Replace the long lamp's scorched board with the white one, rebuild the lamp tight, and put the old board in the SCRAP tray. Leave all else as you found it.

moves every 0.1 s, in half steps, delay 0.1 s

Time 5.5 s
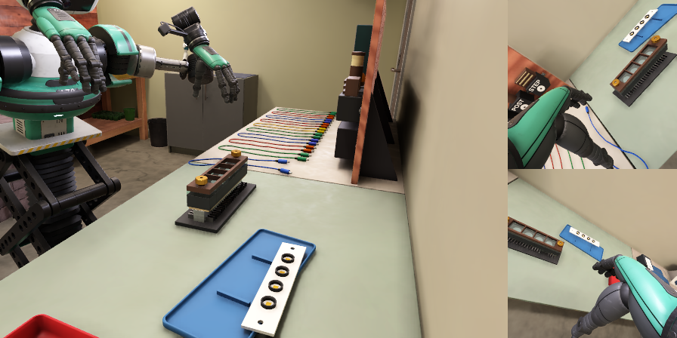C520 R418524430500600500583500444096t515488623i521606624m504606625r487607622l472604602e331511402 L474542509500600500416500555096t515512623i521394624m504394625r488393622l472396602e453533598

hold
B502498501
B507494504
B514488508
B521481511
B527476514
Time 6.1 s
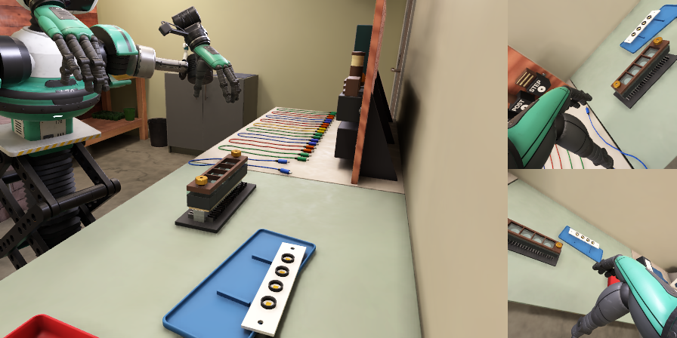C520 R420524428501600499584499445096t515488623i521606624m504606625r487607622l472604602e334511398 L474542508500600500416500554096t515512623i521394624m504394625r488393622l472396602e453533596

B531472517
L501500497 B535469520
B537467521
B538466521
B538467521
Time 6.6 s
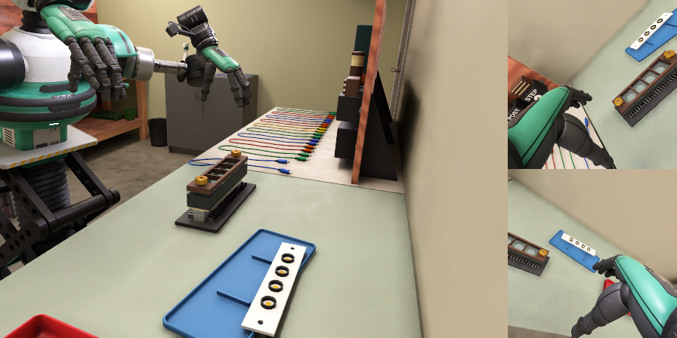C520 R435524408501600500587499451096t515488623i521606624m504606625r487607622l472604602e349511375 L483542492500600500412500547096t515512623i521394624m504394625r488393622l472396602e455533580

B536468520
B533471518
B528475516
B523479513
B517485509
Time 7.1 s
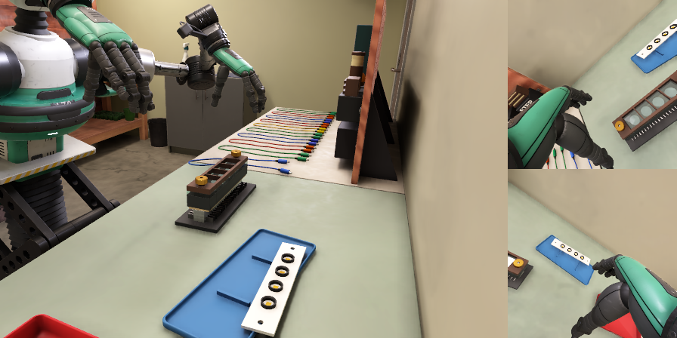C520 R448525392500600500590500457096t515488623i521606624m504606625r487607622l472604602e367511352 L491542479500600501409500542096t515512623i521394624m504394625r488393622l472396602e458533564

B510491505
hold
hold
hold
R498498501
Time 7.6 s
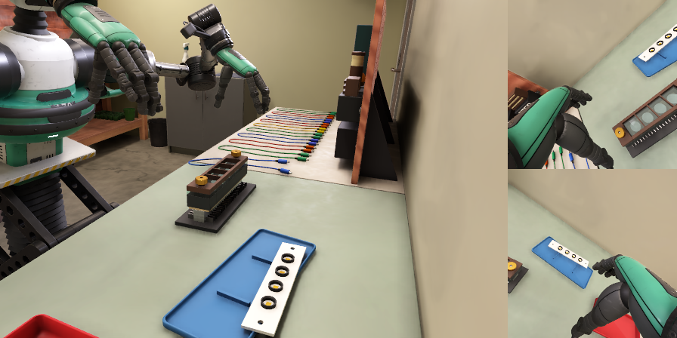C520 R452524389500600500591500459096t515488623i521606624m504606625r487607622l472604602e371511346 L493542476500600500408500540096t515512623i521394624m504394625r488393622l472396602e459533560

hold
hold
hold
hold
hold
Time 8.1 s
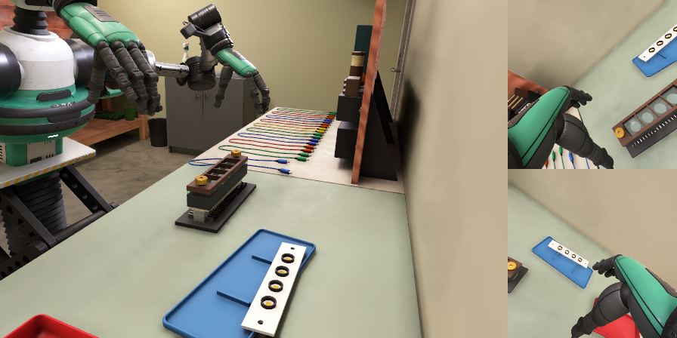C520 R452524388500600500591500459096t515488623i521606624m504606625r487607622l472604602e371511346 L494542475500600500408500540096t515512623i521394624m504394625r488393622l472396602e458533560

R502502506504500500500
R504508516511500500500
R508514529518500501500
R510518544528502504500e507500501
R512520560539504505500e506504500
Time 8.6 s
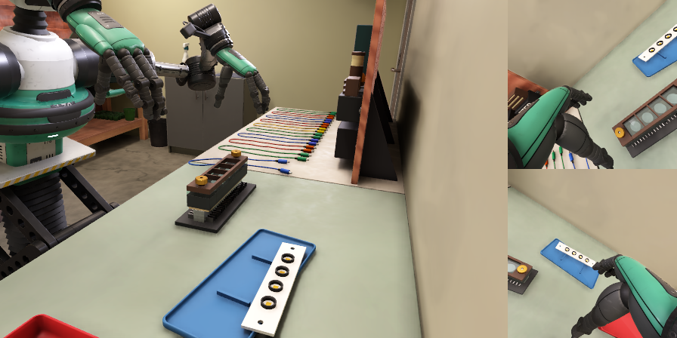C520 R453526392500600507591503459096t515488623i521606624m504606625r487607622l472604602e372512346 L494542475500600500408500540096t515512623i521394624m504394625r488393622l472396602e459533560

R511520573550506505500e510506502
R511520587559508510500e517512504
R510516596568514517500e516514502
R511506604579520523500e519516505
R510494606587526531500e517518504
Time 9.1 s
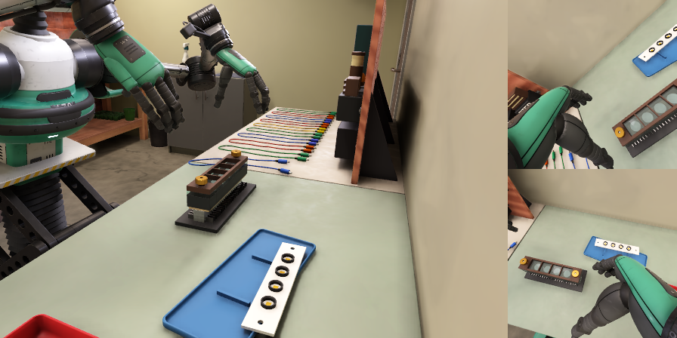C520 R456531418493580560585536461096t515488623i521606624m504606625r487607622l472604602e376514347 L494542476500600500408500540096t515512623i521394624m504394625r488393622l472396602e459533560

R512482606593532541500e519520505
R520470598598538552500e522522506
R531458584603542565500e525526509
R545452566607548579500e526528511
R560454544608552591500e524528510
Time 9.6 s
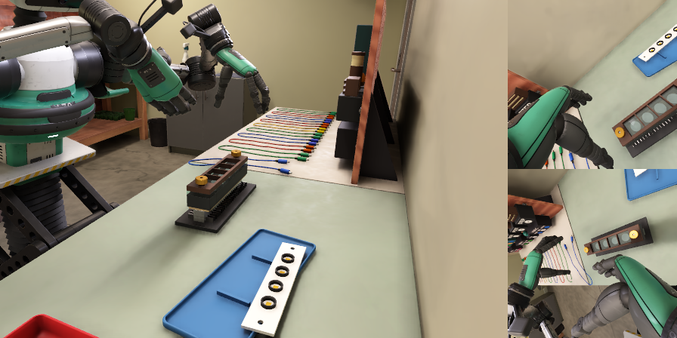C520 R463520445504500600545589498096t515488623i521606624m504606625r487607622l472604602e382519349 L494542476500600500408500540096t515512623i521394624m504394625r488393622l472396602e459533560

R575460523609552599500e522528510
R586468503609552604500e523526512
R589472489606550603500e523520512
R581472486602544598500e525510513
R567464485598540589500
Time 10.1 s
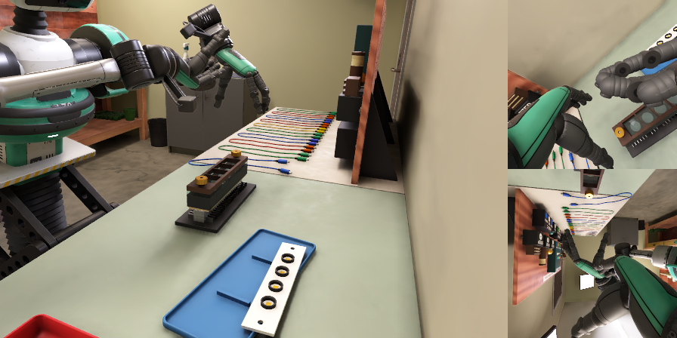C520 R487508447573453550483558579096t515488623i521606624m504606625r487607622l472604602e389526352 L494542476500600500408500540096t515512623i521394624m504394625r488393622l472396602e458533560

R550464485592536580500
R536474487588534576500
R528488488588534574500e524482516
R521504487585534573500e521478515
R513518486582536570500e522482517
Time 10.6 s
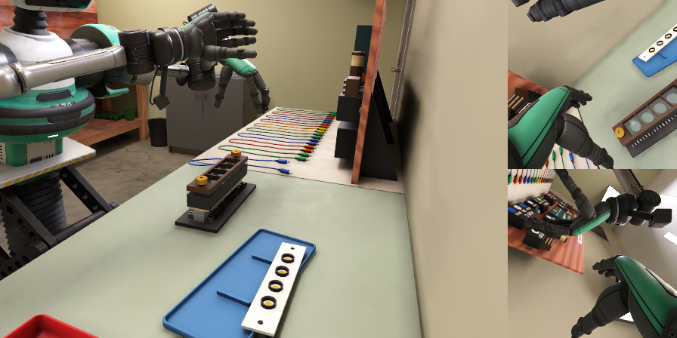C520 R500504441600503498503468595096t515488623i521606624m504606625r487607622l472604602e395523356 L494542476500600500408500540096t515512623i521394624m504394625r488393622l472396602e459533560

R507534480576538568500e519484514
R503550475572542567500e516482513
R496558471564546564500e517486515
R486562471556548561500e518488516
R476566473546548559500e514486512
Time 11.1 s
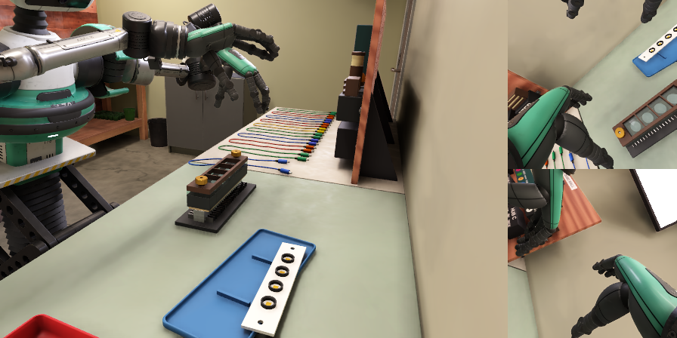C520 R501517435578562488558437552096t515488623i521606624m504606625r487607622l472604602e400519360 L494542475500600500408500540096t515512623i521394624m504394625r488393622l472396602e458533560

R470564476539546555500e514488513
R463558479533544551500e515490515
R458552483527542547500e511490511
R457542486520538542500e511492511
R458534487516534537500e512494512
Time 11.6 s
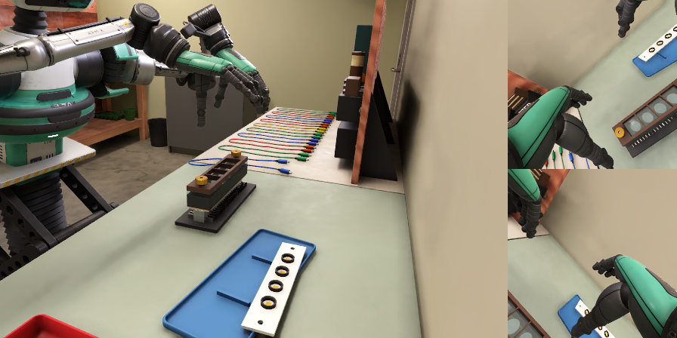C520 R490536429533594494594467499096t515488623i521606624m504606625r487607622l472604602e404517363 L494542476500600500408500540096t515512623i521394624m504394625r488393622l472396602e458533560

R459528491511528532500e508494510
R465520493507524527500e508492508
R472514495504518520500
R479510496502514514500
R486504497500508511500
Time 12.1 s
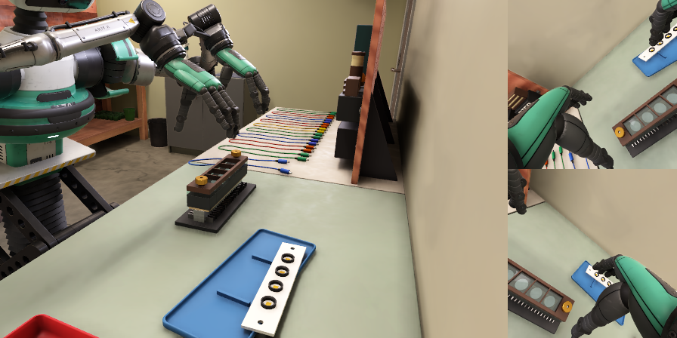C520 R479544427504600500596497471096t515488623i521606624m504606625r487607622l472604602e405515365 L494542476500600500408500540096t515512623i521394624m504394625r488393622l472396602e459533560

R493502499
hold
R500500500500500500500
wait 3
Li501500500r500511501l500502501
Li502500500m501500500r500542494l502524507
Lm502500500r502564467l506554496
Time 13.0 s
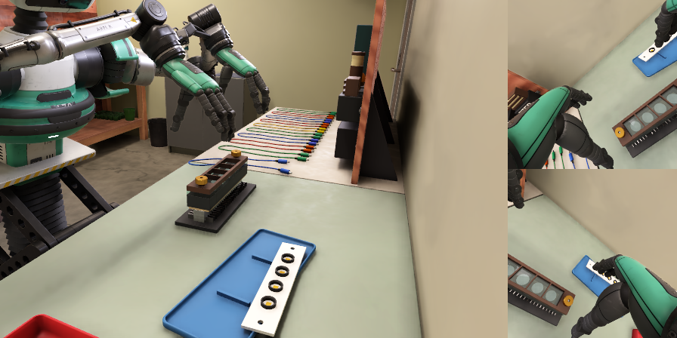C520 R477544427500600500595500469096t515488623i521606624m504606625r487607622l472604602e406515365 L494542476500600500408500540096t515512623i521394624m504394625r488395622l472396602e459533560

Li502500500r503553448l507562468
Lr502525453l504539454
Ll502513464
hold
Lr500500497
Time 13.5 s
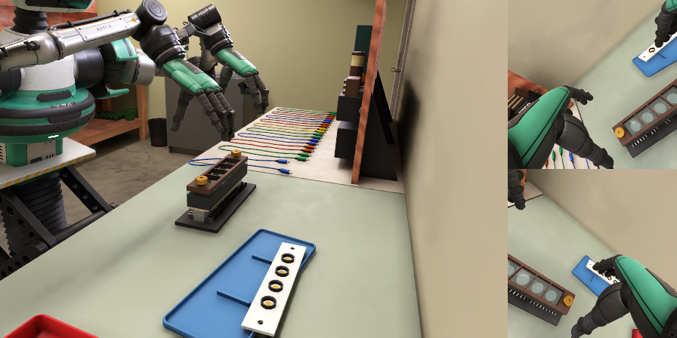C520 R477544427500600500595500469096t515488623i521606624m504606625r487607622l472604602e406515365 L494542476500600500408500540096t515512623i524395624m506394625r490460571l478462570e459533560

Ll501500498
Ri501500500r500489501l500498501
Ri502500500m501500500r500458494l502476507 Ll500500498
Rm502500500r502436467l506446496 Ll500500498
Ri502500500m502500500r503447447l507438468
Rr502475453l504461454
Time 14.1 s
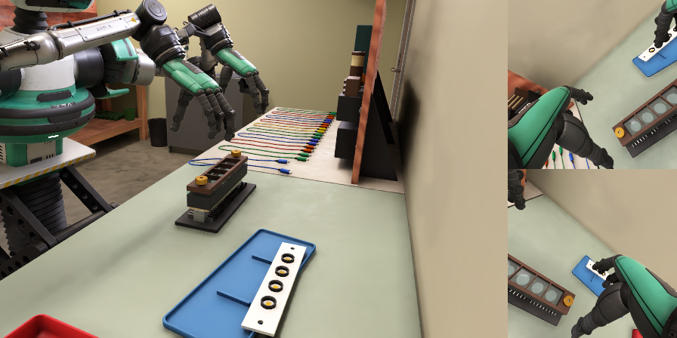C520 R477544427500600500595500469096t515488623i523605624m505606625r488565615l474579609e406515365 L494542476500600500408500540096t515512623i524395624m506394625r490460566l479461561e459533560

Rr501496475l502487464
Ll500500499
Ri500498501r500500497l501500494 Li500502501
R500502500t500506501i500491501m500494500 L500504500500510500500t500494501i500509501m500506500
R498508501t500511501i500486501m500488500 L500512500500524500500t500489501i500514501m500512500
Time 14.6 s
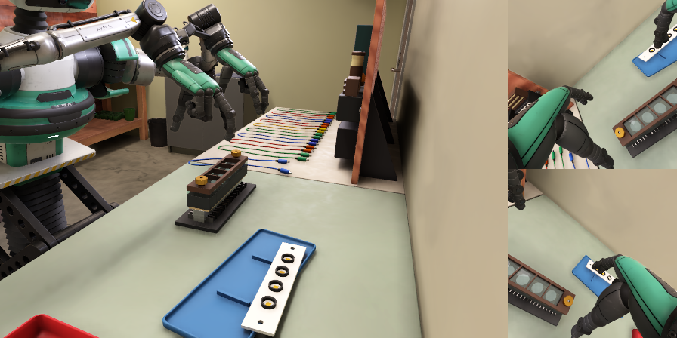C520 R477544427500600500595500469096t515488623i524605624m506606625r490540567l479539563e406515365 L494542476500600500408500540096t515512623i524395624m506394625r490460566l478461560e459533560

R498514501t500511501i500488500m500488500 L498516501500532500500t500489501i500512500m500512500
R498516501t500512500i500490499m500488500 L498518501500536500500t500488500i500510499m500512500
R499518498t500513500i500489500m500488500 L498518501500536500500t500487500i500511500m500512500
R499522498t500513500i500488500m500488500 L500516500498536501500t500487500i500512500m500512500
R497524499t500513500i500487500m500488500 L500516500498536501500t500487500i500513500m500512500
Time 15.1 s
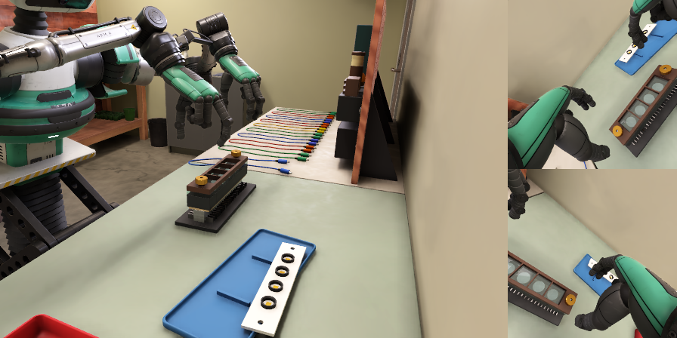C520 R477548427500600500595500469069t515504624i524587625m506589625r490540566l479539560e406517365 L493546475500600501424499564069t515496624i524413625m506411625r490460566l478461560e454534565

R498526501t500512500i500488500m500488500 L499518498500536500500t500489500i500512500m500512500
R500526500t500510500i500495500m500488500 L497518499499536498500t500490500i500505500m500512500
R500526500t500508500i500496500m500495500 L498520501500536500500t500492500i500504500m500505500
R497524499t500502500i500498500m500496500 L500522500500534500500t500498500i500502500m500504500
R497522499t500499500i500499500m500499500 L499522498498536501500t500497500
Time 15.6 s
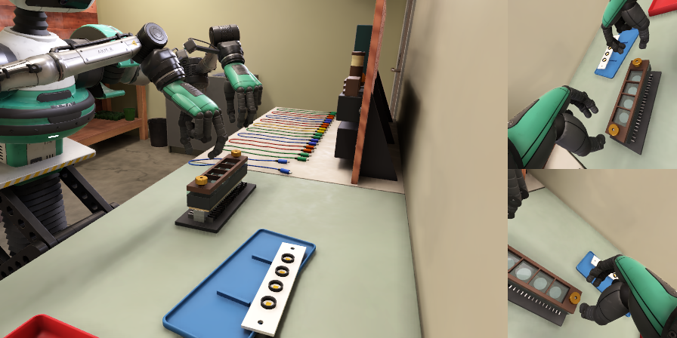C520 R477555426500600500595500469036t515521624i524572625m506572625r490540566l479539560e405521364 L493551475500600501450500586036t515479624i524428625m506428625r490460566l478461560e451535568

R500518500t500503499i500497499m500496499r500501499l500500499e497502499 L500524500498536501500t500497499i500502499m500504499r500500499
R500516500t500502500i500499500m500499500r500501500 L498526501500536500500t500498500i500501500m500501500
R500512500t500506499i500497499m500497499r500500499 L497530499500532500500
R499512498t501511498i499495499m500495498r500500497l500500498 L499534498500526500500
R499506498t500499500i500501500m500501500r500500501l501500500 L500526500500516500500
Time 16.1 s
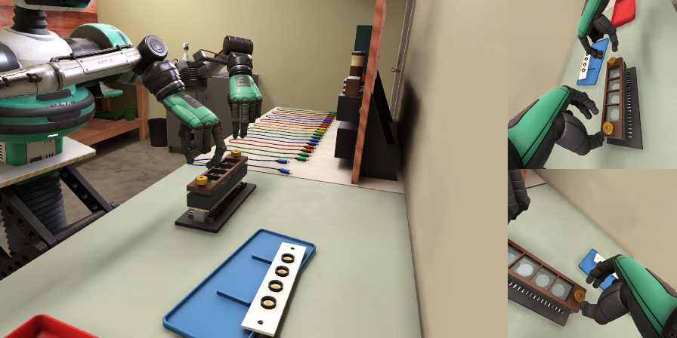C520 R477560426500600500595500469030t515524624i524569625m506569625r490540566l479539559e405522364 L493559475500600500480500598031t515476624i524430625m506431625r490460566l478461559e451537567

R500502500r500500501l500500501
hold
hold
R498500501500508500500 L500498500500508500500
R500500500500544500500 L500500500500544500500
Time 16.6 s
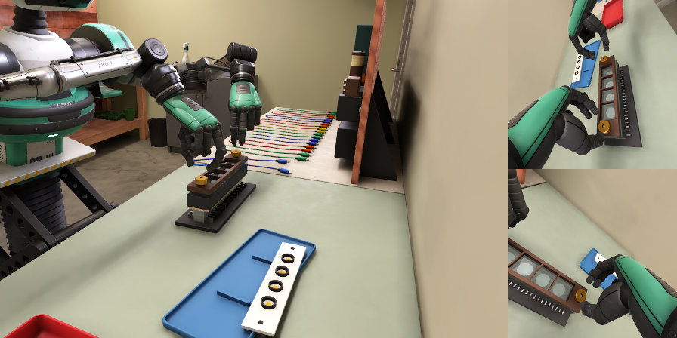C520 R477561426500600500595500469032t515524624i524570625m506570625r490540566l478539560e405523364 L493562475500600500487500599031t515476624i524430625m506430625r490460566l478461559e451538567

R500500500500582500500e549486553 L500500500500582500500
R501498502498600501500e556452570 L502500499500600500500
R501498502497604499500e550424579 L502500499500604500500
R500496500497604499500e540418585 L500500500502606499500e549498416
R499496498497602499500e530426587 L497498499501604497500e543468428
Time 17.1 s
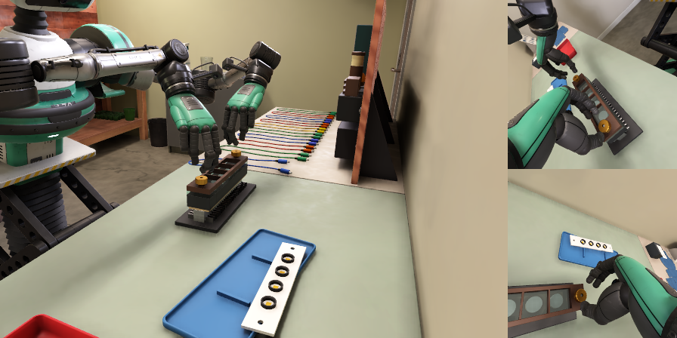C520 R477562427500600501553501415032t515523624i524570625m506570625r490540566l478539560e415514377 L493562475499600500554500584031t515476624i524430625m506430625r490460566l478461559e461544552

R499496498497592499500e521440580 L497496499502592499500e535450444
R499496498498582501500e514458570 L500498500502580499500e528446453
R499498498498576501500 L500500500500576500500e524428464
R500498500500572500500e514506544 L500498500500576500500e519404468
R498500501500572500500e510498544 L501498502502574499500e510398467
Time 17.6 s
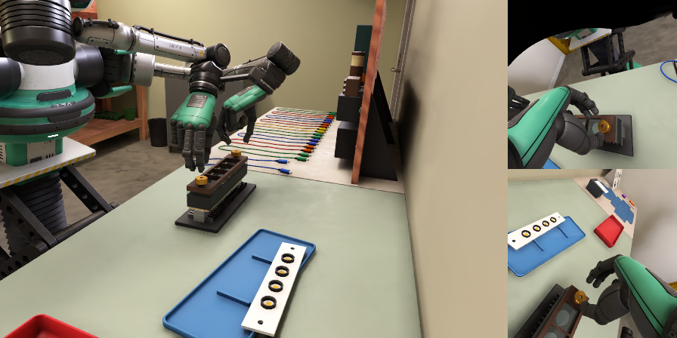C520 R477561426500600500472500404032t515523624i524570625m506570625r490540566l478539560e421501396 L493562475500600500599500515031t515476624i524430625m506430625r490460566l478461559e470531538

R500504500499558498500e507498536 L501506502502558499500e503416471
R501522502500530500500 L498524501500530500500e499454483
R501534502e508528499 L498534501e500488494
R500532500500500500500e505528491 L500532500e502504499
R500524500e503522492 L500526500
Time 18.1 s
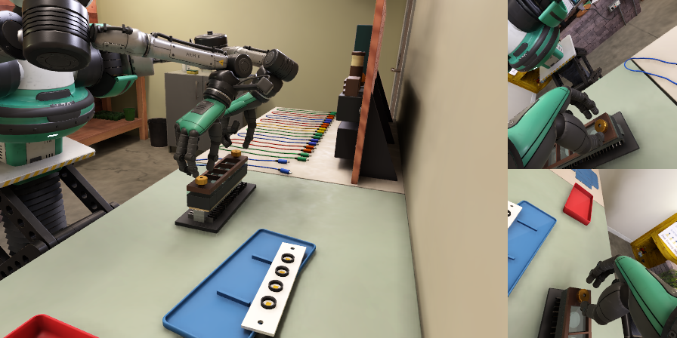C520 R477565426500600500436500423032t515523624i524570625m506570625r490540566l478539560e424504403 L493566475500600500597500474031t515476624i524430625m506430625r490460566l478461559e471514532

R500516500e502516495 L498518501
R498510501e500510496 L498510501
L498506501r500500501
R500500500
hold
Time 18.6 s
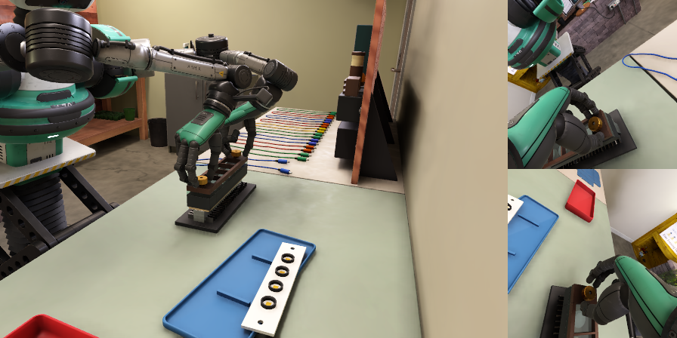C520 R477570427500600500436500423032t515523624i524570625m506570625r490540566l478539560e425508402 L493571475500600500597500474031t515476624i524430625m506430625r490460566l478461559e471515532

hold
R500500500500496500500t500504500i500497500m500496500 L498498501500496500500t500495500i500505500m500505500
R501498502500492500500 L498498501500492500500
R500498500500490500500t500504500i500496500m500496500 L499498498500490500500t500495500i500505500m500505500
R498498501500488500500t500504500i500496500m500496500e498504490 L499500498500488500500t500495500i500504500m500504500
R498500501500488500500m500496500 L500500500500488500500t500496499i500502499m500502499r500499499
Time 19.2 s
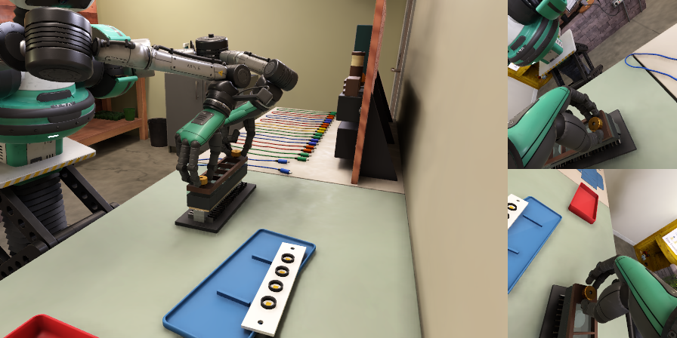C520 R477570427500600500440500420025t515527624i524567625m506567625r490540566l478539560e424508402 L493570475500600500598500479022t515472624i524435625m506435625r490460566l478461559e471516533

R500500500500482500500t500503500i500496500 L498498501500482500500t501491497i499504498m500504498r500500498l501499498
R500500500500450500500t500501500i500501500m501500500e492502471 L498500501500450500500t501485495i499506498m500506497r500500497
R500498500502412499500t500506499i500499500m500498499r500500498l501500498e481472456 L498500501499412498500r500500497l501499497
R500498500502394499500t500508498i499498499m500496498r500500497e472444455 L498498501499394498500t502486496i499506499m500506498r500500497
R497498499500392500500t500509497l501501497 L498498501500390500500i499507498r500500497l500500498
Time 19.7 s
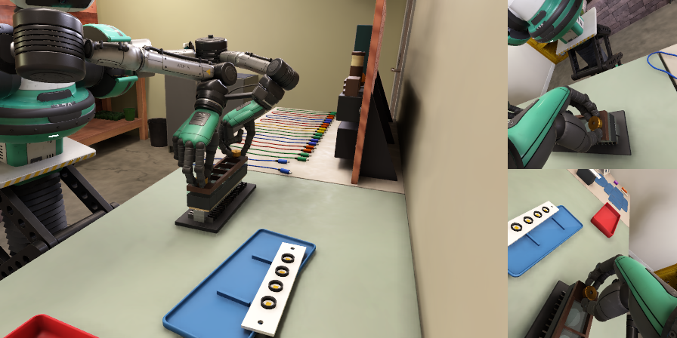C520 R478570427500600501476501403021t516529624i524564625m506564625r490540566l478539560e422506396 L493571475500600500598500519018t515469624i524437625m506437624r490460564l479460557e469516540

R497500499501392502500t499510497i499497499m500495498r500500497l501501497 L498498501498390501500r500500497l500500498e455500588
R499500498501392502500t498511497i500497499m500494498r500500497 L500498500497392499500r500500497l500500498
R497498497500392500500t498513496i500496499l500500498 L500498500499392498500
R497500497503394501500r500500497l500500498 L500498500499392498500r500499497l500499498
R498500496503400501500t497514496i499495499m500493498l500500498 L500498500499398498500
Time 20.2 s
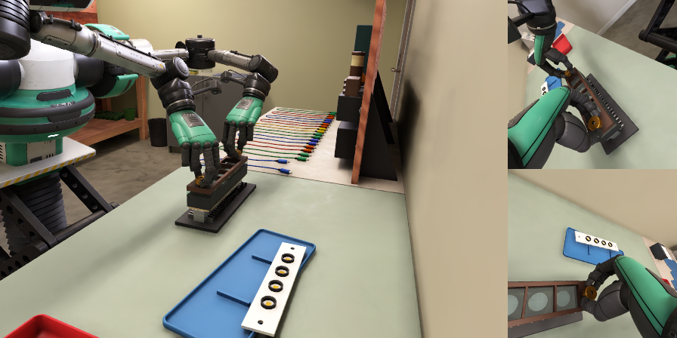C520 R477570427500600500563500422018t517530624i523562624m506563625r490540561l479540556e411498378 L493571475500600501545499589017t515469624i524437625m506437625r490460560l479460554e457517563

R500500496503406501500m500492497r500501497l500501498e445514432 L500498500499404498500
R501502497503410501500l500501498 L500498500499408498500t502487496r500499498l500499498
R501502497503410501500 L500498500499410498500
R500502496503412501500r500501498l500501498e465524463 L500498500500410500500
R500502496503416501500 L502498499500412500500r500498499e513492490
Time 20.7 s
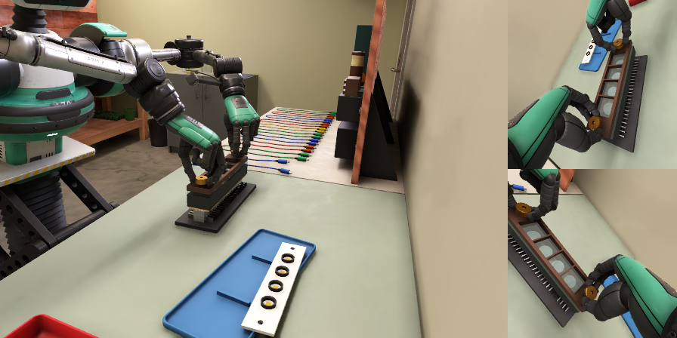C520 R477569427499600499600501502017t517531624i523562625m506564625r490541558l478541553e398502362 L493571475500600501457499590017t515469624i524437625m506437625r490459557l478459552e448518573

R501502497503418501500 L502498499499416498500
R501502497503420501500r499502499e502542490 L502498499499418498500
R503502497503420503500 L502498499500418500500e544474449
R504502498503418503500 L502498499500418500500
R504502498503410503500 L503498501500410500500
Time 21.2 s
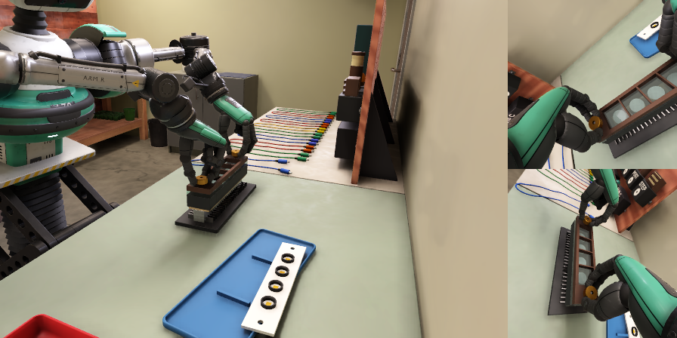C520 R477569427500600499564501577017t516530624i523561624m506563625r490543556l478542551e396511358 L492571475500600500403500526017t516469624i524437625m506437625r490457556l478458551e454515565

R504502498503400503500e557546543 L503500501500398500500e553474408
R504502500503392503500 L503500501500392500500
R503502501503390503500 L503500501502390499500e539470401
R503500501502390504500 L503500501501390502500e525452400
R503500503501390502500t496514496i500496499 L502500504501390502500e508434406
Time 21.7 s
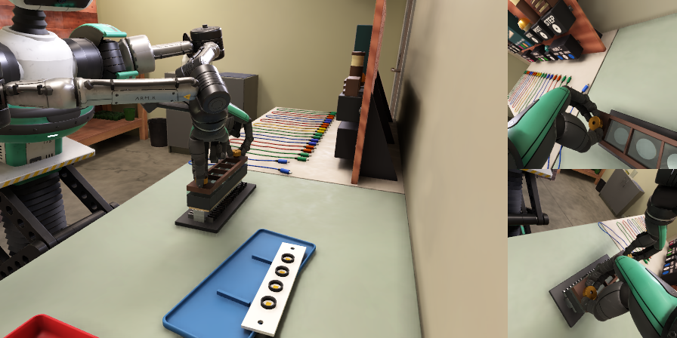C520 R477569426501600500476501597017t517530624i523562625m506563625r490543556l478542551e411522370 L493571475500600499422500438017t516470624i524437625m506438625r490457556l478458551e467508542

R503500503501392502500 L502500504501390502500e501446419
R502500504502394504500 L502498504500392500500e499466435
R502498504500428504500 L502498504500426500500
R500498504499470503500 L502498504501468502500
hold
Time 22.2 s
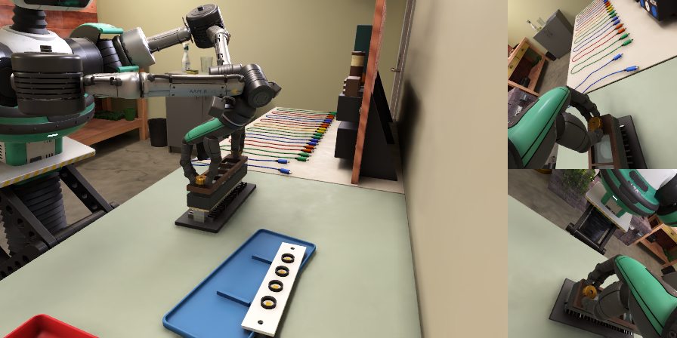C520 R477569426500600501409500541017t516531624i524562625m506564625r490543556l478542551e424521394 L493570474501600500501500400017t515470624i524438625m506438625r490457556l478458551e468497523

L501500502498500501500
hold
Rt499511497m500493498 Lt502487497i499504499m500504499
R500500504500504500500t499505499i500498500m500497499 L500500504498504501500t501495499i500502500m500502500
R500500504500512500500t500499500i500501500m500501500 L500500504498510501500t500501500i500499500m500499500
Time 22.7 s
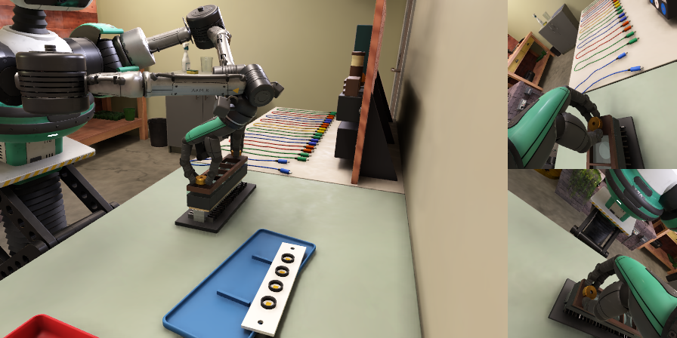C520 R477569426500600500407500538018t515531624i524562625m506564625r490543556l478542551e424521395 L493570474501600501504501400018t515471624i524438625m506438625r490457556l478458551e468498523

R500500504498544501500i500501500m500501500 L502500504499544503500i500499500e493486514
R499502503498584501500t500499500i500502500m500502500e469506422 L501500502499584503500t500501500i500498500m500497500
R498502501500606500500t500498500i500502500m500503500 L498500501501604502500t500501500i500497500m500497500
R497498499500612500500t500498500i500503500m500503500e438500394 L496498502501610502500i500497500
R496498502502612499500t500498500 L496500502501612502500
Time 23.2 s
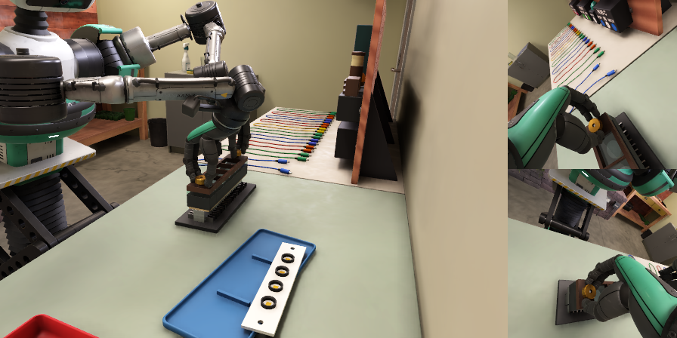C520 R478570426500600499439501580022t515528624i525565625m507566625r490543556l478542551e418522381 L493570475500600500453500412024t516474625i524436625m506435625r490457556l478458551e466494530

R498500501499612498500e425486410 L498500501498612501500t499500499
R500500500499612498500 L498502501498612501500t498500499e469554617
R498500501502612499500 L498500501499612503500
R498500501502602499500r500498502l500499502e446440464 L498500501500602500500t499500500i500499500m500498500r500501502l500501501e454568602
R500498500501588497500t500499500i499501500r500499504l501498503 L497498499497588499500t501500500i500498500r500502506l501502505
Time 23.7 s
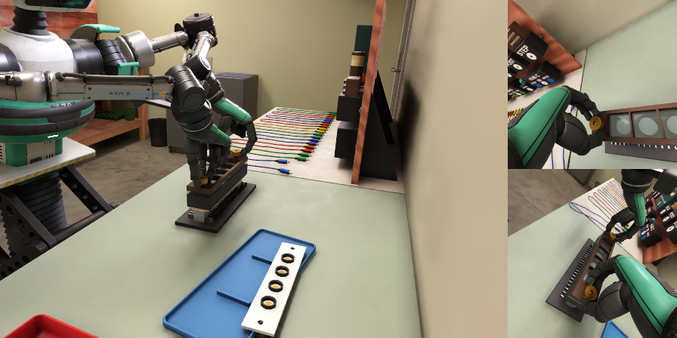C520 R477570426499600499538501593026t515526624i525567625m507568625r490543556l478542551e400517360 L493571475499600501400499495025t514475624i524434625m506434625r490457556l478458551e458502556

R499498498499582498500r500499503l501498505e477426501 L498500501498580501500r500502504l500501504
R499500498500580500500 L501500502498578501500t501500501r500503505l501502504
R500500496500578500500r500500502l500500503e502450521 L503500501498578501500r500502504l501502503
R503502492497580499500m498494498l500500502e511492511 L502502499498578501500i500499501l501501503
R506502489496584500500r500500502e526516511 L501500497498580501500
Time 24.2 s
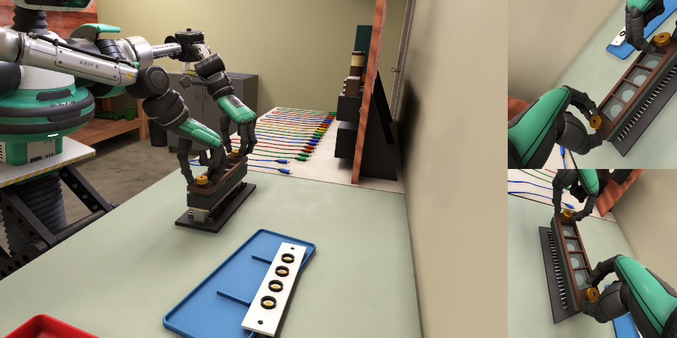C520 R477569428500600501591500541030t514526624i524568625m509573627r490542560l478540556e395499361 L492570475500600501425499566028t515475624i524432625m506432625r491461562l479461556e448513571

R508500484497588499500m497491497r500500502e536508524 L502498495499584503500r500499501
R506500478496592500500m496490497e540490538 L502498495501588502500i499502500r500499501l500500501
R502500484498596501500m497494498e550486553 L500500496500590500500l500500501e529502475
R501498497498598501500m499501501r500500502l501500501e558492565 L500500500498594501500r500500501l500500501
R502498504496602502500 L500500504499600503500
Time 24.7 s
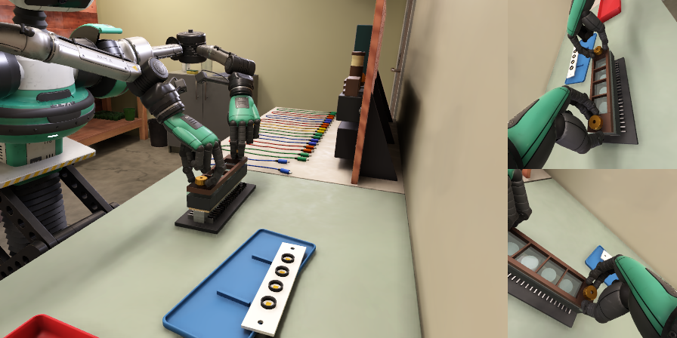C520 R477570426500600501596500472027t515526624i524568625m507566624r490542562l478539557e404499368 L493570474500600501486499599028t515475625i524431626m506432625r491460565l479461558e451514569

R502498504496608502500m500503501l501500501e561504583 L501498502498608501500e528494464
R498500501496612502500r500499501l500500501e553502589 L499500498500612500500
R497498499496614502500r500499501 L501500497503612501500i501500499e557490402
R498498501498612501500 L501500497501612502500m501501500
R497498503500612500500r500499501 L500498500501610502500e535494409
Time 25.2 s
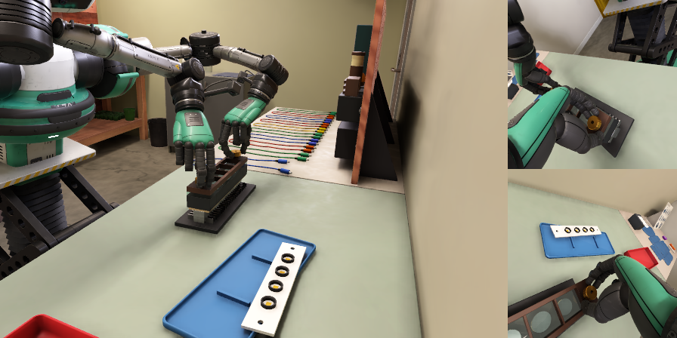C520 R478570426501600500520500402028t515526624i524568625m506568625r490541565l478539559e418501389 L493571475500600500581500559028t515475625i523432626m506431625r491460565l479461559e465513550

R497502503499610503500 L498500501502610499500
R498500501499600503500r500500501e519526551 L500500500502600499500e516492430
R498498501498560501500 L500500500502560499500
R498496501499520498500 L501498502502522499500r499500501
L499498503
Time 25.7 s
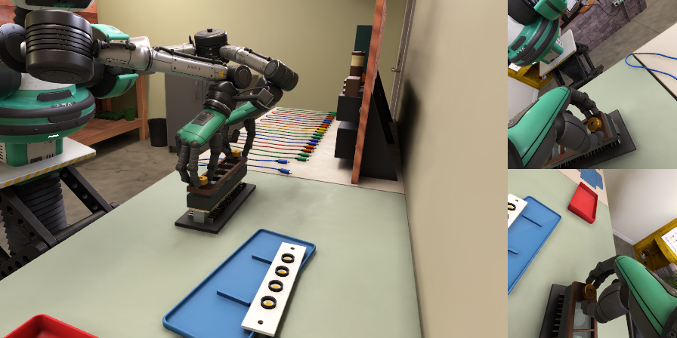C520 R477570426500600500437500423028t515526624i524568625m506568625r490540566l478539559e425508402 L493571475499600499597500476028t515475625i524432625m507432625r491460565l479461559e471512531

hold
R502500499500498500500t500503500i500497500m500497500 Lt500496500i499502501m500503500
R501500497500494500500t500505500i500496500m500496500 L498500496500494500500t500494500i499503501m500505500
R498498496500490500500i500496500m501496500 L498500494500490500500i500504500
R498498496500490500500t500504500i500501500m501496500 L499500498500488500500t500498500i500501500m499500500
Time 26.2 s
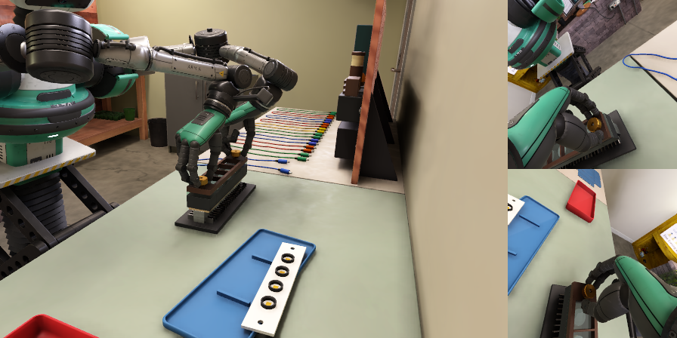C520 R477570426500600500437500422024t515528624i524567625m506566625r490540566l478539559e425508402 L493570474500600500597500476024t515472625i524433626m507434625r490460566l479461559e471512531

R499498498500490500500t501504499i500499500m500499500 L498500501500490500500t500492498i500503499m499502499r500499499l500500499
R500498500500490500500t501509498i499496499m500498499r500500497l501500498e500504494 L498500501500490500500t501485495i499506498m499506497r500500497l501500497
R500500500500480500500t501509497e499508487 L500500500500480500500t501481494i499508498m500508497
R499500498501444502500t501510497i499494499m500495498r500500497l501500497 L497498499499444498500r500500497
R500498500502410499500t501512497m500494498r500500497e479462461 L497498499499410498500t501485495r500500497l501499497e482500566
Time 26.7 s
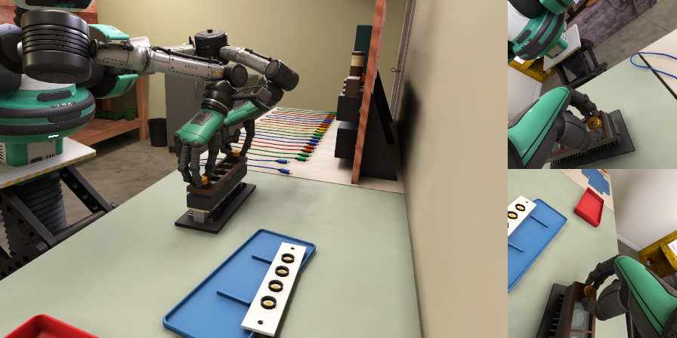C520 R477570426500600500447500415019t515531624i523564625m506564625r490540564l479539558e424509400 L493571474499600500599501488018t515469624i524437625m506436625r490460564l479461557e470512533

R499498498502394499500t501513497i500494499m500493498l501500498 L497498499500394500500t501488497i499505499m500506498
R499500498501392502500t501515496i500493498r500500497l500500498e464458441 L497498499500390500500r500500497e465502586
R499500498501392502500t501517494i499492497m500492497r500500497l500500498 L500500500499390498500r500499497l500500498
R500500500502392499500l500500498 L500500500499392498500t501487496l500500498
R500500500502392499500t502516495i499495498m499494497r500501497l500501498 L502500499499392498500t501488496r500499497l500500498e446504579
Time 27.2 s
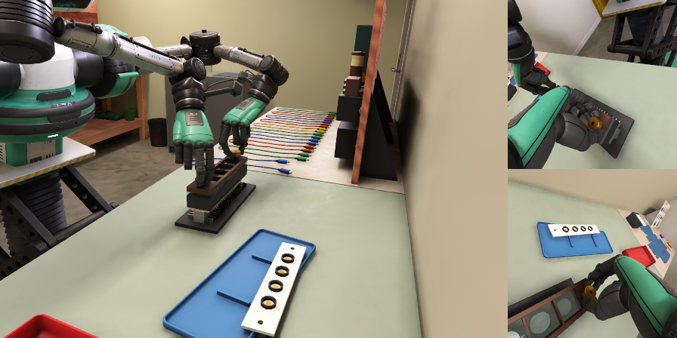C520 R477569426500600500538500407017t515531624i524562625m506563625r490540560l479540554e416499386 L492570474500600501568499573018t515469624i524437625m507436625r490460560l479460554e462513554

R500500500501394502500l500501498 L502500499497392499500t501487496i499505498m499507498l500499498
R500502500501400502500t502517494i499493498m500493497 L502498499497398499500t501486496i499506498r500499498
R502502499503406501500 L503498501497406499500t501483495i499507498m499509497r500499499
R502502499503410501500t501517494r500501499l500501499e451518445 L504500500500410500500l500499499
R501502502503412501500t500515495i499494498m500494498 L504500500500410500500t501483494i498508497m500510496r500498499
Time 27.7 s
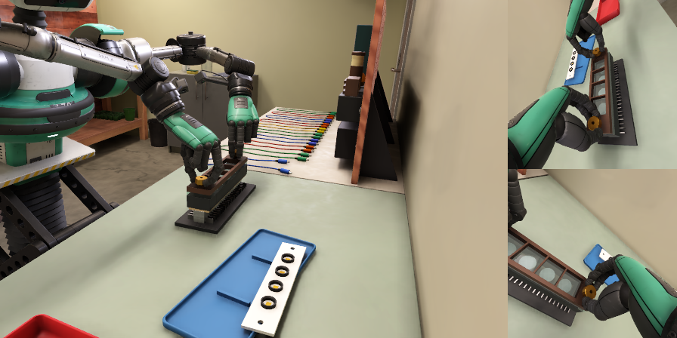C520 R477569426500600500598500478017t515531624i524563625m506563624r490541557l478541552e402501365 L492570474500600500479500598017t516469624i524437625m506436625r490459557l478459551e449515571

R501502502503414501500t500517495i499493498m500493498 L504498500499412498500t501484495l500499500
R501502502503416501500r499501499 L504500500499416498500
R501502502502416499500e491520489 L504498500500418500500e526494474
R501504502502418499500t502517494r499501499 L503498503500418500500t500482494i499508498
R500504504501418502500 L503500503500418500500
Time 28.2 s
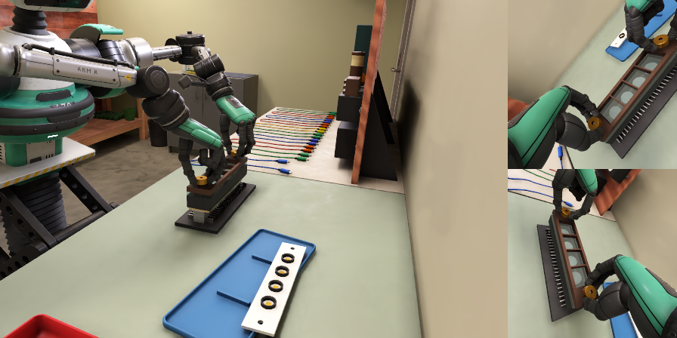C520 R477569426500600500584500554017t514531624i524563625m506563625r490542556l478542551e394506358 L492570474500600500416500554017t516469624i523437625m506436625r490457556l478458551e450515570

R500502504501418502500 L503500503502416499500e548472439
R500502504501408502500 L503500503502408499500
R500502504501396502500e557544543 L503500503500398500500t500484495i499507498m500508497e551464405
R500502504501390502500 L504500505500392500500
R500502504501390502500 L502498506502390499500t500484495i499506498e536480400
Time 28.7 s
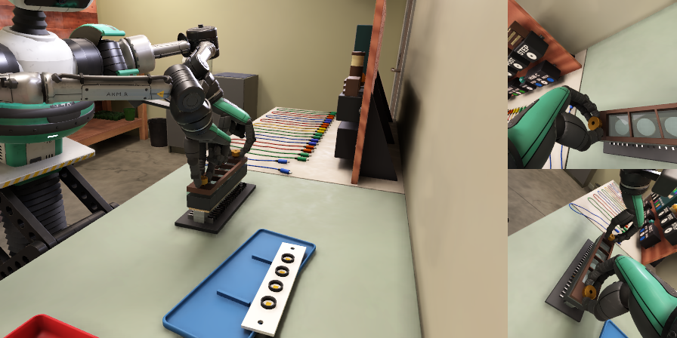C520 R477569425501600500517500598017t515531624i524562625m506563625r489543556l478542551e403519362 L492571473500600499403500474017t516469624i524438625m506437625r490457556l478458551e463508551

R500502504501388502500 L500500504503390501500t500484495i499505498m499506497e524468407
R500500504499388503500 L500500504501390502500t500485496i499504499m499506498e510452411
R497500503499390503500 L500500506501388502500e502454421
R497500503497392503500 L500500506501392502500t500484495i499505499e496462434
R497498503497426503500 L498500505501426502500t500484495i499504499
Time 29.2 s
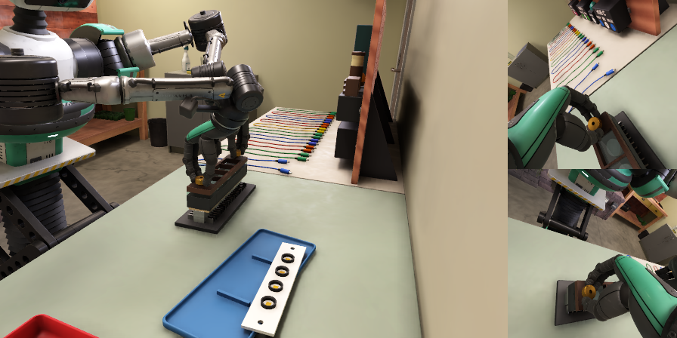C520 R478569425501600501432500574017t516531624i524563625m507563625r489543556l478542551e421522385 L493570474501600500462500408018t516470625i524438625m506437625r490457556l478458551e468499527

R497498503496468502500 L497498503500468500500t500485496i499503499m500505498
Rt499517495r500501500 Lt501486496i499502499
L497500503t501487496m500505498
Rt499515496i499494499m499494498 Lt501489497i500502499m500504498
R499500503498504501500t500506498i499498499m500498499 L497500503499504503500t500495499i500501500m500502499
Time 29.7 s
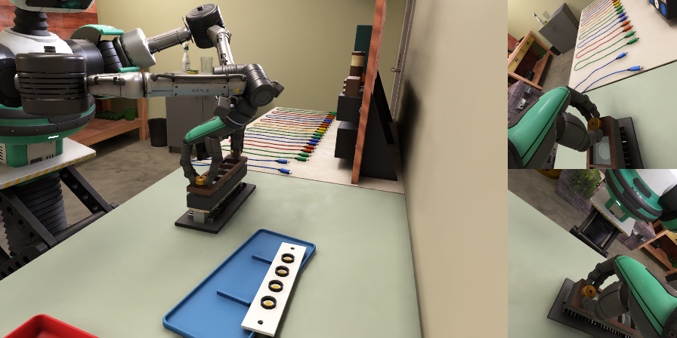C520 R478569426500600501407500538017t516531624i524563625m507563625r490543556l478542551e424521394 L493570474501600500505500400018t514471625i523438625m506437625r490457556l478458551e468497522

R499500503498512501500t501500500i500501500m500501500r500499500 L497500503499512503500t500500501i500500501m500499500
R497500503498544501500t501499500i500501500e484500463 L497500503499544503500t500501500i500499500e495484513
R496502502498582501500t500498500i500502500m500502500 L499500503499584503500t500501500i500498500m500498500
R497502499499604498500t500498500i500502500m500503500e451504399 L498500501501606502500t499501499i500497500m500497500
R497500499499612498500m500503500 L496502502501612502500t499502499i500496500m500496500
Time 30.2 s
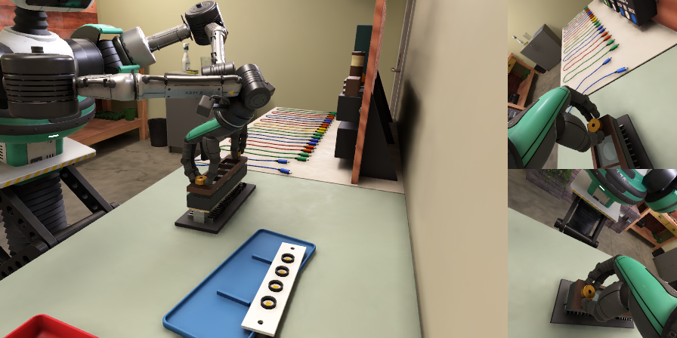C520 R478569426500600500425500566021t516528624i524565625m506564625r490542556l478542551e421521387 L493570474501600500472500404023t515474625i524438625m506436625r490457556l478458551e467495526

R496498502500614500500t501499499e429496398 L496500502501612502500i500497500
R496500502500612500500 L496500502501612502500e475524601
R498498501500612500500 L496500500501612502500i500499500r500502502l500501502e473556616
R500498500499612498500i500501500 L497500499499612503500t500499500i500499500r500501504l501502503
R498498501499600498500m500501500r500500501l500500501e448442465 L498500501498602501500i500498500r500503504l501502506e455564604
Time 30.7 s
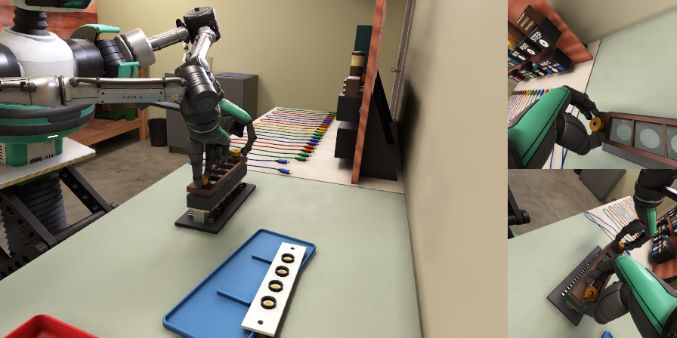C520 R477570426499600499519501598025t516526623i524566625m506567625r490542556l478542551e403519362 L493570474500600501403500475028t514476624i524434625m506432625r490457556l478458551e461499549

R498498501501588497500t500500501r500499502 L498500501500590500500r500501506l500501503
R500498500499582498500r500498503l501498503e479426502 L499500503500582500500r500501503
R500500500499578498500t499500501i500501500m500501500r500499506l501499503 L500500500498578501500r500500502l500500502
R500500500500576500500t499500500r500499505l501497504e501452517 L500500500498578501500r500500502
R500498500500578500500t499499500i499501500l501499505e510494509 L500500500499578503500
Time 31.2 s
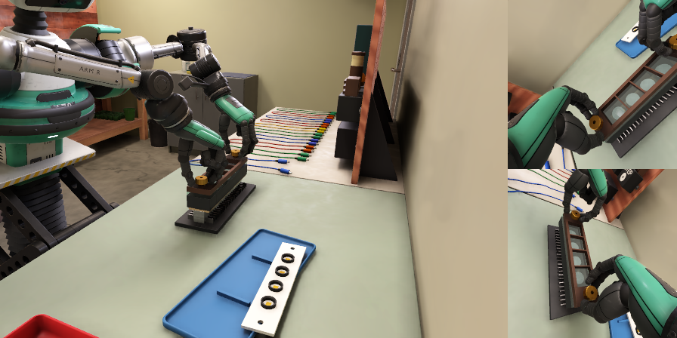C520 R477569426500600500581500559027t516526624i524567625m506568625r490541558l478540553e395502359 L492570474500600501413500549029t515475624i524432625m506432625r490460563l478460556e450512569

R500498500499582498500r500500502e523516512 L500500500499580503500r500500502l500500502
R502500499499586498500r500500502 L500500500498584501500r500500502
R504498498497588499500r500500502l500500502 L502498499498586501500
R503498501498592501500r500500502 L502500499499590503500l501501501
R500498500498596501500 L500500500499594503500
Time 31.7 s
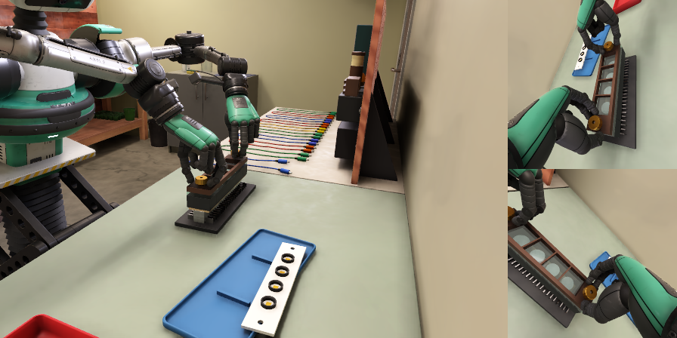C520 R477569426500600500598500480028t515525624i523568625m506568625r490540564l479539559e401501365 L492570474500600501477499597029t515475624i524432625m506432625r490460566l478460559e449514571

R500498500498602501500r500500501e559494573 L499500498498602501500e547512447
R500500500498608501500 L499500498498608501500
R500500500498612501500e554504588 L500500500501610502500
R498498501498612501500 L502498499500612500500
R498498501498612501500 L499498498500612500500e544492408
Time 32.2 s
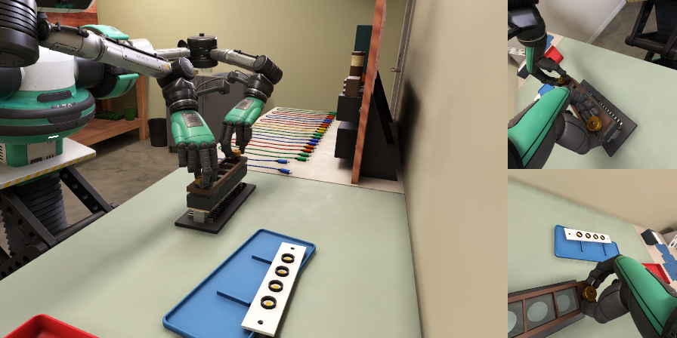C520 R478570426501600501540500408028t515525624i523568625m506568625r490540566l479539560e416500384 L493571474500600500566500575029t515475624i524432625m506432625r490460566l479461560e462515555

R496500502499610503500 L499500498502612499500e538486404
R498500501499610503500 L500500500502612499500
R498500501498600501500e520522552 L500500500502600499500e517490428
R498500501500560500500 L501498502502560499500
R501496502499520498500 L501496502504520498500
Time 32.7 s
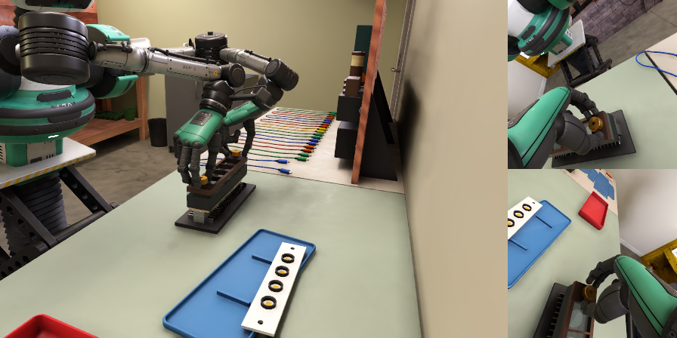C520 R477570426499600500443500418028t515525624i523568625m506568625r490540566l479539560e424509400 L492571474499600499599501483029t515475624i524432625m506432625r490460566l479461560e471513533

R498500501 L499500503
hold
hold
Lt500499500
R500498500500496500500t500505500i500496500m500496500 L500498500500496500500t500494500i500504500m500504500
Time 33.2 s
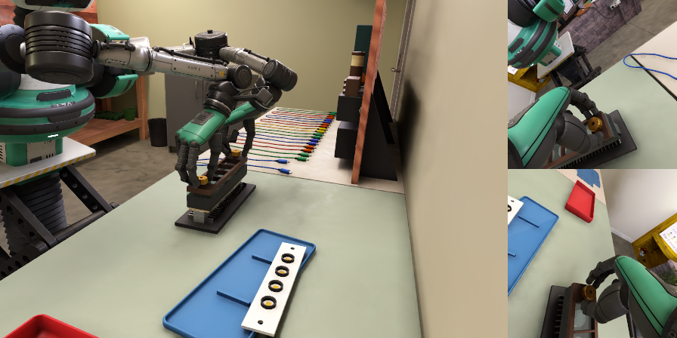C520 R477569426500600500436500423028t515525624i523568625m506568625r490540566l479539560e425509402 L493570474500600500597500475029t515475624i524432625m506432625r490460566l479461560e471513531

R499498498500490500500 L499498498500492500500
R499498498500488500500i500496500m500496500 L499498498500490500500t500495500i500504500m500504500
R500498500500490500500t500500499i500501500m500501500 L500498500500490500500t500499500i500499500m500499500
R500498500500490500500t500507498i500498499m500498499r500500499l500500499 L500500500499490498500t501493498i500502500m500502499r500500499l500500499
R500500500500482500500t501514496i499495498m500495498r500500497l501500497e497504488 L498500501499482498500t501486496i499505499m500506498r500500497l500500497
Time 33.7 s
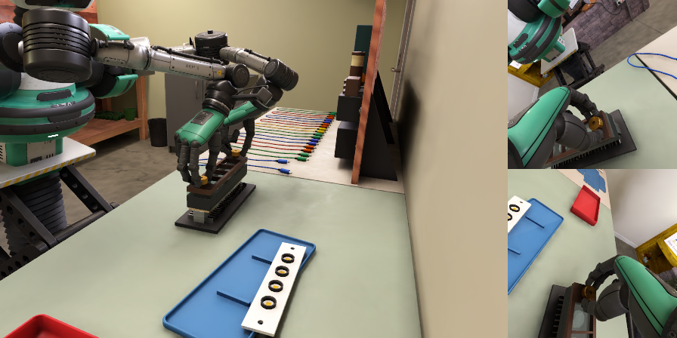C520 R477569426500600500441500419021t515528625i523564625m506565625r490540566l479539560e424508401 L493570474500600500598500480021t515471625i524436625m506435625r490460566l479461560e471513532

R500500500503448501500t502518495i499492498m499492497e495502472 L498500501500448500500t502482494i499508498m500509497l501500497
R500498500503412501500r500500497e481466460 L498498501500412500500r500500497
R499498498500396500500t501516495m500492497r500500497l501501497 L498498501500394500500t503482494i499507498m500509497r500500497l501499497
R497500499500392500500e465454443 L498498501499390498500e464500589
R499500498502392499500t500516495r500500497 L498498501497390499500r499500497
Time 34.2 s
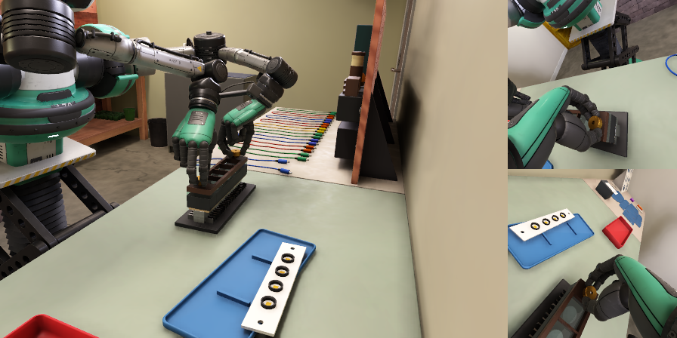C520 R478569426500600500496500400017t516531624i523563625m506564624r490540562l479539556e421503393 L493570474500600501592500538017t514469624i524437625m506436625r491460562l480461556e468514544

R499500498503392501500r500501497l500500498 L498498501497390499500i499507498m499509497r499500497l500500498
R499500498501392502500 L500498500499390498500e445504582
R499502498502392499500m499493498r500501497l500500498 L500500500499392498500r500499497l500500498
R501502497502400499500 L499498498497398499500
R501502497503406501500e446516434 L499498498497406499500
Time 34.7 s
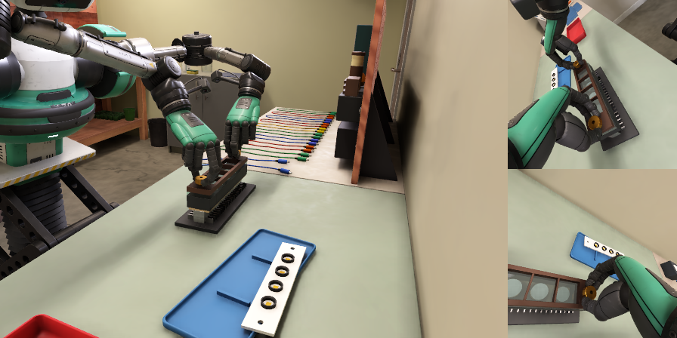C520 R477569426499600499577500436017t516531624i523563625m507564624r490541558l479540553e408498373 L493570474500600501526499597017t514468624i524437625m506436625r490460559l479460553e454515566

R501502497503410501500r499501499l500501499 L500498500500410500500t503483495r500499499l500499499
R501504497503412501500 L502498499500412500500
R501504497503414501500e466522465 L502500499499412498500
R502504499503416501500r500502499l500501499 L502498499499414498500r500498499l500499499
R502504499503418501500 L502498499500416500500
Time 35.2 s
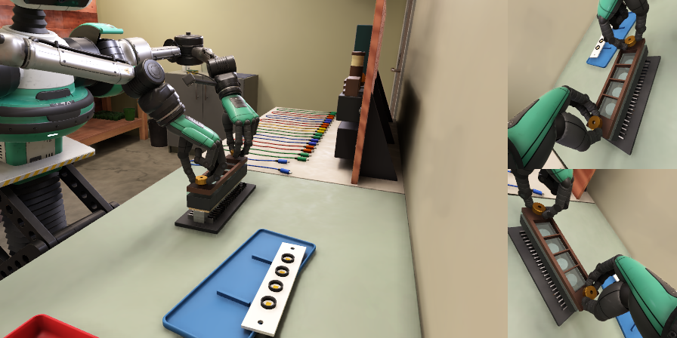C520 R477569426500600499597500525017t516531624i523563625m506564625r490542556l478541552e396503360 L492570474500600500437500578017t515468624i524437625m506437625r490459557l478459551e448516572

R502504499503420503500e502542490 L502498499500418500500t502485495m500507497
R502504499503420503500 L502498499500418500500t502486496
R503504501503418503500t499516495e525550509 L504500498502418499500i498506498r499500500
R503504501503410503500 L504500498502410499500t502487496
R503504501503400503500 L503500501500398500500m500506497e551462405
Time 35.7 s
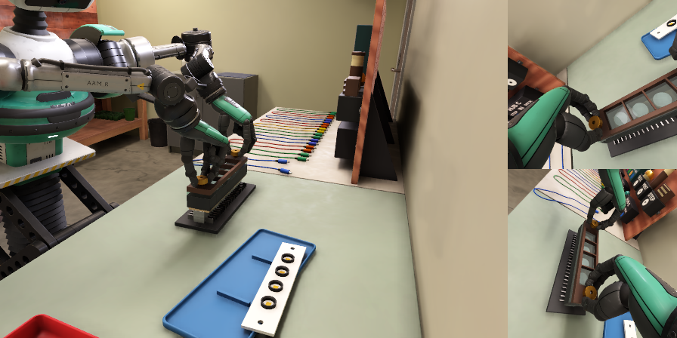C520 R477569426501600499553501585017t516531624i523562625m506563624r490543556l478542551e397514358 L492570474500600500401500512017t515469624i524437625m506437625r490457556l478458551e457511562

R503502501503394503500 L503500501500392500500
R503502501503390503500e574522577 L503498501503390501500t503484495e540478399
R503502503502390504500t498516494 L503500501503390501500t503483494i499507498m500507497e526468402
R503502503502390504500 L503500503503390501500t503482494e511450407
R502502504501390502500 L502498504503388501500e503456419
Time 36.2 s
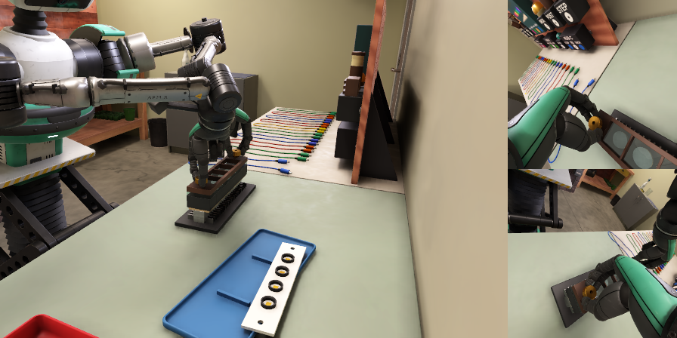C520 R477569425501600500459501591017t516531624i523563625m506564625r490543556l478542551e414521374 L492570474500600499434500425017t515469624i523437625m506437625r490457556l478458551e468503536

R502500504499392503500 L502498504501390502500e498466429
R502500504499424503500 L502498504500422500500
R500500504499468503500t498515496i499493498 L502498504500466500500e497490484
R498500505499492503500
L501498502501498502500
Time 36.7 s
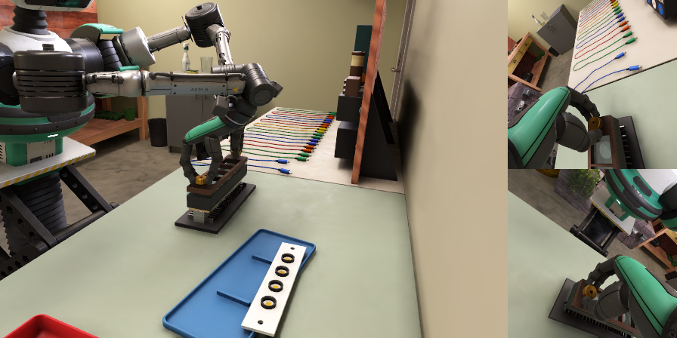C520 R478569425501600500408501539017t516532623i523563625m506564625r490543556l478542551e424520394 L492570474501600500504500400017t514470624i523438625m506437625r490457556l478458551e468496522

hold
Rt498514495i499494498m500493497 Lt504483495i499505498
R500500504500504500500t499506498i500497499m500497499 L502498504499502503500t502492498i500502499m500503499
R500500504500510500500t500499500i500501500m500501500 L502500504499508503500t500501500i500499500m500499500
R500502504500542500500 L502500504501540502500
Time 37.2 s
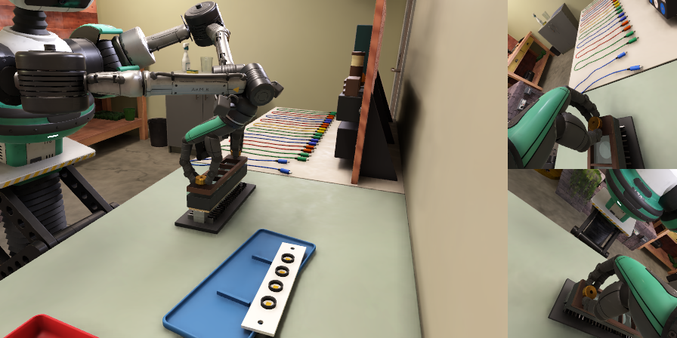C520 R477569425501600500408501538018t515531624i523563625m506564625r490543556l478542551e424520395 L492570474500600500504500400017t514470624i523438625m506437625r490457556l478458551e468496522

R500502504498582501500t500498500i500502500m500502500e472506429 L502500504501580502500t500501500i500498500m500498500
R499502503500604500500t500498500i500502500m500502500 L499500503501604502500t500501500i500497500m500497500e484478550
R498500501500610500500t500498500i500502500m500502500 L496500502501610502500t499501499i500497500
R496498502500612500500e432498401 L496498502501612502500
R496498502502614499500i499500500 L496500502501612502500e481532604
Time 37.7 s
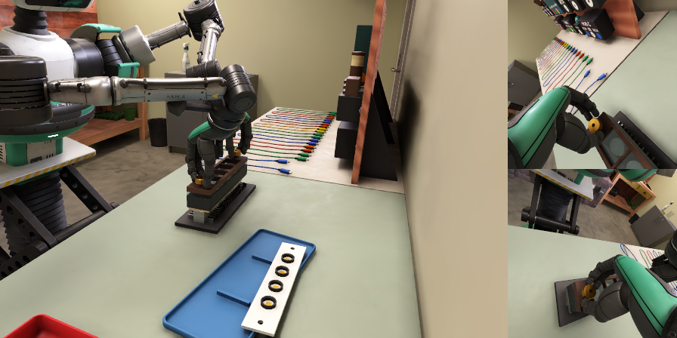C520 R478569426500600499455501589024t515528624i524566625m506567625r490543556l478542551e415522376 L493570474500600500438500422025t514475625i523435625m506434625r490457556l478458551e465492532

R498500501502614499500i500499500 L496500502501612502500e476562619
R498500501500612500500i500499500 L498500501498612501500i500499500r500501502l500501501
R501498502499602498500t500499500r500499501l500499501e448444463 L500500500498602501500t501500500m500499500r501503503l501502505e455564604
R501498502501590497500i500501500m500501500r500498503l500499503e460428482 L498498501500590500500t501500501i500498501r500502506l500501504
R500500500501582497500 L499500503500582500500r500501504l501502504
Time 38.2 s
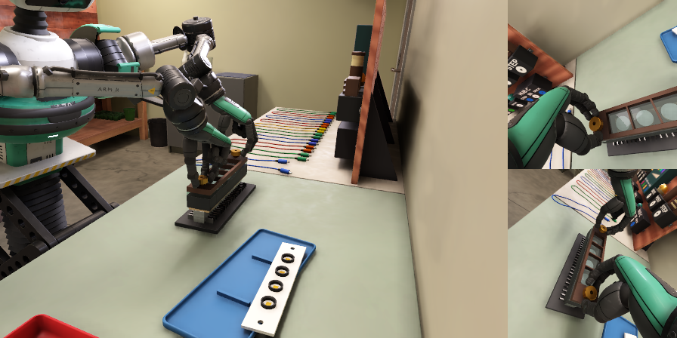C520 R478569426500600499553501585025t515526624i524566625m506567625r490543556l478541551e398513358 L493570474500600500401500511026t514474624i523433625m506433625r490458557l478460552e457505560

R499498498500578500500 L501500502498580501500l501501504
R499500498500576500500i500501500r500499504l500500502 L501502502498578501500r500500502l501501504
R500498500500578500500r500499504l500500503e509486511 L501500502500578500500r500500502l500499503
R501498502499582498500t500499500r500499504l501499505e524516510 L503500501501580502500r500500502l500500502
R504498498499586498500m501500500r500500504l501498503 L502500499499582503500r500500502
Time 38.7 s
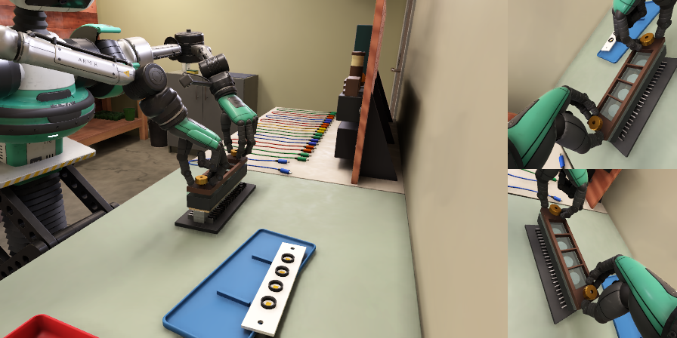C520 R477569426500600500594500535027t515526624i523567625m506568625r490541560l478540554e395500360 L492570474500600501429500571027t514474625i523432626m506432625r490460562l479461558e448514572

R504498498497588499500i500501500r500500502l501499503 L502500499499586503500r500500502
R503496501498590501500r500500502 L502498499498590501500r500500502
R501498502498594501500 L500500500498594501500
R500500500498602501500r500500501e560494575 L500500500498600501500e526500474
R500500500498608501500r500500501 L499500498499608503500
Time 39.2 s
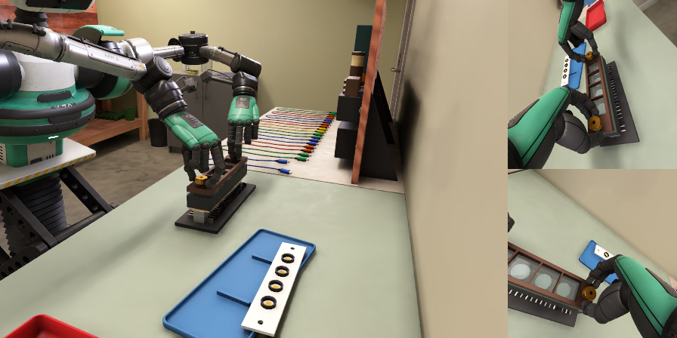C520 R478569426500600501586500449028t515525624i524569625m507568625r490540565l479539559e407500371 L493570474500600501510499599027t514474625i523432626m506432625r490460566l478461560e453514567

R500498500498612501500e553504584 L501500497501612502500
R498500501498612501500 L501500497500612500500m500499501
R498500501498612501500e543528575 L500498500500612500500
R496500502499612503500 L498500501502612499500
R498498501498610501500 L500500500502610499500e528490412
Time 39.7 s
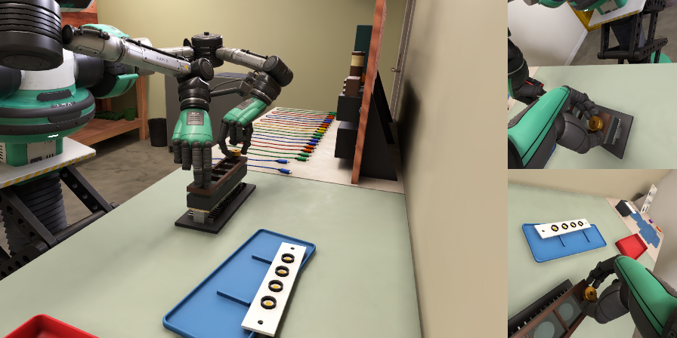C520 R478569426501600500501500400028t515525624i524569625m507568625r490540566l479539559e420503391 L493570474500600499590501543028t514474625i523432626m506431626r490460566l478461560e467514546

R498500501498602501500e520526552 L500500500502602499500
R498500501500564500500e511502537 L500498500504566498500
hold
hold
R500500500500500500500
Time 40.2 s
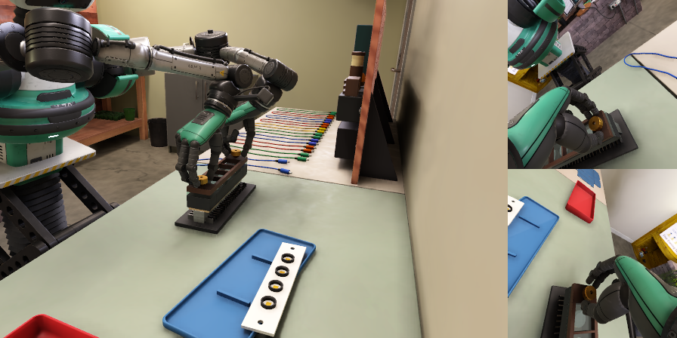C520 R477569426500600500436500423028t515525624i524569625m507568625r490540566l479539559e424508402 L492570474499600500597500475028t514474625i523432626m506431626r490460566l478461560e471513531

hold
hold
R500498500500494500500t500502500i500499500m500498500 L500500500500496500500t501496500i500504500m500504500
R498498501500490500500t500504500i500496500m500496500 L500498500500492500500t501494500i500506500m500506500
R498498501500490500500t500504500m500496500 L500498500500490500500m500506500
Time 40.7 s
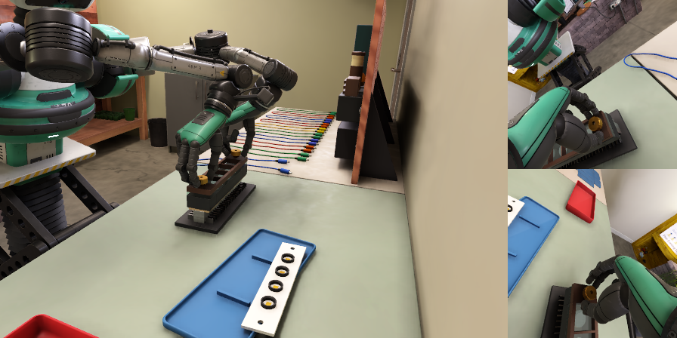C520 R478569426500600500436500423028t515525624i524569625m507568625r490540566l479539559e424508402 L493570474500600500597500475028t514474625i523432626m506431626r490460566l478461560e471512531

R499500498500490500500t500504500i500496500m500496500e499504492 L500498500500488500500t500495499i500503499m500503499
R499500498500490500500t500504500i500496500e497506488 L500500500500488500500t501489496i499505498m500504497r500500498l501499498
R500500500500482500500t501506499i500499500m500498499r500500499e497504488 L500500500500482500500t502484495i499507498m500506497r500500497
R500500500500448500500t501513496i499496499m499495498r500500497l500500497e493498473 L498500501499450498500t502486496i499506498l501499497
R500498500502412499500t502518494i499494498m499493497l501500497e481466460 L498498501499414498500t502484495i499507497m500507497r500500497e483502563
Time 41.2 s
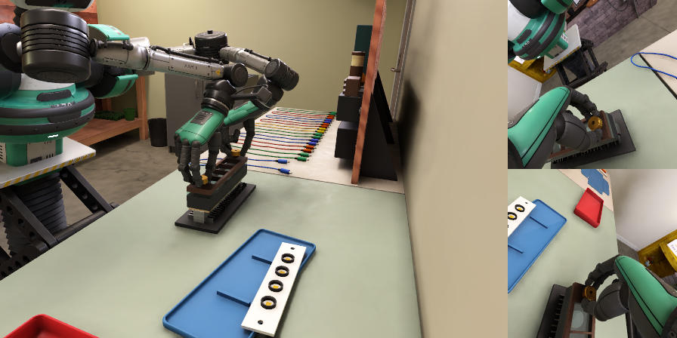C520 R477569426500600500447500415020t515529625i524563625m507564625r490540566l479539559e424508400 L493570474500600500599500488018t515469624i524437625m506436625r490460564l479461558e471513533

R499498498502396499500r500500497e472446453 L498498501500394500500t502483495i499508497r500500497l500500498
R499498498501392502500t500517495i499492498m500491497r500500497l501501498 L498498501500390500500i499509498m499508497l500500498
R498500496501392502500i499493498l501501498 L498498501499390498500t503482494r500500497l500500498e455500593
R498500496502392499500r500500497l500500498 L500498500499390498500l500499498
R499500498502392499500t499518494r500500497l500500498 L500500500497390499500
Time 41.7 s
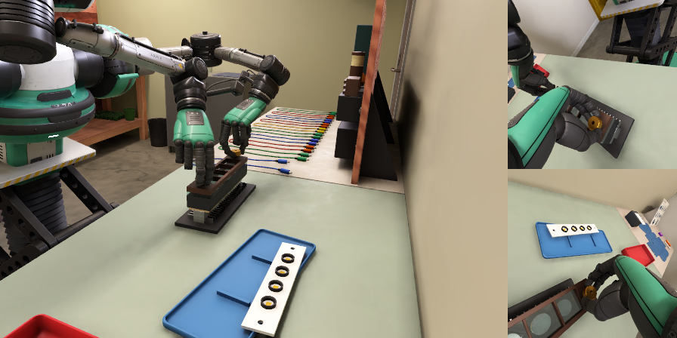C520 R477569426499600500536500407017t516530624i523562625m506563625r490540561l479540555e416499386 L493570474500600501570499572017t514468624i524437625m506437625r490460560l479460555e463513553

R501500497501392502500 L500500500497392499500t503484495i498508497r500499497l500499498e444506573
R501500497501398502500r500501497l500501498 L499498498499400498500t503485495m500507497l500499498
R501502497502406499500 L499498498499406498500t502486496m500507498
R501502497504410498500e449518441 L502498499497408499500r500499499l500499498
R501502497503412501500t498518494r500501499l500501499 L502498499498410501500t502484495
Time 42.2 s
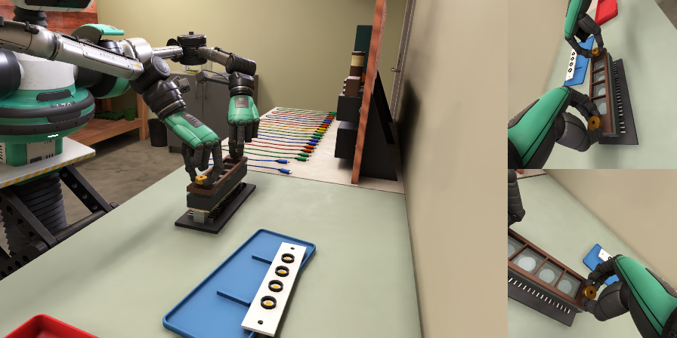C520 R477569426500600499597500476017t516530624i523562625m506562625r490541558l479541552e402500366 L492570474500600501481499598017t515469624i524437625m505437625r490459557l478459552e450515570

R501502497503414501500 L502498499500412500500
R502502499503416501500 L502500499500416500500r499499499
R502502499503418501500t498517494r499501499l500501499e491520489 L502498499499418498500e525498477
R502504499503418503500 L502498499500418500500t502485496m501506498
R502502499503420503500 L502500499500418500500
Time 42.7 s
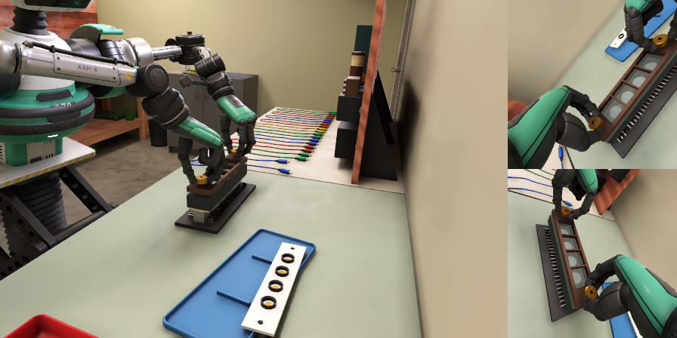C520 R477569426500600499585500553017t516531624i523562625m506563625r490542557l478542551e395505358 L492570474500600500416500555017t515469624i524437625m505437625r490457556l478458550e450515570

R502502499503420501500 L502498499502418499500t502486496i498507498
R502502499503410501500 L502500499502410499500t502487496m500505498
R503502501503398503500e557546543 L503500501500398500500t502488497i499506499e553466404
R503502501503392503500 L503500501500392500500m499504498
R503502501503390501500e574520577 L503500501503390501500t502489497i499506498e540476399
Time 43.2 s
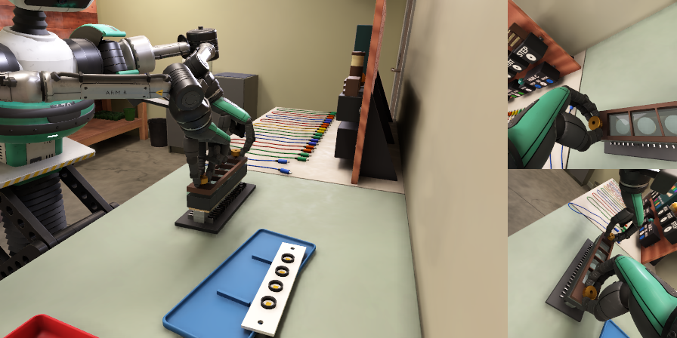C520 R477569425500600499519501598017t516530624i523562625m506562625r490542556l478542551e403519362 L492570474500600499403500476017t515469624i523437625m507437625r489457556l478458550e463509552

R503502501501390502500t497517494r500501500 L503500501501390502500t502490497i499504498m500503498e527462400
R503500503501390502500 L501500502501390502500t502491498i499503499m500502499e508438406
R502500504501390502500 L502500504503388501500t502490497e500444413
R502500504499392503500 L502500504503390501500t502486496i499506499m500505499e499468431
R502498504499424503500 L502498504501422502500t502484495i499507498m500505498e498482455
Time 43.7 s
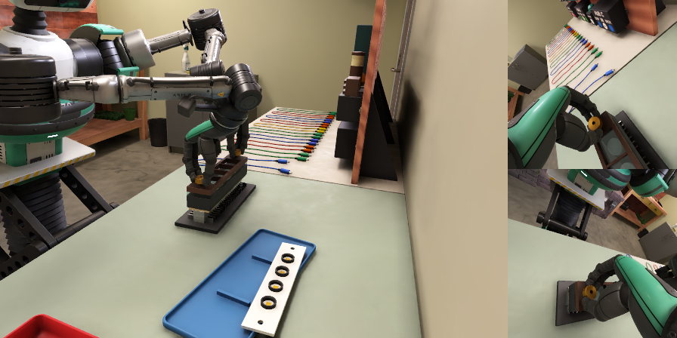C520 R477569425501600501426500567017t515531624i524562625m506563625r490543556l478542551e420521385 L492570474501600500470500405018t515470624i524437625m506437625r489457556l478458550e468498527

R500498504499466503500 L502498504499464503500
Lt503486496i499505498
Lm500504498
Rt498514496m500492497 Lt504488497i499504499
R500500504498504501500t499506498i500497499m500497499 L499500503500504500500t501495499i500502500m500502500
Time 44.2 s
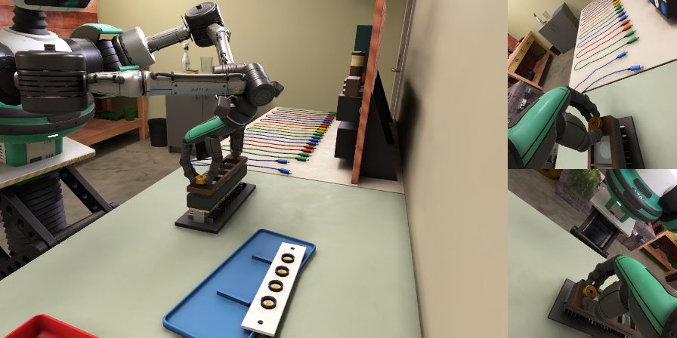C520 R477569425500600501407500538017t514531623i524563625m506563625r490543556l478542551e424520395 L493570474500600500505500400017t514470624i524438625m506437625r489457556l478458550e468496522

R500500504498510501500t500499500i500501500m500501500 L499500503500508500500t499500500i500500501m500499500
R499500503498540501500t500499500 L502500504501540502500t499501500i500499500
R499502503497582499500t500499500i500502500m500502500 L502500504499580503500t500501500i500498500m500498500
R498502501497606499500t500499500i500502500m500502500e453506398 L498500501501604502500t500501499i500497499m500497500e484482550
R498498501500612500500t500498500i500502500m500503500 L496500500501610502500t499502499i500496500m500496500
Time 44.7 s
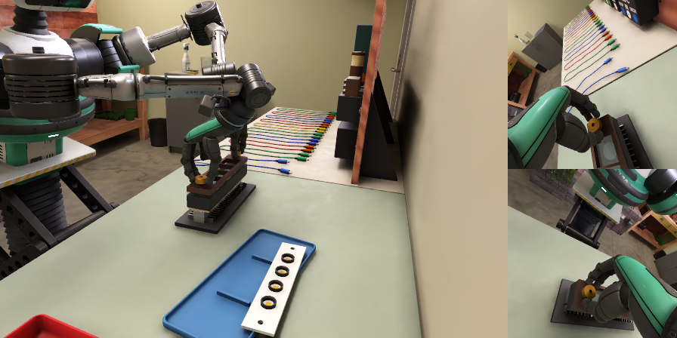C520 R478569426500600500417500556021t514529624i524564625m506564625r490543556l478542551e421522387 L493570474501600500483500401021t514473625i524437626m506436625r489457556l478458550e467495526

R498498501502612499500i499502500m500502500e432494401 L496500502501612502500e477494579
R498500501500612500500 L498500501501612502500i500498500e478524598
R498500501500612500500 L498500501501612502500i500499500r500500501l500500501e476558612
R498500501499612498500m500501500r500498502l500498502 L498500501500612500500i500499500r500501504l501502503
R498498501501604497500t501499500r500497504l500499502e444446461 L498500501498602501500t501500500i500499500r500501503l500501503e456566606
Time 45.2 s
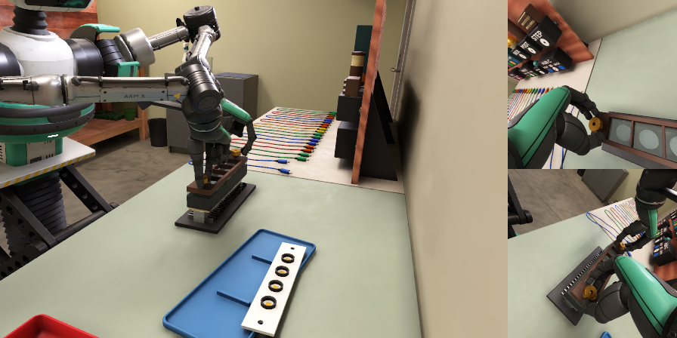C520 R478569426500600499516501599026t514527624i523567625m506567625r490543556l478542551e404519363 L493570474499600500404500473028t514475624i524433625m506432625r489457556l478458550e461498549

R498496501501590497500l500499502 L498498501498590501500r500502506l500501504
R500498500500582500500r500498503l501500502e476428499 L499500503500582500500r500501504l500501502
R502500499500580500500i501501500r500500502l501498503 L501500502500578500500r500500504l501502504
R500500500499578498500r500500502l501498504e498450516 L501500502498576501500r500499503
R500500500499578498500r500500502l500499502e512490512 L501500502499578503500r500500502l501501504
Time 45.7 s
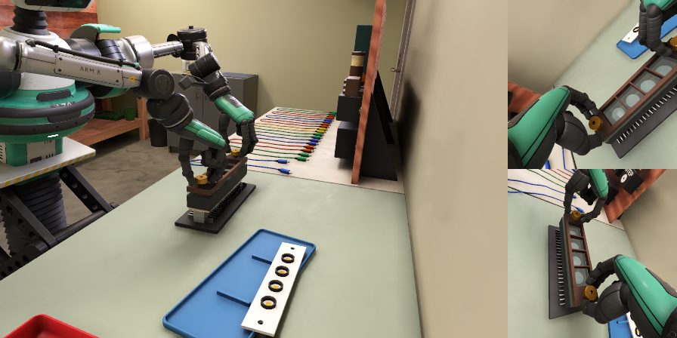C520 R477569426500600500584500554027t515526624i523568625m506568625r490540561l478540554e395502359 L492570474500600501416500554028t515475624i524432625m506432625r490459562l478460555e451511569

R502498499500582500500r500500502l500500502e523518512 L503500501499580503500r500500502l501500502
R502496499499584498500r500500502l500500502 L502498499498582501500
R502500499497588499500r500500502l501499502 L500502500498586501500r500501501l500500501
R502498499498592501500r500500502l501500502 L502500499498590501500l500500501
R502498499498594501500t500499500r500500502e555488564 L502500499499594503500
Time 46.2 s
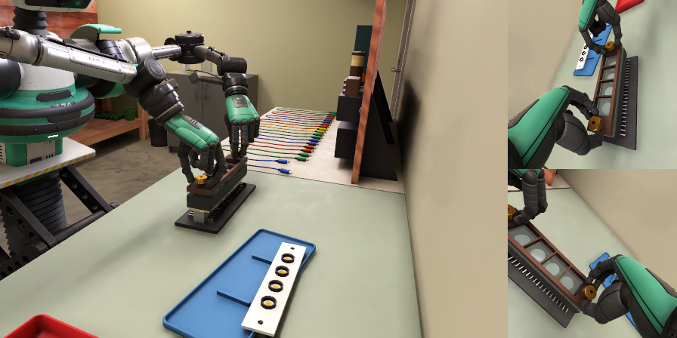C520 R477569426500600500598500481027t515526624i524568625m506568625r490540564l478539558e401501365 L492570474500600501476499597028t515475624i524432625m506432625r490459565l479461559e449514571

R500498500498600501500 L500500500501600502500
R500498500498608501500e560504581 L499500498500608500500e527502467
R500496500498612501500e554502586 L501496497498612501500
R498498501498612501500 L499500498501612502500
R496504502498612501500t500500501e542528574 L499502498503612501500
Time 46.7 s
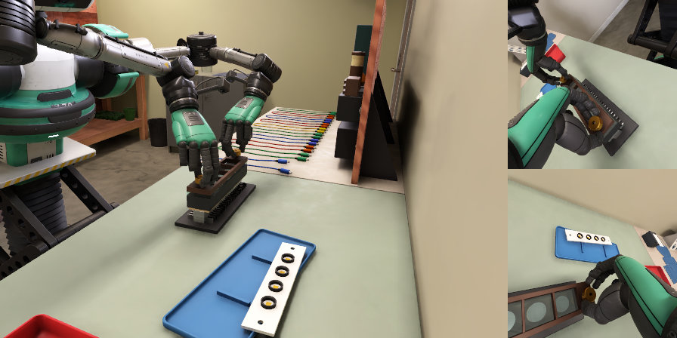C520 R478568425501600501542500409029t515525624i524568625m506568625r490540566l479539559e415500383 L493570474501600499565500576028t515475624i524432625m506432625r490460566l479461560e462514556

R499500503498612501500e538546564 L502500499502612499500e537492406
R499500503498610501500e531546558 L502500499502610499500
R498500501498602501500e519518555 L500500500502602499500e518488425
R498498501500564500500 L498498501502566499500
hold
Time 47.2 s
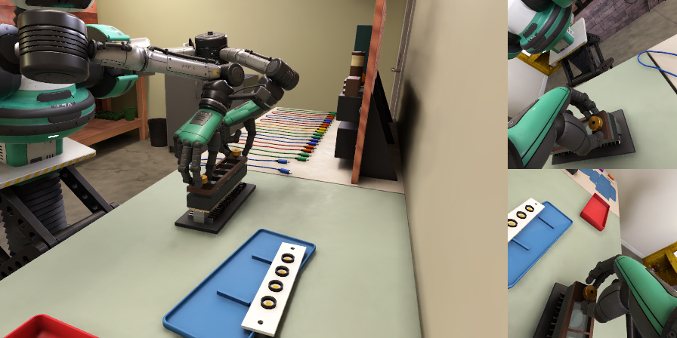C520 R477570426500600500444500417029t515525625i524568625m506568625r490540566l479539559e424508400 L493570474499600499599500485028t515475624i524432625m506432625r490460566l479461560e471513533

L499500503502504499500
R500498500500500500500 L500500500502500499500
hold
hold
R499500498500496500500t500504499i500498500m500498500 L500498500500496500500t500498500i500502500m500502500
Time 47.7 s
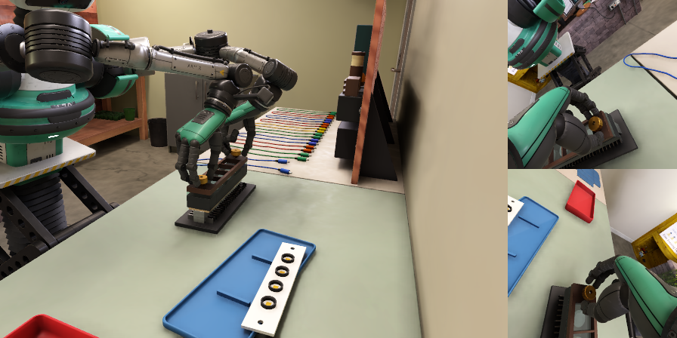C520 R478569426500600500436500423029t515525625i524568625m506568625r490540566l479539559e425508402 L493570474500600500597500474028t515475624i524432625m506432625r490460566l479461560e471513531

R499500498500490500500t500507499i500496500m500495500 L500498500500492500500t500496500i500505500m500504500
R500500500500488500500t500506500 L500500500500488500500m500504500
R498498501500490500500t500501500i500496500m500496500 L498500501500488500500t500496500i500504500m500504500
R498498501500490500500t501503499i499499500m500499499 L499498503500490500500t500497500i500499500
R500500500500482500500t501509497i499498499m500497498r500501498l500500498e498504490 L501498502500482500500t501500500i500501500m501500500
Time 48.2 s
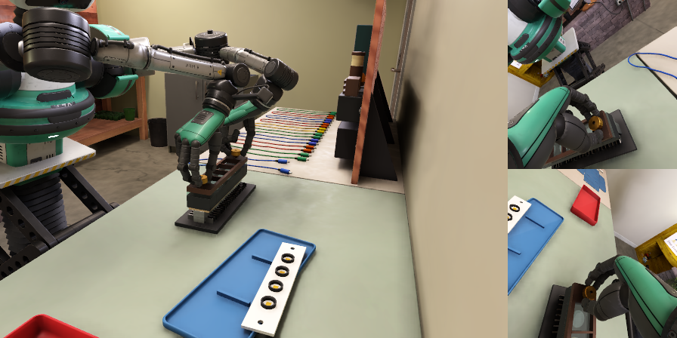C520 R477569426500600500442500419021t515529625i524564625m506564625r490540566l479539559e424508401 L493570474499600500598500482021t515472624i524436625m506436625r490460566l479461560e471513532

R500500500500448500500t501508498r500500497e491502469 L500500500499448498500t502494499i499504499m500503499r500500499l500500499
R500500500502412499500t500508498i500497499m500496499l501500497e481466460 L500500500499412498500t502487496i499508498m500506497r500500497l501500497
R499498498500396500500t500509498r500500497 L498500501500394500500t502485495i499508497m499508496
R499498498500392500500t500511497i500496499m500495498r500500497l501501498e465454443 L500498500500390500500t502484495i499508497m499509496r500500497l501499497e464502589
R499500498501392502500t500513496i499496499m500494498l500500498 L500498500499390498500r500500497l501499497
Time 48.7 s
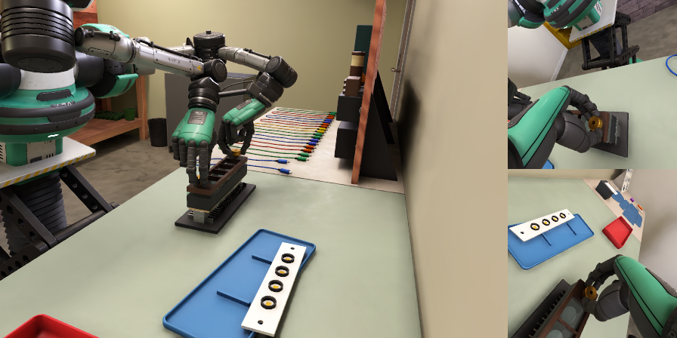C520 R478569426500600500496500400018t516530624i524563624m506564625r490540563l479539556e420503393 L493570474500600500592500538018t515470624i524438625m506436625r490460563l479461557e467514544

R499500498501392502500t500515496i499495499m500493498r500500497l500500498 L500498500499390498500i498508498m500509497
R501500497503392501500t500517495m500493498l500500498 L500498500497390499500r500500497l500500498e442504585
R501500497503394501500i499495498r500501497l500501498 L500498500497392499500r500499497l500500498
R499502498502400499500l500501498 L500498500499398498500
R501502497502406499500t499517494m500493497r500501498l500501498 L500498500499404498500r500499498l500499498
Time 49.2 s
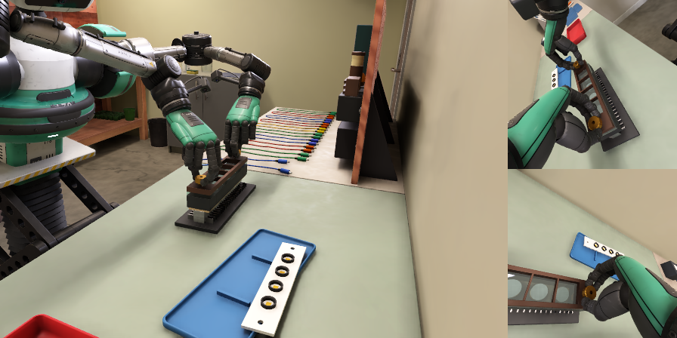C520 R477569426499600500583500444017t516530624i523562625m506563625r490540559l479540553e408498373 L492570474500600501516499599017t514469623i524438625m506437625r490460559l479460554e454515566

R501502497503410501500e450518443 L502498499499410498500
R501502497503412501500 L502498499499412498500
R501502497503414501500i499494499r500501499l500501499 L500498500499412498500r500499499l500499499
R501502497503416501500 L502498499499414498500
R502504499503418503500 L502498499500418500500
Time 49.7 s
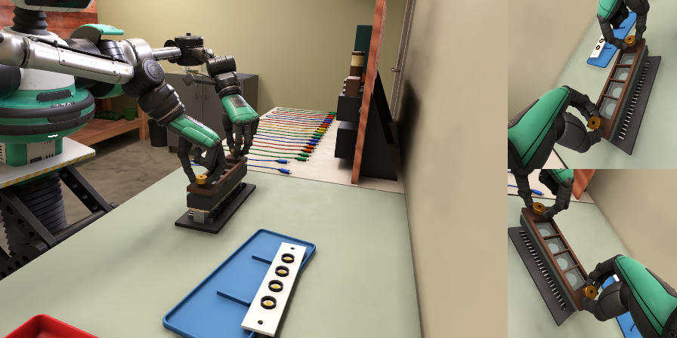C520 R477569426500600499597500525017t516531624i523563624m506563625r490541557l478541551e396503359 L492570474500600501437499577017t515469624i524438625m506437625r490459557l478459552e448516572

R503504501503418503500t498516495r499502499 L502498499500418500500t502484495r500499499
R503502501503416501500e516582497 L502498499499414498500
R502502499503414503500 L502498499499412498500
R502504499503406503500 L503500501500404500500e552466417
R503504501503396503500 L503500501500394500500e553462399
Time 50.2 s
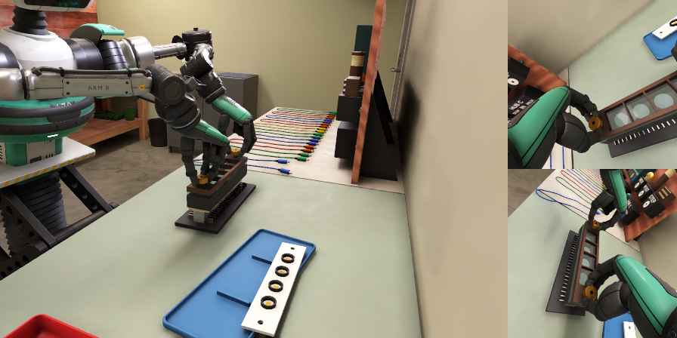C520 R477568425501600499551501586017t515531624i523562625m506563625r490543555l478542551e397519358 L492570474500600500400500510017t515469624i524438625m506437625r490458556l478459551e457511561

R503502501503390503500 L503498501500390500500e545468396
R503502501502390504500 L503498501501390502500e537478402
R503502503502390504500 L503500501501390502500e522468404
R503502503502390504500e568492606 L501500502503390501500e511452408
R502500504501390502500 L502498504502390499500e502458421
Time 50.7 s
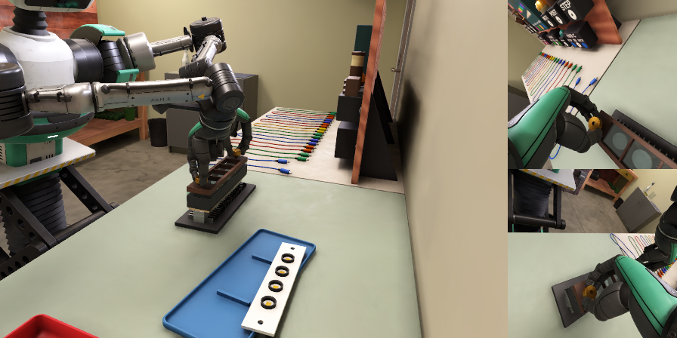C520 R477569425501600500455501589017t515531624i523562625m506563625r490543555l478542551e415524375 L492570474500600499438500422017t514470624i524439625m506438625r490458556l478459551e468503535

R502500504499396503500 L501498502500394500500e498470438
R502496504499432503500e525482570 L501496502498430501500e495478463
R500492504499474503500 L501492502499472503500
hold
R499496503
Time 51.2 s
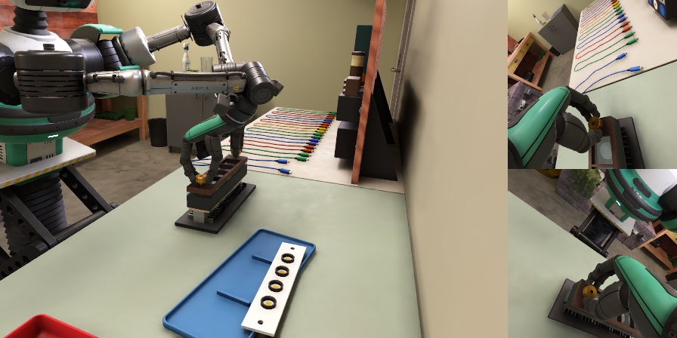C520 R478568425501600500407500538017t514532624i524563625m506564625r490543555l478542551e424520395 L493569474501600500504500400017t514470624i524439625m506438625r490458556l478459551e467495522

Rt500513496i499494498
Rt500511496i499495498m500492497
R499496503 L501496502
R497482499500506500500t501514496i499495498 L502484506500508500500
R496468495500516500500t500510497i499497499m500494497 L504468509500516500500
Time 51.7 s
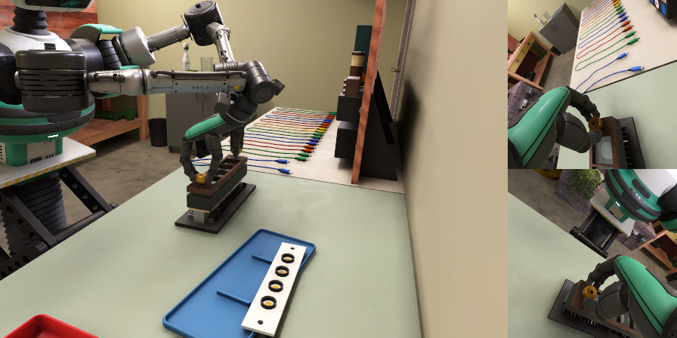C520 R477568425500600500408500538017t514531624i523562625m506564625r490543555l478542551e424520395 L493569474500600500505500400017t514470624i524439625m506438625r490458556l478459551e467495522

R493470488500526500500 L504470516500524500500
R491482484500532500500 L505482517500532500500
R490492481500536500500t501510497e482494451 L507490517500536500500
R490496482500536500500 L507494517500536500500
R490498482500536500500 L508498518500536500500
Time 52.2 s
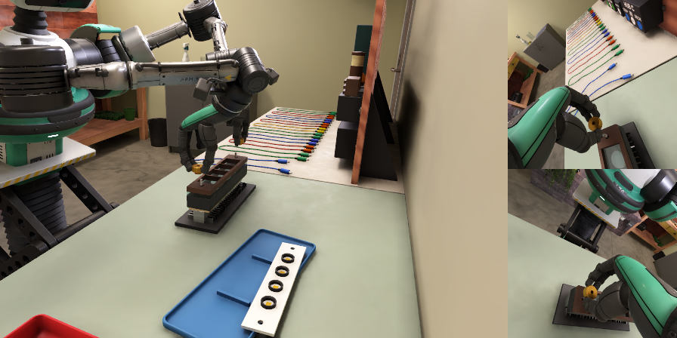C520 R476562422500600500419500559017t513531624i523563624m506564625r490543555l478542551e420518386 L494563478500600500480500402017t514470624i524438625m506438625r490458556l478459551e465492529

R490498482500536500500 L508500518500536500500e489494535
R490500482500536500500 L506498519502536499500
R490500482500536500500 L506498519502536499500
R490500482500536500500 L508500518500536500500
R490498482500536500500e465496458 L508498518500536500500
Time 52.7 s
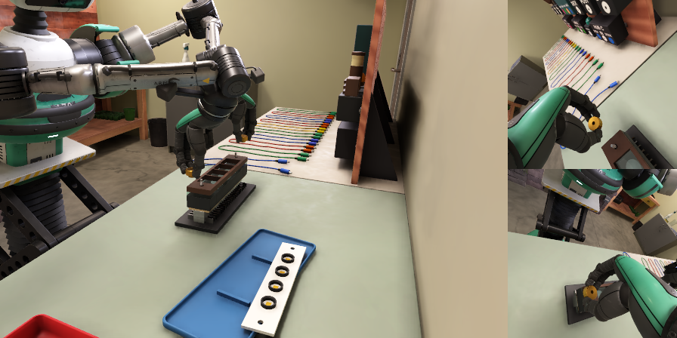C520 R473562417500600500444500583017t514531624i523563624m506564625r490543555l478542551e413519373 L496563483500600501448501414017t514470624i524438625m506438625r490458556l478459551e462492539

R490498482500536500500e464494461 L508498518500536500500
R490498482500536500500e462498462 L508498518500536500500
R491500484500536500500e463500464 L506500519500536500500
R491502484500536500500e461500464 L506500519500534500500e486536554
R490500482500536500500e460498467 L508498518500534500500e486546554
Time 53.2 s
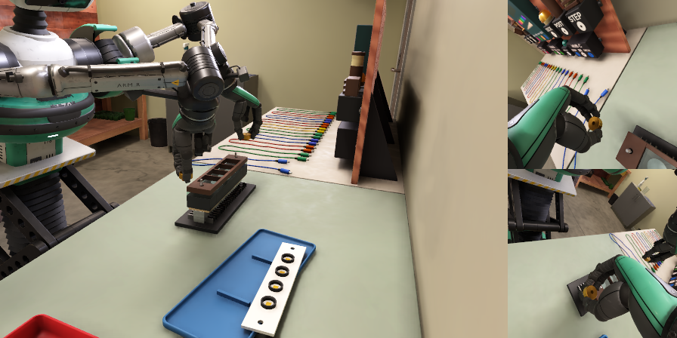C520 R471562413500600500475500597017t514531624i523563624m506564625r490543555l478542551e403518362 L498563488500600500422500437017t514470624i524438625m506438625r490458556l478459551e458494551

R490498482500536500500e459496470 L508500518500536500500e481544553
R490502482500536500500e460498471 L508504518500536500500e476540551
R491508484499536498500e461500473 L508508518500536500500e473542548
R492524486500532500500t502510497i500496499e464506476 L504522516500532500500e479546543
R493538488500526500500e471512482 L505538513500526500500
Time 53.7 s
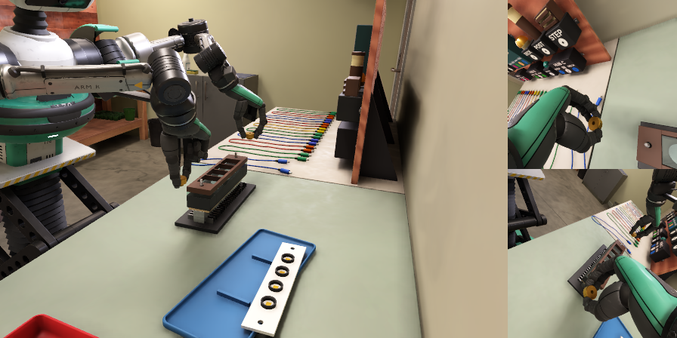C520 R469563408500600500509500600017t514531623i523563624m506564625r490543555l478542551e393518354 L501564493500600500406500466017t514470624i524438625m506438625r490458556l478459551e453506565

R495564493500514500500e483522490 L503564507500516500500
R498586496e497532497 L501586502e505532502
R500594500e503536501 L499594498e511536495
R501590502502500499500e503536503 L497590499e512534493
R501568502t501511497i499495499m500493498 L499568498497500499500e510520492
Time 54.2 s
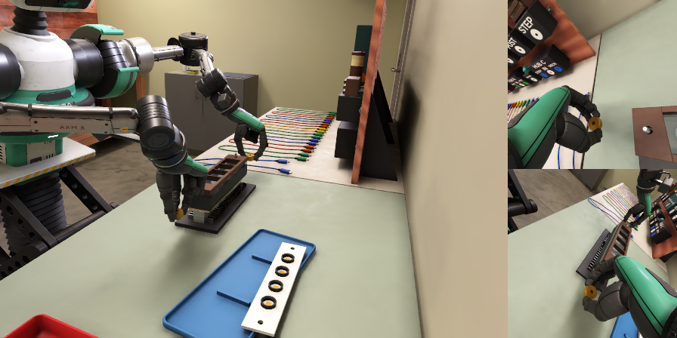C520 R468582406499600500521500598017t515531623i524563625m506564625r490543555l478542551e389524352 L501583494500600501402500478017t514470624i524438625m506438625r490458556l478459551e452516568

R498548501 L498548501
R498524501t501513496i499494498m500492497 L498524501
R498508501t501510498i499496499m500493498 L498508501
Rt501512497i499495499
Rt501514496m500493498 Lt504483495i499507498r499499499
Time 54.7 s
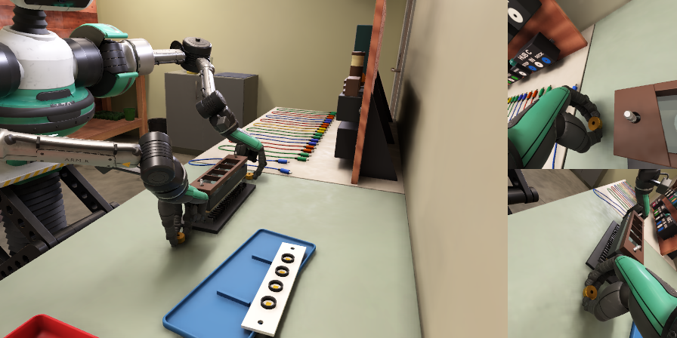C520 R468593406500600501521499598017t515531624i524562625m506564625r490543555l478542551e390529353 L501594494500600500402500478017t514470624i524438625m506438625r490458556l478459551e454519567

R498502501498500501500t501513497m500494498 Lt503487496i499505498m500506497
Rt500505499i500498499m500498499 L500498500t501495499i500502499m500502499r500499500
R500500500t500499500i500501500m500501500 Lt499501500i499500500m500499500r501501500
R500496500t500499500i500502500 L502496499t499502500i500499500m500499500
R500494500t500498500i500502500m500502500 Lt499502500i500499500m500498500
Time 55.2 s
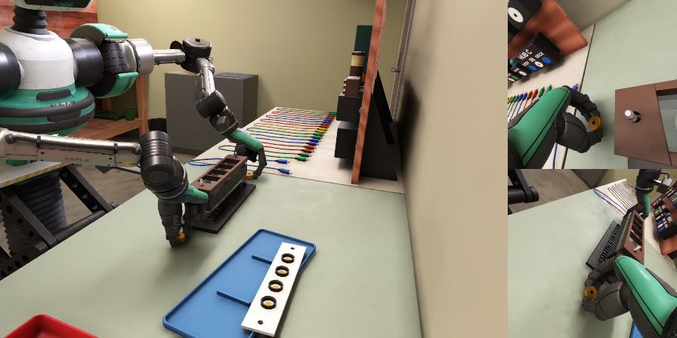C520 R468592407500600500521500598018t515530624i524562625m505564625r490543555l478542551e390529353 L501594494500600500402500478019t515471624i524437625m506437625r490457556l478459551e454519567

R500490500t500498500i500503500m500502500 L500496500t500502500i500498500m500498500
R500484500t500495500i500505500m500505500r500499501l500500501 L498494501t500505500i500494500m500494500r500500501l500500501
R498466501t500489500i500511500m500511500r500498504l500498504 L498494501t500510500i500489500m500489500r500502503l500501504
R497444499t501485500i500516500m500515500l500499503 L500494500t500515500i500484500m500485500r499501506l500501503
R499422498t501485500i500515500m501514500r500498506l501499504 L499488498t500514500i500485500m500485500r499501504l501502505
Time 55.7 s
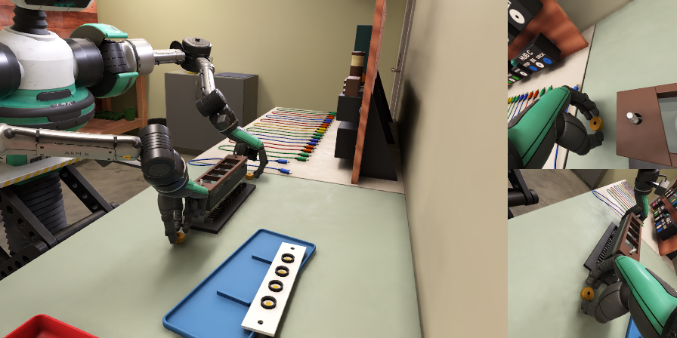C520 R468588407500600500521500598031t514524624i524569625m506570625r490542557l478541552e390527353 L501593494500600500402500478031t514477624i524431625m506430625r491458557l478459552e453519567

R500406500500502500500r500500504e494460496 L500482500l500500503
R502414506501512502500t500495500r500500503l501498504e494460496 L500476500t501505500r500499504l500500503
R504432509501522502500r500500502e492466497 L500468500l500500502
R505456513501530502500r500500502l501499503 L500462500i500499500
R508470514501536502500r500500502 L500454500r500500502
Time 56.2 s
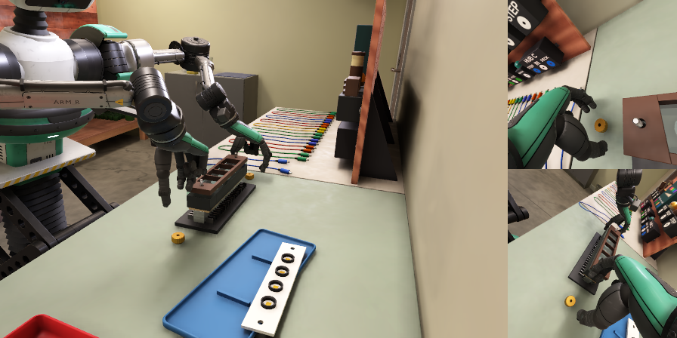C520 R468569407500600500527500596059t515509624i524584625m506584625r490541563l478539557e388518351 L501589494500600500402500478060t515491624i524416625m506416625r490459563l478460557e452518568

R506484515502538504500r500500502 L498450501r500501501l501500501
R509488516501538502500l500500501 L500444500
R508492514501538502500 L499444498r500501501
R506494515501538502500 L498444496500502500500l500501501
R506496515501540502500e494476500 L496450491500508500500
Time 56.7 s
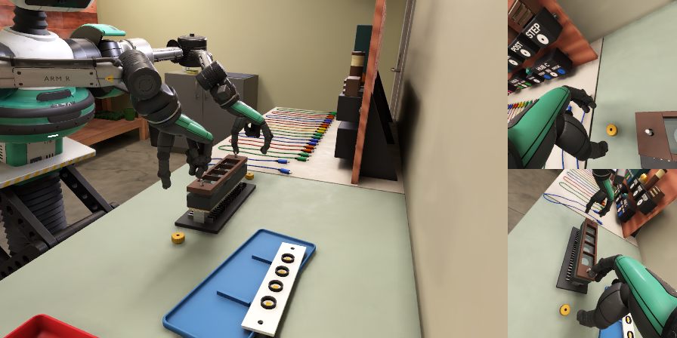C520 R470563411498600502557500582060t515509624i524584625m506584625r490541565l479539559e385514351 L501575494500600500402500478061t515491624i524416625m506416625r490459566l479460559e451516570

R508498514501540502500e497472503 L491456484498514501500e496488502
R509498516503538501500e500474504 L489470479496516500500e496486502
R507496517503538501500 L490480476496518500500
R506500515503538501500 L487490475496520500500
R508500514503538501500 L489492474496520500500
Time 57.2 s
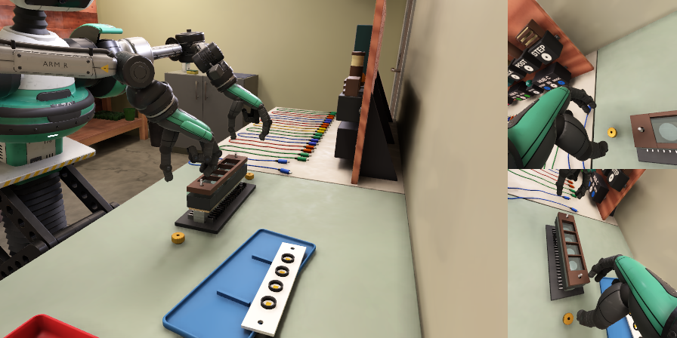C520 R472562416497600505585500553060t515509624i524584625m506584625r490541566l479539560e385507352 L499564489500600497400500490061t515491624i524416625m506416625r490460566l478461560e450513570

R506500515503538501500 L489498474496518500500
R506498515500540500500 L489500474496518500500
R507498517500540500500e516472517 L487500475494520500500
R508500514503538501500 L488498477494520502500
R508500514503538501500 L488500477496520502500
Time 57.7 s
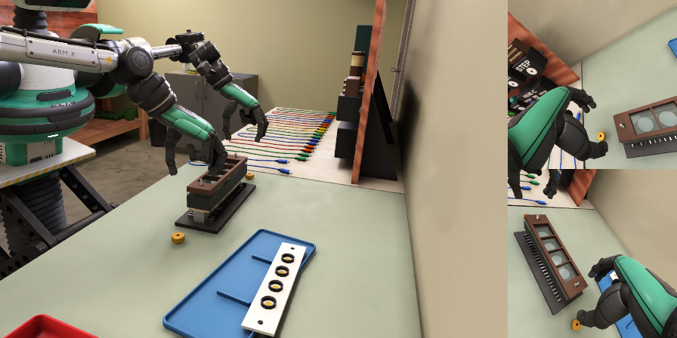C520 R474562420498600508598500520060t515509624i524584625m506584625r490541566l479539560e388501355 L496563482500600493400500509061t515491624i524416625m506416625r490460566l478461560e449514570

R506500515502540499500 L489502474496518500500
R506502515502540499500 L489504474494518500500
R507502517504538498500 L488504477494518502500
R506506515502536499500e525484524 L491506484496514502500
R505510513502532499500 L495508489498508501500
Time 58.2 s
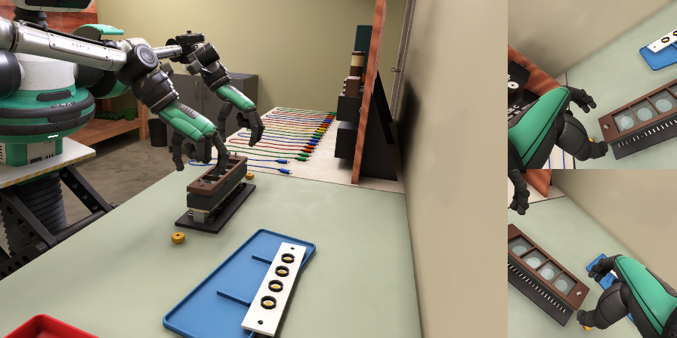C520 R477562424502599511599500484060t515509624i524584625m507584625r490541566l479539560e394498360 L493564475497599489403500526061t515491624i524416625m506416625r490460566l478461560e450514570

R504506509502520499500 L498506494498504501500
R502502504500508500500 L499504498500502500500
R500498500
hold
hold
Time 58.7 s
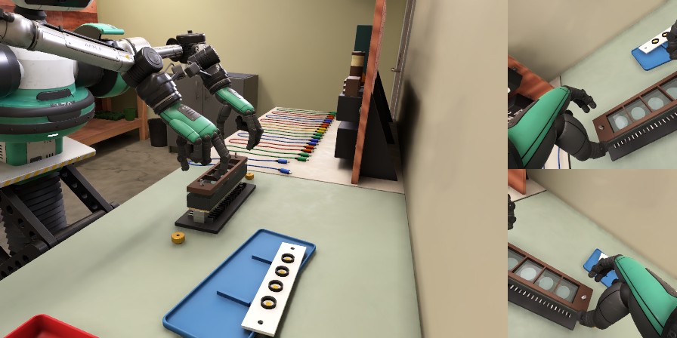C520 R478564426504599512595500468060t515509624i524584625m507584625r490541566l479539560e398497364 L493565474496599489405500530061t515491624i524416625m506416625r490460566l478461560e450514570

hold
R499520498 L499518498
R499540498500498500500 L498540496
R499556498 L499554498
R500560500 L500558500
R500550500e513516505 L500550500
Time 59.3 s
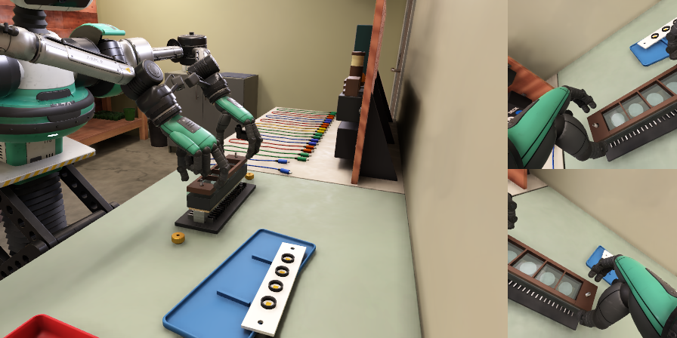C520 R478571425504599511595500469060t515509624i524584625m507584625r490541566l479539560e400500364 L492572473496599489405500530061t515491624i524416625m506416625r490460566l478461560e451516569

R500534500e509510505 L500534500e506500498
R500522500 L498522501
R500514500 L499514498
R498508501
hold
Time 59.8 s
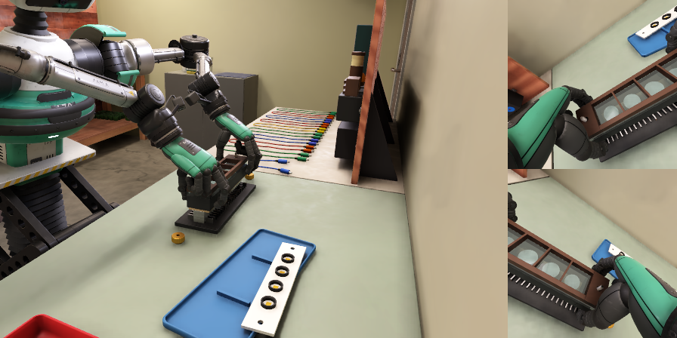C520 R478581425504599511595500469060t515509624i524584625m507584625r490541566l479539560e402504364 L492582473496599489405500530061t515491624i524416625m506416625r490460566l478461560e452517568

hold
L498500501
hold
hold
Rt500506500i500494500m500495500 Lt500493500i500506500m500505500
Rt500511500m500490500 Lt500489500i500511500m500510500
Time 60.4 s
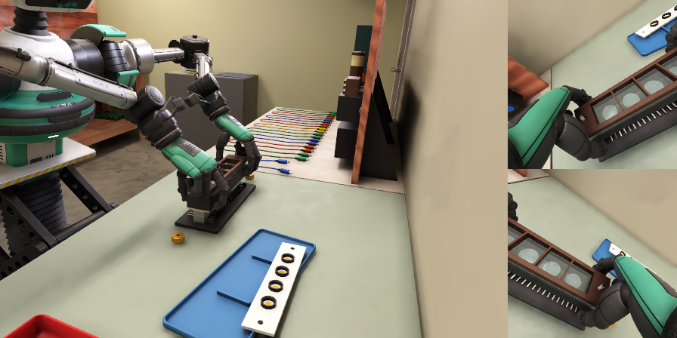C520 R478581426504599511595500469060t515509624i524584625m507584625r490541566l479539560e402504364 L492582473496599489405500530061t515491624i524416625m506416625r490460566l478461560e452517568

Rt500505500m500495500 Lt500493500i500503500m500503500r500500499l500500499
Rt500499500i500495500m500495500 Lt500501500i499500500m500501500r500500499l501500500
Rt500504499i499498500m500498499 Lt500492499i499504499m500503499l500500499
Rt501515498i499494500m500494499r500500498l500501498 Lt501483498i499510499m500509499r500500497l501499498
R500500500t502525496i499491499m499491498r500500497l501500497 Lt502475495i499513498m500512497l501500497
Rt502526495i499490498m499489497 Lr500500497l501499497
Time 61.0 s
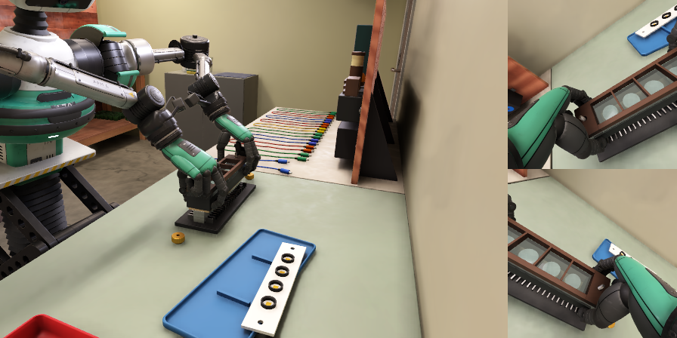C520 R478581426504599511595500469049t515514624i524578625m507578625r490541565l478539559e402504364 L492582473496599489405500530048t515485624i523422625m506422625r490460564l479461558e452517568

R503498501t502526495i499488498m499487497r500500497l501501497 L503498503t502475495i499514498m500512497r500500497
R506496504m500487497r500500497l501501497 L507496506r500500497l500500498
R503492501 L503492501t501475495r500500497l500500498
R491488493r500501497l500500498 L491486493
R490482491 L488480492i499513498r500499497l500499498
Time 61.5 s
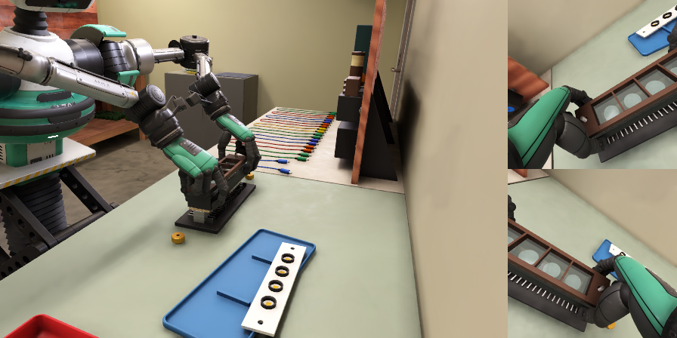C520 R478580426504599511595500469047t515515624i524577625m506577625r490541560l479540554e402504364 L493581473496599489405500530047t516484624i524422625m507422625r490460560l479460554e452517568

R497478499r500501497l500500498 L497478499
R503470503 L503470503
R503460501e494478502 L503458503r500499498l500499498
R500450500r500501498l500501499e490474502 L501452502e496490502
R498448501e487476501 L501450502e493492503
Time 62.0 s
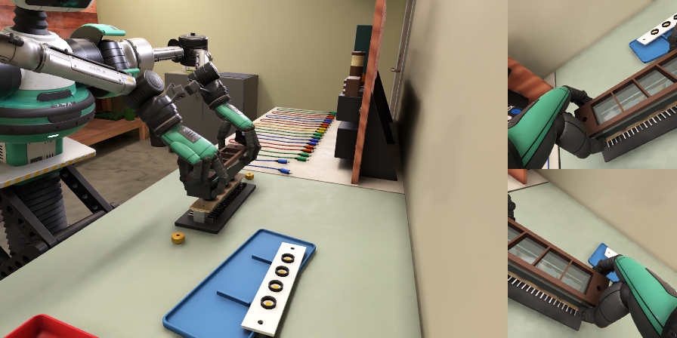C520 R478572425504599511595500469047t515515624i524577625m507577625r490541557l479540552e400501364 L493573473496599489405500530047t516484624i524422625m507422625r490459557l478459552e451515569

R498456501e489480500 L499456503r499499499l500499499
R500458500 L500458500
R499470498 L500470500
L500484500
R499494498
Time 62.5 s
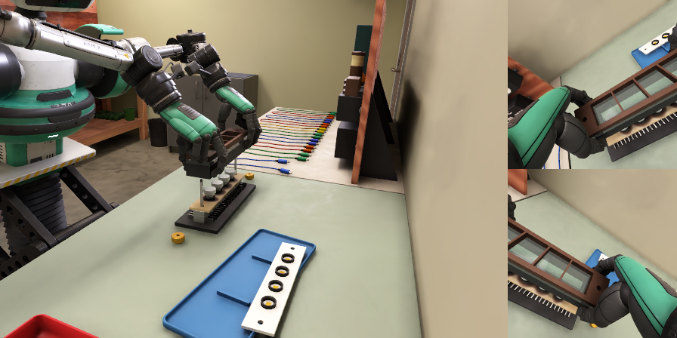C520 R478563426504599511595500469047t515515624i524577625m507577625r490542556l478541551e398496364 L493564473496599489405500530047t516484624i524422625m507422625r490458556l478458551e450513569

hold
L498498501
R510498504 L510498504
R532496508 L531496511
R556496515 L555496518
R577496522 L577496522500498500500
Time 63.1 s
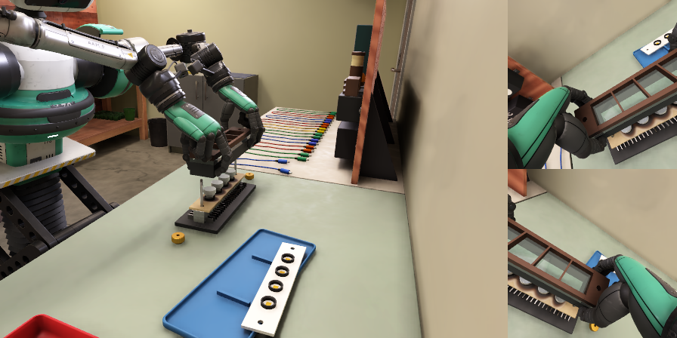C520 R481562426504599511595500469047t515515624i524577625m507577625r490542556l478541551e400496365 L496564474496599489405500530047t516484624i524422625m507422625r490458556l478458551e450513569

R589496525t500526495r499501500l500501499e555514553 L589498525
R593496526500500500500e557512563 L594498528
R587510526 L589510525
R575536523 L577536522e516500482
R553562517 L552564515e515506483
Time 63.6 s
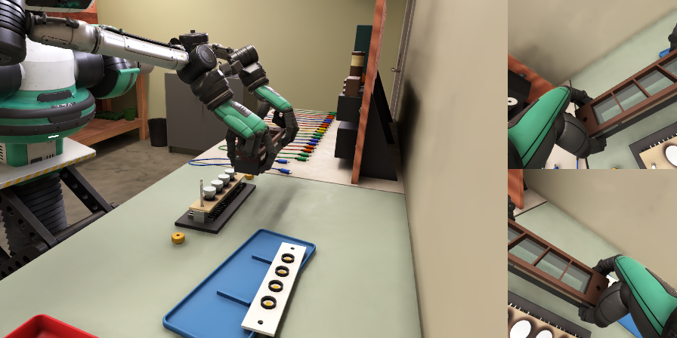C520 R503563433502599511595501469047t514515624i524577625m507577625r489543556l478542551e414501380 L518564481496599489404499529047t515484624i524422625m507422625r490458556l478458551e453514567

R525584509 L523582508e510514492
R506590504 L503588503498500501500e510520492
R498584501 L497582499e510522492
R498566501 L497564499499500498500e509512490
R498548501t503526494 L497546499e506508493
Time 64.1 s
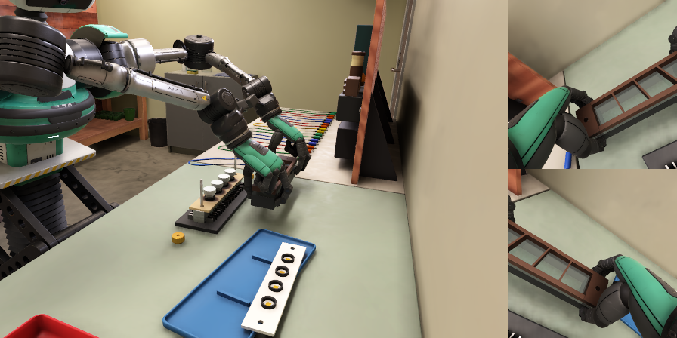C520 R511582435503599512595501469047t514515624i524577625m507577625r489543556l478542551e420513386 L526583483495599488404498529047t515484624i524422625m507422625r490458556l478458551e457517563

R498526501 L497526499t503475495r500499500
L496512500
hold
hold
R501504502t503520497i500491499m499491498 Lt502481497i499510499m499509499
Rt501507500i500497500m500497500 Lt501493500i500503500m500503500
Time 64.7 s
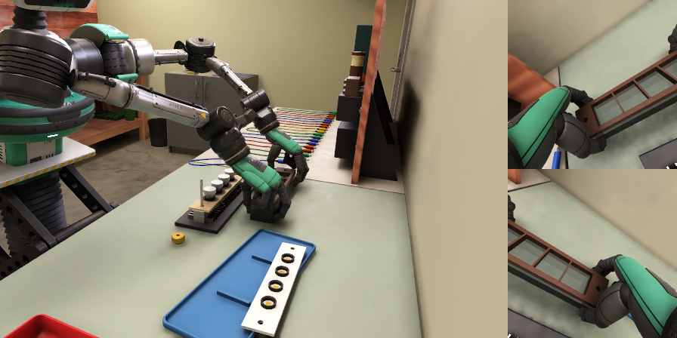C520 R511591435504599511595500469047t514515624i524577625m506577625r489543556l478542551e421516387 L525592483496599488404500529047t515485624i524422625m506422625r490457556l478458551e457519562

Rt500499500i500501500m500501500 Lt500501500i500499500m500499500
R498504501t500499500i500502500m500501500 Lt500501500i500499500
Rt500499500i500502500m500502500 Lt500501500i500498500m500498500
Rt500498500i500502500m500502500 L500502500t500502500i500498500m500498500
Rt501496500i500504500m500504500r500499501l500499501 Lt500504500i500496500m500496500
Rt501497500r500500503 Li500497500m500497500
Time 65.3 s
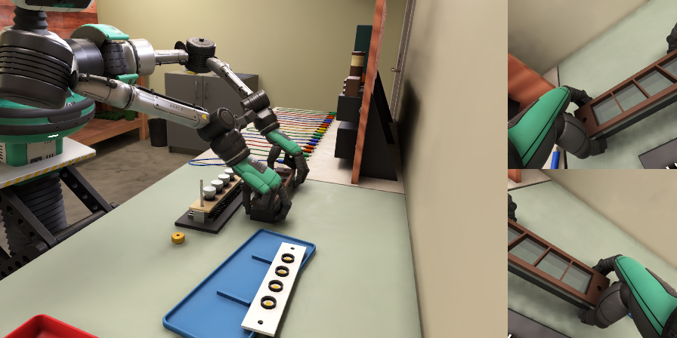C520 R511592435503599512595500469053t513512624i524580625m506580625r489543556l478542551e421516387 L525593483496599488404499529053t515488625i524420625m506420625r490457556l478458551e458519562

Rt501499500i500502500r500499505l500499504 Lr500501502l500501501
Rr500499503l501497505 Lt500501500r500503503l501503503
R500494500r500498506l501498506 L498496501t500499500r500502506l500502504
R500474500l501499504 L500476500r500501504l501502506
R500450500r500499504l501501503 L500450500r500500503
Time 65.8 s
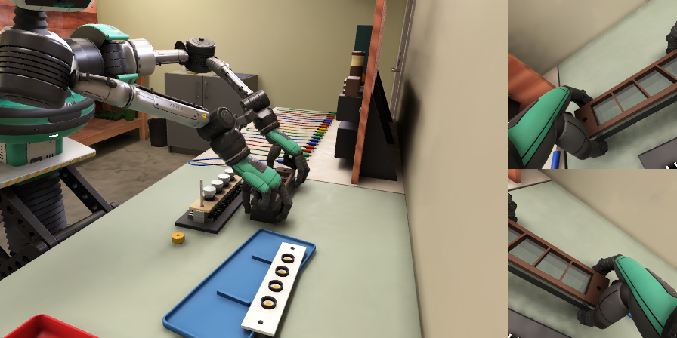C520 R511591435503599512595500469058t514510624i524583625m506583625r490541561l478539556e421516387 L525593483496599488404499529058t515491625i524417625m506417625r490460559l478460553e458519562

R500424500l501500502 L500422500r500499504l501500504
R497408499r500500502e488454492 L498406501
R488398497l500500501e485446489 L488400498r500500502l500500502
R471406493e475448476 L474406496r500500502
R442434485e462456457 L443434487e484488518
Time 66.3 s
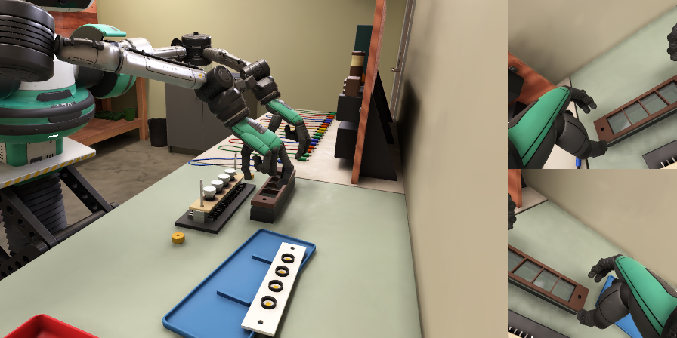C520 R509568434504599512595500469058t514510624i524583625m506583625r490540566l479539560e418506385 L524570483496599488404500529058t515490625i524417625m506417625r490459565l479461559e455515565

R415466479e449464446 L415466479r500501501e481494521
R406486477e447472442 L406484477e483500520
R406500479e449484446 L409498480e485504515
R426500484e457488460 L428500485500502500500e490500513
R448502489 L450502489
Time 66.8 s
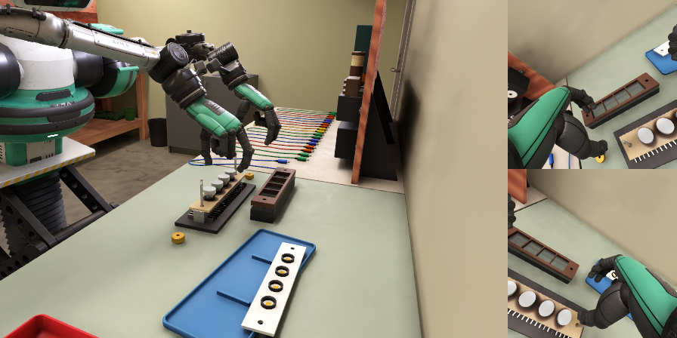C520 R487561429504599511595499469058t514510624i524583625m506583625r490540566l478539560e405497371 L502563477496599488404500530058t515490625i524417625m506417625r490460566l478461560e450514570

R474502494 L474502494
L492500497
R500502500500502500500
hold
hold
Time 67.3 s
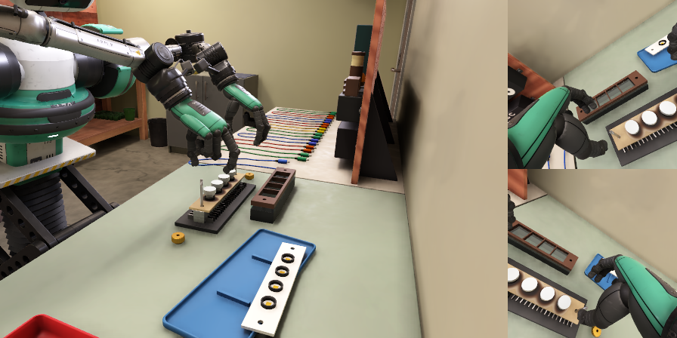C520 R482562428504599512595500469058t514510624i524583625m506583625r490540566l478539560e401496367 L497563476496599488405500530058t515490625i524417625m506417625r490460566l478461560e449514571

hold
B496495500
B492489500
B491487501
B494492500
hold
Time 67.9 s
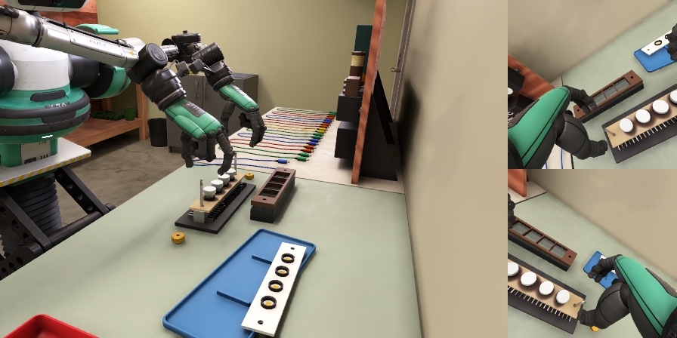C520 R478562426504599511595500469058t514510624i524583625m506583625r490540566l478539560e398496365 L493563474496599488405500530058t515490625i524417625m506417625r490460566l478461560e445514569

hold
hold
hold
hold
hold
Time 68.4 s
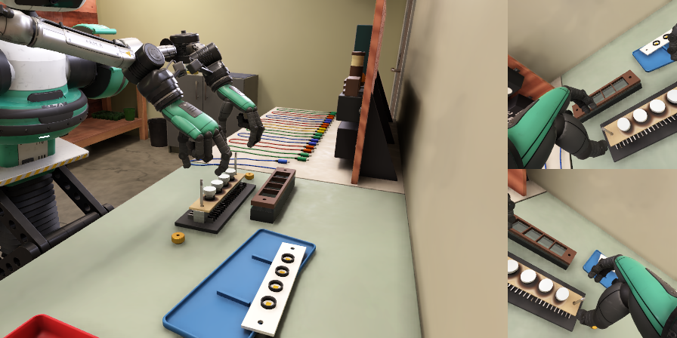C520 R478562426504599511595500469058t514510624i524583625m506583625r490540566l478539560e397496365 L493563474496599488405500530058t515490625i524417625m506417625r490460566l478461560e445514568

hold
hold
hold
R498524501t501502500i500499500m500499500 L498524501t500498500i500501500m500501500
R499550503t501505500i500497500m500498500r500500499 L497550499t500496500i500502500m500502500
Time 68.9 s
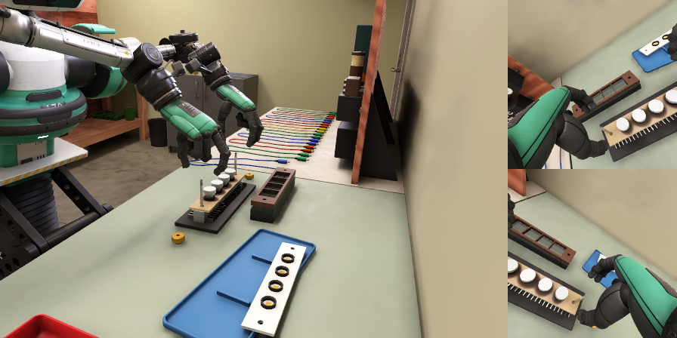C520 R478562426504599511595500469058t514510624i524583625m506583625r490540566l478539560e397496365 L493563474496599488405500530058t515490625i524417625m506417625r490460566l478461560e445514568

R501572502500498500500t500502500i500499500m500499500r501500500 L499572498t500499500i500501500m500501500
R503578501e518530506 L500578500t500495500i500503500m500503500
R500568500 L498570501t500501500i499500500m500499500
R498550501t500499500 L498550501i500499500m500499500
R498534501r499500500 L498534501i500499500m500499500
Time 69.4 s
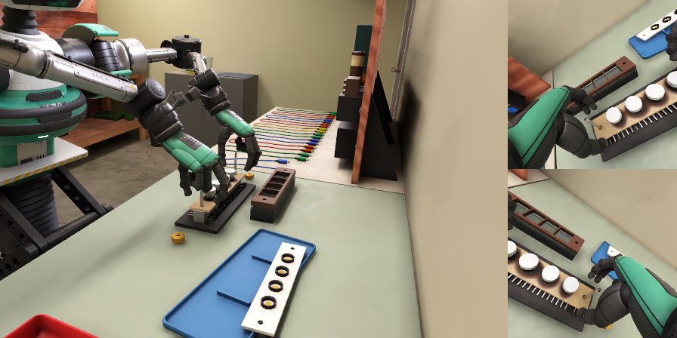C520 R478578426504599511595500469054t515513624i524581625m506582625r491540566l479539560e401503365 L493579474496599489405500530052t515486625i524419625m506419625r490460566l478461560e446518567

R498522501 L498520501
L500510500
R500502500
hold
hold
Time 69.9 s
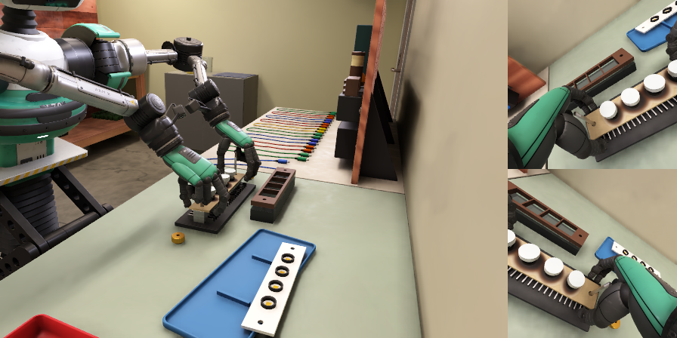C520 R478585426504599511595500469055t515512624i524581625m506582625r490540566l479539560e402506365 L492586474496599488405500530055t515488625i524418625m506418625r490460566l478461560e447519567

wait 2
Rt500505500i500495500m500494500 Lt500495500i500506500m500505500
Rm500490500 Li500510500m500510500
Ri500495500m500495500 Lt500495500i500505500m500505500
Rt500504500i500495500m500495500 Lt500496500i500505500m500505500
Rt500499500i500495500m500500499 Lt500496499i500502499m500501499
Rt500502500i500499500m500498499 Lt500490498i499505499m500504499r500499498l501500498
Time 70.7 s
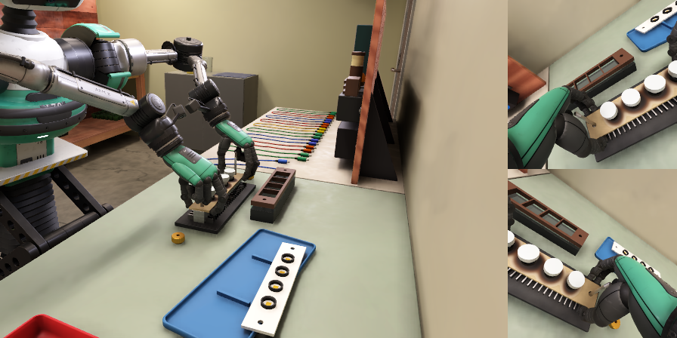C520 R478585426504599511595500469045t515516625i524576625m506576626r490540566l479539560e402506365 L493586474496599488405500530045t515484625i524425626m506425625r490460566l478461560e447519567

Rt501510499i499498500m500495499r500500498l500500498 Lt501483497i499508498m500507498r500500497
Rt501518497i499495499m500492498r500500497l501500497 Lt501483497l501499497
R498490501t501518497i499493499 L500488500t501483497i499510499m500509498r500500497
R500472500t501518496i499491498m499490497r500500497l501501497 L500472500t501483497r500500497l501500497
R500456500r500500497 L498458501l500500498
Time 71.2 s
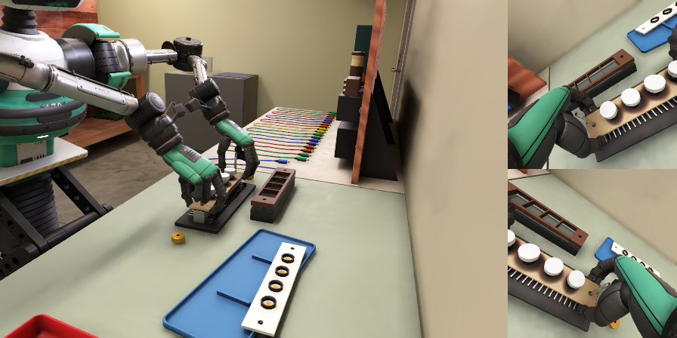C520 R478583426504599511595500469042t515518624i523575625m507575625r490540563l479539557e402506365 L493584474496599488405500530042t515483624i523426625m507426625r490460562l479460556e447519567

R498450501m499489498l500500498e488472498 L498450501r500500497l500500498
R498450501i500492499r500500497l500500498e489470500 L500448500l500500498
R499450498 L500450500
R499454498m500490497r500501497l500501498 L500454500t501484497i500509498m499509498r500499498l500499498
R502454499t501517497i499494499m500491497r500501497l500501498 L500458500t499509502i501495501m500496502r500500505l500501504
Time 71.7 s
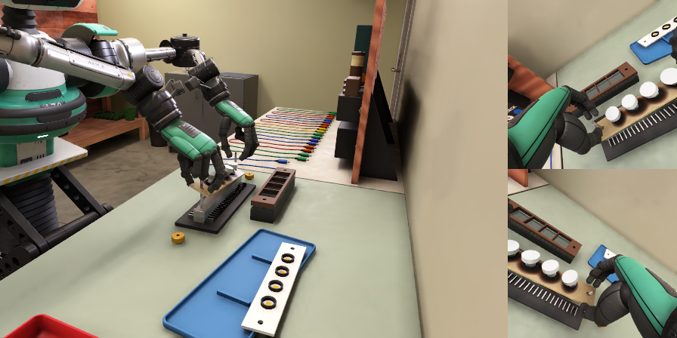C520 R477570426504599511595500469028t516525623i523568624m506567624r490540559l479540554e399500365 L492571474496599488405500530019t516468622i522435624m506434623r490460559l479460553e445516568

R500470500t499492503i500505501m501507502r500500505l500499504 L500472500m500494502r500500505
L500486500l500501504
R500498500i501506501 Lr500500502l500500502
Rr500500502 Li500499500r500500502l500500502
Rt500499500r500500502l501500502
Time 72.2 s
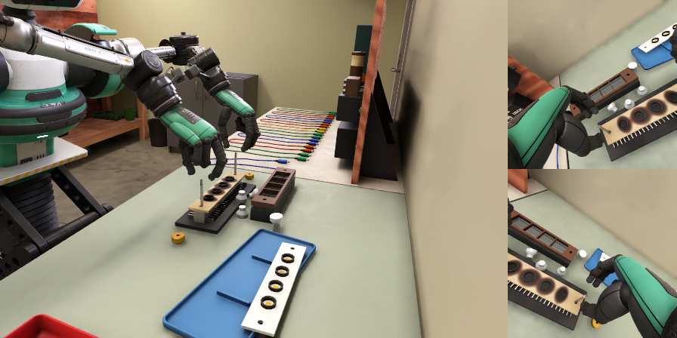C520 R478565426504599511595500469034t515523625i523571625m506572625r490540564l478539557e398498364 L492566474496599488405500530034t515478624i524429625m506428625r490460564l478461558e445515568

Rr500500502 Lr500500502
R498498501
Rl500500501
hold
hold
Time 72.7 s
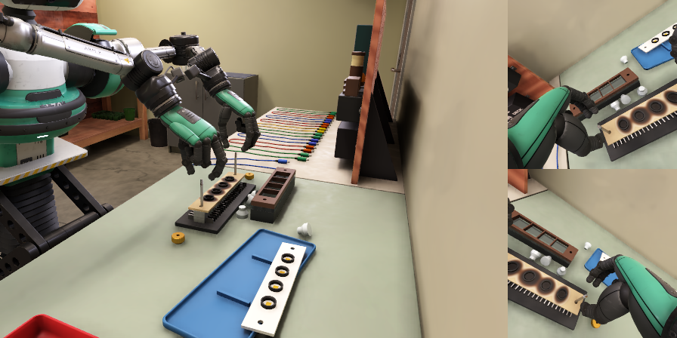C520 R478565426504599511595500469035t515522625i524572625m506572625r490540566l479539559e398498364 L492566474496599488405500530035t515478624i524429625m506428625r490460566l478461559e445515568

hold
R500500500
Rt500494500i500505500m500505500 Lt500506500i500494500m500494500
Rt500490500i500510500m500510500 Lt500510500i500490500m500490500
hold
hold
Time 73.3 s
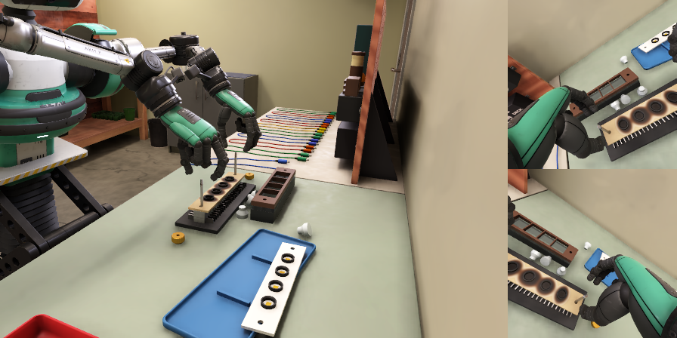C520 R478565426504599511595500469048t515516625i524578625m507579626r490540566l478539560e398498364 L492566474496599488405500530048t515485624i524422625m506421625r490460566l478461559e445515568

hold
hold
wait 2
R499510498 L500510500
R497532499 L499532498
R497552499 L498552496
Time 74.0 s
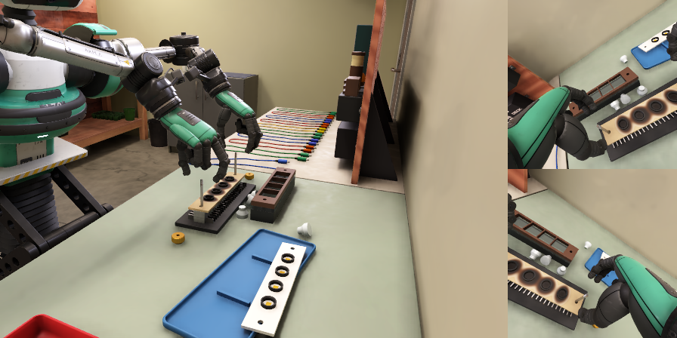C520 R478567426504599511595500469054t515513625i524581625m507582625r490540566l478539560e398498364 L493568474496599488405500530055t515488624i524419625m506418625r490460566l478461559e445516568

R497566499 L499566498
R499564498e515528505 L500564500
R500548500e510516504 L498550501
R498532501 L498534501
R498524501 L498524501
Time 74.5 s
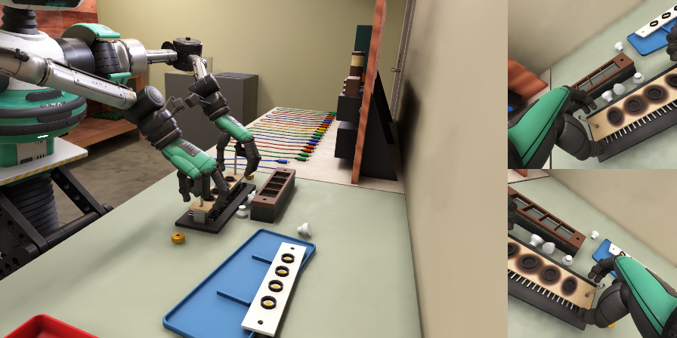C520 R477582426504599511595500469054t515513625i524581625m507582625r490540566l478539560e401505365 L492583473496599489405500530055t515488624i524419625m506418625r490460566l478461559e447519567

R500514500 L500514500
hold
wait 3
Rt500504500i500497500m500497500 Lt500496500i500503500m500503500
Rt500507500i500495500m500495500 Lt500494500i500505500m500508500
Ri500495500m500495500 Li500505500m500505500
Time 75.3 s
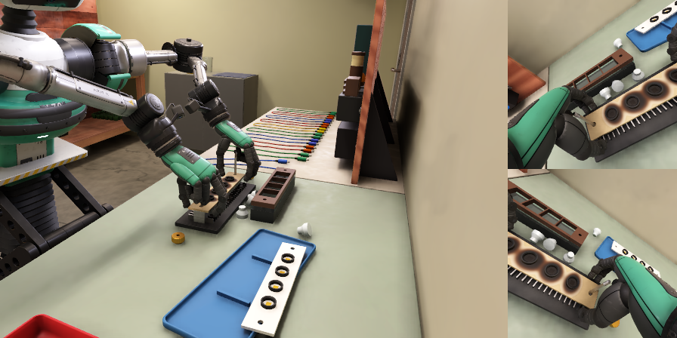C520 R477585426504599511595500469054t515513625i524581625m507582625r490540566l478539560e402507365 L492586473496599488405500530055t515488624i524419625m506418625r490460566l478461559e447520567

Rt500505500i500495500m500495500 Lt500496500i500505500m500505500
Rt500499500i500500501m500498500 Lt500501500i500505500m500499500
Rt501506499i500498500m500497499l500500499 Lt500498500i500501500m500501500
Rt501513497i499495499m500495498r500500497l501500497 Lt501491499i500503499m500504499r500499498l501499499
Rt502519496i499492498m500492497 Lt501483498i499505499m500507498r500500497l501499497
Rt501517497r500500497 Lt501482497i499508499m500508498
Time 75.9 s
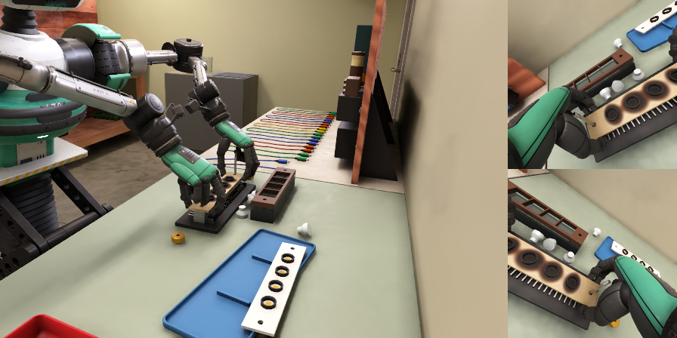C520 R477585426504599511595500469043t515518624i524577625m507577625r490540565l478539559e402507365 L492586473496599488405500530044t515484624i524424625m506424625r490460566l479461559e447520567

Rt501517497i499491499m499491498r500500497l501501497 Lt501483497i499509499m500509498r500500497
Li499510499m500510498r500500497l500500498
Rr500500497 Ll500500498
Rr500500497l500500498 Lt501483497r500500497l500500498
R500498500 L500498500r500500497l500499498
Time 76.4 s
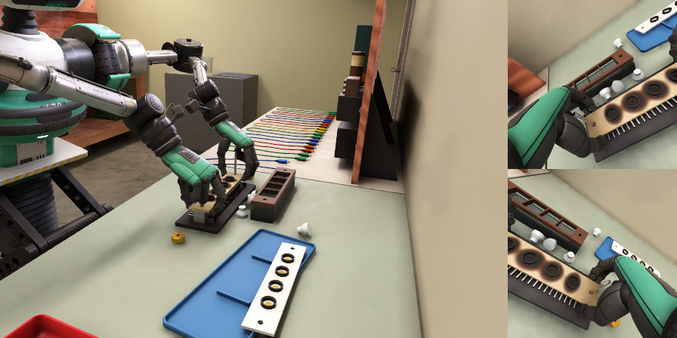C520 R477585426504599511595500469042t515519624i523576625m506576625r490540561l479540555e402507365 L492586473496599488405500530042t515482624i523425626m507425625r491460561l479460555e447520567

R500490500r500501497l500500498 L501490502
R498480501500502500500 L501480502r499499498l500499498
R498470501 L499470503
R500464500r499501499l500501499 L498462501
R500458500 L500458500r500499499l500499499
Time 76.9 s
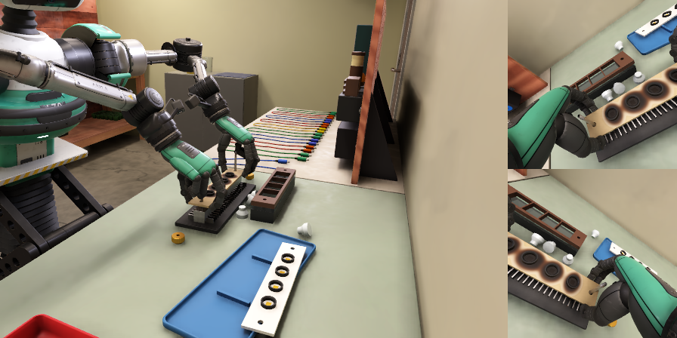C520 R477582426504599511595500469042t515519624i523576625m506576625r490541557l479540552e401505365 L493583474496599488405500530042t515482624i523425626m507425625r490460558l479459552e446519567

R500458500e489476500 L500458500e498486501
R500458500i500492499r500501499l500501499e489476500 L500458500e498482501
R500458500e488480498 L500458500r500499499e496488502
R500460500e490484498 L498462501
R500466500e490484498 L500466500
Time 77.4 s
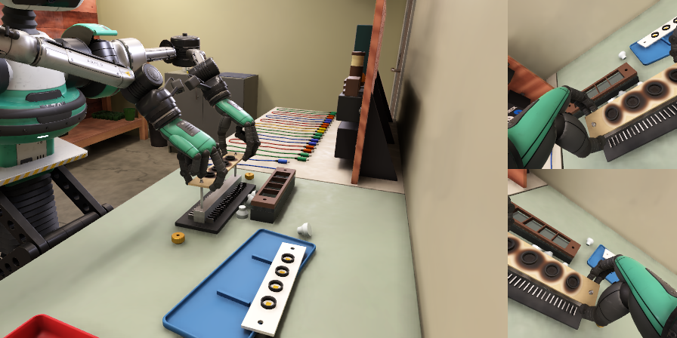C520 R477570426504599511595500469042t514519624i524576625m506576625r490542556l478542551e398500364 L493571474496599488405500530042t515482624i523425626m507425625r490458557l478458551e445516568

R500480500e496490502 L500478500
R500494500 L500492500502500499500
hold
R499498498
R496498495 L495500498
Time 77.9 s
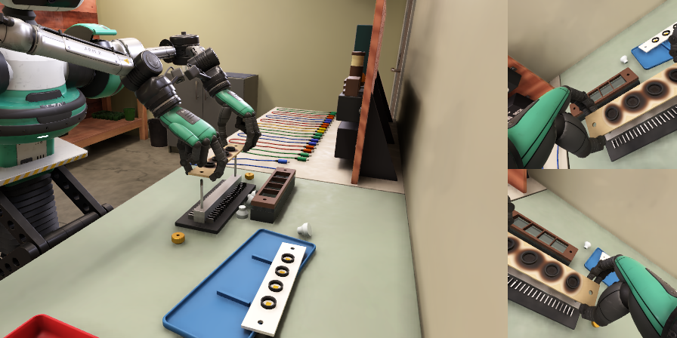C520 R477565426504599511595500469042t514519624i524576625m506576625r490542556l478542551e398498365 L493566474497599489405500530042t515482624i523425626m507425625r490458556l478458551e445515568

R481498482500498500500 L477500486500498500500
R466498465500494500500 L456498468500494500500
R450498447502490499500 L434496452500490500500
R440498434502488499500e417506442 L420496438499488498500
R433498428500488500500e404508443 L414498434500488500500
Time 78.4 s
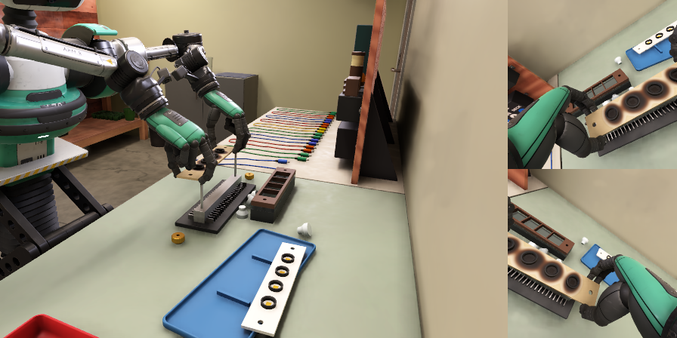C520 R471565419504599512596499473042t515519624i524576625m506576625r490542556l478542551e389499357 L484566467497599489404500526042t515482624i523425626m507425625r490458556l478458551e449513564

R431496429499488503500e401514451 L411498433500488500500
R431498429499488503500e394524456 L409498434500488500500
R432500431501488502500e391536463 L411502433500488500500
R435514434501490502500e398542474 L416514435498490501500e537474376
R443536442501490502500e410548482 L424536443499490503500
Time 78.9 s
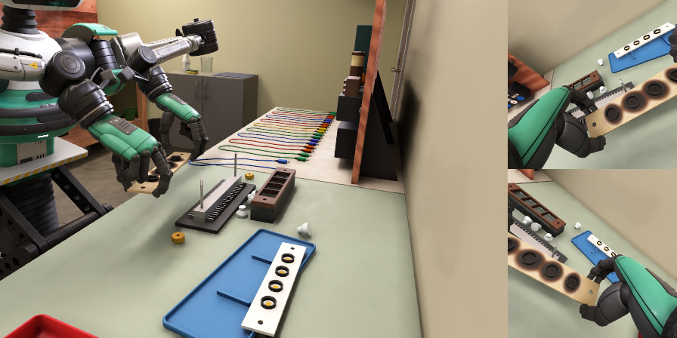C520 R453565400503599512599499484042t515519624i524576625m506576625r490542556l478542551e361504344 L461566449499599488401501515042t515482624i523425626m507425625r490458556l478458551e462504538

R465564463e448540489 L452562464
R483590485500496500500 L479588485
R497592499 L495594498
R501580502 L500582500e507538475
R498562501e517522499 L500560500
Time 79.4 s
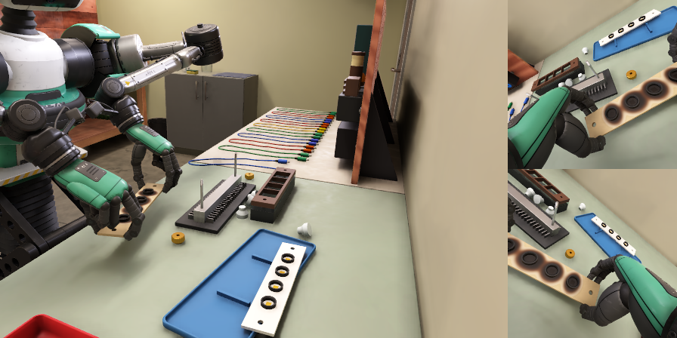C520 R444583391502599512599499489042t514519624i524576625m506576625r490542556l478542551e350515341 L449584441499599488401500510042t515482624i523425626m507426625r490458556l478458551e467510517

R498542501e510518498 L498540501
R500520500e504512498 L498520501
R501506502
hold
hold
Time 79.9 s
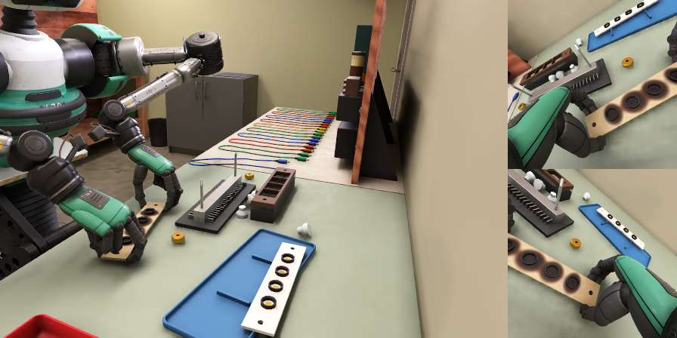C520 R444593391502599512599499489042t514519624i524576625m506576625r490542556l478542551e352519341 L449594441499599488401501510042t515482624i523425626m507426625r490458556l478458551e468515514

Rt501513498i499494499m500494499r500501500 L500502500t501486498i500506499m499506499
Rt500505500i500498500m500498500 Lt500495500i500502500m500502500
Rt500499500i500501500m500501500r500499500 Lt500501500i500499500m500499500
Rt500499500i500502500m500502500r500499500 Lt500501500i500498500m500498500
Rt500499500i500503500m500503500 Lt500501500i500498500m500497500
Rt500499500i500503500m500503501 Lt500501500i500497500m500497501
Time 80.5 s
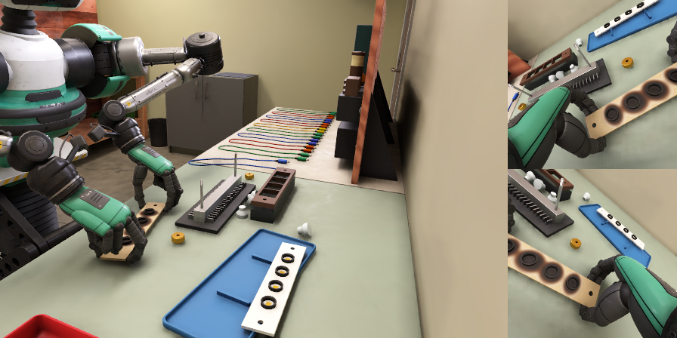C520 R444593391502599512599499489045t514516625i524577625m506576624r490542556l478542551e352519341 L449594441499599488401501511045t515485625i523424626m507425625r490458556l478458551e468515514

Rt501495500i500504500m500506501r500500501l500499501 Lt500505500i500494500m500493501r500501501l500501501
Rt501494500m500508501r500498503 Lm500492501r500503503l500500503
Rt502494500m501509502r500499506l500499504 Lt501505500m500491501r500501506l500501504
Rt501498500m501509502r500499504l501499503 Lt500501500i500499500m500492501r500501505l501503504
R499500498t500501500m501508502r500500503l501499506 L502498499t500499500m500493501l501502504
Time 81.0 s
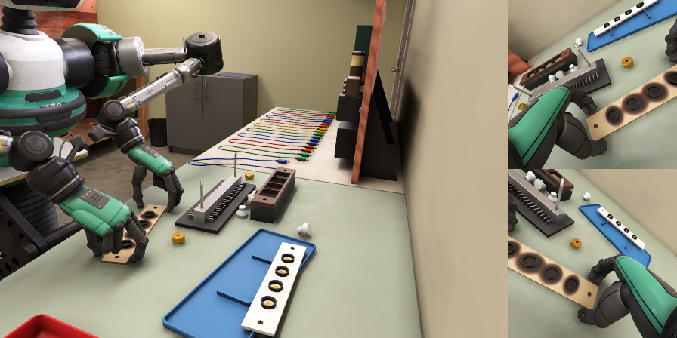C520 R444593391502599512599499489055t515511625i524581625m506580624r490540559l478541552e352519341 L449594441499599488401501511055t515489625i523418626m506420625r490460559l478459554e468515514

R502488499r500500502 L507480497r500500502
R506474498t500501500m500506501r500500502l500499504 L512458493r500500502
R516460496498502501500m500499500r500500502l500500502 L514432492m500502500r500500502l500500502
R526456494m500495500r500500502 L514416492m500504500r500500502e491458519
R544464490498504501500m500494499r500500502 L512408493r500500502e487448521
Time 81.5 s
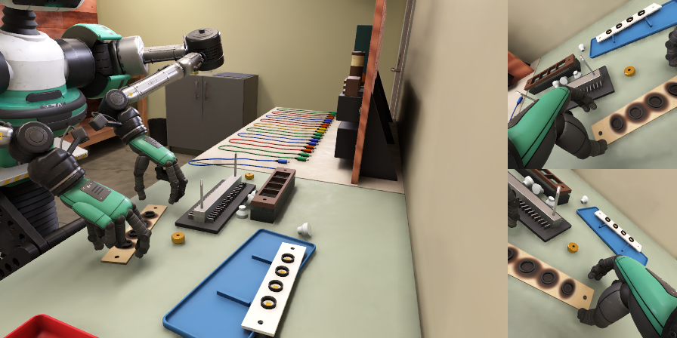C520 R445589391502599512599499489058t515512625i524581625m507588626r490540563l478539558e352517341 L451588439499599488401500511058t515488625i523418626m506414626r490460564l479461558e467511517

R560478488496506502500r500500502 L513408499m500503500
R570490486496506502500 L531420517502502499500
R569502484496506502500 L552442537504506500500
R571498483496506500500 L570464548504508500500
R572498485496506500500 L577486559502510499500
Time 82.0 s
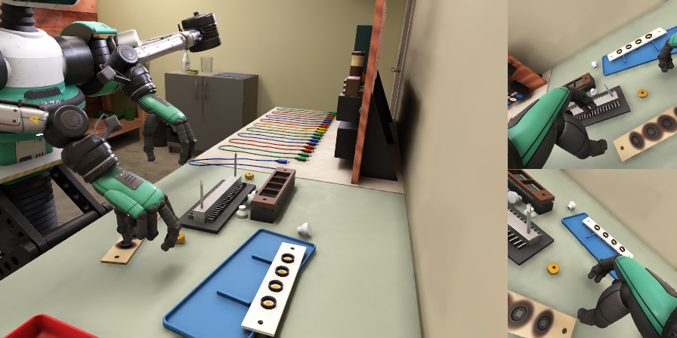C520 R461583387501600509599501484055t515512625i524581625m507582625r490540566l478540559e366512343 L459564442499599489401500513055t515488625i523418626m506418626r490460566l478461559e464501529

R570498486496506500500l500499501 L572498567504510498500
R569498484497506499500e558492523 L565500572504510498500
R569500484497506499500 L560500575504510498500e455528588
R571500483496506500500 L555500579504510498500e448526583
R571496483496506500500 L548496582504510498500
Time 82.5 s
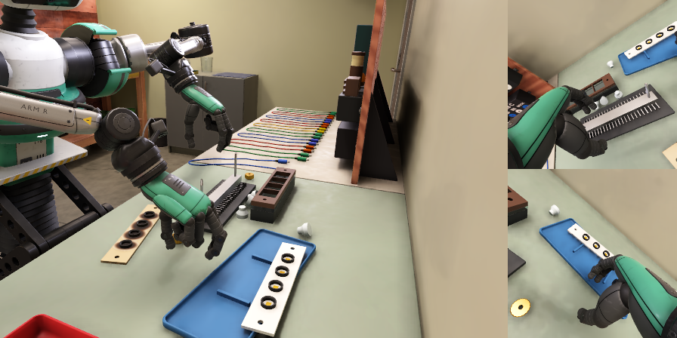C520 R481583383501600507598501478055t515512625i524581625m507582625r490540566l478539560e382511349 L477562461498600492402500522055t515488625i523418626m506418626r490460566l478461559e455509555

R569498484496506500500 L539498588504510498500
R569498484496506500500 L533500593506510498500
R569500484496506500500 L528500597506510498500
R567500485496506500500 L519500603504510498500
R565502485496506500500e550514546 L513500607504510498500
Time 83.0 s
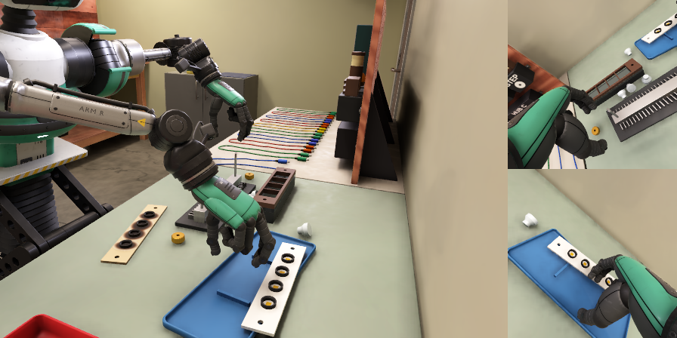C520 R500582378500600503596501473055t515512625i524581625m507582625r490540566l478539560e397514359 L488562485499600496405500531055t515488625i523418626m506418626r490460566l478461559e437519575

R559500486496506500500e546514548 L510498606506510500500
R549502488e538518543 L509498598504508500500
R536506492497502499500 L515498576504508498500e449530513
R521512493497502499500 L520500552504506498500
R509508496 L515500526
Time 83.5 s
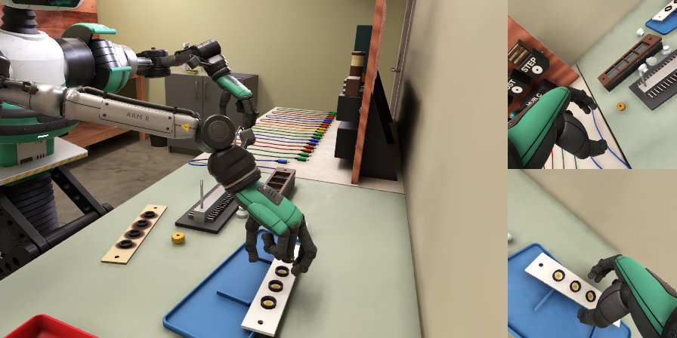C520 R514583375499600501595501469055t515512625i524581625m507582625r490540566l478539560e408518370 L491562511500600499408500539055t515488625i523418626m506418626r490460566l478461559e415530585

R504502498 L506500508
R500500500
hold
R498502501
R500514500
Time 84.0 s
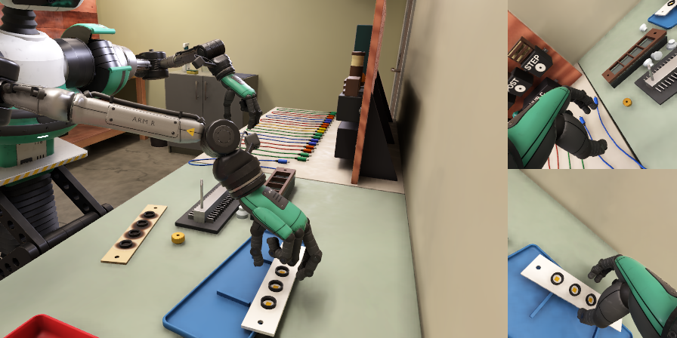C520 R516584374500600500595500469055t515512625i524581625m507582625r490540566l478539560e409520372 L493562515500600500408500540055t515488625i523418626m506418626r490460566l478461559e414531585

R502524499
R500524500
R500520500
R500516500
R500512500
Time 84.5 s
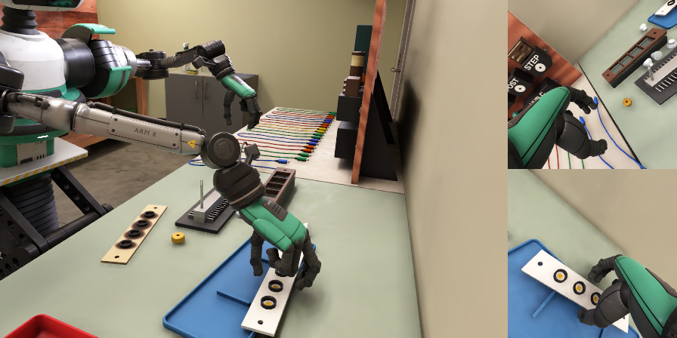C520 R516589374500600500595500469055t515512625i524581625m507582625r490540566l478539560e410522372 L493562515500600500408500540055t515488625i523418626m506418626r490460566l478461559e414531585

hold
hold
hold
R498500501t500505500i500494500m500495500
Rt500511500i500490500m500489500
Rt500504500i500498500m500498500l501501499
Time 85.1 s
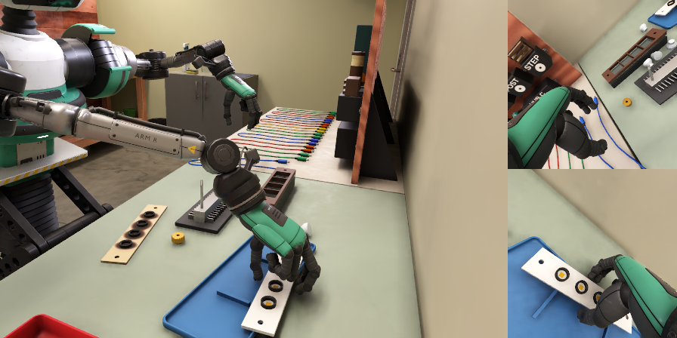C520 R516591374500600500595500469054t515512625i524580625m507581625r490540566l478539560e410523373 L493562515500600500408500540055t515488625i523418626m506418626r490460566l478461559e414531585

Ri500499500m500499500l501500500
Rt500504499i500497499m500498499
Rt501511498i499493499m500493499r500500498l500500498
Rt501518497i499490499m499491498r500500497
Ri499491499l501500497
R500484500t501518496i499490498m499492498r500500497l501501497
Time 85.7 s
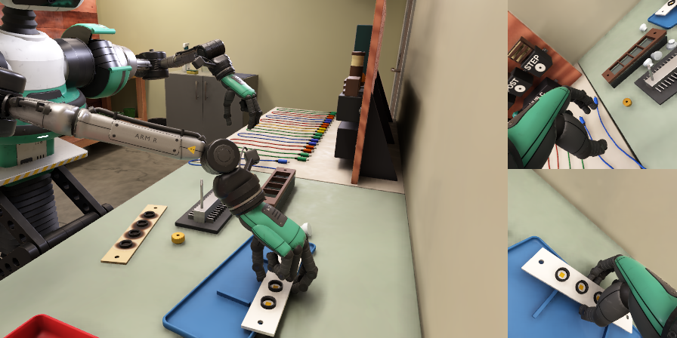C520 R516591374500600500595500469042t515518624i523575625m506575625r490540564l479539558e410523373 L493562515500600500408500540055t515488625i523418626m506418626r490460566l478461559e414531585

R499460498m500492498r500500497
R500430500l500500498e493462494
R500404500t501517497r500500497l500500498e493452494
R496394510e489448494
R487400527r500501497l500501498e486450493
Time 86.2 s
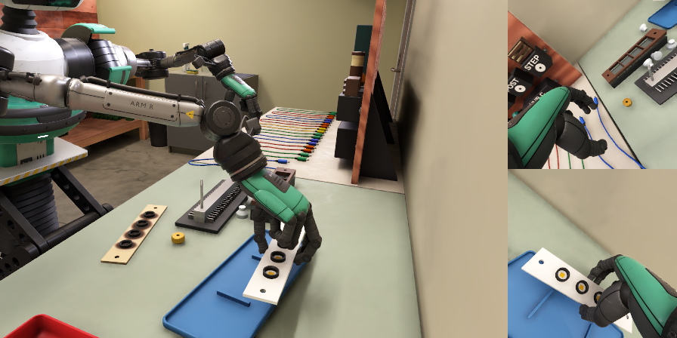C520 R516574374500600500595500469042t515518624i523575625m506575625r490540560l479540554e409516371 L493562515500600500408500540055t515488625i523418626m506418626r490460566l478461559e414531585

R479422552e484452494
R467460581e488460497
R459488600t502518497r499501498l500501498e491470499
R457498605e496472506
R457502605e502472514
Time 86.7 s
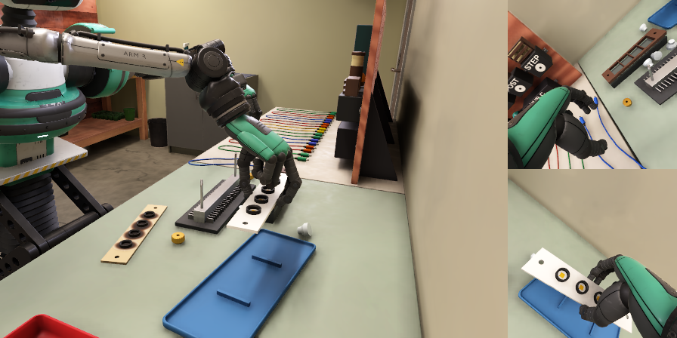C520 R508561394500600500595500469042t515518624i523574625m506575625r490541557l479541552e405505370 L493562515500600500408500540055t515488625i523418626m506418626r490460566l478461559e414530585

R457500605r500502499
R457496605
R457500605
R459498604e516480537
R457498605500500500500
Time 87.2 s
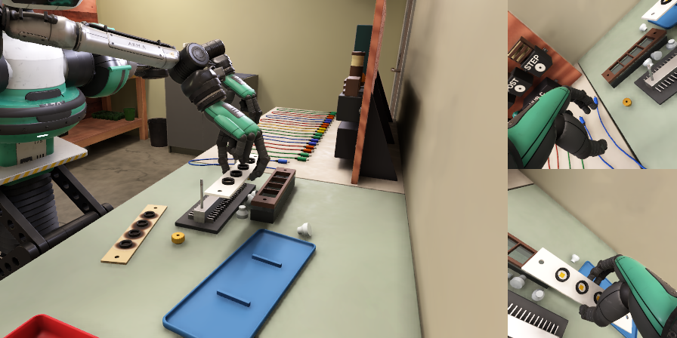C520 R496562422500600500595500469042t515518624i523574625m506575625r490543556l478541551e407499375 L493562515500600500408500540055t515488625i523418626m506418626r490460566l478461559e414530585

R458500602
R461500599
R467508581
R477520553e512500529
R488520529502498499500e508500518
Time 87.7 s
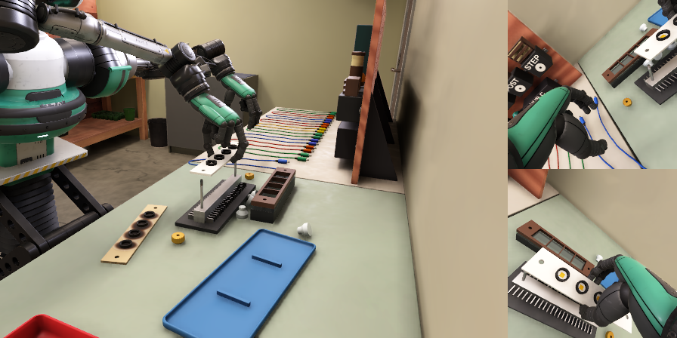C520 R487563446500600500595500469042t515518624i523574625m506575625r490543556l478541551e412496387 L493562515500600500408500540055t515488625i523418626m506418626r490460566l478461559e414530585

R496510510
hold
hold
hold
R500504500499500503500
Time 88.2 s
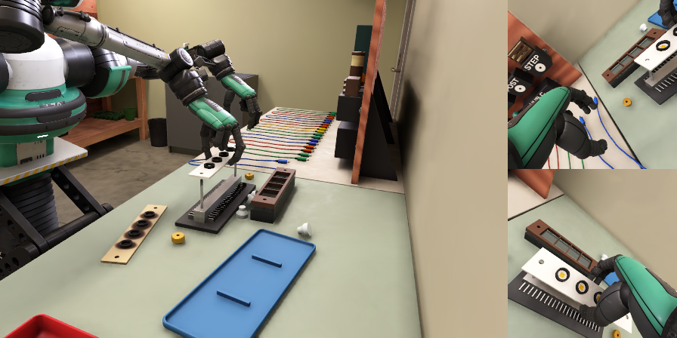C520 R485566450500600500595500469042t515518624i523574625m506575625r490543556l478541551e413496389 L493562515500600500408500540055t515488625i523418626m506418626r490460566l478461559e414530585

R500510500
R500512500
R500510500498502501500
R498508501
R498508501500500500500
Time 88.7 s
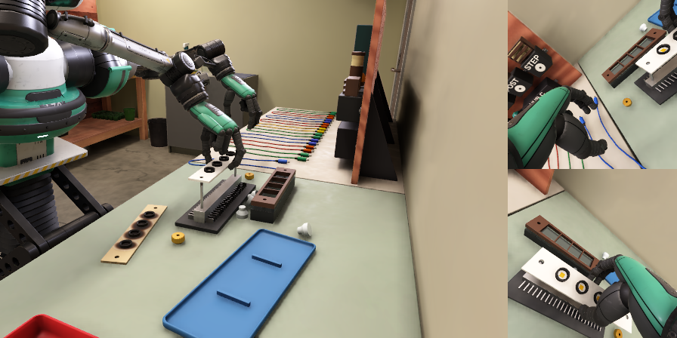C520 R485568450499600499595501469042t515518624i523574625m506575625r490543556l478541551e414497390 L493562515500600500408500540055t515488625i523418626m506418626r490460566l478461559e414530585

hold
hold
hold
R500514500
R500528500
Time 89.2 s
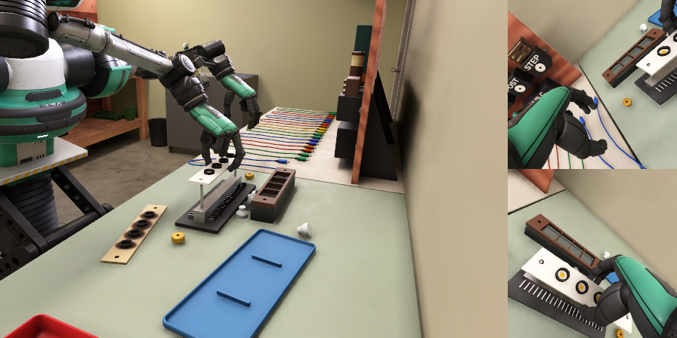C520 R485570450499600499595501469042t515518624i523574625m506575625r490543556l478541551e414498390 L493562515500600500408500540055t515488625i523418626m506418626r490460566l478461559e414530585

R500540500
R500544500
R500544500e506516504
R500540500e508516508
R500532500e507516506
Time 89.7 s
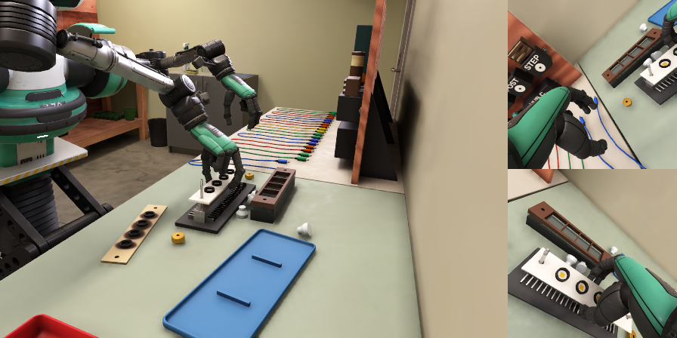C520 R485581450499600499595501469042t515518624i523574625m506575625r490543556l478541551e416503391 L493562515500600500408500540055t515488625i523418626m506418626r490460566l478461559e414530585

R498522501e503510503
R500508500
hold
hold
hold
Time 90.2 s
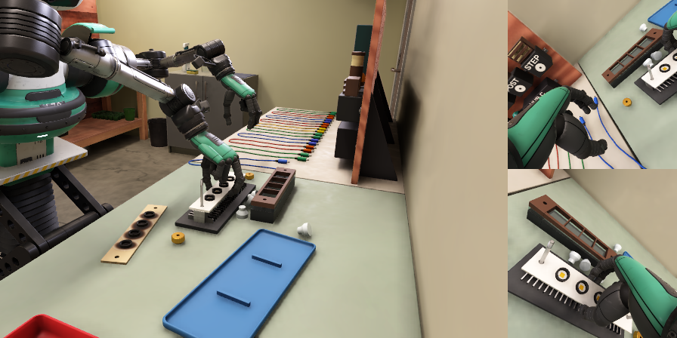C520 R485585450499600499595501469042t515518624i523574625m506575625r490543556l478541551e417505392 L493562515500600500408500540055t515488625i523418626m506418626r490460566l478461559e414530585

Rt501513498i500493499m500494499
Rt500505500i500498500m500498500
Rt500499500i500501500m500501500
Rt500499500i500501500m500501500
Rt500499500i500502500m500502500
Rt500498500i500503500m500503500
Rt500497500i500503500m500503500
hold
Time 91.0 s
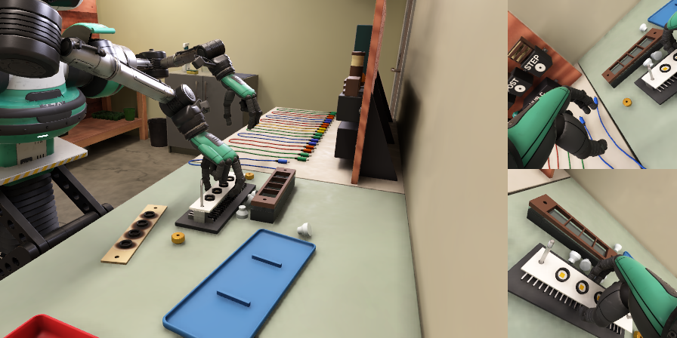C520 R485585450499600499595501469048t515515625i524577625m506578625r490543556l478541551e417505392 L493562515500600500408500540055t515488625i523418626m506418626r490460566l478461559e414530585

Rr500498504l500500503
Ri500501500m500501500l500499503
R498496501t501500500i500501500r500498507l501498506
R500480500r500500504l500499504
R500460500t500501500r500500503l500500503
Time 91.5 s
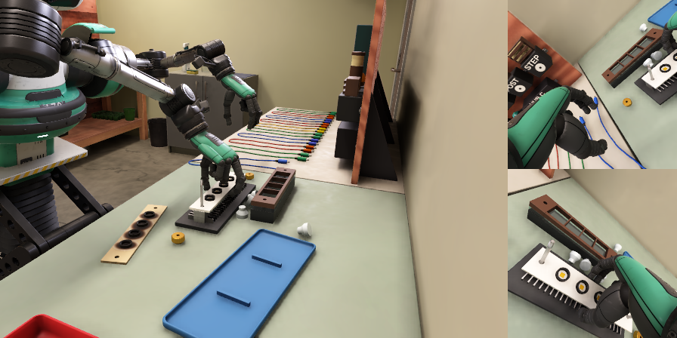C520 R485584450499600499595501469052t515513624i524579625m506580625r490541561l479540555e417505392 L493562515500600500408500540055t515488625i523418626m506418626r490460566l478461559e414530585

R500444500r500500502l500500502
R499436498r500500502e488470492
R499444498r500500502e489472494
R500458500r500500502l500500501e490478498
R500478500
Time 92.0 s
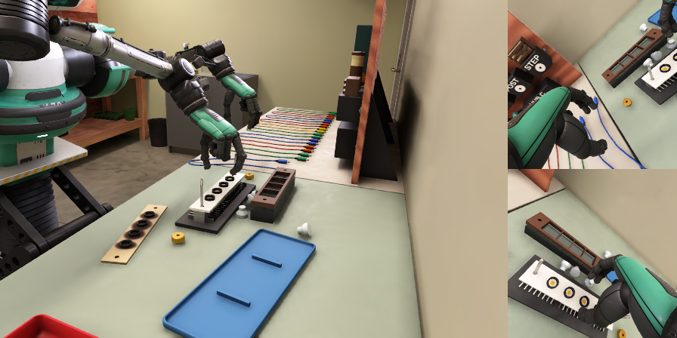C520 R485570450499600499595501469051t515514624i524580625m506580625r490541565l478540558e415499390 L493562515500600500408500540055t515488625i523418626m506418626r490460566l478461559e414530585

Rr500499501
hold
Rl501499501
hold
Lt500502500i499497500m499505498
Lt500510501i497489501m499522488
Lt500518500i494481500m499534469
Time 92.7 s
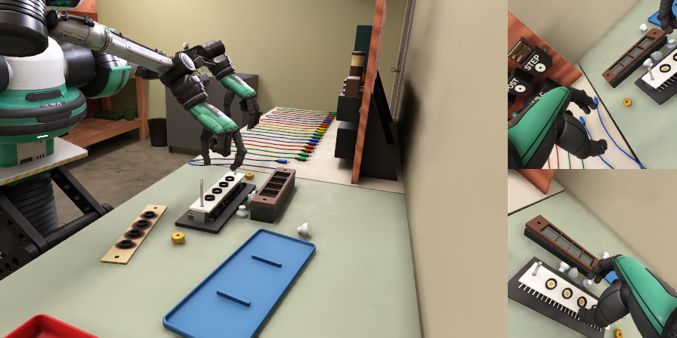C520 R485568450499600499595501469051t515514624i524580625m506580625r490540566l479539560e414497390 L493562515500600500408500540055t515489625i523418626m506419625r490460566l478461559e414531585

R500498500 Lt501521499i494480498m500529460
Li495488497m501516462
Lt500507498i497495498m501506481
hold
Lm500501496
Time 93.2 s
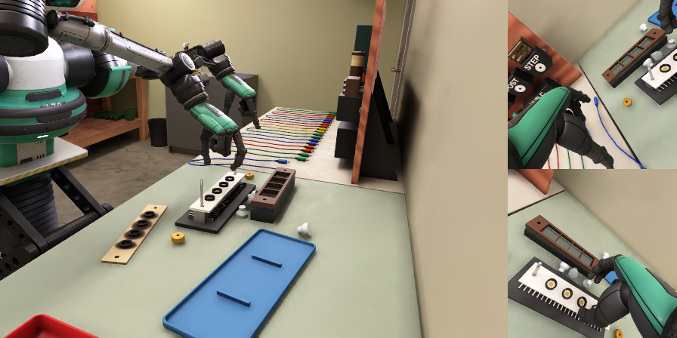C520 R485568450499600499595501469051t515514624i524580625m506580625r490540566l479539560e414497390 L493562515500600500408500540071t516511623i516395624m506455580r490460566l478461559e414531585

hold
Rt500497500i499504501m499496498
Rt500490501i497513501m499482489
Rt500481500i494521500m499469471
Rt501478499i494521498m500469458
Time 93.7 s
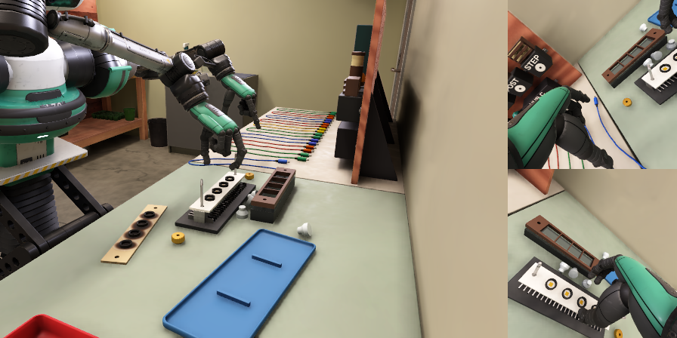C520 R485568450499600499595501469053t515512625i523582626m506578624r490540566l479539560e414497390 L493562515500600500408500540071t515512623i515395624m506457574r490460566l478461559e414531585

Rt500484498i494513497m501483464
Rt500491498m501494478
hold
Rm500499496
hold
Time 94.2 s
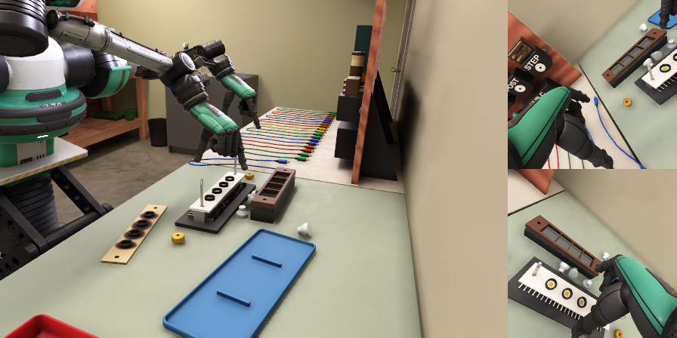C520 R485568450499600499595501469071t515488623i515603624m506544576r490540566l479539560e414497390 L493562515500600500408500540071t515512623i515395624m506457574r490460566l478461559e414531585

hold
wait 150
R514500492494486500500t500507502i500497501 L503500481502514499500t500493502i500507502
R528500484488474503500t500513502i500492501 L506500463506528498500t500487502i500513502
R534500477486468504500t500516501i500488501 L507500454507534495500t500484501i500516501
R536500476486468502500i500489500 L507500454507534495500i500512500
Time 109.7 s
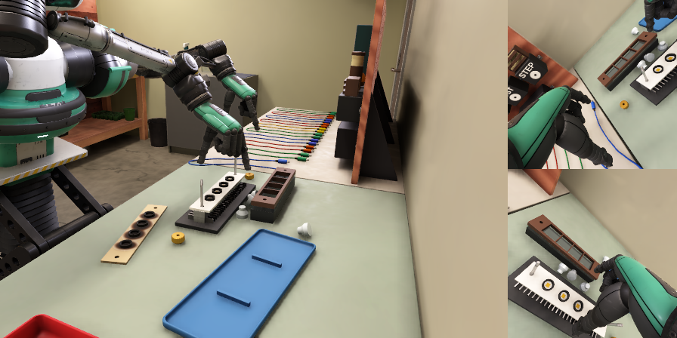C520 R487568449499600496597500475067t515491624i515602625m506543574r490540566l479539560e414498390 L493562512501600501411500547067t515509624i515398625m506457574r490460566l478461559e417529585

R535500479485468500500t500509499i500490499 L505498455505534496500t500492499i500510499
R533500480485468500500t500510500i500490500 L506498456505534496500t500490500i500512500
R533500480485468500500t500514500i500489500e500502500 L506500456505534496500t500486500i500512500
R532500478484468498500t500513500i500488500 L507500454504534494500t500488500i500512500
R533498480483466496500t500510500i500490500 L505498455504534494500t500490500i500512500
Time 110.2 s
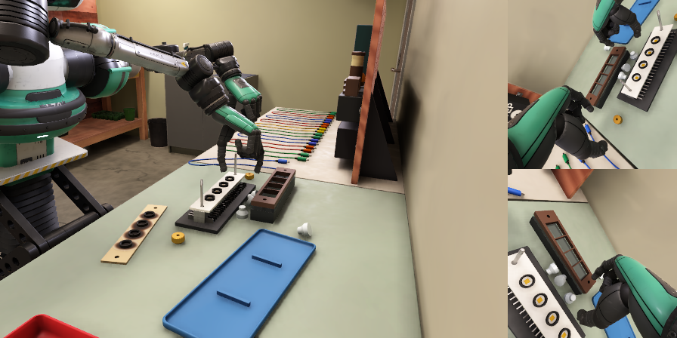C520 R498568441501598480600501508036t515512624i515582626m506543574r490540566l479539560e415500389 L496562499506600506433500574034t515488625i515421625m506457574r490460566l478461559e427524581

R532502478485466495500t500502500i500496500m500500499l500500499 L506498456504532494500t500492500i500512500
R532500478487468495500t500498500i500498500m500501500l500501500 L506498456501534493500t500491500i500507500
R532500478487468495500t500498500 L506500456501534493500t500490500i500505500
R532500478486468493500t500504499i500494499m501500500l500500499 L506500456502534495500t500498499i500504499
R532500478486468493500t500502500i500498500m500500501l500499500 L506500456502534495500t501495498i501510498m500499498r500499498l500500499
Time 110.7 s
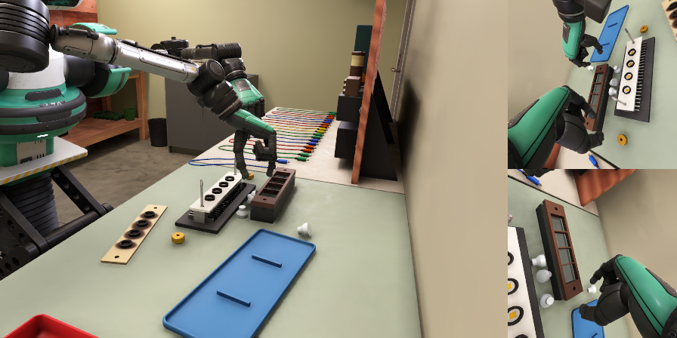C520 R507568435513594468592501538026t515518624i515574626m506544574r490540566l479539560e415503388 L498562487515599506460500592012t515473625i516435625m506457574r490460566l478461559e436519576

R531500476486468493500t500503500i500498500m500499500 L506500456501534493500t500501500i499500500m500499500r500500501l500500501
R530500479487468490500t500506499i500495499m500500499r500501499l500500499 L506500456501534493500t500496500i500502500r499500500l501500500e530482474
R530500479489466489500t500501500i500501500m499500500r500501500l500501500 L506498456501534493500t500493499i500503499m500500498r500500498l501500498e532480473
R529500477489466489500m500501500e499514487 L506498456499534492500t500498500i500498500m500500501r500500501l501500500e529484470
R530502474489468489500m500500501r500500501 L506502456499532492500t500501501r500500501l500500501
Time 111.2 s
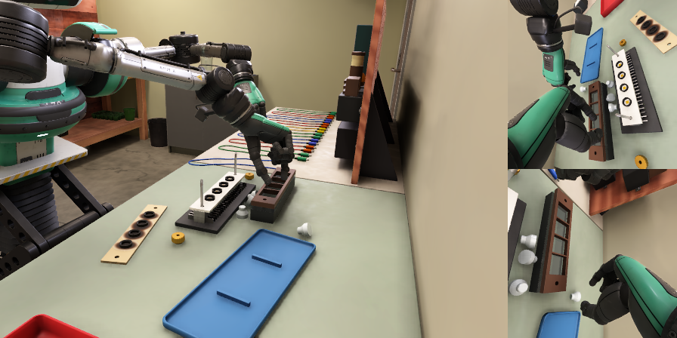C520 R516568429531588463577500564017t515524624i515568625m506543573r490541565l478539559e415507385 L500562475522597502491499600005t515468624i516440625m506456573r490460565l479461559e445514568

R531498476491468489500 L506500456500532494500m500500502
R529502477491466489500 L504506457500534494500
R531504476492466486500 L504518459497534493500
R531512476492468486500 L505542465498528494500
R529526477492468486500 L504566472498522496500
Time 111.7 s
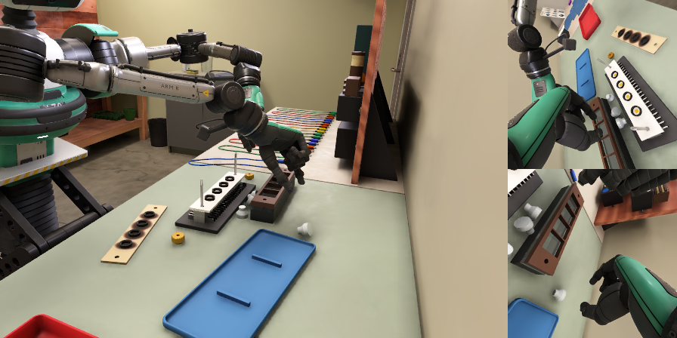C520 R526568422551580468554500584021t515522624i515572625m506543575r490541566l478540559e415515382 L502564463528596493523500597008t515469625i516438625m506456574r490460566l479461560e453513559

R525548481495474487500 L503580486499514498500e516520480
R518564486496482491500 L500580496499504498500e510518487
R508558494498490494500 L500566500
R500544500 L499546503
R498522501 L498524501
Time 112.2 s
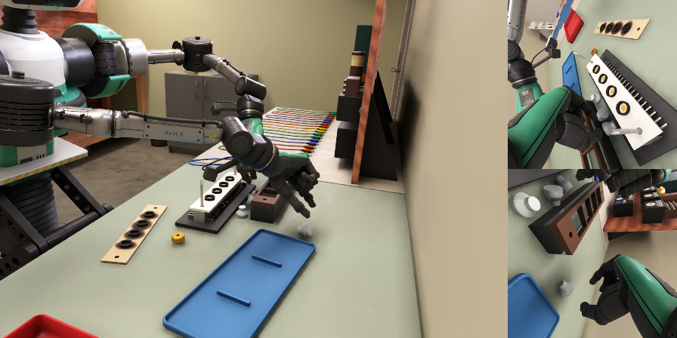C520 R532581418563573475537500593021t515522624i515572625m506543575r490541566l478540559e416530383 L503583459529595490533500594008t515469625i516438625m506456574r490460566l479461560e457518554

R500506500
hold
hold
hold
hold
R500510500 L499512503
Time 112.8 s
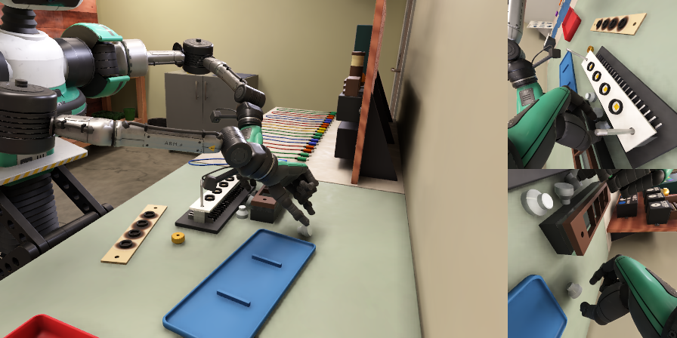C520 R532584418564573475536500593021t515522624i515572625m506543575r490541566l478540559e415532384 L503586459529595490533500595008t515469625i516438625m506456574r490460566l479461560e457519554

R499522498 L499524503
R499526498 L501526502
R500520500 L500520500
R499520503 L500518500
R500516500 L498518501
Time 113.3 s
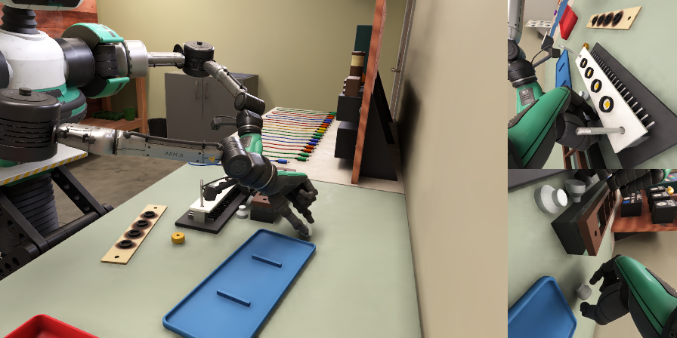C520 R532589418564573475536500593021t515522624i515572625m506543575r490541566l478540559e416535385 L503592459529595490533500595008t515469625i516438625m506456574r490460566l479461560e457521553

R500508500 L500510500
hold
R498500501
L498500501
hold
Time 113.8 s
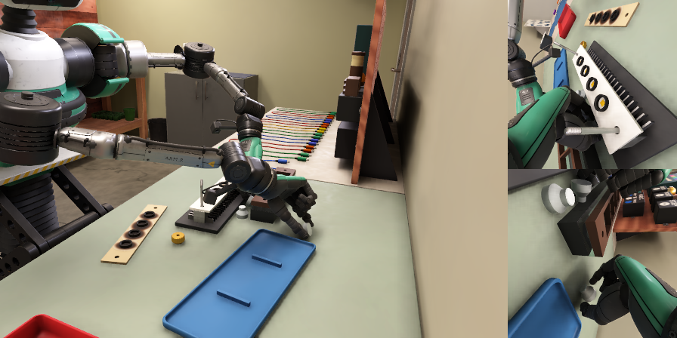C520 R532591418564573475536500593021t515522624i515572625m506543575r490541566l478540559e416537386 L503594459529595490533500595008t515469625i516438625m506456574r490460566l479461560e458522553

hold
hold
Rt500505500i499495500 Lt500494500i500503501
R502498499 L500500500
Rt500505500i500495500 Lt500494499i500504500
Rt500504500i500495500 L500502500t500497499
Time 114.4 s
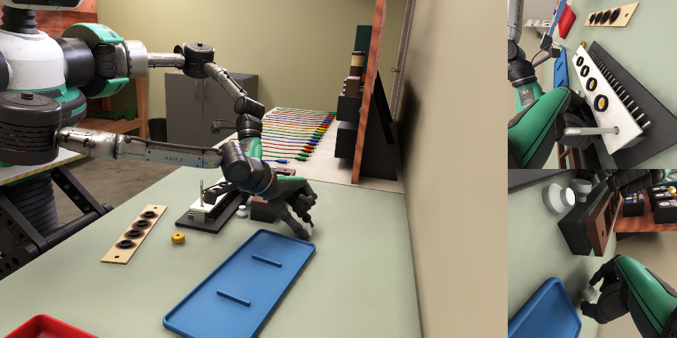C520 R532591418564573475537500593016t515525624i515569625m506543574r490541566l478540559e416537386 L503594459529595490533500595004t515467625i516438626m506456574r490460566l479461560e458522553

Rt500504500i500495500 Lt501493497i501507497m500500499r500500499l500500499
Rt500501500i500498500 Lt501489496i502511496m500500497r500500497l501500497
Rt500505498i501494498m500500499r500500499l501500499 Lt501488496i502512496
Rt501509497i502490497m500500497r500500497l501500497 L500498500t501492498i501508498m500500497r500500497
R498490501t501511497i502489497 L501488502t501491498i501509498m500500497r500500497l501500497
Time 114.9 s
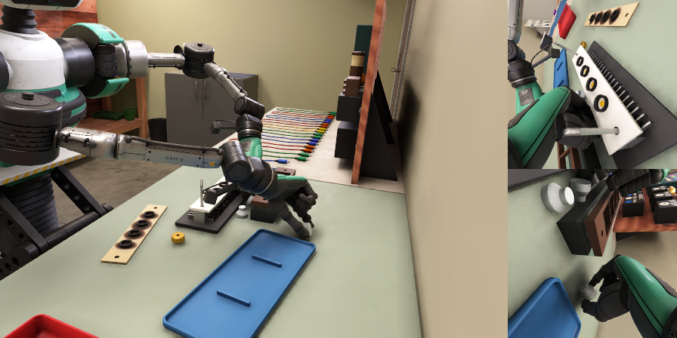C520 R532591418564573475536500593013t515527624i515566626m506543574r490541566l479540559e416537386 L503594459529595490533500595002t515465624i516440625m506456572r490460564l479461557e458522553

R496476502m500500497r500500497 L500474500t501492498i501508498m500500497
R497460503m500500497r500500497l500500498e502470488 L500460500t501495499i501505499m500500497r500500497e498482505
R498450501m500500497l500500498e502464490 L500450500i501505498m500500497r500499498l500499498e496478506
R500448500m500500497r500500497l500500498e501468491 L498448501m500500497e496482506
R500454500m500500497r500500497l500501498 L497454499e497486503
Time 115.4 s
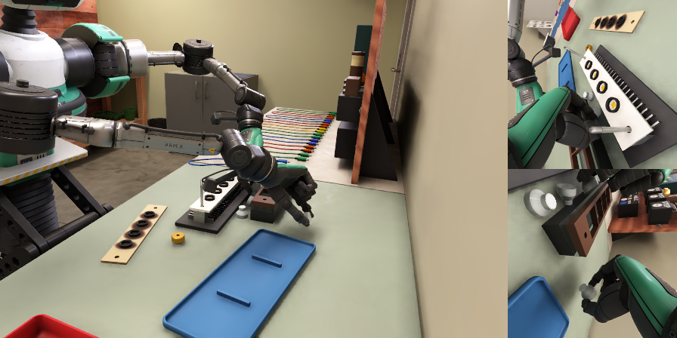C520 R532585418564573475536500593011t515528624i516565625m506544570r490540562l479540556e416532384 L503588459530595490533500595003t515466624i516439626m506456568r490460560l479461555e457519554

R500474500 L500472500
Rm500500497r500501497l500501498
hold
Rm500500497l500501498
R496498500500502500500m500501498r499501499 L499500503
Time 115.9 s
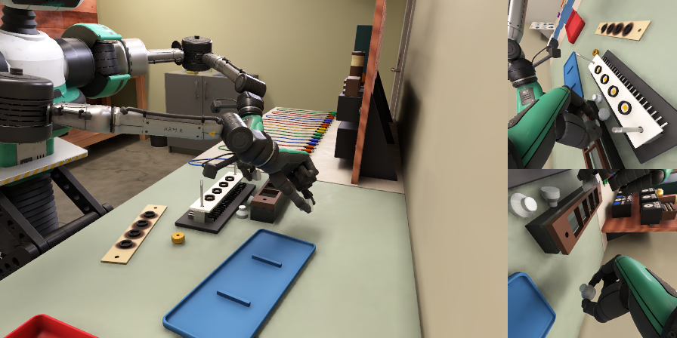C520 R532577418564573475536500593011t515528624i516565625m507544565r491541558l478541552e415528382 L503580459529595490533500595003t515466625i516440625m506456566r490459559l479460553e456517555

R476498490500510500500 L503500518
R456498477500520500500 L508500536500498500500
R442500470500526500500m500501499r500501499e469448446 L511500547500496500500
R436502473500528500500e466466449 L514500555500496500500
R431502470501530502500e460490447 L516502565500494500500
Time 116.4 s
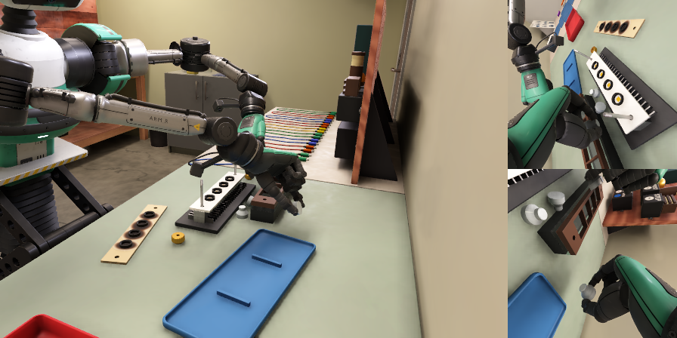C520 R524577414560573467547500588012t515528624i516565625m507545563r490542557l478542551e411520374 L504580466529595490531500595003t515466625i516440625m506456566r490459559l479460553e454518559

R427500466500534500500 L515502576500494500500
R422500465500538500500 L499502581500492500500
R422498464500538500500 L479502578500492500500
R422498464500538500500 L455504569500494500500
R422500464500538500500e465502469 L435504551500494500500
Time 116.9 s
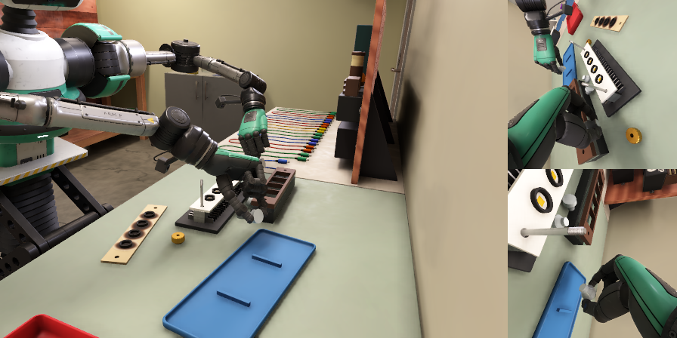C520 R506578406549573453570500572012t515528624i516565625m507545562r490543556l478542551e399521360 L506581484530595492526500597003t515466625i516440625m506456566r490459559l479460553e443521571

R422500464498538501500e468498475 L423504539503494501500t501493498i500506499m500500501r500499500
R421500462499538503500t502511497e468500476 L420504532503494501500t502492497i501507498m500500499r500499499
R421500462499538503500e469502478 L420506527500494500500t501490497i501508497r500499498l500499499
R421504462498538501500e473504481 L419514525i501510497m500500498
R429516465498534501500e477508486 L437524520501496502500t501489497i502511497m500500498r499499498l500499498
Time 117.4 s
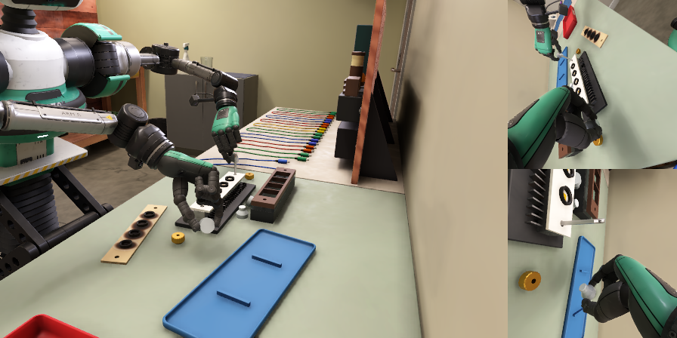C520 R481578394528573438591500541012t516528624i516565625m507545562r490543556l478542551e390521353 L485582497531595494520500598003t515465624i516440625m506456566r490459559l479459553e422525583

R442540470499528503500e485518491 L460540513i502511497e465510510
R464550481499518503500 L481542506t501490497i501509497m500499498r500499498
R485548491 L494534502t501494498i501506498m500500499r500499499
R497536497501504502500 L501524502t501495499i501505499m500500501r500500501l500500501
R498526501 L500518500i501505499m500501503l500501502
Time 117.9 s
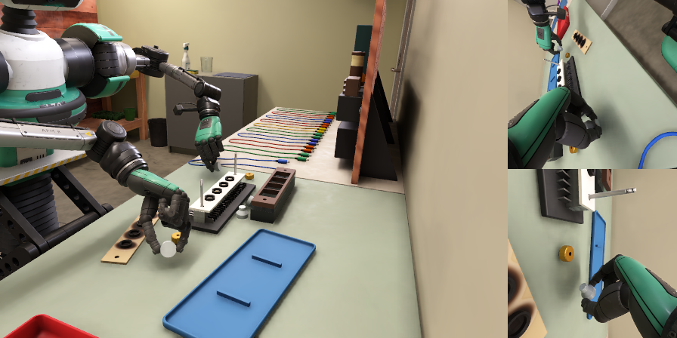C520 R468587387515573433598500522012t516529624i516565625m507545562r490543556l478542551e386526350 L475591500531595495518499598003t515466624i516440625m507455563r490457556l478458551e413527586

R498514501 L500510500r500501502
L500504500
Lt501494498m500500501r500500501l501500501
hold
Lt501492498i501507498
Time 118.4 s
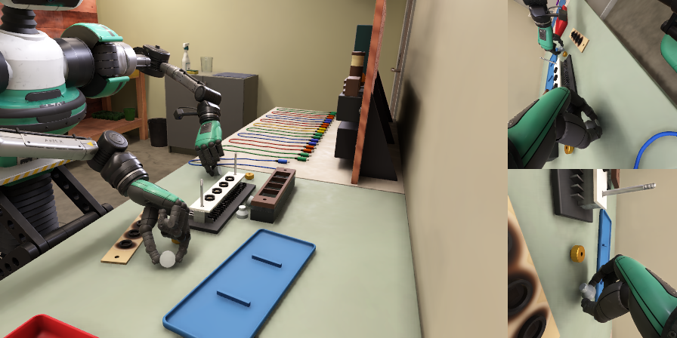C520 R468591387514573434598500521012t516529624i516565625m507545562r490543556l478542551e386528351 L475594500531595495518500598003t515466625i516440626m507456566r490458559l478459553e414527586

Rt500505499i500494499 Lt500496499i500503499
Rt500499500i500499500 Lt500500501i500501500l499500500
Ri500501500 Lt500501500i500499500
R502500499t500498500i500502500 Lt500502500i500498500
Rt500498500i500502500 Lt500502499i500497500
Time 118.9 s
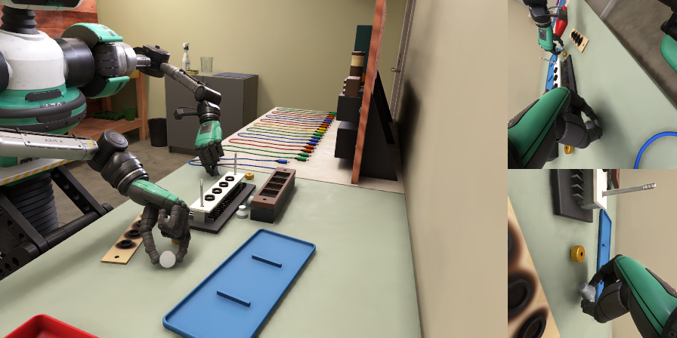C520 R468591387514574434598500521014t516527624i515566626m507545562r490543556l478542551e386528351 L475594500530595495518500598004t515467625i516439626m507456566r490458559l478459554e414527586

Rt500497500i500503500 Lt500503500i499496500l501500500
Ri500503500m500499502r500499501l500499501 Lt500509500i499490500m500500502r500500502l501501502
Rt500498500m500499505r500497503l500500503 Lt500509500i499486500m500501505r500502503l501502503
Rm500499506r500498506l500499503 Lt501509500i500486500r500502504l501501504
Rt500499501m500500506l501497504 Li500490500m500500505r500502503l501501504
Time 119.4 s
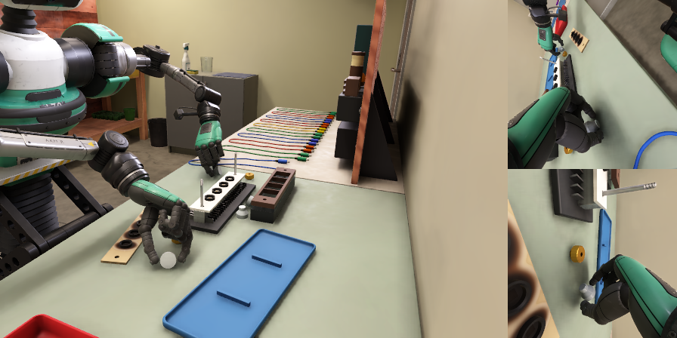C520 R468591387514574434598500521019t516524624i515570626m507544564r490541557l478541552e386528351 L475594500530595495518500598016t515475625i515431625m507456568r490459561l478460555e414527586

Rm500500506r500500503l501498505 Lr500500502l500500502
Rm500500502r500500502l500500503 Lt500501500i500498500m500500503r500500503l500500502
Rt500499500m500500502r500500502l500501503 Lt500499500i500503500
Rm500500502r500500502l500500502 Li500504500
Rr500500502 Li500504500
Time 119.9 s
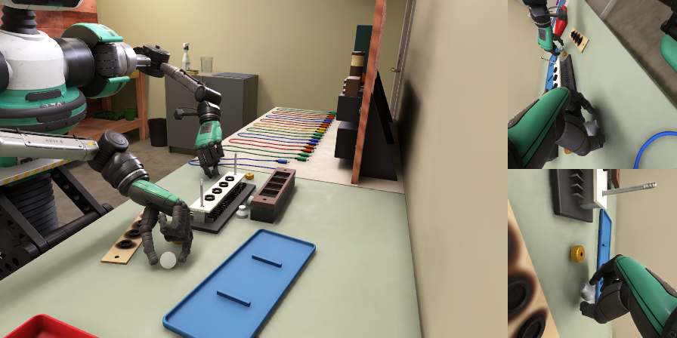C520 R468591387514574434598500521020t515523625i515571626m507544571r490540563l478540558e386528351 L475594500530595495518499598024t515479624i515423625m507457574r490460565l478461559e414527586

Rr500500502 Li500504500
Rm500500501r500500502 Lt500495499m500500499
Lt501494499i501504500m500500497r500500497l501500497
hold
Lt500503500i500501500m499500501r500500501l500500501
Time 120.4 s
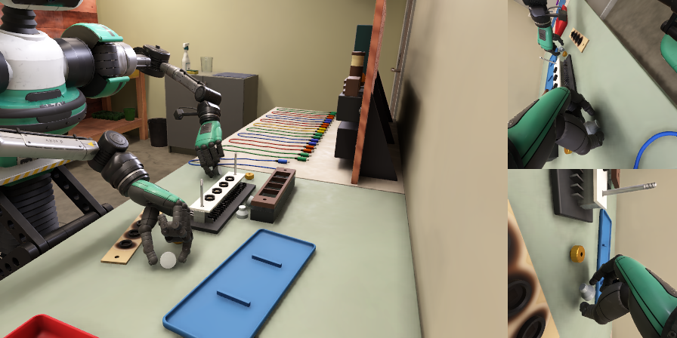C520 R468591387514574434598500521021t515522625i515571626m507544574r490540566l478539559e386528351 L475594500530595495518500598017t515474624i515428625m507457572r490460564l479461558e414527586

R498486501 L500494500r500500502l500500502
R499460503 L500484500m500500502
R502434504499498498500e494466496 L500472500
R504414509500494500500e494456496 L498466501
R513420525501486502500e500460500 L500464500
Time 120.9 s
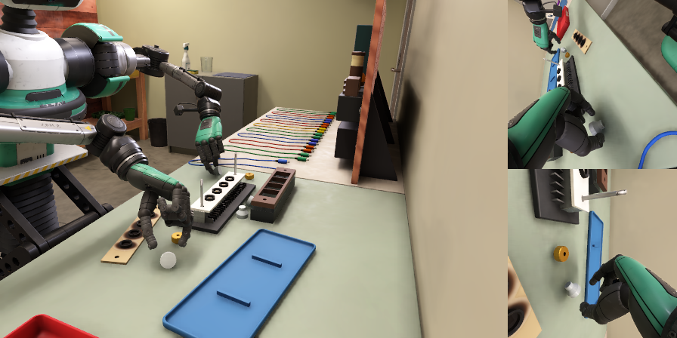C520 R468581388515573434597500522021t515522625i515571626m507544574r490540566l478539559e385524350 L475590500530595495518500598020t515478624i515428625m506457574r490460566l479461559e414527586

R524452546503474501500 L504462498499500498500
R536478561504464500500 L517464495498502496500
R538496564503462503500 L531474491498504494500
R538500564503462503500 L545484488499504492500
R537502562505462502500e521496515 L553492486498506490500
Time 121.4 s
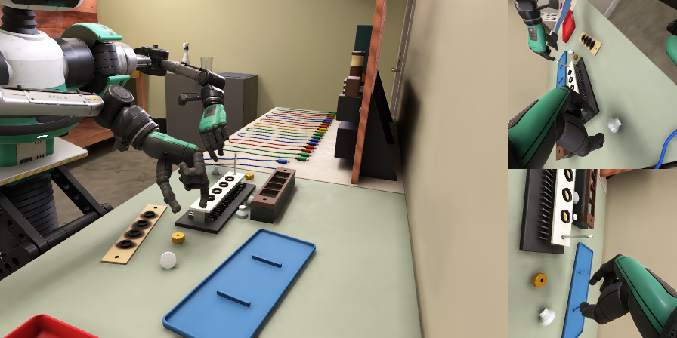C520 R476572402531575442588501548021t515522625i515571626m507544574r490540566l478539559e388519352 L480581499533594493520500598020t515478624i515428625m507457574r490460566l479461559e415527586

R537500562505462502500e521492515 L557494485498506490500
R537498562504462500500e525494518 L557494485497506488500
R537500562503462503500 L555496486497506488500
R539500562503460503500 L555496486497506488500
R539500562503460503500 L555496486497506488500
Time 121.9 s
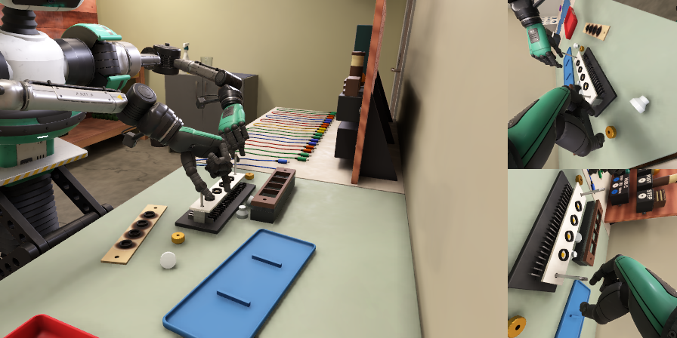C520 R487572420547578458565501576021t515522625i515571626m507544574r490540566l478539559e395518357 L495580494542590489525500597020t515478624i515428625m507457574r490460566l479461559e426525581

R538504560503462503500 L551496487496506491500
R535516557503464503500 L547496489496506491500
R532540550503470503500e532508534 L541496489498504490500
R521554535503478501500e528520530 L533496490499504492500
R509554516e515524515 L526498494
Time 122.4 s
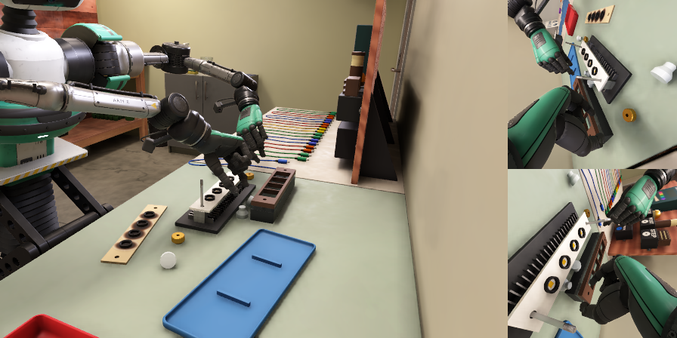C520 R497578436556580477538501592021t515522625i515571626m507544574r490540566l478539559e404517366 L509578491549586485530500595020t515478624i515428625m507457574r490460566l479461559e435523577

R500540504e503522503 L516500496498502496500
R499516498
hold
L498498501
hold
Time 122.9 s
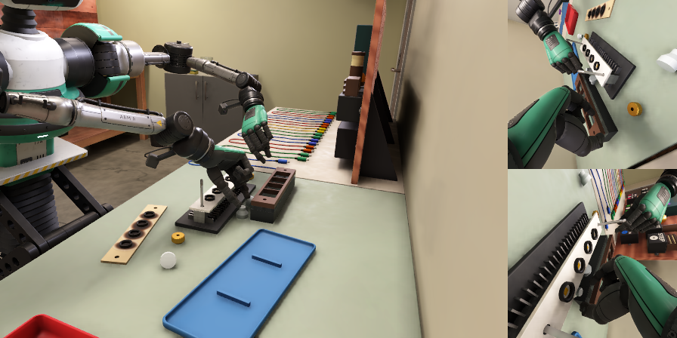C520 R498584437556580479536500593021t515522625i515571626m507544574r490540566l478539559e406521368 L512578490551585483531500595020t515478624i515428625m507457574r490460566l479461559e437522575

R500506500t500506500i500494500
R500516500 L500500500
R500524500
R500524500t500504499i500495499
R498516501t500501500i500499500
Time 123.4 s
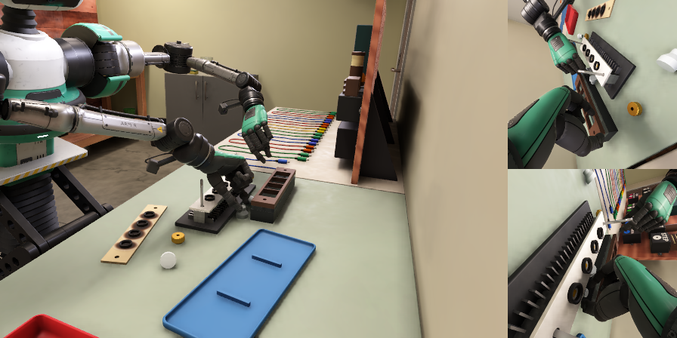C520 R498588437556580478536500593012t515528625i515565626m507544574r490540566l478539559e407523368 L512578490551585483531500595020t515478624i515428625m507457574r490460566l479461559e437522575

R500506500
hold
hold
R498500501
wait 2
Rt499505500i500494500
hold
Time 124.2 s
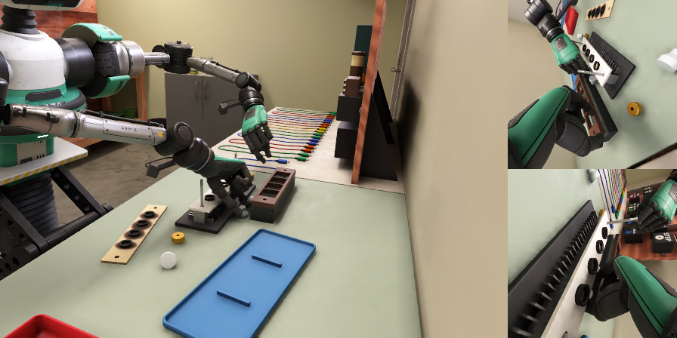C520 R498590437556580478536500593011t515528625i515565626m507544574r490540566l478539559e407525368 L512578490551585483531500595020t515478624i515428625m507457574r490460566l479461559e437522575

Rt500505500i501493500
Ri500497500
Rt501505498i501494498r500500499
Rt501509497i502490496m500500498r500500497l501500498
Rt501512496i502487495m500500497
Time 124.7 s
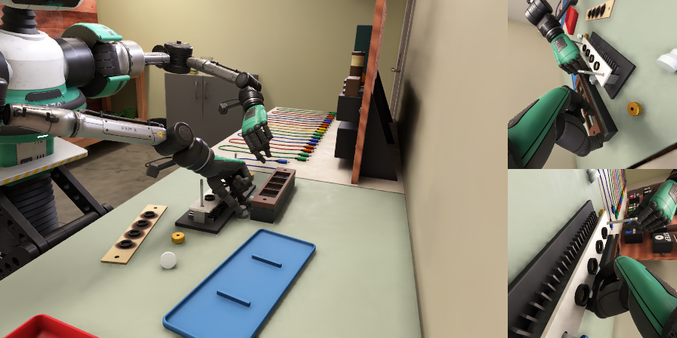C520 R498590437556580478536500593005t515532625i515560626m507544574r490540566l478539559e407525368 L512578490551585483531500595020t515478624i515428625m507457574r490460566l479461559e437522575

Ri502489496r500500497l501501497
R500492500m500500497r500500497
R500480500m500500497r500500497l501500498
R500462500m500500497r500500497l500500498
R500446500
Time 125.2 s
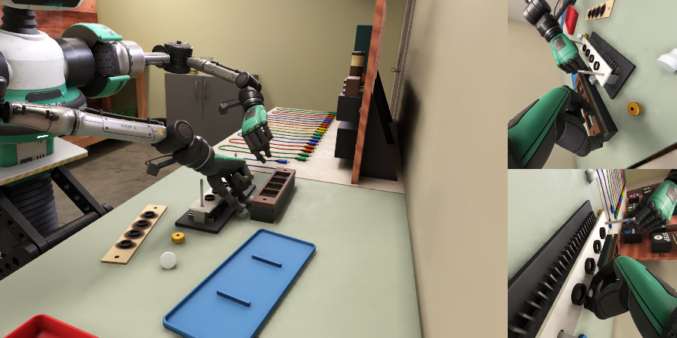C520 R498588437556580479536500593004t515533624i516558625m507544570r490540562l479540556e407524368 L512578490551585483531500595020t515478624i515428625m507457574r490460566l479461559e437522575

R500442500m500500497r500500497l500500498
R500450500
R500464500m500500497r500501498l500501498
R498482501
Rm500500497r500501499l500501498e501490502
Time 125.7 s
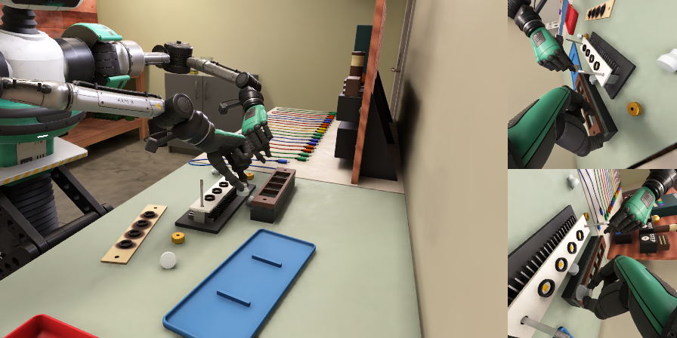C520 R498575437556580478536500593004t515533624i516558625m507544566r490540558l479540553e405517367 L512578490551585483531500595020t515478624i515428625m507457574r490460566l479461559e437522575

R500500500
Rm500501498r499501499l500501499
hold
R495500489502504506500 L498498496
R484498468507512517500r500502499 L496498491
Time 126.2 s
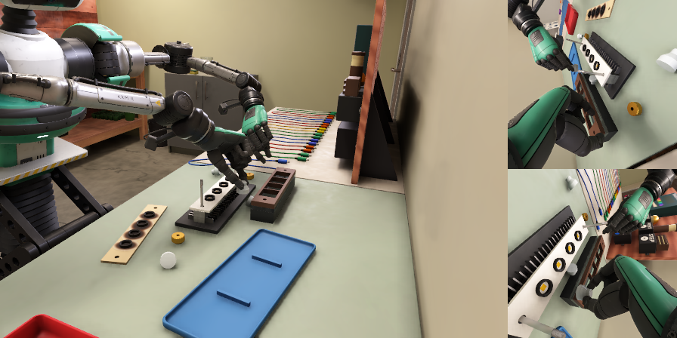C520 R498575437556580478536500593004t515533624i516559625m507545563r490541557l478542551e405516367 L512578490551585483531500595020t515478624i515428625m507457574r490460566l479461559e437523575

R478496453511518526500 L496500484
R475496445512522528500 L493500479
R475496445514522529500 L494500476
R475498445516522528500 L494498474
R475498445517522525500 L492498471
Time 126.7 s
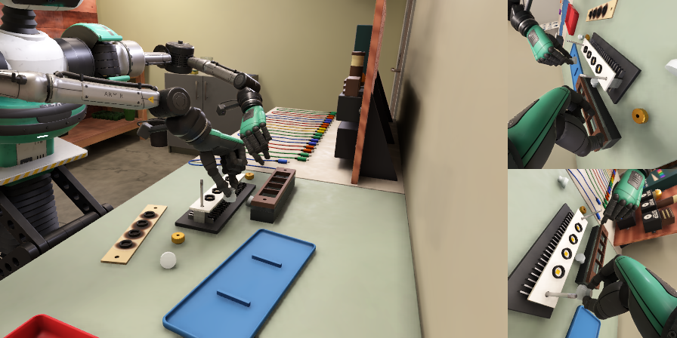C520 R492575427538590479549500587004t515533624i516559625m507545562r490543556l478542551e400515362 L511578487551585483531500595020t515478624i515428625m507457574r490460566l479461559e439522574

R474498444517522525500e473502477 L491498469
R474500444517522525500e474500479 L490500467
R476498443519522525500 L489500463e518488486
R474500444521522524500 L491500463
R474498444523522523500 L491496463
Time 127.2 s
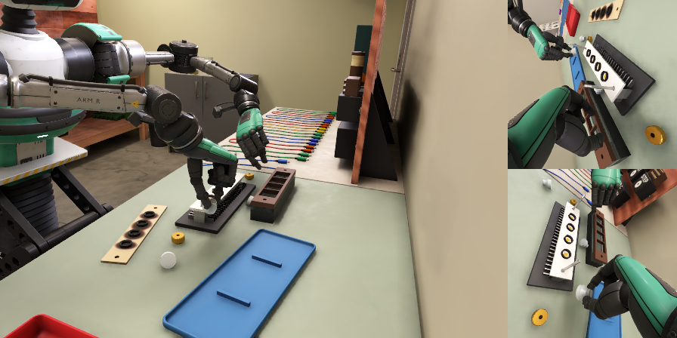C520 R484575411509599492567500574004t515533624i516559625m507545562r490543556l478542551e392516355 L508579477550585483531500595020t515478624i515428625m507457574r490460566l479461559e443521570

R473500442523522523500 L489500463
R473500442522522521500 L489498463
R473500442523522519500t502511497 L491498463
R473500442525522518500e466510482 L492500464
R473502442525522518500 L489500463
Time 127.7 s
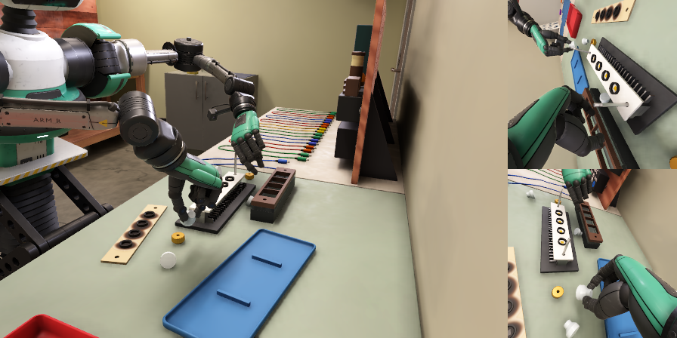C520 R477575397492599512580500561004t515533624i516559625m507545562r490543556l478542551e383521349 L506578468551585483531500595020t515478624i515428625m507457574r490460566l479461559e448519565

R473502442525522518500 L489500463
R471502443527522517500 L492500464
R471500443528522514500 L490502465
R471502441529522512500 L490504467e518490475
R470502443529522512500 L492508471e515490479
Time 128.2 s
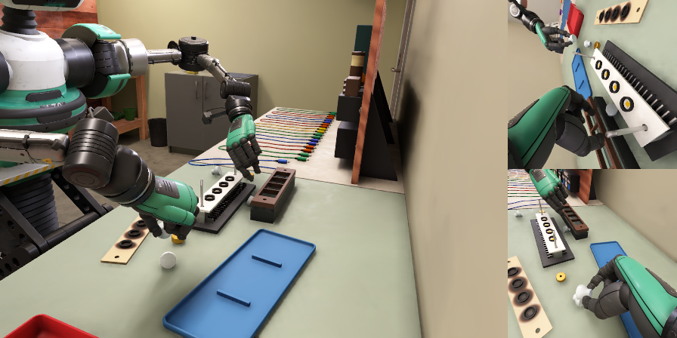C520 R468575381481589541591500541004t516533624i516559625m507545562r490543556l478542551e373525345 L504579457550585484531500595020t515478624i515428625m507457574r490460566l479461559e453518560

R470506443529520512500 L494512476
R470510443530520509500 L494516481
R472530449527520508500 L495518487
R478554457522516506500 L497516493
R485566474514510503500 L500514496
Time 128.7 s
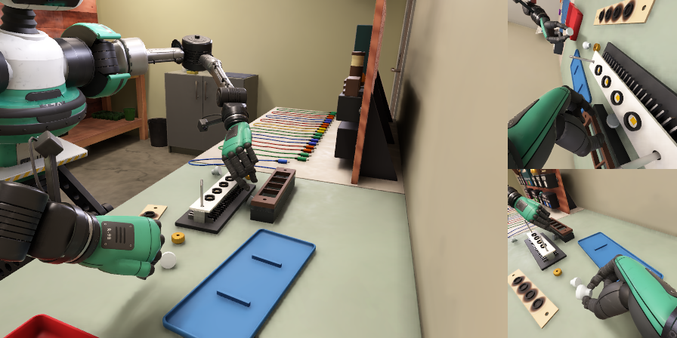C520 R460578366485573567598500522004t516533624i516559625m507545562r490543556l478542551e364531343 L502582451550585483531500595020t515478624i515428625m507457574r490460566l479461559e456517555

R493558490 L499512498
R500538500 L498508501
L498504501
hold
hold
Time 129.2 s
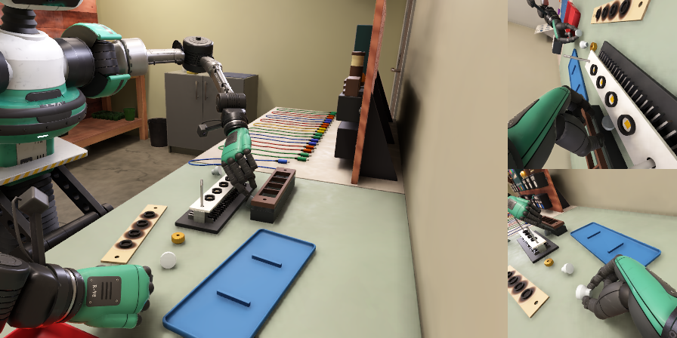C520 R459590363487568572598500518004t516533624i516559625m507545562r490543556l478542551e364537344 L502585450551585483531500595020t515478624i515428625m507457574r490460566l479461559e457518554

hold
R499502498 L500510500
R499504498 L500522500
R500506500 L500526500
R500506500 L500522500
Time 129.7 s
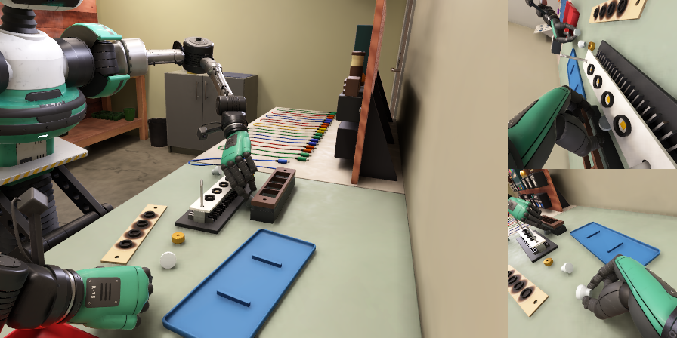C520 R459590363487568572598500518004t516533624i516559625m507545562r490543556l478542551e364537344 L502588450551585483531500595020t515478624i515428625m507457574r490460566l479461559e457519553

R500504500 L500520500
R499504498 L500516500
L500510500
hold
hold
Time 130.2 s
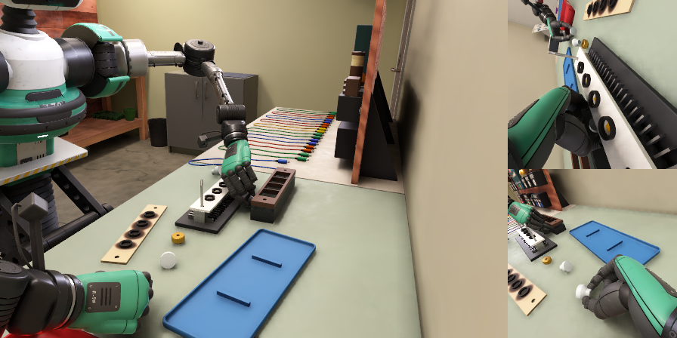C520 R459592362487568572598500518004t516533624i516559625m507545562r490543556l478542551e365537344 L502592450551585484531500595020t515478624i515428625m507457574r490460566l479461559e458520552

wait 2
Rt501509498i501492498 Lt500498500i500502500
Rt500503499i500497499 Lt500496500i500504500
Rt500499500i500501500 Li500504500
Rt500498500 Lt500496500i500504500
Rt500498500i500502500 Lt500497500i500504500
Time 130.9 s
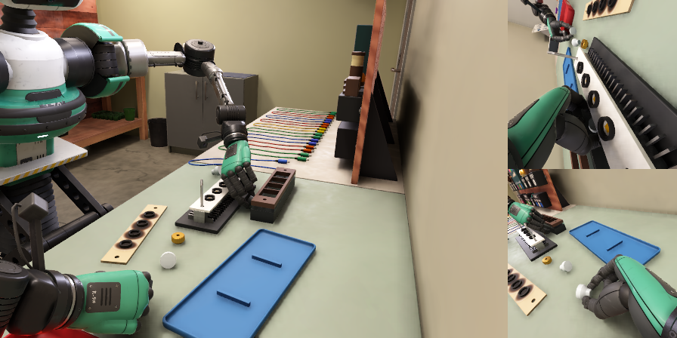C520 R459592362487568572598500518005t516532624i516560626m507545562r490543556l478542551e365537344 L502593450551585483531500595016t515475624i515431625m507457574r490460566l479461559e458520552

Rt500498500i500502500 Lt500497500i500504500
Rt500496500i499504500 Lt500501500i499500500
Rt500498500m500500502r500499502l500499501 Lt500497499i500504499
Rm500497504r500500504l500500503 Lt500493498i501508498m500500498r500499498l500500498
Ri500502500m499500505r500499504l500499504 Lt501489498i502511497m500500497r500500497l501500497
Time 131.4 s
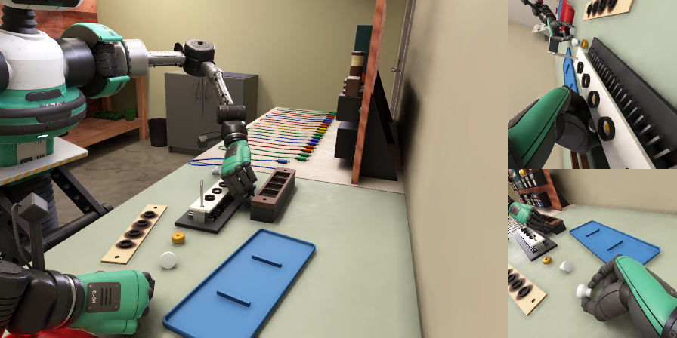C520 R459592362487568572598500518011t515528624i515564626m507545563r490543556l478542551e365537344 L502593450551585483531500595013t515474624i515433625m507457574r490460566l479461559e458520552

R498496501m500498506r500497504 L498498501m500500497
R498476501m499500507r500497504l501497504 L496492502m500500497r500500497l501499497
R502458506m500500506r500499504l501498503 L494482502t501489497i501510497m500500497r500500497
R515460535493498499500r500501504l501499503 L494470502m500500497l500500498e496484506
R528476566487496499500r500500502 L494462502m500500497r500500497l500500498
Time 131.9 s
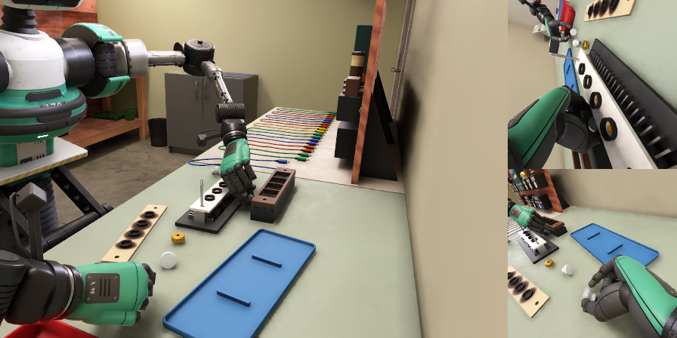C520 R459587363487568572598500518011t515528624i515566626m506543572r490540563l478539557e363536343 L501591450551585483531500595011t515472624i515435625m507457569r490460561l479460555e458520553

R535488583484496498500m500500501r500500502l500500502 L493456503
R537494582483496496500e526484504 L493452503t501490498m500500497r500499497l500499498
R529498568488496497500m500500501e526488506 L493458503
R521496550492498497500e519490505 L494468502
R511500526495500498500 L496484500m500499498r499499499l500499499
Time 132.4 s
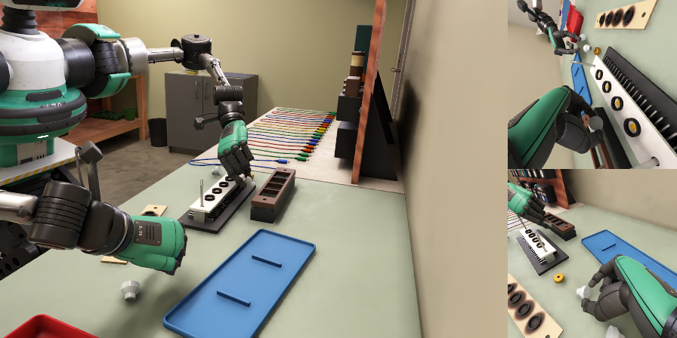C520 R467584380486577563598500521011t515528624i515566626m506543574r490540566l478539560e368532344 L500581451551585483531500595011t515472624i515435625m507457566r490460558l479460553e455516556

hold
hold
Lm500499499r500499499l500499499
Rt500497500i500502500 L500496500
Rt500494500i500505500 L500478500501500502500
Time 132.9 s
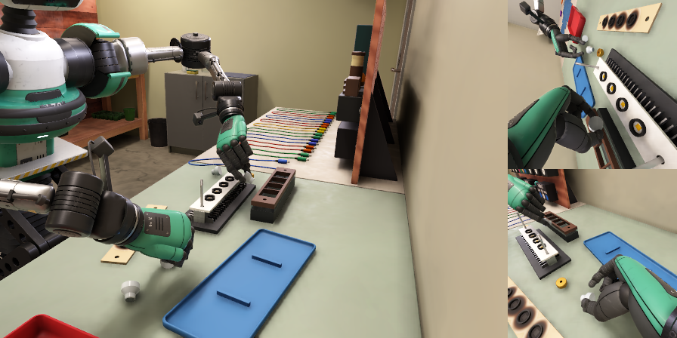C520 R469584385487579560598500522012t515528624i515566626m506543574r490540566l478539560e370532344 L499578451550585483531500595012t515472624i515435625m507455563r490458556l478458551e455515556

R499502498 L498462501502500506500
L496468502505496517500
R498504501 L494482502510492528500
R500504500 L493492503512492534500
R500504500 L493496503510492535500
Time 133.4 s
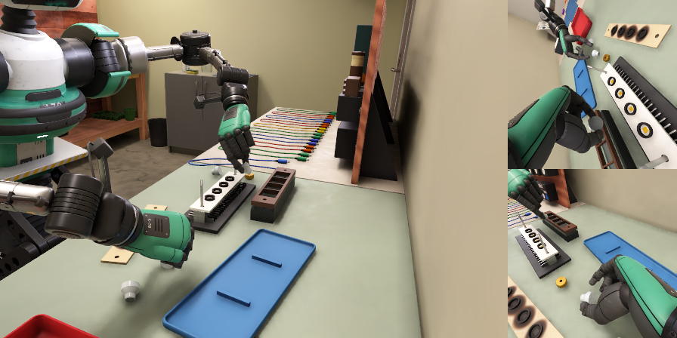C520 R468585385487579560598500522020t515523624i516571626m506544574r490540566l478539560e370532344 L498571452537592489528500596012t515472624i515435625m507455563r490458556l478458551e456513555

R500504500 L492498501508490536500
R500506500 L492498501508490536500
R500506500 L493500503508492536500e513496475
R500506500 L494500502508492534500e511492476
R500508500 L493500503508492534500
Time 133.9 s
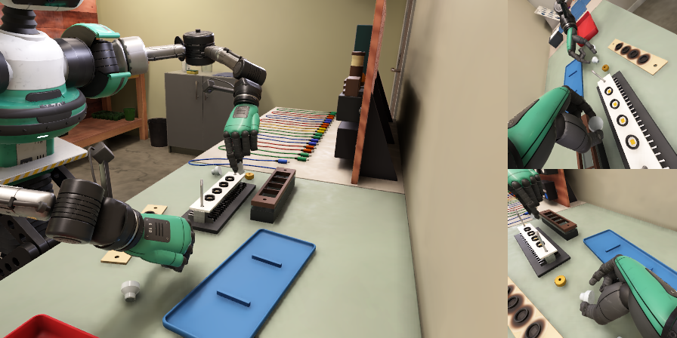C520 R469587385487579560598500522020t515523624i516571626m506544574r490540566l478539560e370533344 L494572453505600498520500598012t515472624i515435625m507455563r490458556l478458551e459513549

R500508500 L493500503507492536500
R498508501 L493502503507490536500
R498506501 L493504503506490534500
R500508500 L493506503504492535500
R500508500 L493508505504492535500
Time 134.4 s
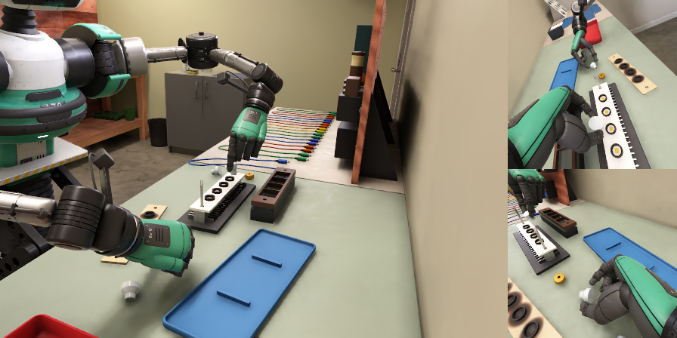C520 R469589385487579560598500522020t515523624i516571626m506544574r490540566l478539560e370534345 L491572454472596503512500599012t515472624i515435625m507455563r490458556l478458551e462514543

R500508500 L493512505504492535500
R500506500 L491514504504492535500
R500508500 L493520503502492532500
R500508500 L494524502501494523500
L496518502501496513500
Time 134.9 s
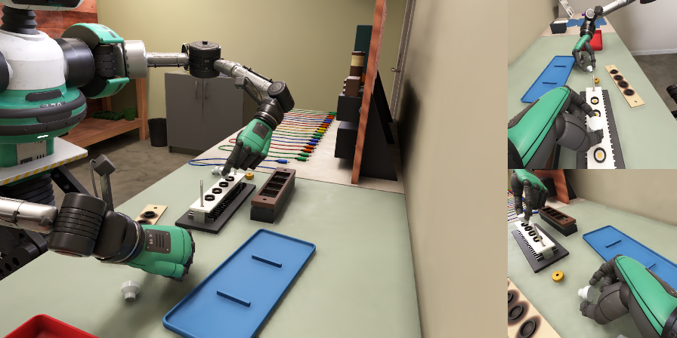C520 R469591385487579560598500522020t515523624i516571626m506544574r490540566l478539560e370535345 L488576455444583502505500600012t515472624i515435625m507455563r490458556l478458551e465520538

Lt500489497i502510498r500499500
hold
hold
Rt500506500i500494500 L499502503e498512505
L499506503e498518505
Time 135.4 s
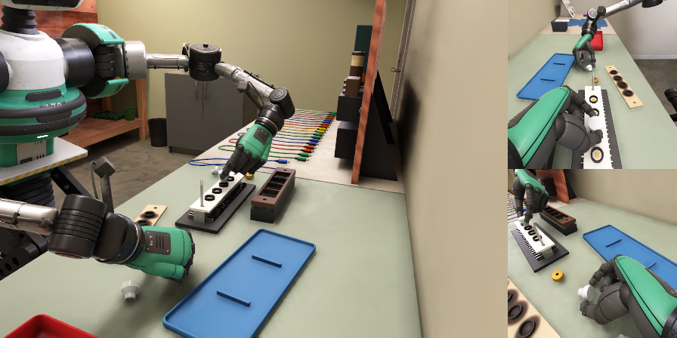C520 R469591385487579560598500522020t515523624i516571626m506544574r490540566l478539560e371535345 L488577455441581502504500600012t514471624i516434625m507455563r490457556l478458551e465522537

Ri500494500 L498508501e500516500
Rt500502500i500496499 L500506500
Rt500504499i500494498 L500506500
Rt500508498i501490497m500500497r500500497l501501498 L500506500
Rt501512497i502488497 L500506500
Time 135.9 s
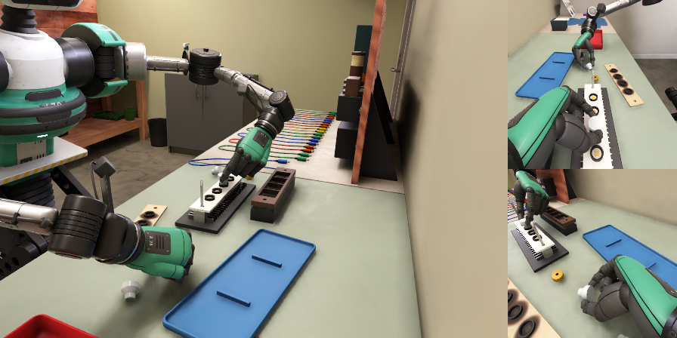C520 R469592385487579560598500522013t515527625i515565625m506544574r490540566l478539560e371535345 L488579455441581502504500600012t514471624i516434625m507455563r490457556l478458551e465525537

Rm500500497r500500497l501501497 L500506500
Rt501512497i501489497m500500497r500500497l501500497
Rm500500497r500500497
Rm500500497r500500497l500500498
Rm500500497r500500497l500500498 Lt502490497
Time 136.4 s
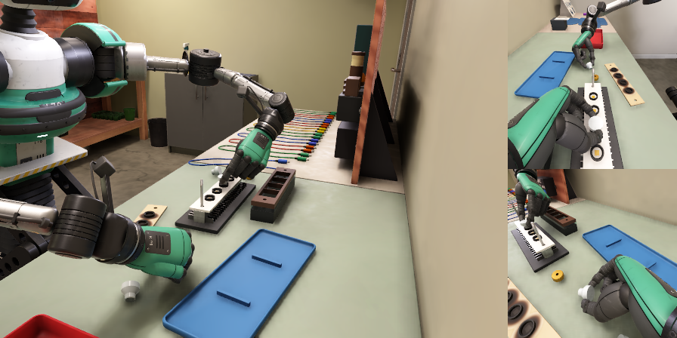C520 R469591385487579560598500522012t515527624i515564625m507544569r490540561l479540555e371535345 L488580455441581502504500600012t514471624i516435625m507455563r490457556l478458551e465526537

R500496500 Lt502492498i501508498
R498476501m500500497r500501497l500501498 Lt500497499i500503499
R498450501 Lt499500500i500499500
R500424500m500500497l500501498 Lt499501500i500499500
R501406502 Lt499502500i500498500
R501400508496500500500m500501498r499501499l500501499e493454494 Lt500503500i500498500
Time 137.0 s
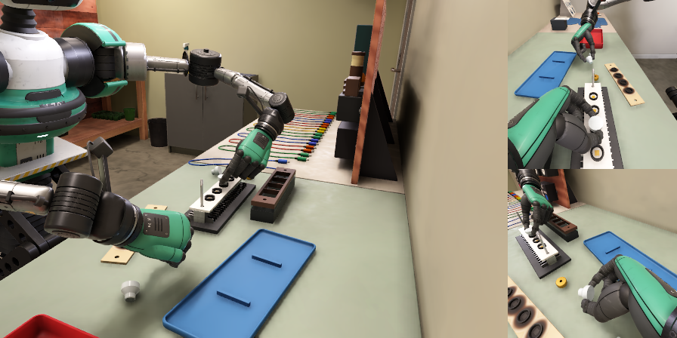C520 R468582385487579560598500522012t515527624i515564625m507544565r490541557l479541552e369532344 L488580455441581502504500600014t515473624i516433626m507455563r490457556l478458551e465526537

R503406518488502498500 L498498501t500504500i500496500
R506430534477504497500 L498484501m500501503r500501502l500501501
R509460548469504494500r500502499l500500499 L500466500m500501507r500502504l501502504
R511480556465504493500 L501450502m500502507r500501503l500501503
R511492558465504493500 L499444509499502503500m499501507r500501506l501502505
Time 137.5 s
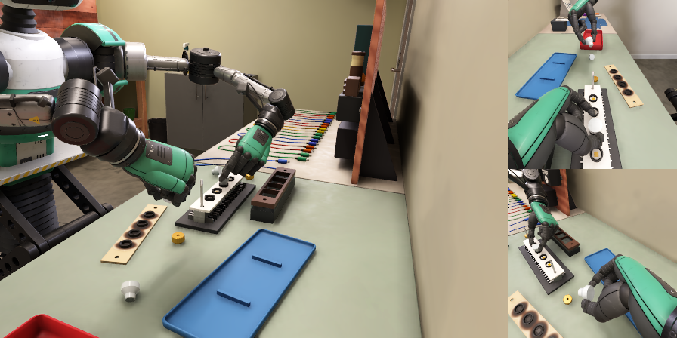C520 R470562391490587548598500519012t515527624i515564625m507545563r490542556l478542551e369520343 L488577455441581502503500600019t515477624i516429626m507456566r490458558l478459552e465525538

R511496558465504493500e535456516 L494452533501504502500m499500505l500500503
R513496557465506495500e544452523 L491468556500506500500i499500500r500501505l500500503
R511496558464506496500e548454527 L489482572500506500500r500501503l500500502
R511496558464504496500e554452536 L487494577500506500500m500500501r500500502
R513498557463504494500 L487500577500506500500r500500501
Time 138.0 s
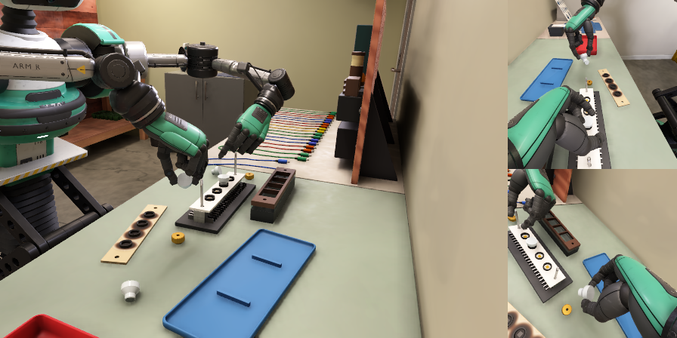C520 R473561406496599517599501514012t515527624i515564625m507545563r490543556l478542551e379508348 L486567465441581504507500600020t515477624i515428626m506457573r490460565l478460557e461522546

R513498555463506494500 L487500577500508500500l501500501
R511500556465506495500 L487500577500508500500
R513498557466504497500 L487500577500508500500e473496539
R513498557464504498500 L488508575502508499500l500501501e474496535
R513500557464506496500 L488516570502506499500e473502533
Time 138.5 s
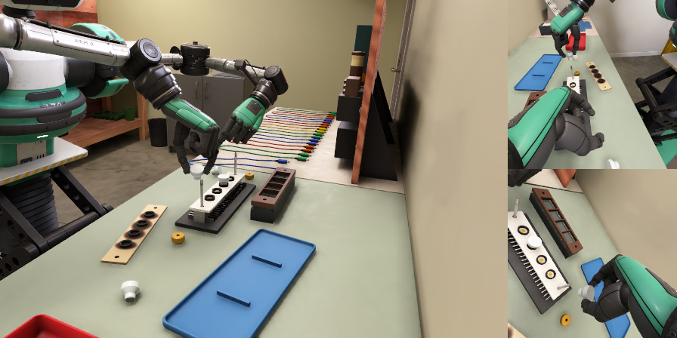C520 R477561420500599483600501509012t515527624i515564625m507545563r490543556l478542551e396498363 L482567487442581507513501599020t515477624i515428626m506457573r490460566l479460559e453522559

R513508557464504496500 L491538556501504502500e480508524
R513522555464504498500 L493558535501504502500
R510544544471504499500e549508586 L498562516
R507562532480502500500e539520566 L502556504
R503560516e524522537 L499544498
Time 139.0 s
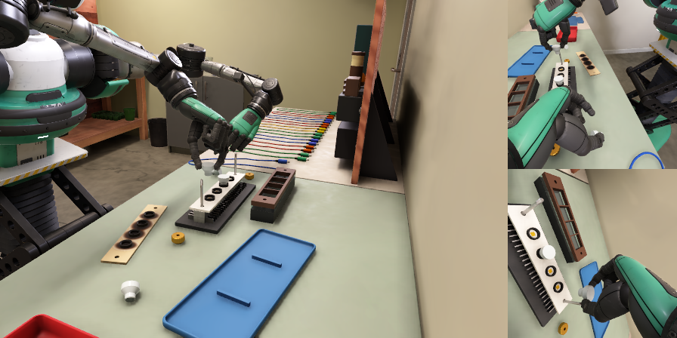C520 R480566434500588453600502504012t515527624i515564625m507545563r490543556l478542551e411494387 L480578499442581510517500599020t515477624i515428626m506457574r490460566l479461560e449524564

R500546504497500499500 L497532499
R497526499 L497516499
hold
hold
L500498500
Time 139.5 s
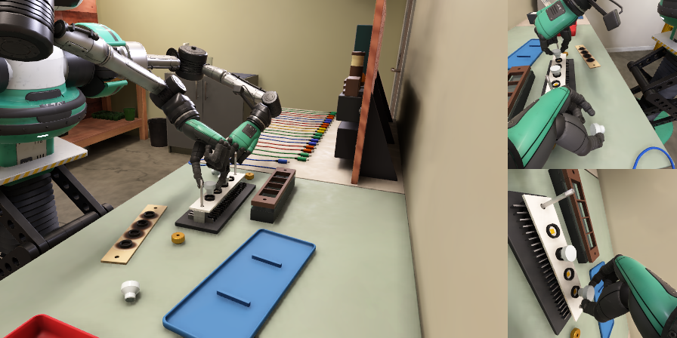C520 R481576436500586449600502504012t515527624i515564625m507545563r490543556l478542551e415498392 L480585499442581510517500599020t515477624i515428626m506457574r490460566l479461560e450525563

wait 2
R500504500 L502508499
R500506500 L502516499
R500508500 L500520500
R500508500 L498518501
R498508501t500512497 L498516501
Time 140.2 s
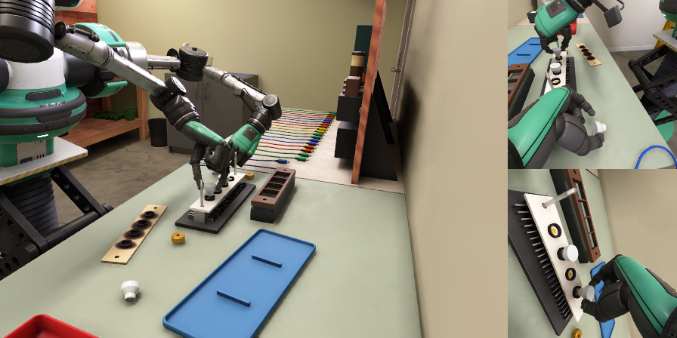C520 R481577436500586449600502504012t515527624i515564625m507545563r490543556l478542551e416499392 L480588499442581510517500599020t515477624i515428626m506457574r490460566l479461560e451526562

R497506499 L500514500
R499506498 L500514500
R500504500 L500512500
L500508500
R500500500
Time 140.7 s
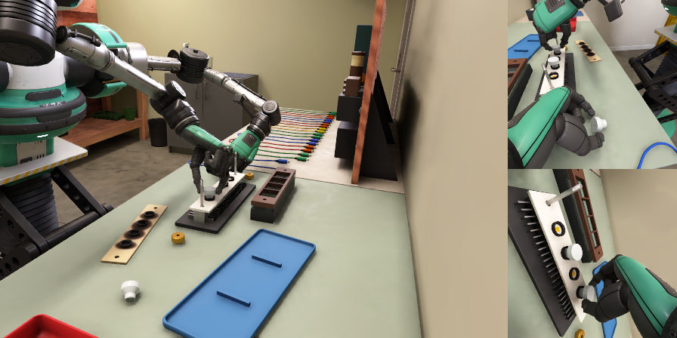C520 R481579435500586449600502504012t515527624i515564625m507545563r490543556l478542551e416500392 L480592499442581510517500599020t515477624i515428626m506457574r490460566l479461560e452527561

hold
hold
hold
hold
Rt500506499i501495499 Lt500496501i500506500
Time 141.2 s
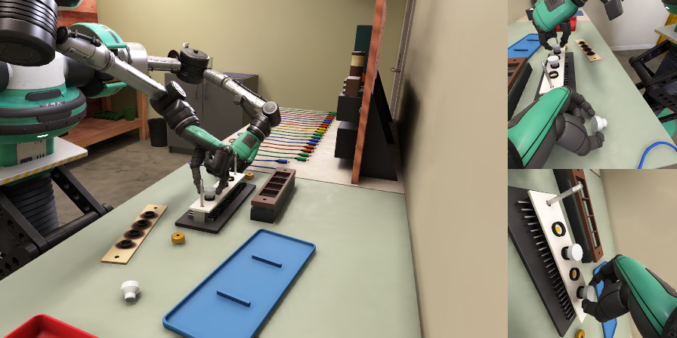C520 R481579435500586449600502504012t514527624i515564625m507545563r490543556l478542551e416500392 L480593499442581510517500599020t515477624i515428626m506457574r490460566l479461560e452528561

Rt501500500i500499500
Rt500499500i500501500 Lt500496500i500506500
Rt500498500i500502500 Lt500494500i500506500
Rt500498500i500502500 Lt501495499i501505499
Rt500497500i500503500 Lt501491498i501509498m500499498r500500498l500499498
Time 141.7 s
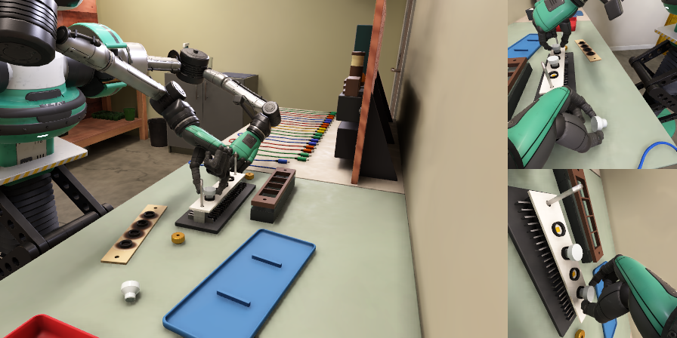C520 R481579435500586449600502504016t514525624i515566626m507545563r490543556l478542551e416500392 L480593499442581510517500599012t515473625i515434626m506457574r490460566l479461560e452527561

Rt500496500i500505500m500499504r500498504l500499503 Lt501488496i502512496m500500497r500500497l501500497
Rt500497500m500498507r500499503 Lm500500497
Rm500498508r500498507l501498506 Lt501487497i502513496m500500497r500500497l501499497
Rm499500506r500500504l501499503 Lm500500497r500500497l501500498
R500494500t501500500m499501504r500500504 L500486500m500500497l500500498
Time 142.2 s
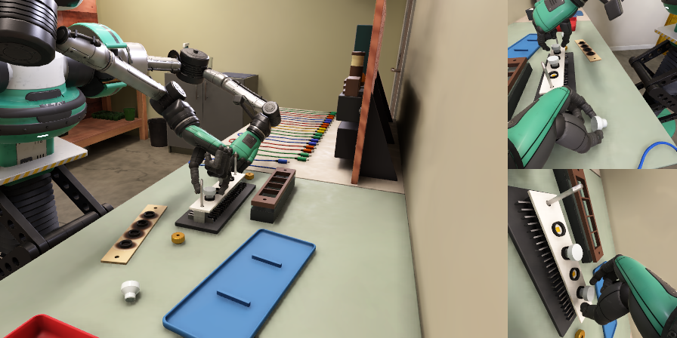C520 R481579435500586449600502504021t514522624i515572626m507543570r490541561l478540555e416500392 L480593499442581510517500599011t515472624i516435625m506456570r490460562l479460556e452527561

R500484500m500500502r500500502l500500502 L500464500m500500497r500500497l500500498
R498472496m500500502r500500502 L500438500
R496468491498500501500 L500416500m500500497r500499497l500499498
R491474478496498500500r500500502l501500502 L500412494498496494500
R486486461496496500500r500499501 L501424487498488486500m500500497l500499498
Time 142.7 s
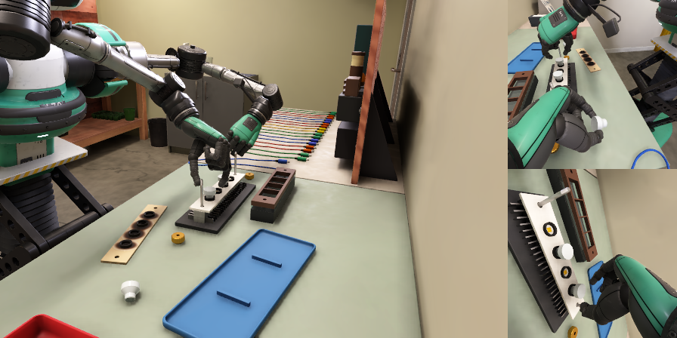C520 R480574434500586449600502504021t515522624i515572626m506543574r490542564l478539558e415498391 L481578499443581510517500599011t515472625i516435625m506456566r490460558l479460553e450525564

R482496447493496499500r500499501 L501444482499480481500m500499498r499499498
R480500443493496499500r500499501e478508448 L501466478499476477500
R479502444493496499500e476508447 L503482475498476475500
R479502444494496500500e474496459 L504488474500476474500r500498499l500499499
R480498443491494499500 L503490475500474474500
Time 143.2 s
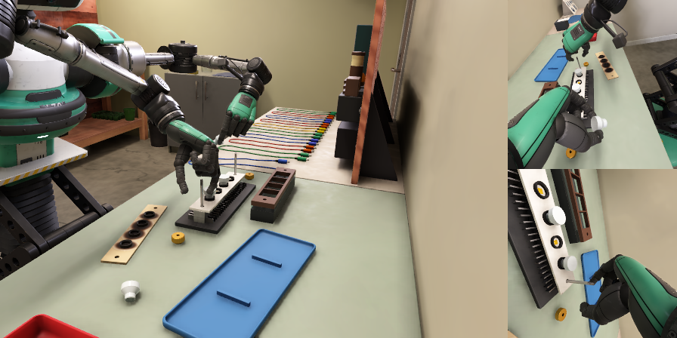C520 R476573421503583444600501508021t515522624i515572626m506543574r490540566l479539559e409497379 L482568494457590500500499600012t515472625i516435625m506456563r490459556l478459551e442522571

R479500444491494499500 L501496476502474473500
R479500444493496499500 L503498475504476472500
R480500443493496499500 L504498472504476474500
R480500443494496500500 L502498473506474474500
R479500444494496500500e463490468 L502498473507474475500
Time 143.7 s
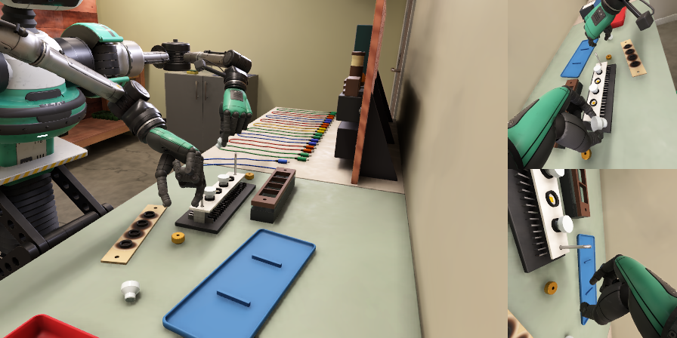C520 R470573404508578438599501513021t515522624i515572626m506543574r490540566l479539559e400495369 L484567486484599496474499596012t515472625i516435625m506455563r490457556l478458551e436521576

R479500444493496499500 L501498471507476475500
R479502444493496499500 L501500471509476475500
R480500443491494499500 L503500471511476476500
R480500443491494499500e452528453 L503498471514474477500
R480500443493496499500e446548445 L504498472514474477500e534490477
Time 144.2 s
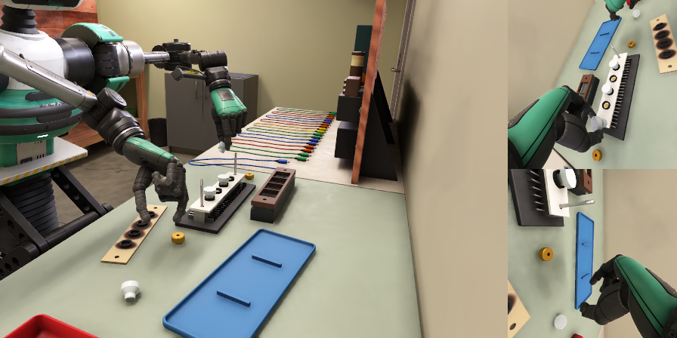C520 R465573388511573433598501518021t515522624i515572626m506543574r490540566l479539559e389494359 L485567479506600505452499588012t515472625i516435625m506455563r490457556l478458551e437521575

R479502444493496499500e443552448 L505500470514476477500e541484468
R479502444492496497500e441540458 L505500470514476477500
R479508444493496499500 L503504471517474478500
R482516451493496499500 L505506470517474480500
R488528462495496498500e460546478 L506506469518474481500
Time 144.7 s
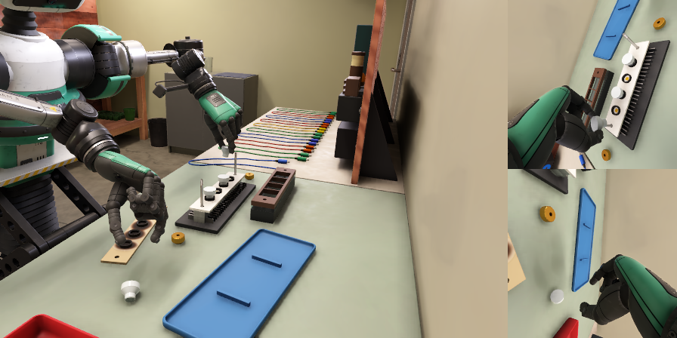C520 R459574373515569429598500521021t515522624i515572626m506543574r490540566l479539559e374505347 L487567471524595522433499574012t515472625i516435625m506455563r490457556l478458551e449519565

R491538473e470558480 L506516469518476481500
R493538483e485540489 L506526469520476481500
R497532493497500499500 L503536475518480486500
R500524500 L502540484511486491500
R501514502 L501534493507492495500
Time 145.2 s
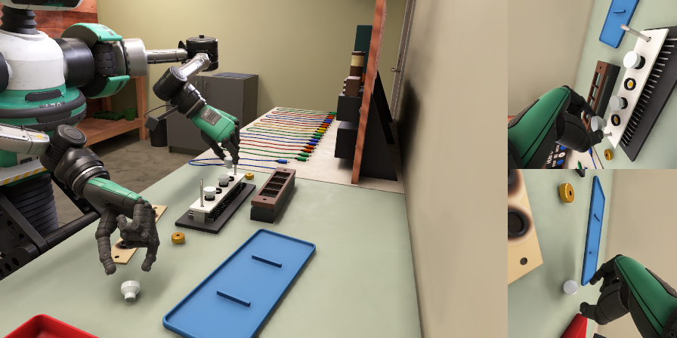C520 R458583367517567427597500523021t515522624i515572626m506543574r490540566l479539559e368515344 L489574464530585543419499558011t515472625i516435625m506455563r490457556l478458551e462517543

R499504503 L501516497
R498500501
hold
hold
R500510500 L500504500
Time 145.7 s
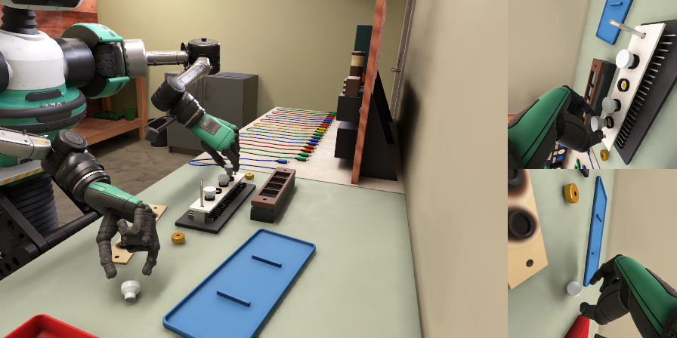C520 R458584368517567427597500523021t515522624i515572626m506543574r490540566l479539559e369516344 L489577464530584546417500556011t515472625i516435625m506455563r490457556l478458551e464518539

R498518501 L498508501
R498520501 L498508501
R500516500 L500506500
R500516500 L500506500
R500516500 L500508500
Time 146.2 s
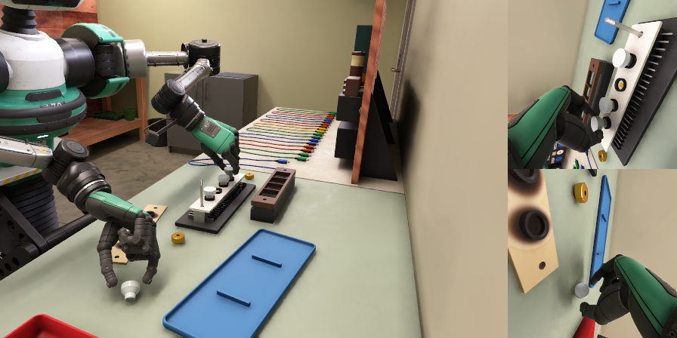C520 R458589368517567427597500522021t515522624i515572626m506543574r490540566l479539559e370518344 L489579464530584546417500556011t515472625i516435625m506455563r490457556l478458551e464519538

R501514502 L500508500
R501514502 L498506501t502487497i501512497
hold
hold
hold
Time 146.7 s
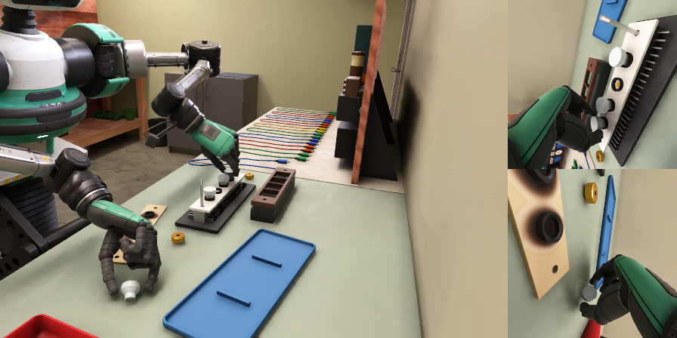C520 R458592368517567427597500523021t515522624i515572626m506543574r490540566l479539559e372520344 L489580464530584546417500556011t515471625i515435626m506455563r490457556l478458551e464520538

hold
Rt500503500i500496500 Lt501491498i501510498
Rt500505500i500494500 Lt500497499i500503499
Rt500505500i500494500 Lt500501500i500499500
Rt500505500i500494500 Lt500501500i500499500
Rt500504500i500495500 Lt500502500i500498500
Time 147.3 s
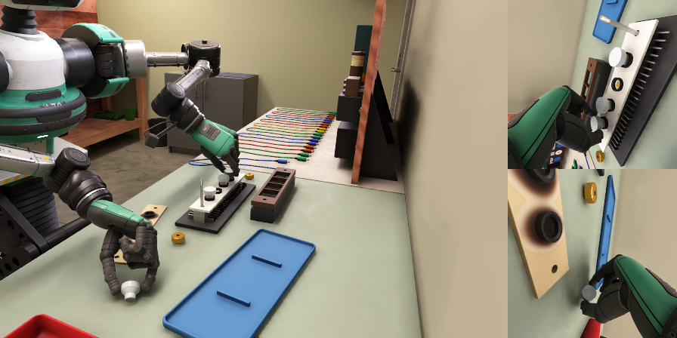C520 R458592368517567427597500523016t515525624i515568626m506543574r490540566l479539559e371520344 L489580464530584546417500556012t515472625i515434626m506455563r490457556l478458551e464520538

Rt500501500i500497499 Lt500502500i500498500
Rt500505499i501493498r500500499 Lt500506500i500495500m500500502r500501501l500501501
Rt500509498i501490497m500500497r500500497l500500497 Lt500505500m500501506r500501502
Rt501512497i502489497 Lm500502507r500502506l501502505
Rm500500497r500500497 Lt500501500m500501507r500501504l501501504
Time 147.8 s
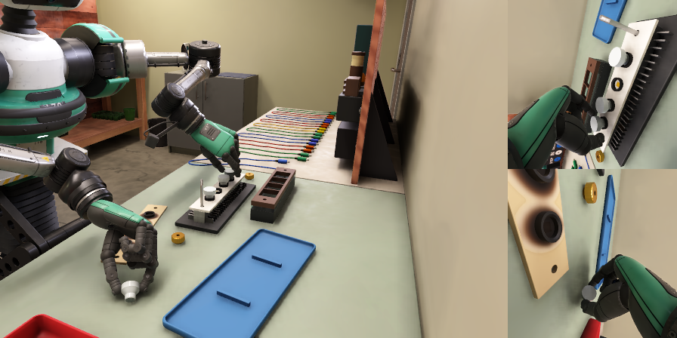C520 R458592368517567427597500523012t515527625i515564625m506543572r490540564l479539558e371520344 L489580464530584546417499556021t515478625i515428626m506456567r490458557l478459552e464520538

Rt501513497i501488497m500500497r500500497l501501498 Lm500500505r500503505l501501506
Ri501488497m500500497l501501498 Lr500502504l500501504
R500496500m500500497r500500497l501501498 L500498500m500500502l500501504
R500476500m500500497r500500497l500500498 L500488500m500499502l500500502
R500450500 L500474500r500499501
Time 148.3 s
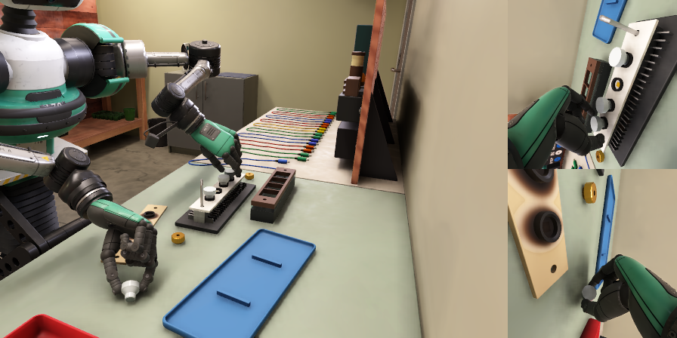C520 R458592368517567427597500523012t515527625i515564626m506543568r490540561l479540555e371520344 L489580464530584546417499556022t515479625i515427626m506457573r490461564l478461558e464520538

R498424501m500500497r500501497l500500498 L498462501r500499501
R499404503 L501456502r500499501
R502398510505500502500 L508452503496498502500r500499501e494478511
R507404521510502504500m500501498r499501499l500501499 L516452508492496506500e490478522
R516430543519504505500 L526464515488494507500r500500501
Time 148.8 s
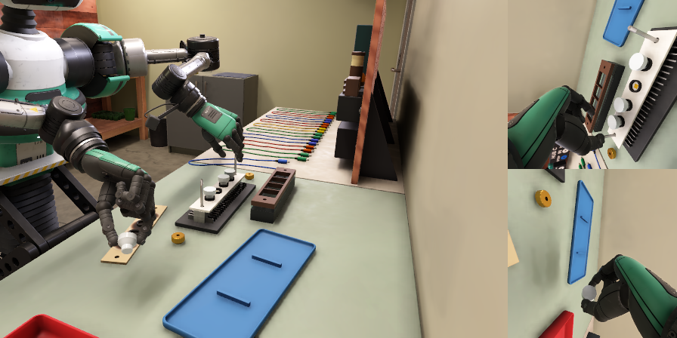C520 R458568369516569429597500523012t515528625i515564626m506543565r490541557l479541552e365513343 L490569464529585544417500555022t515479625i515427626m506456574r490460565l478461559e464516540

R525460565529504507500e539472514 L535482520484492509500
R532480576534504508500m500501499r500501499e549476518 L540492522483492511500
R531490578535506507500e552484521 L540496522483492511500
R528498577536506509500e550494520 L539498520482490510500
R527498575537506506500e546496522 L539498520482490510500
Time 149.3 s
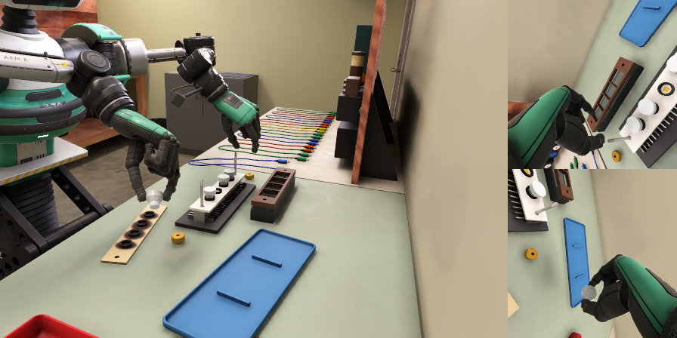C520 R465561388509587451598500519012t515528625i515564626m506545563r490542556l478541551e375506347 L499566470518593533413499549022t515479625i515427626m506456574r490460566l478461559e459515549

R529498574537506506500 L537498521482492510500
R529498574537504506500 L538500523482492508500
R528498577536504504500 L538500523482492508500
R527498575536506504500 L537498521482490508500
R527500575536506504500 L537498521482490508500
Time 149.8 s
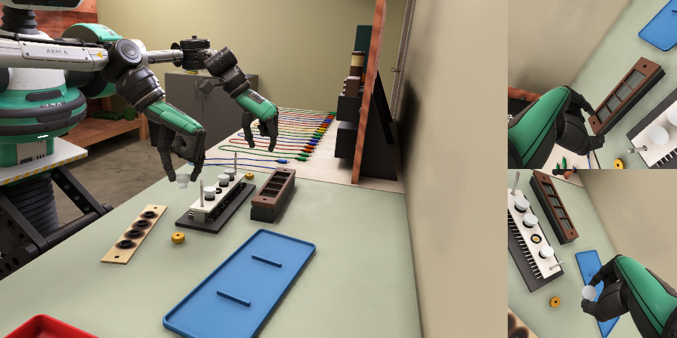C520 R472561411502599483599501514012t515528625i515564626m506545562r490542556l478541551e387507353 L509566475508598517409500542022t515479625i515427626m506456574r490460566l478461559e455518556

R527500575536506504500e535512522 L537498521482492508500
R527500575536506504500 L538500523481492506500
R527500575536504504500 L538502523479492507500
R527506575536504502500 L536506524479490507500
R526516572534506503500 L535510520481490506500
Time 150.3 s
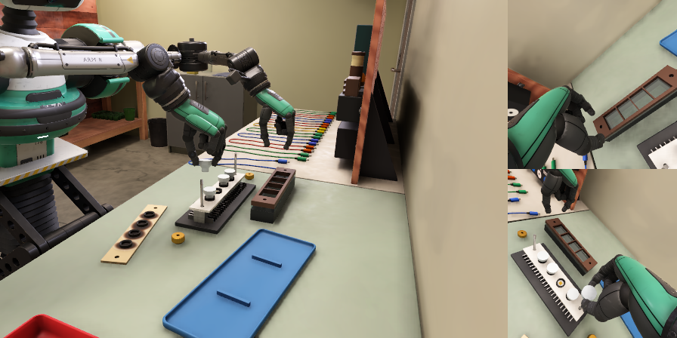C520 R480561432497598517600501510012t515528625i515564626m506545562r490542556l478541551e397512359 L519566480500600499406500534022t515479625i515427626m506456574r490460566l478461559e452520561

R519544555527506502500e522536517 L529520516485494506500
R513566536520504500500e514538512 L523526512489496505500
R505564517 L512528508494496500500
R500548504504500498500 L503522503497498499500
R498526501
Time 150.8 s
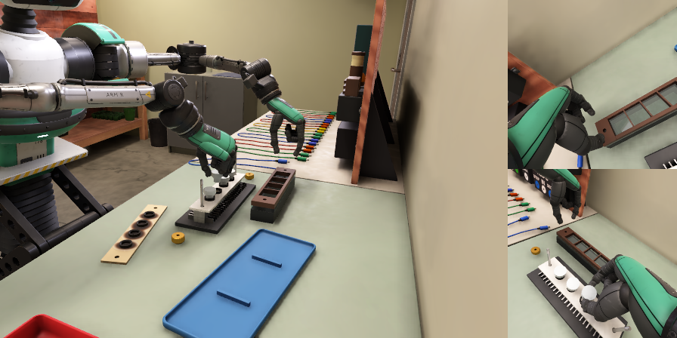C520 R484572444496594535600501507012t515528625i515564626m506545562r490542556l478541551e402521363 L525571483496599489404500529022t515479625i515427626m506456574r490460566l478461559e451522563

R499508498 L500502500
hold
hold
R500502500
R500506500
R500510500
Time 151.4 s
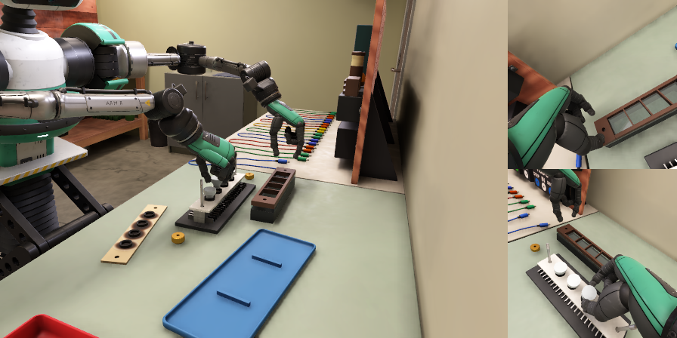C520 R484576444497594535600501507012t515528625i515564626m506545562r490542556l478541551e402524363 L525573483497599488404500529022t515479625i515427626m506456574r490460566l478461559e451522563

R499508498
R499508498
R500506500
R500504500
hold
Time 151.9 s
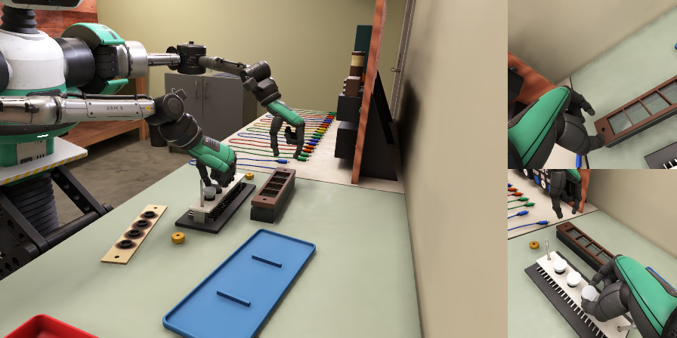C520 R484579444497594535600501507012t515528625i515564626m506545562r490542556l478541551e402525363 L525573483497599489404500529022t515479625i515427626m506456574r490460566l478461559e451522563

hold
Rt501506499i501494499
Rt500499500i500499500
Ri500501500
Rt500498500i500502500
Rt500498500i500502500
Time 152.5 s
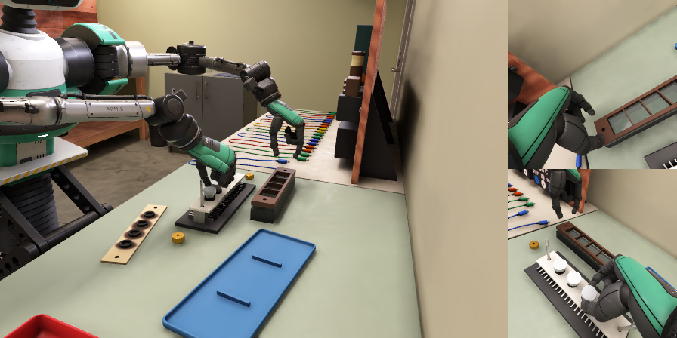C520 R484579444497594535600501507014t515526625i515565626m506545562r490542556l478541551e402525363 L525573483497599488404500529022t515479625i515427626m506456574r490460566l478461559e451522563

Rt500498500i500503500
Rt500496500i500505500m500499504r500500503l500499502
Rt500497500m500498507r500499504l500498505
Rt500498500m500499508r500497504l500499504
Rm500499507r500499505
Rm500500505l501500502
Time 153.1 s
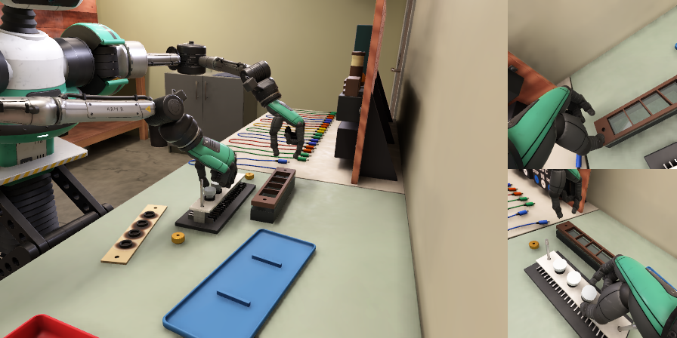C520 R484579444497594535600501507021t515522625i515571626m506543569r490541560l478540555e402525363 L525573483497599488404500529022t515479625i515427626m506456574r490460566l478461559e451522563

Rm500500502r500500504
R500488500t500501500m500501502r500500502l500500502
R500468500r500500502l500500502
R514460496496506500500r500500502
R540470487489516500500e523472525
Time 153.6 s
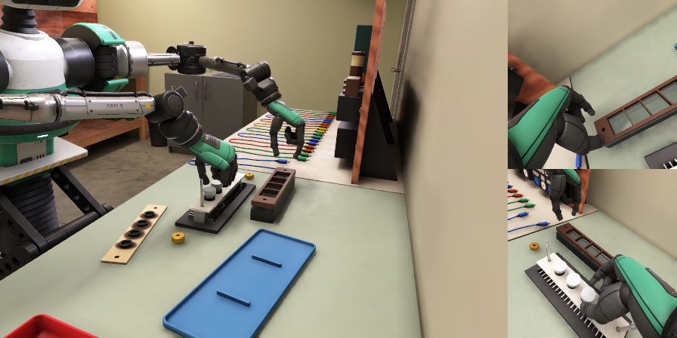C520 R484576444497594535600501507021t515522625i515572626m507544574r490540565l478540558e402524363 L525573483497599489404500529022t515479625i515427626m506456574r490460566l478461559e451522563

R562486483485524500500e534472540
R569494479480528500500l501499501
R571496479480530500500
R569498478481530501500
R563498480483526501500
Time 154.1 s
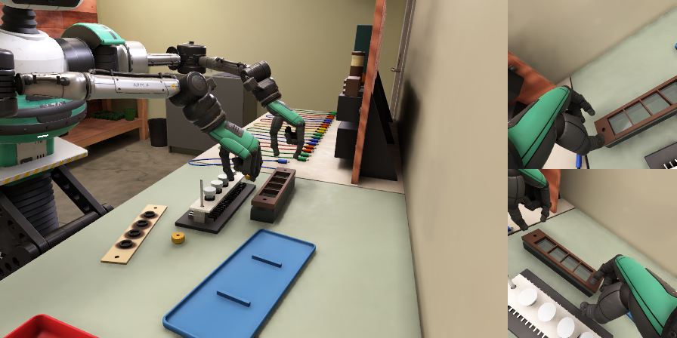C520 R498572439502597524599501488020t515523625i515572626m507544574r490540566l479539559e411518374 L525573483497599489404500529022t515479625i515427626m506456574r490460566l478461559e451522563

R552498485486520502500
R533498490489514500500
R514500496
hold
hold
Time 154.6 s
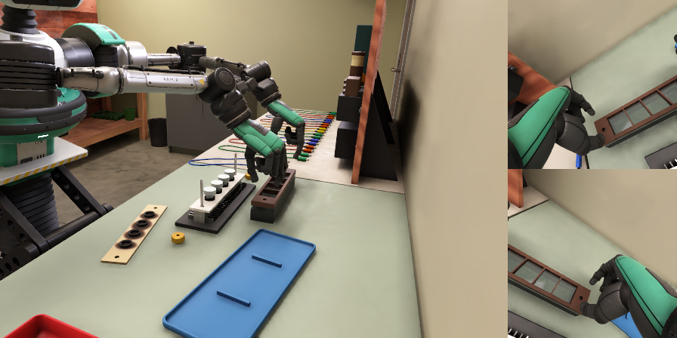C520 R511572435503599511595500470020t515523625i515572626m507544574r490540566l479539560e417518385 L525573483497599489404500529022t515479625i515427626m506456574r490460566l478461559e451522563

hold
Lt500501500i500499500m500500501
Lt500508501i501491501m499499511
Lt500520501i502480501m498489532
R499498498 Lt501528499i504475499m498461547
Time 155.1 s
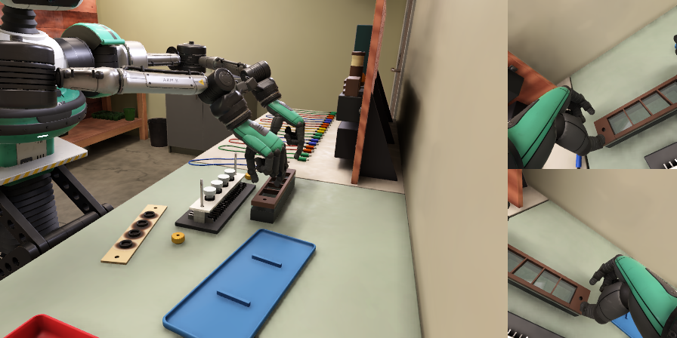C520 R511572435504599511595500470020t515523625i515572626m507544574r490540566l479539560e417518385 L525573483497599488404500529028t514483625i515422627m506456580r490460566l478461559e451522563

Lt501526497i507477497m500441538
Li507485497m502453519
Lm502472503
Lm501489500
Lt500501500
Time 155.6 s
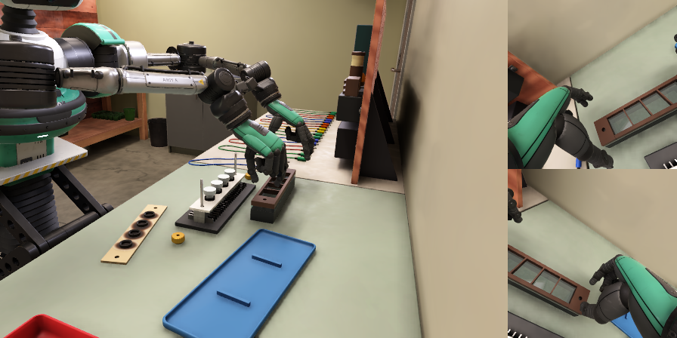C520 R511572435504599511595500470020t515523625i515572626m507544574r490540566l479539560e417518385 L525573483497599488404500529096t515512623i523394624m506398625r490460566l478461559e451522563

hold
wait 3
Rt500499500i500501500m500500501
Rt500492501i501510501m499500512
Rt500479501i503521501m498511532
Rt500471500i506525500m497536547
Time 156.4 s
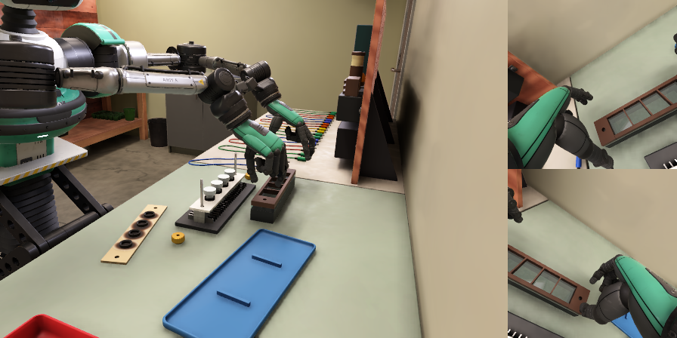C520 R511572435504599511595500470027t515519625i516577627m506543581r490540566l479539560e417518385 L525573483497599488404500529096t515512623i524394624m506394626r490460566l478461559e451522563

Rt500473497i505522498m500558538
Ri506515497m502547519
Rm503531503
Rm501513499
hold
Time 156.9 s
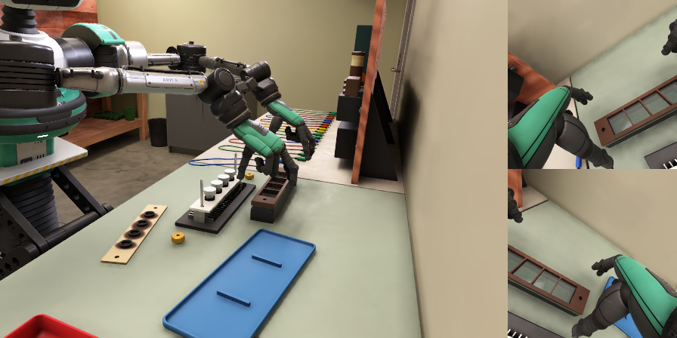C520 R511572435504599511595500470096t515489623i523605624m506602625r490540566l479539560e417518385 L525573483497599488404500529096t515512623i524394624m506394626r490460566l478461559e451522563

hold
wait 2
R500504500t500509501i500497501m500496500 L500504500t500492502i500508502m500503500
R500508500t500515501i500491501m500490500 L500508500t500486502i500513502m500509500
R500512500t500517501i500488501m500487500 L500512500t500484501i500515501m500511500
R500512500t500509501i500489500m500487501 L500512500t500489500i500511500m500511500
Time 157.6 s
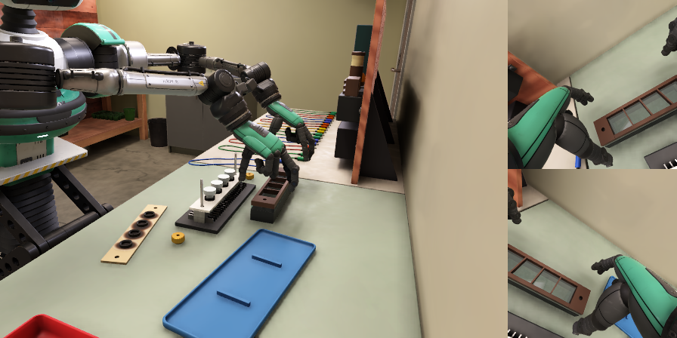C520 R511573435504599511595500470092t515496624i524602626m506602625r490540566l479539560e417518385 L525574483497599488404500529092t515506625i524401626m506397626r490460566l478461559e451522563

R498512501t500507500i500490499m500488500e501500502 L498514501t500492500i500508500m500512500
R498512501t500505500i500501500m500499500e501498502 L498514501t500496500i500504500m500505500
R500512500t501514500i500498501m500497500r500500498l500500498 L500512500i500503500m500505500
R500510500t500501500i500496500m500497500r500500499l500501500 L500510500t500498500i500499500m500501500
R500508500t500507500i500492500m500494500l500500499 L500508500t500490500i500503500m500505500r500500498l501500499
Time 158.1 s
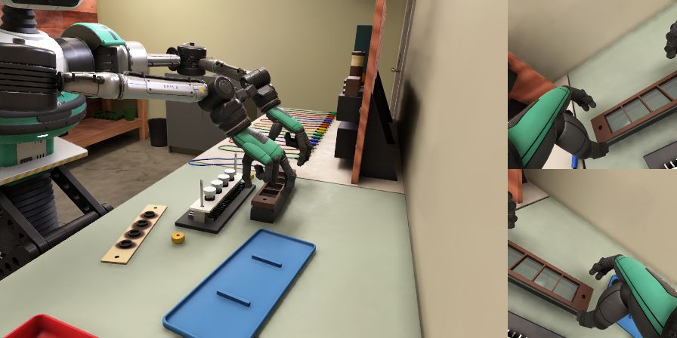C520 R511576435504599511595500470067t515508624i524591626m506589625r490540566l479539560e417519386 L525577483497599489404500529065t515493625i524414626m506411626r490460566l478461559e451523562

R498506501t500494500i500502499m500499500r500500501l500500501 L500506500t499500500i500500499m500501500r499500500l501500500
Rt500496500i500499500m500499500 Lt500492499i500505499m500505499r500500499l500500499
R499500498 L498500501t500505500i500499500m500500499r500500501l500500501
R499500498
Lm500498500
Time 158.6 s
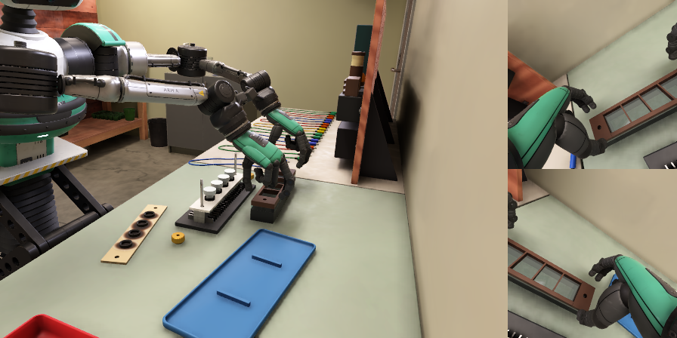C520 R511578435504599511595500470062t515509624i524587626m506585625r490540566l479539559e417519386 L526579483497599489404500529055t515486624i524417625m506416625r490460565l479461559e451524562

R500502500 L500504500
R500520500 L500520500
R499538503 L500538500
R499544503 L500542500
R500538500 L498536501
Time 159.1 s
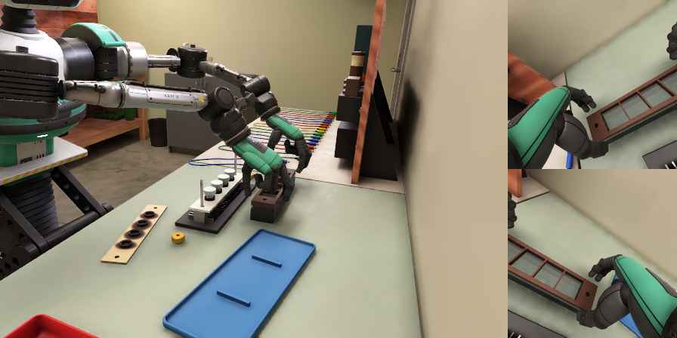C520 R511582435504599511595500470062t515509624i524585626m506585625r490540566l479539559e417522386 L526584484497599489404500529063t515492625i524415626m506414625r490460566l479461560e451525562

R500526500 L498526501
R498518501 L498518501e503498497
L500510500
hold
hold
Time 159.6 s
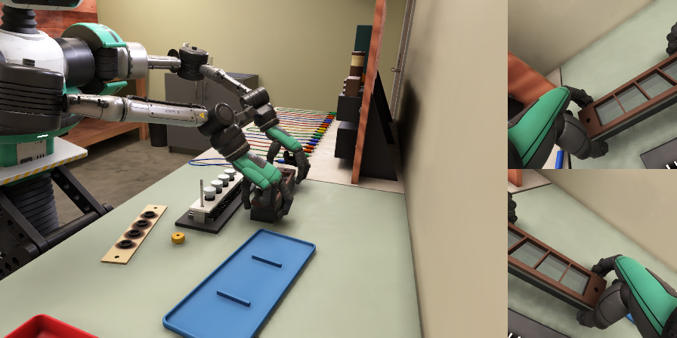C520 R511589435504599511595500470062t515509624i524585626m506585625r490540566l479539559e417525387 L525590484497599489404500529063t515492625i524415626m506414625r490460566l479461560e452526561

hold
hold
hold
L500496500
R500500500
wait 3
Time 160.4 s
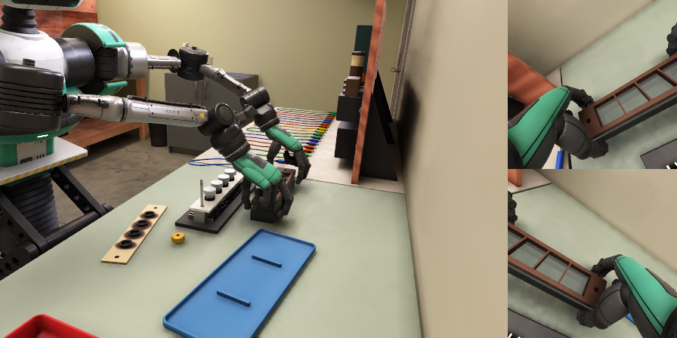C520 R511589435504599511595500470062t515509624i524585626m506585625r490540566l479539559e417525387 L526590484497599489404500529063t515492625i524415626m506414625r490460566l479461560e452526561

Rt500506500i500495500m500494500 Lt500496500i500505500m500505501
Rt500511500i500490500m500489500 L498500501t500490500i500511500m500511501
Rt500504500i500499500m500499500 Lt500490500i500511500m500511501
Rt500511499i500496499m500496499r500500498l500500498 L500500500t500498500i500501500m500501500
Rt501519497i499493499m500493498r500500497 Lt500491498i500503499m500502498r500500498l500500498
Rt502524495i499489498m500489497l501500497 Lt501481496i499507498m500506497r500500497
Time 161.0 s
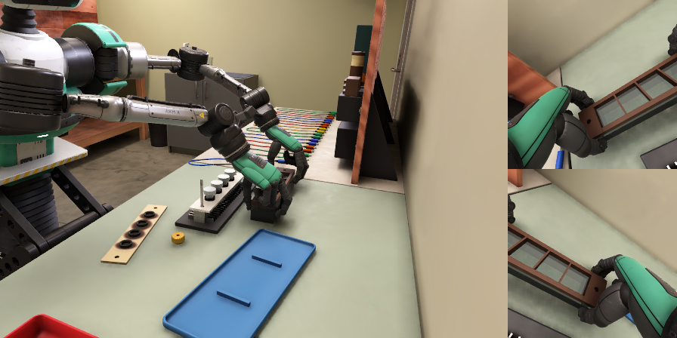C520 R511589435504599511595500470050t515515624i524580625m506580625r490540565l479539559e417525387 L525590484497599489404500529051t515487625i524421626m506421626r490460566l479461560e452526561

Ri499490499r500500497 Lt501476495i499511498m500510497l501500497
Rt502524495i499487498m500486497r500500497l501501497 Lt501479496r500500497
R500486500 L500486500t501476495i499514498m500514497r500500497l501499498
R500464500r500500497l500500498e498478496 L500464500l500500498
R500436500r500500497l500500498e498464494 L500436500t502476495r500500497l500500498
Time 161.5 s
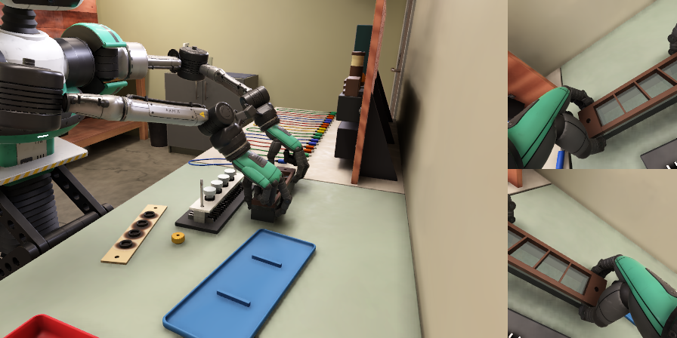C520 R511588435504599511595500470047t515517624i523579625m506579625r490540561l479540555e417525387 L526589484497599489404500529047t515484624i524422625m506422625r490460562l479460556e452526561

R497412499e497458493 L497414499l500500498
R496400500e494456492 L495402498
R493398499r500501498l500501498e492454492 L490398498m499512497r500499497l500499498
R473414492e484458477 L473412492
R441440484e467464449 L441440484
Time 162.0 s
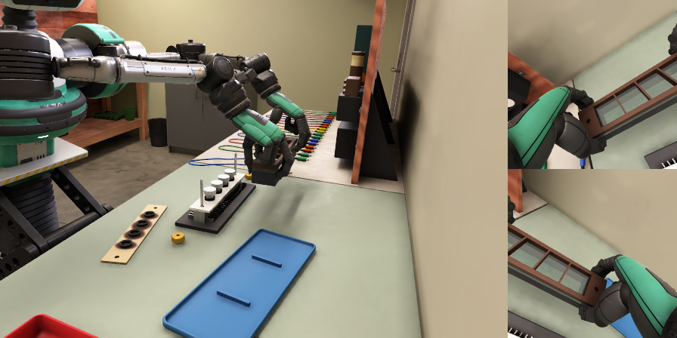C520 R510566435504599511595500470047t515517624i524579625m506579625r490540558l479540553e416514385 L525568483497599488404500529047t515485624i524423625m506423625r490460559l479460554e450521563

R416466477r499501499l500501499e456474432 L416466477r500499499l500499498
R404486473e450484428 L404486473
R404496473501502502500e449486435 L406494472
R409504475r500502499 L411502475m500512497r499499499
R427508481501500502500 L429506480
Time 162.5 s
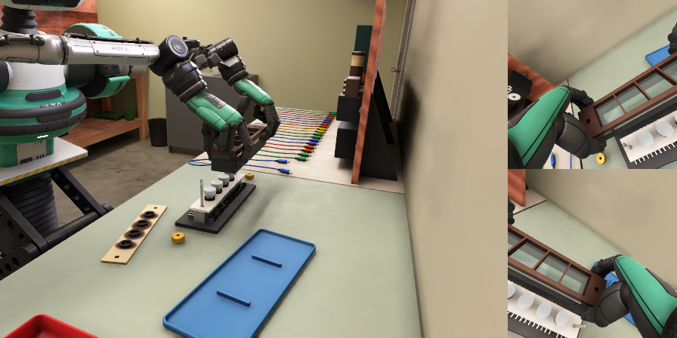C520 R489558429504599511595499469047t515517624i524578625m506579625r490541556l478542551e405508368 L504560477497599488404501529047t515485624i524423625m506423625r490459557l478458551e446519567

R449516487 L451516486
R471516493 L473516492
R488510498
hold
hold
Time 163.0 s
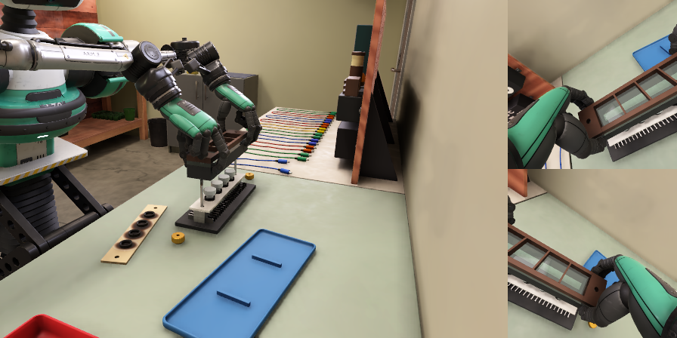C520 R478561426504599511595500469047t515517624i523578625m506579625r490543556l478542551e398508361 L493563474497599489404500529047t515485624i524423625m506423625r490458556l478458551e445520568

L498496501
hold
hold
R498504501 L500502500500502500500
R498510501503502501500 L500506500
R498510501 L500510500
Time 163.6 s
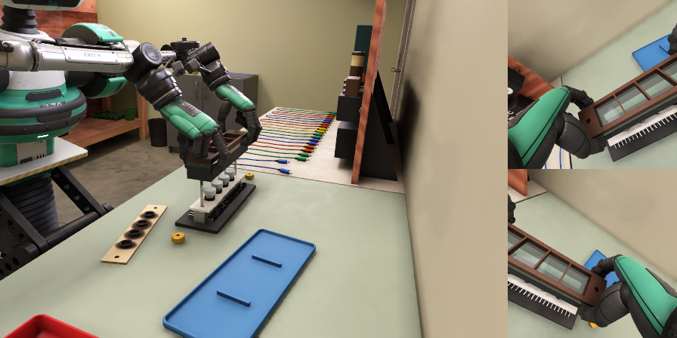C520 R478562426503599512595500469047t515517624i523578625m506579625r490543556l478542551e398509361 L493563474496599489405500530047t515485624i524423625m506423625r490458556l478458551e445520568

R497508499 L498508501
L497504499
hold
hold
hold
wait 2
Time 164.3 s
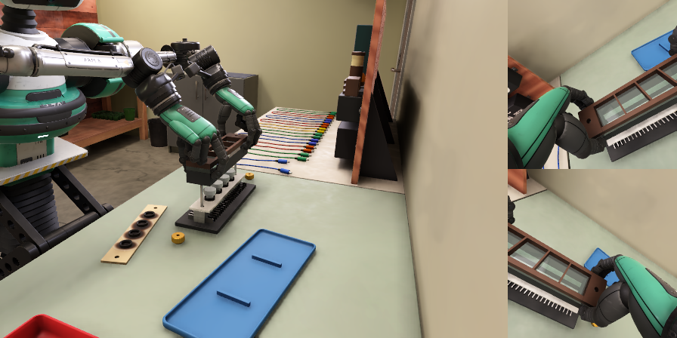C520 R477564426503599512595501468047t515516624i523578625m506579625r490543556l478542551e398510361 L493565474496599489405500530047t515485624i524423625m506423625r490458556l478458551e445520568

hold
R498496501
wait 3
R501510502 L498510501
R501522502 L501522502
R501524502 L501524502
R500518500e503502503 L500518500500500500500
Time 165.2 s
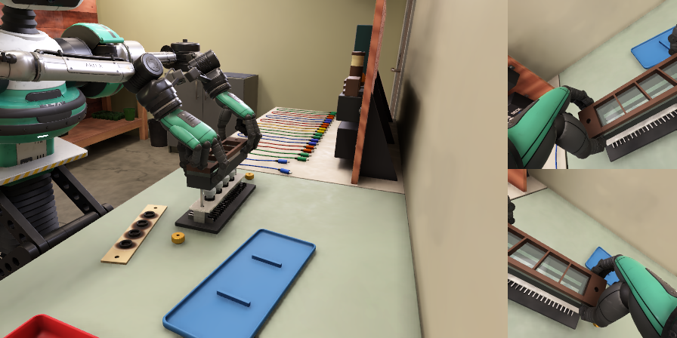C520 R477567426503599512595501468047t515516624i523578625m506579625r490543556l478542551e398511361 L493568474496599489405500530047t515485624i524423625m506423625r490458556l478458551e445521568

R498514501 L498514501
R498510501 L498510501
R498506501 L498506501
hold
hold
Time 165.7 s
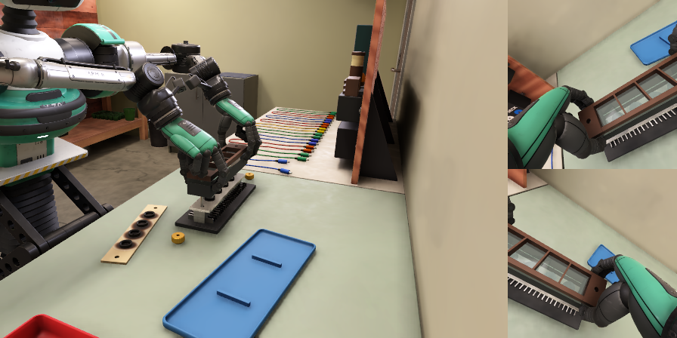C520 R478571426503599512595501468047t515516624i523578625m506579625r490543556l478542551e399512361 L493572474496599489405500530047t515485624i524423625m506423625r490458556l478458551e445522568

hold
R497508499 L499506498
R497518499 L499518498
R499526498 L497526499
R500526500 L497524499
R498520501 L498520501
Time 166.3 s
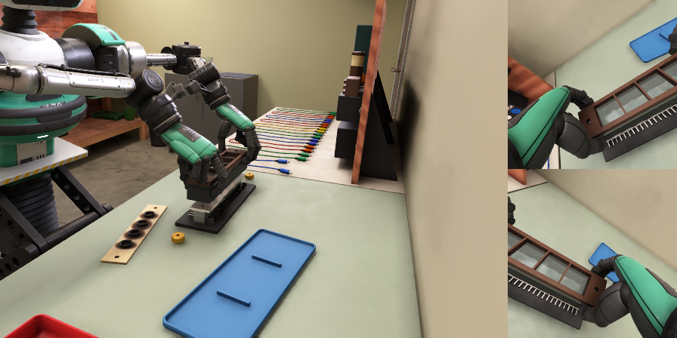C520 R478575426503599512595501468047t515516624i523578625m506579625r490543556l478542551e399514361 L493576474496599489405500530047t515485624i524423625m506423625r490458556l478458551e445523568

R498512501 L500512500
R498506501 L500504500
hold
L498498501
hold
Rt503525494i500489499m499487497
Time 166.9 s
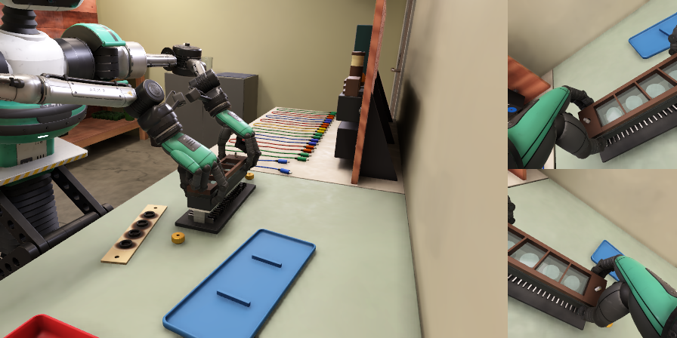C520 R478578426503599512595501468047t515516624i523578625m506579625r490543556l478542551e400516361 L493579474496599489405500530047t515485624i524423625m506423625r490458556l478458551e446524568

hold
R500500500t501513498i500494500m500493499 L500500500t501487498i499506499m500506499
Rt499500500i499500500m501500500 Lt500501500i500501500m500501500
Rt500499500i499501500m500501500 Li500499500m500499500
Rt500499500i500502500m500502500 Lt500501500i500498500m500498500
Rt500499500i500502500m500502500 Lt500501500i500498500m500498500
Rt500498500i500503500m500503500 Lt500502500i500497500m500497500
Rt500497500 Lt500502500
Ri500500499m500501500 Lt500502500i500499500r500500501l500500501
R498486501i500499500m500499500r500499502l500499501 L498494501t500501500r500500503l500502504
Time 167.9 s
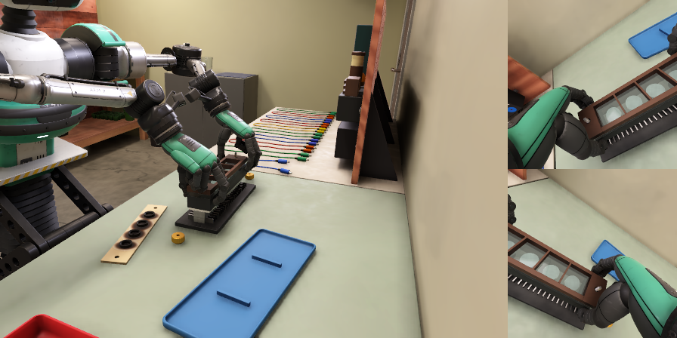C520 R478578426503599512595501468056t515512624i523583625m506583625r490543556l478542551e400516361 L493579474496599489405500530055t515489624i524418625m506418625r490458556l478458551e446524568

R498464501m500499500r500498506l500498505 L498486501r500501504l500501503
R499446498499494498500r500498505l500498504e489472494 L499476498t500499500r500502507l501502505
R497440493498484501500r500497505l501499506e483470490 L499470498i500499500r500501505l501500503
R495448489498474501500r500499505e476476484 L500464500r500501504l500500503
R495464487498468501500l501500504 L499462503r500500502l500500502
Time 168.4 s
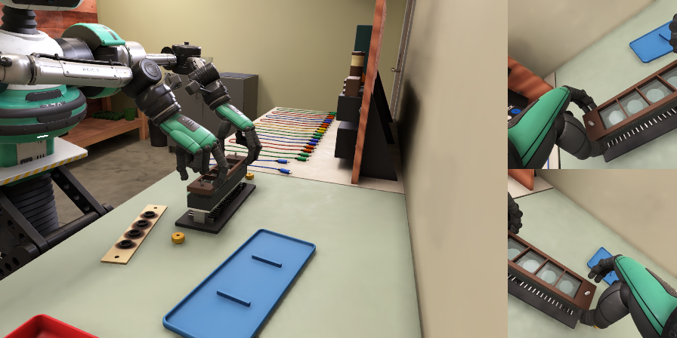C520 R477567425502599512597501476056t515511624i523582625m506582625r490540562l478539556e397512360 L493574474496599489405500530056t515489624i524418625m506418625r490460563l478460557e446523568

R492478486498464501500r500501503l500500502 L503458507502496499500r500500502
R494486485498462501500 L506460515504490498500r500500502
R494490485497464499500 L509468520504486500500l501500501
R494492485497464499500 L510476524504484500500e497488503
R492496486498462501500 L511484526504484498500
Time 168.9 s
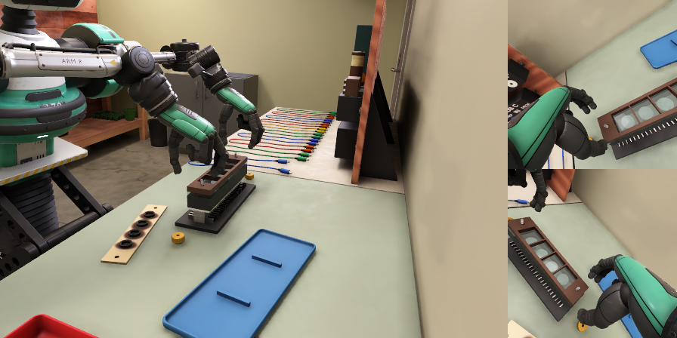C520 R475562421499600510600500506056t515511624i523582625m506582625r490540566l478539559e391511354 L494565477497600490403500524056t515489624i524418625m506418625r490460566l478460558e445521569

R491496484498462501500 L511490526504482498500l500501501
R492498486497464499500 L511496526504482500500
R494498485497464499500 L513498525506484500500
R492500486497462499500 L513500525506484498500
R492500486499462498500 L511500526504482498500
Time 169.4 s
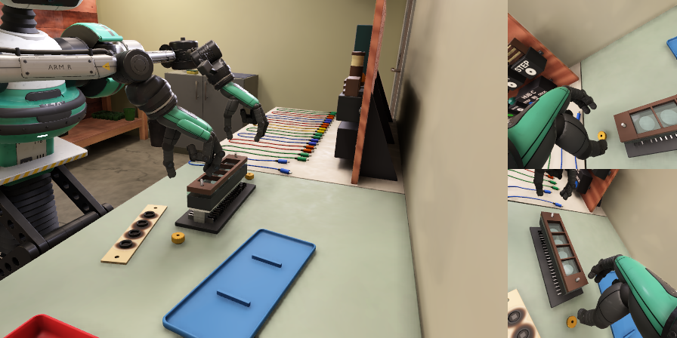C520 R473561417497600506590500543056t515511624i523582625m506582625r490540566l478539559e386514351 L497563485499600495400500507056t515489624i524418625m506418625r490460566l478461560e444520569

R492500486499464498500e497508497 L511504526504482500500
R491500484497464499500 L511508526504484500500
R491502484497462499500 L511514526504484500500
R492504486499462498500 L510522524504484500500
R492506486499464498500 L509532520504486500500
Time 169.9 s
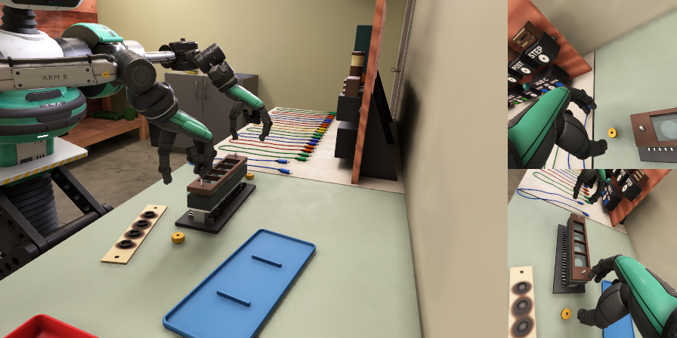C520 R471562413497600503570500571056t515511624i523582625m506582625r490540566l478539559e385517350 L500565492500600498400500491056t515489624i524418625m506418625r490460566l478461560e444520570

R492508486499464498500 L505542513
R494510485499462498500 L503548507502496499500
R494514485498462496500 L500548504
R492524486498466496500 L500546500
R492540486499468498500e509516505 L499540498
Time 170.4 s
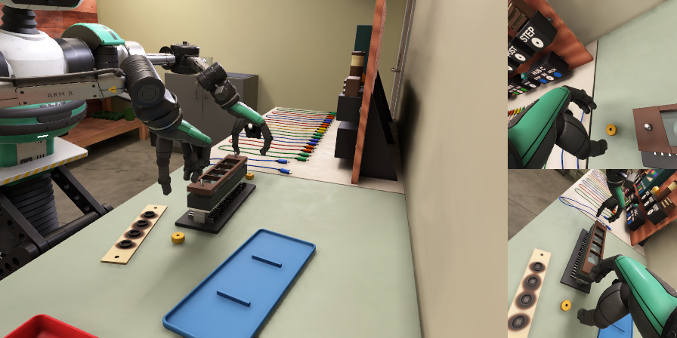C520 R469565409499600501542499591056t515511624i523582625m506582625r490540566l478539559e386523351 L502577495500600500401500485056t515489624i524418625m506418625r490460566l478461560e444523569

R493558490500476500500 L500536500
R498576494 L500530500e502500499
R499576498498498501500 L498524501e503498497
R498560501 L499518498
R498538501499500498500 L500512500
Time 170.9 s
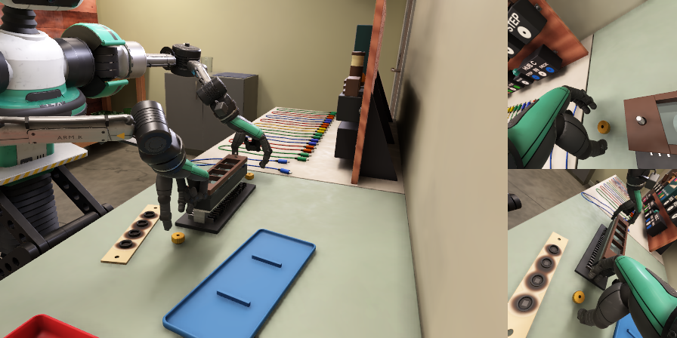C520 R468582407499600500529500596056t515511624i523582625m506582625r490540566l478539559e387529352 L502586494500600500401500485056t515489624i524418625m506418625r490460566l478461560e445524569

R500516500
R500502500
L498500501
hold
R500506500t500506500i500494500m500494500 L500506500t500494500i500506500m500505500
R501518502t500511500i500489500m500489500 L501518502t500489500i500511500m500511500
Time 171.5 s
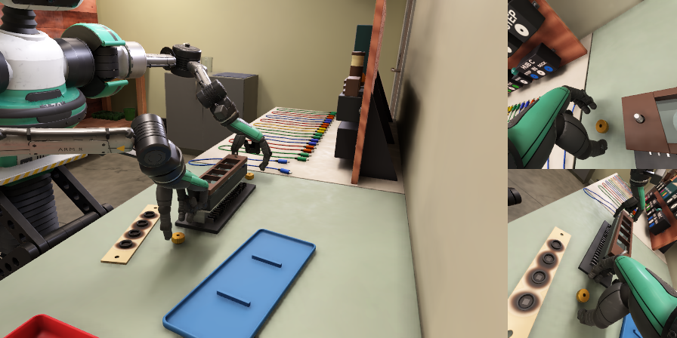C520 R468586407500600500529500596056t515511624i523582625m506582625r490540566l478539559e387532352 L501587494500600500401500485056t515489624i524418625m506418625r490460566l478461560e445524569

R501524502t500504500i500498500m500498500 L501524502t500496500i500502500m500502500
R500520500t501512498i500495499m500495499r500500498l501500499 L500520500t501489499i500505500m500505499r500499498l501499498
R500516500t500502500i500497500m500497500r500500501l501500501 L498514501t500498500i500503500m500503500r500499500l501500500
R500514500t500503500r500500501 L498512501t500497500
R500508500t500502500i500498500m500499500r500500501l500500501 L500510500t500499500i500501500m500501500r500500501l500500501
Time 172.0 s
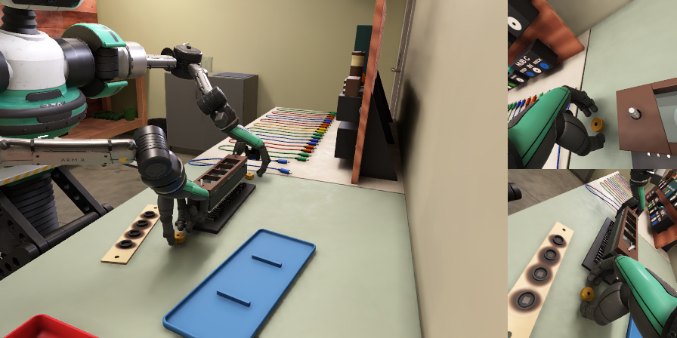C520 R469591407500600500529500596035t515523624i523573625m506574625r490540565l479539559e388534352 L502592495500600500401500485036t516477624i524426625m506426625r490459565l479461559e445525568

Rt501514497i500494498m500494498r500500498l500500498 Lt501488498i499505499m500505499r500500498l500499499
R498500501t500501500i500499500m500499500r499500500l500500499 Lt500498500i500501500m500501500r500501500l500499500
Rt500506499i500496499m500495499r500500499l500500499 Lt500491498i500505499m500505499r500500498l500500499
Rt499493502i500503501m500502501r500500501l500500501 Lt499506501i501499501m500498501r500500501l500501501
Rt500501501i500497501m500496501 Lt499499501i500503501m500504501
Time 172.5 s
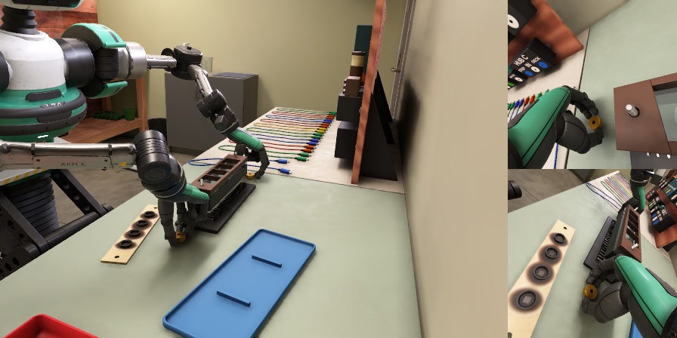C520 R469592407500600500529500596025t515528623i523568625m506568624r490540565l479539559e388535353 L502594495500600500401500485024t516471623i523431625m506432624r490460565l479461559e446526568

Rt500501501i500498501 Lt499500501i500503501
Rt500504500i500496500m500496500 Li500505500m500505500
Rt500501500i500499500m500499500 Lt500499500i500502500m500501500
Rt500505499i500497499m500497499r500500499 Lt501495499i500503499m500503499r500500499l500500499
Rt501512497i499494499m500494498r500500497l500500498 Lt501488497i499506498m500506498r500500497l501499498
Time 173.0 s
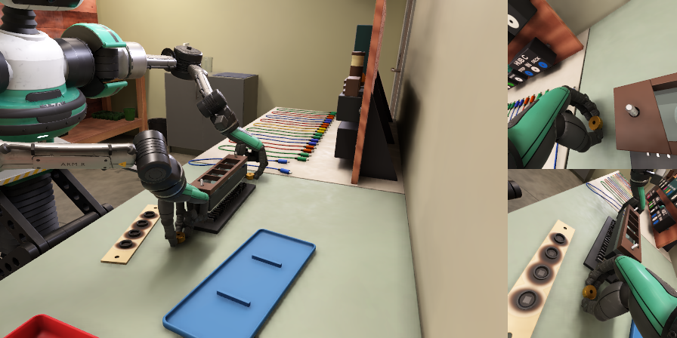C520 R469592407500600500529500596022t515529624i524566625m506566625r490540566l479539559e388535353 L502594495500600500401500485022t515471624i524435626m506434626r490460566l478461560e446526568

Rt501513496i499493498l501500497 Lt502481494i499509497m500509496l501499497
Rt501509497i499495499r500500497 Lr500500497
R500486500t500510497i499494498m500494498r500500497l501501497 L500486500i499509498m500508497r500500497l501500498
R500462500r500500497e501480497 L500462500r500500497l500500498
R500434500t500511497i499493498r500500497l500500498e500468496 L498436501r500500497l500500498
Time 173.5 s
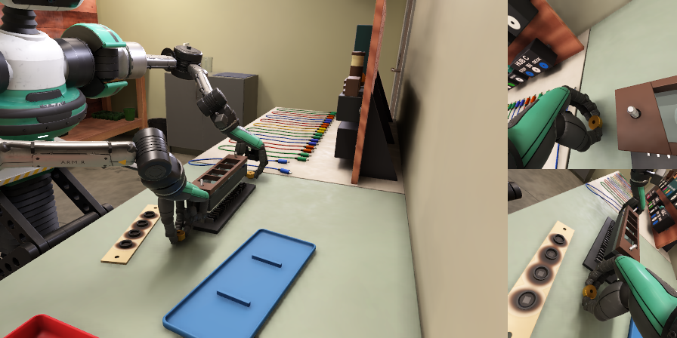C520 R469591407500600500529500596018t516531624i523564625m506564625r490540562l479540556e388534352 L502593495500600500401500485017t515468624i524436625m506436625r490460562l479460556e445526568

R500414500t501512497r500500497l500500498e500462496 L498414501i498509497r500500497l500500498
R500406500m499494498l500500498e501462497 L500404500
R500408500500498500500t501513496r500501498l500501498e504464500 L499406498500498500500r500499497l500499498
R502424506501488502500m500493497r500501498l500501498 L498424494500488500500
R505450511501476502500t501513496 L495450489501476502500
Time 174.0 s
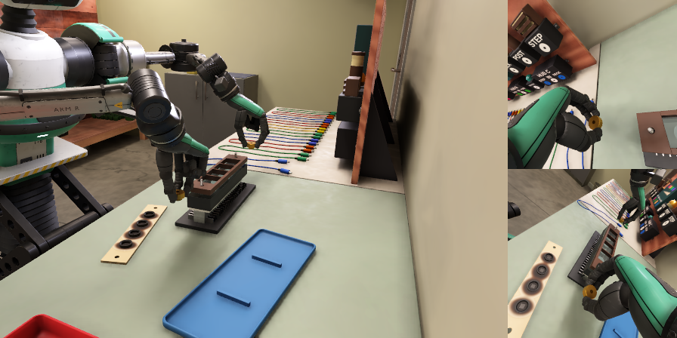C520 R469569407501600500529500596017t515531624i523564625m506564625r490540558l479540553e387525352 L502571494501600500401501484017t515468624i524437625m506436625r490460559l479460553e444521570

R508470514500468500500i499493498r499501499 L493470483501468502500r500499499l500499498
R509484516500464500500t501514496l500501499 L492484482500464500500
R509490516500462500500r499502499 L493492483500464500500
R507496517500464500500i499492498 L493496483500464500500r499499499
R507498517500464500500t501515495m499492497 L492498482500464500500e532488456
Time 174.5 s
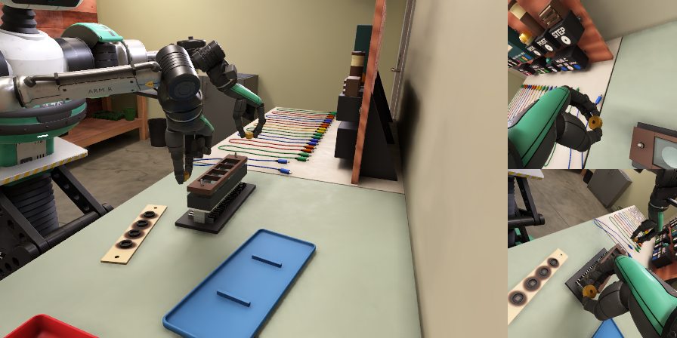C520 R471561411500600500496500600017t515532624i523564625m506564625r490542556l478542551e397523358 L500563490500600500411500454017t515468624i524437625m506436625r490458557l478459551e452519561

R507498517501464502500e537494536 L492498482500464500500
R509498516501464502500t502516495e533492538 L491498484502464499500
R509496516500464500500e534494540 L490500482500464500500e523486458
R506500515500464500500e532496541 L490500482500464500500e521480457
R506498515500464500500 L493498483500464500500e517472458
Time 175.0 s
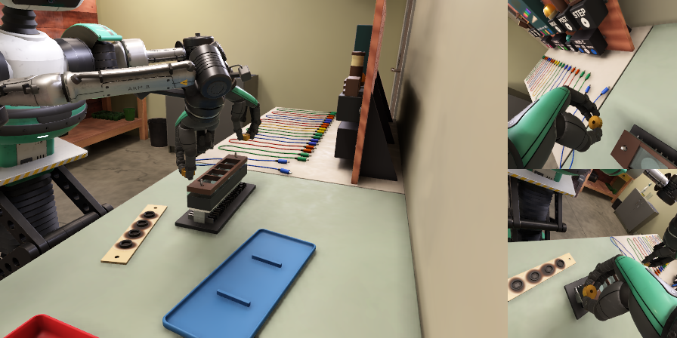C520 R473561416500600500463500593017t515532624i524563625m506564625r490543556l478542551e406522368 L497563485500600500432500427017t515468624i524437625m506436625r490458556l478459551e459516550

R507498517500464500500 L493500483500466500500e513468460
R507500517500464500500 L491500484500466500500e511464459
R507498517500464500500 L491498484500464500500e509466459
R507500517498464501500 L493498483500464500500e508470458
R509498516500464500500 L493498483500464500500e506472456
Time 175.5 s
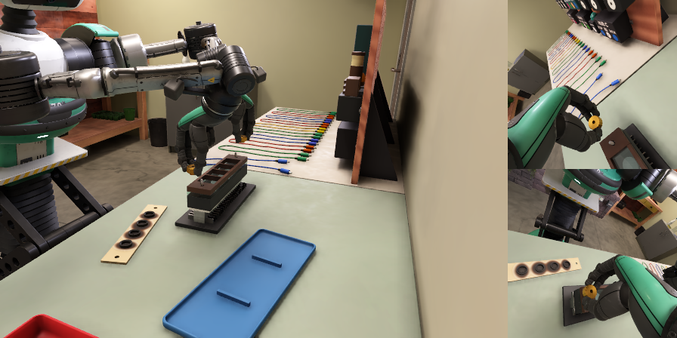C520 R475561420500600501434499575017t515532624i524563625m506564625r490543556l478542551e415521380 L495563481501600500460500408017t515468624i524437625m506436625r490458556l478459551e463507539

R509500516500464500500 L493498483500464500500e506478458
R507502517500464500500e519484559 L490500482500464500500e504482464
R505506517500464500500e516470563 L490504482498464501500e502484464
R506506515500466500500e513466566 L493508483498468501500e501484467
R507512512500470500500e507476569 L493512488500472500500e500484470
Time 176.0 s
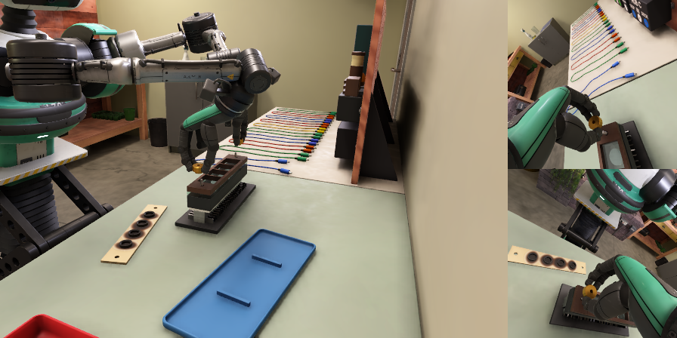C520 R477562424499600500413499549017t515532624i524564625m506564625r490543556l478542551e421517396 L493563476500600500493500400017t515468624i524437625m506436625r490458556l478459551e464501528

R505512507499480498500e508484551 L494514492500480500500e499490477
L498506494500490500500
R500500500t500516495i499491497
R497502499500500500500
R500500500
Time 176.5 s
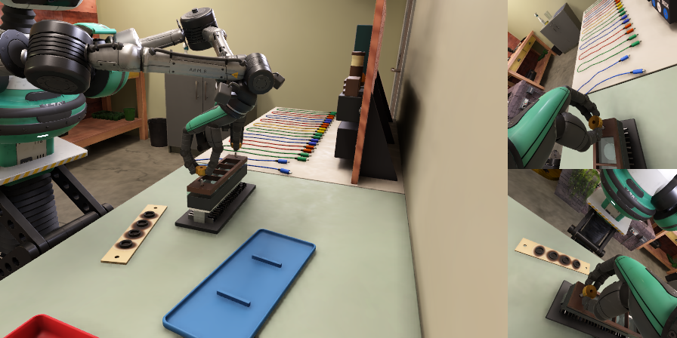C520 R478564426500600500407500538017t515532624i524563625m506564625r490543556l478542551e422513407 L492566474500600500506500400017t515468624i524437625m506436625r490458556l478459551e464499523

R500498500
hold
hold
R499506498 L497504497
R498512496 L496510495e497490493
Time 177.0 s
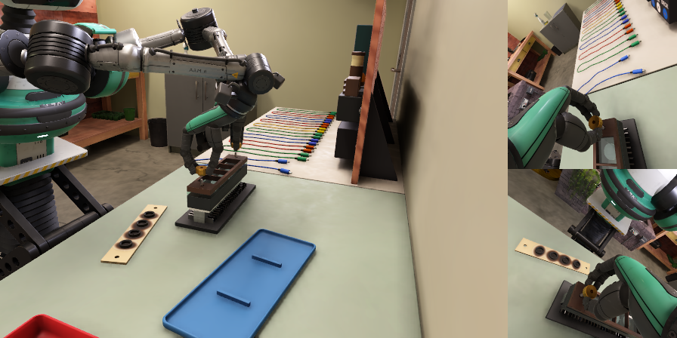C520 R478564426500600500407500538017t514532624i524563625m506564625r490543556l478542551e422513407 L492566474500600500505500400017t515468624i524437625m506436625r490458556l478459551e464499523

R499514498 L498514496e497488488
R499514498 L500512500e498492494
R500514500e504514500 L500514500e501500497
R500514500e504516498 L498514501e501504497
R500510500e503512497
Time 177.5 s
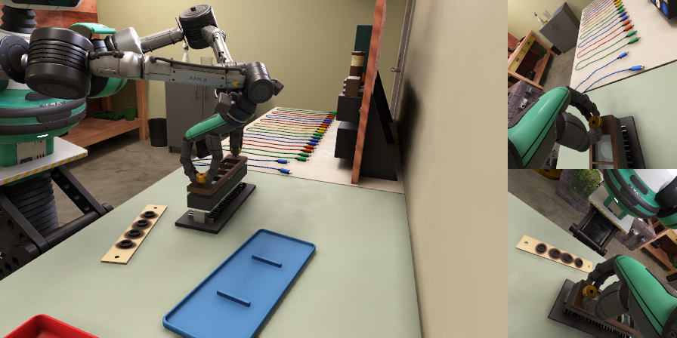C520 R478568425500600500407500538017t514532624i524563625m506564625r490543556l478542551e422515406 L492570473500600500505500400017t515468624i524437625m506436625r490458556l478459551e464498521

Rt503516495
hold
hold
R500500500500504500500 L500502500500504500500
R500500500500514500500t503514496i498492498 L500502500500516500500t502485496i499507498r500499500
R499502498500552500500e490504430 L501502502500552500500
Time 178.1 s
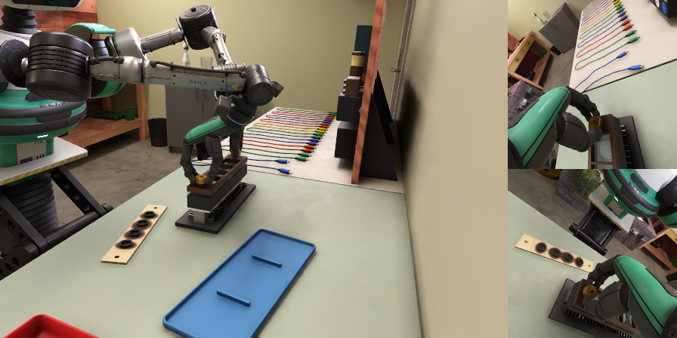C520 R478569425500600500408500539017t514532624i524563625m506564625r490543556l478542551e422517405 L492570473500600500504500400017t515469624i524437625m506437625r490458556l478459551e464498521

R499504498497590499500 L501502502501590502500m499506498
R499502498499608498500t502514496i499493498m501494498 L500502500501608502500e484484559
R500502500499612498500e441494371 L500502500500612500500
R500504500500612500500 L501502502500612500500t502486496
R500504500502612499500e428476402 L500502500501612502500e473532605
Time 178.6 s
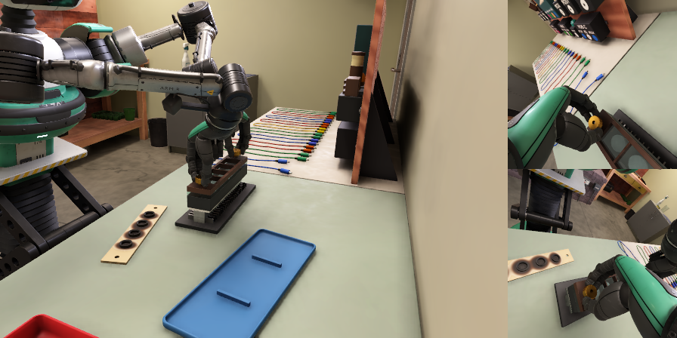C520 R478569425500600499460501592017t515532624i524563625m506564625r490543556l478542551e413515379 L492570473500600500433500425017t515469624i524437625m505437625r490457556l478459551e460495533

R502504499499612498500 L500502500501612502500e468562614
R502504499499612498500 L500502500500610500500
R502504499499602498500e451422477 L502502499499602498500
R502504499501592497500 L501502497498594501500
R502504499499586498500e483380553 L501502497498586501500
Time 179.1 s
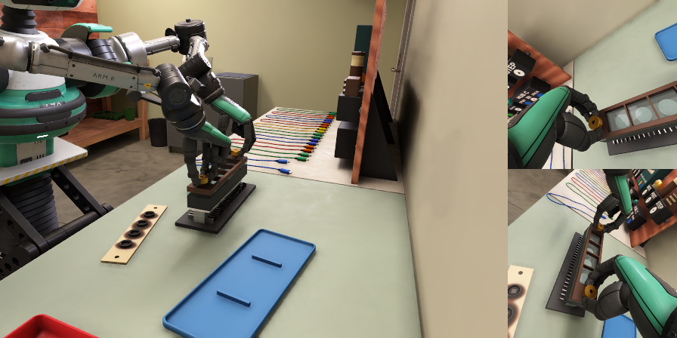C520 R478569425499600499557501582017t516531624i524563625m507563625r490543556l478542551e397502362 L492570474500600501401500516017t515469624i524437625m505437625r490457556l478459551e451506560

R502504499499580498500 L502502499498580501500
R502504499498578501500e498360650 L500502500498578501500
R502502495498572501500e500390660 L499502498498572501500
R503500492497562499500e500438619 L499502498498562501500
R503500492497554499500e501472575 L500502496500554500500e504510498
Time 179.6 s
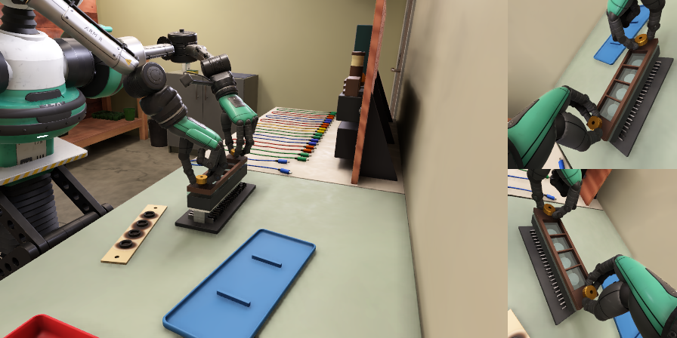C520 R477569426499600501597500524017t515530624i524562625m507563625r490543556l478542551e394470389 L492570474500600500438500578017t515469624i524437625m505437625r490457556l478459551e443513569

R503502492497552499500e505490548 L500502496500550500500
R504502494497556499500e511502526 L498502496500554500500t501485495m501505498
R504500494497570499500e521516509 L498502496501570502500
R504500494497586499500e534530499 L498502496501586502500
R504500494497598499500t501515495m499496498e549550492 L498502496501598502500
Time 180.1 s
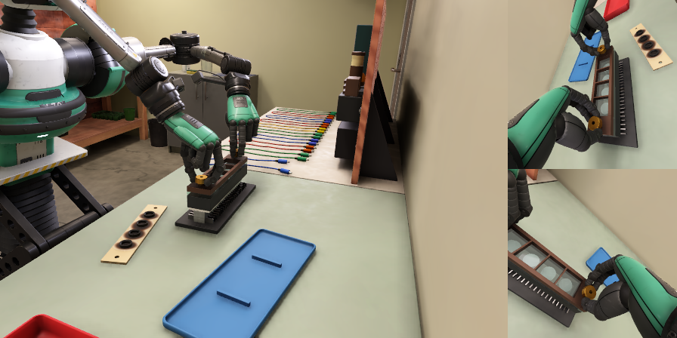C520 R477569426500600501595500470017t516530624i524562625m507562625r490543556l478542551e396468400 L492570474501600500487500599017t514469624i524437625m506437625r490457556l478459551e446514567

R505500496496606500500m499497499e562570491 L498502496501606502500
R505500496496610502500i499495498e569590495 L498502496502610504500
R502500495498612501500e567600500 L498502496502612504500
R502498495497612499500i499496499e562612504 L498502494501614502500
R501498497497612499500 L496502495503614501500
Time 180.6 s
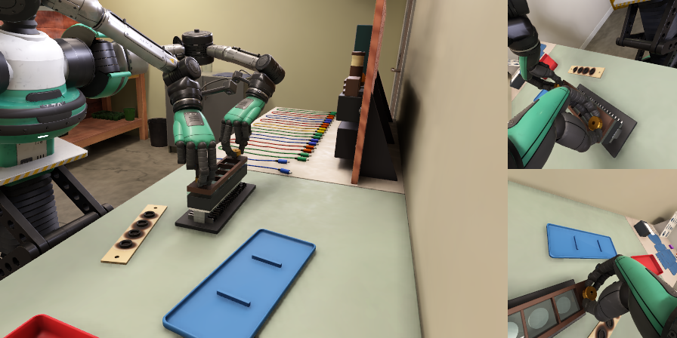C520 R478569426500600501539500408017t514529624i523561624m506562625r490543556l478542551e412487398 L493570474501600500567500574017t514469624i524438625m506437625r490457556l478459551e459513549

R501498497498612501500t505517495m500495498e542618523 L497502497503612501500
R500500496498612501500e533596536 L497500497503610501500
R499502492499580503500t505513496m500492496e514542539 L497500497503580503500
R498498496498534501500e503506523
L497500499502508499500
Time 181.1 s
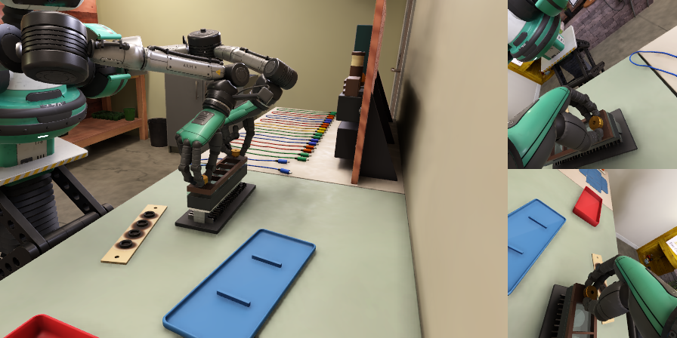C520 R478569426500600500443500418017t513531624i523562625m506564625r490543556l478542551e421509406 L492570474500600499599499483017t516470624i524437625m506438624r490457556l478459551e466512528

hold
Rt504513496i499495498m500495498 Lt499486496i499505498m500503499
R498500496501498502500t502506498i500498499m500498499 L497500499503496501500t500494498i499502499m500501499
R498500496501492502500t500499500i500501500m500501500 L497500499503492501500t500501500i500499500m500499500
R498500496501460502500e496502469 L497500499502460499500
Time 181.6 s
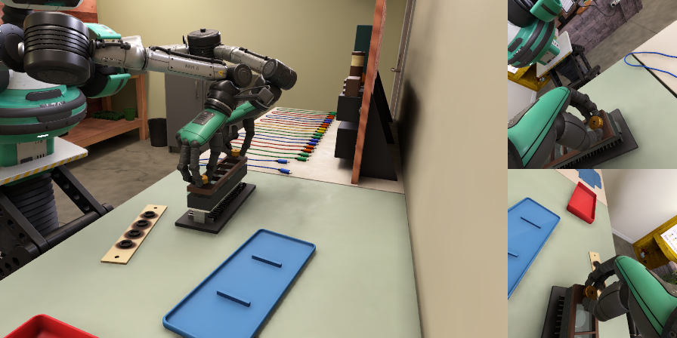C520 R478569426500600500437500422018t514530624i523562625m506564625r490543556l478542551e421509406 L492570474500600499597500476018t516470624i524437625m506437625r490457556l478459551e466512528

R498500496503418501500t500499500i500502500m500502500e493508438 L497500499502418499500t500501500i500498500m500498500
R500500500503396501500t500499500i500503500m500503500 L498500501500396500500t500501500i500498500m500497500
R498498501500390500500t499499500i500504500e473460431 L498498501500390500500t501502500i500497500m500497500e471504586
R496498500501388502500 L496498502500388500500t501502500i500498500
R496500500501388502500i500501500 L496496502499388498500e452504596
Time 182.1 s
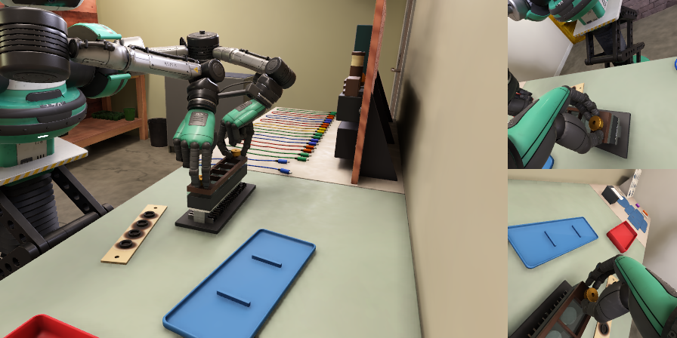C520 R478569425501600500503500400025t515526624i523565625m506567625r490543556l478542551e418506392 L492571473500600501589500545024t515473624i524434625m506434624r490457556l478459551e463513542

R497500499501388502500t499501499 L498496501499388498500
R497500497501388502500 L500498500497388499500m500499500e442502583
R497500499501394502500 L500498500497394499500i500499500r500500503l500501501
R497500499501402502500 L498496501499402498500t499500500m500498500r500502506l501502505
R497502499503406501500e450514439 L498500501499408498500m500499501r500501504
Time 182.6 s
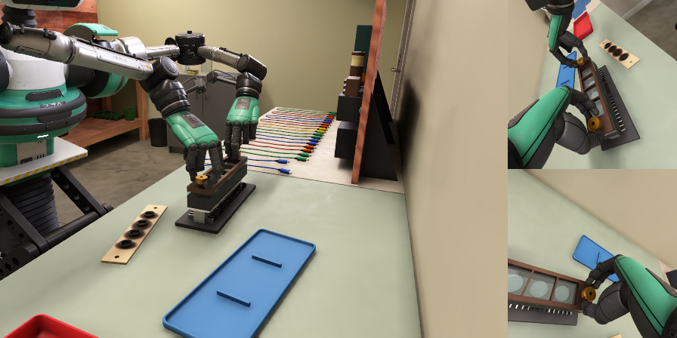C520 R478569425500600500587500451027t514525624i523566625m506568625r490543556l478542551e405502371 L492570474500600501508499600026t516475624i524433625m506433624r490457557l478459551e449514564

R499502498503410501500i500501500r500499502l500499502 L499498498499412498500m500499501r500502506
R499502498503414501500t501500500r500500503l501498502 L499498498499414498500l500499503
R502500499503416501500i500502500r500499504l500499502 L500498500499414498500r500502503l500500503
R502500499503416501500t501499501r501497504l501498503 L502498499497416499500r500500502
R502500499502416499500r501497504l501499506e493520490 L502498499500416500500r500500502e526498474
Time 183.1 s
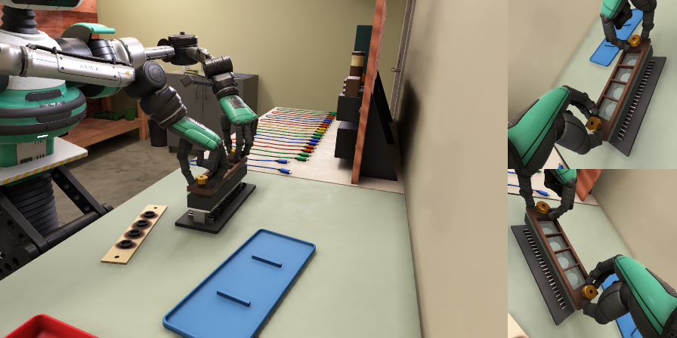C520 R477569425499600499595501531027t514526623i523567625m506568625r490542559l478540553e395507359 L492570474500600500432500573028t515475624i524432625m506432625r490460564l478460557e443515569

R499502498503416501500r500498504l501499505 L502500499500416500500l500500501
R500500500503416501500m501501500 L502500499500414500500
R500500500503410501500r500500502l500500502 L502500499500408500500l501500501e551470431
R502500499503398501500 L500500500502400499500
R500500500503390501500r500501501 L500500500502392499500e554466397
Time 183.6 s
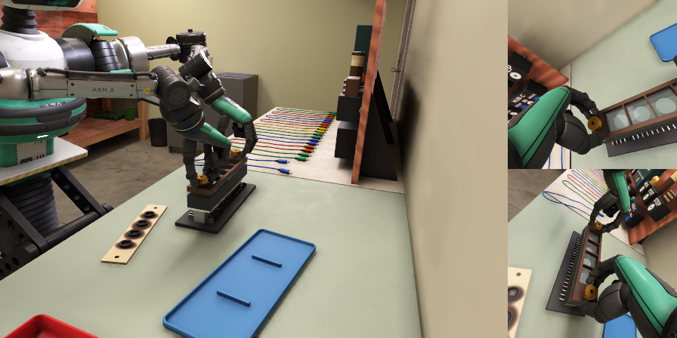C520 R478569425500600499545501589028t515525624i523568625m506568625r490539564l479539559e398518359 L492570473500600499400500502028t515475624i524432625m506432625r490460566l478461559e453512558

R500500500502388499500r500501501 L500502500503388501500
R502498499500388500500e568504599 L500500500503388501500e535476398
R500498500500388500500r500500501 L498500501501388502500e521458405
R501496502500402500500 L499496503503402501500e509454418
R500496500498430501500 L498496501503430501500e502466443
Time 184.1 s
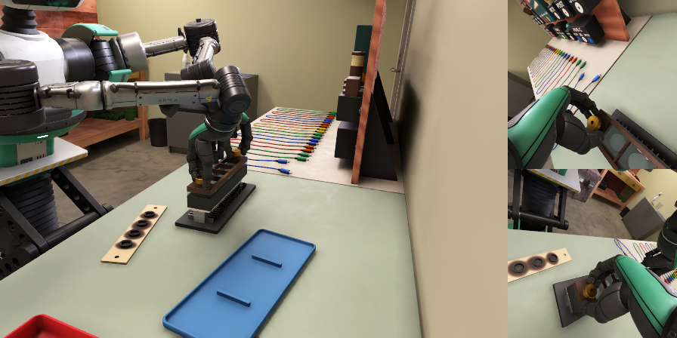C520 R478569425500600501446499584029t515525624i523568625m507569625r490540565l479539560e416523382 L492571473500600499446499416028t515475624i524432625m506432625r490460566l479461559e464504533

R499498498496452500500 L497498499500452500500
R499500498496460500500 L498498501500460500500e501494478
R500500500498462501500e512486554 L500500500501462502500e498486475
R500500500498462501500e510472554 L502498499500462500500
R499496498497474499500 L500498500500474500500
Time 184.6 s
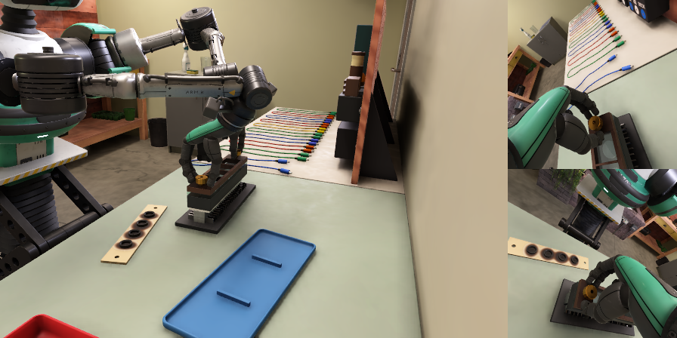C520 R478570425500600501414499551029t515525624i523568625m507569625r490540566l479539560e422521400 L492570474500600500490500401028t515475624i524432625m506432625r490460566l479461559e464498523

R500496500499490498500 L498500501500488500500
R500500500500498500500
hold
hold
R498498501500504500500t500501500i500501500 L501498502500506500500t500499500m500501500e497492499
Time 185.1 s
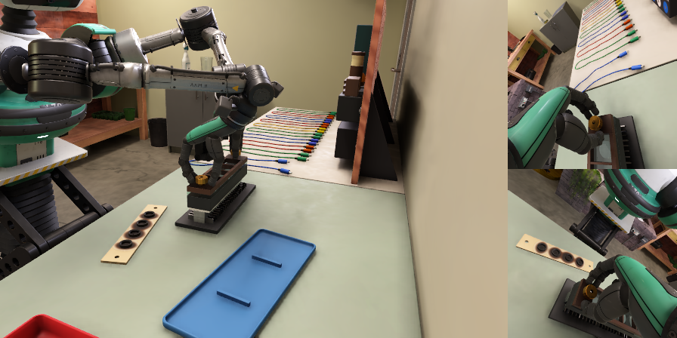C520 R478569425500600500407500537029t515525624i523568625m507569625r490540566l479539560e422519405 L492570473500600500506500400028t515475624i524432625m506432625r490460566l479461559e464499521

R496496502500508500500t500505500i500497500m500496500 L502498504500510500500t500495500i500503501m500505500
R496496502500510500500 L501498502500510500500
R498500501500512500500t500505500m500496500 L499498503500510500500t500496500i500504500m500505500
R500500500500512500500t501500500i500497501m500496501 L501498502500512500500t500498499i499501499m500501499
R500500500500518500500t501500500i500497501 L500500500500518500500t500494498i499502499m500502498r500500498l500500499
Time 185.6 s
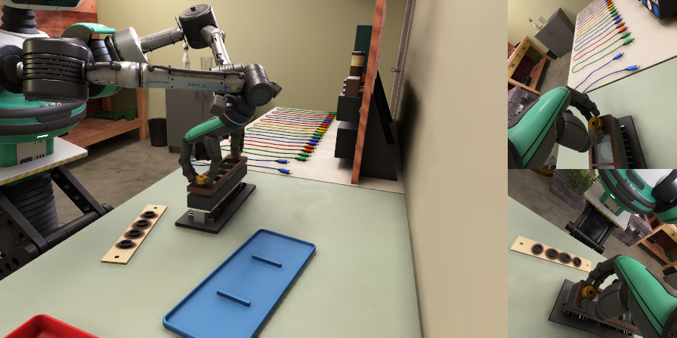C520 R477569425500600500410500544022t514528625i523566625m507565625r490540566l479539560e422518402 L492570474500600500498500400022t515472625i524435626m506436626r490460566l479461559e464497522

R498500501499550498500t501502499i500501500m500500499e483510429 L498500501500550500500t500489497i499503499m500504498r500500497l500500497
R498502501499588498500t501508498i500500499m500499498r500501499l500500499 L498498501500588500500
R499498498499606498500t501513497i500498499m499497498r500500497l500500497 L498498501501606502500t500488497i500503499r500500497e481482562
R497498499500610500500t501515496i499495498m499493498l501500497 L499498503501610502500t500487496i500504499m500504498r500500497l501499498
R496498502500610500500t502514496i499494498m499492497r500500497 L497498503500610500500t500486496m500505498l501499498
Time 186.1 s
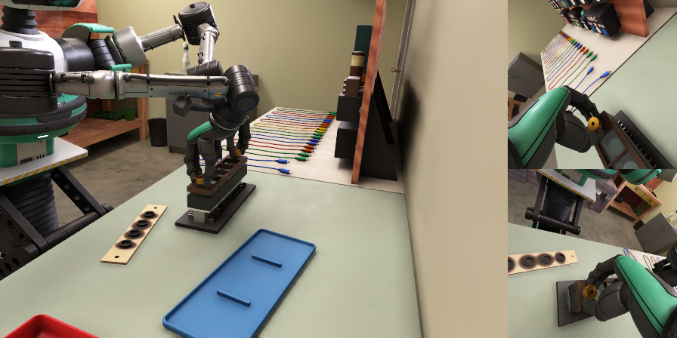C520 R478569425500600499440501580020t515530624i524565625m507565625r490540565l479539559e415519382 L493570474500600500453500412019t516471624i523437625m506437625r490460564l479461557e461495530

R497498503499610498500i499494498r500500497l501501498e428478407 L499498503500610500500t499485496i499505499m500507498r500500497l501499498e472542608
R499498503499610498500t503514496i499494499m500492497l500500498 L499498503500610500500l500500498e464566615
R499498503501608497500r500500497l500500498 L500498504500606500500t498486496i499506498r500499497l500500498
R499498503501598497500r500500497l500500498e454432474 L499498503499596498500l500500498
R498498501501586497500 L501498502497586499500r500499497l500499498e455552569
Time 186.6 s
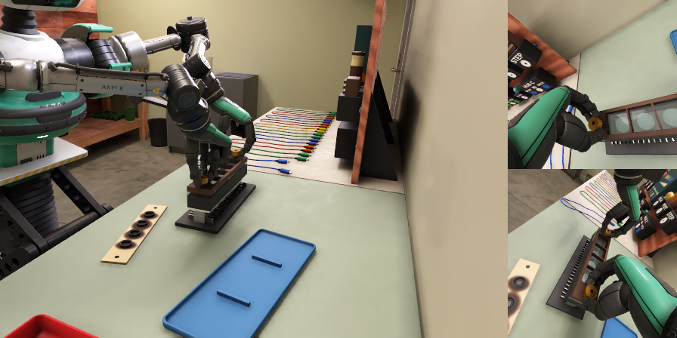C520 R477569425499600499546501589017t514531624i523564625m506563625r490540560l479539555e398511360 L492570474499600501400499504018t517470624i523437625m507437625r490460560l479460553e452505557

R500498500499578498500r500501498l500501498 L502498504498580501500
R500498500500574500500 L502498504498574501500
R502498499500574500500e504434542 L501498502500570500500r500499499l500499499
R502498499498574501500t501512497i499495498m500494498r499501499l500501499e512472528 L501498502500572500500
R502498499497580499500t501509497i500496498m500495498e521510513 L501500502498578501500
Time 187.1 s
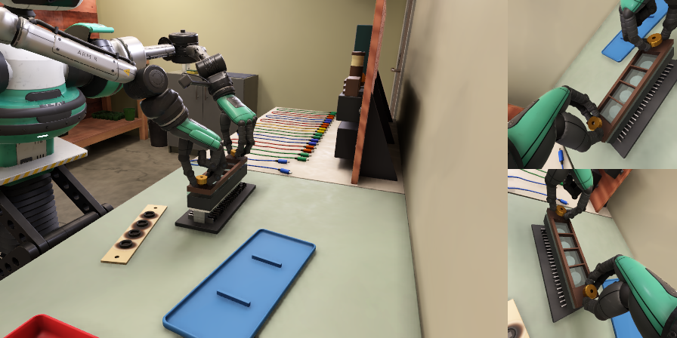C520 R477569426500600500593500536017t515531624i523564625m506563625r491541558l479541552e394491365 L492570474500600501428499570018t517470624i524437625m507437625r490459557l478458551e444514569

R502496499499586498500t500511497i499495498r499501499l500501499 L503500501498584501500
R502496499499592498500t501513496m500494497r500501499 L503500501499590503500
R504496498497596499500t500511497m500495498 L503498501499596503500
R504496498497600499500r500502499e552508567 L503500501499602503500
R504496498497606499500t501513496m500495498 L502500499498606501500
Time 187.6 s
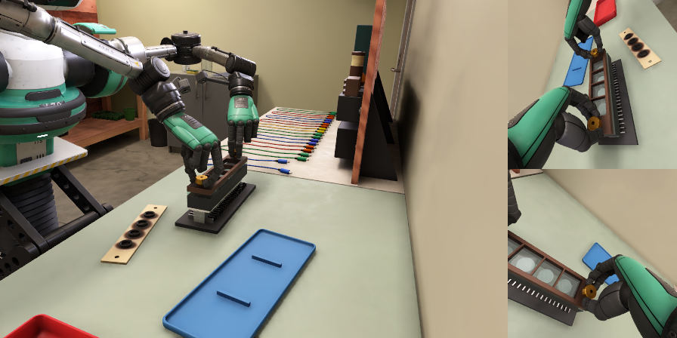C520 R477569426500600500591500458018t515531624i523564625m506563625r490542556l478542551e403491375 L492570474500600501500499600017t517469624i524437625m507437625r490458556l478458551e448514565

R503496497499608498500t501516495i499495499m500495498 L502498499500608500500
R501496497499610498500 L502498499501610502500
R502496499498610501500t503517495e545550566 L501500497501610502500e551498405
R502494499498610501500e544584553 L501498497501610502500
R501496497500610500500 L499498498503610501500e532486406
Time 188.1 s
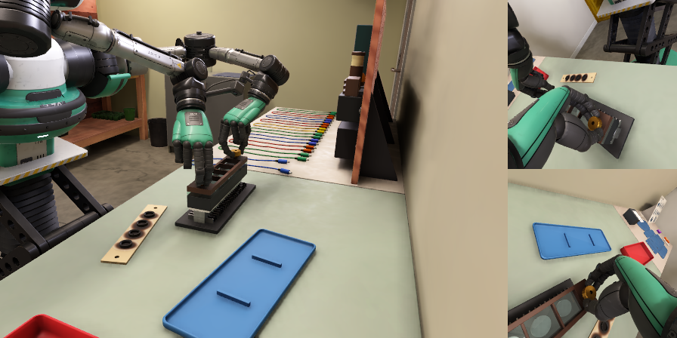C520 R477569426501600500523500403018t513530624i523563625m506562625r490543556l478542551e416499393 L492570474501600500578500562017t516469624i524437625m507436625r490458556l478458551e461514545

R498498496500610500500e522540562 L498498496503610501500t498487496r499499499
R498496496500590500500e515508561 L499498498503590501500
R499496498500548500500t504515496 L499498498503548501500
hold
hold
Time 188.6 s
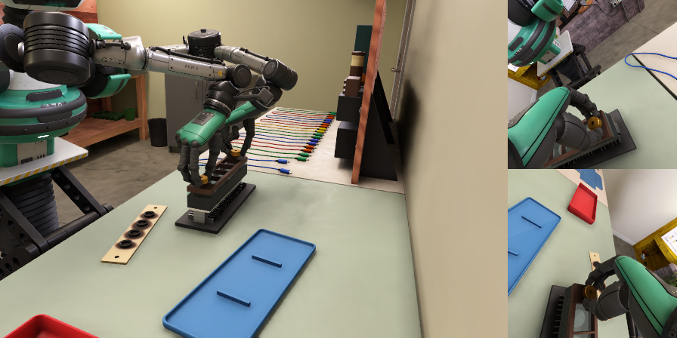C520 R477569426500600499437499422018t513531624i523563625m507563625r490543556l478542551e421509406 L493570474500600500597500476017t516469624i524437624m507436625r490457556l478458551e466512528

hold
R498496496502494499500t502508498i500497499m500497499 L497498499500496500500t499493498i499503499m500504498
R498496496502484499500t500501500i500499500m500499500 L497498499500484500500t500499500i500501500m500501500
R498498496503448501500t500499500i500501500m500501500e495500463 L497498499499448498500t500501500i500499500m500499500e495500530
R499498498503410501500t500499500i500502500m500502500e488508431 L497498499499410498500t500501500i500498500m500498500
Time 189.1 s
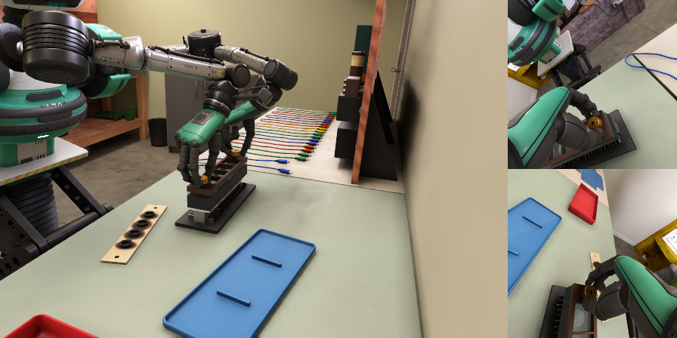C520 R477569426500600499441500420019t514530625i524563625m506563625r490543556l478542551e421509405 L493570474500600500598500480019t516470624i524437625m507436625r490457556l478458551e466512528

R502498499502392499500t499499499i500503500m500503500e480484426 L497498499500392500500t500502500i500497500m500498500
R500498500502390499500t499499499i500504500m500503500e471458432 L498500501498390501500i500497500m500497500
R497500499501390502500t499499499i500502500m500503500 L498498501497388499500t501502500m500498500
R496502502501388502500t499499500 L498498501497388499500i500499500m500498500r500500501e452504592
R498500501503388501500t499499500 L500498500499388498500t500501500r500501502l500501501
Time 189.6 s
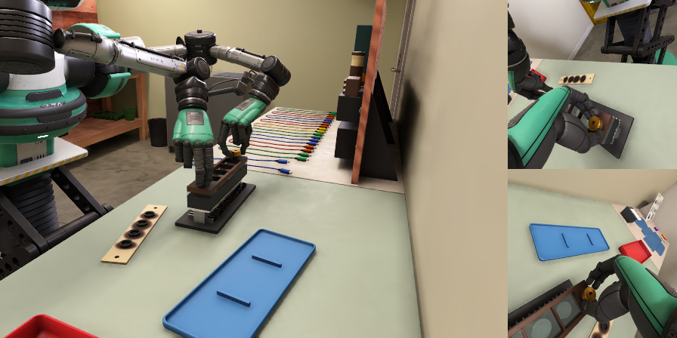C520 R478569425500600500530500405026t514526624i523567625m507567625r490543556l478542551e415503387 L492570474500600501574499568025t516473624i524433625m507432626r490457556l478458551e459513549

R497500499503392501500r500499501l500500501 L500498500499390498500t499501500i500499501r500502506l501502505
R497502499503398501500t501500500r500498503l501498503 L498500501497396499500r500501504l501502507
R498502501503404501500i500501500r500496505l500499503e447508431 L498498501497404499500r501503505l501502505e458504550
R500500500503408501500t502500500m500501500r500498506l501498505 L498498501499410498500r501502504l500500503
R500500500503412501500 L499498498499412498500l500500502
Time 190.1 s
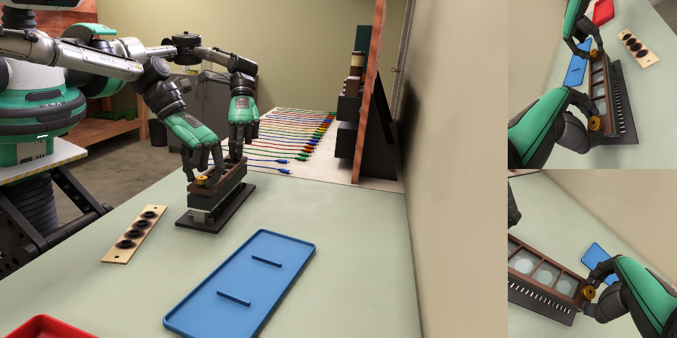C520 R477569426500600499596500472028t514525624i523567625m507568625r490541559l478540554e402503366 L492570474500600501484499599027t515474624i524432626m507431626r490459561l479460557e446514567

R500500500503416501500l500500503 L499500498499414498500i500499500r500500502l500500502
R502502499503416501500r500500502l500500502 L499498498499416498500r499499502
R502502499503418501500r500500502l500500502e490520487 L500498500500416500500e516502487
R502500499504418500500r500500502 L502498499500416500500
R502500499504416500500r500500502 L502500499500416500500
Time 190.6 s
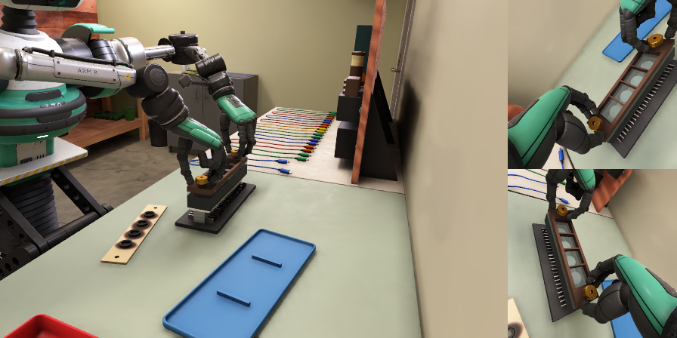C520 R477569426500600499587501550029t515525624i523568625m507569625r490540564l478540558e394508358 L492570474500600500419500558028t515474624i524431626m507431626r490460565l478460559e445515568

R501500497503414501500l501500501 L502500499499414498500
R500500500501406502500e538546529 L500500500500406500500
R501500502501396502500 L500500500501396502500e556462407
R503498501503390501500 L500500500503390501500
R502500499503388501500e567516587 L501500502502388499500e545478396
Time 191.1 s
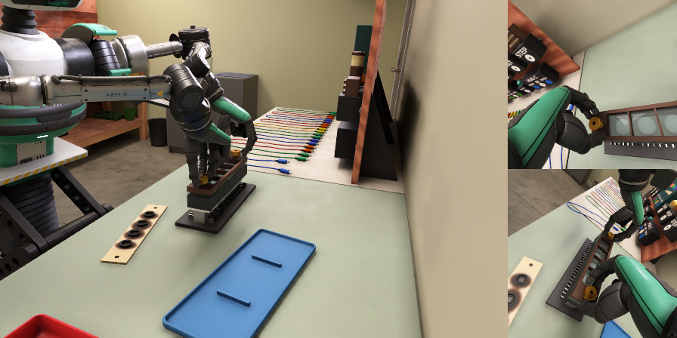C520 R477569425500600499520501598029t515525624i523568625m507569625r490540566l479539560e402521363 L492570474500600499403499477028t515474624i524431626m507431626r490460566l478460559e457509552

R500498500502388499500 L500500500503388501500e531478402
R500498500500390500500 L498500501503390501500e519458401
R500498500498410501500 L498498501503408501500e508462427
R498496501498436501500 L498496501501436502500e502476454
R498498501497452499500 L498500501501452502500e499482468
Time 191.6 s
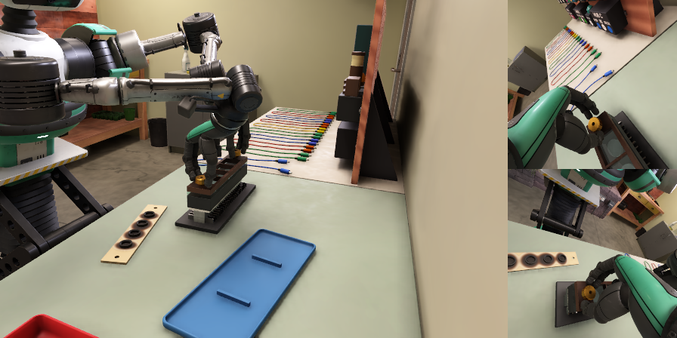C520 R478569426500600502435499576029t515525624i523568625m507569625r490540566l479539560e418522389 L493570474501600500458500409028t515474624i524431626m507431626r490460566l478460559e464501528

R500500500497456499500 L500498500500456500500
R501500497498458501500e510476561 L499498498500458500500e498486475
R500500500498468501500e508470549 L498502501500468500500
R502496499
hold
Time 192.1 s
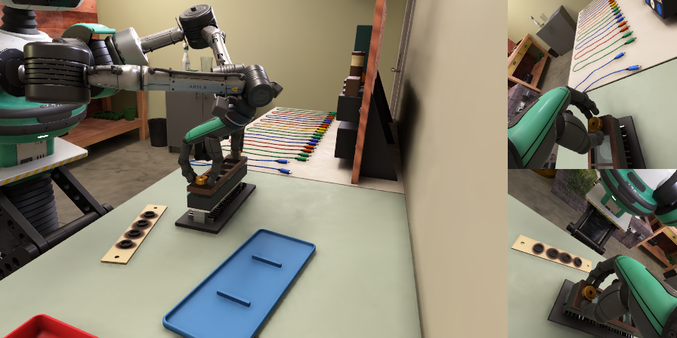C520 R477569426500600500408499539029t515525624i523568625m507569625r490540566l479539560e422518404 L493570474501600500504500400028t515474624i524431626m507431626r490460566l478460559e464497521

R499500498 L499498498500500500500
hold
hold
R500500500500504500500t500505500i500496500m500496500 L500500500500504500500t500495500i500506500m499506500
R500500500500508500500 L500500500500510500500
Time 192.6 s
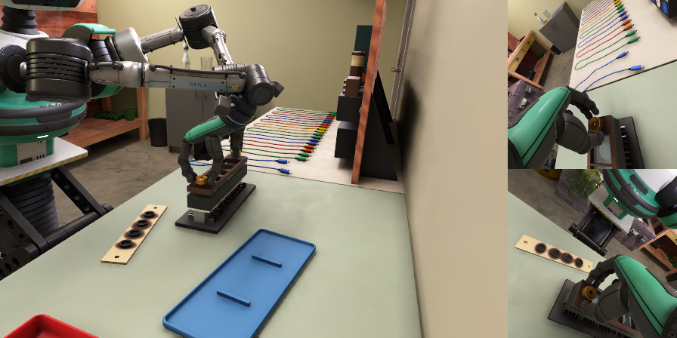C520 R477569425500600500407500538029t515525624i523568625m507569625r490540566l479539560e422518404 L492570474500600500505500400028t515475624i524431626m507431626r490460566l478460559e464498521

R498500501500510500500m500496500 L500498500500512500500t500495500i500506500e497492499
R498500501500510500500t500501500i500501500m499500500 L498498501500510500500t500498499i500501499m500500499
R498498501500510500500t501506498i500499499m500499499r500500499l500500499e497506484 L498500501500510500500t501492498i499503499m500502498r500499498l501500499
R498500501500518500500t501512497i499496499m500496498r500500497l500500497e495510474 L499500503501518502500t501486496i499505498m500505497r500500497l501500497
R500502500499552498500t502516496i499494499m500494498 L499498503501552502500t501485496i499506498m500506498
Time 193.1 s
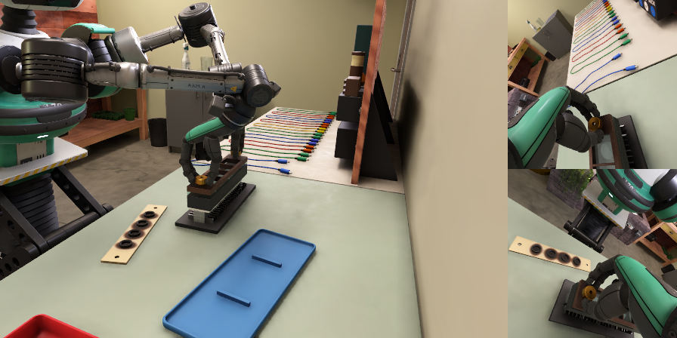C520 R477569426500600500411500546022t515528624i523565625m506565625r490540566l479539559e422518401 L492570474500600500496500400020t516472624i524437625m506436625r490460565l479460559e463496522

R497500499497588499500t502515496r500500497 L499498503500588500500t501484495i499506498m500506498r500500497
R496500500499606498500i499493498m499493498r500500497l501501498 L499498503500604500500m500506498r500500497l501500498e481482562
R496500502500610500500l501501498 L499498503500608500500t499485495l500500498
R498500501500610500500r500500497l501501498e431486392 L499498503500610500500r500500497l500500498e477520594
R498502501499610498500t503514496r500500497l500500498 L499498503500610500500l500500498e474552613
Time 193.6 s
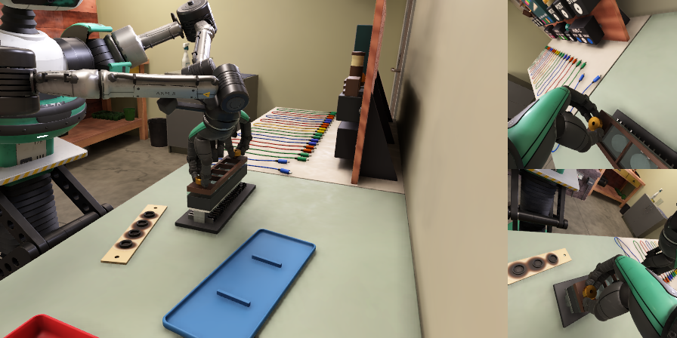C520 R478569425500600499457501590018t514531624i523564625m506564624r490540562l479540556e412518376 L492570474500600500436500423017t517470624i524438625m506438624r490460561l479460556e460494534

R498502501499612498500 L499498503500610500500
R498500501501610497500r500501497l500500498e440442451 L499498503500608500500t498486496i499506498r500499498l500499498e453566609
R498500501501596497500 L501498502499596498500
R498500501501582497500 L501498502499584498500
R500500500500576500500r499501499l500501498e485408526 L501498502498578501500t497486496r500499499l500499499
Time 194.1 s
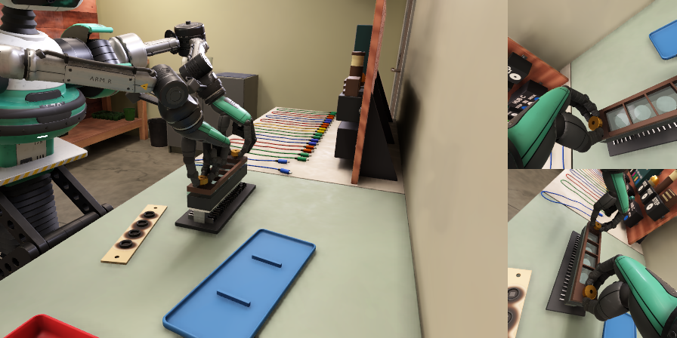C520 R477569425500600499554501584018t514531624i523564625m506563624r490540558l479540553e396506360 L492571474499600501401499512017t517469624i524437625m506437625r490460558l478460553e450508561

R500500500500574500500 L501498502498574501500
R500500500498574501500 L501498502498572501500
R499500498498574501500r500502499e508446551 L501498502500572500500r500499499
R501500497500578500500e515484531 L501498502500578500500
R501500497499584498500 L503498501498584501500
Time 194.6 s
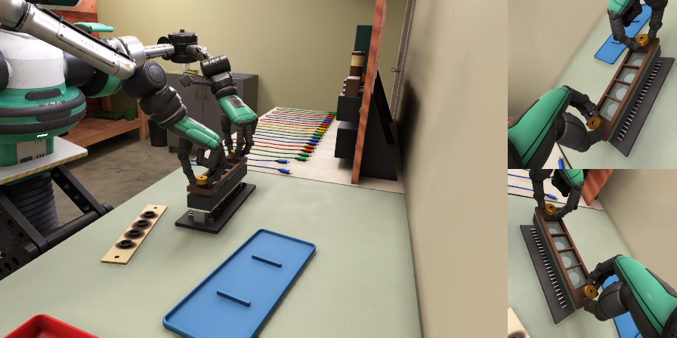C520 R477569426500600500595501531018t515531624i523564625m506564624r490541557l478541551e395484371 L492570474500600501432499574017t516469624i524438625m506437625r490459557l478459552e443514569

R502498499497590499500 L503498501498588501500
R503498501497594499500e544512549 L503498501498592501500
R504498500499598498500e552546530 L502498499499596503500
R503498497499604498500e556556535 L501498497501604502500t498488496m500508497r499499499l500500499
R503498497498608501500 L501498497501608502500
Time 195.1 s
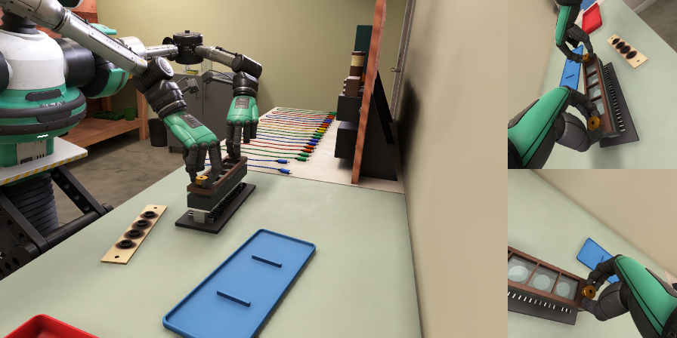C520 R477569426500600500583500444018t515530624i523563625m505562624r490543556l478541551e404487381 L492570474500600500515499599017t515469624i524437625m506436625r490458556l478458551e450514563

R502498499498610501500t501516496m501497499 L501498497499610503500
R502496499499610498500e546550563 L499498498499610503500e550494407
R502496499499610498500e543582545 L499498498501610502500
R501496497500610500500t504516495i500496499m500495497e540602539 L501498497502610499500
R498500496501610502500e527564554 L499498498502610499500
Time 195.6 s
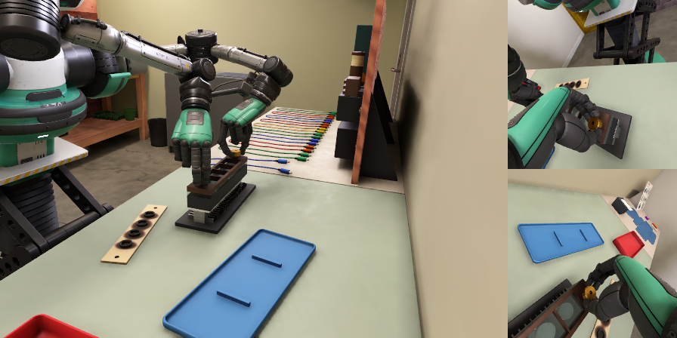C520 R478569426501600500497500400018t512530624i523562624m507564625r490543556l478541551e417502396 L492570474500600500592500540017t514470624i524438625m506437625r489457555l478458551e463512541

R498500496501596502500t506514496m499493497e513514562 L499496498501598502500
R499496498500556500500 L499496498501556502500
L497498497503518501500
R498498496502504499500t505516495i499494498m500493497 L497496497502504499500t500486496i499505499
hold
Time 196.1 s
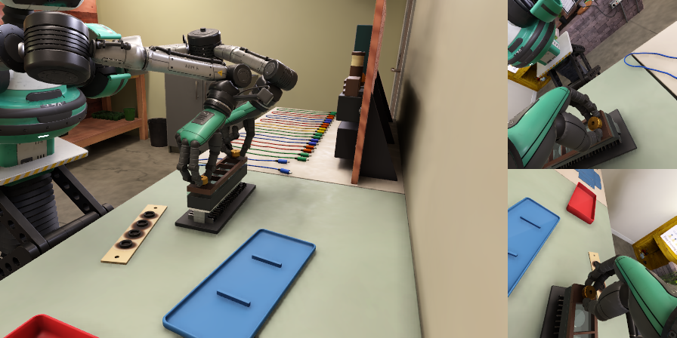C520 R477569426500600499437499422018t513530624i524562625m506563624r490543556l478541551e421509406 L493570474500600500597500476017t514470624i524438625m506437625r489457555l478458551e466511528

hold
R498498496503496501500t503511497i499496499m500496499 L497498499500494500500t500491497i500504499m500505498
R498498496503484501500t501502500i500499500m500499500 L497498499500484500500t500498500i500501500m500501500
R498498496503448501500t500499500i500501500m500501500e494500461 L497498499500448500500t500501500i500499500m500499500
R499500498503410501500t500499500i500502500m500502500e490514430 L499498498499410498500t500501500i499498500m500498500
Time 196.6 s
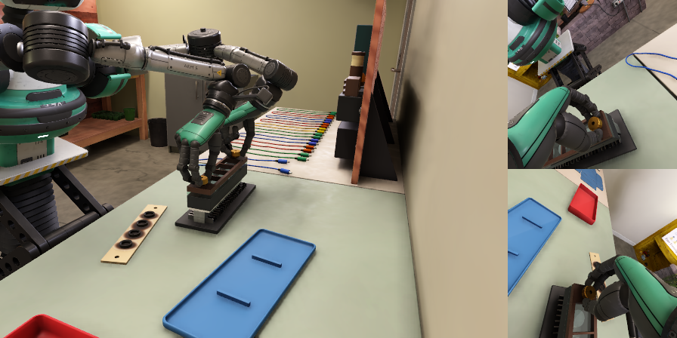C520 R477569426500600499441499420019t514529624i524562625m506563625r490543556l478541551e421509405 L492570474500600500598500480018t515471624i524438625m506437625r489457555l478458551e466512528

R500500500503392501500t499499500i500503500m500503500 L499498498499392498500t500501500i500497500m500498500
R500498500503390501500t499499499i500503500m500503500 L498498501500390500500t500502500i500498500m500498500e468504589
R499498498503390501500t499498499 L499498503497390499500i500498500m500498500
R497500499503390501500 L498498501497388499500i500498500m500498500r500500501l500500501e452504592
R498500501503390501500 L498498501499388498500i500498500m500498500r500501504l501501504
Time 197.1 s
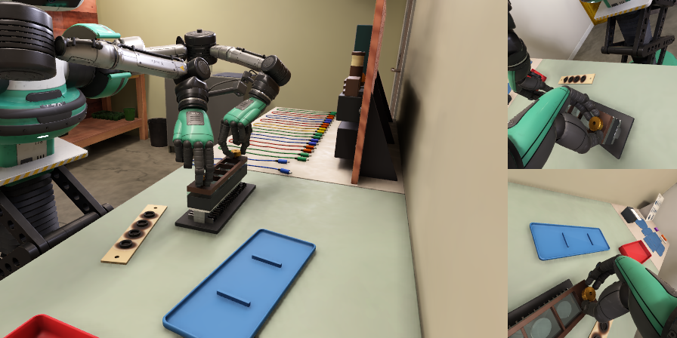C520 R478569425500600500530500405026t513526624i524566625m506566625r490543556l478541551e415506386 L492570474500600501574499567024t515473624i524435625m506434625r489457555l478458551e459513549

R498500501503392501500t500499500r500500501l500500501 L500500500499390498500i500498500r501503505l501503504
R498502501503398501500t501500500i500501500m500501500r500498504l500499503 L500500500497398499500r500502506l501501504e447506566
R498502501503404501500r500499503l501497504 L498498501497404499500t500501500r500501503
R498502501503410501500i500502501m500501501r500498506l501498505 L498498501499408498500r500500502l501500502
R499502498503414501500t501500501m500501501l500499503e456514453 L498500501499412498500r500500502l500500502
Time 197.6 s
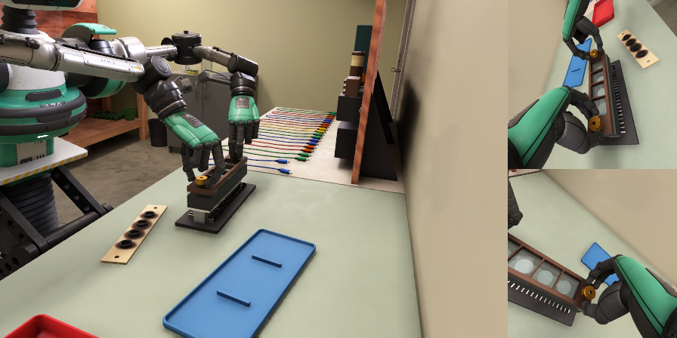C520 R477569426499600499593500464027t514525624i524567625m506567625r490542558l478541552e402506366 L492570474500600500493500600027t514474624i524432625m506432625r490460561l478460555e446514567

R501502497504414500500r500500504l500500502 L499498498500414500500
R502500499504414500500r500500502l500500502 L502498499500414500500r500500502l500500502
R502500499503416501500r500500502e487520486 L502498499499414498500r500500502e519500483
R502500499503416501500r500500502l501500502e502538495 L502500499499414498500r500500502
R502500499503416501500r500500502e512546502 L500500500500414500500l501500501
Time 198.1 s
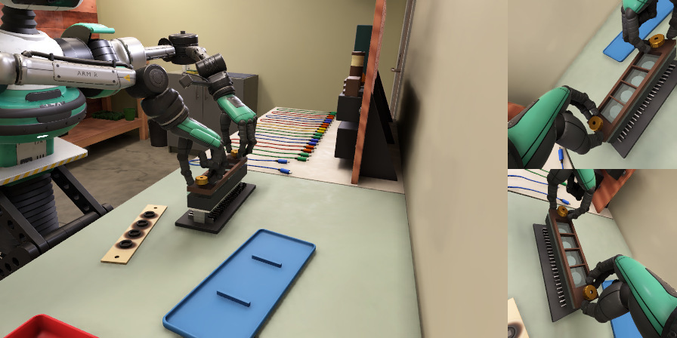C520 R477569426500600499586501551029t515525625i524568626m506568626r490541564l478539558e394511357 L492570474500600500418500557028t514475624i524432625m506432625r490460564l478461558e445515568

R499502498503414503500l500500502 L502500499502414499500r500500501
R502498499503406501500r500499501l500500501e539542531 L502500499502406499500
R500500500503396501500 L500500500500396500500e556464407
R501500502503390501500 L500500500501390502500
R501500502502388499500 L501500502503388501500e543480395
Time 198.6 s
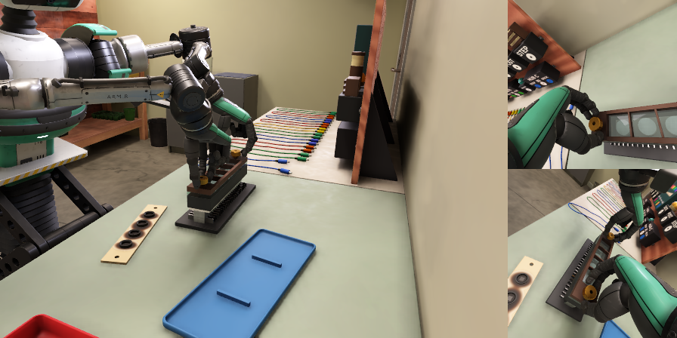C520 R477569425500600500519501598028t515525625i524568626m506568626r490540566l479539559e402522363 L492570474500600499403500475028t514475624i524432625m506432625r490460566l479461559e457509552

R502500499500388500500e571498607 L498500501503388501500e532474400
R502498499498390501500 L498498501503390501500e517456402
R498494501500410500500 L498496501503410501500e508462425
R496498502498438501500 L498498501501436502500e502478454
R499498498498452501500 L498498501500452500500e500484465
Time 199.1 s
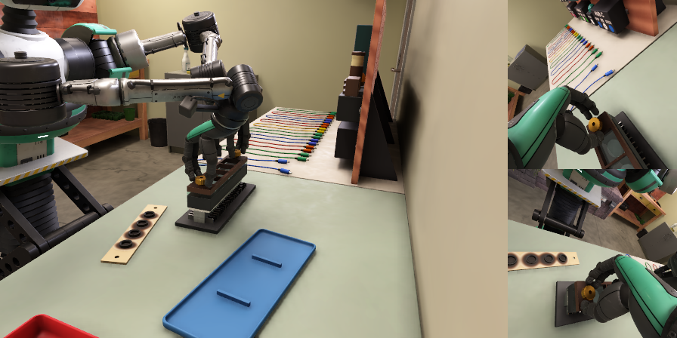C520 R478569426500600501434499575028t515525625i524568626m506568626r490540566l479539559e419523389 L493570474501600500460500408028t514475624i524432625m506432625r490460566l479461559e464500528

R502500499498456501500e514484564 L500498500500456500500
R500500500497458499500e511470558 L500498500500458500500e502496480
R500500500497470499500 L498502501501472502500
L500498500500488500500
R499500498
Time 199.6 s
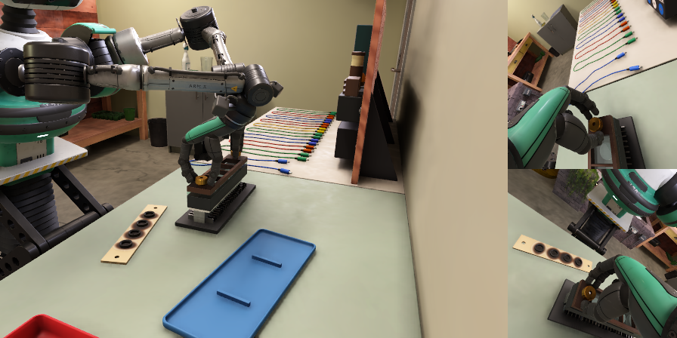C520 R477569426500600500408500538028t515525625i524568626m506568626r490540566l479539559e422519404 L492570474500600500504500400028t514475624i524432625m506432625r490460566l479461559e464498522

L499498498
Rt500503500i500498500m500498500 Lt501499500i500501500m500501500
R498500501500502500500t500506500i500494500m500495500 L498500501500504500500t501495500i500505500m500504500
R498500501500508500500m500495500 L498500501500508500500
R500500500500510500500t501505499i499498499m500498499 L500500500500510500500t500495500i500505500m500504500
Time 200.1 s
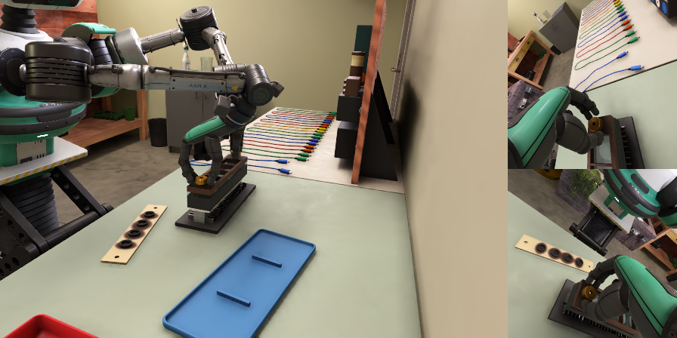C520 R477569425500600500408500538024t515527625i524566626m506566626r490540566l479539559e422519404 L492570474500600500505500400025t515473624i524433625m506433625r490460566l479461559e464499522

R500500500500510500500t501509497i499497498m500497498r500501498l500500498 L500500500500510500500t500498500i499500500m500500499
R500500500500510500500t502513496i499496498m500495497r500500497l501500497 L501500502500510500500t500493498i499502499m500502499r500500498l500500499
R498498501500512500500 L500500500500512500500t501487496i499504498m500505498r500500497l500500497
R498498501500540500500t501509498m500496499r500500497l501501497 L498500501500540500500t501485495i499505498e493486514
R498500501499580498500t502511497r500500497 L499498503500580500500t501488497i500505499r500500497
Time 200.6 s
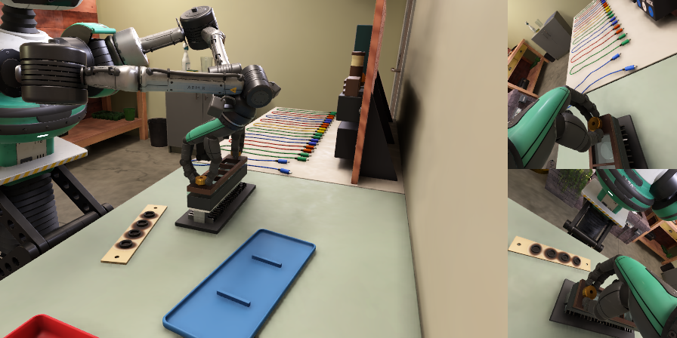C520 R477569425500600500412500547018t514530624i524563624m506564624r490540564l479539557e421519400 L493570474500600500495500400019t515470624i523437625m506436624r490460564l479461558e464498522

R498500501499602498500t502512496i499495499m500495498l501500498 L499498503501602502500t500490497i500504499r500500497l501499498
R498500501499610498500t502514496m500494498r500500497l500500498 L499498503501608502500t500488497i500505499m500505499l501499498e478488572
R499500503500610500500l500500498 L499500503500610500500t499486496r500500497l501499498
R499500503500610500500i499494498r500500497l500500498 L499500503500610500500t499485495i499506498m500506498l500500498e472530603
R499500503499610498500r500501497l500501498 L498500501500610500500r500499497l500500498e468562614
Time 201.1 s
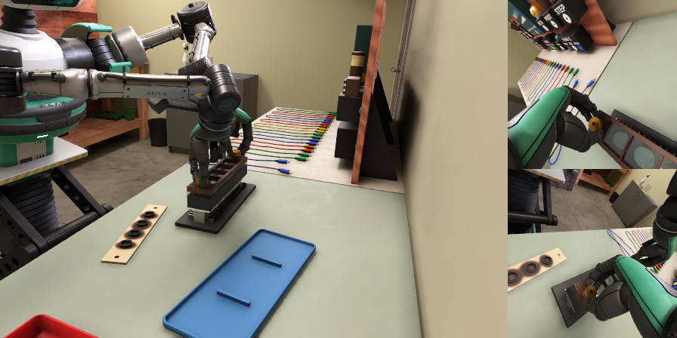C520 R477569425500600499481501598017t514531624i524563625m506564625r490540560l479540554e409518372 L492571474499600500419499441018t516470624i524438625m506437625r490460560l479460554e459495538

R498502501499610498500 L501500502500610500500t499486496l500500498
R500500500501600497500e449434467 L502498504499600498500r500499498
R500500500501586497500 L501498502499586498500
R500500500499578498500i499495499r499501499l500501499 L501500502500578500500r500499499l500499499
R502500499500576500500e493406540 L502498504498574501500
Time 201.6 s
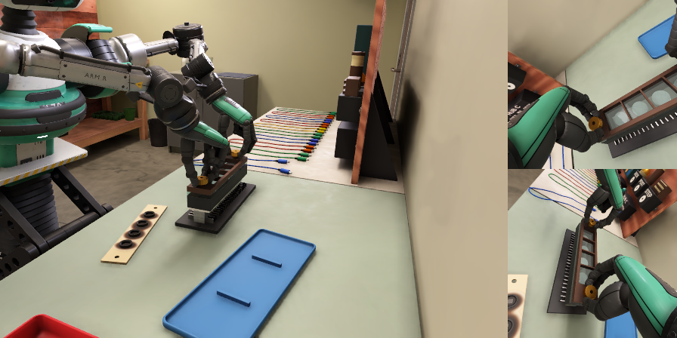C520 R477569425500600500568500574017t514531624i524563624m506564625r491541557l479541552e395503360 L492571474500600501405500530017t516470624i524438625m506437625r490459557l479459552e449509563

R501500497500574500500e499414550 L502498504498572501500
R501500497498572501500t502512497i499495499m500495498r500502499e505450537 L501498502498570501500r499499499
R502500499498576501500t501508498i499496499m500496499e517496519 L503500501500576500500
R504500498499584498500e527512519 L502500499500582500500
R503500497499590498500t501510497i499495498m500495498 L502500499499588503500
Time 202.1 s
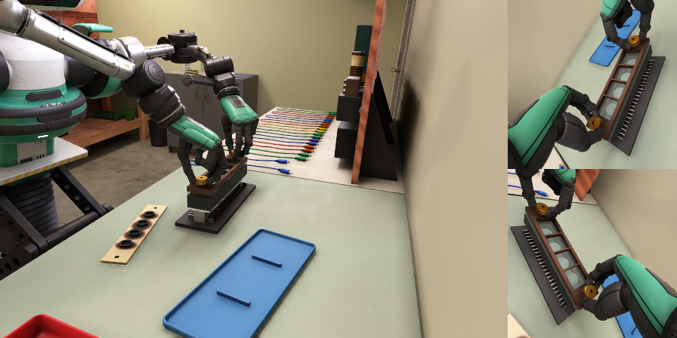C520 R477569426499600500599501514018t515531624i524563625m506564625r490543556l478542551e395488368 L492571474500600501446500584017t516469624i524437625m506436625r490458556l478458551e443514569

R503498497497594499500t501512496i499494498m500494498e524496527 L503500501499594503500e531512472
R504498498497598499500t500514496e548504562 L502500499499598503500
R504498498498606501500 L502500499501604502500
R501498497498610501500m500496499 L502498499501608502500
R501498497498610501500t501516495 L499500498501608502500
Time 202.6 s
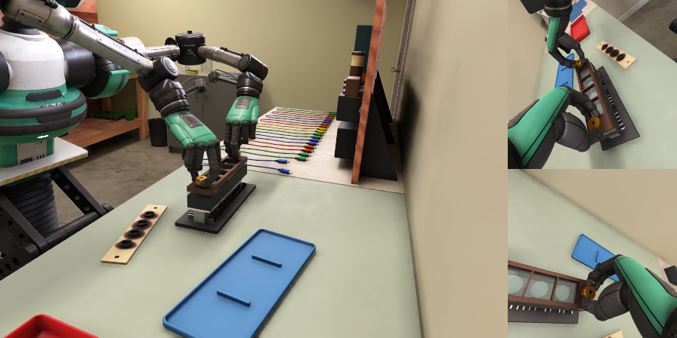C520 R477569426500600500573500432018t515530624i524562624m506562625r490543556l478542551e407489382 L492570474501600501531499595017t516469624i524437625m506436625r490458556l478458551e452514560

R501496497498610501500e546544568 L501500497501610502500
R502496499499610498500 L499498498501610502500
R502496499499610498500e543606534 L499498498501610502500e533490408
R499498498500610500500e533594536 L499498498503610501500
R497502493501604502500t504512496m499493496e518534558 L498498496503602501500
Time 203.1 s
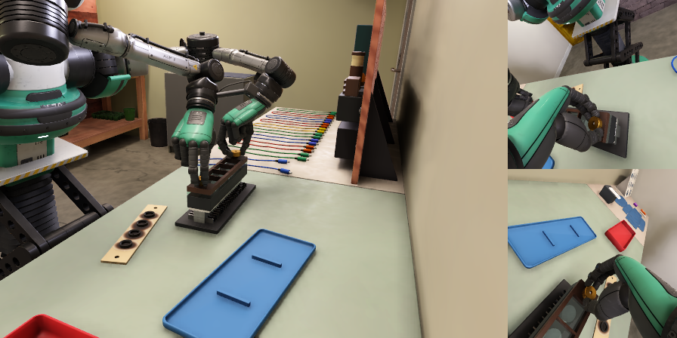C520 R478569426501600499481500402017t513531624i524562625m507565626r490543556l478542551e419505398 L493571474500600499597500524017t516469624i524438625m506436625r490458556l478458551e464514538

R497498497500564500500e508498544 L497498499503564501500
R497496499500524500500t504515495i499497499 L497498499502524499500
Lt498489497i499505499m500506498r500499499
R499498498 Lt497491497i499504499m500505498
Lt498490497
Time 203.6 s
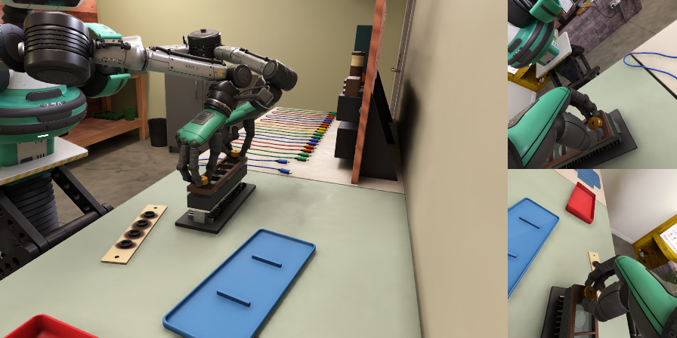C520 R477569426500600499436499423017t514530624i524562624m506562624r490543556l478542551e421509406 L493571474500600499597500475018t516470624i524438625m506436625r490457556l478458551e466512528

Lt498491497
Rt502511497m500497499 Lt499493498i500503499m500503499
R497498499503496501500t501504499i500499500m500499500 L499498498500496500500t500498500i500501500m500501500
R497498499503484501500t500499500i500501500m500501500 L499498498500484500500t500501500i500499500m500499500
R499500498503446501500t500499500i500502500m500501500e494500459 L497498499500448500500t500501500i500498500m500499500
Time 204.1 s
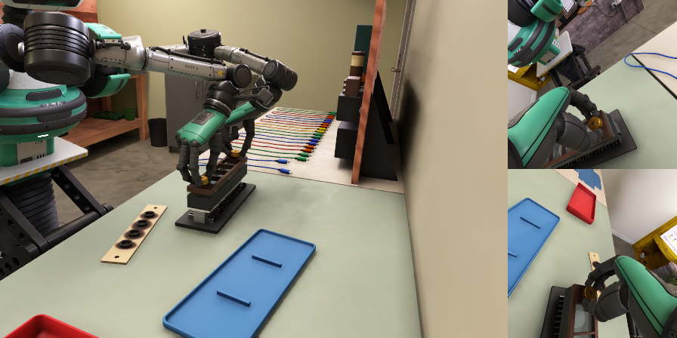C520 R477569426500600499438499421019t515529624i524562625m506563625r490543556l478542551e421509406 L493570474500600500597500478019t516471624i524437625m507436625r490457556l478458551e466512528

R499500498503410501500t500499500i500502500m500502500e489514427 L497500499499410498500t500502500i500498500m500498500e486502560
R498498501503394501500t499499500i500503500m500503500 L500500500499392498500t500502500i500497500m500497500
R499498503503388501500i500502500 L498498501500388500500t500502500e469500587
R496500502503388501500t498501499i500501500 L496498502498388501500
R496500502503388503500 L498498501497388499500i500499500r500501502l501502502
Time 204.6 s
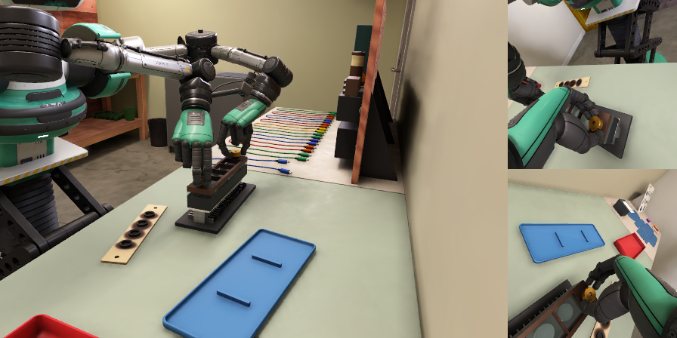C520 R478569425500600499520499402025t515526624i524565624m506566624r490543556l478542551e417508390 L492571474500600501580499560026t515474624i524434625m507433625r490457556l478458551e462513543

R498500501503388501500 L500498500499388498500t500501500i500499500m500499500r500502506l501502506e444504589
R500500500503390501500 L500498500499390498500i500499500r500502504l500501504
R497500499503398501500 L498498501497398499500r500503504l500501503
R497500499503404501500 L498498501497404499500i500499500r500502504l500500502
R500500500503408501500t500499500i500501500r500499502l500499501e450510443 L500498500499408498500
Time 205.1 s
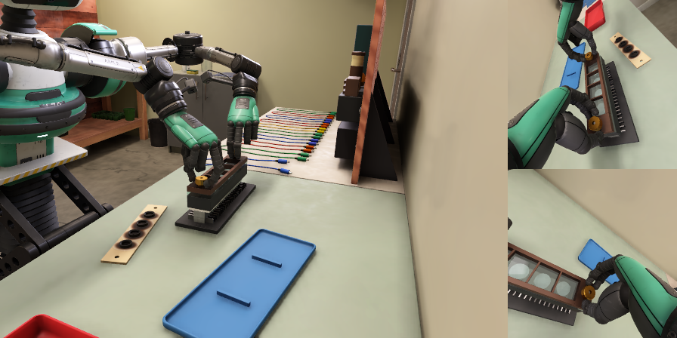C520 R477569425500600499593500464025t514526624i524566625m506567624r490543556l478542551e405505369 L492571474500600501493499600028t515475624i524432625m507432625r490460561l478461556e448514565

R500500500503412501500 L499498498499412498500e479500522
R500500500503414501500m500501500r500498504l500499503 L497498499499414498500r500499502l500500502
R500500500504414500500t501499501i500501501r500499504 L500498500499414498500
R500502500504416500500i500501501e487522484 L502500499500414500500e517502484
R504500498504416500500m501501501r500500503l501499505e499540492 L502500499500414500500l501500501
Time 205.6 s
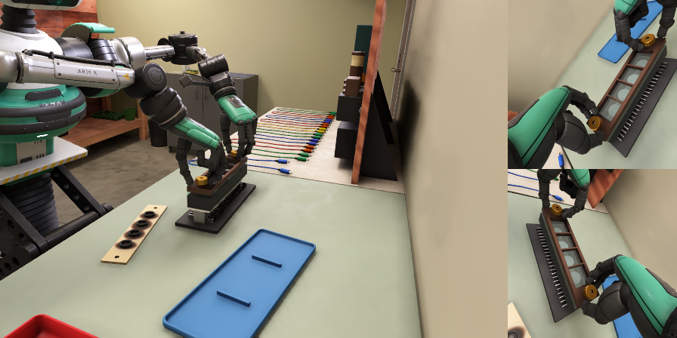C520 R477569426500600499593501536027t514525624i524567625m506567625r490541559l478540553e394510358 L492570474500600500428500570028t515475624i524432625m507431625r490460565l478461558e444515569

R504498498503414501500i500501500 L502500499500414500500r500500501
R502500499503414501500r500500502e526544515 L502498499499414498500
R500500500503406501500r500500502l500500502 L500500500500406500500
R500498500503396501500r500500502 L500502500503396501500e557464404
R501498502503390501500r500500502l500500501 L500500500503390501500e554460392
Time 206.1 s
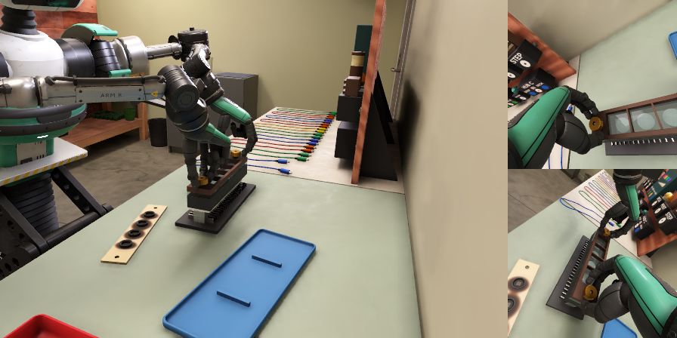C520 R477569425500600499528501596028t515525624i524568625m507568625r490541563l479539558e399520360 L492570474500600499401500485028t515475624i524432625m507431625r490460566l479461559e454512557

R503498501502388499500 L500498500502388499500
R500500500500388500500r500499501e571500607 L498500501503388501500e532482402
R500496500500390500500r500499501 L498500501501390502500e517458406
R498496501498412501500 L498498501503410501500e508460425
R498500501498438501500 L498498501503436501500e502476454
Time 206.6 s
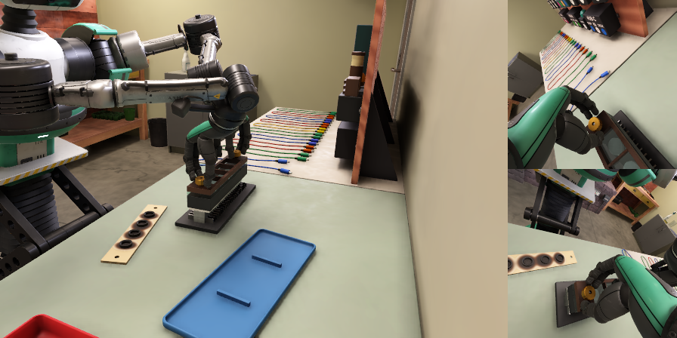C520 R477569426500600502434499575029t515525625i524568625m507568625r490540566l478539559e416523384 L492571474501600499460500408028t515475624i524432625m507431625r490460566l479461559e464503531

R502496499497452499500 L500496500500452500500e499482468
R500500500498456501500e515486561 L500500500500458500500e501488476
R500502500498458501500 L500500500500458500500e500492478
R502496499497470499500e507472543 L500498500500470500500e497488484
hold
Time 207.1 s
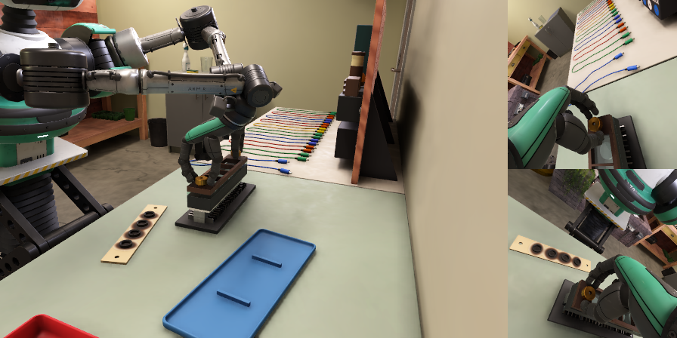C520 R477569426500600501408499540028t515525625i524568625m507568625r490540566l478539559e422520401 L493571474501600500503500400028t515475624i524432625m507431625r490460566l479461559e464498522

L498498501500498500500
R497502499500500500500 L498500501
hold
R500500500t500502500i500499500m500498500 Lt500499500m500501500
R500500500500504500500t500506500i500495500m500495500 L500498500500504500500t500495500i500504500m500505500
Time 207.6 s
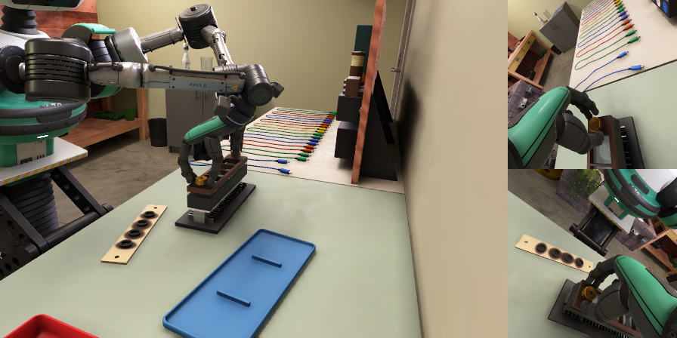C520 R477569425500600500407500537028t515525625i524568625m507568625r490540566l478539559e422518403 L492570474500600500506500400028t515475624i524432625m507431625r490460566l479461559e464497521

R500500500500508500500m500494500 L500500500500508500500
R500500500500510500500t500505500i500495500 L500500500500510500500t500495500m500505500
R498500501500510500500t500504499i500500499m500499499 L498500501500510500500t500499500m499500500
R498500501500510500500t501509497i499498499m499497498r500500498l501500498 L498500501500510500500t500495499m499502499r500500499
R500500500500512500500t502512496i499497498m499495497r500500497e498508486 L498500501500512500500t500490497i499503499m499504498r500500497l500500498
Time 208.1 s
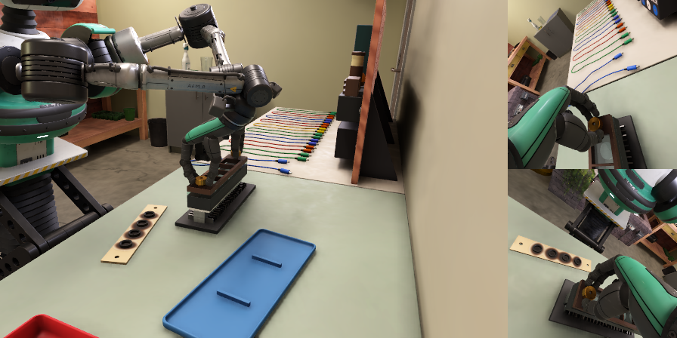C520 R477569425500600500410500544020t514529625i524563625m507564625r490540566l478539559e422518402 L492571474500600500498500400021t516472625i524436625m506436625r490460566l479461559e463497522

R500500500500540500500t502513496i499496499l501500497 L500500500500540500500t501485496i499505499m500506498
R498500501499578498500t502513496i499494499m500494498r500500497 L499500503500580500500t500485495r500500497l501500497e489484535
R498500501499602498500r500500497l500500498 L499498503501602502500i500504499m500506498r500500497
R498500501499610498500t501513496i499493498m500493498l500500498 L499498503501608502500t500485496i500505499m500507498r500500497l501500498e478488572
R498500501500610500500r500500497l500501498 L499500503500610500500r500500497l500500498e476508588
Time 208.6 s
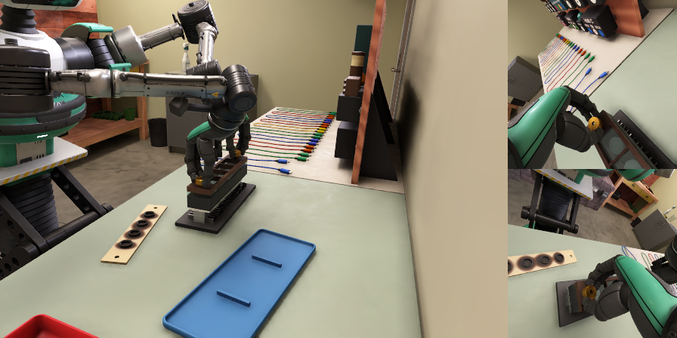C520 R478569425500600499452501588018t515531624i523563625m506564625r490540561l479539555e416519384 L492571473499600500441500419018t517470624i523437625m506437625r490460562l479461556e461495529

R498500501500610500500l500501498 L499500503500610500500t499485496r500500497l500500498e476544608
R499502503499610498500 L499498503500610500500l500500498
R499502503499610498500r500501498l500501498 L499498503500610500500r500499497l500499498
R500500500499600498500 L499500503500600500500e452562596
R500500500499586498500e466422492 L501500502497586499500t498487496l500499498
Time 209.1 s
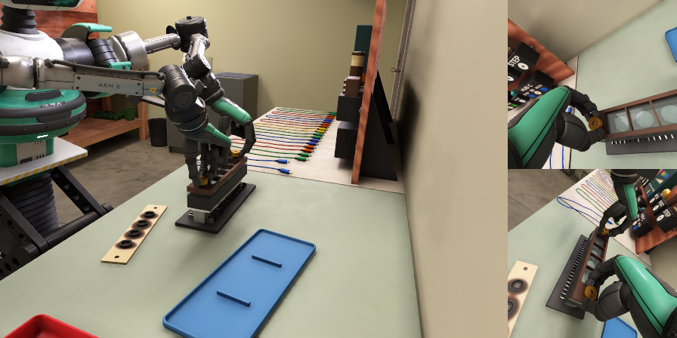C520 R477569425500600499541501591017t514530624i523562624m506563625r490540559l479541553e399512361 L492571473499600501400499498017t517469624i524437625m506437625r490460559l479460553e453503555

R500500500500578500500t502514496m500494498r499501499l500501499 L502500504498578501500t498489496i499504498m500507497r500499499
R499500498500576500500 L501498502500574500500m500506497l500499499
R501500497500574500500 L503500501500572500500r499499499l500499499
R501500497499572498500t501510497i499496499m500496498r500501499e506448539 L503498501498572501500t498486496i499505499m500507497r499499499
R501500497497576499500t500509498m500496499e517496519 L501498502498576501500r499499499
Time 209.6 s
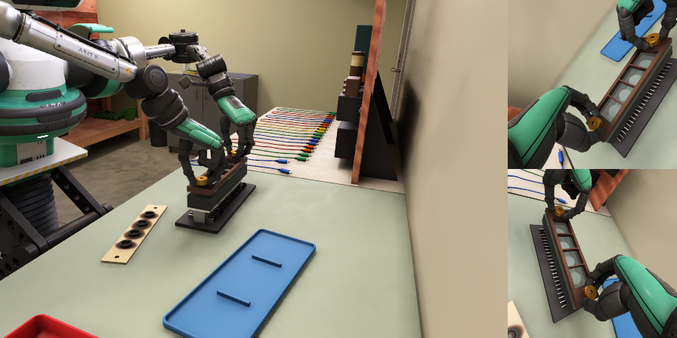C520 R477569426500600500594500535017t515531624i524563625m506563625r490542557l478542551e394490366 L492571474500600501429499571018t517470624i524437624m506437625r490459557l478458551e444513568

R501500497500584500500r500501499e527514517 L503498501498582501500r500498499
R501500497500588500500t500511497i499494498m500495498 L502500499498586501500t498487496i499506498m499508497
R501498497497592499500t500513496i499493498m500494497 L502500499498590501500
R504498498497596499500t500514496 L502498499501594502500
R503498497499602498500t500512496i499494498m500495498e551516565 L502498499501602502500m500508497
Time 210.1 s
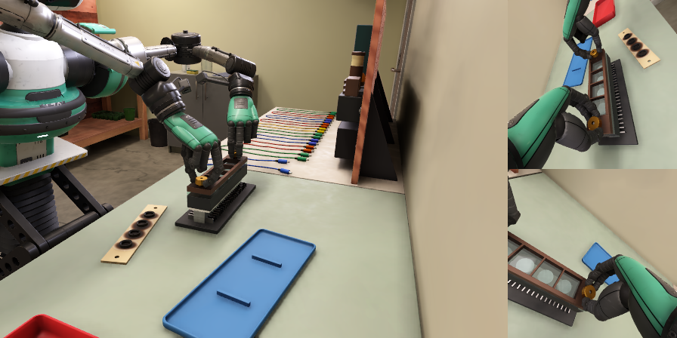C520 R477569426500600500594500465018t516530624i524563625m506563625r490543556l478542551e401489375 L492571474501600500492500600017t516469624i524437625m506436625r490457556l478458551e446514567

R501498497497606499500t500514495 L503500497499608503500
R501498497498608501500t501515496 L503498497499610503500
R501496497498610501500i499495499 L501498497501610502500e551494409
R501496497499610498500 L500498496501610502500
R500496500499608498500e543606534 L500498496501610502500e536492405
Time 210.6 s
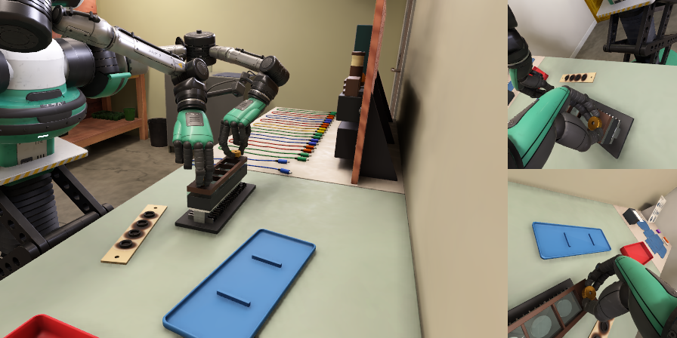C520 R477570426500600500513500401018t514530624i524562625m506562625r490543556l478542551e414495393 L492571474501600500584499554017t517469624i524437625m506437625r490457556l478458551e460513547

R499498498500610500500e534598535 L498498496501610502500
R497500493501606502500t503512496i499493498m499492497e521536561 L498498496503606501500
R497498497498568501500e508498549 L497498497501570502500
R499498498500526500500i499496498m500495498
R499498498 L497498497502504499500t496487496
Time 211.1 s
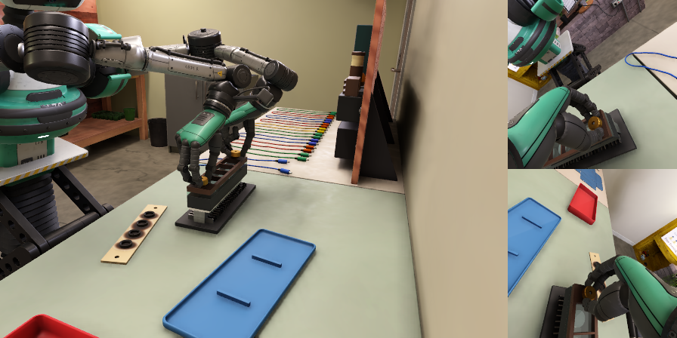C520 R477570426500600499437499422017t514530624i524562625m506562625r490543556l478542551e421509406 L493571474500600499597500476017t517469624i524437624m506437625r490457556l478458551e466512528

R499498498502500499500t503515496i499495498
Rt502512497i499496499m500496498 Lt496489497i499504499m500506498
R499498498502496499500t501504499i500498500m500498499 L497498499500496500500t499496499i500502500m500502499
R499498498502488499500t500499500i500501500m499500500 L497498499500488500500t500501500i500499500m500499500
R497498497500456500500t500498500m500501500e496504465 L497498499500456500500t500501500i500499500m500499500
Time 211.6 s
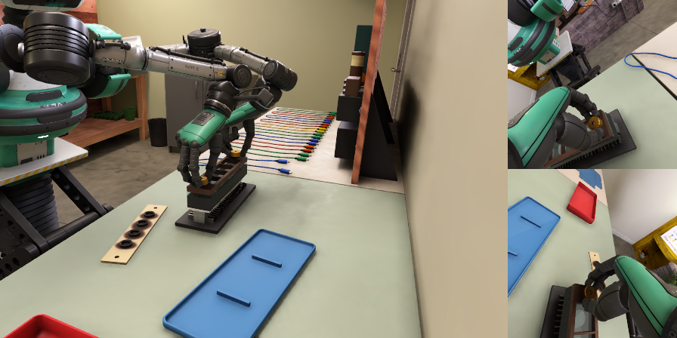C520 R478570426500600500437500422018t514530624i524562625m506563625r490543556l478542551e421509406 L493571474500600500597500477018t517470624i524437625m506437625r490457556l478458551e466512528

R497500499501418502500t500498500i500502500m500502500e491514437 L497498499500420500500t500501500i500498500m500498500
R500500500503400501500t499499500i500503500m500503500e484506426 L499498498497402499500t500502500i500497500m500497500
R500498500502398499500t499499500m500503500e475474430 L500498500497398499500i500498500
R498498501502398499500i500501500 L499498503500396500500i500499500
R498500501501398502500t500499499 L498500501500396500500t499501500m500499500r500501502l500501501
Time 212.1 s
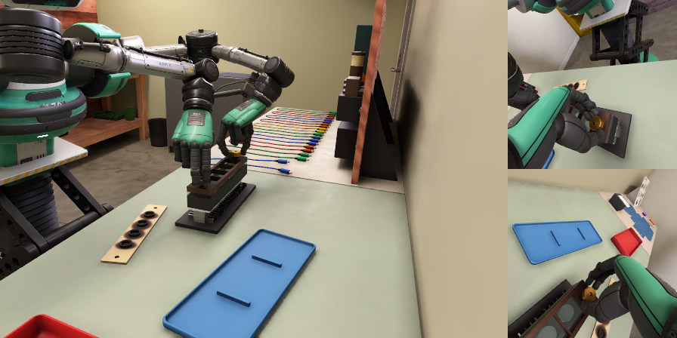C520 R478569425500600500512500401026t514526624i524565624m506566625r490543556l478542551e418508392 L493571474500600500585500553025t517473624i524434625m506433625r490457556l478458551e463512542

R498500501501398502500 L500498500497396499500t498501500i500499500m500499500r500502506l501502505e451504586
R498500501503398501500 L500498500497396499500r500502504l500501504
R497500499503398501500t501500500i500501500m500501500r500498503l500500502 L498498501499396498500i500498500m501499500r500503505l500501503
R497500499503400501500i500502500r500498506l501498505 L498498501499398498500t499501500r500502504l501502503e449506560
R498502501503406501500t501500501i500502501m500501500r500498506l501497505 L498498501499404498500l501502503
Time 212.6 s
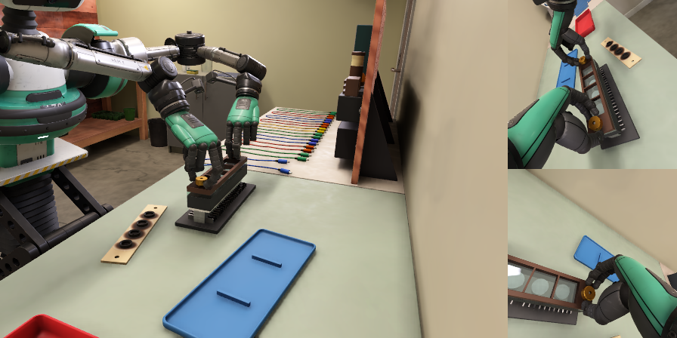C520 R477569425500600500584500445027t514525624i524565625m506567625r490542556l478542551e406505371 L493571474500600501514499599027t516474624i524433625m506432625r490459561l478460555e450514563

R500502500503412501500i500502501r500500503l501498505e454516448 L499498498499412498500
R500500500502434499500r500500502l500500503 L499498498497434499500r500500502l500500502
R502500499502468499500r500500502l500500502 L502496499497466499500r500499501
Rl500500502 Lr500499501
R502500499r500500502 Lr500499501l500499501
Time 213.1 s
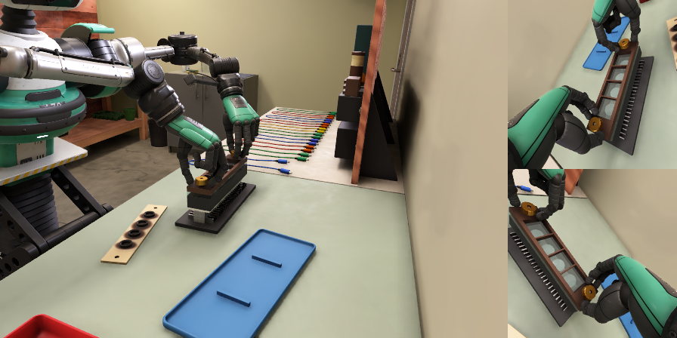C520 R477569426500600499600500509028t515525625i524568626m506568625r490540563l478540558e397508360 L492570474500600500450500586028t515475624i524432625m507432625r490460565l479462559e443515570

Rr500500502
Rr500500502
hold
hold
R500500500
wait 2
R500500500500504500500t500506500i500494500m500495500 L498500501500504500500t500495500i500503501m500504501
R500502500500508500500 L498502501500510500500
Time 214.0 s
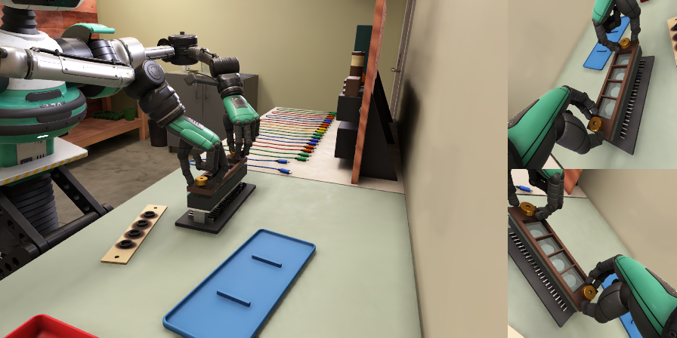C520 R478569425500600500600500508028t515525625i524568626m506568625r490540566l479539559e397508360 L492570474500600500450500587028t515475624i524432625m507432625r490460566l478461560e443515570

R500500500500510500500t500506500 L500502500500512500500t500495500i500504500m500505500
R500500500500512500500t501503499i499499500m500501500 L500500500500510500500t500499499i500501499m500501499
R500500500500512500500t501509498i499497499m500499499r500500498l500500499 L500500500500510500500t500493498i499503499m500503498r500500499l501500499
R500500500500516500500t502513496i499495498m500496498r500500497l501500497 L500500500500516500500t501487496i499505498m499505497r500500497l501500497
R502500499500542500500t502514496i499494498m500495498e521486524 L500500500501542502500t501485496i499506499m499507498
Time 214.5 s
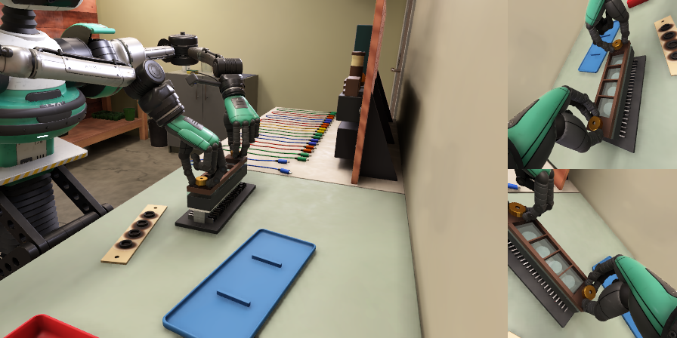C520 R477570425500600500600500498020t514529625i524563626m506564625r490540565l478539559e398508361 L492571474500600500460500591020t516470624i524436625m507436625r490460565l479461559e443515570

R502500499498570501500t502515495r500500497 L500500500501570502500t500489497i500504499m500505498r500500497
R502498499497588499500t503516495i499492497m500494498r500500497l501500498 L499500498500588500500t499492498m500504499r500500497l501500498
R504498498497596499500i499492498l500500498e554492571 L499500498500596500500l501500498
R504498498497598499500t505515496r500500497l500500498 L499500498500598500500i499504499r500500497l500500498
R501496497497600499500i498494498l500500498 L499500498500600500500t498489497i499505499m500505498r500500497l500500498
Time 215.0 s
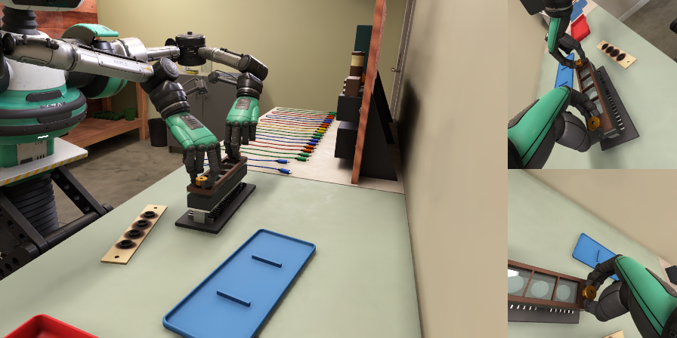C520 R477570426500600501574501433017t512530624i524561625m506562624r490540561l479540555e407505372 L492571474500600501529499596018t517469624i524436625m506436625r490460561l480461555e451515562

R501496497497602499500e543514577 L501500497501600502500t497488496m500506498l500500498e549494421
R501498497498600501500t507515496r500501497l500501498e537512578 L501500497501600502500t495487496r500499497l500499498
R501496497497600499500 L499498498500600500500i499505498l500499498
R499496498497600499500 L497500499502600499500e530492418
R499496498498600501500t509515496i499495499r500501499l500501499e522512573 L497500499502600499500t494487496m501504498r499499499l500499499
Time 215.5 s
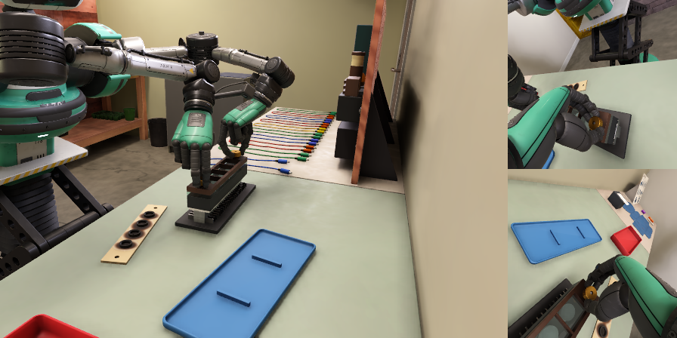C520 R478570426500600500491500400017t511530624i524561625m507563625r490541557l479541552e418510392 L493571474500600499594500534017t519469624i523437625m505438625r490459557l479460552e463514542

R499496498498600501500e513486577 L499498498502600499500e515488428
R499496498499572498500t511515496r499501499l500501499e505482554 L498498496502572499500t490488496r499499499l500499499
Rt513513497r499501499 L498498496502532499500
R499496498500506500500t509512497
Ri499495498r500501499
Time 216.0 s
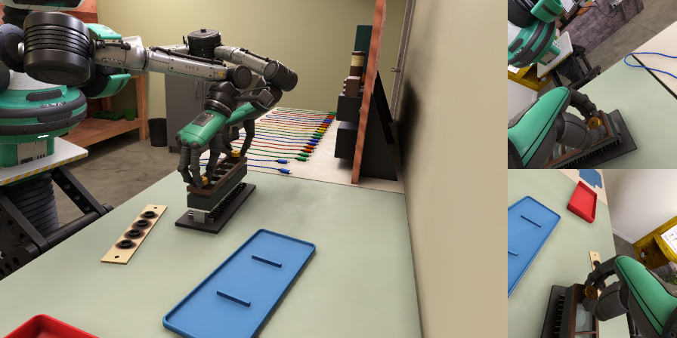C520 R478570426500600500437500422017t514530624i524561625m507564625r490542556l478542551e421509406 L493571474499600499597501476015t522468624i523438624m506437624r490458556l478459551e466512528

R499498498t506511497
Rt505510498i499496499m499495498r500501500 Lt493490497i500503499r500499500
Rt502504499i499498500m500498499 Lt495495499i500501500m500502500
Rt500499500i500501500m501500500r500499500 Lt500501500i500499500m500499500r500501500
Ri500501500m501501500r500499500 Lr500501500
Rt501499500i500502500m500502500 Lt498502500i500498500m500498500
Rt501499500i500503500m500503500 Lt498502500i500498500m500497500
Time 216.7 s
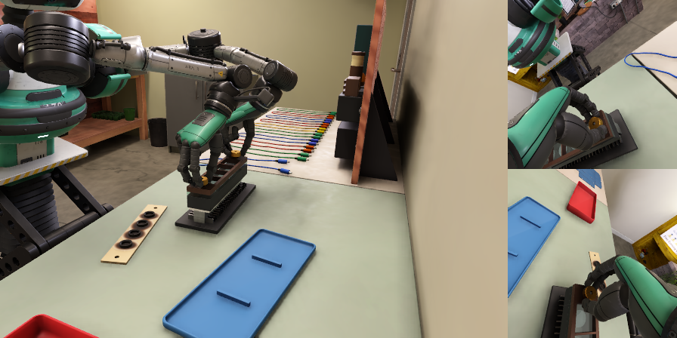C520 R478570425500600500437500422020t514528624i524562625m507565625r490542556l478542551e421509406 L492571474499600499597501475017t525469624i523437624m506437625r490459556l478459551e466512527

Rt501497500i500504500m500504500 Lt498503500i500497500m500496500
Rt501495500i500506500r500500503l500498504 Lt498503500i500498500
Rr500499503l500499503 Lt498502500i500499500
Rt500498500m499501500r500499507l501498506 Lt498502500m500499500r500500501l500501501
Rl501500503 Lt496502500i500498500m500499500r500500504l500501503
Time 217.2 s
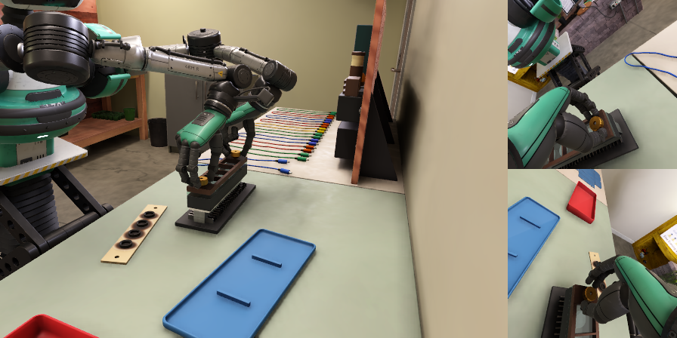C520 R478570425500600500437500423029t515524624i524568625m507569625r490542557l478541553e421509406 L492571474500600500597500475025t523473624i523434624m506433625r490459556l478459551e466512527

R500488500l500500503 L501488502t495502501i500498501m500498501r500501504
R500470500r500500502l500500502e495478504 L501470502t495502501i500497501r500501507l501501506
R500462500r500500502e493468509 L501462502t497501500l501500504
R499464503r500500502e492468512 L499464503t498500500r500500504
R498478501501470502500l501500501e495480487 L498476501502470499500r500500502l500500502
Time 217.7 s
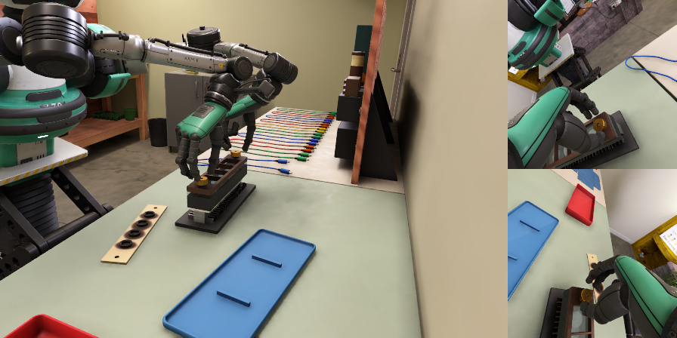C520 R478565425500600500437500423031t515523624i524569625m506570625r490541564l478540558e421506407 L493566474500600500597500475030t516476625i523431625m506431626r490460563l479460557e466510528

R500492500501426502500r500500501e493496447 L500492500502426499500t499500500r500500502
R500498500503400501500e489512418 L500498500500400500500
R500498500502396499500l500499501e477488421 L501500502497394499500l500500501
R500498500501396497500 L498500501497394499500
R498498501500396500500e463466429 L496498502499394498500l501501501
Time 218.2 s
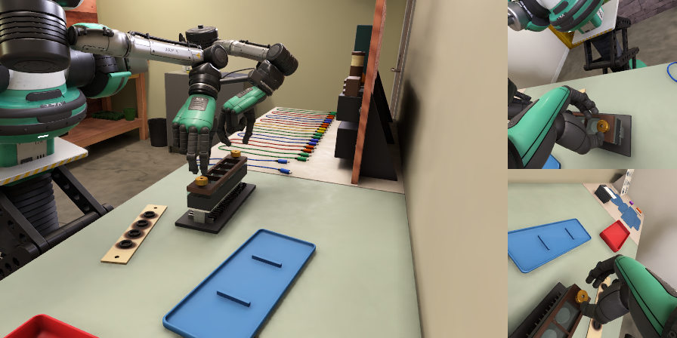C520 R478562425500600500497500400031t515523624i524569625m506570625r490541566l479539559e417503394 L493563474500600500592500539030t515476625i523431625m506431626r490460566l478460559e462510541

R496502502501396502500 L498498501500394500500e452506587
R498500501503396501500 L500500500497394499500
R499500498503394501500 L500500500497394499500
R497500499503394501500 L498498501499394498500e445508560
R498500501503400501500 L497498499499398498500
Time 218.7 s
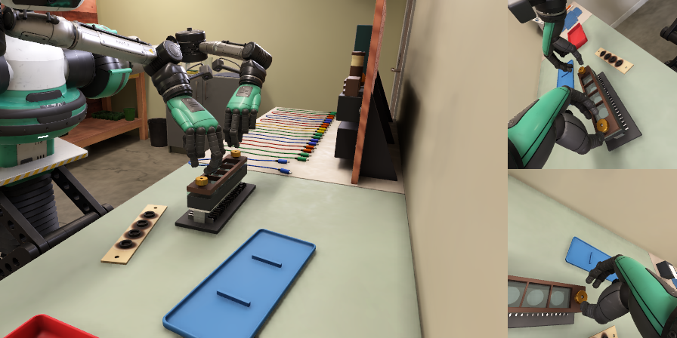C520 R478562426500600500582500443031t515523624i524569625m506570625r490541566l479539560e406499373 L493563474500600501518499598030t515476625i523431625m506430626r490460566l479461560e450512563

R498500501503406501500 L499498498497404497500
R500504500503408501500 L500500500497408499500
R502502499503410501500e469530463 L500498500499410498500
R501502497503418501500 L501498497499416498500
R501500497503450501500 L501498497499448498500
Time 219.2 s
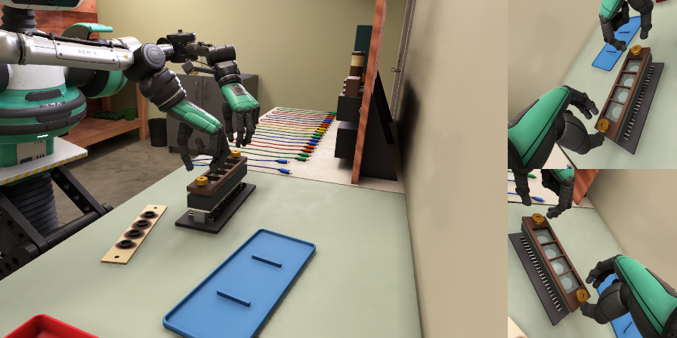C520 R478562426500600499596500528031t515523624i524569625m506570625r490541566l479539560e394506359 L492563474500600500435500576030t515476625i523431625m506430626r490460566l479461560e442514570

R502500499502482499500 L500498500500480500500
hold
hold
hold
hold
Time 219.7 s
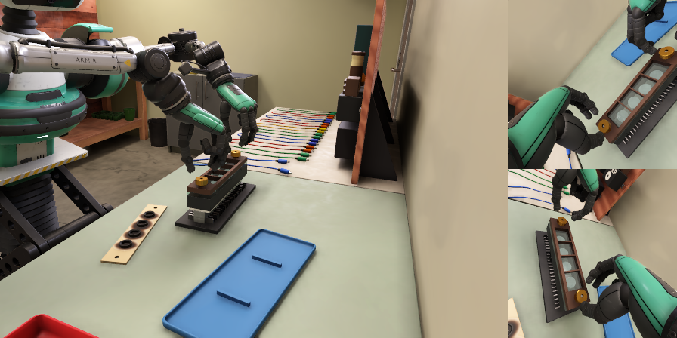C520 R478562426501600500587500549031t515523624i524569625m506570625r490541566l479539560e394509357 L492563474500600500419500558030t515476625i523431625m506430626r490460566l479461560e444513569

hold
L500502500
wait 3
Ri499502500
Rt500492501i498511502m500493496
Rt500479502i496524502m499478478
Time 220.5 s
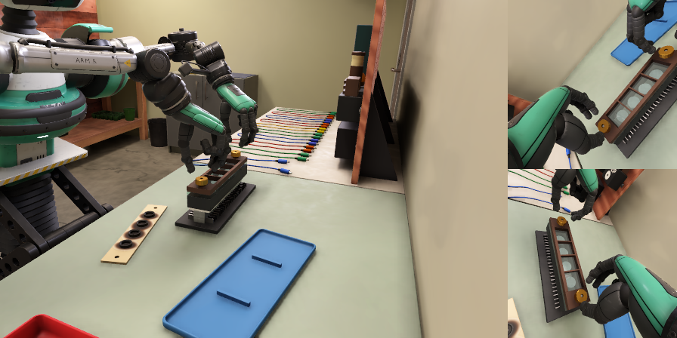C520 R478562426500600500587500549032t515523624i524571625m506569625r490541566l479539560e394509357 L493563474500600500419500558030t515476625i523431625m506430626r490460566l479461560e444513569

Rt500470500i494530499m499477463
Rt500472497i494525496m501483458
Ri495514496m501495471
Rm501498486
Rm500500495
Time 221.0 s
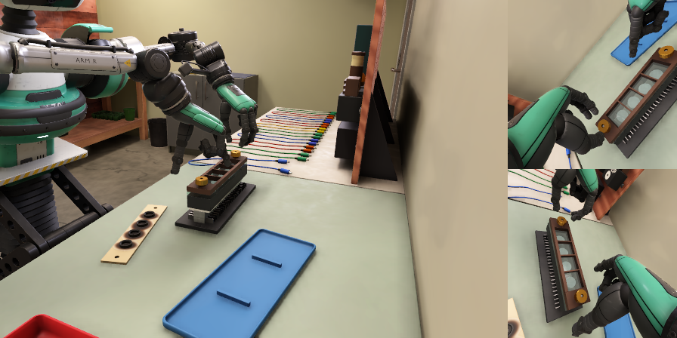C520 R478562426500600500587500549071t515489623i516605624m506544578r490541566l479539560e394509357 L493563474500600500419500558030t515476625i523431625m506430626r490460566l479461560e444513569

hold
R490498496500494500500t500510502i499494502m500500499 L498496501t500498500m501501500
R476498490495480498500t500516501i499489502 L498492501t500493499i500502500m500503499r500500499l500500499
R464498487494470496500t501516499i500489502 L497488499t500498500m500503500r500499500l500499500
R461500484494466496500t500511494i500488498 L499484498t500496499m500502499r500500499
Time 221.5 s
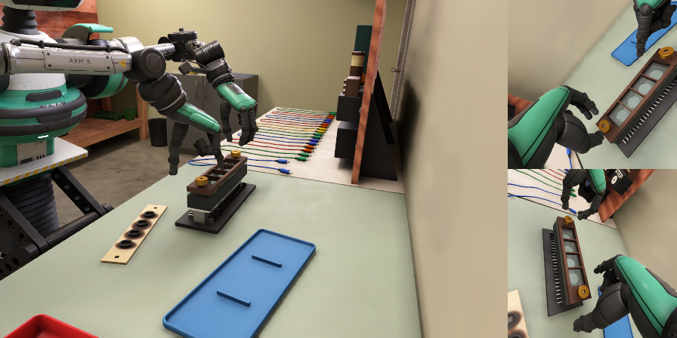C520 R476562425501600498584500555061t515496625i515601625m506544575r490541566l479539560e392510356 L492562474500600500419500558028t515474624i523431625m506431625r490460566l479461559e444513569

R460500482493466494500t500510488i500490493 L500482500t500502500i500501500m500501500r500500501l500500501
R460500482493466494500t500510484i500490488e465506478 L500482500
R460498482495464493500t501510487i501489484e465508480 L500478500
R461498484495464493500t501512493i501490489e466508482 L500476500
R458500483495466493500t501510498i501490494e464514481 L498474501
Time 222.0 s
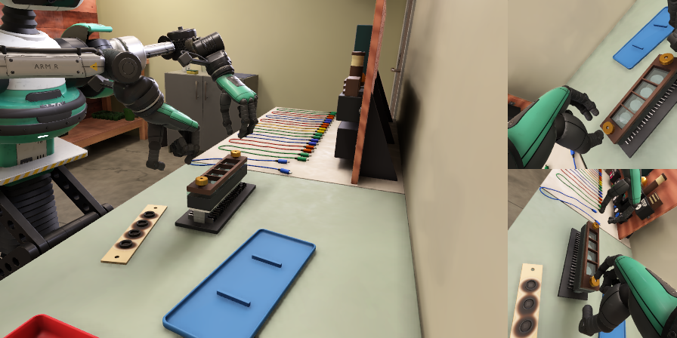C520 R464562419510599493559500580030t516516608i516579611m506544575r490541566l479539560e383512349 L492557474500600500419500558025t515473624i523433625m506434625r490460566l479461560e444511569

R460498482495466493500t501504499i502490498e464514482 L496472502
R460500482497466493500i501494499 L493474503
R460500482497466493500t500499500i501495500 L491474504
R460508482497466493500i500498500 L489478505
R460514482499464492500t500503500 L487482505
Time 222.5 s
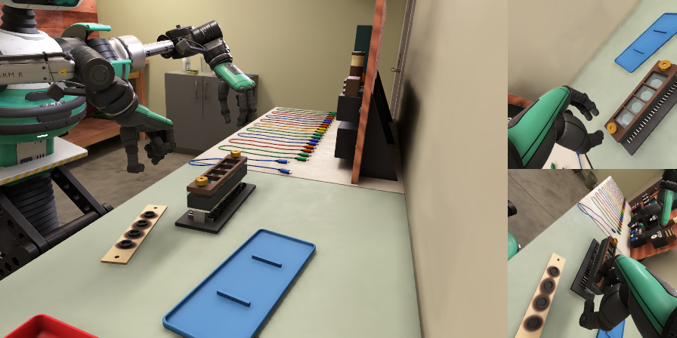C520 R454562414520598494531500595019t517523606i517568608m506544575r490541566l479539560e373516345 L491550475500600500419500558025t515473624i523433625m506434625r490460567l479461560e443510569

R464534482500468494500t500502500 L485486506
R473562487498476496500t500503499i500497499m500500499l500500499 L485490506
R484580492499486498500t500501500i500499500m500500499e488526497 L485494506
R494586496t500502499i500498499e497524499 L487496505
R498578501t501501500i500501500m500500501l501500500e503522501 L489496505
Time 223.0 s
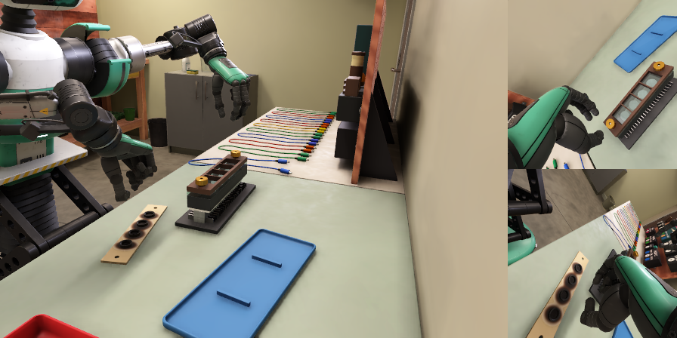C520 R447576411525597498510500600014t517526606i517566607m506543574r490541566l478539559e366523343 L487547476500600500419500558025t515473624i523433625m506434625r490460567l479461560e441511571

R499560503m500500501 L492498506
R500536500 L493498505
R500516500
R500502500
hold
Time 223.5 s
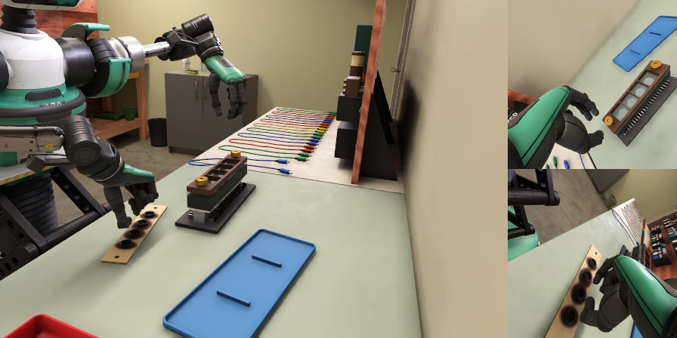C520 R447588411525597497510500599014t518527606i517567607m506543574r490541566l479539559e366527343 L485547477500600500419500558025t515473624i523433625m506434625r490460567l479461560e440512572

hold
R500516500
R500530500
R500532500
R500526500
R500518500
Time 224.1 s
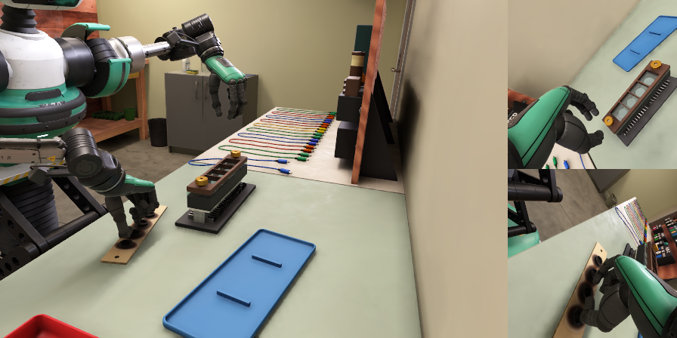C520 R447593411525597497510500599014t518527606i517567607m506543574r490541566l479539559e367529343 L485547477500600500419500558025t515473624i523433625m506434625r490460567l479461560e440512572

R500512500
R498508501
hold
Rt500500501i500501502
hold
Rt500502501i500499502
Rt500505500i500496501
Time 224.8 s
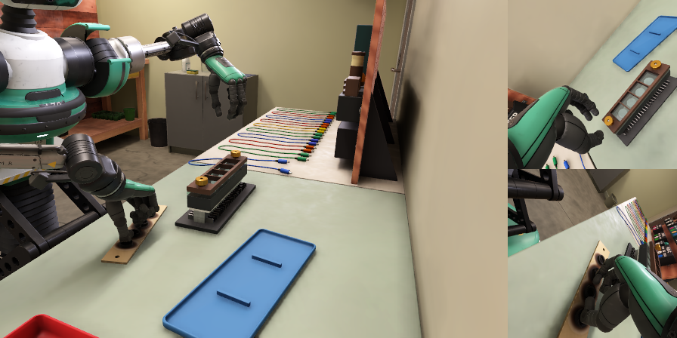C520 R447595411526597498510500599013t517527606i517567607m506543574r490541566l479539559e367530343 L485547477500600500419500558025t515473624i523433625m506434625r490460567l479461560e440511572

hold
Rt500499499i500495500
Ri501495500
Rt500500499i500498499
Rt501506498i501497498m500500498r500500498l500501498
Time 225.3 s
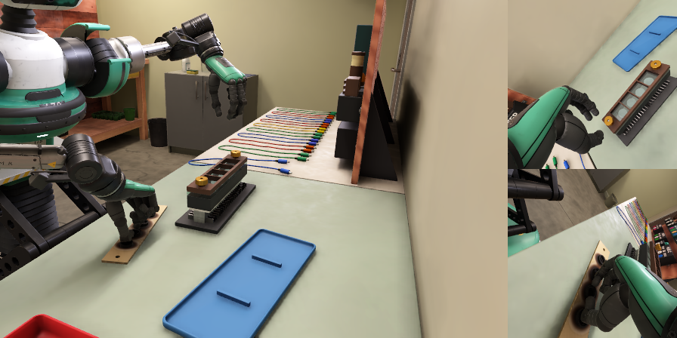C520 R447595411526597498510500599010t517527606i518561608m506543574r490541566l479539559e367530343 L485547477500600500419500558025t515473624i523433625m506434625r490460567l479461560e440512572

Rt501510497i501495497m500500497r500500497l500500497
R499506498t501510497i501492497
Rm500500497r500500497l501500497
Ri502490496m500500497r500500497
Rm500500497l501501498
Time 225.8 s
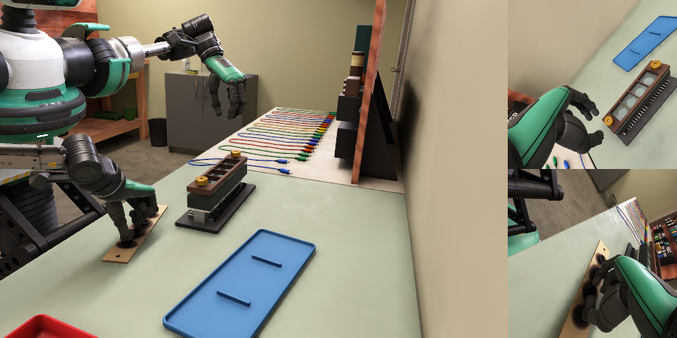C520 R447595411526597498510500599009t517530606i518563608m506543571r490540563l479539556e367530343 L485547477500600500419500558025t515473624i523433625m506434625r490460567l479461560e440511572

Rm500500497r500500497l500501498
hold
Rm500500497r500501497l500500498
R499502498
R499482498m500500497r500501498l500501498
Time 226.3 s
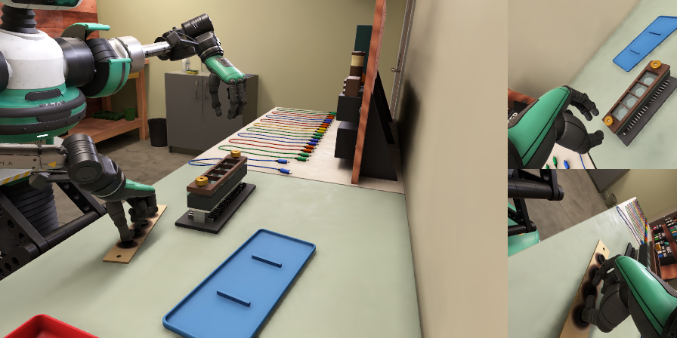C520 R447595411526597498510500599009t517530606i518563608m506544566r490541558l479540553e367530343 L485547477500600500419500558025t515473624i523433625m506434625r490460567l479461560e440512572

R500456494
R497436473499502498500e477472492
R493434448500504500500m500501498r499501499l500501499
R490458420502506499500
R488484399502508499500
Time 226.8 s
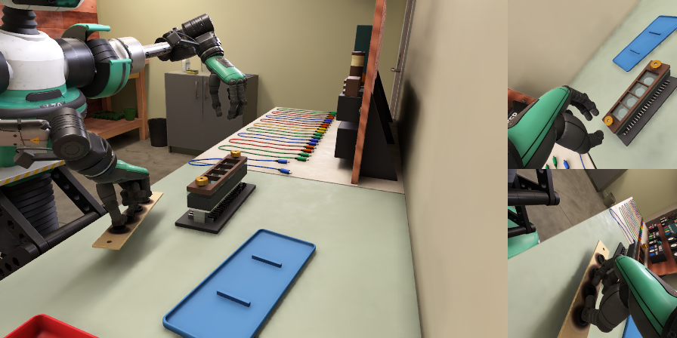C520 R446583403526597497512500599009t517530607i518563608m506544563r490542556l478541551e362526342 L485547477500600500419500558025t515473624i523433625m506434625r490460567l479461560e440512572

R486500389501510502500 L499500498
R486500389501510502500
R486500391501510502500
R486500391500510500500e468492501
R486500391500510500500
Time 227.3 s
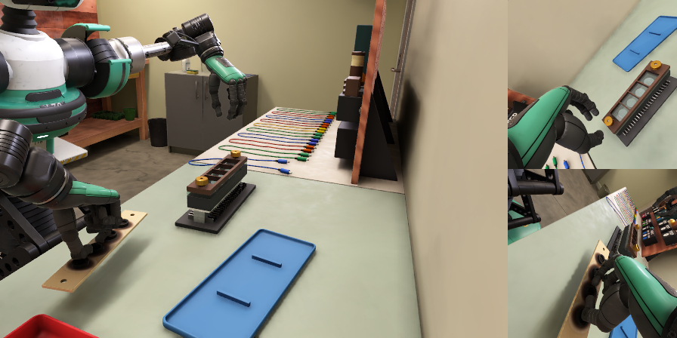C520 R442582373525597496521499598009t517530607i518563608m506545562r490542556l478542551e347526341 L485547477500600500419500558025t515473624i523433625m506434625r490460567l479461560e440512572

R486500391500508500500
R486500391500508500500
R486500391500510500500
R488498390500510500500
R488500390501510502500
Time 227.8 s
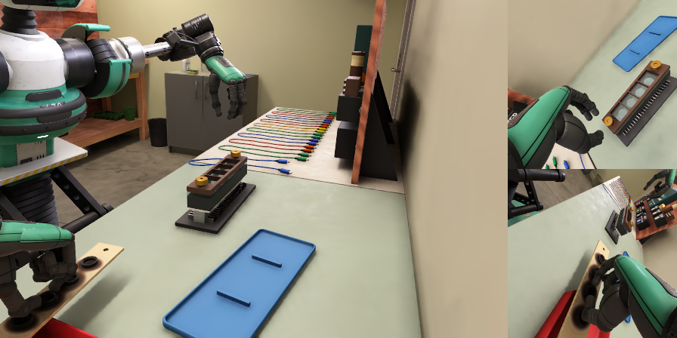C520 R439582343526596495529498596009t517530607i518563608m506545562r490542556l478542551e343526341 L485547477500600500419500558025t515473624i523433625m506434625r490460567l479461560e440512572

R486500391501510502500e523498499
R487500393498510501500e532496498
R489498392497510499500
R489498396500508500500
R490500409500508500500
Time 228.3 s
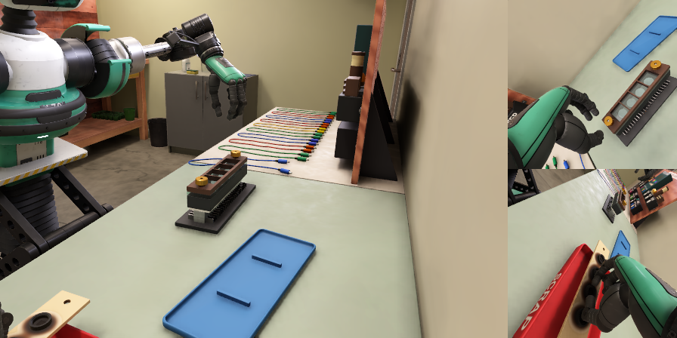C520 R435582313525597493538497593009t517530607i518563608m506545562r490542556l478542551e350526341 L485547477500600500419500558025t515473624i523433625m506434625r490460567l479461560e440512572

R492500430498506501500
R496500460498504501500
hold
R500498500
hold
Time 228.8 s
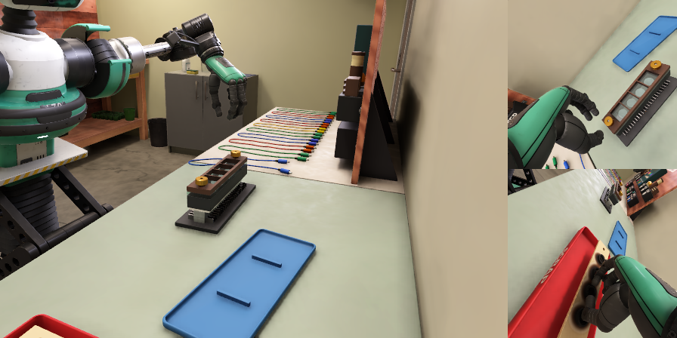C520 R434582300525597492541496591009t517530607i518563608m506545562r490542556l478542551e362528342 L485547477500600500419500558025t515473624i523433625m506434625r490460567l479461560e440512572

R499502503498500501500
R498518505494500502500
R497536508493500503500
R499544507
R499542503
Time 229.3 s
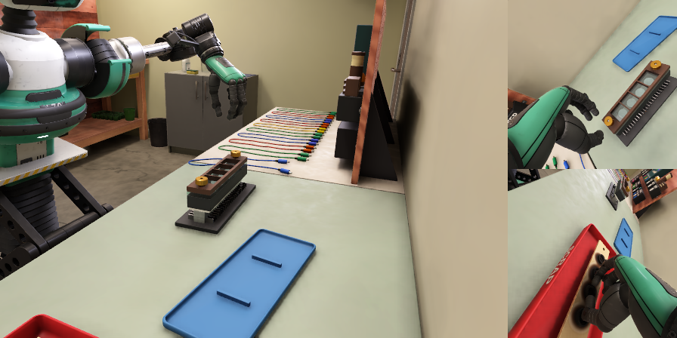C520 R433588301523597489541501591009t517530607i518563608m506545562r490542556l478542551e359528342 L485547477500600500419500558025t515473624i523433625m506434625r490460567l479461560e440512572

R500532500
R500520500
R501508502
hold
hold
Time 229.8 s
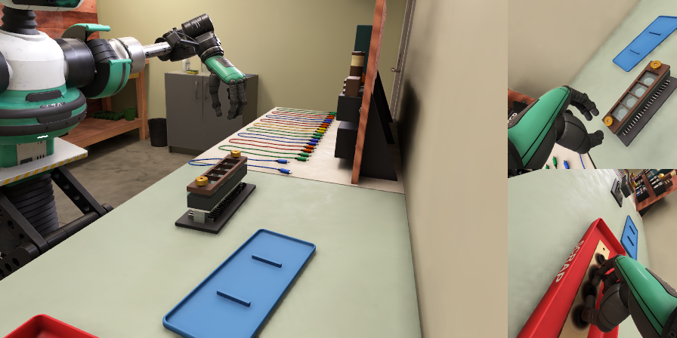C520 R433594302523597489541501591009t517530607i518563608m506545562r490542556l478542551e360531342 L485547477500600500419500558025t515473624i523433625m506434625r490460567l479461560e440512572

hold
R500500500t501505498i501495498
Rt500500499i500499500
Rt500499500i500501500
Rt500498500i500502500
Rt500497500i500503500
Rt500498500
Ri500502500
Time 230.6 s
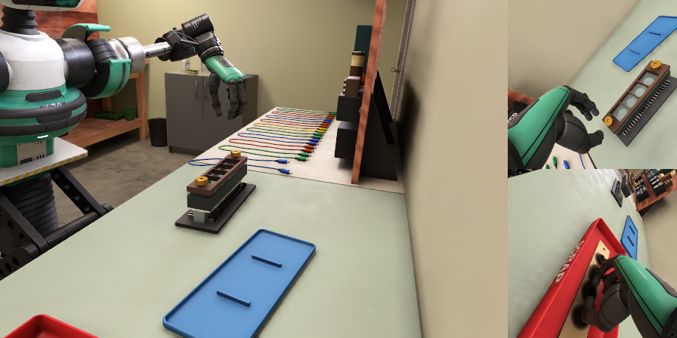C520 R433594302523597489541501591013t517527607i518565608m506545562r490542556l478542551e360531342 L485547477500600500419500558025t515473624i523433625m506434625r490460567l479461560e440512572

hold
R500486500i499502500
R500464500e489480500
R496436502m500499504r500498502l500499501e480470498
R489414505m500499506r500498506l501498505e470466495
R476408510t500501500i500499500m500501507l500498504
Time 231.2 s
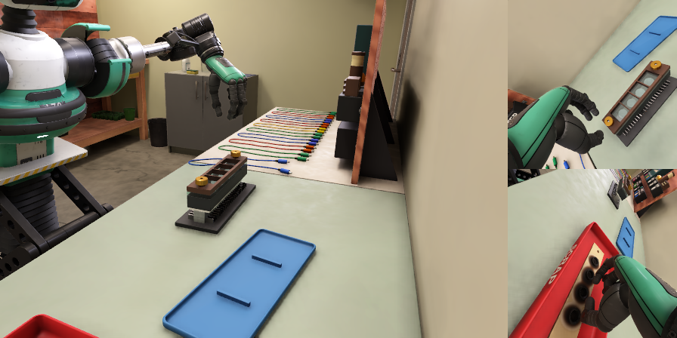C520 R433589302523597489541501591014t517527607i517567608m506545562r490542556l478542551e358528342 L485547477500600500419500558025t515473624i523433625m506434625r490460567l479461560e440512572

R466410517m500500506l501499506
R461426516m500500506r500500502
R467446514r500500502l501499504
R481468510r500500502l500500502
R493486503m500500501r500500502
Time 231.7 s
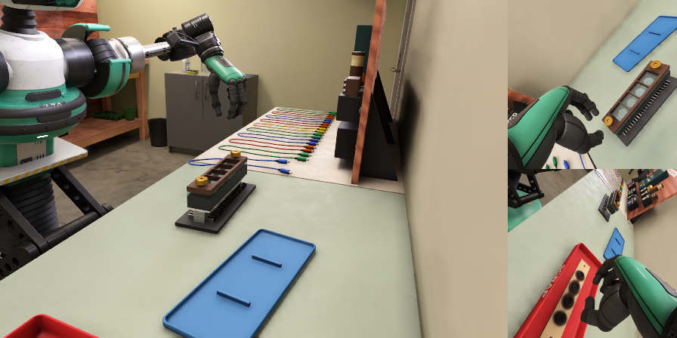C520 R425567305524596488541501591013t517528607i517566608m506544572r490540563l479540557e345522341 L485547477500600500419500558025t515473624i523433625m506434625r490460567l479461560e440512572

Rr500500502l500500501
hold
hold
Rr500500501
hold
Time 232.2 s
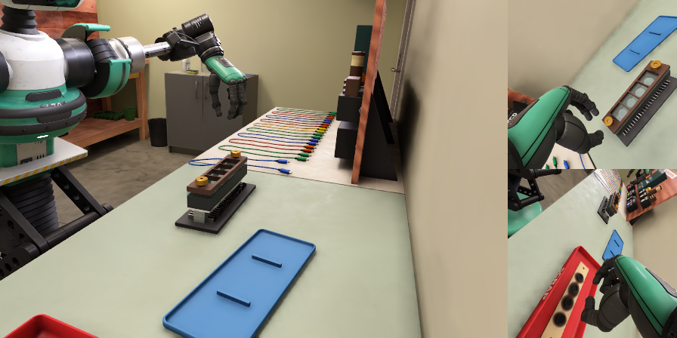C520 R424564306523597489541501591012t517528607i517566608m506544574r490540565l478539560e344522341 L485547477500600500419500558025t515473624i523433625m506434625r490460567l479461560e440512572

hold
hold
hold
hold
hold
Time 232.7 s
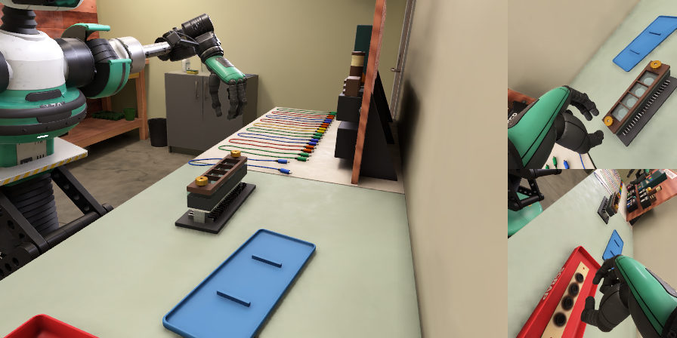C520 R424564306523597489541501591012t517528607i517566608m506544574r490540566l478539560e344522341 L485547477500600500419500558025t515473624i523433625m506434625r490460567l479461560e440512572

done
